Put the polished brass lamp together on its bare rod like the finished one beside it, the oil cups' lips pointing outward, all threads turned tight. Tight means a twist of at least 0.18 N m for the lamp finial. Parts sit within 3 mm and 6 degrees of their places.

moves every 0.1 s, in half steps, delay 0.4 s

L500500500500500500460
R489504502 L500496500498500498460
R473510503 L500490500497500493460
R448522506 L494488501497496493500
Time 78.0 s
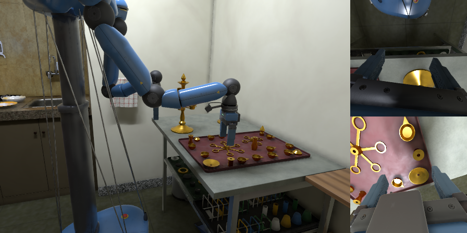C516 R558598480500600500509500400094e479550480 L474598569500600500490500600094e401563592

R425530509 L483486505499490496468
R408530510 L474488507500480498500
R402526509 L472492509500470500500
R400520509 L470494508498466502500
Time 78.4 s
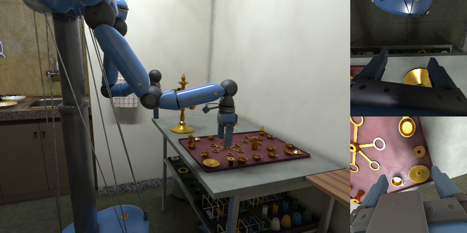C516 R552601481500600500509500400094e473554480 L474597569503600499489502599069e399563593

R401514507 L470496508498464502500
R401510507 L472496509498464500500
R399504504 L470496508498464500500
R400496502 L470498508500466502500
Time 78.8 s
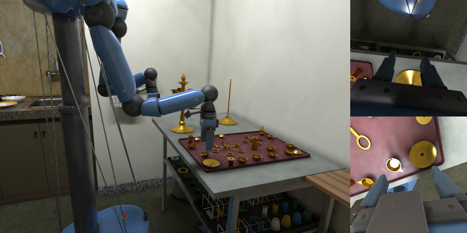C516 R531607483500600500509500400094e452562480 L467595570504600499469503595051e393561595

R400490502 L472500509501468504500
R402486503 L476502507501474506500
R402482501 L481506504501486506500
R404476499 L487506504501494504500
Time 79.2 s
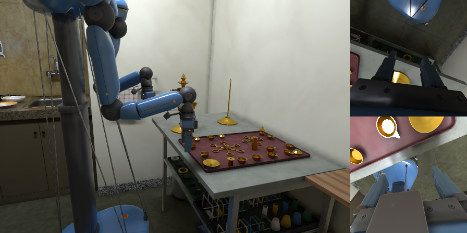C516 R509608483500600500509500400094e431565480 L461594572504600499445503583051e386559598

R406470500
R409466498
R415462497
R433468497
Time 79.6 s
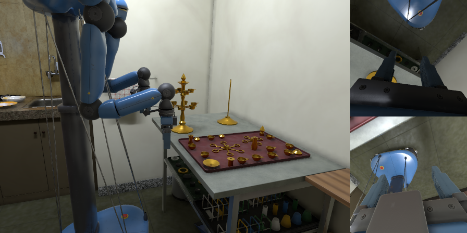C516 R487603484500600500509500400094e409563478 L457595573500600500434500575051e384558599

R456478497
R478488500
R494496501
hold
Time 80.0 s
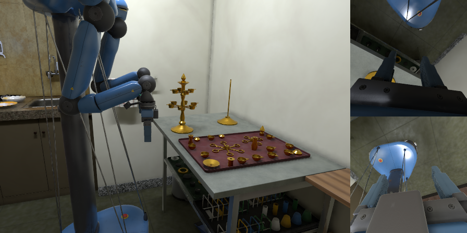C516 R469596483500600500509500400094e392557476 L456595573500600500434500575051e384558599

hold
hold
B502499497
B507498490
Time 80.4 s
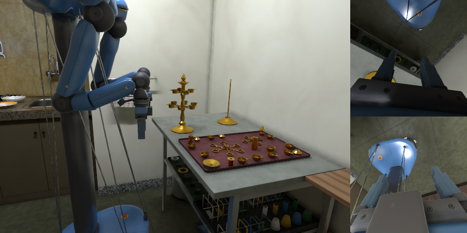C516 R466594483500600500509500400094e389556476 L457595573500600500434500575051e384558599

B514496480
B521493470
B527490462
B532488454
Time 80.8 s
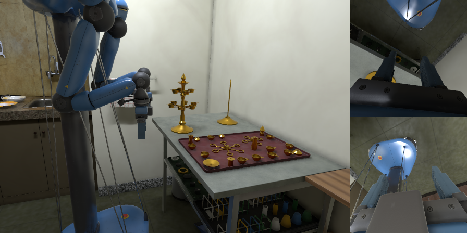C516 R466594482500600500508500400094e390556475 L458595573500600500435500576051e386558599

B536487448
B539485443
B540484440
B541484438
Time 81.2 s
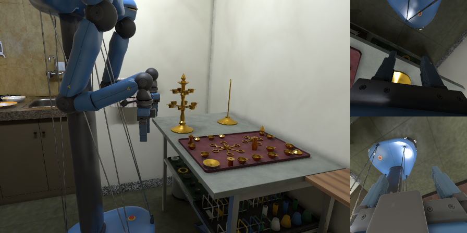C516 R472594472500600500496499400094e395556474 L474595563500600500444500583051e405558597

B541484439
B541485441
B538486444
B534487448
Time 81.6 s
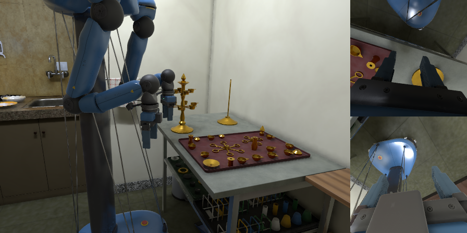C516 R478594455500600500478500402094e403556471 L497595544500600500460500592051e436558590

B530488455
L496498501 B525491463
B519494472
B513496481
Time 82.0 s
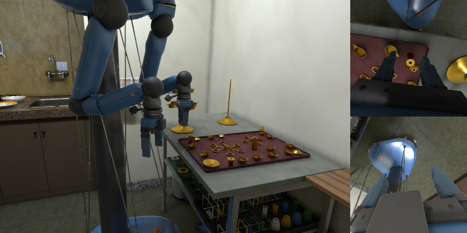C516 R482594437499600500461500408094e410556467 L516595521500600500477500597051e463558578

B506498491
hold
hold
hold
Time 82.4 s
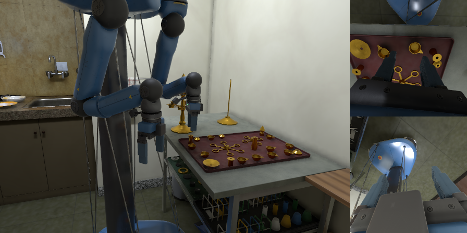C516 R482594427500600500453500412094e413556464 L523595508500600500486500599051e476558570

hold
hold
L505498493
L510498490
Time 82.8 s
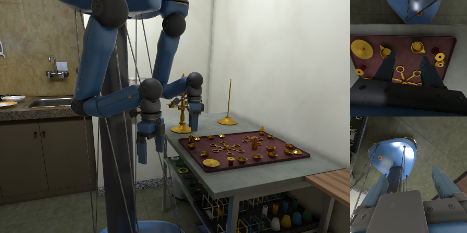C516 R481594428500600500453500412094e413556464 L523595509500600500486500599051e476558569

L521514478
L529536465
L537550457500498500500
L542556453
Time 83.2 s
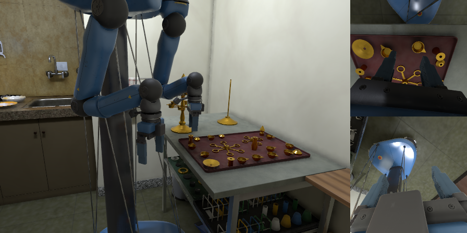C516 R481594427500600500453500412094e413556464 L524595507500600500486500599051e477558568

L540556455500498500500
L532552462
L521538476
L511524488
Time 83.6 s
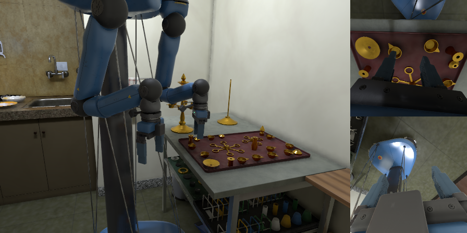C516 R481594428500600500453500412094e413556464 L532605498500600500485500599051e484562559

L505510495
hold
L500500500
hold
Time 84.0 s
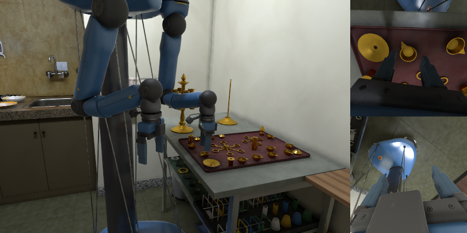C516 R481594427500600500453500412094e413556464 L538614492500600500485500599051e488564554

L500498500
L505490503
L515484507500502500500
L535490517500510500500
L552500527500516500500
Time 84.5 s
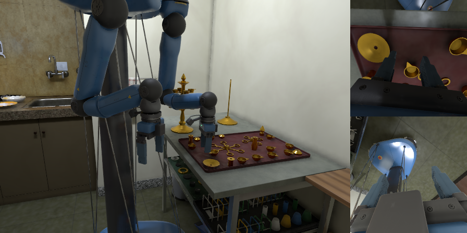C516 R481594428500600500453500412094e413556464 L538615492500600500485500599051e488564554

L546508524500512500500
L529512516500508500500
L513508509
hold
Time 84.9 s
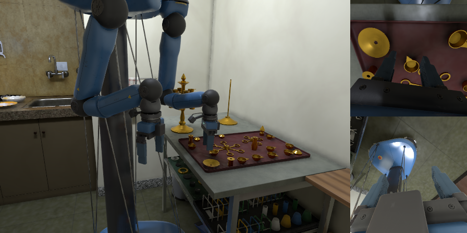C516 R481594428500600500453500412094e413556464 L543612495500600500490500599051e488564551

hold
hold
hold
L500518498
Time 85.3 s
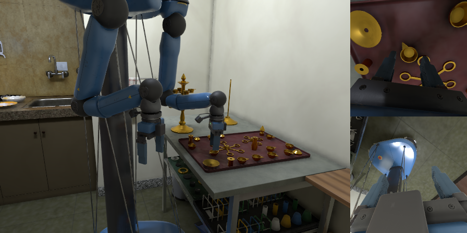C516 R481594428500600500453500412094e413556464 L549614498499600500495500600051e488564549

L500534500
L498536500
L498530500500500498500
L500516500
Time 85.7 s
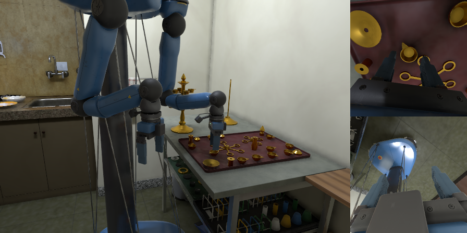C516 R481594428500600500453500412094e413556464 L549615498500600500495500600051e488564549

L500504500
hold
L500500500
L500500500500500500460
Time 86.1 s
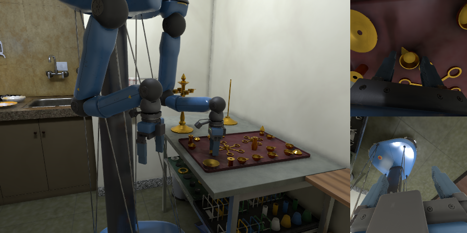C516 R481594428500600500453500412094e413556464 L548622498500600500495500600051e488564550

L500500500500500500460
L500498500500500500460
hold
L500500500500500500460
L500500500500500500462
L502498502
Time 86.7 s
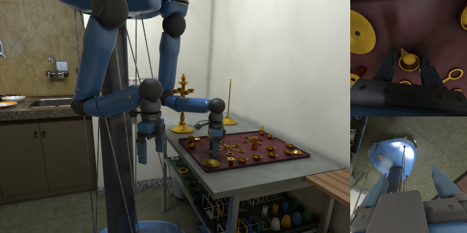C516 R481594428500600500453500412094e413556464 L549622498500600500495500600049e488564550

L503488507500502500500
L505476515500506500500
L511474535500514500500
L518476551500520500500
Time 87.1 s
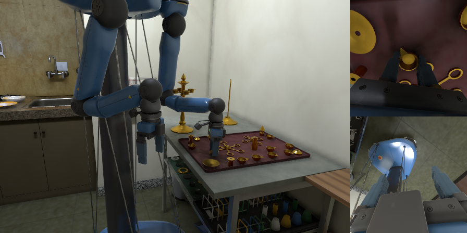C516 R481594428500600500453500412094e413556464 L549622498500600500495500600037e488564550

L516486544500516500500
L508498530502510500500
hold
L502500502
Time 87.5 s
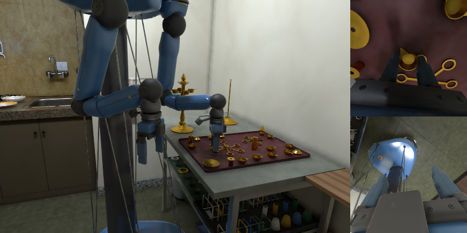C516 R481594428500600500453500412094e413556464 L551617505500600500505500600037e485564550

hold
hold
L500512502
L502524502
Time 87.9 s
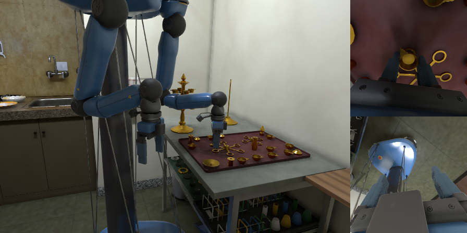C516 R481594428500600500453500412094e413556464 L552617509500600500509500600037e484564549

L500524502
L500518500
L500510500
hold
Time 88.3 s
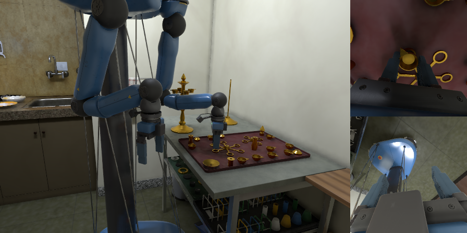C516 R481594428500600500453500412094e413556464 L553619509500600501509500600037e484564549

L500500500
hold
hold
hold
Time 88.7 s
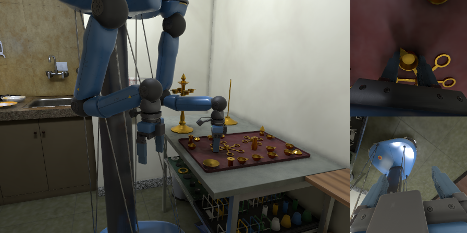C516 R481594428500600500453500412094e413556464 L553622509500600500509500600037e484564549

hold
hold
hold
L500500502500500500514
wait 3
L500488498
L503470495
L513460484498504498500
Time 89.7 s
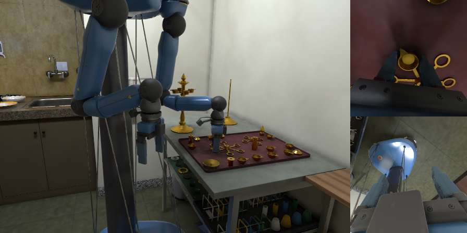C516 R481594428500600500453500412094e413556464 L553622509500600500509500600051e484564549

L527462469499512494500
L538470453498520489500
L551480441497526485500
L554490435495530483500
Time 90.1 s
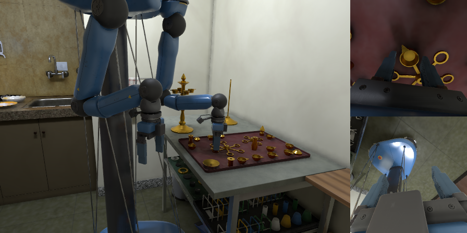C516 R481594428500600500453500412094e413556464 L554617508501600500510500599051e485564549

L554494433493532482500
L554494435493532482500
L551494437493530484500
L543498447493524486500
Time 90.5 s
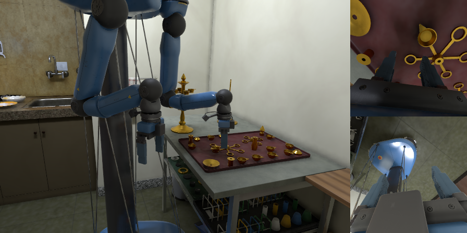C516 R481594428500600500453500412094e413556464 L564612495511599497529500596051e494565544

L530504461496516491500
L519506477
L508502491498502500500
hold
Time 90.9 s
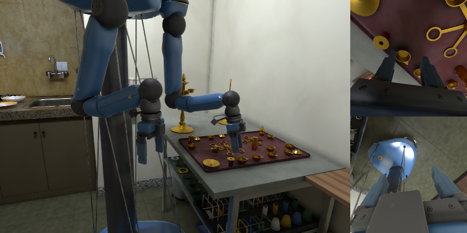C516 R481594428500600500453500412094e413556464 L575611482521597488549500587051e501565538

hold
hold
L500518500
L500536500
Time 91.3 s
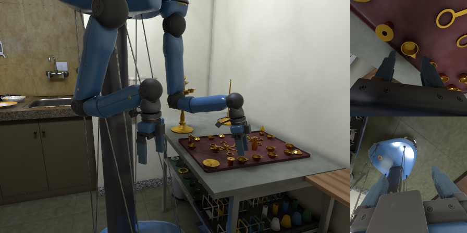C516 R481594427500600500453500412094e413556464 L578612479522597487552500585051e503565537

L500538500
L500530500
L500516500
hold
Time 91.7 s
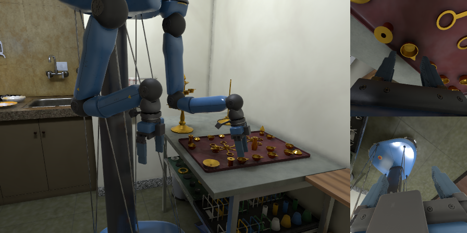C516 R481594428500600500453500412094e413556464 L578616479522597487552500585051e503565537

hold
L500498500500500500460
L500500500500500500460
L500500500500500500460
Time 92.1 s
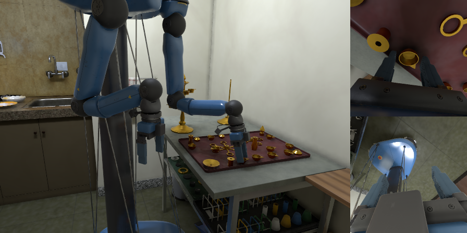C516 R481594428500600500453500412094e413556464 L578620479522597486552500585051e503565537

L500500500500500500460
L500498500500500500490
L500498500500500500490
L500498502500500500490
L502490511500502500500
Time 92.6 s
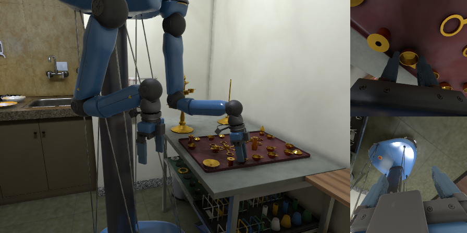C516 R481594428500600500453500412094e413556464 L578620479522597486552500585037e503565537

L506482520500506500500
L508482532500516500500
L511486547500526500500
L514488554500532500500
L513490556500536498500
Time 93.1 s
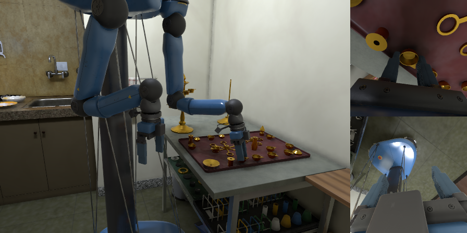C516 R481594427500600500453500412094e413556464 L578618481522597486554500584037e502565538

L515492558500538498500
L513494558502536500500
L513494556502534500500
L512498551500532500500
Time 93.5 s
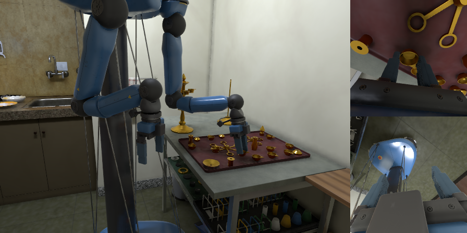C516 R481594428500600500453500412094e413556464 L581615492518596481572500569037e500565540

L510504541500524500500
L508512530502514498500
L505518515
L501520504
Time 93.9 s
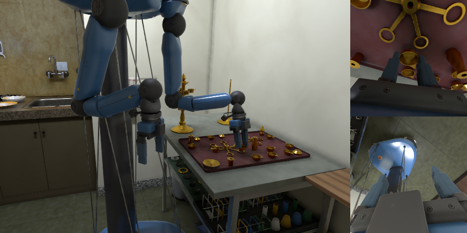C516 R481594428500600500453500412094e413556464 L584615505512596477588500547037e500565540

L500518500
L500514500
hold
hold
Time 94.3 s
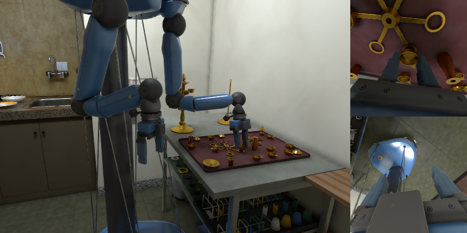C516 R481594428500600500453500412094e413556464 L585618509511597477591500542037e501565540

hold
L498500500500500500514
hold
hold
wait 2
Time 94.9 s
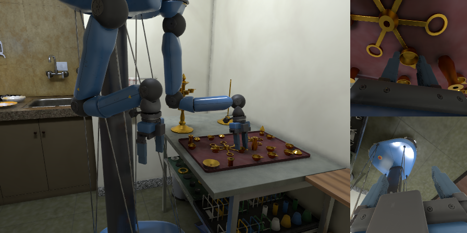C516 R481594428500600500453500412094e413556464 L585620509511597477591499542037e501565540

hold
L502492498
L503478495
L507472483502498502500
L517474469507492505500
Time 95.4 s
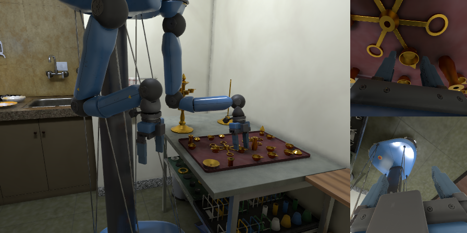C516 R481594428500600500453500412094e413556464 L585620509511597477591499542051e500565540

L523480456515488509500
L530488443520484510500
L531494437522482513500
L528496440520482512500
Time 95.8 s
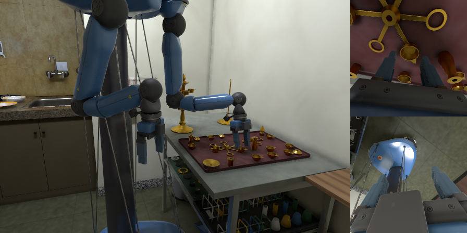C516 R481594428500600500453500412094e413556464 L586616506510597478590500543051e505565539

L524498452515486509500
L515502466509492506500
L507504483
L503502495
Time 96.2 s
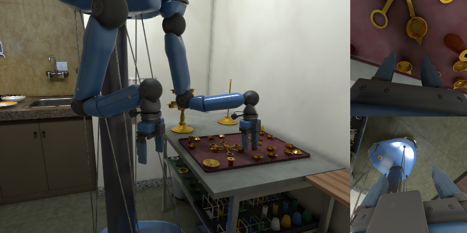C516 R481594428500600500453500412094e413556464 L593613493504600494584500554051e520562530

hold
hold
hold
L500518500500498500500
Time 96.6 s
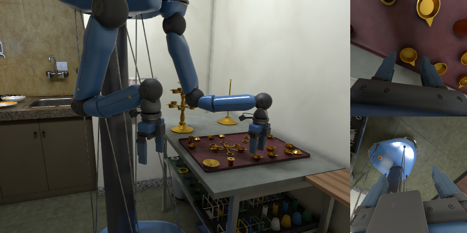C516 R481594427500600500453500412094e413556464 L596614487500600501581500559051e526560525

L500536500500496500500
L500538500
L500530500
L500516500
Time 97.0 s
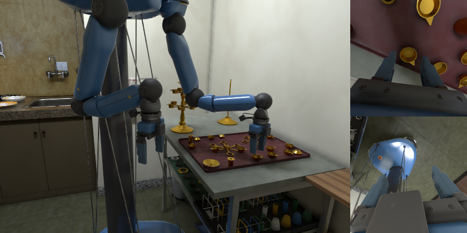C516 R481594428500600500453500412094e413556464 L596614487500600500581500559051e526560526

hold
hold
hold
L500500500
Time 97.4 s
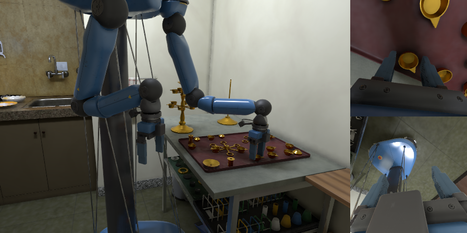C516 R481594428500600500453500412094e413556464 L596622487500600500580500560051e526560525

L500500500500500500460
L500500500500500500460
L500498500500500500460
hold
L500500500500500500460
L500500500500500500490
L500490500500500500490
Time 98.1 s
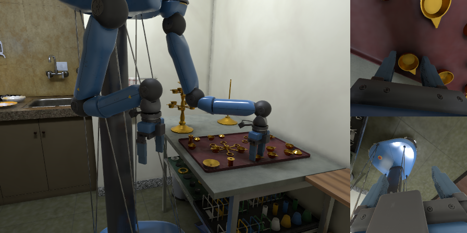C516 R481594428500600500453500412094e413556464 L596622487500600500580500560048e526560525

L500470500500500500490
L503444507
L508420520
L516418542500496502500
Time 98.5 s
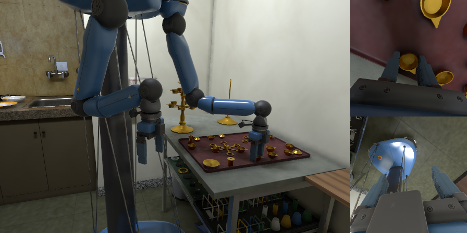C516 R481594428500600500453500412094e413556464 L596621487500600500580500560037e526560525

L528434565500486502500
L536456583500478500500
L540476594502472500500
L541492598502468500500
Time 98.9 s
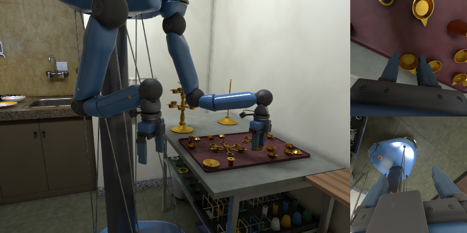C516 R481594427500600500453500412094e413556464 L598606492500600500579500561037e527560527

L542500596500468500500
L542506596500468500500
L542510596502468498500
L542516596502468498500
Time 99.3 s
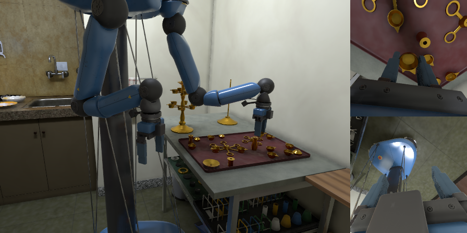C516 R481594428500600500453500412094e413556464 L606600512500600500565500576037e531559532

L540522594500468500500
L539534589500470500500
L535550580502474498500
L525558560502482498500
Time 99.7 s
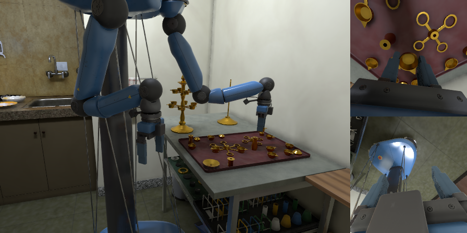C516 R481594428500600500453500412094e413556464 L616603533500600500544500590037e537557538

L514556531500490498500
L504546511
L500532500
L500522498
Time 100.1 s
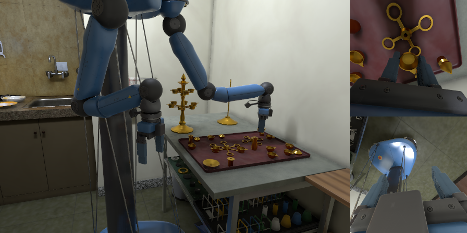C516 R481594428500600500453500412094e413556464 L623613551499600500526500596037e544553544

L500514498
L500508500
hold
hold
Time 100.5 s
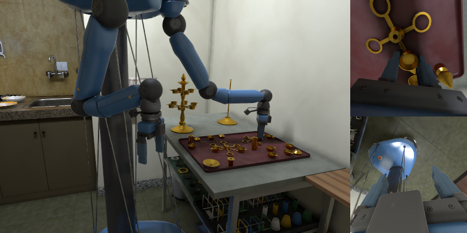C516 R481594428500600500453500412094e413556464 L624621552500600500525500597037e545553545

hold
L500500500500500500514
hold
hold
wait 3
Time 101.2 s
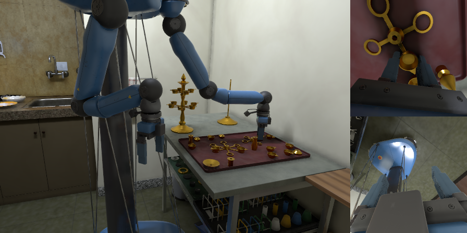C516 R481594428500600500453500412094e413556464 L624622552500600500525500597037e545553545

hold
hold
L500492500
L502478500
L510468502498500498500
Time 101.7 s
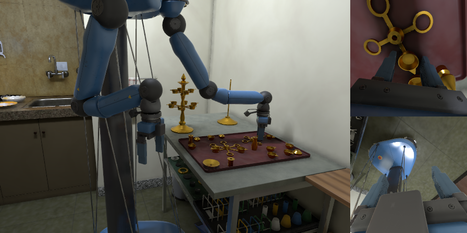C516 R481594428500600500453500412094e413556464 L624622552500600500525500597051e545553545

L522466504498498491500
L535468509495496483500
L549470512495494474500
L555476513495494474500
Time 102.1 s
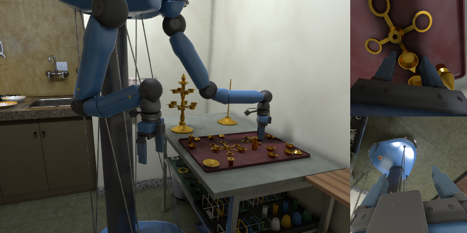C516 R481594428500600500453500412094e413556464 L624619552501600500525500597051e545552545

L549486512495496476500
L535498509497498483500
L519512506498498491500
L510512502
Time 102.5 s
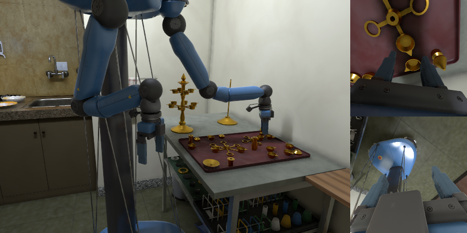C516 R481594428500600500453500412094e413556464 L633612554515599497522500598051e545552546

L502506500
hold
hold
hold
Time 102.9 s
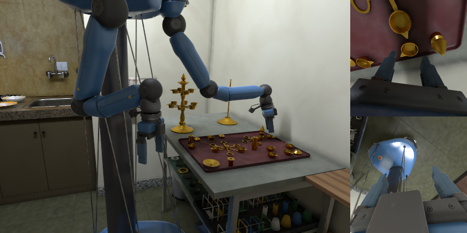C516 R481594428500600500453500412094e413556464 L640613556525597495520500598051e546552548

L500518500500498500500
L500534498
L500536498500498500500
L500530500
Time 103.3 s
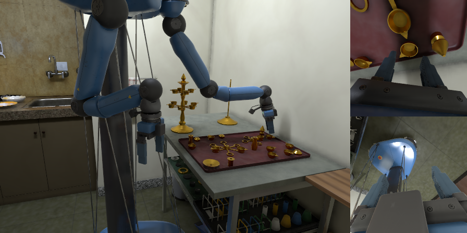C516 R481594428500600500453500412094e413556464 L640613556525597495520500598051e546552548

L500516500
hold
hold
hold
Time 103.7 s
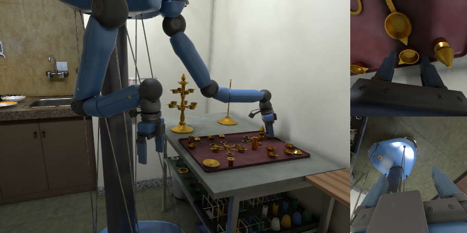C516 R481594428500600500453500412094e413556464 L640621556525597495518500598051e547551547

L500500500500500500460
L500500500500500500460
L500500500500500500460
hold
L498500500500500500462
hold
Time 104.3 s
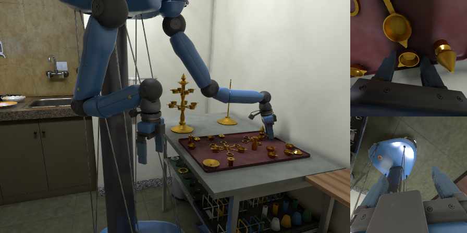C516 R481594428500600500453500412094e413556464 L640621556526597495518500598051e547551547

L500496500
L500482500
L498466498
L486454489500504500500
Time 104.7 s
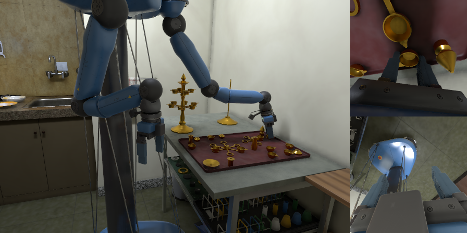C516 R481594428500600500453500412094e413556464 L640621556526597495518500598037e547551547

L474452476500508500500
L459470461500516500500
L449490451500526500500
L444506446500532500500
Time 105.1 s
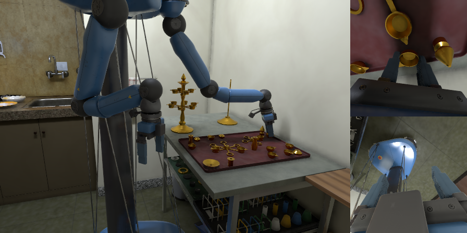C516 R481594428500600500453500412094e413556464 L640616555526597495519500598037e545552547

L442516445500532500500
L445520448500530502500
L454518456500526502500
L469520469500516500500
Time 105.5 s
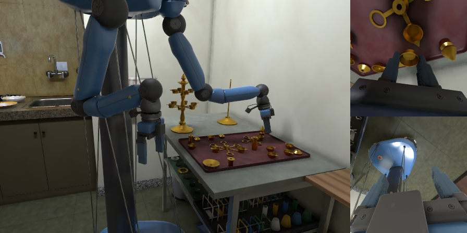C516 R481594428500600500453500412094e413556464 L630611546525597491533500594037e534558543

L483524484500506500500
L493522495
L498520500
L500516500
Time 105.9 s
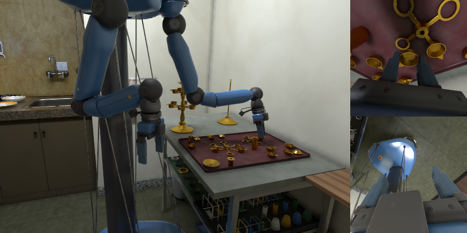C516 R481594428500600500453500412094e413556464 L619615536522597487552500585037e526561541

L500510500
L500504500
hold
hold
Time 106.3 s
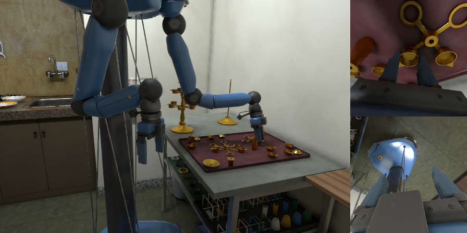C516 R481594428500600500453500412094e413556464 L617620534522597486553500584037e525561541

L500500500500500500514
hold
hold
hold
hold
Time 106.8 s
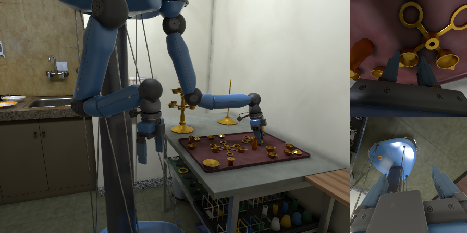C516 R481594428500600500453500412094e413556464 L618621534522597486553500585037e525561541

hold
L500496500
L500484500
L503470495
L517462477500502500500
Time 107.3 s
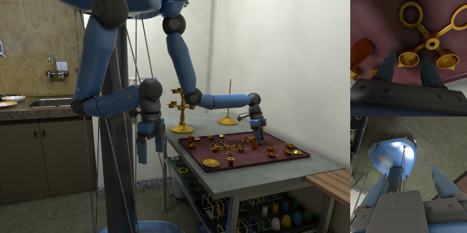C516 R481594428500600500453500412094e413556464 L618621534522597486553500585051e525561541

L533460458
L545472440500504500500
L551486429500504500500
L556494424500504500500
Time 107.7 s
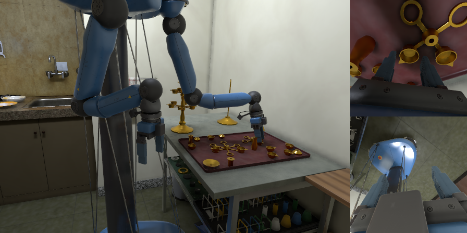C516 R481594428500600500453500412094e413556464 L618617533522597486554500584051e527561540

L556496426500504500500
L551496429498504500500
L545498438498504500500
L531502455
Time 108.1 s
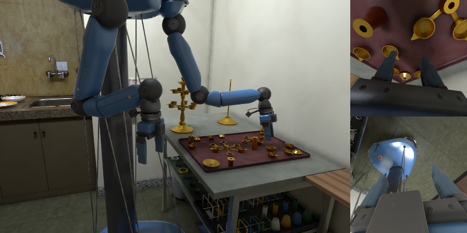C516 R481594428500600500453500412094e413556464 L629612519521597486556500583051e539556535

L518504473500502500500
L509504487
hold
hold
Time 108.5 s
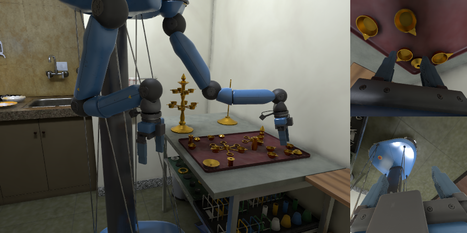C516 R481594428500600500453500412094e413556464 L640611505521597485558500581051e550548529

hold
L500516502
L500534502500498498500
L500538500
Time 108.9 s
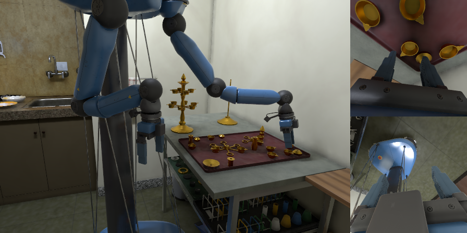C516 R481594428500600500453500412094e413556464 L641612502520597485559500581051e552547529

L500530500
L500514500
hold
L500500500
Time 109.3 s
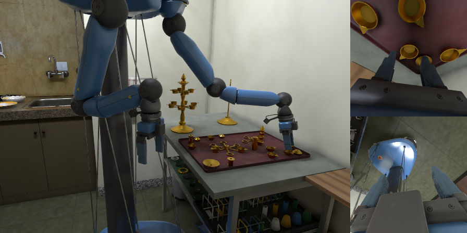C516 R481594428500600500453500412094e413556464 L641617502521597485558500581051e552547528

hold
hold
L500498500
hold
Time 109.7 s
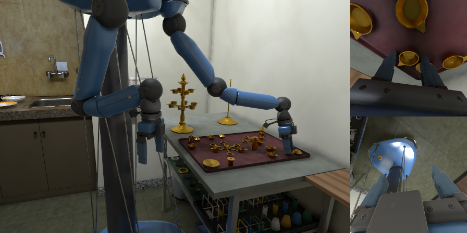C516 R481594428500600500453500412094e413556464 L641620502521597485558500581051e553546528

L500500500500500500460
L500500500500500500460
L500498500500500500460
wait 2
L500500500500500500460
L500500500500500500490
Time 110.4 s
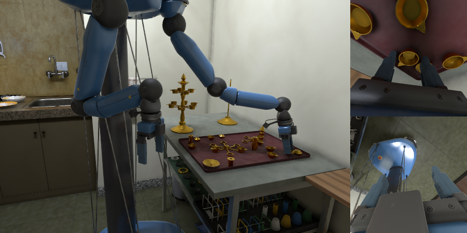C516 R481594428500600500453500412094e413556464 L641620502521597485558500581051e553546528

L500500500500500500490
L498488500500500500490
L498468502
L490454508500504500500
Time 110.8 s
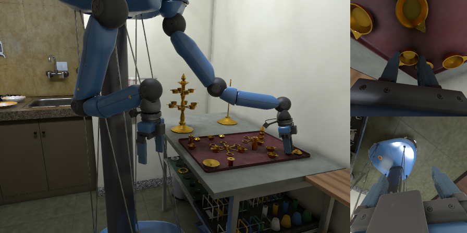C516 R481594428500600500453500412094e413556464 L641620502521597485558500581037e553546528

L478448520500510502500
L470454529500518502500
L467472532500530500500
L467488530500536500500
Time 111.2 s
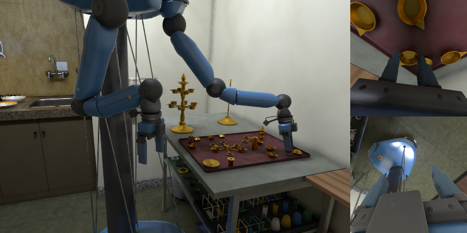C516 R481594428500600500453500412094e413556464 L641614503521597485559499581037e550548529

L469494531500536500500
L468498528500538500500
L467500530500538500500
L465500530500538500500
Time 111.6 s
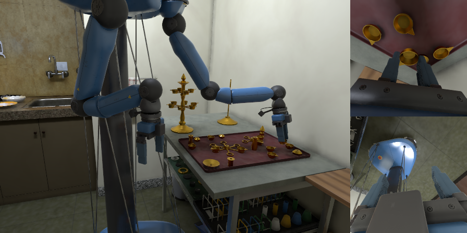C516 R481594428500600500453500412094e413556464 L633607510518597481574500567037e544553533

L465498532500536500500
L465498532500536500500
L467498530500538500500
L465500530502538502500
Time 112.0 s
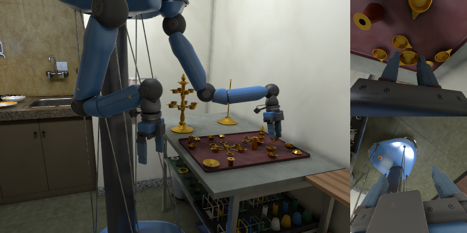C516 R481594428500600500453500412094e413556464 L626607516512597477590500543037e540555537

L465500532502538502500
L467500532500536500500
L467498532500536500500
L465498532500538500500
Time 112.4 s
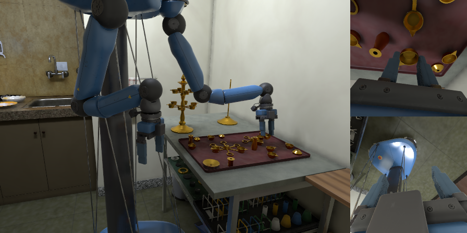C516 R481594428500600500453500412094e413556464 L618607523504597474599500515037e537557540

L465500532500538500500
L467502532500536500500
L467504532500536500500
L467510532500536500500
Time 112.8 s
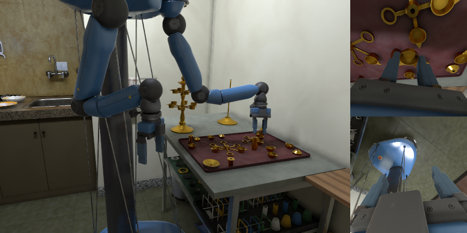C516 R481594428500600500453500412094e413556464 L611607530497597474599500486037e533558542

L469518531500536500500
L474528525502528500500
L482540517502516500500
L490542508
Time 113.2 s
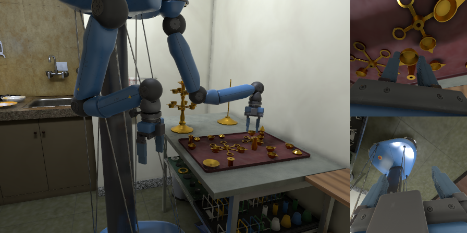C516 R481594428500600500453500412094e413556464 L604608537490597476591499459037e530559544

L495534503500502500500
L500524502
L500516500
L500508500
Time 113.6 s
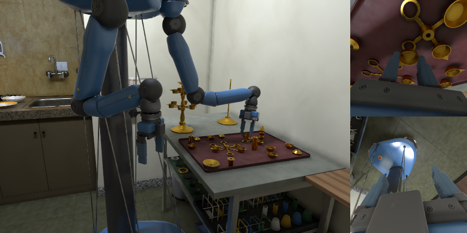C516 R481594428500600500453500412094e413556464 L599616541486597478585500447037e528560544

hold
hold
L500500500500500500514
hold
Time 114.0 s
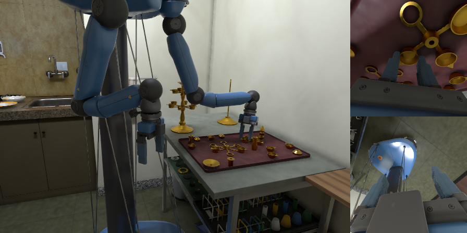C516 R481594428500600500453500412094e413556464 L599620541486597478584500446037e528560544

hold
hold
hold
hold
L500490498
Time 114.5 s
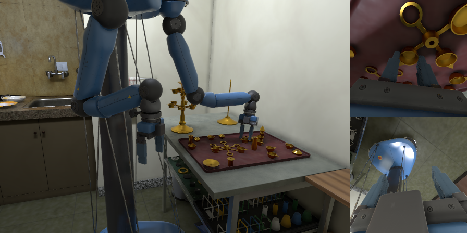C516 R481594428500600500453500412094e413556464 L599620541486597478584500446045e528560544

L505474493
L519460477505502497500
L536452452509506494500
L552454435514508491500
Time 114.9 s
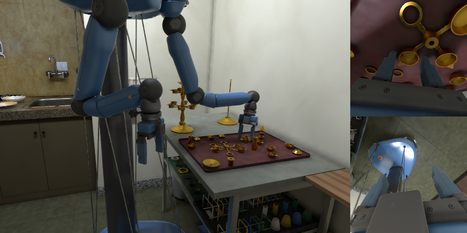C516 R481594428500600500453500412094e413556464 L599619541486597478584500446051e528560544

L558460426514510491500
L558468424515510489500
L558476426515510489500
L551496437513508488500
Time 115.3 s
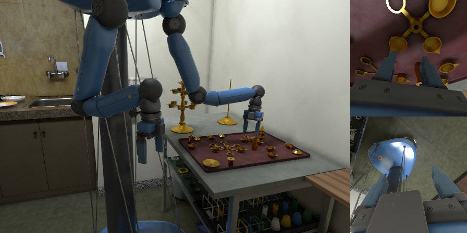C516 R481594428500600500453500412094e413556464 L607610532490598485582500443051e533558541

L538528455510506490500
L522544472507504493500
L511540488
L503528496
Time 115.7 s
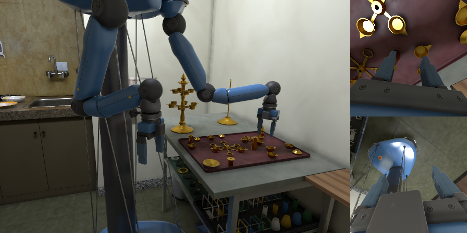C516 R481594427500600500453500412094e413556464 L619605516497600497578500437051e543554532

hold
hold
hold
L500518502
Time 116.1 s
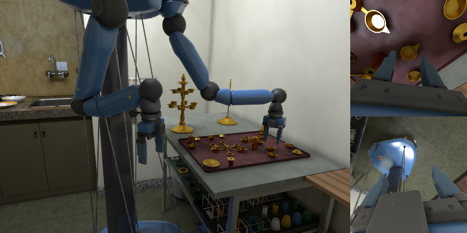C516 R481594428500600500453500412094e413556464 L623614512500600500577500436051e545552530

L500536502
L500538500
L500530500
L500516500
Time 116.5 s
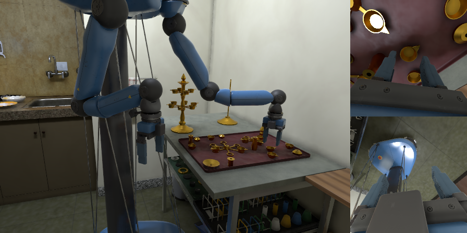C516 R481594428500600500453500412094e413556464 L622616512500600500577500436051e545552530

hold
hold
hold
hold
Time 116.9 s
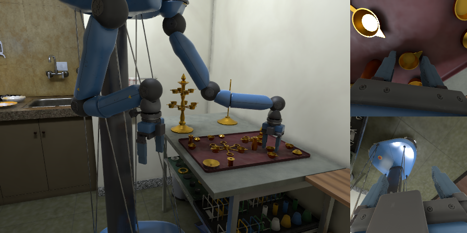C516 R481594428500600500453500412094e413556464 L622622512500600500577500436051e545552530

L500500500500502500460
L500500500500502500460
L500500500500500500460
hold
L500498500500500500460
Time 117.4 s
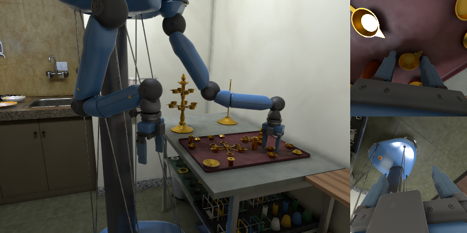C516 R481594428500600500453500412094e413556464 L622622512500600500577500436051e545552530

L500498500500500500490
L500488500500500500490
L500470500500500500490
L495446503
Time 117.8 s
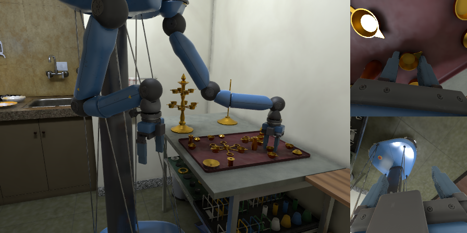C516 R481594428500600500453500412094e413556464 L622622512500600500576500435037e545552530

L487420505
L467416512500496500500
L444430523500490502500
L424456534500484502500
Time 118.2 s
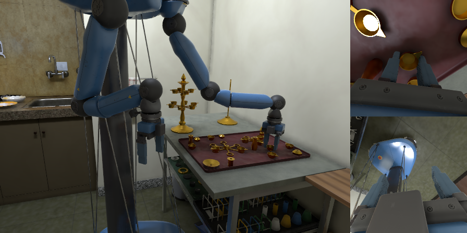C516 R481594428500600500453500412094e413556464 L623618512500600500576500435037e544552530

L411482537500480502500
L405508538500480502500
L407526538500478502500
L417542536502478500500
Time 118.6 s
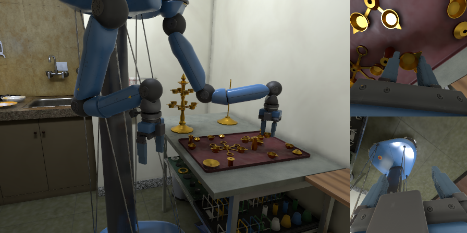C516 R481594427500600500453500412094e413556464 L614601516501600500580499439037e534558533

L431560529502482500500
L451566519500488500500
L478560510500494500500
L493546503
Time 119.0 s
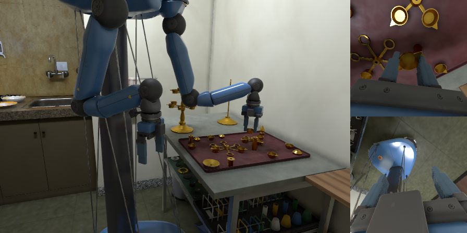C516 R481594428500600500453500412094e413556464 L593604525500600499588500453037e514564538

L500532500
L500520500
L500512500
L498508500
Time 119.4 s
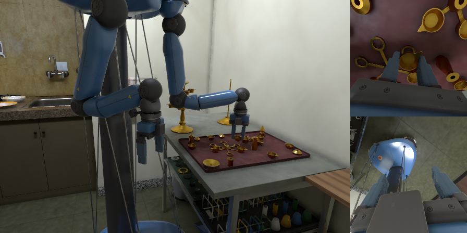C516 R481594428500600500453500412094e413556464 L585617528500600500592500460037e506565539

hold
L500500500
hold
hold
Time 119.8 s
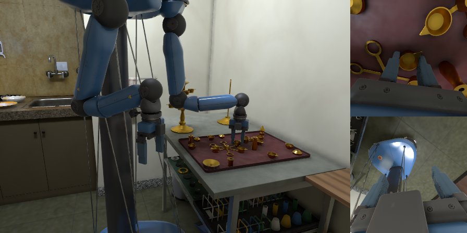C516 R481594428500600500453500412094e413556464 L585622528500600500592500460037e505565540

L500498500500500500514
hold
hold
L500500500
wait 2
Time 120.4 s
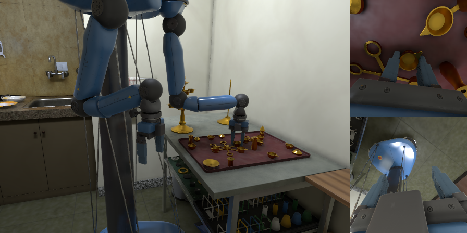C516 R481594428500600500453500412094e413556464 L585622528500600500592500460037e505565540

L500490500
L500472500
L503448496
L510422490
L526422475500494502500
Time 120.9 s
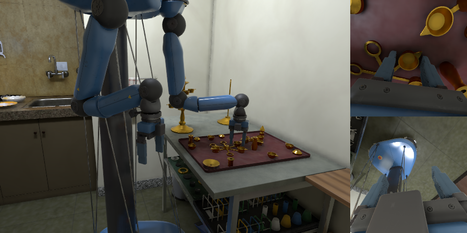C516 R481594428500600500453500412094e413556464 L585622528500600500592500460051e506565539

L544444454500486502500
L559472438500480500500
L567500430500474500500
L568518428500470500500
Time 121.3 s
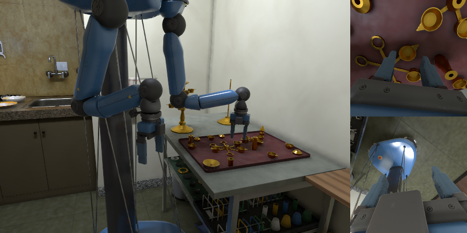C516 R481594428500600500453500412094e413556464 L586609526501600500592499461051e510564538

L567528430500468500500
L564532433498468500500
L562532437498470500500
L549528447500478498500
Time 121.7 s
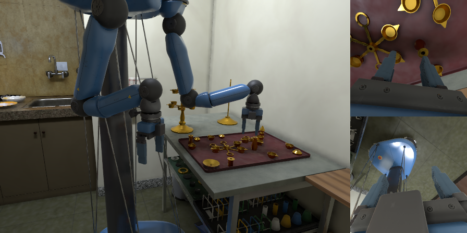C516 R481594428500600500453500412094e413556464 L600605513500600500597500477051e526561532

L534522464500488498500
L518514481
L505506495498498500500
hold
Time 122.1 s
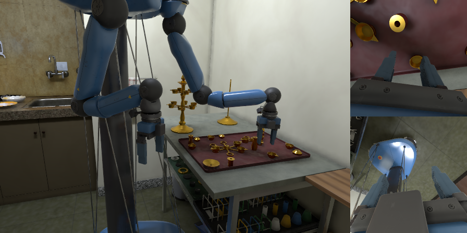C516 R481594428500600500453500412094e413556464 L614611498499600500600501500051e540554525

L500500502
hold
hold
L500518500500502500500
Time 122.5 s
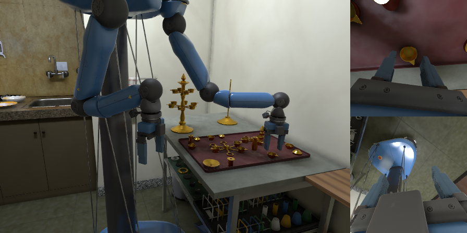C516 R481594427500600500453500412094e413556464 L617614494500600500600500504051e543552523

L500534500
L500536500
L500530500
L500516500
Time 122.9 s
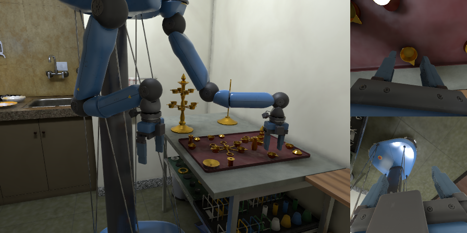C516 R481594428500600500453500412094e413556464 L617615494500600500600500504051e543552523

L500504500
hold
hold
L500498500500500500460
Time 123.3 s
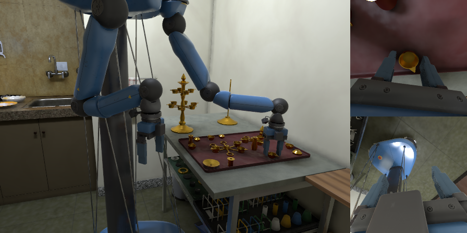C516 R481594428500600500453500412094e413556464 L617622494499600500600501503051e544551523

L500498500500500500460
L500500500500500500460
L500500500500500500460
L500500500500500500490
L500500500500500500490
L494494501500502500490
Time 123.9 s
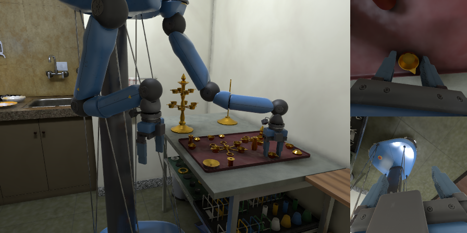C516 R481594428500600500453500412094e413556464 L617622494500600500600500503038e544551523

L485486503
L467480503500508500500
L442480507500520500500
L425482509500528500500
L418486510500532500500
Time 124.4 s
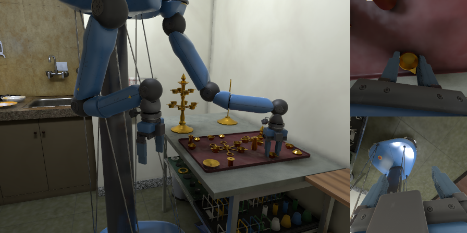C516 R481594428500600500453500412094e413556464 L616621494500600500600500502037e542553524

L418488510500536500500
L420490511500536500500
L419490508500534502500
L418490510500534502500
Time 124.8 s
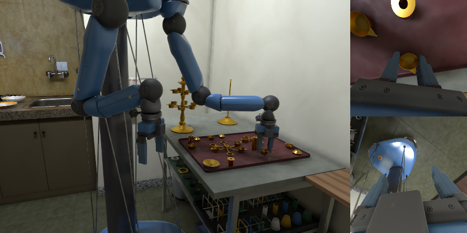C516 R481594428500600500453500412094e413556464 L603617496500600500599500486037e527560528

L420494511500532500500
L425502509502530500500
L442512507502522500500
L464524505500510502500
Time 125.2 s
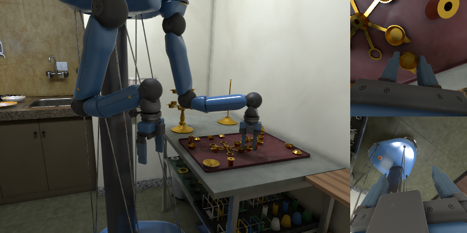C516 R481594428500600500453500412094e413556464 L585615498500600500592499460037e511564534

L484530501500504502500
L496526499
L500520500
L500514500
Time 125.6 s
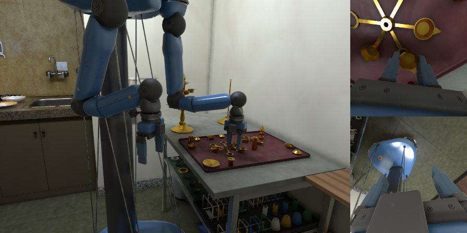C516 R481594428500600500453500412094e413556464 L570616500501600500582500443037e501565539

L500508500
hold
hold
hold
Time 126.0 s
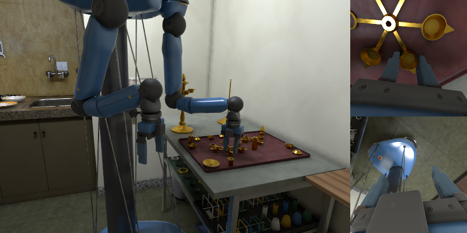C516 R481594428500600500453500412094e413556464 L569622500500600500582501442037e500565540

L500500500500500500514
hold
hold
hold
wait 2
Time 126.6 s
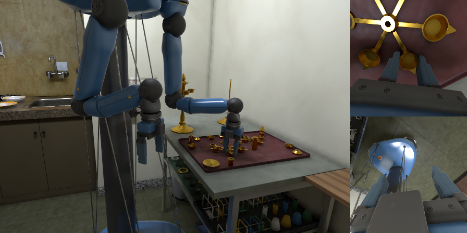C516 R481594428500600500453500412094e413556464 L569622500500600500582500442037e500565540

L500496500
L498478502
L493458503
L471448511500504500500
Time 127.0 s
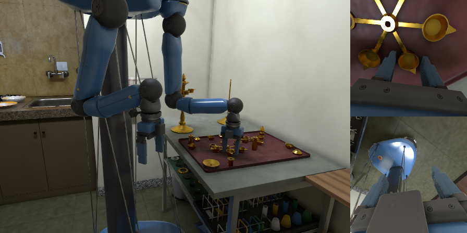C516 R481594428500600500453500412094e413556464 L569622500500600500582500442051e500565540

L443448521500508500500
L418468531500512500500
L403490536500516500500
L394502538500520500500
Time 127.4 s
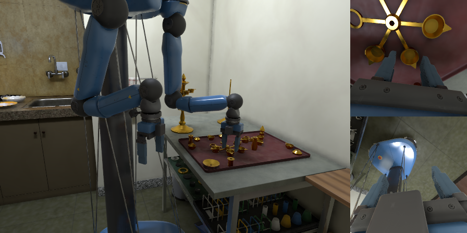C516 R481594427500600500453500412094e413556464 L566614501500600500581500441051e498565541

L394506538500520502500
L399508535500518502500
L408508532500516500500
L432510525500512500500
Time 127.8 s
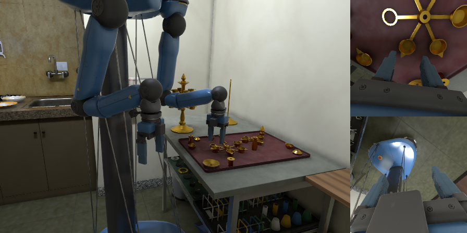C516 R481594428500600500453500412094e413556464 L546610508501600500573500432051e480563553

L458510516
L480506506
L496502501
hold
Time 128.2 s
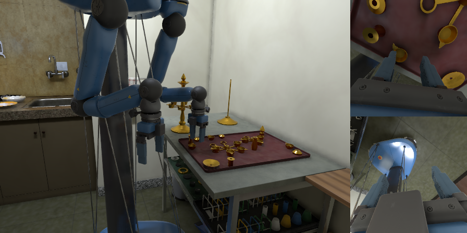C516 R481594428500600500453500412094e413556464 L526612515501600500565500424051e467555569

hold
L500518500
L500536500500502500500
L500536500
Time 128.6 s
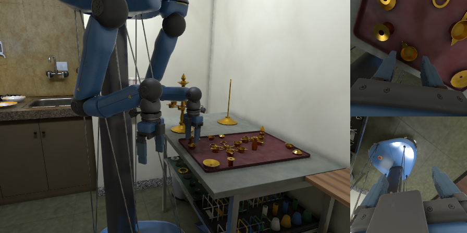C516 R481594428500600500453500412094e413556464 L524613516500600500564500424051e466553572

L500530500
L500516500
L500504500
hold
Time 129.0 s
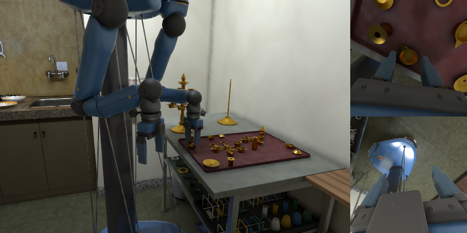C516 R481594428500600500453500412094e413556464 L524619516500600500564500423051e467554571

hold
L500500500500500500460
L500500500500500500460
L500500500500500500460
hold
L500498500500500500460
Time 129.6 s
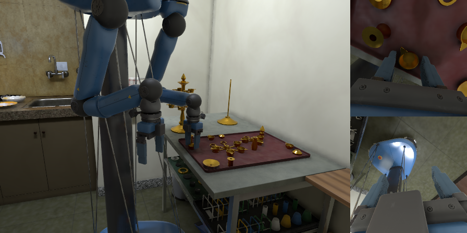C516 R481594428500600500453500412094e413556464 L524621516500600500564500423051e467554571

L500498500500500500462
hold
L506492501500498500500
L513484505500494500500
L521484508500484500500
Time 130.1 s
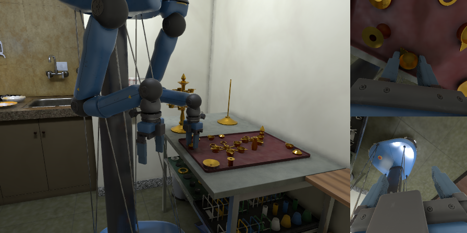C516 R481594428500600500453500412094e413556464 L524621516500600500564500423037e467554571

L525488509500472500500
L525492509500466500500
L524494511500464500500
L524494511500464500500
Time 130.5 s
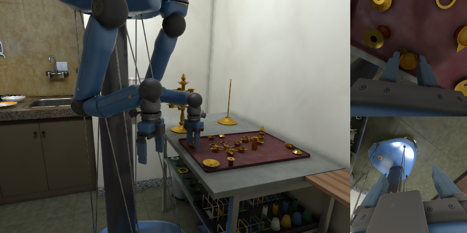C516 R481594428500600500453500412094e413556464 L526619517500600500567500425037e465554568

L525494509500464500500
L525496509502462500500
L525496509502462500500
L525496509500464500500
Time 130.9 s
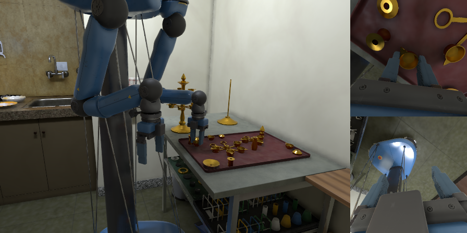C516 R481594428500600500453500412094e413556464 L532617519500600500584500445037e464556562

L524496511500464500500
L524496511500464498500
L524496511500464498500
L525496509500462500500
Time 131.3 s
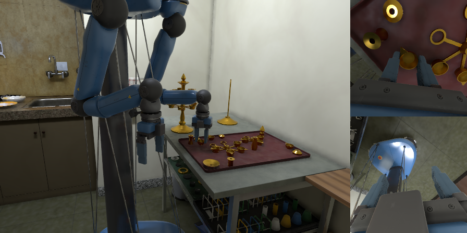C516 R481594428500600500453500412094e413556464 L537616521500600500596500471037e466558556

L525498509500464500500
L525498509500464500500
L527496509500464500500
L524498511500466500500
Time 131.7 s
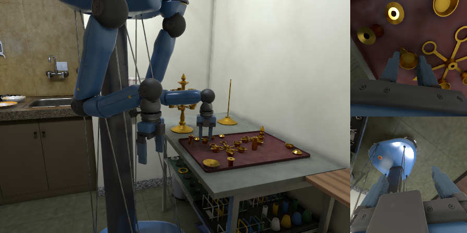C516 R481594428500600500453500412094e413556464 L543616524500600500600500499037e468559552

L522500511500468500500
L521506508500476500500
L519512508502486500500
L511518504
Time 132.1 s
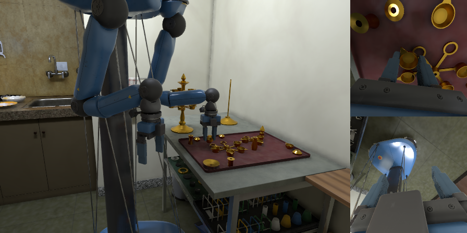C516 R481594428500600500453500412094e413556464 L548615526500600500596500527037e472561548

L502520500
L498518500
L498512500
L500506500
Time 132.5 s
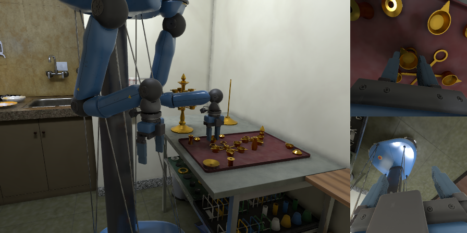C516 R481594428500600500453500412094e413556464 L553617528500600500591500542037e475562546

hold
hold
L500498500498500500514
hold
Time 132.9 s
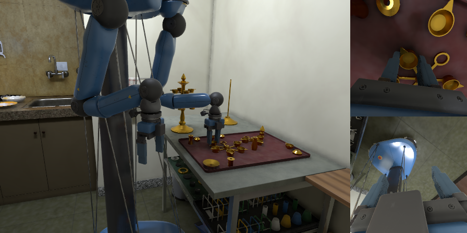C516 R481594428500600500453500412094e413556464 L553621528500600501591500542037e475562546

hold
hold
hold
hold
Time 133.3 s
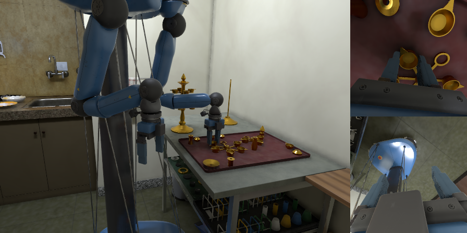C516 R481594428500600500453500412094e413556464 L553621528500600500591500542037e475562546

L500498500
L500482502
L501466506502500500500
L500464518505496503500
L499468535509492506500
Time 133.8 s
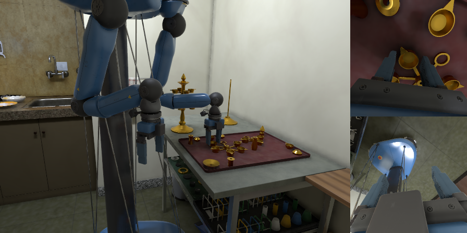C516 R481594428500600500453500412094e413556464 L553621528500600500591500542051e475562546

L502478551515486507500
L501488564520482510500
L501496566524480513500
L500500561522482515500
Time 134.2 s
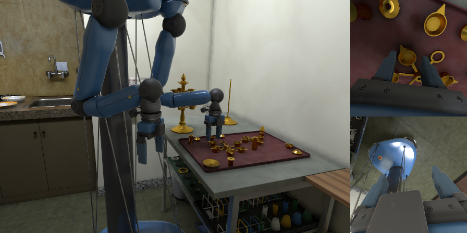C516 R481594428500600500453500412094e413556464 L553614531499600502590500543051e476562545

L501504547515488509500
L500508531507494505500
L499506514504496503500
hold
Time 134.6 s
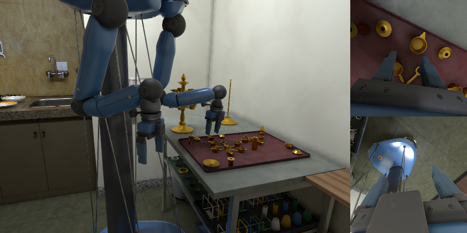C516 R481594428500600500453500412094e413556464 L553612544489598516583500555051e481563542

hold
hold
L500518500
L500534498500502500500
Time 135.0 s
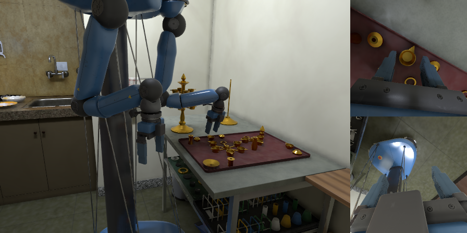C516 R481594428500600500453500412094e413556464 L553613550484597520580500560051e482564541

L500536498
L500530500
L500518500
hold
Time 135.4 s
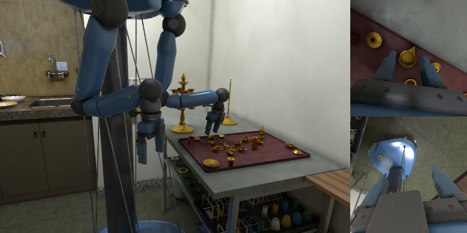C516 R481594428500600500453500412094e413556464 L553617549484597521581500559051e482564541

hold
hold
L498498502500500500460
L498498502500500500460
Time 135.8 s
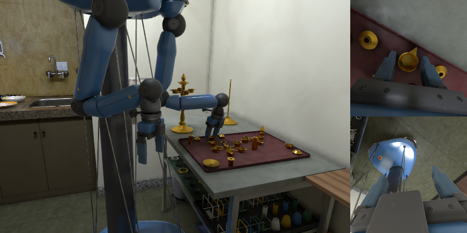C516 R481594428500600500453500412094e413556464 L553621549485597521581500559051e482564541

L500500500500500500460
L500500500500500500460
L500500500500500500490
L500500500500500500490
L505494497500500500490
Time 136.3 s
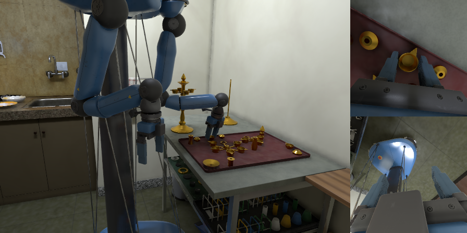C516 R481594428500600500453500412094e413556464 L552621550485597521581500559039e482564541

L512484492500502500500
L524478482500510500500
L538480471500522500500
L548484463500530500500
L551488461500534500500
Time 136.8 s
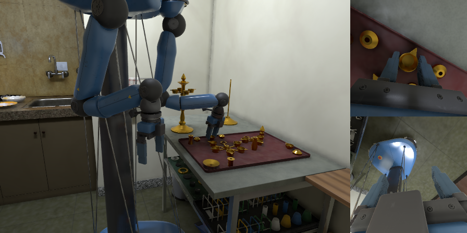C516 R481594428500600500453500412094e413556464 L554620549485597521581500558039e483564541

L546494466500528500500
L531504476500518500500
L519514487
L507522495498502498500
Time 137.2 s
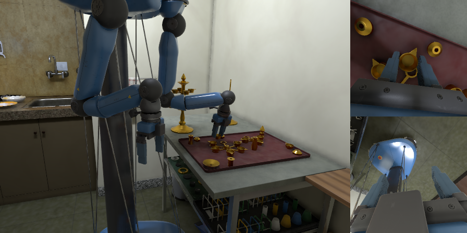C516 R481594428500600500453500412094e413556464 L563616541489596524592500540039e491565542

L500520498
L498514500
L500508500
L500504500
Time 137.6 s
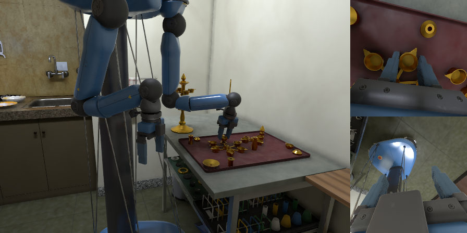C516 R481594428500600500453500412094e413556464 L568619538492597525595500532039e495565541

hold
hold
L500500500500500500512
hold
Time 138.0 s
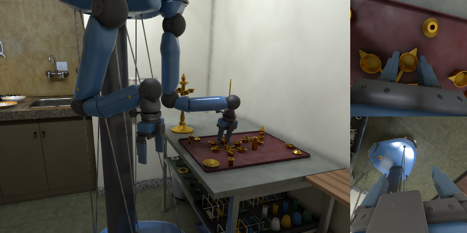C516 R481594428500600500453500412094e413556464 L568621538492597524595500532039e495565541

hold
hold
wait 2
L500488500
L500470500
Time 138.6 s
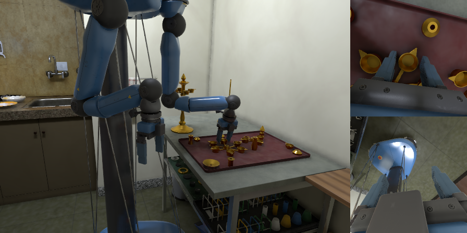C516 R481594428500600500453500412094e413556464 L568621538492597524595500532051e495565541

L508454500
L523446496501500496500
L542448494495500493500
L562456488489498492500
L581468484483496493500
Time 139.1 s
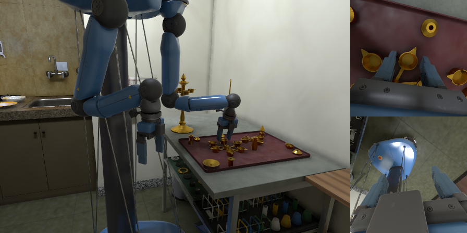C516 R481594428500600500453500412094e413556464 L568617538492597524595500532051e496565541

L594478480474494497500
L602486478470492496500
L607492477471492492500
L609496477470492488500
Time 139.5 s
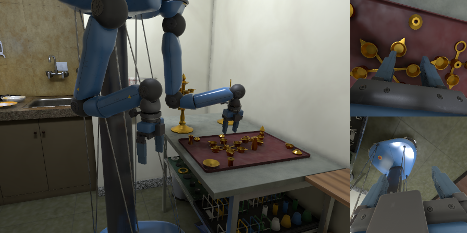C516 R481594428500600500453500412094e413556464 L579606536497598519594496533051e507565539

L609498477470492486500
L607498477470492486500
L609498475471492484500
L609502475471492484500
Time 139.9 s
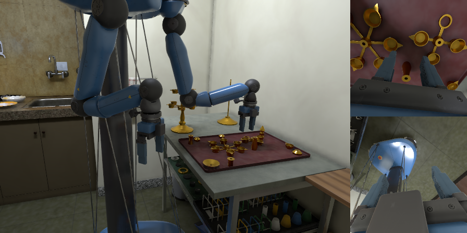C516 R481594428500600500453500412094e413556464 L602604531501600497592500539051e526561539

L609506477471492484500
L604512480473492484500
L596520480476492485500
L575528484484494489500
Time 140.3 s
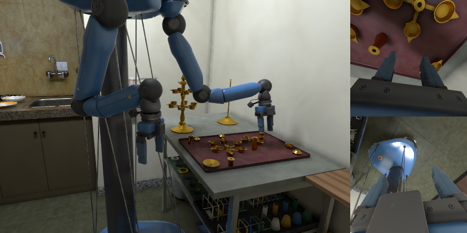C516 R481594428500600500453500412094e413556464 L627603526512596475590500544051e542554541

L542532492493498495500
L517526497
hold
L498502498
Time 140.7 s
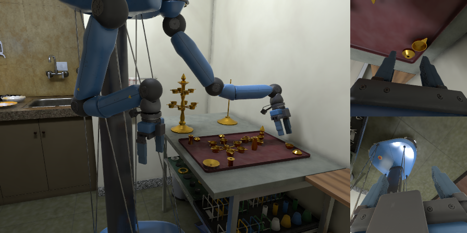C516 R481594428500600500453500412094e413556464 L649607521523588458587500549051e557544543

hold
L500500500
L500510500
L500526500
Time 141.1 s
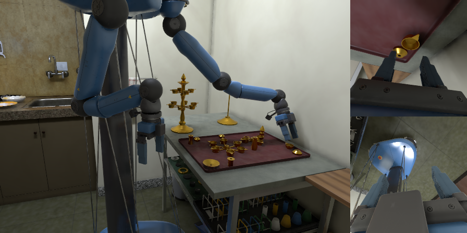C516 R481594428500600500453500412094e413556464 L653611521524587457587500549051e561541543

L500536500
L500534502
L500524502
L500512500
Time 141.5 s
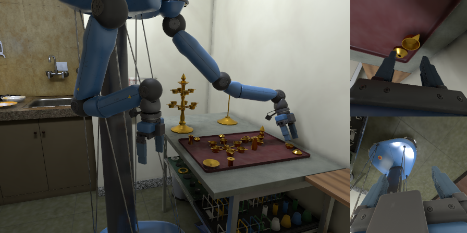C516 R481594428500600500453500412094e413556464 L653613520525587457587500549051e562540543

L500502500
hold
hold
L500500500498500500460
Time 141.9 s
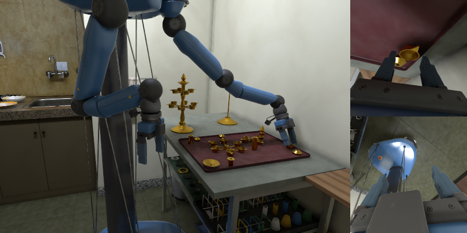C516 R481594428500600500453500412094e413556464 L653619521525587457587500549051e565537543

L500500500498500500460
L500498500500500500460
L498498500500500500460
L498500500500500500490
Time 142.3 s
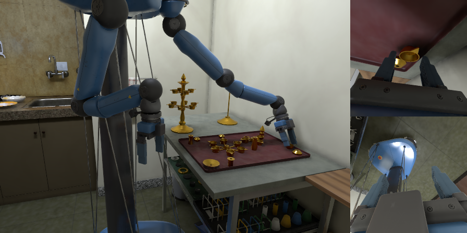C516 R481594428500600500453500412094e413556464 L653619521525587457587500549051e565536543

L500500500500500500490
L497494504500500500490
L490484510
L475478522500498500500
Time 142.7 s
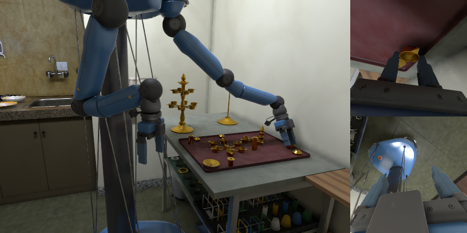C516 R481594428500600500453500412094e413556464 L653619521525586456587500549039e565537543

L454478538500496500500
L437478551500494500500
L427478561500492500500
L422480564500490500500
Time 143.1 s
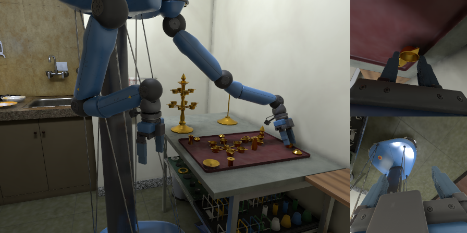C516 R481594428500600500453500412094e413556464 L651617522525587457587500550039e559542544

L422482564500490500500
L421482566500492500500
L421484566498492502500
L424488564498490502500
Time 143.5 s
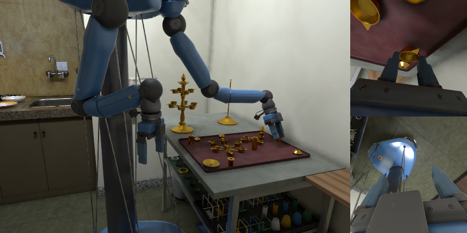C516 R481594428500600500453500412094e413556464 L637612534527587458584500554039e540555547

L431502560500492500500
L441518549500494500500
L463534531
L485542513
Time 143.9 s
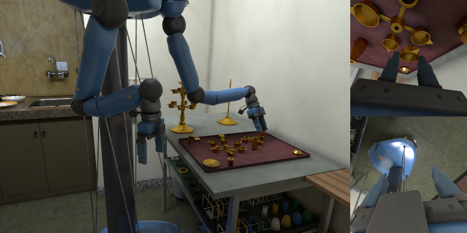C516 R481594428500600500453500412094e413556464 L619608548530586460580500560039e523561549

L495538503
L500526502
L500516502
L500510500
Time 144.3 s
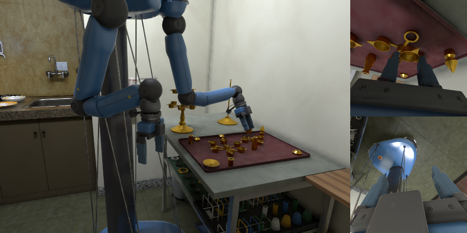C516 R481594428500600500453500412094e413556464 L609613557532586461577500563039e517563548

hold
hold
hold
L500500500500498500519
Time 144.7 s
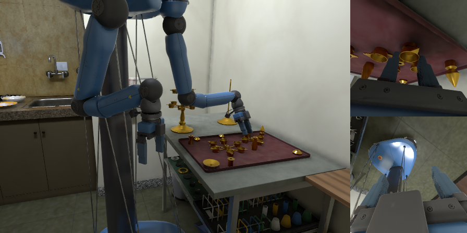C516 R481594428500600500453500412094e413556464 L608619558532586461577500563039e517563548

hold
hold
hold
hold
hold
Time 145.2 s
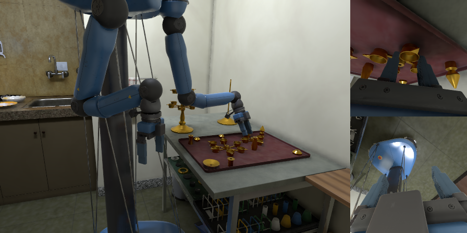C516 R481594428500600500453500412094e413556464 L608619558532586461577500564039e517563548

L500496500
L503482495
L508472489502504500500
L516476479507512505500
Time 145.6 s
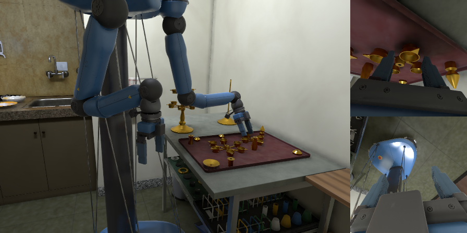C516 R481594428500600500453500412094e413556464 L608619558532586461577500564058e517563548

L523484468511520508500
L522492470515526509500
L519498475516530509500
L519500477516530509500
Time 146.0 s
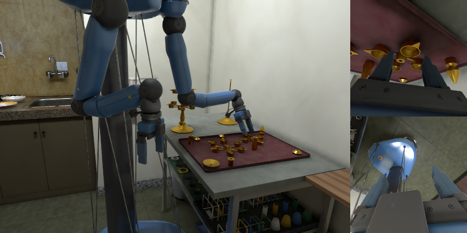C516 R481594428500600500453500412094e413556464 L610615556531587462578500562058e519563548

L517500477518530510500
L516500479519530508500
L516500479519530506500
L516500479520530504500
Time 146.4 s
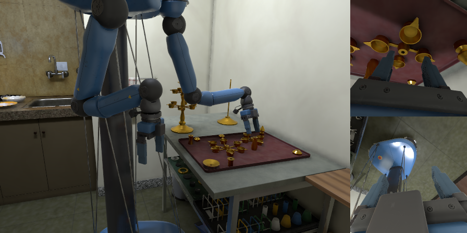C516 R481594428500600500453500412094e413556464 L615614550517593467589500545058e529560548

L518500479520530502500
L520500480520530502500
L520500480520530502500
L520500480518530500500
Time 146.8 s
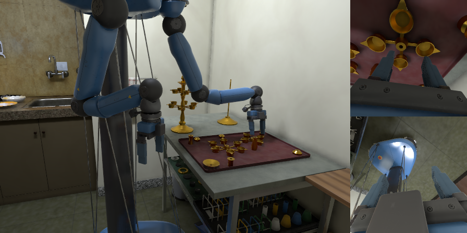C516 R481594428500600500453500412094e413556464 L618614545505598479597500523058e537556545

L520500480519530498500
L521500478521530498500
L523498478521530498500
L522498480519530496500
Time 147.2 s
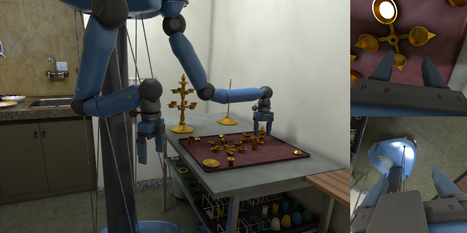C516 R481594428500600500453500412094e413556464 L623615540500600493600500499058e544553541

L524498480518530493500
L525500478518530491500
L523500478518530491500
L525498478518530491500
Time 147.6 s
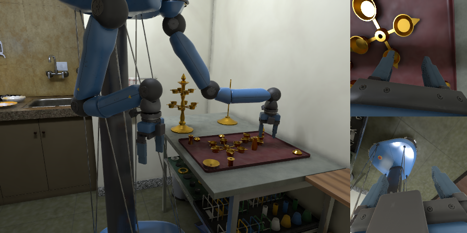C516 R481594428500600500453500412094e413556464 L628615535502600509597500476058e548551536

L527496479518530489500
L527498477516530489500
L525498476515530489500
L527496477515530487500
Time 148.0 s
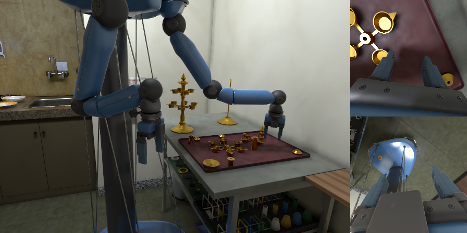C516 R481594428500600500453500412094e413556464 L633615531511597521589500454058e549550531

L526498475515530485500
L526498475513530484500
L526498475511530484500
L527498475511530484500
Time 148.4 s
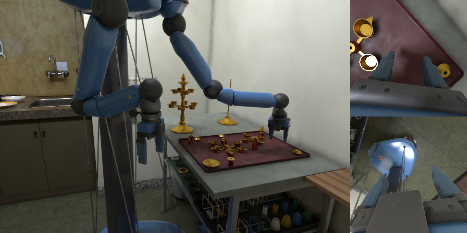C516 R481594428500600500453500412094e413556464 L639614526525592529576500435058e548550528

L527496475511530484500
L528496473510530482500
L526498471508530481500
L527498469507530483500
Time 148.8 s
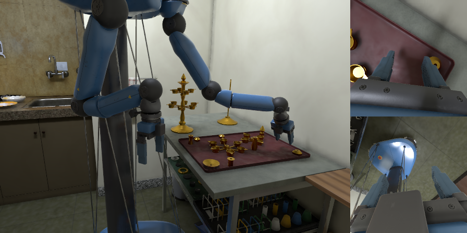C516 R481594428500600500453500412094e413556464 L645614520542585531559500419058e545551526

L529500467506526483500
L526504471502518488500
L521506478501510494500
L511504488501504496500
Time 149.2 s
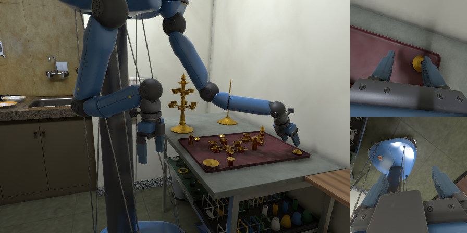C516 R481594428500600500453500412094e413556464 L651613514560576525538500408058e542552525

L503500496500502498500
hold
hold
hold
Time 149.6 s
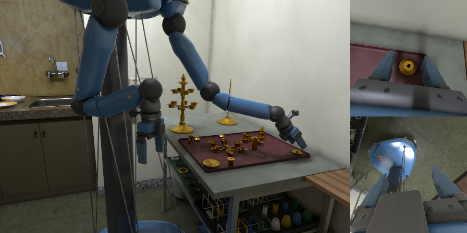C516 R481594428500600500453500412094e413556464 L657614508568571519527500404058e545551523

L500502500
L500518500
L500534500
L500536500
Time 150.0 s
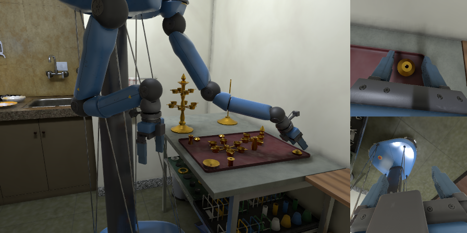C516 R481594428500600500453500412094e413556464 L657614508568571519526500404058e544551524

L500530500
L500516500
hold
hold
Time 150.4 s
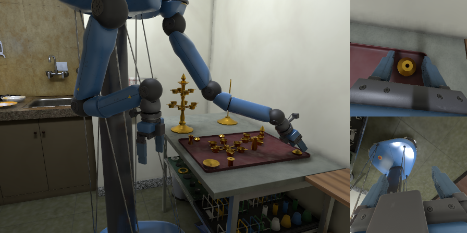C516 R481594428500600500453500412094e413556464 L657619508568571519526500404058e547549523

hold
hold
L500500500500500500460
L500500500500500500460
L500498500500500500460
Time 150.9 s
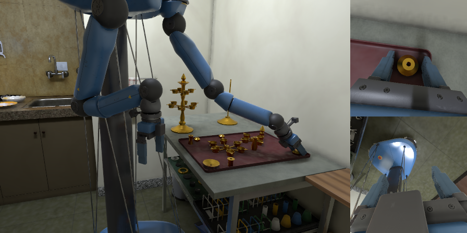C516 R481594428500600500453500412094e413556464 L657622508568571519526500404058e548548522

hold
L498500500
L498500500500500500460
L500500500500500500490
L500500500500500500490
L500500500500500500490
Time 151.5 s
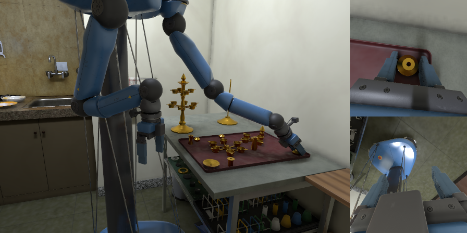C516 R481594428500600500453500412094e413556464 L657622508568571519526500404043e548549522

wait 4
R500494500 L500496500
R500482500e500482500 L500482500e500482500
R500468500e500464500 L500464500e502462498
R498462500e498456502 L500458500e502456498
R498468502e498466500 L498466500e500466500
R498482502e500482500 L498478500e500480500
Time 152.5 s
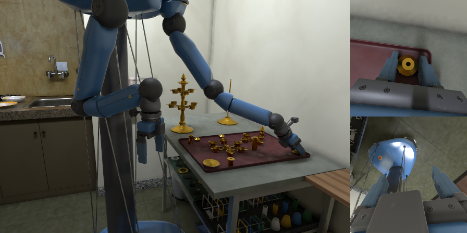C516 R481592428500600500453500412094e413555464 L657621508568571519526500404043e548547522

hold
hold
hold
L500498500
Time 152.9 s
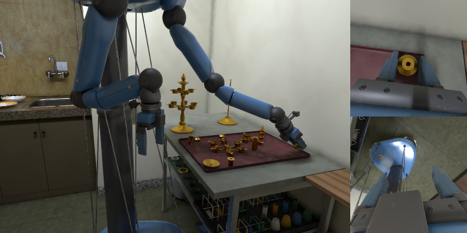C516 R481586428500600500453500412094e413548464 L657613508568571519526500404043e548540522

R500498500
L496488507
L492472519500498500500
L481460543500490500500
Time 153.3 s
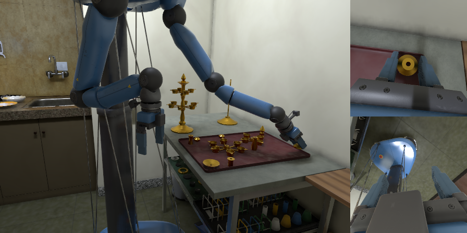C516 R481586428500600500453500412094e413548464 L657614508568571519526500404043e548540522

L470450569500482500500
L462448586500474500500
L461448592500468500500
L461448594502464498500
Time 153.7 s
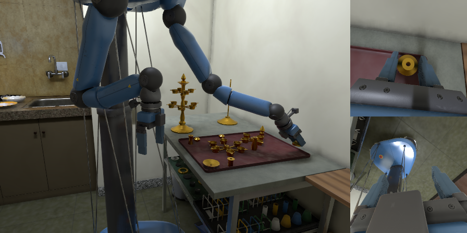C516 R481586427500600500453500412094e413548464 L655608512567571521530500404043e543544525

L461450592502462498500
L461450592500462500500
L461450594500462500500
L459450594502464500500
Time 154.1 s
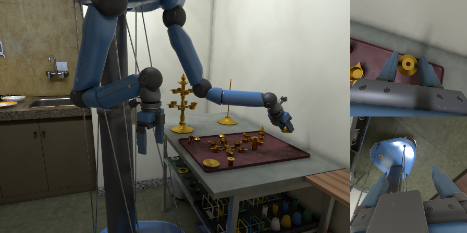C516 R481586428500600500453500412094e413548464 L646597532561571535550500413043e533549532

L457450591502464500500
L457450591502462500500
L459448592500462500500
L459448592500462500500
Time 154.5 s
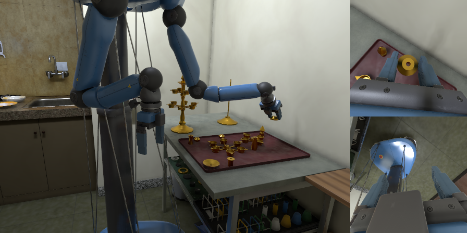C516 R481586428500600500453500412094e413548464 L637586552549571550572500430043e529551535

L459448592502462500500
L457448591502462500500
L458448589502462500500
L458448589502464500500
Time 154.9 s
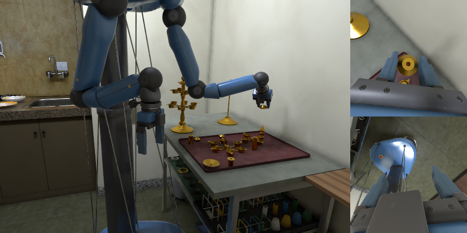C516 R481586428500600500453500412094e413548464 L627575572533571562588500453043e530551539

L458448589500464500500
L458448589500462500500
L458448587502462500500
L458448587502464500500
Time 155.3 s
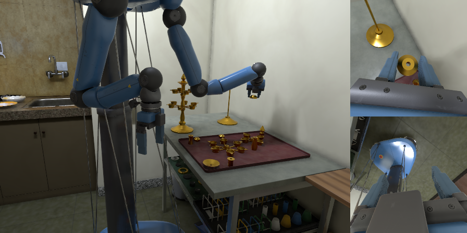C516 R481586428500600500453500412094e413548464 L618565592515571569598500479043e534549544

L456448585502464500500
L459450583502468500500
L461454580500476500500
L469466565500486500500
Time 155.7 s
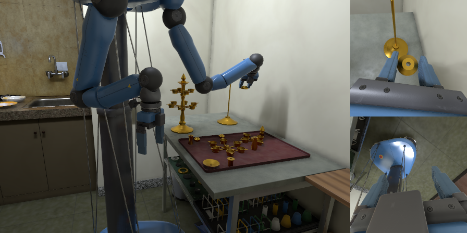C516 R481586428500600500453500412094e413548464 L608554611495571570600500507043e541545552

L479482543500494500500
L490492520
L497496505
L500498498502500500500
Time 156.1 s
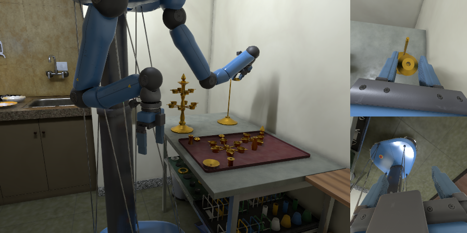C516 R481586428500600500453500412094e413548464 L600544629482571568597500526043e546541561

L500498498
hold
L495498513
L489500533
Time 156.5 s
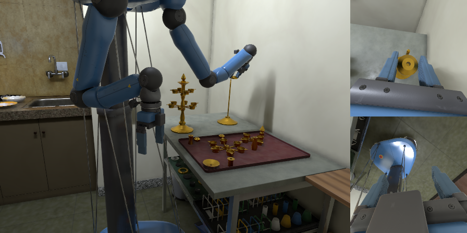C516 R481586428500600500453500412094e413548464 L599543631481571568596500526043e546540562

L486502540
L487504536
L493504525
L498500512
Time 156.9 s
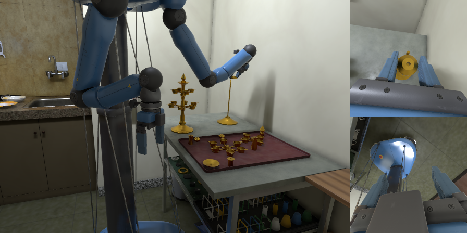C516 R481586428500600500453500412094e413548464 L598544635481571568596500526043e546540564

L498500502
L498504498
L500508500
L500512500
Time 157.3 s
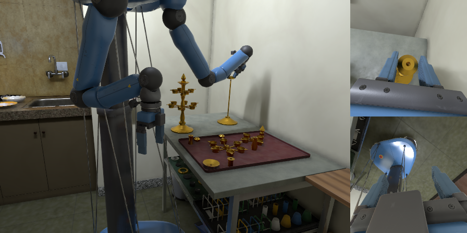C516 R481586428500600500453500412094e413548464 L596545641481571568596500526043e545540566

L498510500
hold
hold
hold
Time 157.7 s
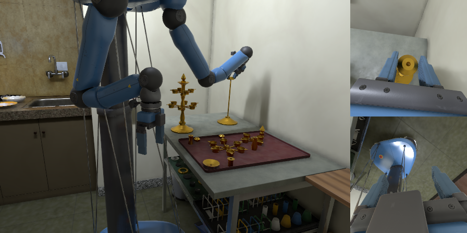C516 R481586428500600500453500412094e413548464 L596547641481571568596500526043e544540566

hold
hold
L500496500
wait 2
L498504500494500499500
L498508502491500496500
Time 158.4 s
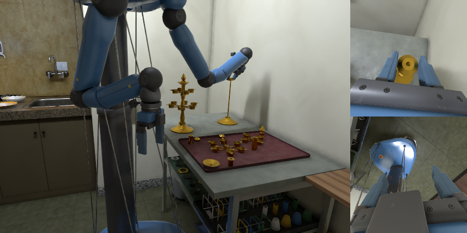C516 R481586428500600500453500412094e413548464 L596547641481571568596500526043e544541566

L497510504493500496500
L500512502498500500500
L500512498504500503500
L501508496508500502500
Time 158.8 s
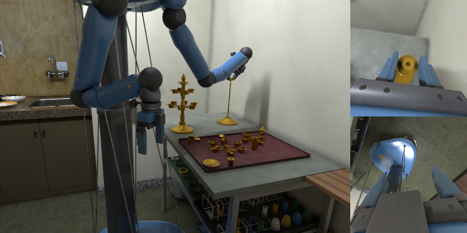C516 R481586428500600500453500412094e413548464 L596548641482573566596500526043e544540567

L499504496508500502500
hold
hold
hold
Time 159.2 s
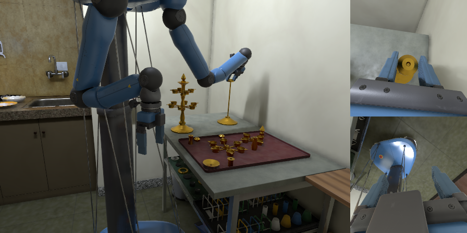C516 R481586428500600500453500412094e413548464 L596550641482573566596500526043e543541566

L500518500
L500542498
L498572498
L498596500
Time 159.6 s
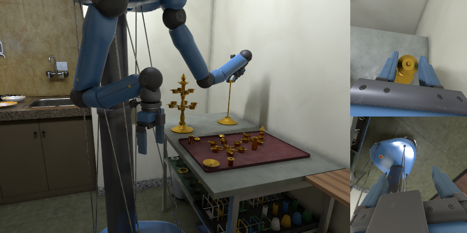C516 R481586428500600500453500412094e413548464 L596551641482571568596500526043e543541565

L500606500
L500606500
L500606498
L498606498
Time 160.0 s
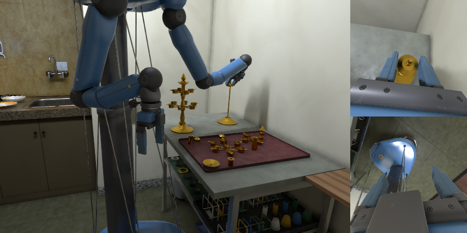C516 R481586428500600500453500412094e413548464 L596563640481571568596500526042e539544563

L498604498
L500598500
L498580500500500500500
L498558498
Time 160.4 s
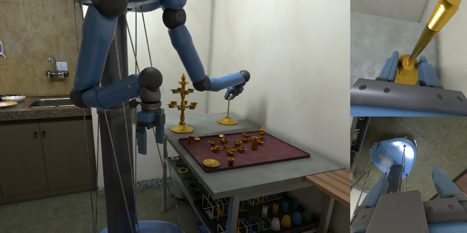C516 R481586428500600500453500412094e413548464 L596587640481571568596500527042e537545562

L498538500
L498522500500500500490
L498508500500500500490
L498500500500500500490
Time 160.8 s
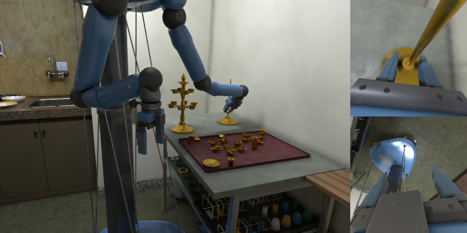C516 R481586428500600500453500412094e413548464 L596607640482571568597500526040e540544563

hold
hold
hold
hold
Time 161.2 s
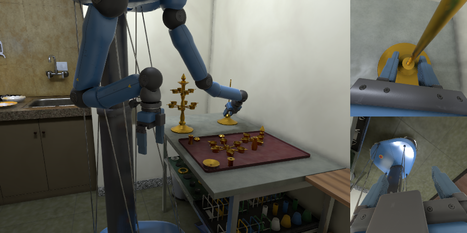C516 R481586428500600500453500412094e413548464 L596612640482571568597500526040e541543564

hold
L498500500500498500515
hold
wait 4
L504496491
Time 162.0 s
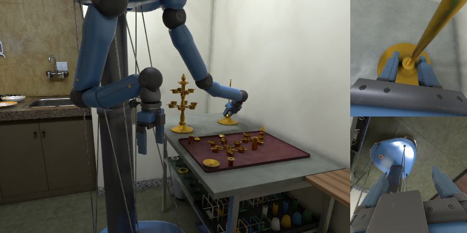C516 R481586428500600500453500412094e413548464 L596612640481571568596500527040e541543564

L509492473
L515488446
L520482418
L526480403500502500500
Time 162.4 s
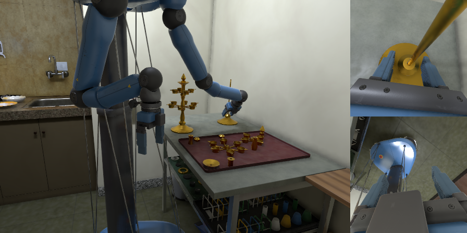C516 R481586428500600500453500412094e413548464 L595612640481571568596500527055e541543564

L526480401500506500500
L526482401500514502500
L528486400500524502500
L530488400500530500500
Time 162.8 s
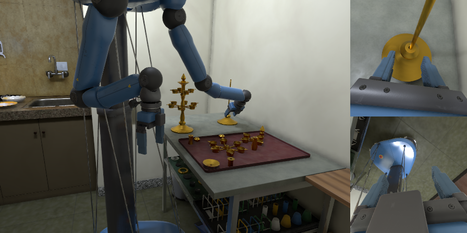C516 R481586428500600500453500412094e413548464 L600609626482571568596500526055e539546556

L528490400500532500500
L527492397500534500500
L527494397500534500500
L524496399498532500500
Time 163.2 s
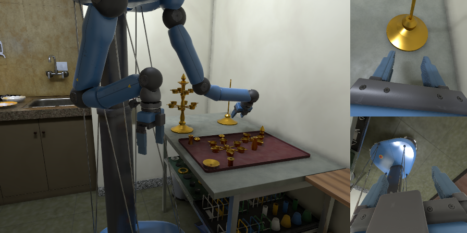C516 R481586428500600500453500412094e413548464 L606605604491571570599500513055e533550546

R500500500 L524498403498530500500
L520504420500524500500
L515506446500512500500
L508506471500504500500
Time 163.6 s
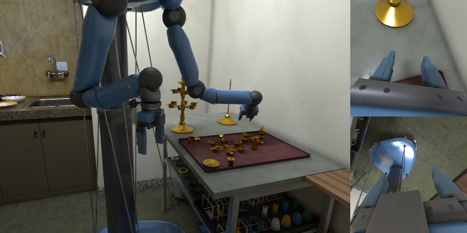C516 R481586428500600500453500412094e413548464 L612603581509570570599500487055e527552540

hold
L500500500
hold
hold
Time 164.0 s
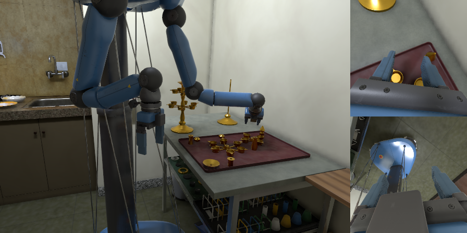C516 R481586427500600500453500412094e413548464 L616604565519570568596500473055e526552536

hold
L500500500
hold
hold
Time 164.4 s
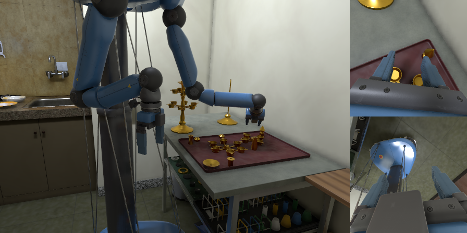C516 R481586428500600500453500412094e413548464 L616604565519570568596500473055e526552536

L500500502 B499499500
B498493501
B497482502
B496470504
B495461504
L494492489 B495457505
B495458505
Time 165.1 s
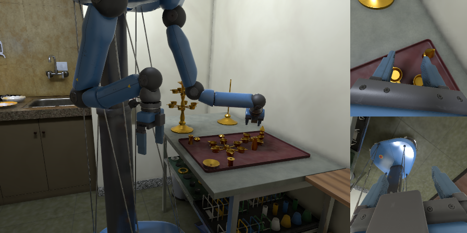C516 R481585427499600499453499412094e411548461 L615605565519571568596500473055e524552534

B496464504
B497475503
B498488502
hold
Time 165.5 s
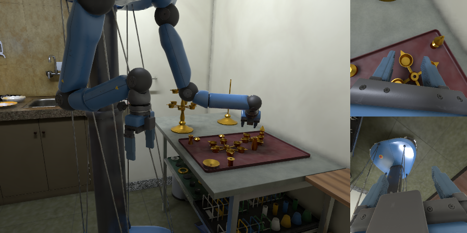C516 R471586412500600500454500411094e401548445 L603604551518570569597500475055e513552520

hold
hold
hold
hold
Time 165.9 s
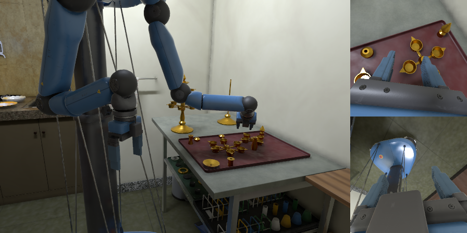C516 R466586403500600500455500411094e397548439 L597604544518570569597500475055e509552514

hold
hold
hold
hold
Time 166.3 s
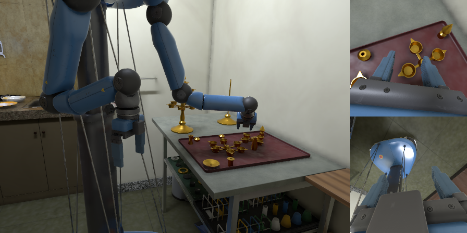C516 R467586406500600500455499411094e398548439 L598605546517571569597500475055e509552515

L504492493500500500490
L507482477
L515482448
L520488422
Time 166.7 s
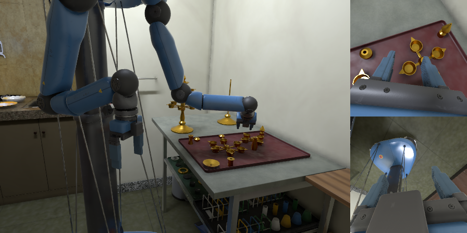C516 R466586405500600500455500411094e397548439 L597604545517570569597500475055e509552515

L524494413
L525500417498502500500
L518504440
L511508465
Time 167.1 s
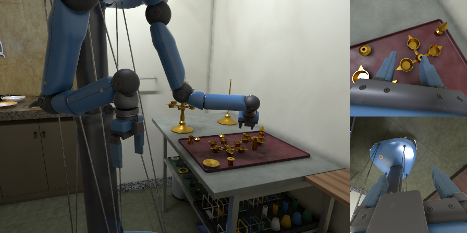C516 R466586405500600500455500411094e397548439 L600601537518570569597500475045e513551511

L503504484
hold
L500500500
hold
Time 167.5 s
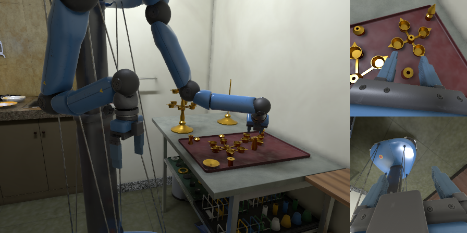C516 R467586405500600500455500411094e397548439 L605602522518570569597500475045e519547506

hold
hold
hold
hold
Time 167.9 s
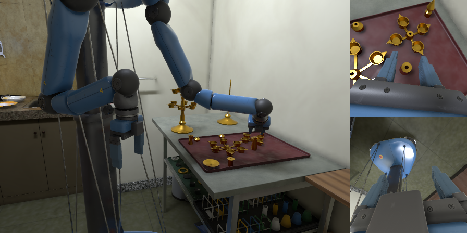C516 R466586405500600500455500411094e397548439 L605602520518571568597500474045e519547505

L500500498
hold
hold
hold
L498512500
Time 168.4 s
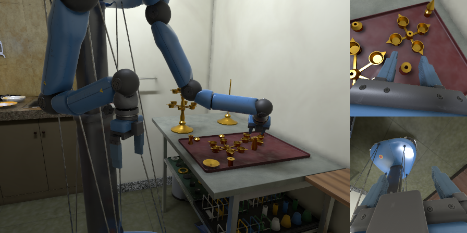C516 R466586405500600500455500411094e397548439 L605602520518571568597500474045e520547505

L496528499500500502500
L498546500
L500556500
L500558500
L500552498
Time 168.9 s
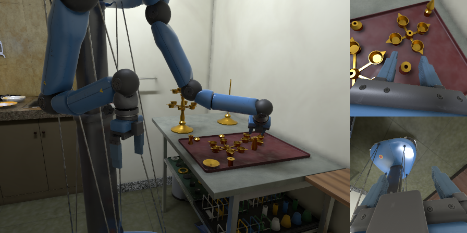C516 R466586405500600500455500411094e397548439 L605604520518571568597500474045e520547505

L498540500
L498526500
hold
L500502500
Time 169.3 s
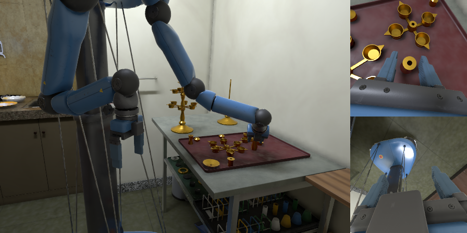C516 R466586405500600500455500411094e397548439 L605616520518571568597501475045e525544503

hold
hold
L500498500500500500460
L500498500500500500460
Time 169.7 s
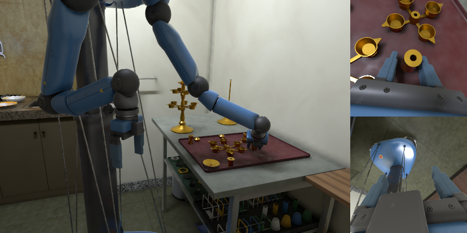C516 R466586405500600500455500411094e397548439 L604621520518571568597500474045e527543503

L500500500500500500460
hold
L500500500500500500469
hold
L500496502
L500484510
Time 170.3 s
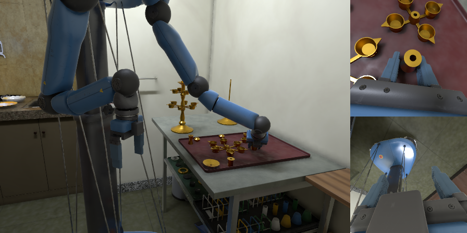C516 R466586405500600500455500411094e397548439 L605621520518571568597500474031e527543503

L500466522
L496450548
L494438570
L492436582
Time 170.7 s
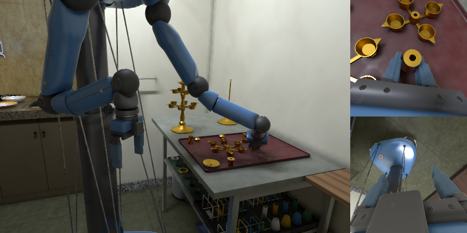C516 R467586405500600500455500411094e397548439 L605620521518571568597501474031e526544504

L493436584
L493438584
L496438583
L496438583
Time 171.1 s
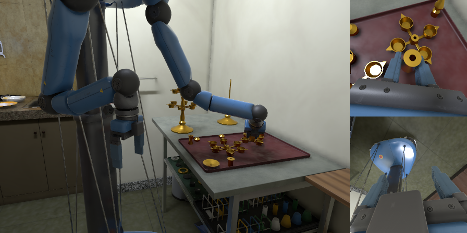C516 R466586405500600500455500411094e397548439 L604608535518572568597500474031e517549511

L493438584
L493438584
L495438585
L495436585
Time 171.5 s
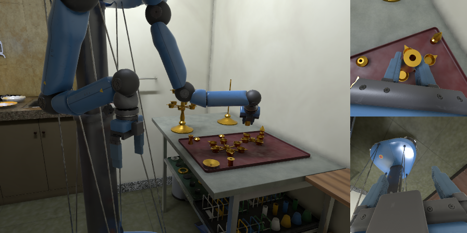C516 R467586405500600500455500411094e397548439 L602594554518571568597500474031e512551517

L494438582
L494438582
L494438582
L495436585
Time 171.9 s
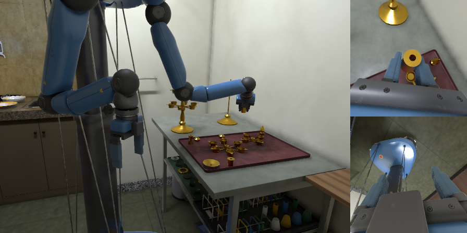C516 R466586405500600500455500411094e397548439 L601581573518571568597500474031e512551522

L493438584
L493436584
L494438582
L494438582
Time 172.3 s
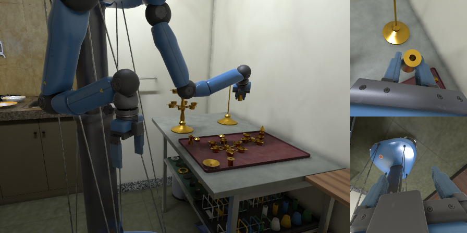C516 R466586405500600500455500411094e397548439 L600568591518571568597500474031e516549529

L494438582
L494440580
L495446575502500498500
L495464554
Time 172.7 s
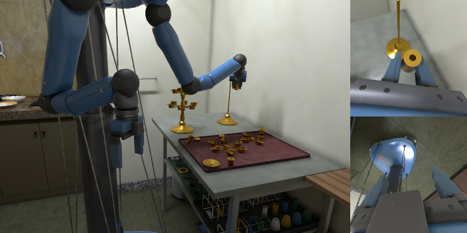C516 R466586405500600500455500411094e397548439 L598554610518571568597501474031e522544538

L495480534
L497490516
hold
hold
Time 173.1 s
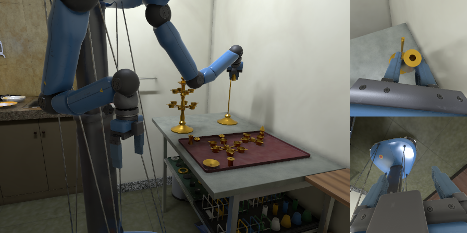C516 R466586405500600500455500411094e397548439 L597543626518571568597500474031e527538548

L500498498
L499498504
L499498526
L498500549
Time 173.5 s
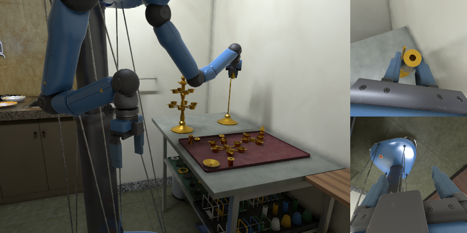C516 R466586405500600500455500411094e397548439 L597542628518571568597500474031e527538549

L500504553
L499504545
L499502526
L500500508
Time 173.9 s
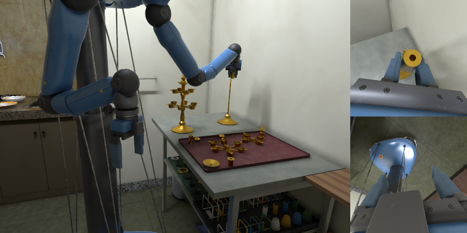C516 R466586405500600500455500411094e397548439 L597543634518571568597500475031e528536552

L500500500
L498504498
L498508498
L498512500
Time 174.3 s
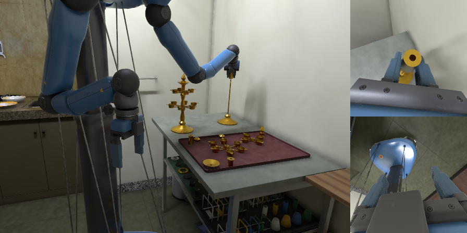C516 R466586405500600500455500411094e397548439 L597544641518571568597500474031e529534555

hold
hold
hold
hold
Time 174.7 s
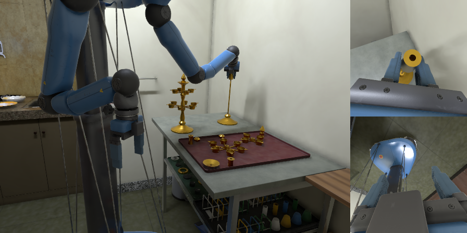C516 R466586405500600500455500411094e397548439 L597546641518571568597500474031e528534555

hold
hold
hold
L498496498
hold
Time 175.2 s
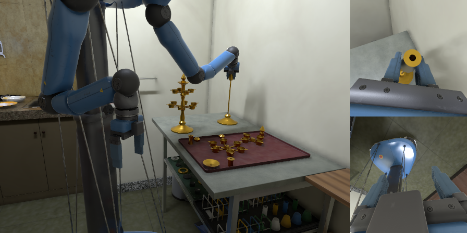C516 R466586405500600500455500411094e397548439 L597546641518571568597500474031e528534555

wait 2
L500504502494498501500
L501508504489498502500
L502508502493500503500
L498512500
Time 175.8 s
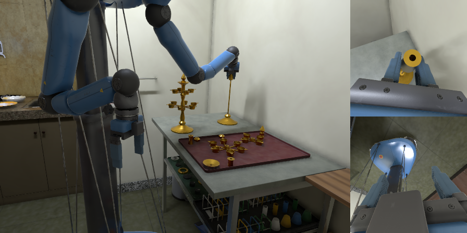C516 R466586405500600500455500411094e397548439 L597546641518571569597500474031e528534555

L498510498504500499500
L499508496509500498500
hold
L498498498502500498500
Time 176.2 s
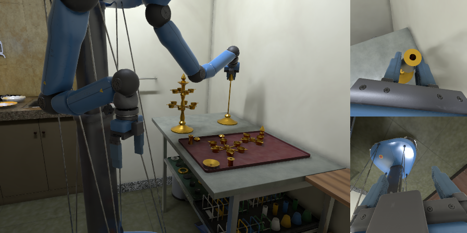C516 R466586405500600500455500411094e397548439 L597548641516574565597500475031e529533556

hold
hold
hold
hold
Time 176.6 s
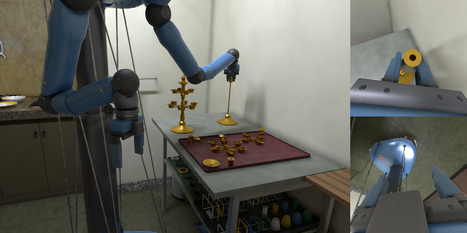C516 R466586405500600500455500411094e397548439 L597550641517571568597500475031e528535554

L498516498
L498538498502500500500
L500568500
L500588500
L498598498
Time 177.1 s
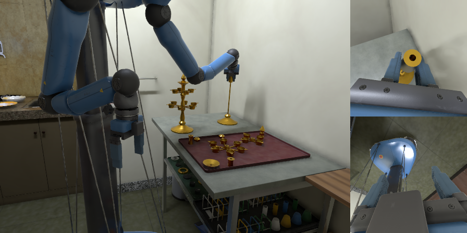C516 R466586405500600500455500411094e397548439 L597551641517571568597500475031e527535554

L498600498
L498600500
L498600498
L498596498
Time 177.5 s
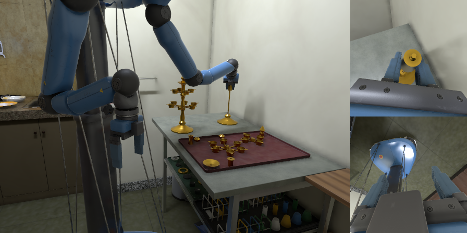C516 R466586405500600500455500411094e397548439 L597570641517571568597501475031e524538552

L500588498
L500570500
L500550500
L498532498
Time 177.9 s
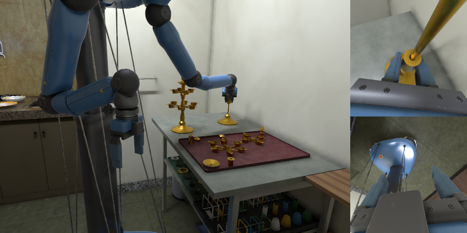C516 R466586405500600500455500411094e397548439 L597592641517571569597501475031e525538552

L498518498
L498506498
hold
L500498500
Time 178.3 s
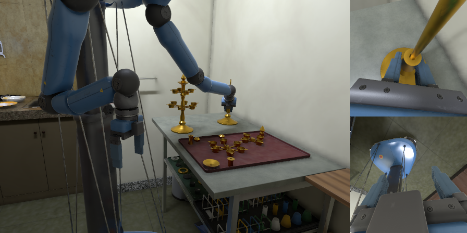C516 R467586405500600500455500411094e397548439 L597605641517571568597500475030e528535554

hold
hold
hold
hold
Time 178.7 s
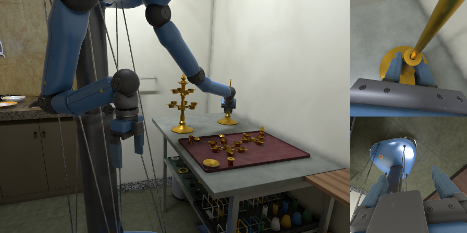C516 R466586405500600500455500411094e397548439 L597606640517571568597500475029e528534555

L498498500500500498518
hold
L498498500500500500500
hold
L500498500
hold
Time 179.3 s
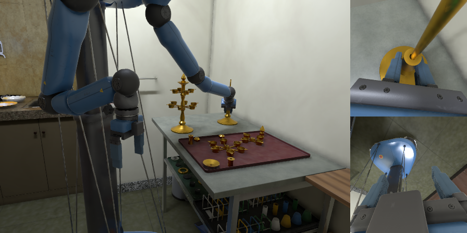C516 R466586405500600500455500411094e397548439 L597606640518571568597500475029e528534555

hold
hold
L498498489
L493494472
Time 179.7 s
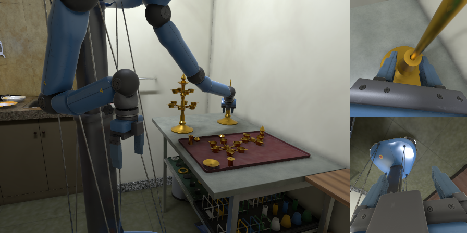C516 R466586405500600500455500411094e397548439 L597606641518571568597500475047e528534555

L486490448
L479484422
L472484407
L471486400
L471492400500494500500
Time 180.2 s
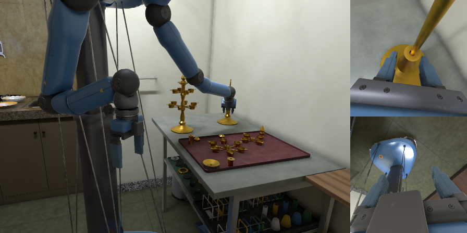C516 R467586405500600500455500411094e397548439 L596605636518571568597500475047e523540549

L469498402500488500500
L466504403500484502500
L466508403500482502500
L466512403500480500500
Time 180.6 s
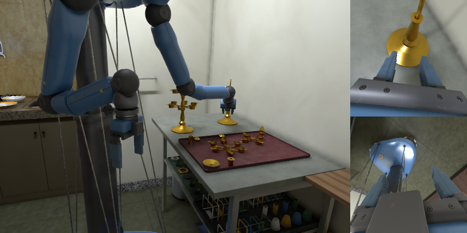C516 R466586405500600500455500411094e397548439 L590602616518571568597500475047e510550534

L464518403500480500500
L462522405500480500500
L464524405500482500500
L466526407500482502500
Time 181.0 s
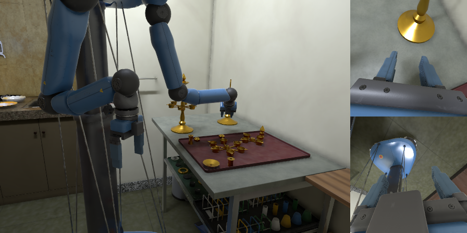C516 R466586405500600500455500411094e397548439 L583603594509571570599500487047e502554525

L465528411500482502500
L472526427500486500500
L481522451
L491514474
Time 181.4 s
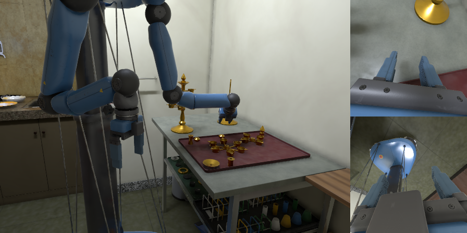C516 R466586405500600500455500411094e397548439 L575608573499571571600500501047e497555520

hold
hold
L500500500
hold
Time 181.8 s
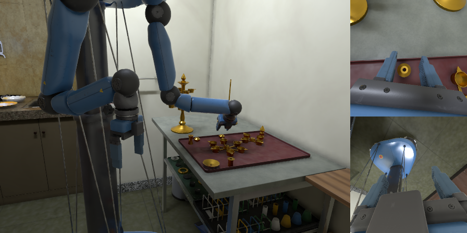C516 R466586405500600500455500411094e397548439 L570613559494570571600500509047e495556518

hold
hold
L500500500
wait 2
L500518502
L500536502
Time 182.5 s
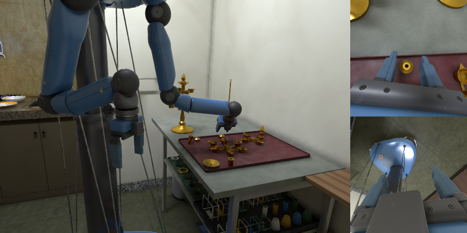C516 R466586405500600500455500411094e397548439 L570613559494571570600500509047e495556518

L500538500
L500532500
L500518500
hold
hold
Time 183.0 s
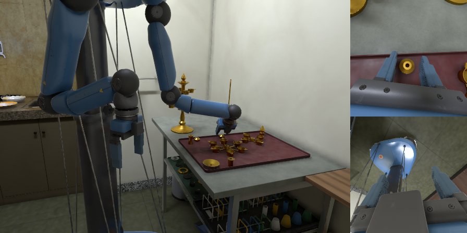C516 R466586405500600500455500411094e397548439 L570619559494571571600500509047e497555518

L500498500500500500460
L500498500500498500460
L500500500500500500460
L500500500500500500500
L500500500500500500461
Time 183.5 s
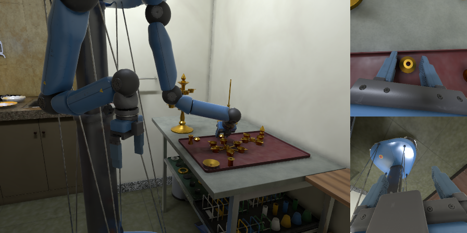C516 R466586405500600500455500411094e397548439 L570621559494571570600500509047e498555518

hold
L500496500
L500480502
L503458507
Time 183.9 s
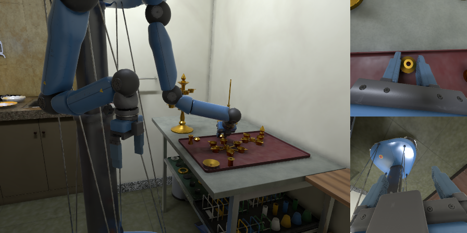C516 R466586405500600500455500411094e397548439 L570621559493571570600500510033e498555518

L509436524
L516420544
L521418559
L525424568
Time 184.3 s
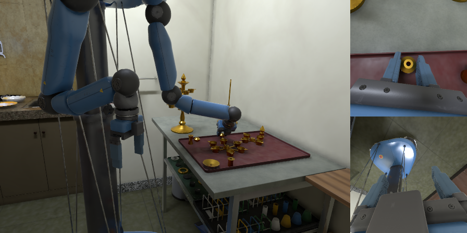C516 R466586405500600500455500411094e397548439 L570617560494571570600500509033e497555518

L528428573
L528430573
L527428571
L527428571
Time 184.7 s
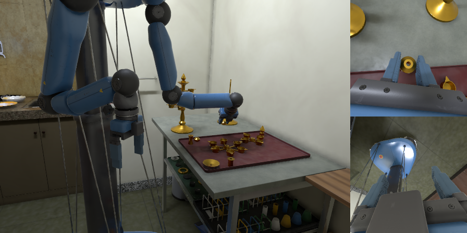C516 R466586405500600500455500411094e397548439 L575600572493571570600500509033e499555520

L526428573
L526428573
L527428571
L529428571
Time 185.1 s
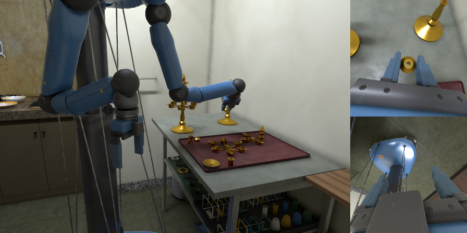C516 R466586405500600500455500411094e397548439 L581584588493571570600500509033e508552526

L528428573
L526428573
L527428571
L527428571
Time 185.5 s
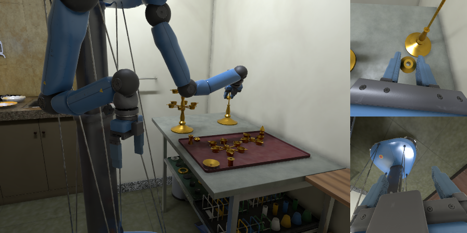C516 R466586405500600500455500411094e397548439 L587568604493571570600500510033e519547534

L525432568
L524438564
L519456549
L512476531
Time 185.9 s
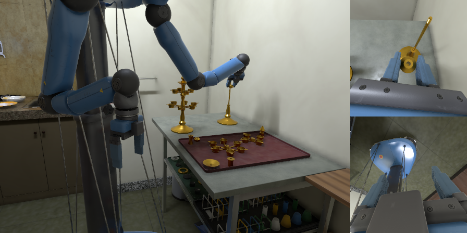C516 R466586405500600500455500411094e397548439 L593553621493571570600500510033e530538544

L505490515
hold
L498498498
hold
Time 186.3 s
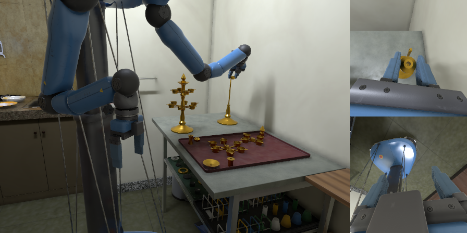C516 R466586405500600500455500411094e397548439 L597543632493571570600500510033e537529552

hold
hold
L498500518
L497500534
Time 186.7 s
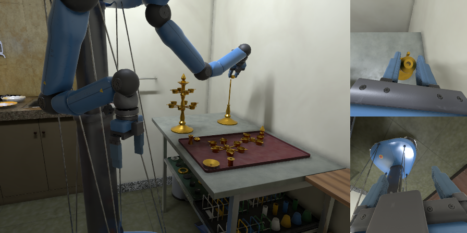C516 R466586405500600500455500411094e397548439 L597543632493571570600500509033e537529552

L496502538
L496504532
L496504518
L498500508
L500502502
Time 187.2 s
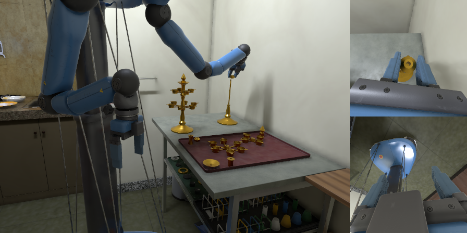C516 R466586405500600500455500411094e397548439 L597543637493571570600500510033e537527555

L500504498
L498510498
L500512500
L500508502
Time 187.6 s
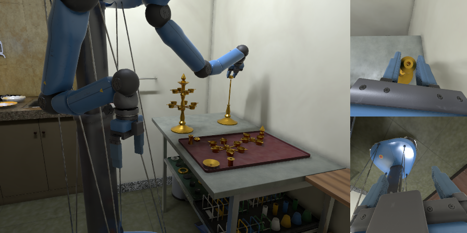C516 R466586405500600500455500411094e397548439 L596544641493571570600500509033e537526556

hold
hold
L498498498
hold
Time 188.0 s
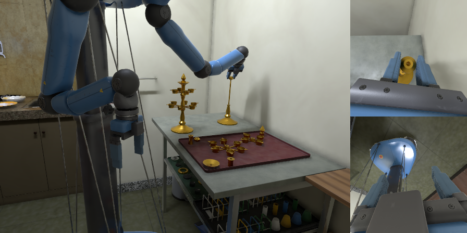C516 R466586405500600500455500411094e397548439 L596546641493571570600500509033e537527556

L500504502494500499500
L499508504490500500500
L499510504492500498500
L500512502498500500500
L500512500506500501500
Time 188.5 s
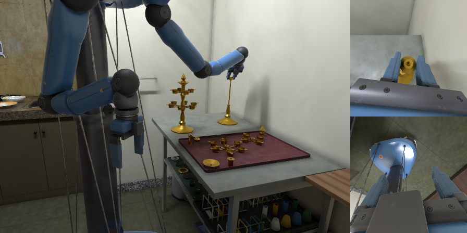C516 R466586405500600500455500411094e397548439 L596547641493572569600500509033e537526557

L500510498510500500500
hold
hold
L498498498
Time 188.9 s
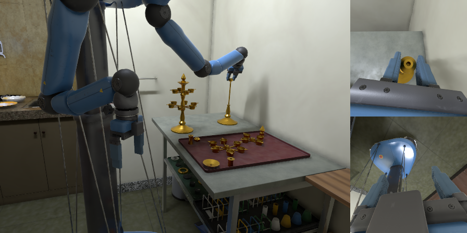C516 R466586405500600500455500411094e397548439 L596550641493573568600500510033e537526557

hold
L498502500
L500514500502500500500
L500532500
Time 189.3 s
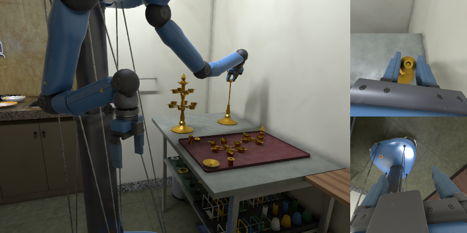C516 R466586405500600500455500411094e397548439 L596550641494571570600500510033e536528556

L500558500
L500580500
L498590500
L498590498
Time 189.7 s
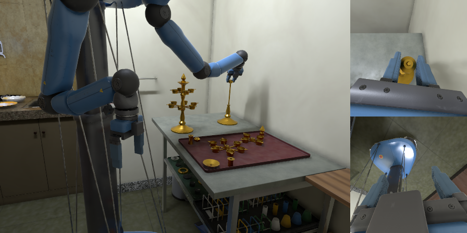C516 R466586405500600500455500411094e397548439 L596554641493571570600500510033e535528555

L500584498
L500576500
L500560500
L498542500
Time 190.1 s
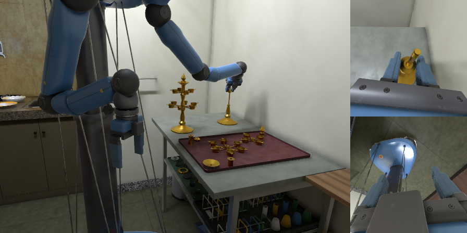C516 R466586405500600500455500411094e397548439 L596573641493571570600500510033e534530554

L498526500
L498516498
L500508498
hold
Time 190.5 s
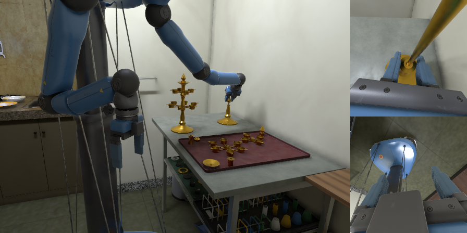C516 R466586405500600500455500411094e397548439 L596587641493571570600500509033e535528555

hold
L498500500500500500512
hold
hold
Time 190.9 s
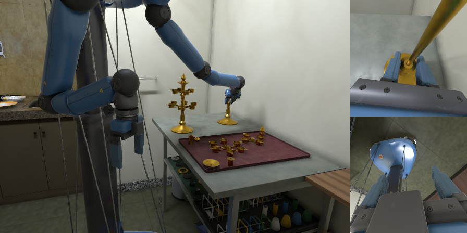C516 R466586405500600500455500411094e397548439 L596590641494571570600500509033e536527556

hold
hold
L500498500
L500498498
L502494480
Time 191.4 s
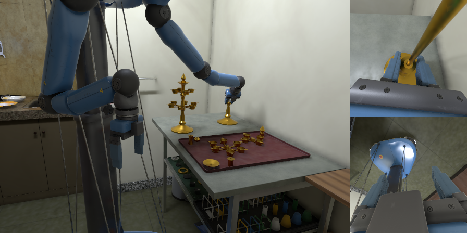C516 R466586405500600500455500411094e397548439 L596590641494571570600500509040e536528556

L505490456
L506486428
L505484403
L499488392
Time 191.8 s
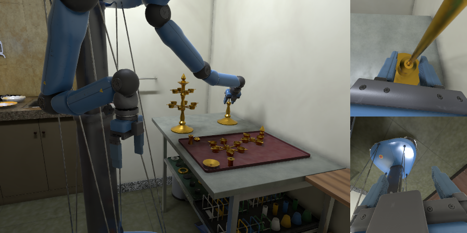C516 R466586405500600500455500411094e397548439 L596590640493571570600500510045e535529554

L495494391
L491502394
L484508395500502502500
L481514394
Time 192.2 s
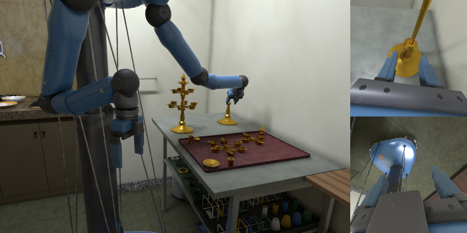C516 R466586405500600500455500411094e397548439 L597587622494571570600500509045e530539542

L476520397500502500500
L471524398500502500500
L469528400500502500500
L467532402500502500500
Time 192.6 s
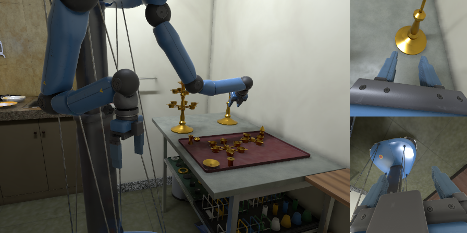C516 R466586405500600500455500411094e397548439 L595587599494571570600500508045e521546531

L466536403500502500500
L466536405500502502500
L466534405500502502500
L464534403500502500500
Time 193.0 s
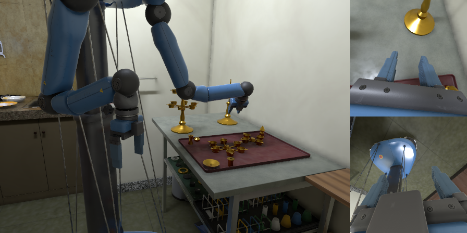C516 R466586405500600500455500411094e397548439 L588593576496571571600500506045e511552522

L464536403498502500500
L466536403498502500500
L466536405500502500500
L468536408500502502500
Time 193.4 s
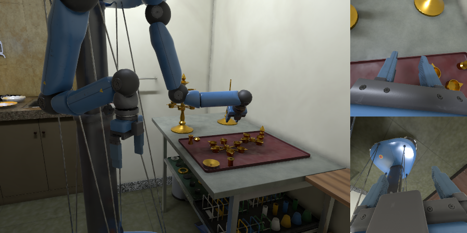C516 R466586405500600500455500411094e397548439 L581601554497570571600500504045e502554516

L468536414498502502500
L478530436
L486522460
L495510483
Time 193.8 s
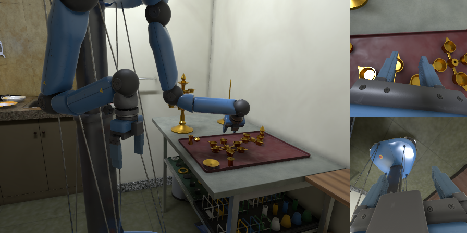C516 R466586405500600500455500411094e397548439 L573608533498570571600500502045e498555513

L499502496
hold
hold
L500518500500500500495
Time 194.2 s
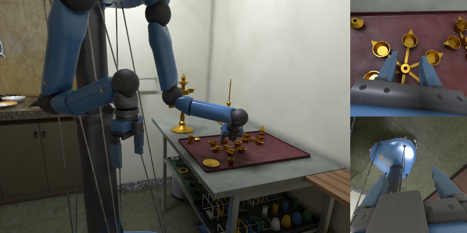C516 R466586405500600500455500411094e397548439 L569614521499571571600500502045e498555511

L500536500
L500538500
L502530500
L500516500
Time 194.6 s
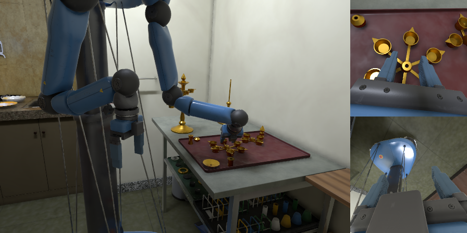C516 R466586405500600500455500411094e397548439 L569615521499571570600500502045e499555510

hold
L500500500
hold
hold
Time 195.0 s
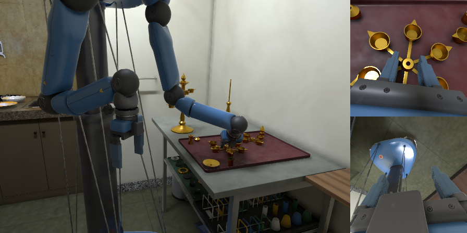C516 R466586405500600500455500411094e397548439 L569622521499571571600500502040e501554510

hold
L500500500500500500460
hold
hold
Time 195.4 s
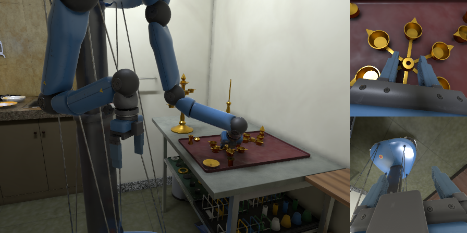C516 R466586405500600500455500411094e397548439 L569622521499571571600500502040e501554510

hold
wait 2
L500494500
L500482500
L500454500
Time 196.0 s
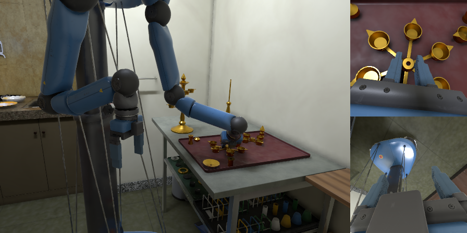C516 R466586405500600500455500411094e397548439 L569622521499571571600500502029e501554509

L500424502
L500402508
L505394517
L508398530502502500500
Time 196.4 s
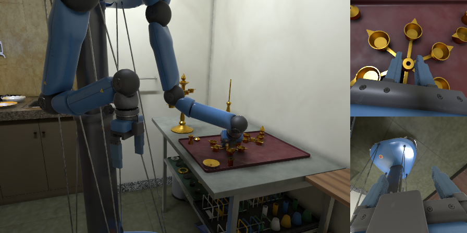C516 R467586405499600500455500411094e397548439 L569618521499571570600500502029e499555510

L513406546
L515414558502504498500
L519422567502504498500
L520430575502504500500
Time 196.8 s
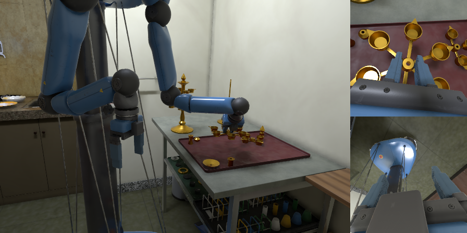C516 R466586405500600500455500411094e397548439 L570596525499571570600500501028e496555512

L523438580502506500500
L524444584502506498500
L523448588500506498500
L525452589500506498500
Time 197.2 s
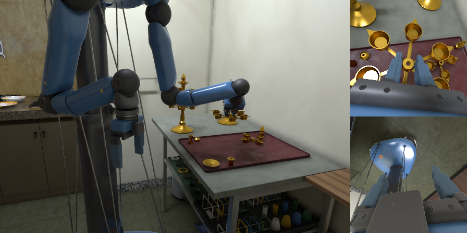C516 R467586405500600500455500411094e397548439 L574579540501571570600501498028e497555515

L525452591502506498500
L527452591502506500500
L525452589500506500500
L525450589500506498500
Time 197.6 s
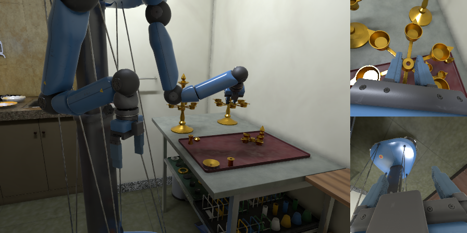C516 R467586405500600500455500411094e397548439 L579569559505571570600500493028e501554518

L527450589502506498500
L527450589502506498500
L525450589500506498500
L525450589500506498500
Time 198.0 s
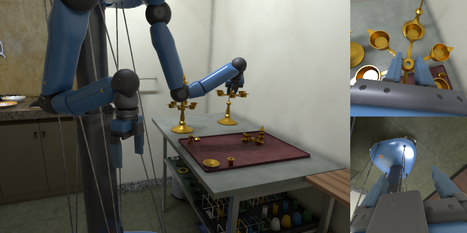C516 R467586405500600500455500411094e397548439 L584559580508571570599500489028e509552524

L527452589502506498500
L527454591502506500500
L527458591500506500500
L525468587500504498500
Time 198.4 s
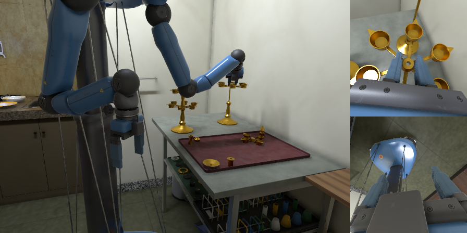C516 R467586405500600500455500411094e397548439 L590549600511571569599500485028e519547533

L523484576500504498500
L518498555
L509508526
L505510507
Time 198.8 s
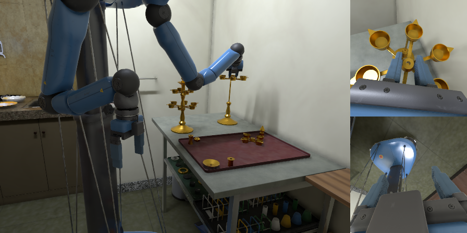C516 R467586405500600500455500411094e397548439 L595542621513571569598501481028e527539545

hold
hold
hold
hold
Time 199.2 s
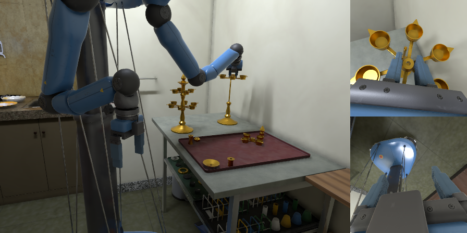C516 R467586405500600500455500411094e397548439 L597544629514571569598501480028e529537549

hold
hold
hold
hold
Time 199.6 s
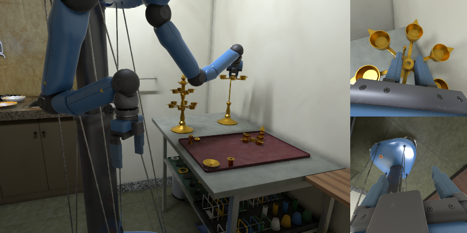C516 R467586405500600500455500411094e397548439 L597544629514571569598500480028e529537549

L496492522502498498500
L495494546502494498500
L494496552
L496498542500496500500
L497496524
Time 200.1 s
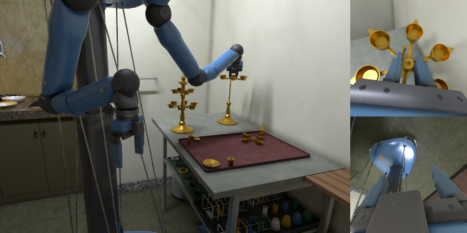C516 R467586405500600500455500411094e397548439 L598544629514571569598500480028e529536550

L496494507502498498500
L498496498
L499498496
L499504496
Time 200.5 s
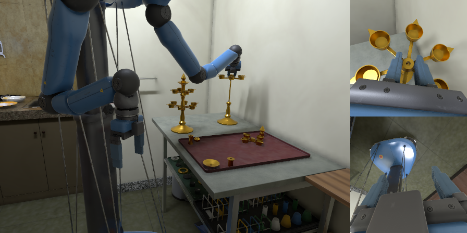C516 R467586405500600500455500411094e397548439 L597544640512571570599500484028e531533555

L498508498
L498506500
hold
hold
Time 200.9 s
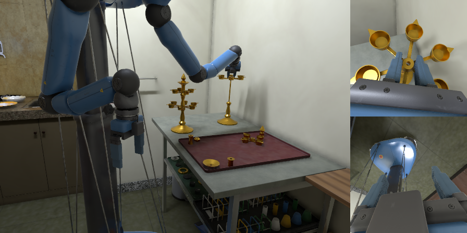C516 R467586405500600500455500411094e397548439 L597545641512570570599500484028e530533555

hold
hold
hold
L496494497
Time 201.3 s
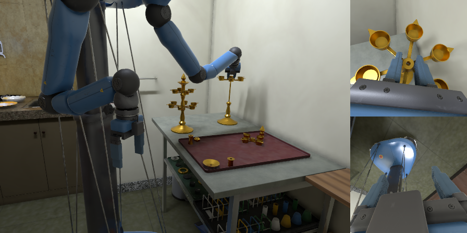C516 R467586405500600500455500411094e397548439 L597547641512570570599500484028e530533555

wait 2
L498498500496500501500
L498504502489500502500
L498506502
L498508502
L498506500506500499500
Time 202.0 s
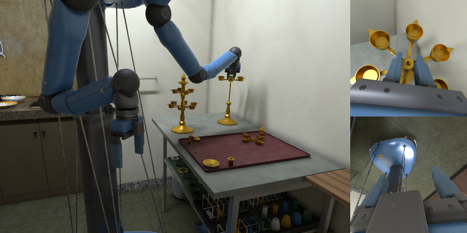C516 R467586405500600500455500411094e397548439 L597547641511571569599500484028e530533555

L497504495509500498500
L497502495506500499500
hold
hold
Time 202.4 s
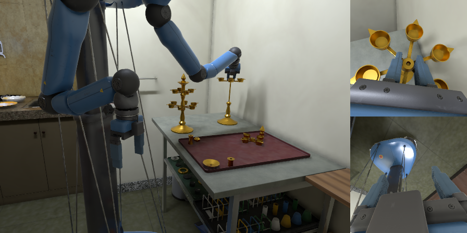C516 R467586405500600500455500411094e397548439 L597549641511573568599500484028e530533555

hold
hold
hold
L496502499502494498500
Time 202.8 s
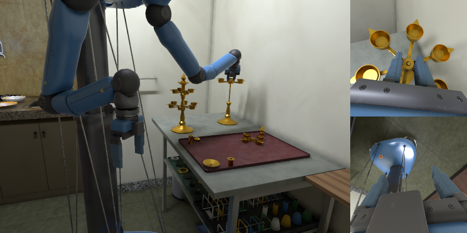C516 R467586405500600500455500411094e397548439 L597551641511571569599500484028e529534554

L496510499502490498500
L496522497502490500500
L496534497
L498560500500498500500
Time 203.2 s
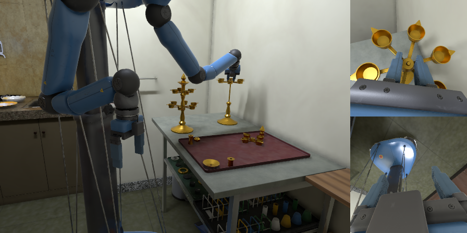C516 R467586405500600500455500411094e397548439 L597551641511571570599499486027e529534554

L498580500
L496586499
L498582500
L498566500
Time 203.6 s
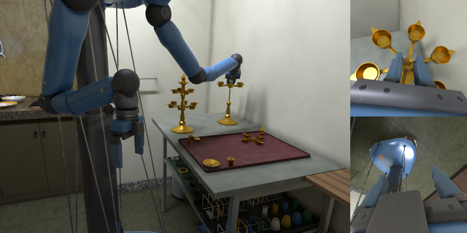C516 R467586405500600500455500411094e397548439 L597561641507571571600500490027e529535553

L498544498
L498526498
L498516500
hold
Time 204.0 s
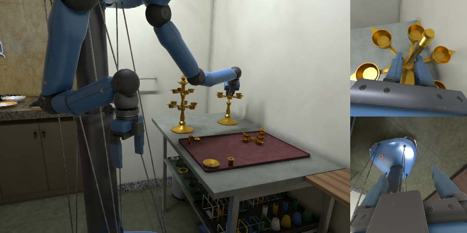C516 R467586405500600500455500411094e397548439 L597579641507570571600500491027e528536552

L496496499
hold
hold
L498498500500500500514
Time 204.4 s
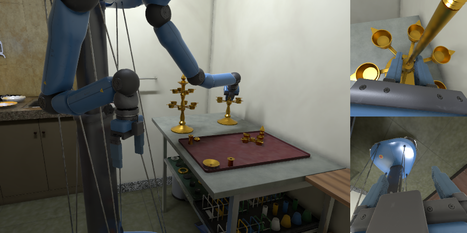C516 R467586405500600500455500411094e397548439 L597584641507571570600500490027e528536552

hold
hold
hold
hold
hold
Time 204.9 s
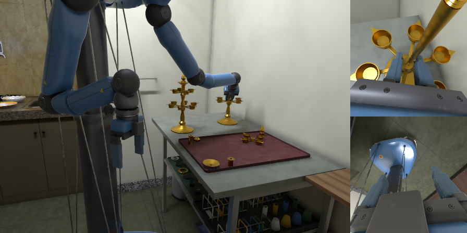C516 R467586405500600500455500411094e397548439 L597584641507571570600500490027e528536552

L498492498
L500472498
L499458485
L497450465
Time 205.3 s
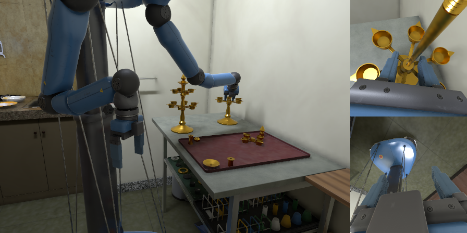C516 R466586405500600500455500411094e397548439 L596584641507570571600499490041e528536552

L494462438
L493486413
L489508402
L488516400
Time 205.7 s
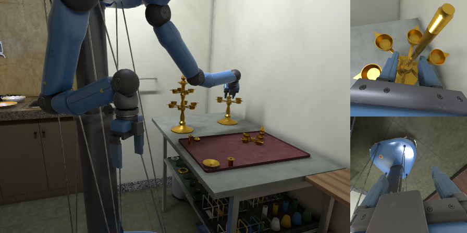C516 R466586405500600500455500411094e397548439 L596577638507571571600499490041e526538550

L486520399
L483522401500498500500
L479522402
L475520401
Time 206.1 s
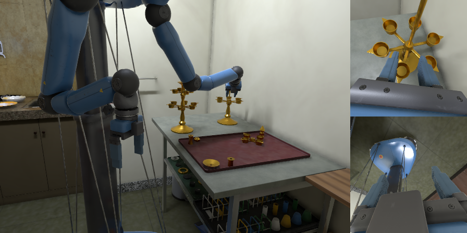C516 R466586405500600500455500411094e397548439 L594575619508570571600499490041e520545538

L469522402
L464522405
L459522408500498502500
L453522411
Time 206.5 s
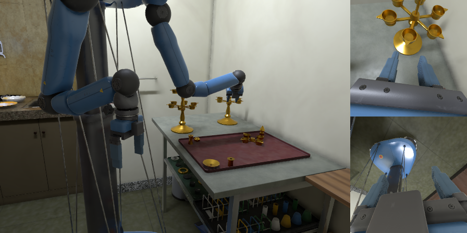C516 R466586405500600500455500411094e397548439 L591579597507570571600499491041e511551528

L446524416
L439524420
L431522427
L426522434
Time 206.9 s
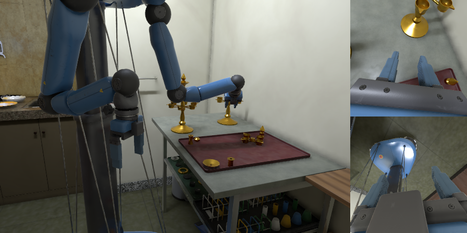C516 R466586405500600500455500411094e397548439 L582584576506570571600500491041e499555521

L418522441
L412520450
L409520457
L406520459
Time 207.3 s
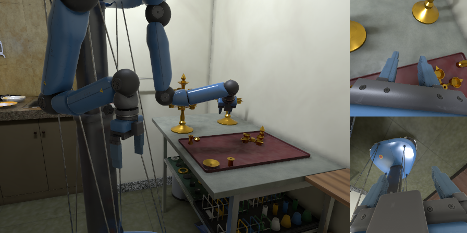C516 R466586405500600500455500411094e397548439 L568588559506570571600500491041e483557518

L406522459
L406522459
L414530462
L425546467
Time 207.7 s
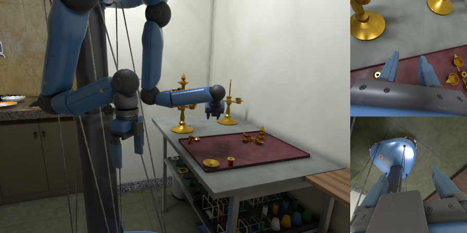C516 R466586405500600500455500411094e397548439 L549593548507570571600499491041e464555522

L444550476
L472544488
L491530496
L498512498
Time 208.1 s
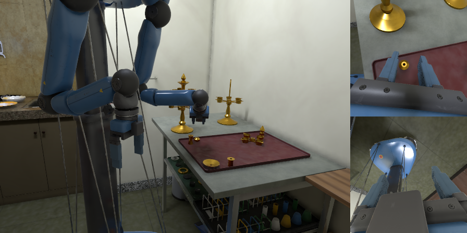C516 R466586405500600500455500411094e397548439 L529598539507570571600499491041e453551533

hold
hold
hold
hold
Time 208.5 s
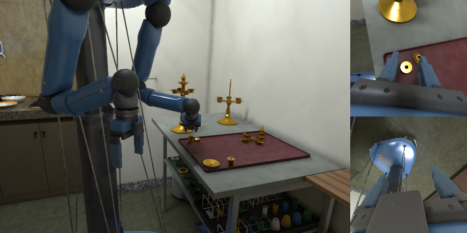C516 R466586405500600500455500411094e397548439 L524606537506570571600500491041e452550535

L502502500
hold
L502502502
hold
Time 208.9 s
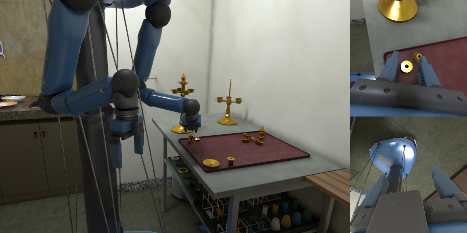C516 R466586405500600500455500411094e397548439 L523606536506570571600500492041e453550535

hold
hold
L498516498
L498532498
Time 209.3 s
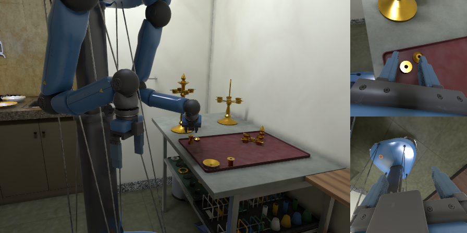C516 R466586405500600500455500411094e397548439 L524607537506570571600500492041e453550535

L500534500
L500528500
L500516498
hold
L500500500
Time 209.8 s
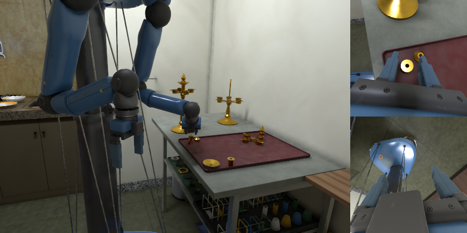C516 R466586405500600500455500411094e397548439 L524611536506570571600500492041e454551534

hold
L500500500500498500460
hold
hold
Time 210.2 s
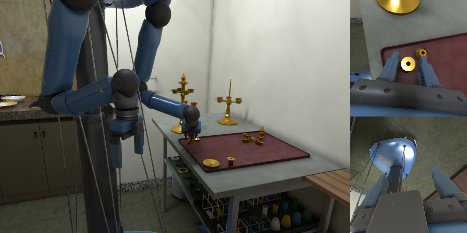C516 R466586405500600500455500411094e397548439 L524614536506570571600500492041e454551534

hold
hold
hold
L500496500
L500478500
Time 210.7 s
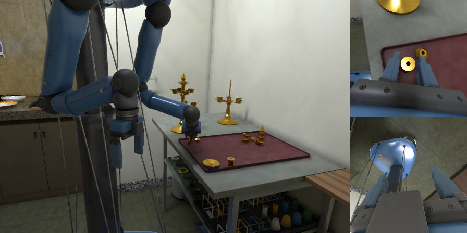C516 R466586405500600500455500411094e397548439 L524614536505570571600500492027e454551534

L500454500
L500424502
L500400502500500498500
L503396505504500491500
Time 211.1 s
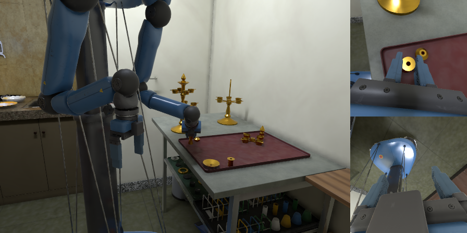C516 R466586405500600500455500411094e397548439 L524612536506570571600500492027e454551534

L510400510508500479500
L515404515512500472500
L520406522512500472500
L526406532509500484500
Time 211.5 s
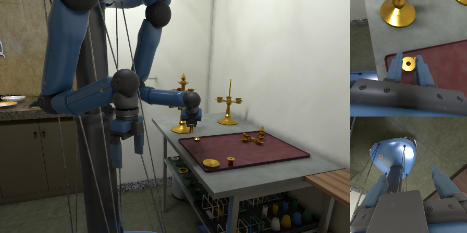C516 R466586405500600500455500411094e397548439 L524593537508570571600496492027e451550536

L531406539506500499500
L539416549500500510500
L547426558496500518500
L554442568494500519500
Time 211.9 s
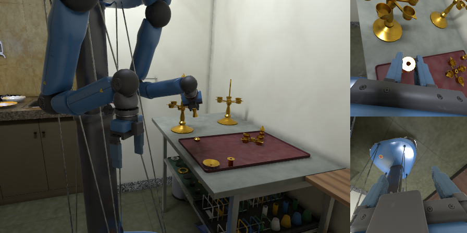C516 R466586405500600500455500411094e397548439 L528572542520562576598480491027e449549537

L560456575494500519500
L565468580493500517500
L567474585493502513500
L566476587
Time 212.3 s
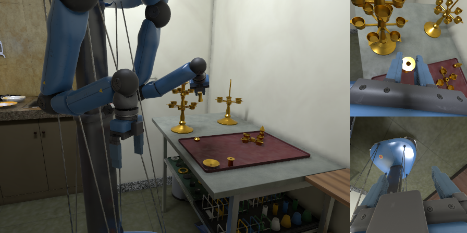C516 R466586405500600500455500411094e397548439 L538555554512567574599491492027e461554521

L567474585
L567474583
L569476583
L569476583
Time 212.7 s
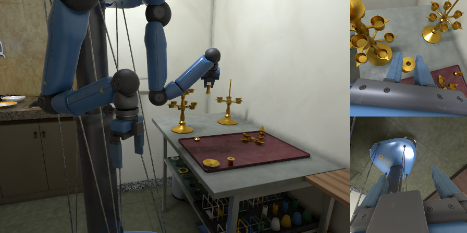C516 R467586405500600500455500411094e397548439 L552549573505571571600500492027e486556519

L571476584
L571478586
L569478585
L569476583
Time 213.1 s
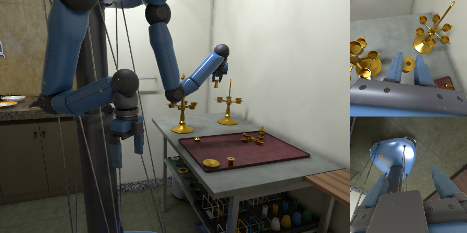C516 R466586405500600500455500411094e397548439 L566544592505571571600500492027e505553528

L569476581
L567478581
L562482576
L550490557
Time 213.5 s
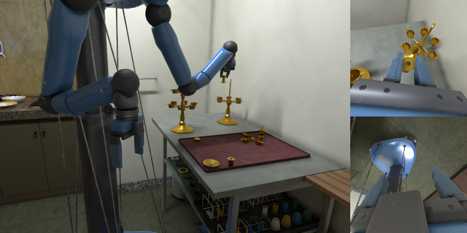C516 R466586405500600500455500411094e397548439 L581539611505571571600500492027e521545539

L532496535
L516498513
L506498501
hold
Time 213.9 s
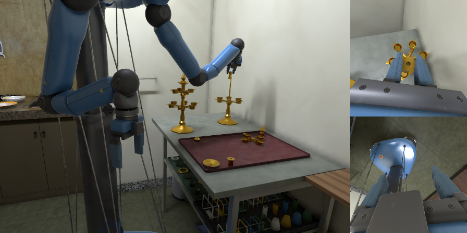C516 R467586405500600500455500411094e397548439 L593535627505571571600500492027e532535549

hold
hold
hold
L503500525
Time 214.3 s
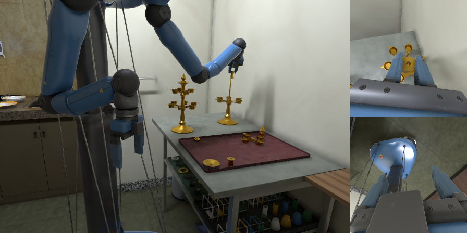C516 R466586405500600500455500411094e397548439 L595535629506570571600500492027e533533551

L505500548
L504502552
L504506542500500500500
L501504527
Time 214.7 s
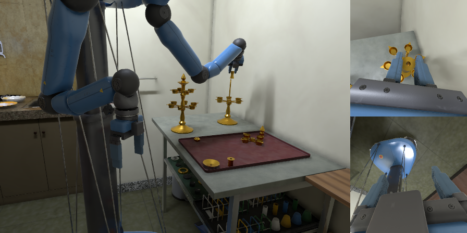C516 R466586405500600500455500411094e397548439 L596536631506570571600500492027e533532552

L500502510
L500502500
L500504498
L498508498
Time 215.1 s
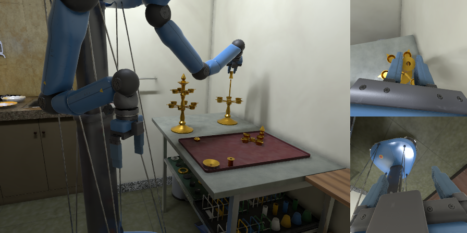C516 R466586405500600500455500411094e397548439 L597537640505571571600500492027e534529556

L498512500
hold
L500504500
hold
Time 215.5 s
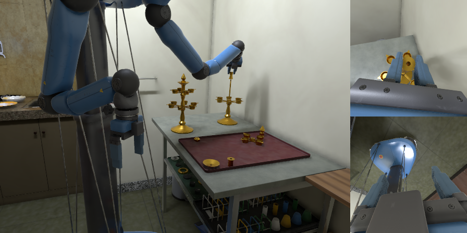C516 R466586405500600500455500411094e397548439 L597538640506571571600500492027e534529556

hold
hold
hold
L498496500
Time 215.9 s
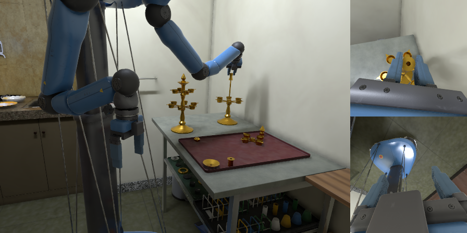C516 R466586405500600500455500411094e397548439 L597540641506571571600500492027e534529556

hold
hold
hold
L498504502494500501500
L497510504490500500500
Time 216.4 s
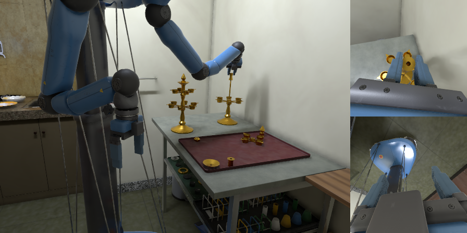C516 R466586405500600500455500411094e397548439 L597539641506571571600500492027e534529556

L497510504492500500500
L498510502
L502506500
L504502499
L503504496504500499500
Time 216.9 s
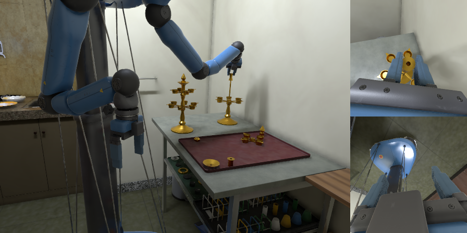C516 R467586405500600500455500411094e397548439 L597541641506574567600499492027e534528558

L499506496508500500500
L496504497508500500500
hold
L498498498500500500500
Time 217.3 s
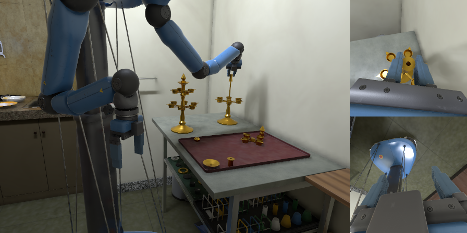C516 R466586405500600500455500411094e397548439 L597542641505574567600500492027e534529557

hold
L498500500
L498514500
L498532500502500500500
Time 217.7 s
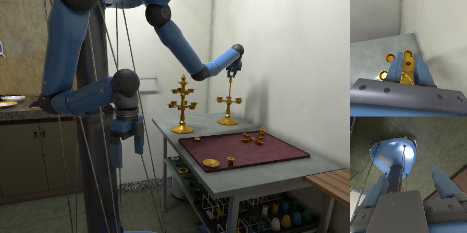C516 R467586405500600500455500411094e397548439 L597543641506571570600500492027e533530556

L500558500
L500580498
L498584500
L498578500
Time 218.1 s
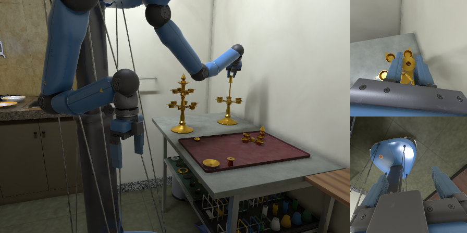C516 R466586405500600500455500411094e397548439 L597545641506571570600500492027e532531555

L498562500
L498544498
L498526498
L498516498
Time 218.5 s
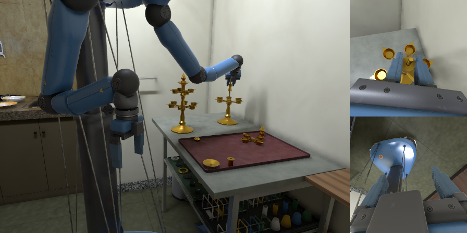C516 R466586405500600500455500411094e397548439 L597563641506571571600500492027e529535553

L498508500
hold
hold
hold
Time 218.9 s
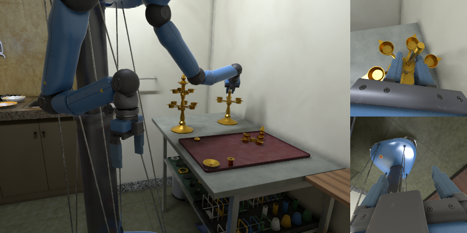C516 R466586405500600500455500411094e397548439 L597572641506571571600500492027e528535552

L498496500500500500520
hold
hold
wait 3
L500500490
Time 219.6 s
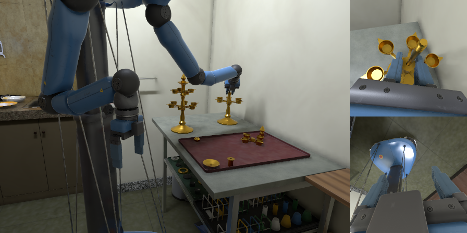C516 R467586405500600500455500411094e397548439 L597573641506571570600500492027e528535552

L500496471
L497488444
L492480417
L489480402
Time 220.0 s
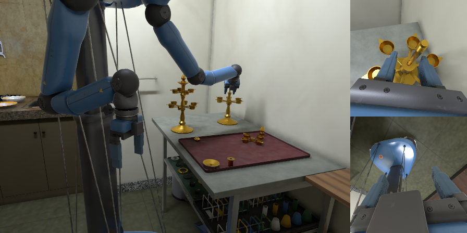C516 R466586405500600500455500411094e397548439 L596572640506571571600500492047e528536552

L486484397
L482488396
L477494400
L471502400
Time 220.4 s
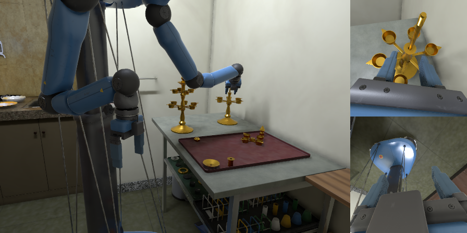C516 R466586405500600500455500411094e397548439 L595569626506571571600500492047e523542543

L465508401
L460514406
L453524411
L445534418
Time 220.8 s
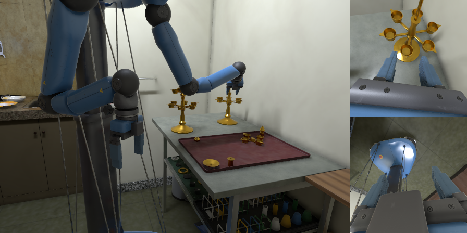C516 R466586405500600500455500411094e397548439 L591567603506571571600500492047e515549531

L439542427
L435550436
L432556443
L429560449
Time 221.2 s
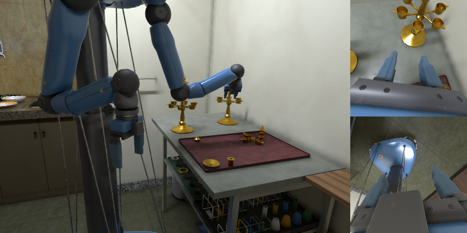C516 R466586405500600500455500411094e397548439 L581571583506570571600500492047e502554523

L430560451
L430560451
L430560451
L430560451
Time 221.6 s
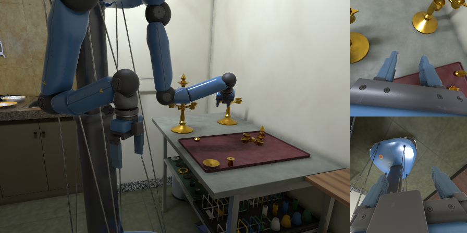C516 R466586405500600500455500411094e397548439 L567583569506570571600500492047e483557518

L430562451
L430562453
L433558456
L446550463
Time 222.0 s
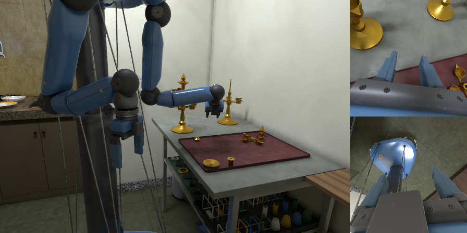C516 R466586405500600500455500411094e397548439 L551596558506570571600500492047e466555519

L466536475
L482522486
hold
hold
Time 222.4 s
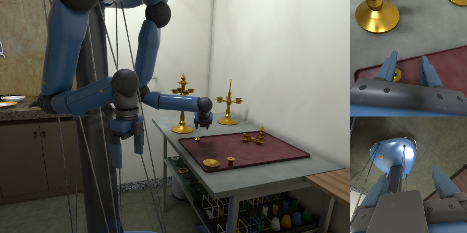C516 R466586405500600500455500411094e397548439 L536609548506570571600500492047e456553525

hold
hold
L500518500
L500536500
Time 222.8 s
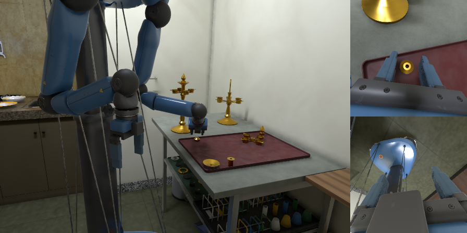C516 R466586405500600500455500411094e397548439 L533613545506570571600500492047e455553526

L502536500
L502530500
L500516500
hold
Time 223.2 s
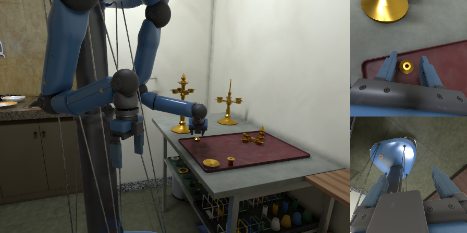C516 R466586405500600500455500411094e397548439 L533616545506571571600500492047e456553526

L500500500
hold
L500500500500500500460
L500500500500500500460
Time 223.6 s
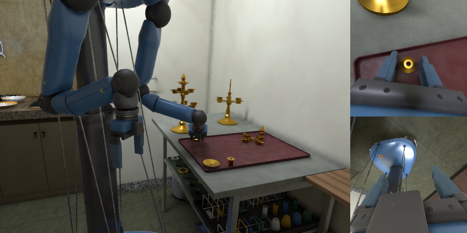C516 R466586405500600500455500411094e397548439 L533621545506571571600500492047e457553525

L500500500500500500460
hold
L498498500500500500467
hold
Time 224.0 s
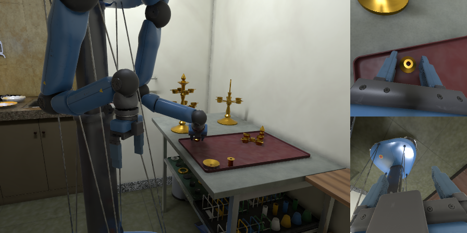C516 R466586405500600500455500411094e397548439 L533621545506571571600500492047e457553525

L500496500
L500478500
L500454500
L502426500
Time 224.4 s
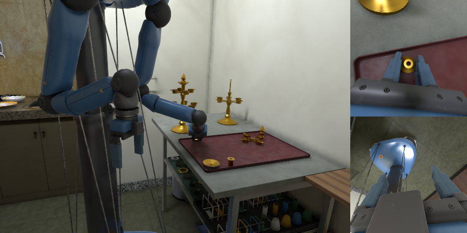C516 R466586405500600500455500411094e397548439 L533621545506571571600500492031e457553525

L502402502
L503392507
L506392511
L513394517
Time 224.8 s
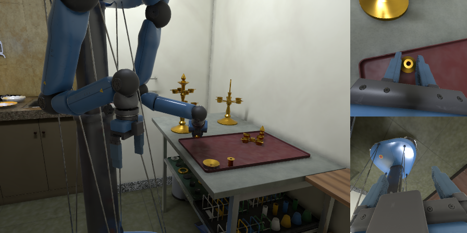C516 R466586405500600500455500411094e397548439 L533612545506571570600500492031e455552526

L520396524
L527400536502502500500
L534408546
L542420557502504500500
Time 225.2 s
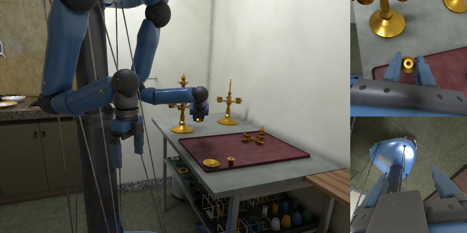C516 R466586405500600500455500411094e397548439 L534588547506571570600500492031e453552525

L548430567502506500500
L554444574500506500500
L559458581500506498500
L562468586502506498500
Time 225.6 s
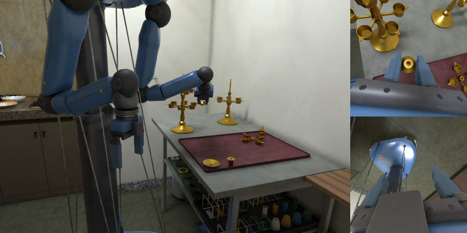C516 R466586405500600500455500411094e397548439 L542568557507571570599500490031e463555519

L562472586502506500500
L563474584
L565476584500506498500
L564476586500508498500
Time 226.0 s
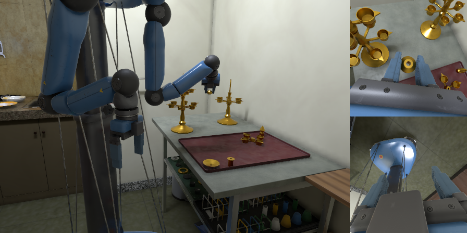C516 R466586405500600500455500411094e397548439 L554557575510571570599500486031e481557518

L562474586500506500500
L565474584500506500500
L565476584500506498500
L565476584500506498500
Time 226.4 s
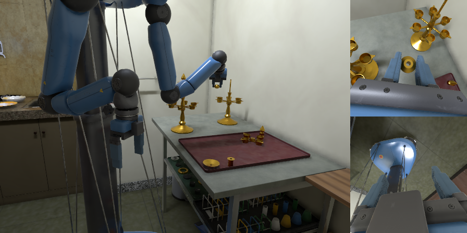C516 R466586405500600500455500411094e397548439 L568552595513571569598500482031e499554526

L565476584500506500500
L563478582
L558482575500504498500
L544490554
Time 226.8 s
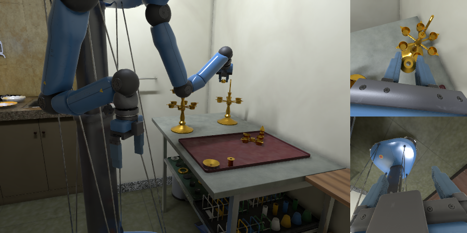C516 R466586405500600500455500411094e397548439 L581546614515571569598500478031e515548539

L528498534
L515500515
hold
hold
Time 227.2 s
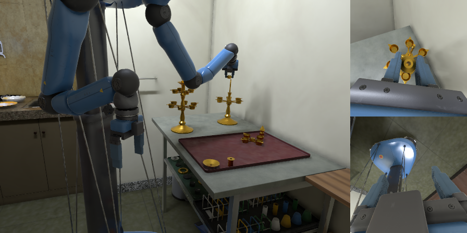C516 R467586405500600500455500411094e397548439 L593542630517571568597500475031e525539550

hold
hold
hold
L500502498
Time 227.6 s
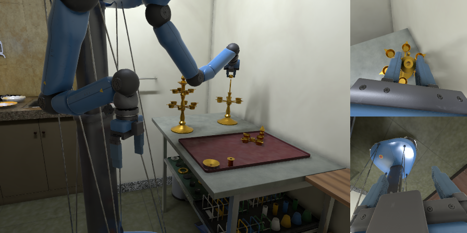C516 R466586405500600500455500411094e397548439 L595542632518571568597500475031e527537551

L500502498
hold
L500498500
hold
hold
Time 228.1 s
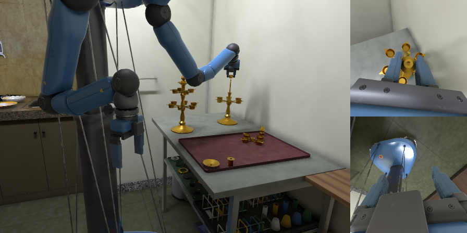C516 R466586405500600500455500411094e397548439 L595543632518571568597500475031e527537551

L505500517
L509500535
L509502536
L506504530
L505502517
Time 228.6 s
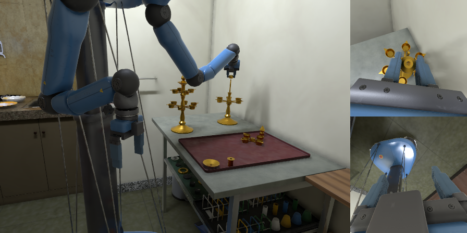C516 R466586405500600500455500411094e397548439 L595543634518571568597500475031e527537552

L501500506
L500502502
L498504500
L498508498
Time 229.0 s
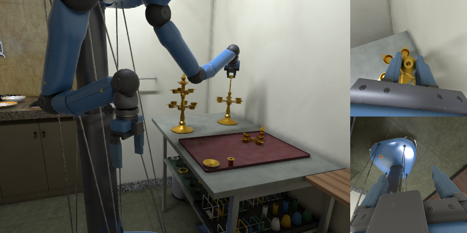C516 R466586405500600500455500411094e397548439 L597544640518571568597500475031e529534555

L500512500
L500508500
hold
hold
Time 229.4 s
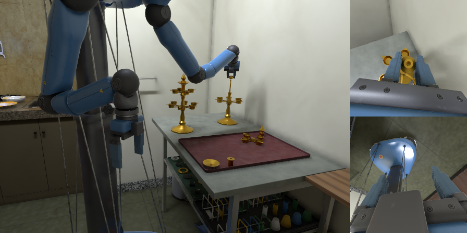C516 R466586405500600500455500411094e397548439 L597545640518571568597500475031e528534555

hold
hold
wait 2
L500496500
hold
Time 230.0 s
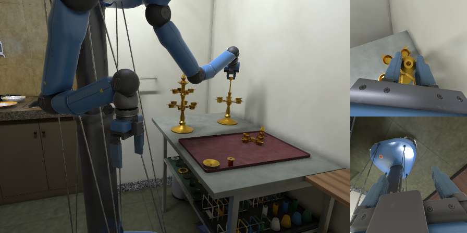C516 R466586405500600500455500411094e397548439 L597546641518571568597500475031e528534555

L498498500
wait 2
L500504502496500501500
L501508504491500502500
L501510504491500502500
L500514502498500502500
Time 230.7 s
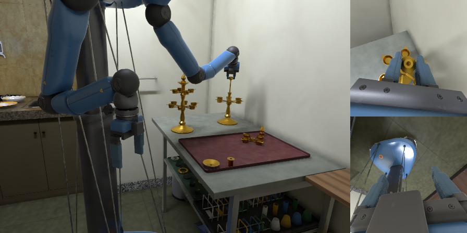C516 R466586405500600500455500411094e397548439 L597546641518571568597500475031e528534555

L500514500506500499500
L498510498509500498500
L498506498
hold
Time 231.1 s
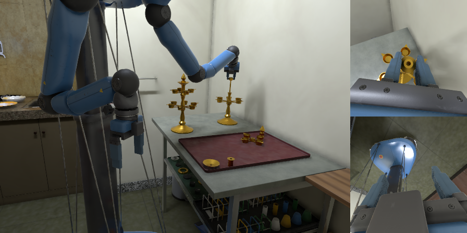C516 R466586405500600500455500411094e397548439 L597548641517575565597500475031e529533556

L498498498502500500500
hold
hold
L500514500
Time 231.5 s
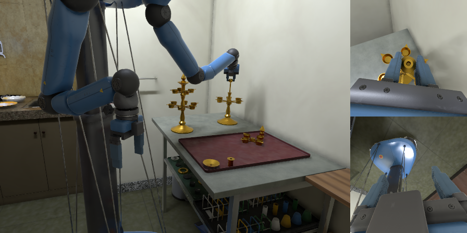C516 R467586405500600500455500411094e397548439 L597550641517572568597500475031e528535555

L500532500
L500550500502500498500
L500560500
L498552500
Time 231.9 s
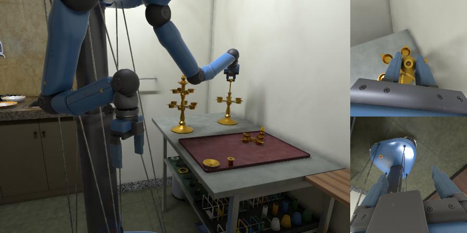C516 R466586405500600500455500411094e397548439 L597550641517571568597500475031e527535554

L498540500
L500526500
L500516500
hold
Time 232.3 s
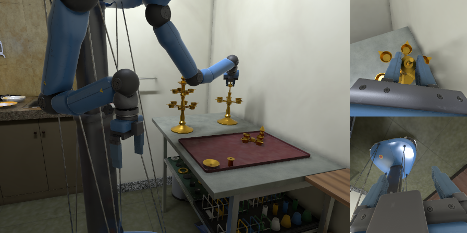C516 R466586405500600500455500411094e397548439 L597562641518570569597500475031e525538552

hold
hold
L498498500500500500514
hold
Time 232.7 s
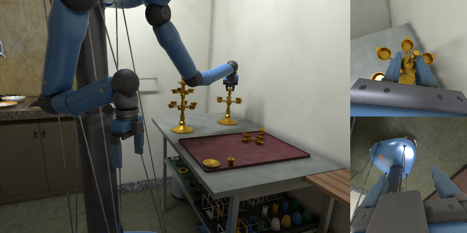C516 R466586405500600500455500411094e397548439 L597567641518570569597500475031e524538552

hold
hold
hold
hold
L498498487
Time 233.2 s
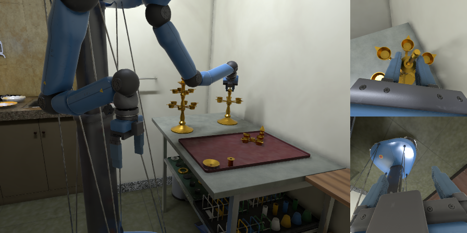C516 R466586405500600500455500411094e397548439 L597567641518570569597500475041e524538552

L494494468
L491498441
L493508415500502500500
L500522400500504500500
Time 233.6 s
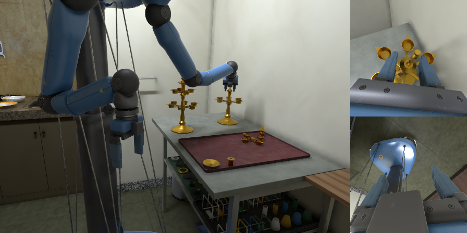C516 R466586405500600500455500411094e397548439 L597567640518570569597500475045e524539551

L510538400500504500500
L519550406500504502500
L522554409500506502500
L522556409498506500500
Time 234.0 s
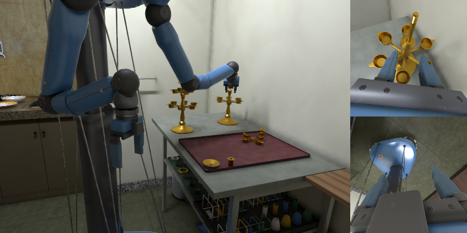C516 R466586405500600500455500411094e397548439 L596569623519570569596500473045e518545541

L522556409498506500500
L520554408500506500500
L520554408500506500500
L520554408500506500500
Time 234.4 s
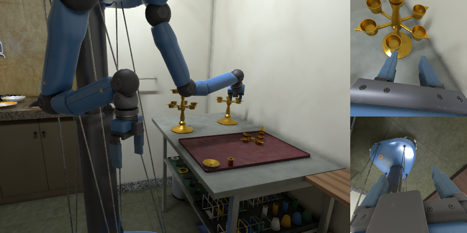C516 R466586405500600500455500411094e397548439 L600580602521571568595500470045e514549532

L522554409500506500500
L522556409498506500500
L522554409498506500500
L522554411500506500500
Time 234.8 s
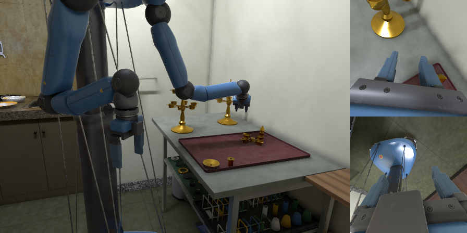C516 R466586405500600500455500411094e397548439 L605593581524570567594500466045e513551525

L521552415500504500500
L517546428498504500500
L512534451
L503522476
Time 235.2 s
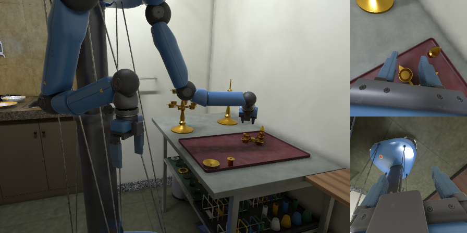C516 R466586405500600500455500411094e397548439 L610605561527570566592500462045e516550519

L502508492
hold
hold
hold
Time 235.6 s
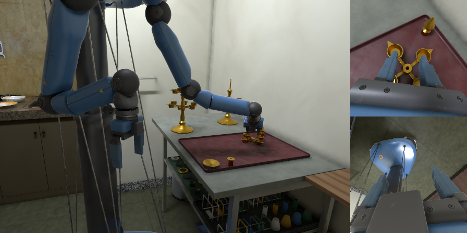C516 R466586405500600500455500411094e397548439 L613613549528571565592500460045e520548516

hold
L500518500500500500491
L500534500
L500536500
L500530500
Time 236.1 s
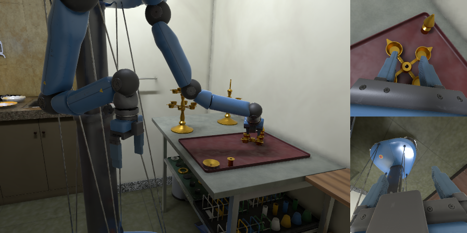C516 R466586405500600500455500411094e397548439 L613613549528571565592500460045e520548516

L500516500
hold
L500500500
hold
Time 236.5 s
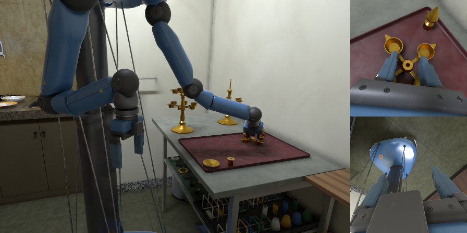C516 R466586405500600500455500411094e397548439 L613620549528571565592500460041e524546516

hold
hold
hold
hold
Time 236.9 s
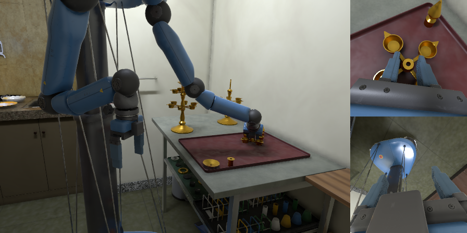C516 R466586405500600500455500411094e397548439 L613621549528571565592500460036e524546516

L500500500
hold
hold
L500500500500500500464
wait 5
L500496500
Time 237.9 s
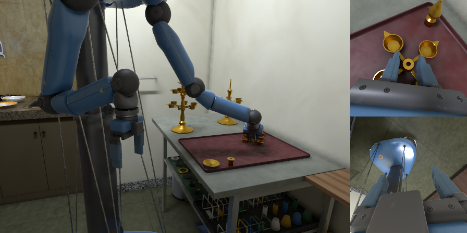C516 R466586405500600500455500411094e397548439 L613622549528571565592500460036e524546516

L500484500
L500466500
L499438506
L495414513
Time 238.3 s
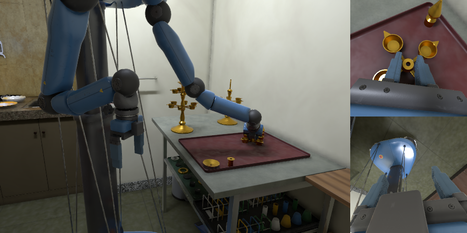C516 R466586405500600500455500411094e397548439 L613622549528571565592500460029e524546516

L492404529
L489406547
L485416564502502500500
L483426576
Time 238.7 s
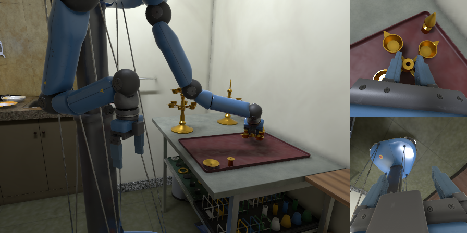C516 R467586405500600500455500411094e397548439 L613610551528571564592500460029e518549516

L482432580
L482430580
L482430580502502498500
L482430578
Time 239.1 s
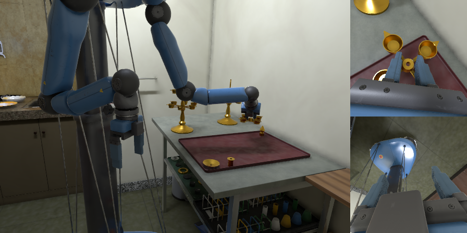C516 R466586405500600500455500411094e397548439 L610591564529571564591500459029e513551520

L480432578
L480430580500500500500
L482430580500502500500
L482430578
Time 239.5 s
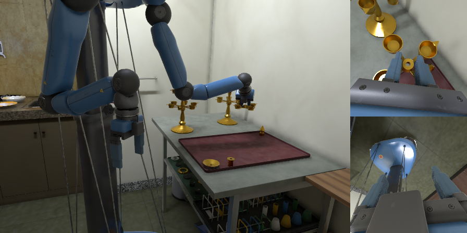C516 R467586405500600500455500411094e397548439 L606577582530571564591500458029e512551526

L482432578
L480430578502502500500
L480430578
L480430578
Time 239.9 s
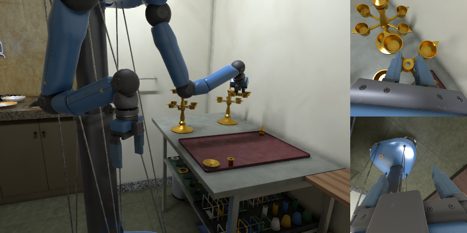C516 R467586405500600500455500411094e397548439 L602562600530571564590500457029e515549533

L483434576500500498500
L483442572500502498500
L483466562
L486490548
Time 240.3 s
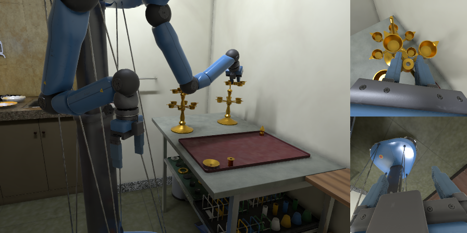C516 R466586405500600500455500411094e397548439 L597547618531571564590501456029e520544543

L493508525
L496516507
L498510500
hold
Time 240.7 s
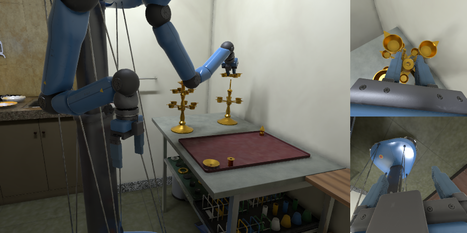C516 R466586405500600500455500411094e397548439 L594540632532571563589500455029e522540551

L498498498
hold
hold
hold
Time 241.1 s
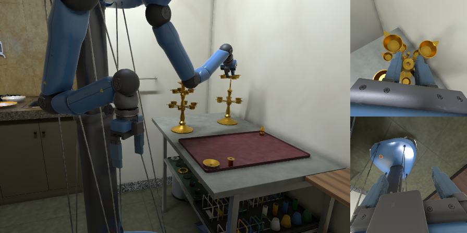C516 R467586405500600500455500411094e397548439 L594543633532571563589500455029e521540551

L498494498
hold
hold
hold
L505496513
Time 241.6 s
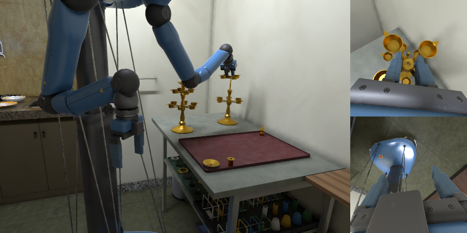C516 R467586405500600500455500411094e397548439 L594543633532571563589500455029e521540551

L513498529
L514500533
L513504525500500500500
L507500514
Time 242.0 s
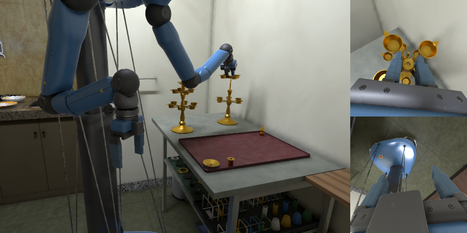C516 R466586405500600500455500411094e397548439 L595543634532571563589500455029e522539552

L501498504
L498498500
L498500498
L498506498
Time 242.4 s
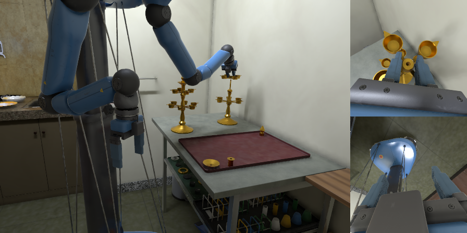C516 R467586405500600500455500411094e397548439 L598544640532571563589500455029e524536556

L498510498
L498508500
hold
L498496498
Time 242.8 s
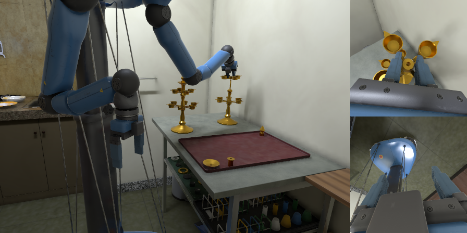C516 R466586405500600500455500411094e397548439 L598545640532571563589500455029e524537555

hold
hold
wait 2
L500502502495500503500
L501506504491500504500
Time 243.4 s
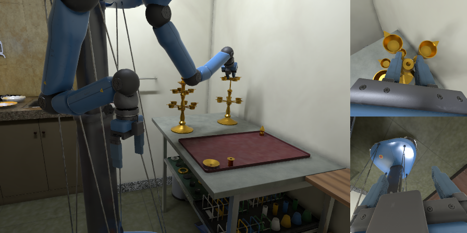C516 R466586405500600500455500411094e397548439 L598547640532571563589500455029e524537555

L500508502493500503500
L498508500
L498510498504500499500
L496506497509500496500
L496500497
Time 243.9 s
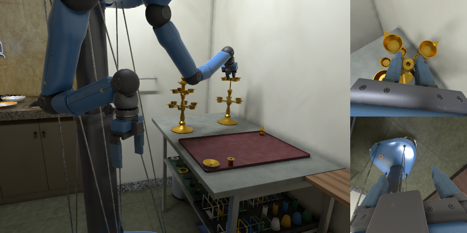C516 R466586405500600500455500411094e397548439 L598548641530574560589500455029e525535557

hold
L498494498
hold
L498500498
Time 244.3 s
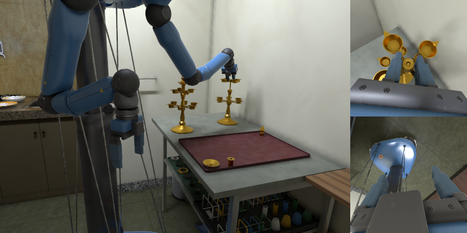C516 R467586405500600500455500411094e397548439 L598551641531572562589500455029e523538555

L498514498502500500500
L498532498502500498500
L498540500
L498540500
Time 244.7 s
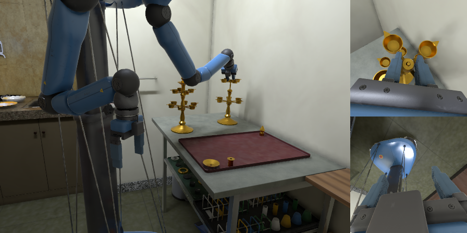C516 R467586405500600500455500411094e397548439 L598551640531572562589500455029e523538555

L498530498
L498518498
L498506498
hold
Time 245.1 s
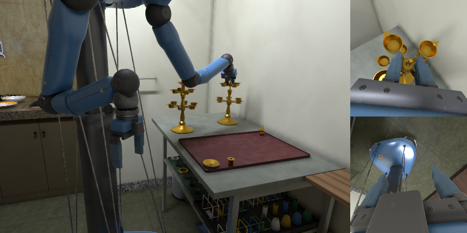C516 R467586405500600500455500411094e397548439 L598559641532571563589500455029e521540553

hold
hold
L498498500500500500516
hold
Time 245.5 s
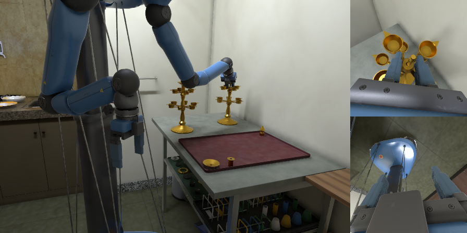C516 R467586405500600500455500411094e397548439 L598562640532571563589500455029e520540552

hold
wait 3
L500498500
L500482500
L498460498
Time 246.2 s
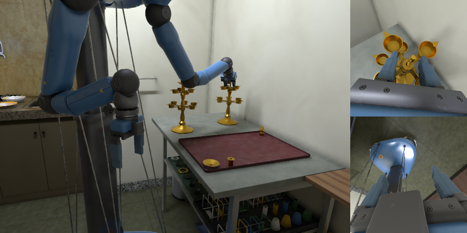C516 R466586405500600500455500411094e397548439 L597562640532571563589500455045e520540552

L497440485
L494434468
L489460443
L484494419
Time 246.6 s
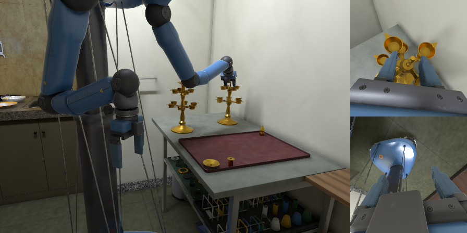C516 R466586405500600500455500411094e397548439 L597558640532571563589500455045e521540553

L482520409
L480532404500498500500
L480538404
L480538404
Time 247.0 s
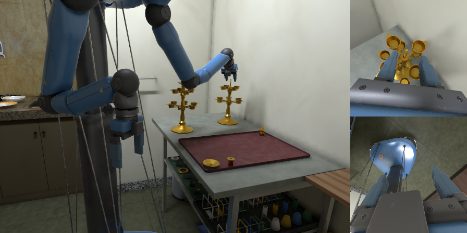C516 R466586405500600500455500411094e397548439 L595549628532571563589500455045e519543547

L480540404
L480538404
L480538404
L480538404500498502500
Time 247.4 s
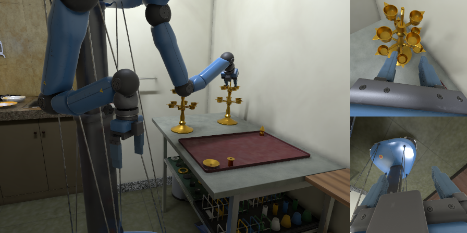C516 R466586405500600500455500411094e397548439 L591557607531571564590500456045e510550534

L480538406
L480536406
L480536404
L480538404
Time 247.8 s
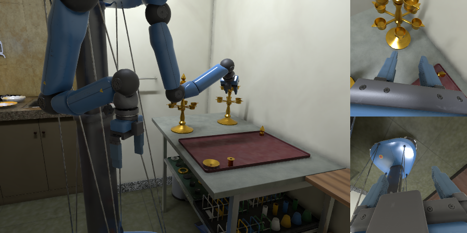C516 R466586405500600500455500411094e397548439 L586565585531571564590500456045e499555524

L480538406
L482536407
L482538405
L480538404498498500500
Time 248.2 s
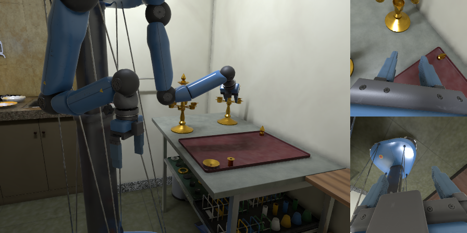C516 R466586405500600500455500411094e397548439 L582573564530571564590501457045e489556519

L480538404
L480538404
L480538406
L482538405
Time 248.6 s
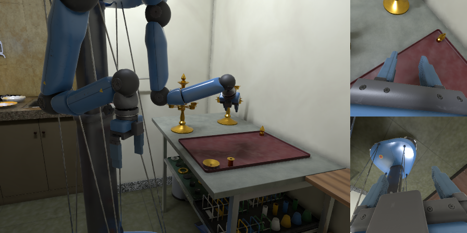C516 R466586405500600500455500411094e397548439 L578582543530570564590500457045e483557518

L482538405
L481538402500498502500
L481538402
L483536403
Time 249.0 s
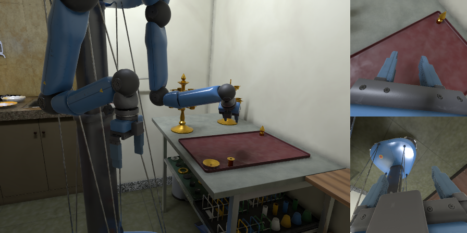C516 R466586405500600500455500411094e397548439 L573590522530570564590500457045e483557517

L483536403
L482538405
L482538407
L482536415
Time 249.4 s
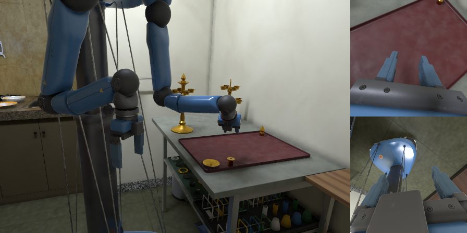C516 R466586405500600500455500411094e397548439 L569598500530570565591500458045e489556512

L488528438
L493522464
L497512485
hold
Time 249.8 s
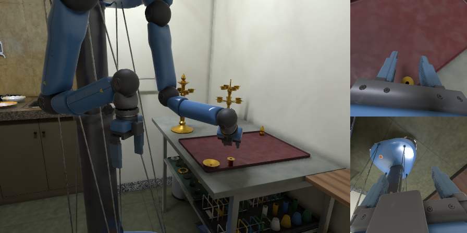C516 R466586405500600500455500411094e397548439 L565606480530570565591500458045e496554501

L500500500
hold
L500502500
L502518500
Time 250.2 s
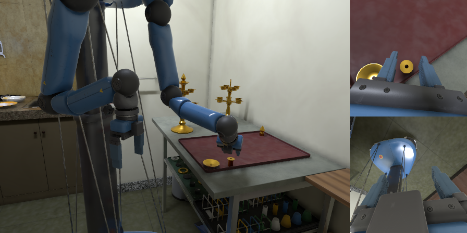C516 R466586405500600500455500411094e397548439 L564609475529571565591500458045e497553498

L502534500
L500536500
L500530502
L500516500
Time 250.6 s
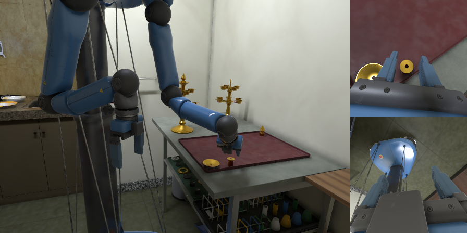C516 R466586405500600500455500411094e397548439 L564611475529571564591501458045e498553498

L500504500
L500500500
hold
hold
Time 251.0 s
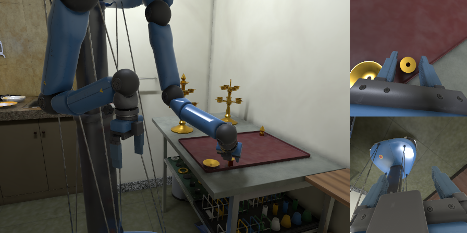C516 R466586405500600500455500411094e397548439 L564617475529571565591501458045e499552497

hold
hold
L500500500
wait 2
L500500500500500500460
L500500500500500500460
L500500500500500500460
hold
L500498500500500500462
hold
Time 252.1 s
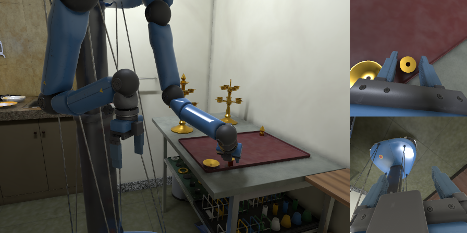C516 R466586405500600500455500411094e397548439 L564618475529571564591501458045e499552496

L502496502
L502484513
L505470527
L511458555
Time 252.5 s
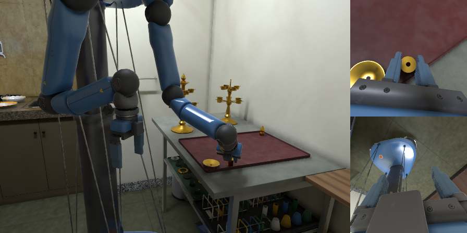C516 R466586405500600500455500411094e397548439 L564618475529571564591501458030e499552496

L514450582
L516450595
L517450597
L519452598
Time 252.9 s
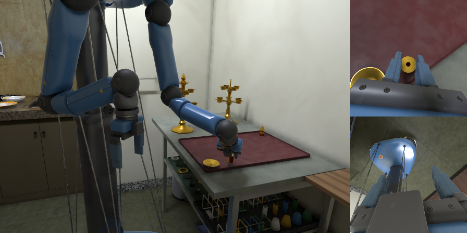C516 R466586405500600500455500411094e397548439 L566612482529571564591500458030e496554502

L520452596
L518452593
L518452595
L520452596
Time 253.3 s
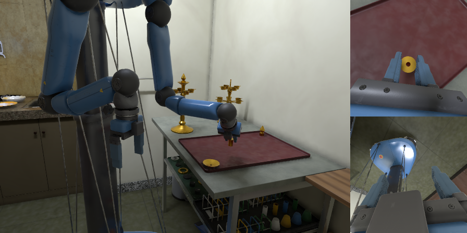C516 R466586405500600500455500411094e397548439 L570601503529571564591500458030e488556513

L520452596
L520450596500500498500
L520450596
L520452596
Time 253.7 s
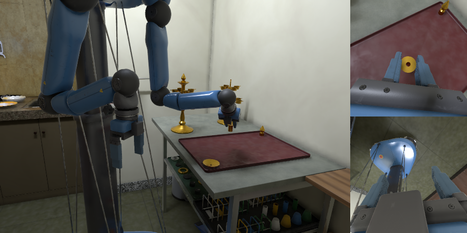C516 R466586405500600500455500411094e397548439 L573590525529571564591501458030e483557517

L520452596
L520452596
L521450596
L521452596
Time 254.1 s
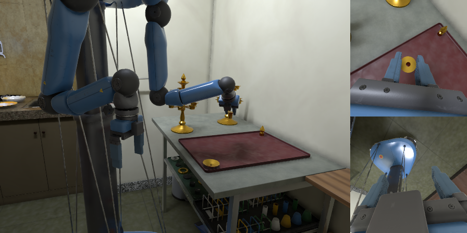C516 R466586405500600500455500411094e397548439 L577580546529571564591500458030e483557518

L521450596
L520450596
L520450596
L520452596
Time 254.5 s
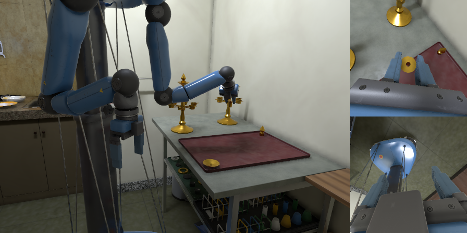C516 R466586405500600500455500411094e397548439 L581569568529571564591500458030e490556519

L520452596
L520450596
L518450595
L518450595
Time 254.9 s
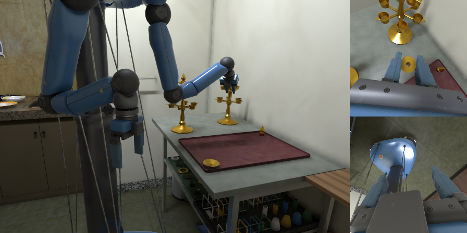C516 R466586405500600500455500411094e397548439 L585558589529571564591500458030e502554526

L518450595
L516452593
L516458585
L512472564
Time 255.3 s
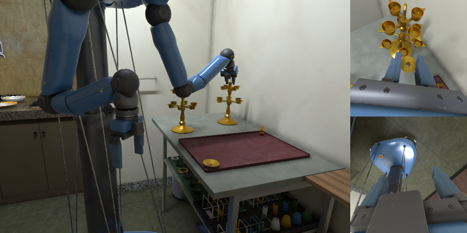C516 R466586405500600500455500411094e397548439 L590548611529571564591500458030e514548538

L508486540
L502494519
hold
hold
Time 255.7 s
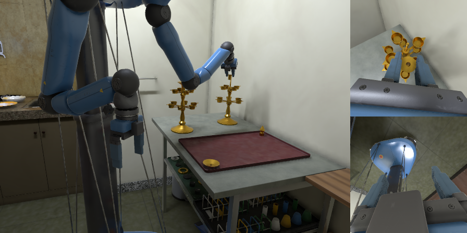C516 R466586405500600500455500411094e397548439 L593539629529571564591500458030e522540550

hold
hold
hold
L511500518
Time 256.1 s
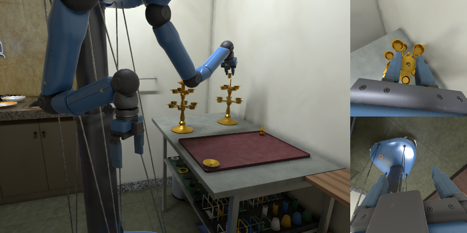C516 R466586405500600500455500411094e397548439 L593539632529571564591500458030e523539552

L519500536
L518502540
L514506533
L508504520
L505502507
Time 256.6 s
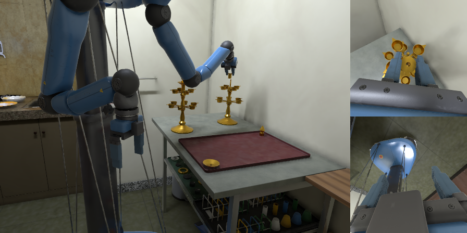C516 R466586405500600500455500411094e397548439 L595539634529571564591500458030e525537554

L500502500
L498502498
L500508498
L500512500
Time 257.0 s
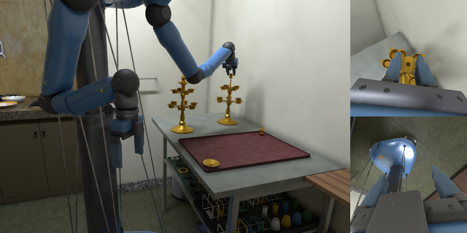C516 R467586405500600500455500411094e397548439 L598540641529571564591500458030e526535557

L500510500
hold
hold
hold
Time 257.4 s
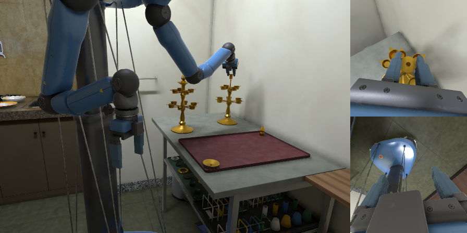C516 R466586405500600500455500411094e397548439 L598542640529571564591500458030e526535556

hold
L500504502496500501500
L499510506491500504500
L499510506
L500508502
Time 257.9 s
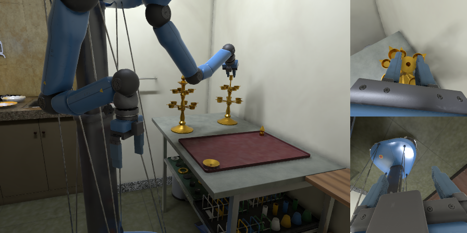C516 R466586405500600500455500411094e397548439 L598543641529571564591500458030e526535556

L502506498
L505502497
L501506496502500498500
L496506497507500495500
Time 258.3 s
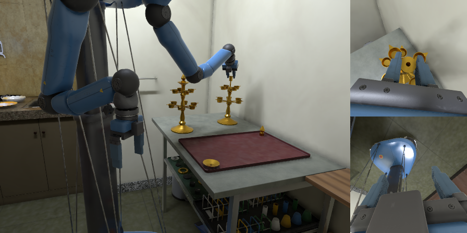C516 R466586405500600500455500411094e397548439 L598545641528574561591500458030e526534558

L496504497507500497500
L498500498
hold
hold
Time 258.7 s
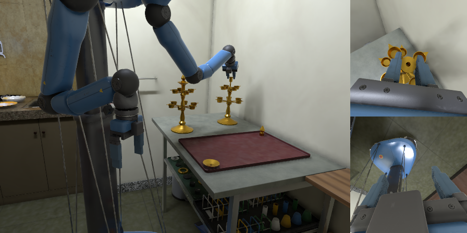C516 R466586405500600500455500411094e397548439 L598546641529572563591500458030e525536556

L500510500
L500520500500500498500
L498526500502500498500
L498526500
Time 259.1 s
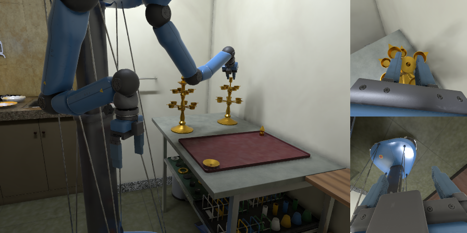C516 R466586405500600500455500411094e397548439 L598547641529571564591500458030e525536555

L500522498
L500512500
L500506500
hold
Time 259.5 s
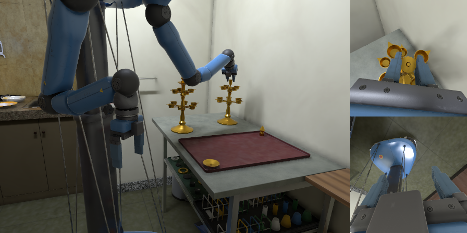C516 R466586405500600500455500411094e397548439 L598552641530571564591500458030e523538554

hold
hold
L498498500500500500540
L498498500500500500540
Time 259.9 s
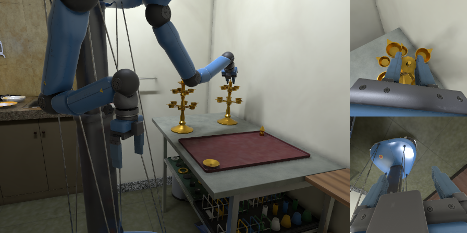C516 R466586405500600500455500411094e397548439 L598554641530570564591500458030e523538554

L500498500500500500540
L500500498500500500540
L500500498500500500533
L500500500
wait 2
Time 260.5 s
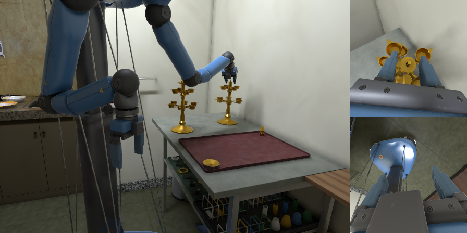C516 R466586405500600500455500411094e397548439 L598554641530570565591500458060e523538554

hold
hold
L494496489
L487492473
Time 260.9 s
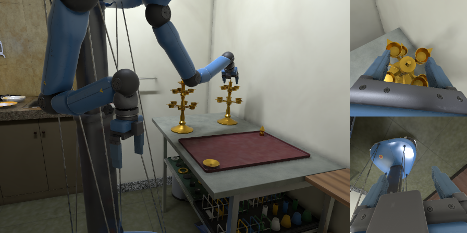C516 R466586405500600500455500411094e397548439 L598554641530570564591500458086e523538554

L476490448
L465486422
L458486406
L457492402
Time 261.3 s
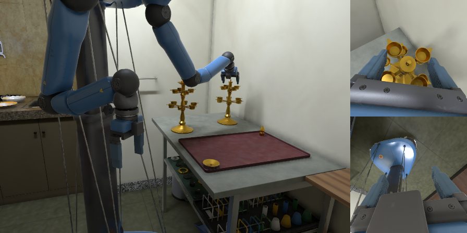C516 R466586405500600500455500411094e397548439 L597553639530570565591500458086e522540552

L459502400
L461510400500502502500
L465518401
L465526401498502500500
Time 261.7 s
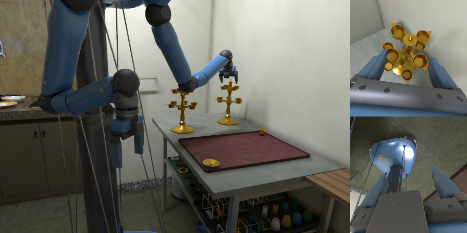C516 R466586405500600500455500411094e397548439 L589551621530570565591500458086e513548541

L466530403498504500500
L468536404500504500500
L470540404500504500500
L470544404
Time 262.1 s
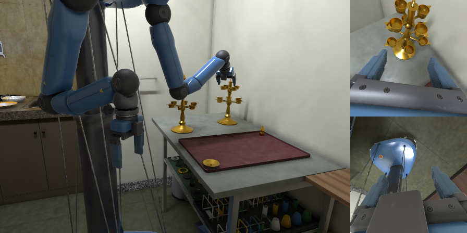C516 R466586405500600500455500411094e397548439 L581553599530570564590500457086e501554528

L472546407500504502500
L472546407
L472544407498504500500
L472546407498504500500
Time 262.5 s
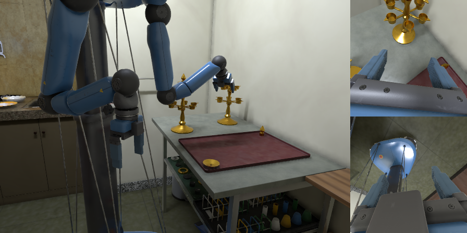C516 R466586405500600500455500411094e397548439 L574561578533570563589500454086e485557519

L472546407500504500500
L472546407500504500500
L474546407
L474548407498504502500
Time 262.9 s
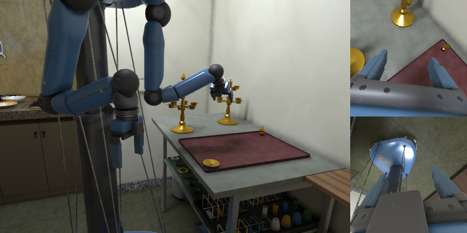C516 R466586405500600500455500411094e397548439 L568571557534570562588500452086e471556518

L474546405
L472546405498504502500
L472546405500504502500
L472546405500504500500
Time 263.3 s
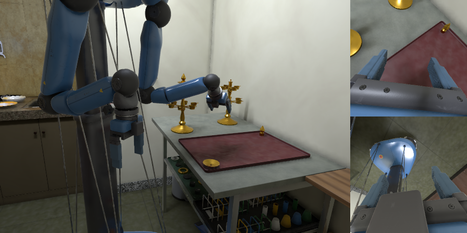C516 R466586405500600500455500411094e397548439 L562581536536570562587500450086e465555524

L472546405498504500500
L472546405498504502500
L472546405498504502500
L475546403498504502500
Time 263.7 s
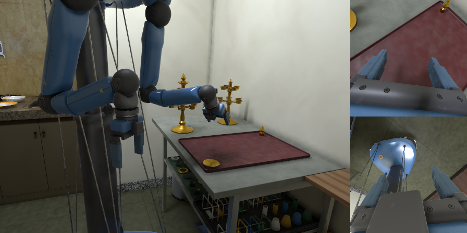C516 R466586405500600500455500411094e397548439 L555591515538570561585500447086e470556527

L474548405
L473548409500502502500
L479540424
L486530448
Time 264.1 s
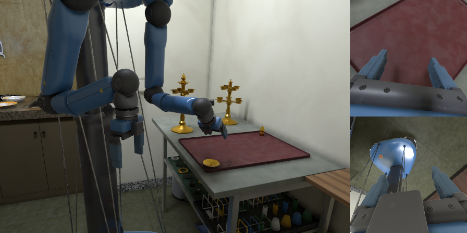C516 R466586405500600500455500411094e397548439 L549601495540570559583500444086e478557522

L491518472498500502500
hold
hold
hold
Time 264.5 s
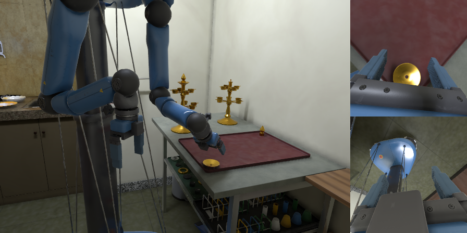C516 R466586405500600500455500411094e397548439 L544610477540570559582500443086e484556512

hold
L500518500
L500534500
L500536500
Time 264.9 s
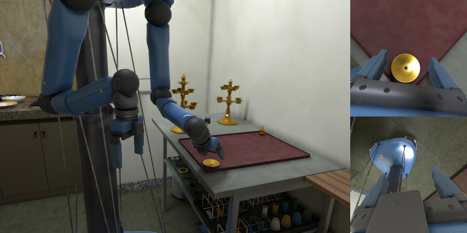C516 R466586405500600500455500411094e397548439 L543612475540570559582500443086e485556511

L500530500
L500518500
hold
hold
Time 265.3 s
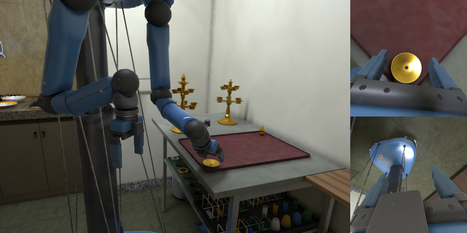C516 R466586405500600500455500411094e397548439 L543617475540570559582500443086e485556510

hold
L500500500500500500460
L500500500500500500460
L500498500500500500460
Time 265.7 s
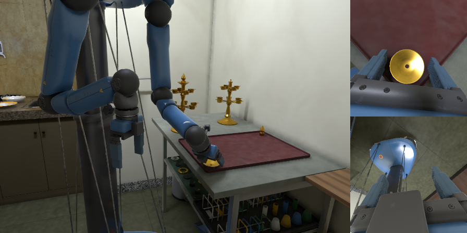C516 R466586405500600500455500411094e397548439 L543620475540571558582500443086e486556509

hold
L500500500500500500460
L500500500500500500460
L500500500500500500490
L500500500500500500490
L501492504500500500490
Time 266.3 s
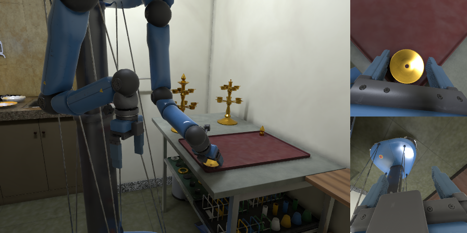C516 R466586405500600500455500411094e397548439 L543620475540571558582500443071e486556509

L505480515
L513466537
L522456564
L527452581500498500500
L529452588
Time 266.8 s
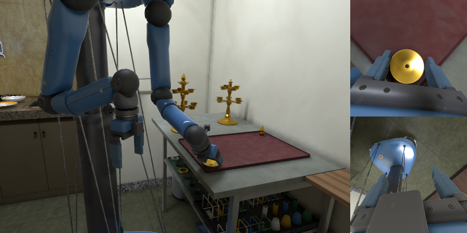C516 R466586405500600500455500411094e397548439 L544619475540571558582500443071e485556511

L531452590502496498500
L531454590
L529454588500498498500
L529454588500496498500
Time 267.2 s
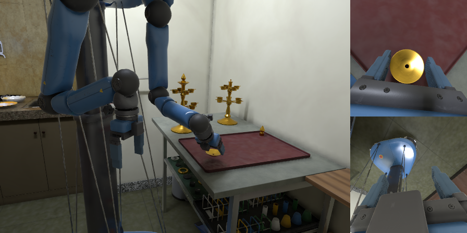C516 R466586405500600500455500411094e397548439 L549609490539572558583500444071e479557521

L531454588
L531454588502496498500
L531454590
L531454588502498500500
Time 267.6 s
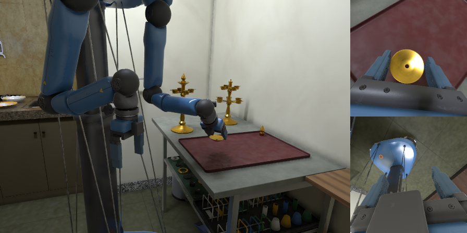C516 R466586405500600500455500411094e397548439 L555599510538571559584500446071e471556526

L531454588502496500500
L533454588
L533454588500498498500
L531454588500496498500
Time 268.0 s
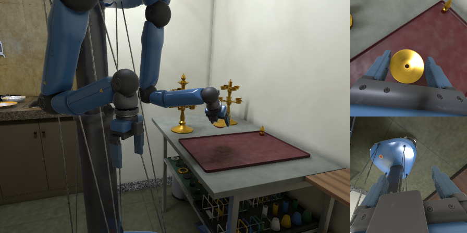C516 R466586405500600500455500411094e397548439 L562589530536571560586500448071e467555523

L531454588
L533452590502496500500
L533452588
L533454588500496500500
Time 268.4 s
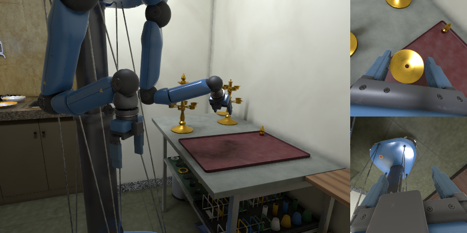C516 R466586405500600500455500411094e397548439 L568579549535571561587500450071e471556518

L533454588
L533454588500498498500
L531454590500496498500
L531452590502496500500
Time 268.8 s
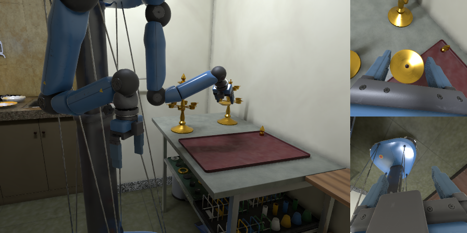C516 R466586405500600500455500411094e397548439 L575569569533571562588500453071e485557519

L531452588502496500500
L531454588
L529454588500498500500
L529452588500496500500
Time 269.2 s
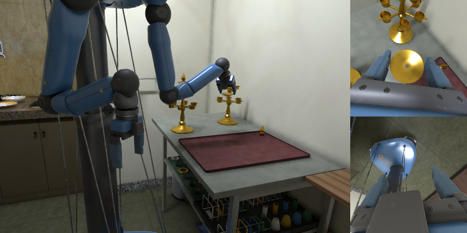C516 R466586405500600500455500411094e397548439 L582560589532571563589500455071e500554526

L530454586
L529458581
L523466568500498498500
L515482546
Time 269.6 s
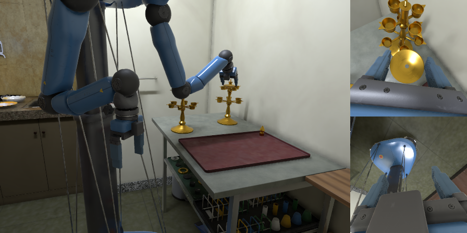C516 R466586405500600500455500411094e397548439 L589550609530571564590500457071e514548538

L509492524
L502496509
hold
hold
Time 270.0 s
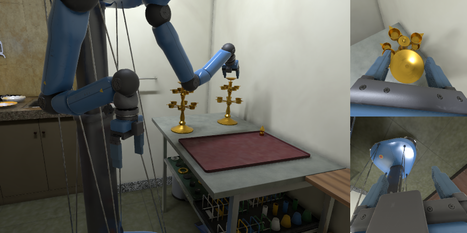C516 R466586405500600500455500411094e397548439 L595542626529571564591500459071e522541548

hold
hold
L507500528
L512500553
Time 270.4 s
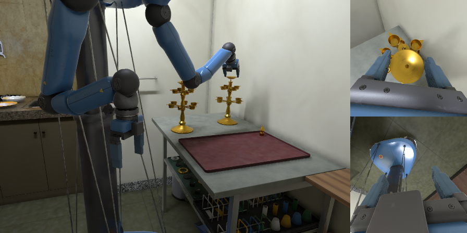C516 R466586405500600500455500411094e397548439 L595541628529571564591500459071e523540549

L511502557
L507504548
L504502531
L502500513
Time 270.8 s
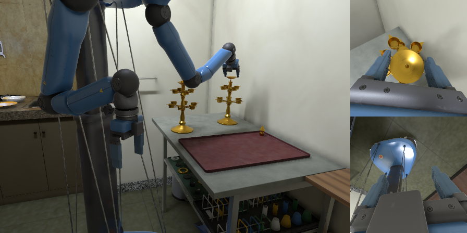C516 R466586405500600500455500411094e397548439 L597542633529571564591500459071e524538552

L500502500
L498504498
L498510498
L500514500
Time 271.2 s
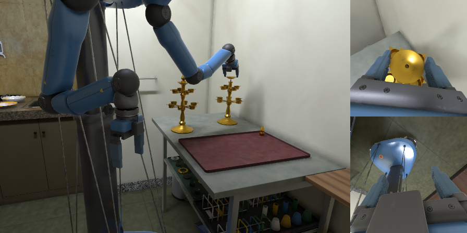C516 R466586405500600500455500411094e397548439 L598543641529571564591500459071e526535556

hold
hold
hold
hold
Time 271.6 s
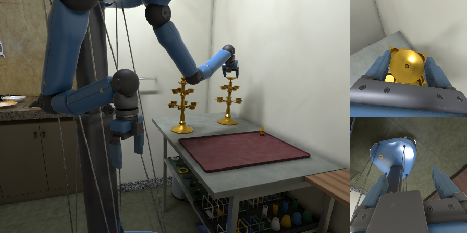C516 R466586405500600500455500411094e397548439 L598545641529571564591500459071e525536556

hold
L498506500
L496512501
L498512502
L500508500
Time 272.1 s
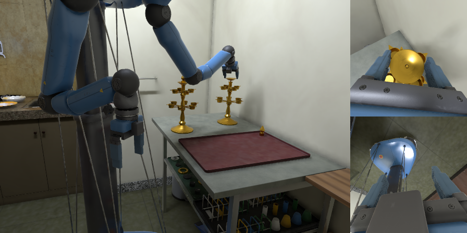C516 R466586405500600500455500411094e397548439 L598545641529571564591500459071e525536556

L502504498
L505504497
L501504496
hold
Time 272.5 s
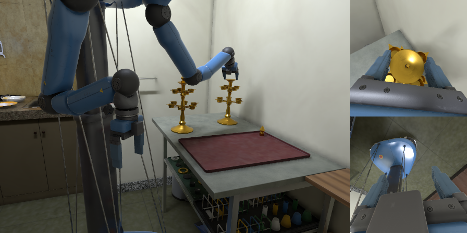C516 R466586405500600500455500411094e397548439 L598547641530571564591500459071e524537555

L500500502
L501500504
hold
L500502500
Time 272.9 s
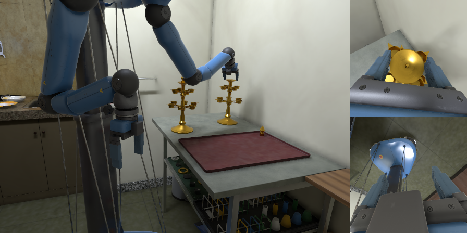C516 R466586405500600500455500411094e397548439 L598548641529571564591500459071e524537555

hold
hold
L500502500500500500512
hold
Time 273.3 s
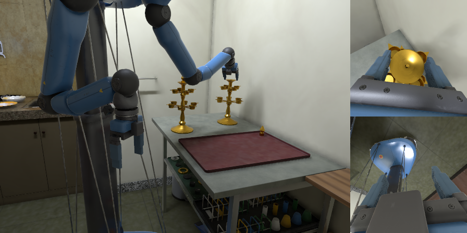C516 R466586405500600500455500411094e397548439 L598548641529571564591500459071e524537555

hold
hold
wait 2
L497498495
L491494482
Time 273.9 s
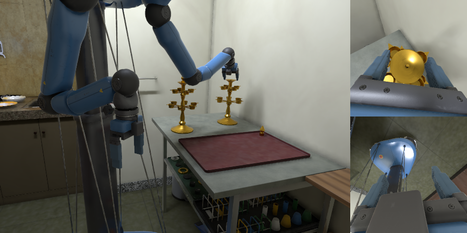C516 R466586405500600500455500411094e397548439 L598548641529571564591500459083e524537555

L485492462
L481496433500502500500
L486506409500504500500
L506528407500508502500
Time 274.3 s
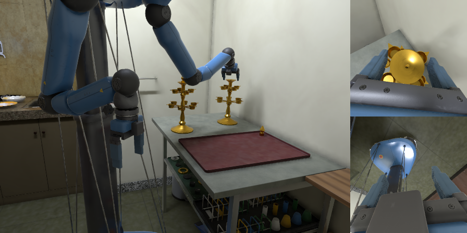C516 R466586405500600500455500411094e397548439 L597548640529571564591500459083e524538554

L529548416498514502500
L547562428496518501500
L554570433495520503500
L555572438497520504500
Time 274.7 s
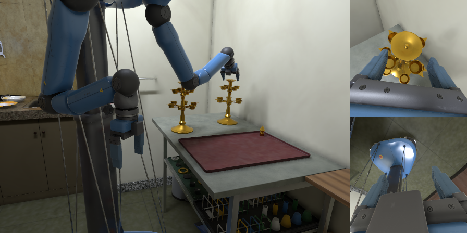C516 R466586405500600500455500411094e397548439 L595549624531571564590500456083e518545544

L553570437498520502500
L554568435498520502500
L554568435498520502500
L554568435496520501500
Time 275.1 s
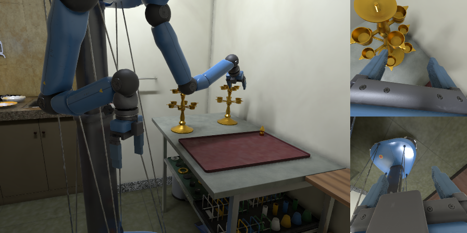C516 R466586405500600500455500411094e397548439 L605563608538573557583500444083e517547537

L554568435496520501500
L553568437498520502500
L553568437498520502500
L551568439498518502500
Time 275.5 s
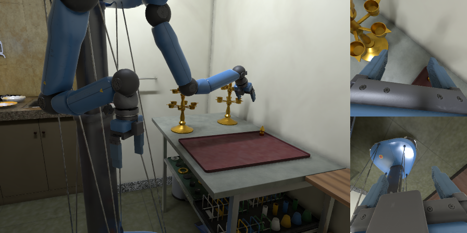C516 R466586405500600500455500411094e397548439 L617578594545574550574501432083e519547534

L546562444498516502500
L531548459
L519530477500504500500
L508514489
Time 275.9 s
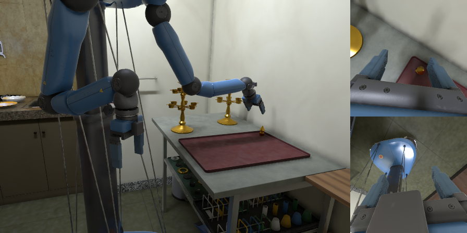C516 R466586405500600500455500411094e397548439 L629594580550576541563500422083e525544531

hold
L498500502
hold
hold
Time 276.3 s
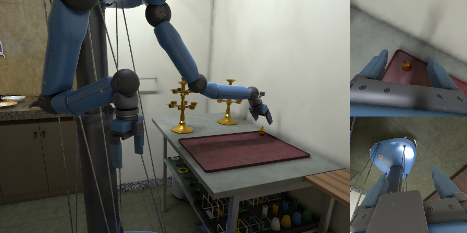C516 R467586405500600500455500411094e397548439 L636603572552577538558501419083e529542531

hold
L500500500500500500460
hold
hold
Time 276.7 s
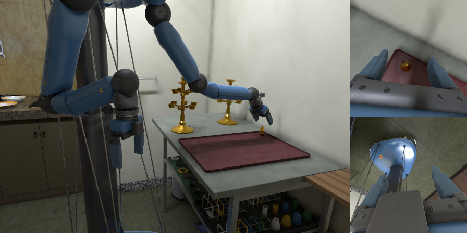C516 R466586405500600500455500411094e397548439 L636604572552577537558500419083e529542531

hold
hold
hold
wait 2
L500508500
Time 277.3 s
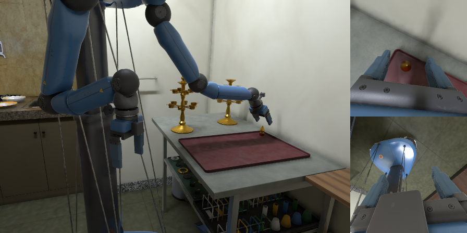C516 R466586405500600500455500411094e397548439 L636604572552577537558500418059e529542531

L500524500
L500542500
L500554500
L500552500
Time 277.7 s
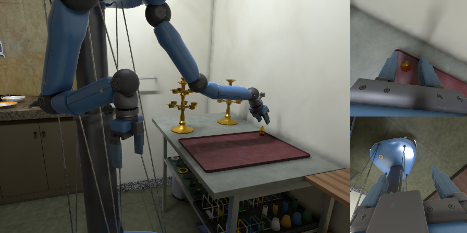C516 R466586405500600500455500411094e397548439 L636604572552577537558500418043e529542531

L500538500
L500522500
hold
hold
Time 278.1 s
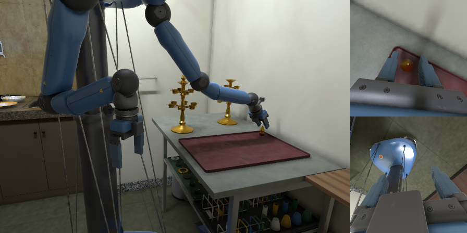C516 R466586405500600500455500411094e397548439 L635614572552577537558500419043e534539532

hold
hold
L500500500500500500460
L500500500500500500460
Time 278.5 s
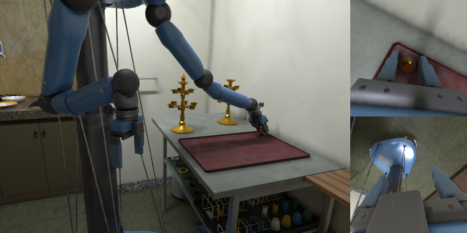C516 R466586405500600500455500411094e397548439 L636618572552577537558500419043e536537532

L500500500500500500460
L500500500500500500460
hold
hold
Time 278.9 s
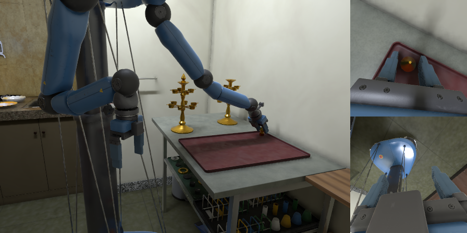C516 R466586405500600500455500411094e397548439 L636618572552577537558500419041e536537532

L500488500
L500468500
L497438505
L492410511
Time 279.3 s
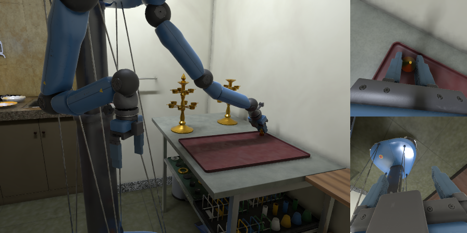C516 R466586405500600500455500411094e397548439 L636618572552577537558500419029e536537532

L484396519500498500500
L477396532500492500500
L471404545500486498500
L465410554500482500500
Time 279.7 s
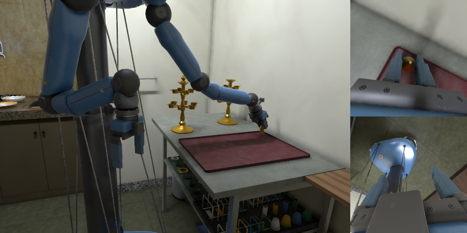C516 R467586405500600500455500411094e397548439 L635606573552577537558500419029e529542531

L461414560500482500500
L456418565500480500500
L454422568502480500500
L451424570502480500500
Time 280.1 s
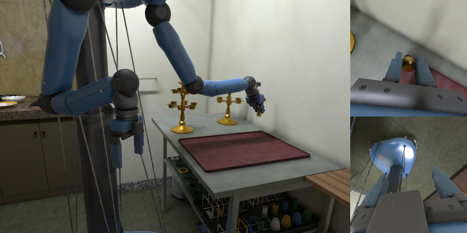C516 R466586405500600500455500411094e397548439 L628585582549577541565500424029e524545532

L451426572500480500500
L451426572500480500500
L451426572500480500500
L451426570500480500500
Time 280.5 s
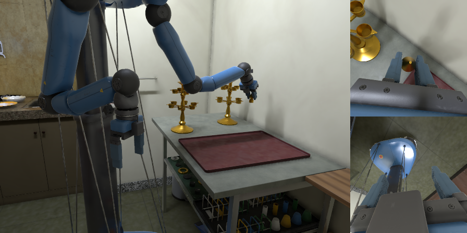C516 R466586405500600500455500411094e397548439 L618568596542577548575500434029e523544537

L451426570502480500500
L451430572502480500500
L451440570500482500500
L452452566500488500500
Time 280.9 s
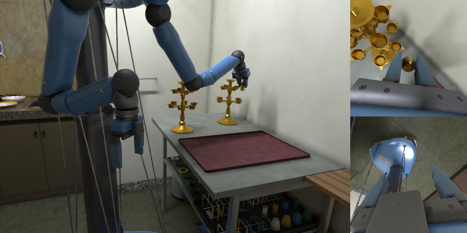C516 R466586405500600500455500411094e397548439 L607551612535577554584500446029e525541544

L463474552500492500500
L478500530
L489510512
L498506502
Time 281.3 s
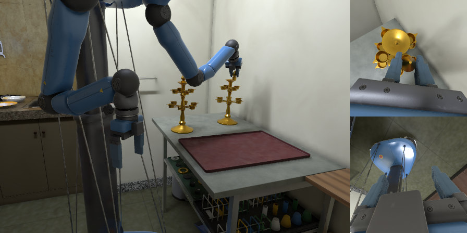C516 R466586405500600500455500411094e397548439 L597539627528577558590500457029e527536553

hold
hold
hold
L507498518
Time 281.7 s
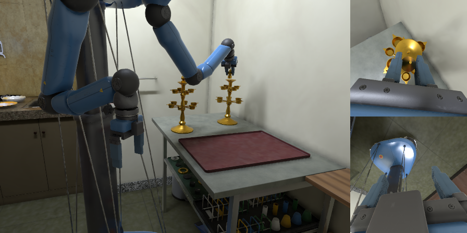C516 R466586405500600500455500411094e397548439 L593539632527577558591500459029e525536555

L515500536
L517502538
L516504530
L509502516
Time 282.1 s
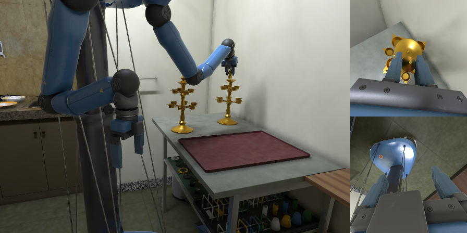C516 R466586405500600500455500411094e397548439 L594539633527577558591500459029e526535555

L503500507
L500500500
L498504498
L498508500
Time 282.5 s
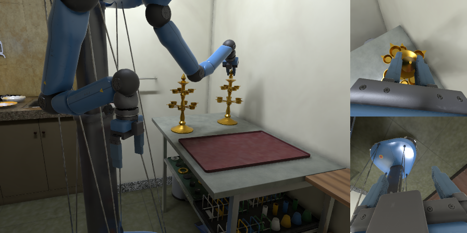C516 R467586405500600500455500411094e397548439 L598541640527577558591500459029e528532559

L498510500
L498512500
L500512500
hold
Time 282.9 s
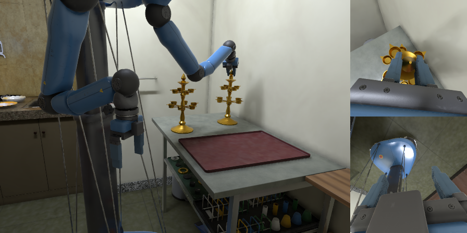C516 R466586405500600500455500411094e397548439 L598542640527577558591500458029e528532559

L498500498
hold
hold
L498502498500500500521
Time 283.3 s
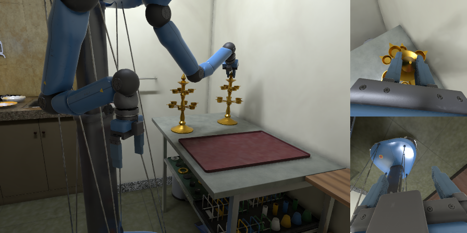C516 R466586405500600500455500411094e397548439 L598544640527577558591500458029e527533559

hold
hold
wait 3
L500490500
L500474500
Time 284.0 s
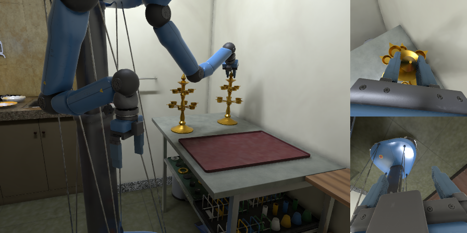C516 R466586405500600500455500411094e397548439 L597544640527577558591500458048e527533558

L500468500498500502500
L500474500491498504500
L498482500484496507500
L498486498475492511500
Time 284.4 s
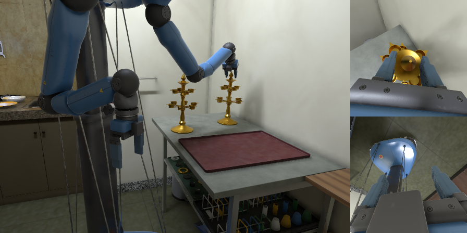C516 R466586405500600500455500411094e397548439 L598543640527577558591500458050e528532559

L498488498469492514500
L498488500467492514500
L498496498467492512500
L498506498467490512500
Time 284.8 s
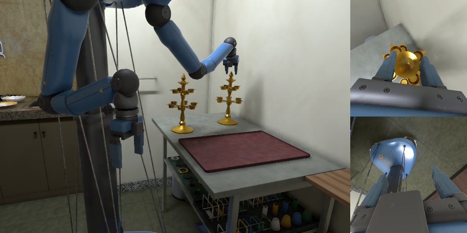C516 R466586405500600500455500411094e397548439 L597538640522583552592500461050e533525564

L497514495467490512500
L497516493467492510500
L497516493470492508500
L497514493472492507500
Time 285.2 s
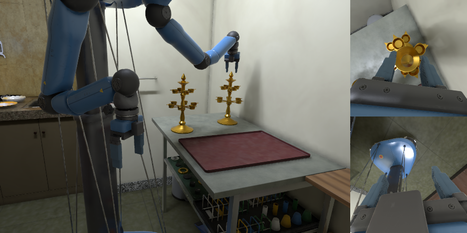C516 R466586405500600500455500411094e397548439 L597537640511595530594500467050e538511573

L499514496481496504500
L498520498491498502500
L498520498
L500510498
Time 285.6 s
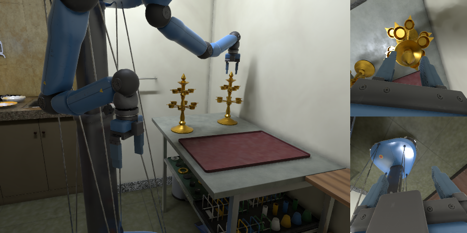C516 R466586405500600500455500411094e397548439 L597540638502600507596500473050e541496579

L502500500500500500500
L500498500
hold
hold
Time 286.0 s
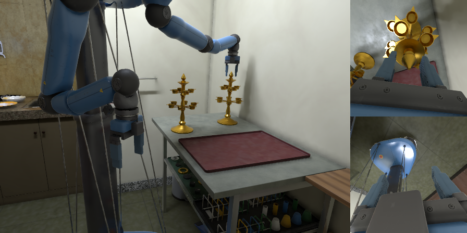C516 R466586405500600500455500411094e397548439 L596544638500600500597500475050e541494580

L502508502
L502514502
L500510502
hold
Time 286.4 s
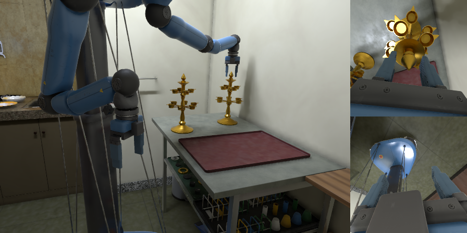C516 R466586405500600500455500411094e397548439 L596544638500600500597500475050e541494580

hold
hold
L500500498500500500487
hold
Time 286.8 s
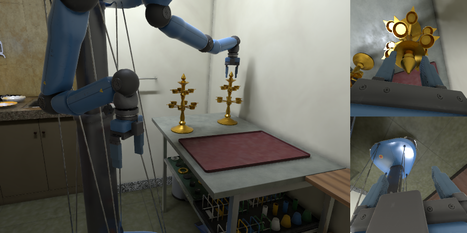C516 R466586405500600500455500411094e397548439 L597546638500600500597500475050e541493581

hold
hold
L498498500
hold
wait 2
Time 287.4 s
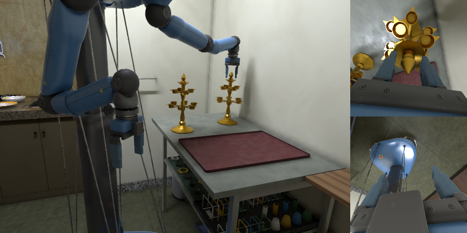C516 R466586405500600500455500411094e397548439 L597546638500600500597500475050e541493581

L500500500500486500500
L500500500500460500500
L500500500500434500500
L500498500500412500500
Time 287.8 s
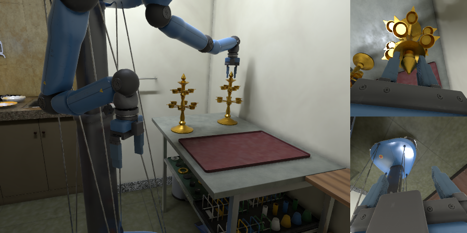C516 R466586405500600500455500411094e397548439 L596546638500600500597500475037e541493581

L500498500500400500500
L500500500500396500500
L500500500500394500500
L500500500500396500500
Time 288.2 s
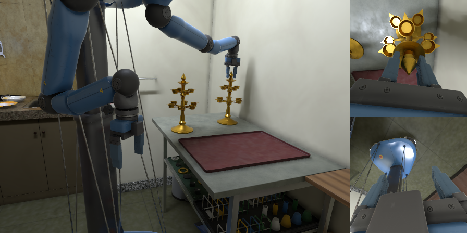C516 R466586405500600500455500411094e397548439 L597546638500600500598500522037e541493581

L500500500500396500500
L500500500500396500500
L498498500500394500500
L498498498500394500500
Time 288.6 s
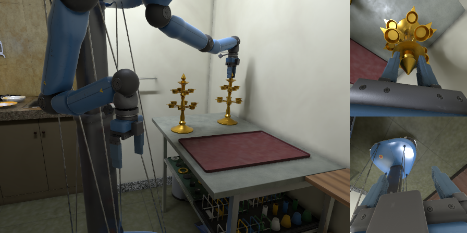C516 R466586405500600500455500411094e397548439 L597546638500600500552500585037e541493581

L500500498500396500500
L500500500500396500500
L500498500500394500500
L500500500500396500500
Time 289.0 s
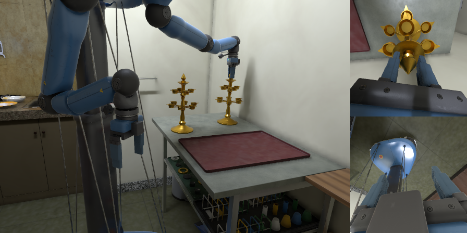C516 R466586405500600500455500411094e397548439 L596546638500600500474500597037e541493581

L500500500500396498500
L500498500500394498500
L498500500500396500500
L500498500500396500500
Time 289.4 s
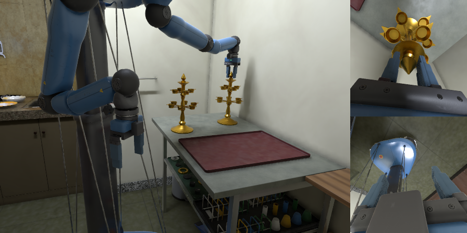C516 R466586405500600500455500411094e397548439 L597546638499600500413499549037e541492581

L500500500500394500500
L500500500500396500500
L500500500500396500500
L500498500500394500500
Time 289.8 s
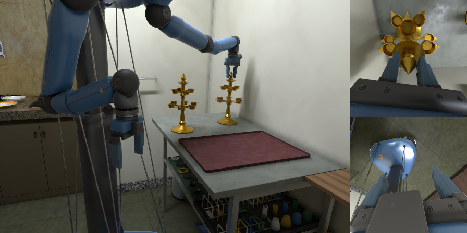C516 R466586405500600500455500411094e397548439 L597546638500600500404500472037e541493581

L500498500500404500500
L498500500500422500500
L498500500500448498500
L500500500500478498500
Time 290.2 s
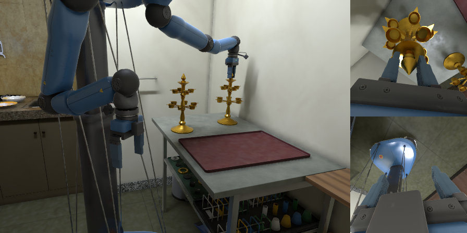C516 R466586405500600500455500411094e397548439 L597546638500600500454500411037e541492581

hold
hold
hold
L500498500500500500484
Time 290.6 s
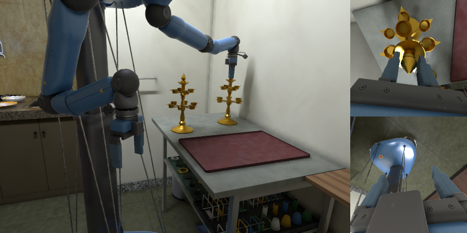C516 R466586405500600500455500411094e397548439 L596546638500600500493500400037e541494581

hold
hold
hold
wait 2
L500500500500514500500
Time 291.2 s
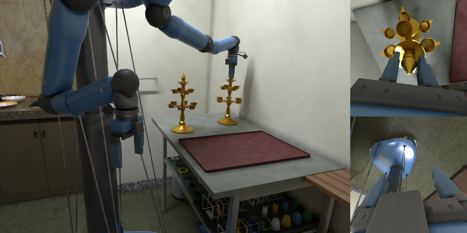C516 R466586405500600500455500411094e397548439 L597546638500600500493500400036e541493581

L500500500500540500500
L500500500500566500500
L500500500500588500500
L500500500500598500500
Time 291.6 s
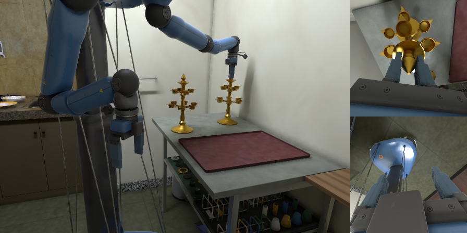C516 R466586405500600500455500411094e397548439 L597546638500600500492500400029e541493581

L500500500500602500500
L500500500500604500500
L500500500500602500500
L500500500500602500500
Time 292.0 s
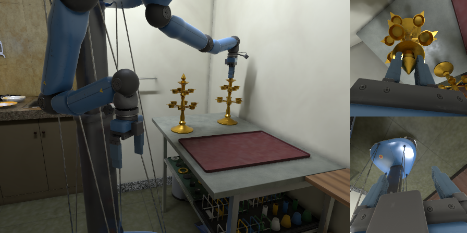C516 R466586405500600500455500411094e397548439 L597546638500600500441500420029e541493581

L500500500500604500500
L500500500500604500500
L500500500500604500500
L500500500500604500500
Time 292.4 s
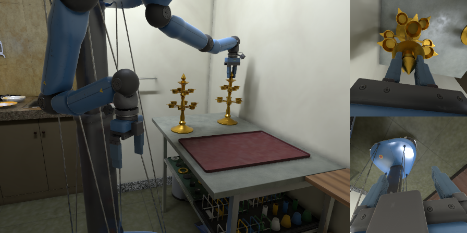C516 R466586405500600500455500411094e397548439 L597546638500600500401500485029e541493581

L500500500500602498500
L500500500500602498500
L500500500500604500500
L500500500500604500500
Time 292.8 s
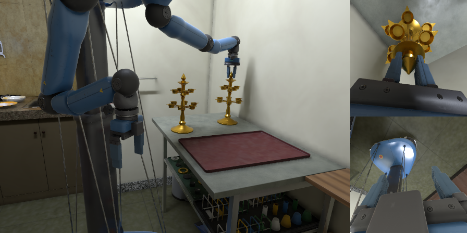C516 R466586405500600500455500411094e397548439 L597546638500600500420500560029e541492581

L500500500500602500500
L500500500500602500500
L500500500500604500500
L500500500500604500500
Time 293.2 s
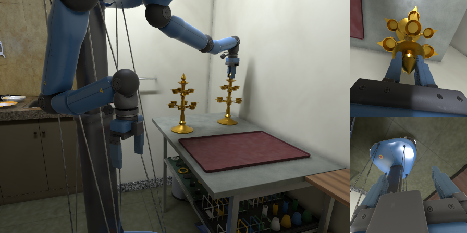C516 R466586405500600500455500411094e397548439 L597546638500600500487500599029e541493581

L500500500500604500500
L500500500500604500500
L500500500500604500500
L500500500500602500500
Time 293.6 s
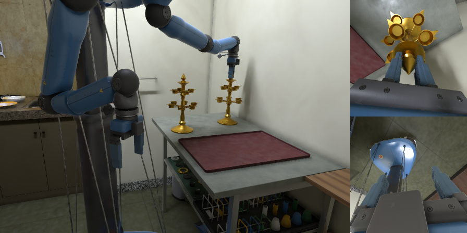C516 R466586405500600500455500411094e397548439 L597546638500600500561500579029e541493581

L500500500500602500500
L500500500500594500500
L500500500500578500500
L500500500500552500500
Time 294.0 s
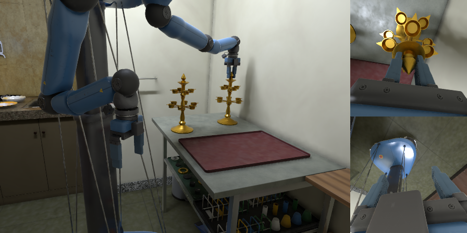C516 R466586405500600500455500411094e397548439 L597546638500600500599500512029e541493581

L500500500500522500500
hold
hold
L500500500500500500510
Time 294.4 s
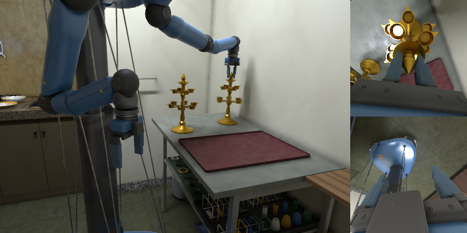C516 R466586405500600500455500411094e397548439 L597546638500600500587500450029e541493581

L500500500500500500508
hold
hold
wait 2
L500498500500486500500
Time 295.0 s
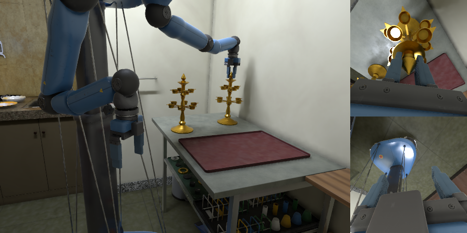C516 R466586405500600500455500411094e397548439 L597546638500600500584500446031e541493581

L500498500500462500500
L500498500500434500500
L498500500500412500500
L498500500500402500500
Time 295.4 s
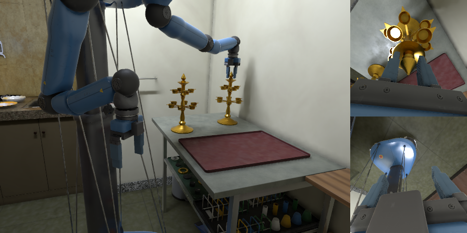C516 R466586405500600500455500411094e397548439 L597546638500600500586500449037e541492581

L500500500500398500500
L500500500500396500500
L500500500500396500500
L500500500500398500500
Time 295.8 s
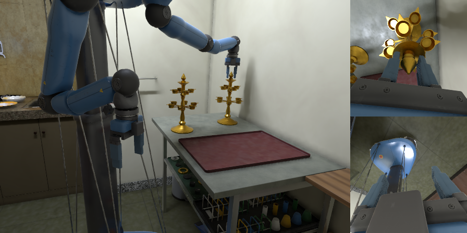C516 R466586405500600500455500411094e397548439 L596546638500600500600500509037e541493581

L500498500500398500500
L500498500500396500500
L498500500500396500500
L498500498500398500500
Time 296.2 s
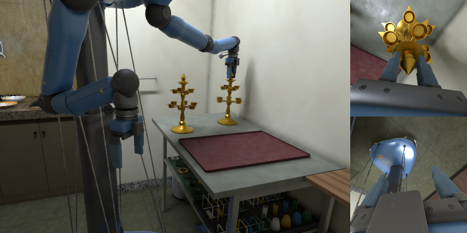C516 R466586405500600500455500411094e397548439 L597547638500600500564500577037e541493581

L500500500500398500500
L500498500500396500500
L500498500500396500500
L500500500500398500500
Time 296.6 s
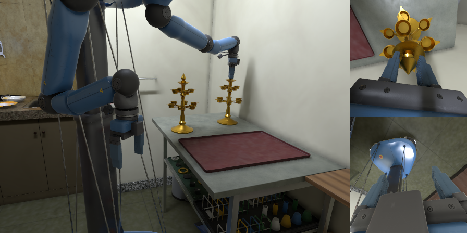C516 R466586405500600500455500411094e397548439 L596547638500600500490500600037e541494581

L500498500500398500500
L500500500500396500500
L500500500500396500500
L500500500500398500500
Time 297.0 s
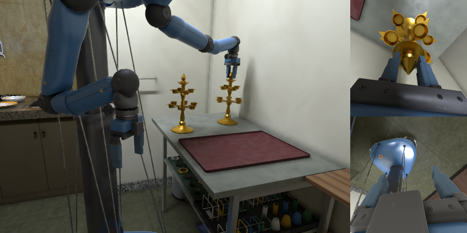C516 R466586405500600500455500411094e397548439 L597546638500600500422500563037e541493581

L500498500500398500500
L498498500500396498500
L498498500500396498500
L500500500500398500500
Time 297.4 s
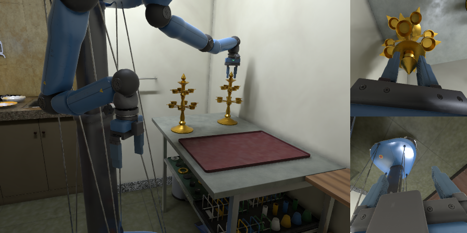C516 R466586405500600500455500411094e397548439 L597547638499600500401499489037e541492581

L502500500500398500500
L500500498500406500500
L498500498500422500500
L500500500500448500500
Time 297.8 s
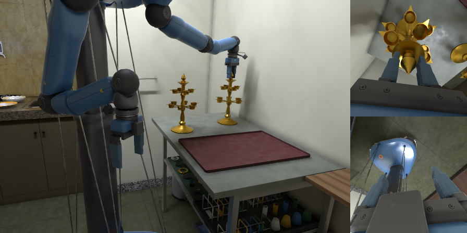C516 R466586405500600500455500411094e397548439 L597546638500600500438500422037e541493581

L500500500500478500500
hold
hold
hold
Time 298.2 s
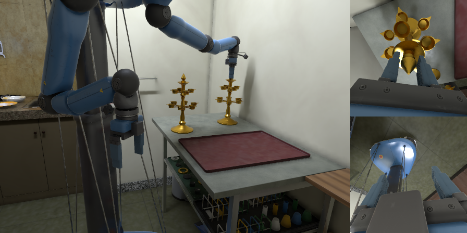C516 R466586405500600500455500411094e397548439 L597547638500600500491500400037e541493581

L500498500500500500484
hold
hold
hold
hold
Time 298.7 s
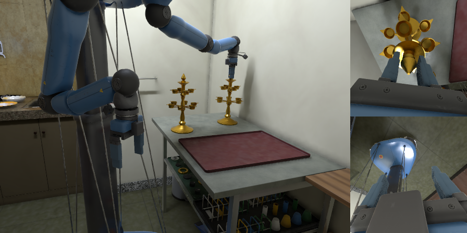C516 R466586405500600500455500411094e397548439 L597546638500600500493500400037e541493581

hold
L500500500500514500490
L500500500500540500500
L500500500500566500500
L500500500500588500500
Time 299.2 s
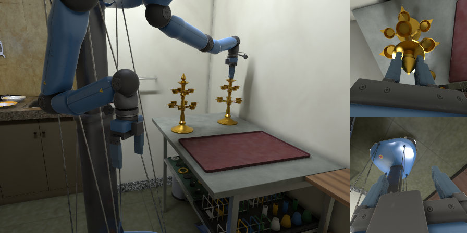C516 R466586405500600500455500411094e397548439 L597546638500600500493500400029e541493581

L500500502500600500500
L500500502500602500500
L500500502500602500500
L500500502500604500500
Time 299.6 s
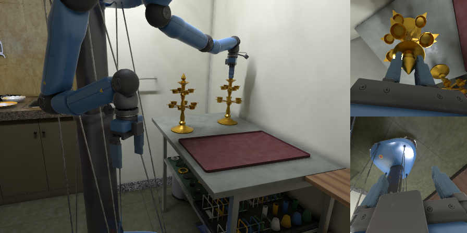C516 R466586405500600500455500411094e397548439 L597546638500600500449500414029e541493581

L500500502500604500500
L500500502500602500500
L500500502500602500500
L500500502500604500500
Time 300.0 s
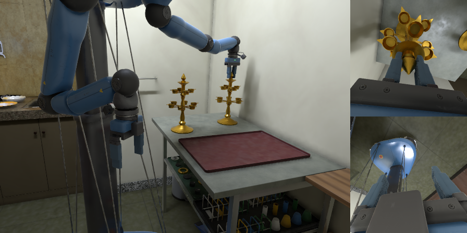C516 R466586405500600500455500411094e397548439 L597546638500600500403500476029e541493581

L500500502500604500500
L500500502500602500500
L500500500500602500500
L500500500500604500500
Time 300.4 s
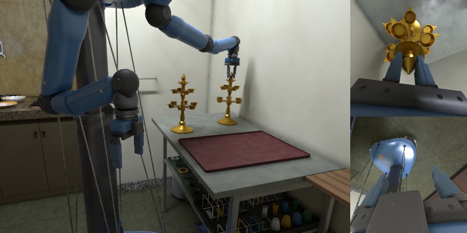C516 R466586405500600500455500411094e397548439 L597546638500600500415500552029e541493581

L500500500500604500500
L500500502500604500500
L500500500500602500500
L500500500500602500500
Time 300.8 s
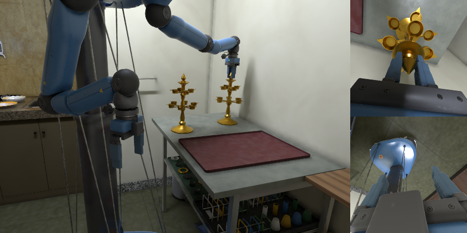C516 R466586405500600500455500411094e397548439 L596546638500600500477500597029e541493581

L500500500500604500500
L500500500500604500500
L500500500500604500500
L500500500500604500500
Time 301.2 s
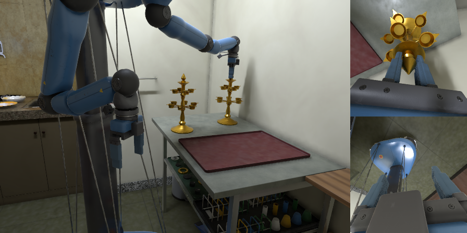C516 R466586405500600500455500411094e397548439 L596546638500600500552500585029e541493581

L500500500500604500500
L500500500500602500500
L500500500500594500500
L500500500500576500500
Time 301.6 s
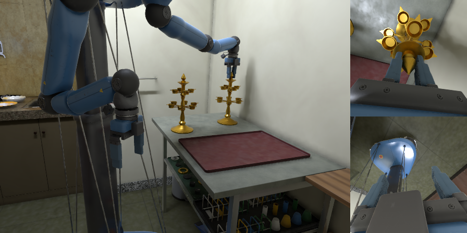C516 R466586405500600500455500411094e397548439 L597546638500600500598500522029e541493581

L500500500500550500500
L500500500500522500500
L500500500500506500500
hold
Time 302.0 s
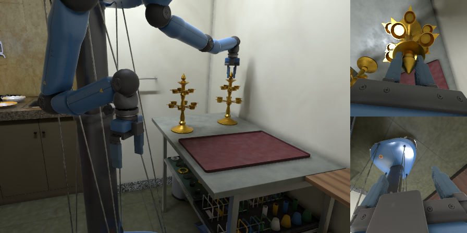C516 R466586405500600500455500411094e397548439 L597547638500600500589500454029e541493581

hold
L500500500500500500510
L500500500500500500509
hold
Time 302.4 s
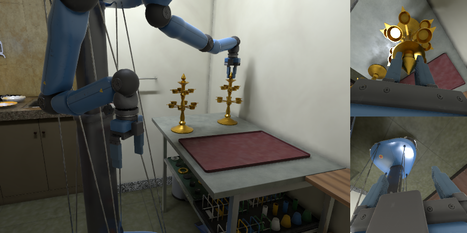C516 R466586405500600500455500411094e397548439 L597547638500600500584500445029e541492581

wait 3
L498500500500486500500
L498500500500460500500
L500498500500434500500
L500498500500412500500
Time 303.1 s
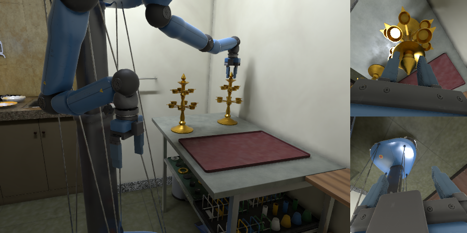C516 R466586405500600500455500411094e397548439 L597547638500600500584500445038e541492581

L500500500500402500500
L500500500500398500500
L500498500500396500500
L500498500500396500500
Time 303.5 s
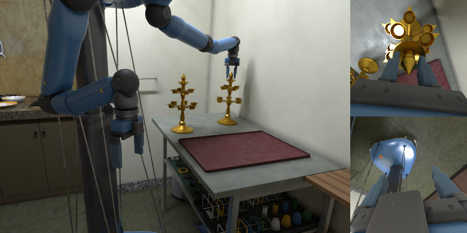C516 R466586405500600500455500411094e397548439 L597547638500600500598500480038e541493581

L498500500500398500500
L498500500500398500500
L500500500500396500500
L500500500500396500500
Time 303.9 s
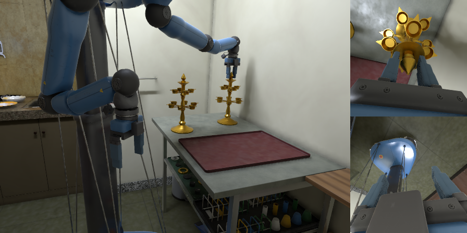C516 R466586405500600500455500411094e397548439 L597547638500600500583500555038e541493581

L500500498500398500500
L500500498500398500500
L500498500500396500500
L500498500500396500500
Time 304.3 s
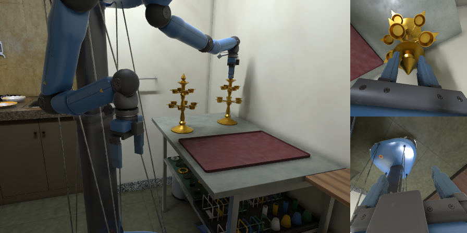C516 R466586405500600500455500411094e397548439 L597547638500600500519500598038e541493581

L500500500500398500500
L498500500500398500500
L498498500500396500500
L500500500498396500500
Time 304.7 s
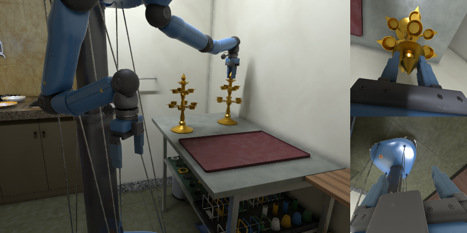C516 R466586405500600500455500411094e397548439 L597547638500600500444500583038e541493581

L500500500500398500500
L500498500500398500500
L500498500500396500500
L500500500500396500500
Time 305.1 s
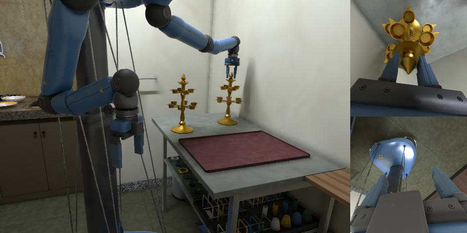C516 R466586405500600500455500411094e397548439 L596547638500600500402500518038e541492581

L500500500500398500500
L500500500500398500500
L500498500500406500500
L500498500500424500500
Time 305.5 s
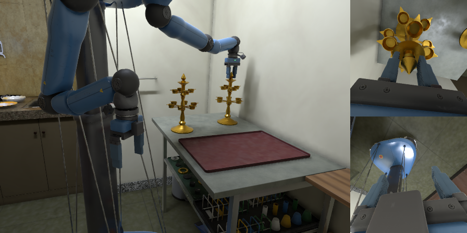C516 R466586405500600500455500411094e397548439 L597547638500600500418499443038e541492581

L500498500500448500500
L498500500500476500500
hold
L500500500
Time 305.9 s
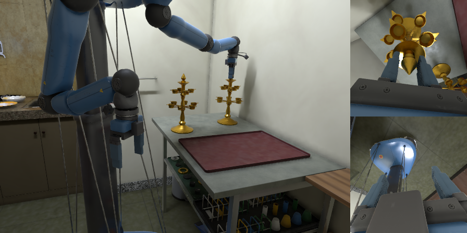C516 R466586405500600500455500411094e397548439 L597547638500600500477499403038e541492581

hold
hold
L500498500500500500483
hold
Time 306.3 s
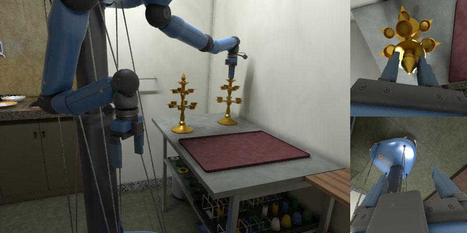C516 R466586405500600500455500411094e397548439 L596547638500600499494499400038e541492581

hold
hold
L500500500
hold
L500500500502516500500
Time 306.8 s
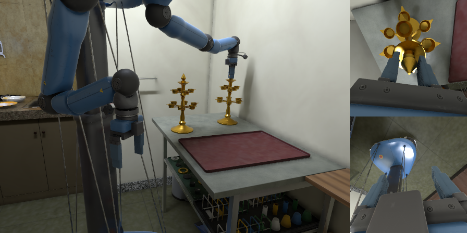C516 R466586405500600500455500411094e397548439 L597547638500600499494499400030e541492581

L500500500502540498500
L500500500502566498500
L500500500502588500500
L500500500502598500500
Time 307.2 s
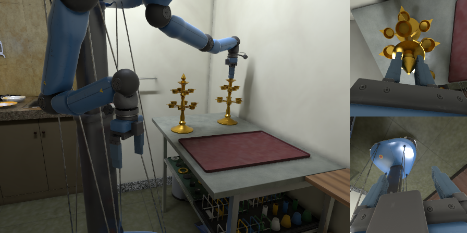C516 R466586405500600500455500411094e397548439 L597547638500600499492499400029e541492581

L500500500500602500500
L500500500500604500500
L500500500500602500500
L500500500500604500500
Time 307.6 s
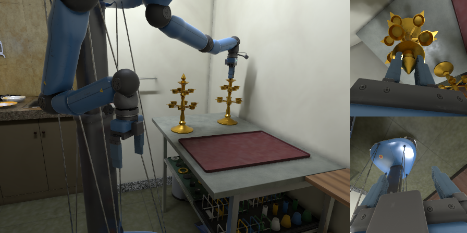C516 R466586405500600500455500411094e397548439 L597547638500600500441500420029e541493581

L500500500500604500500
L500500500500602500500
L500500500500604500500
L500500500500604500500
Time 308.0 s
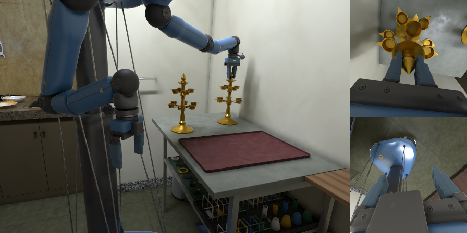C516 R466586405500600500455500411094e397548439 L597547638500600500401500485029e541493581

L500500500500602500500
L500500500500602500500
L500500500500604500500
L500500500500604500500
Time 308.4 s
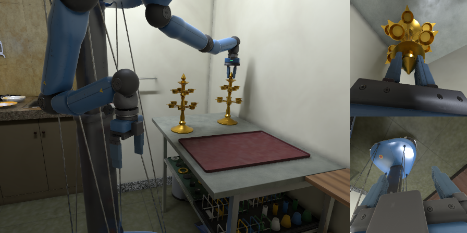C516 R466586405500600500455500411094e397548439 L597547638500600500420500560029e541493581

L500500500500604500500
L500500500500604500500
L500500500500602500500
L500500500500602500500
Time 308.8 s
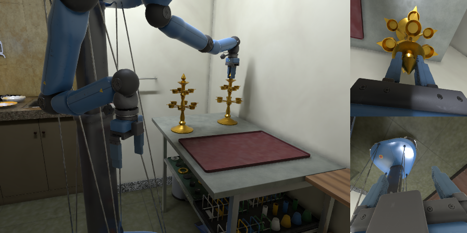C516 R466586405500600500455500411094e397548439 L597547638500600500487500599029e541493581

L500500500500604500500
L500500500500604500500
L500500500500602500500
L500500500500602500500
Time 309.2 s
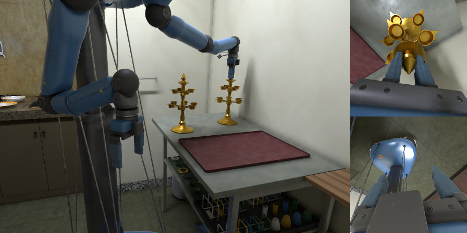C516 R466586405500600500455500411094e397548439 L597547638500600500561500579029e541493581

L500500500500604500500
L500500500500594500500
L500500500500578500500
L500500500500552500500
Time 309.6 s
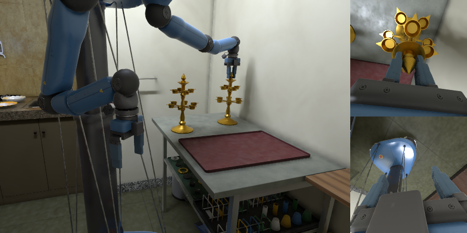C516 R466586405500600500455500411094e397548439 L597547638500600500599500513029e541493581

L500500500500522500500
hold
hold
L500500500500500500510
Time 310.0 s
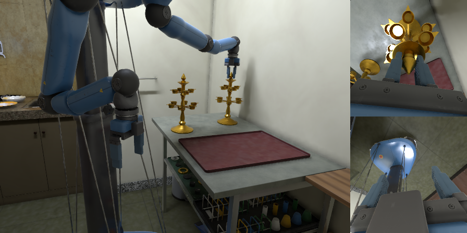C516 R466586405500600500455500411094e397548439 L597547638500600500587500450029e541493581

L500500500500500500508
hold
hold
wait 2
L500500500500486500500
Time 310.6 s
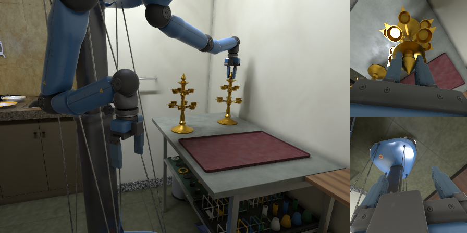C516 R466586405500600500455500411094e397548439 L597547638500600500584500446034e541493581

L498498500500462500500
L498498500500434500500
L500500500500412500500
L500500500500402500500
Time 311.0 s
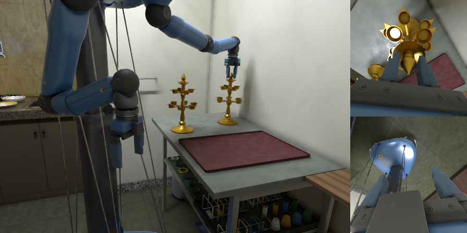C516 R466586405500600500455500411094e397548439 L597547638500600500586500449037e541493581

L500500500500398500500
L500500500500396500500
L500500500500396500500
L500498500500396500500
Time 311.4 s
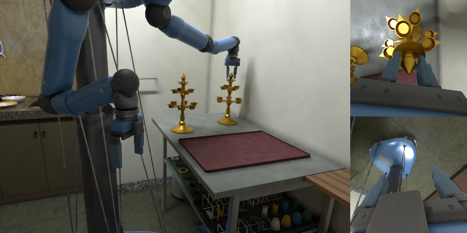C516 R466586405500600500455500411094e397548439 L597547638500600500600500509037e541493581

L498498498500396500500
L498498498500398500500
L500500500500398500500
L502498502500398500500
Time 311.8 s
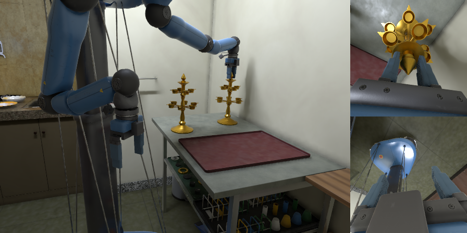C516 R466586405500600500455500411094e397548439 L597547638500600500563500577037e541493581

L500500500500396500500
L500500500498396500500
L500500500498398500500
L498498500500398500500
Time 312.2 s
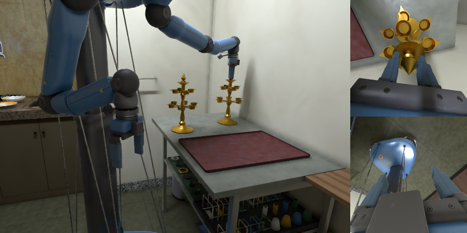C516 R466586405500600500455500411094e397548439 L597547638500600500490500600037e541493581

L498500498500396500500
L500500500500396500500
L500498500500398500500
L500498500500398500500
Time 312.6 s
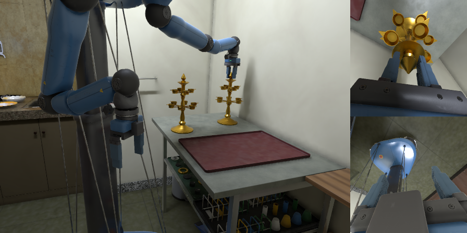C516 R466586405500600500455500411094e397548439 L597547638500600500422500563037e541493581

L500500500500398500500
L500500500500396500500
L500500500500396500500
L500500500500398500500
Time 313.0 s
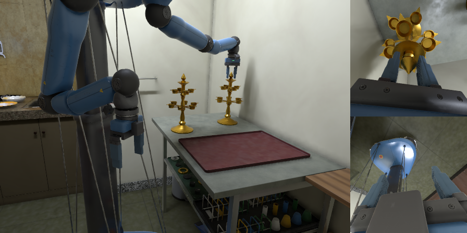C516 R466586405500600500455500411094e397548439 L597547638500600500401500489037e541493581

L500500500500398500500
L500498500500406500500
L498498500500422500500
L498500500500448500500
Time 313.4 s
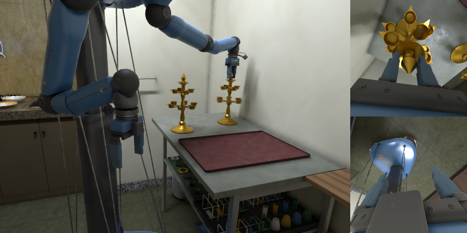C516 R466586405500600500455500411094e397548439 L597547638500600500438500422037e541493581

L500500500500478500500
hold
hold
hold
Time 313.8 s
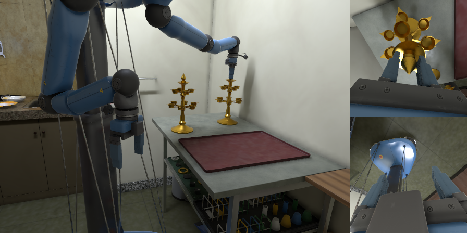C516 R466586405500600500455500411094e397548439 L596547638500600500491500400037e541493581

L500500500500500500484
hold
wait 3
L500498500
L500498500500514498500
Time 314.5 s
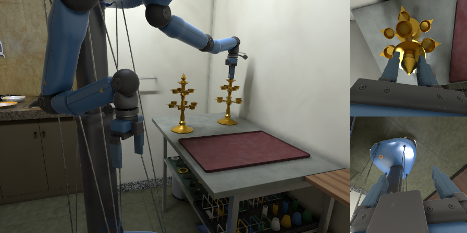C516 R466586405500600500455500411094e397548439 L597547638500600500493500400037e541492581

L500498500500540498500
L498498500500566500500
L498498500502588500500
L500498500502598500500
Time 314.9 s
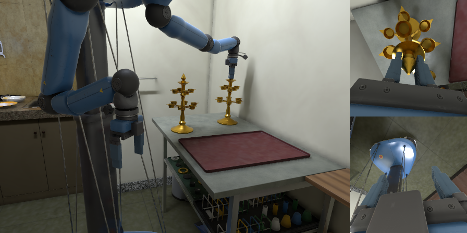C516 R466586405500600500455500411094e397548439 L597547638500600500492500400029e541493581

L500498500500602500500
L500498500500604500500
L500498500500604500500
L500498500500602500500
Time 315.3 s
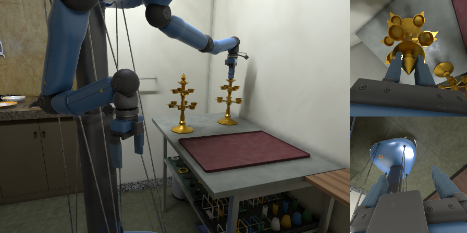C516 R467586405500600500455500411094e397548439 L597547638500600500441500420029e541493581

L500498500500604500500
L500498500500604500500
L500498500500602500500
L500498500500602500500
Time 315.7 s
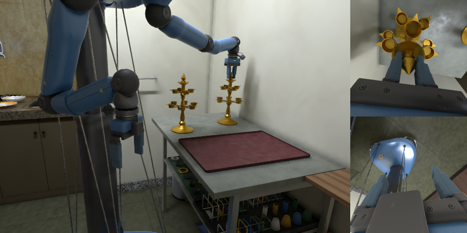C516 R466586405500600500455500411094e397548439 L597547638500600500401500486029e541493581

L500498500500604500500
L500498500500604500500
L500498500500604500500
L500498500500604500500
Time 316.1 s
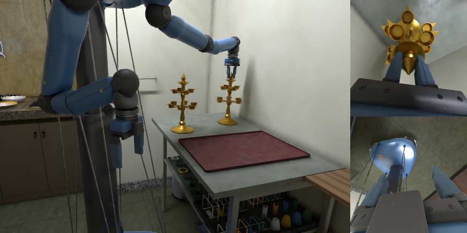C516 R466586405500600500455500411094e397548439 L597547638500600500420500560029e541493581

L500498500500602500500
L500498500500602500500
L500498500500604500500
L500498500500604500500
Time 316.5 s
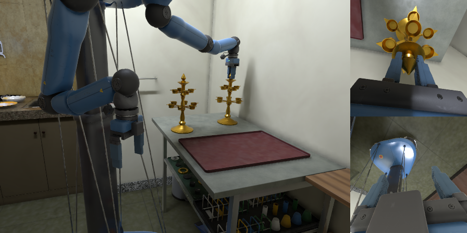C516 R466586405500600500455500411094e397548439 L596547638500600500487500599029e541493581

L500498500500602500500
L500498500500604500500
L500498500500604500500
L500498500500602500500
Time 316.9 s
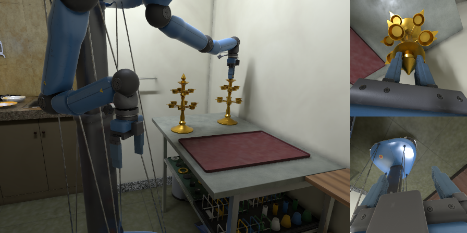C516 R466586405500600500455500411094e397548439 L596547638500600500561500579029e541494581

L500498500500602500500
L500498500500594500500
L500498500500578500500
L500498500500552500500
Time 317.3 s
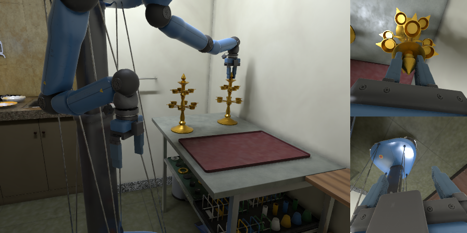C516 R466586405500600500455500411094e397548439 L597547638500600500599500512029e541493581

L500498500500522500500
hold
hold
L500498500500500500510
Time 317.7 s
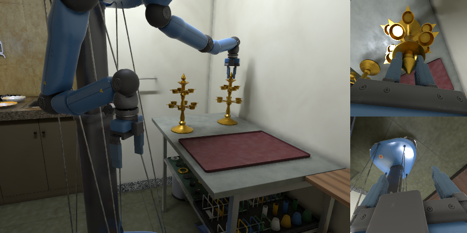C516 R466586405500600500455500411094e397548439 L597547638500600500587500450029e541493581

L500498500500500500508
hold
hold
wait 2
L498500498500496500500
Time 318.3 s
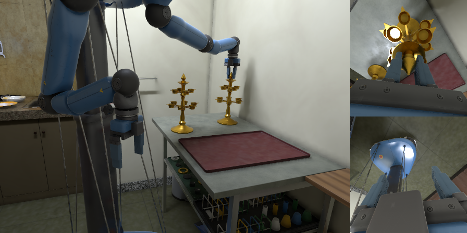C516 R466586405500600500455500411094e397548439 L597547638500600500584500445029e541493581

L498500500500474500500
L500500500500448500500
L500498500500422500500
L500500500500406500500
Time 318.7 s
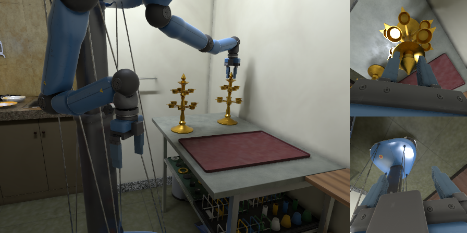C516 R466586405500600500455500411094e397548439 L597547638500600500584500446037e541493581

L500500500500398500500
L498500500500396500500
L498500500500398500500
L500500500500398500500
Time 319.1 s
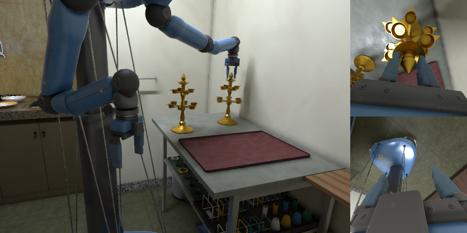C516 R466586405500600500455500411094e397548439 L597547638500600500599500489037e541493581

L500498500500396500500
L500498498498396500500
L500500498498398500500
L500498500500398500500
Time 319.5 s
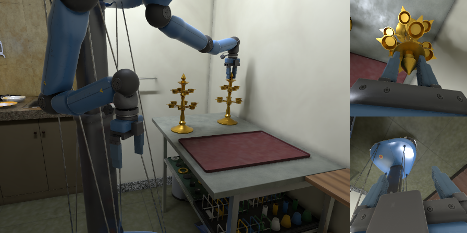C516 R466586405500600500455500411094e397548439 L596547638500600500578500563037e541494581

L498500500500396500500
L498500500500396500500
L500500500500396500500
L502498500500398500500
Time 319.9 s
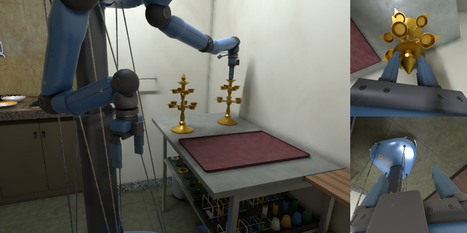C516 R466586405500600500455500411094e397548439 L597547638500600500510500599037e541493581

L500498500500398500500
L498498500500396500500
L498500500500396500500
L500500500500398500500
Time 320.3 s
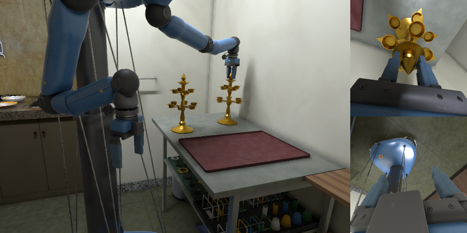C516 R466586405500600500455500411094e397548439 L597547638500600500436500577037e541493581

L500500500500398500500
L500498500500396500500
L500500500500396500500
L500500500500398498500
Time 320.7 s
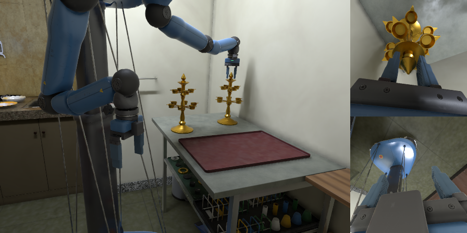C516 R466586405500600500455500411094e397548439 L596547638500600500400500509037e541493581

L500500500500398498500
L500500500500400500500
L500498500500414500500
L500498498500434500500
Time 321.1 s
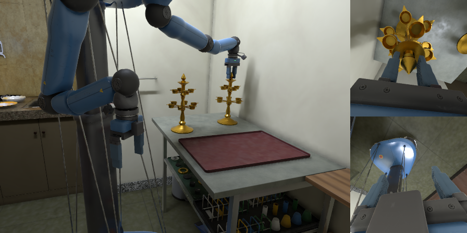C516 R466586405500600500455500411094e397548439 L597547638500600500424500435037e541493581

L498500500500464500500
L500500500500488500500
hold
L500498500
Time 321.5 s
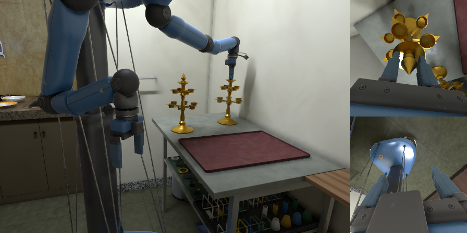C516 R466586405500600500455500411094e397548439 L597547638500600500483500401037e541493581

L500498500500502500484
hold
hold
hold
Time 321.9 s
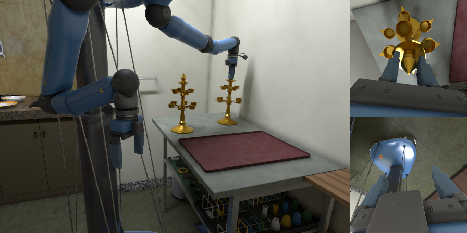C516 R466586405500600500455500411094e397548439 L597547638500600500493500400037e541493581

hold
hold
L498500500500504500500
L498500500500526500490
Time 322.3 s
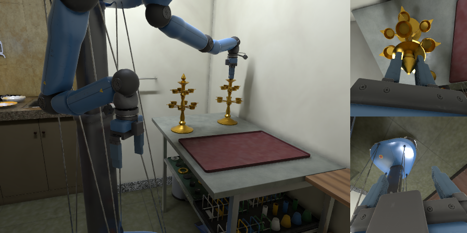C516 R466586405500600500455500411094e397548439 L597547638500600500493500400029e541493581

L498500500500554500500
L498500500500582500500
L500500500500600500500
L500500500500606500500
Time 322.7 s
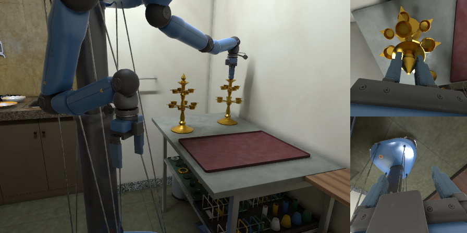C516 R466586405500600500455500411094e397548439 L597547638500600500484500401029e541493581

L500500500500608500500
L500500502500608500500
L500500502500608500500
L500500502500608500500
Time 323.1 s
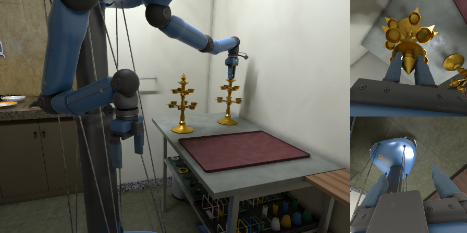C516 R466586405500600500455500411094e397548439 L597547638500600500424500435029e541493581

L500500500500608500500
L500500500500608500500
L500500500500608500500
L500500502500608500500
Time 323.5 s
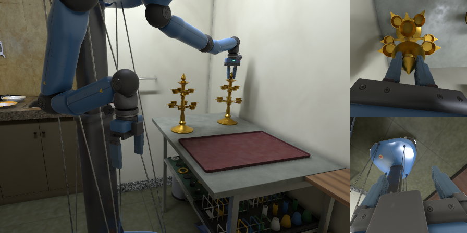C516 R466586405500600500455500411094e397548439 L597547638500600500401500512029e541493581

L500500500500608500500
L500500500500608500500
L500500500500610500500
L500500500500610500500
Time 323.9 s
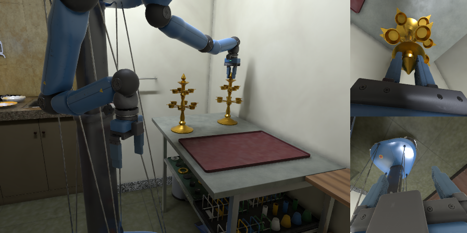C516 R466586405500600500455500411094e397548439 L596547638500600500442500581029e541493581

L500500500500608500500
L500500500500608500500
L500500500500608500500
L500500500500608500500
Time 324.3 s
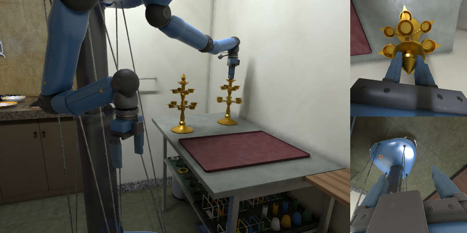C516 R466586405500600500455500411094e397548439 L596547638500600500521500598029e541493581

L500500500500608500500
L500500500500610500500
L500500500500610500500
L500500500500610500500
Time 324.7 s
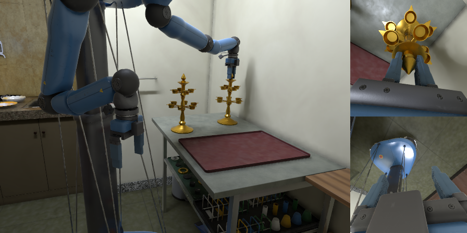C516 R466586405500600500455500411094e397548439 L597547638500600500586500551029e541493581

L500500500500602500500
L500500500500564500500
L500500500500524500500
hold
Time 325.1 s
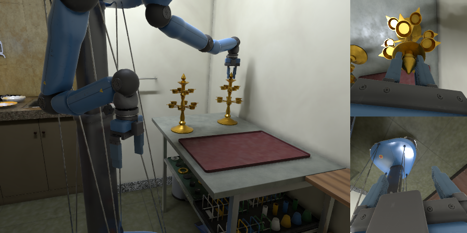C516 R466586405500600500455500411094e397548439 L597547638500600500596500471029e541493581

hold
L498500500500502500523
hold
hold
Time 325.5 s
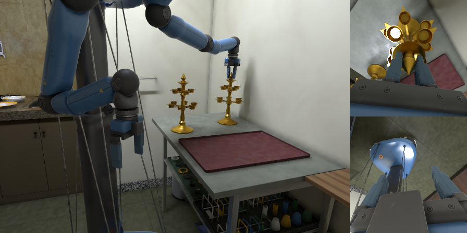C516 R466586405500600500455500411094e397548439 L597547638500600500584500446029e541493581

hold
hold
hold
L500488500
L500468500
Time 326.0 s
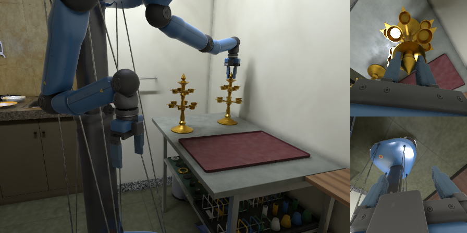C516 R466586405500600500455500411094e397548439 L596547638500600500584500446047e541493581

L498442502
L493414505500498500500
L481406514500494500500
L463416529500488500500
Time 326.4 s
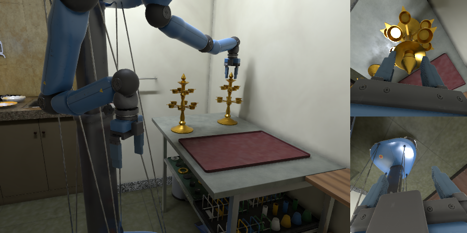C516 R466586405500600500455500411094e397548439 L596546638500600500584500446052e541493581

L446444544498486500500
L433474558498486500500
L438496555500488500500
L456508538
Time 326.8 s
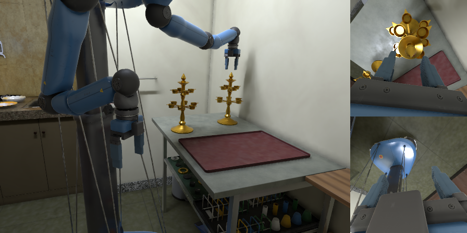C516 R466586405500600500455500411094e397548439 L594528641500600500586500448052e540487584

L478508518500498500500
L493504505
hold
hold
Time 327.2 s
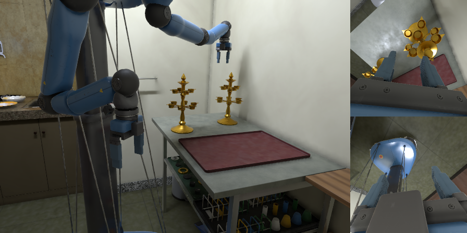C516 R466586405500600500455500411094e397548439 L580523652500600500590500457052e534484590

hold
hold
hold
hold
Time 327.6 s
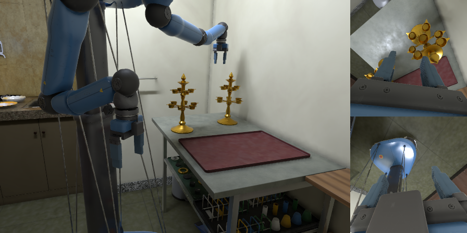C516 R466586405500600500455500411094e397548439 L579524653500600500590500457052e533484590

hold
hold
hold
hold
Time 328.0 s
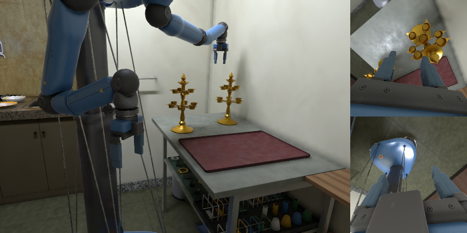C516 R466586405500600500455500411094e397548439 L579524653500600500590500457052e533484590

hold
hold
hold
hold
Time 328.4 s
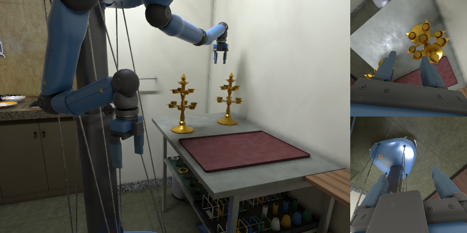C516 R466586405500600500455500411094e397548439 L579524653500600500590500457052e533484590

hold
hold
hold
hold
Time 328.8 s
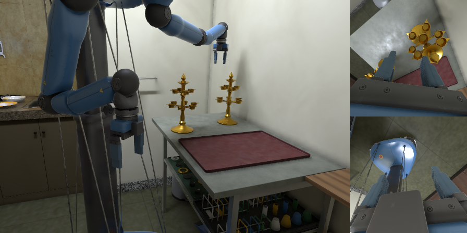C516 R466586405500600500455500411094e397548439 L579524653500600500590500457052e533484590

done
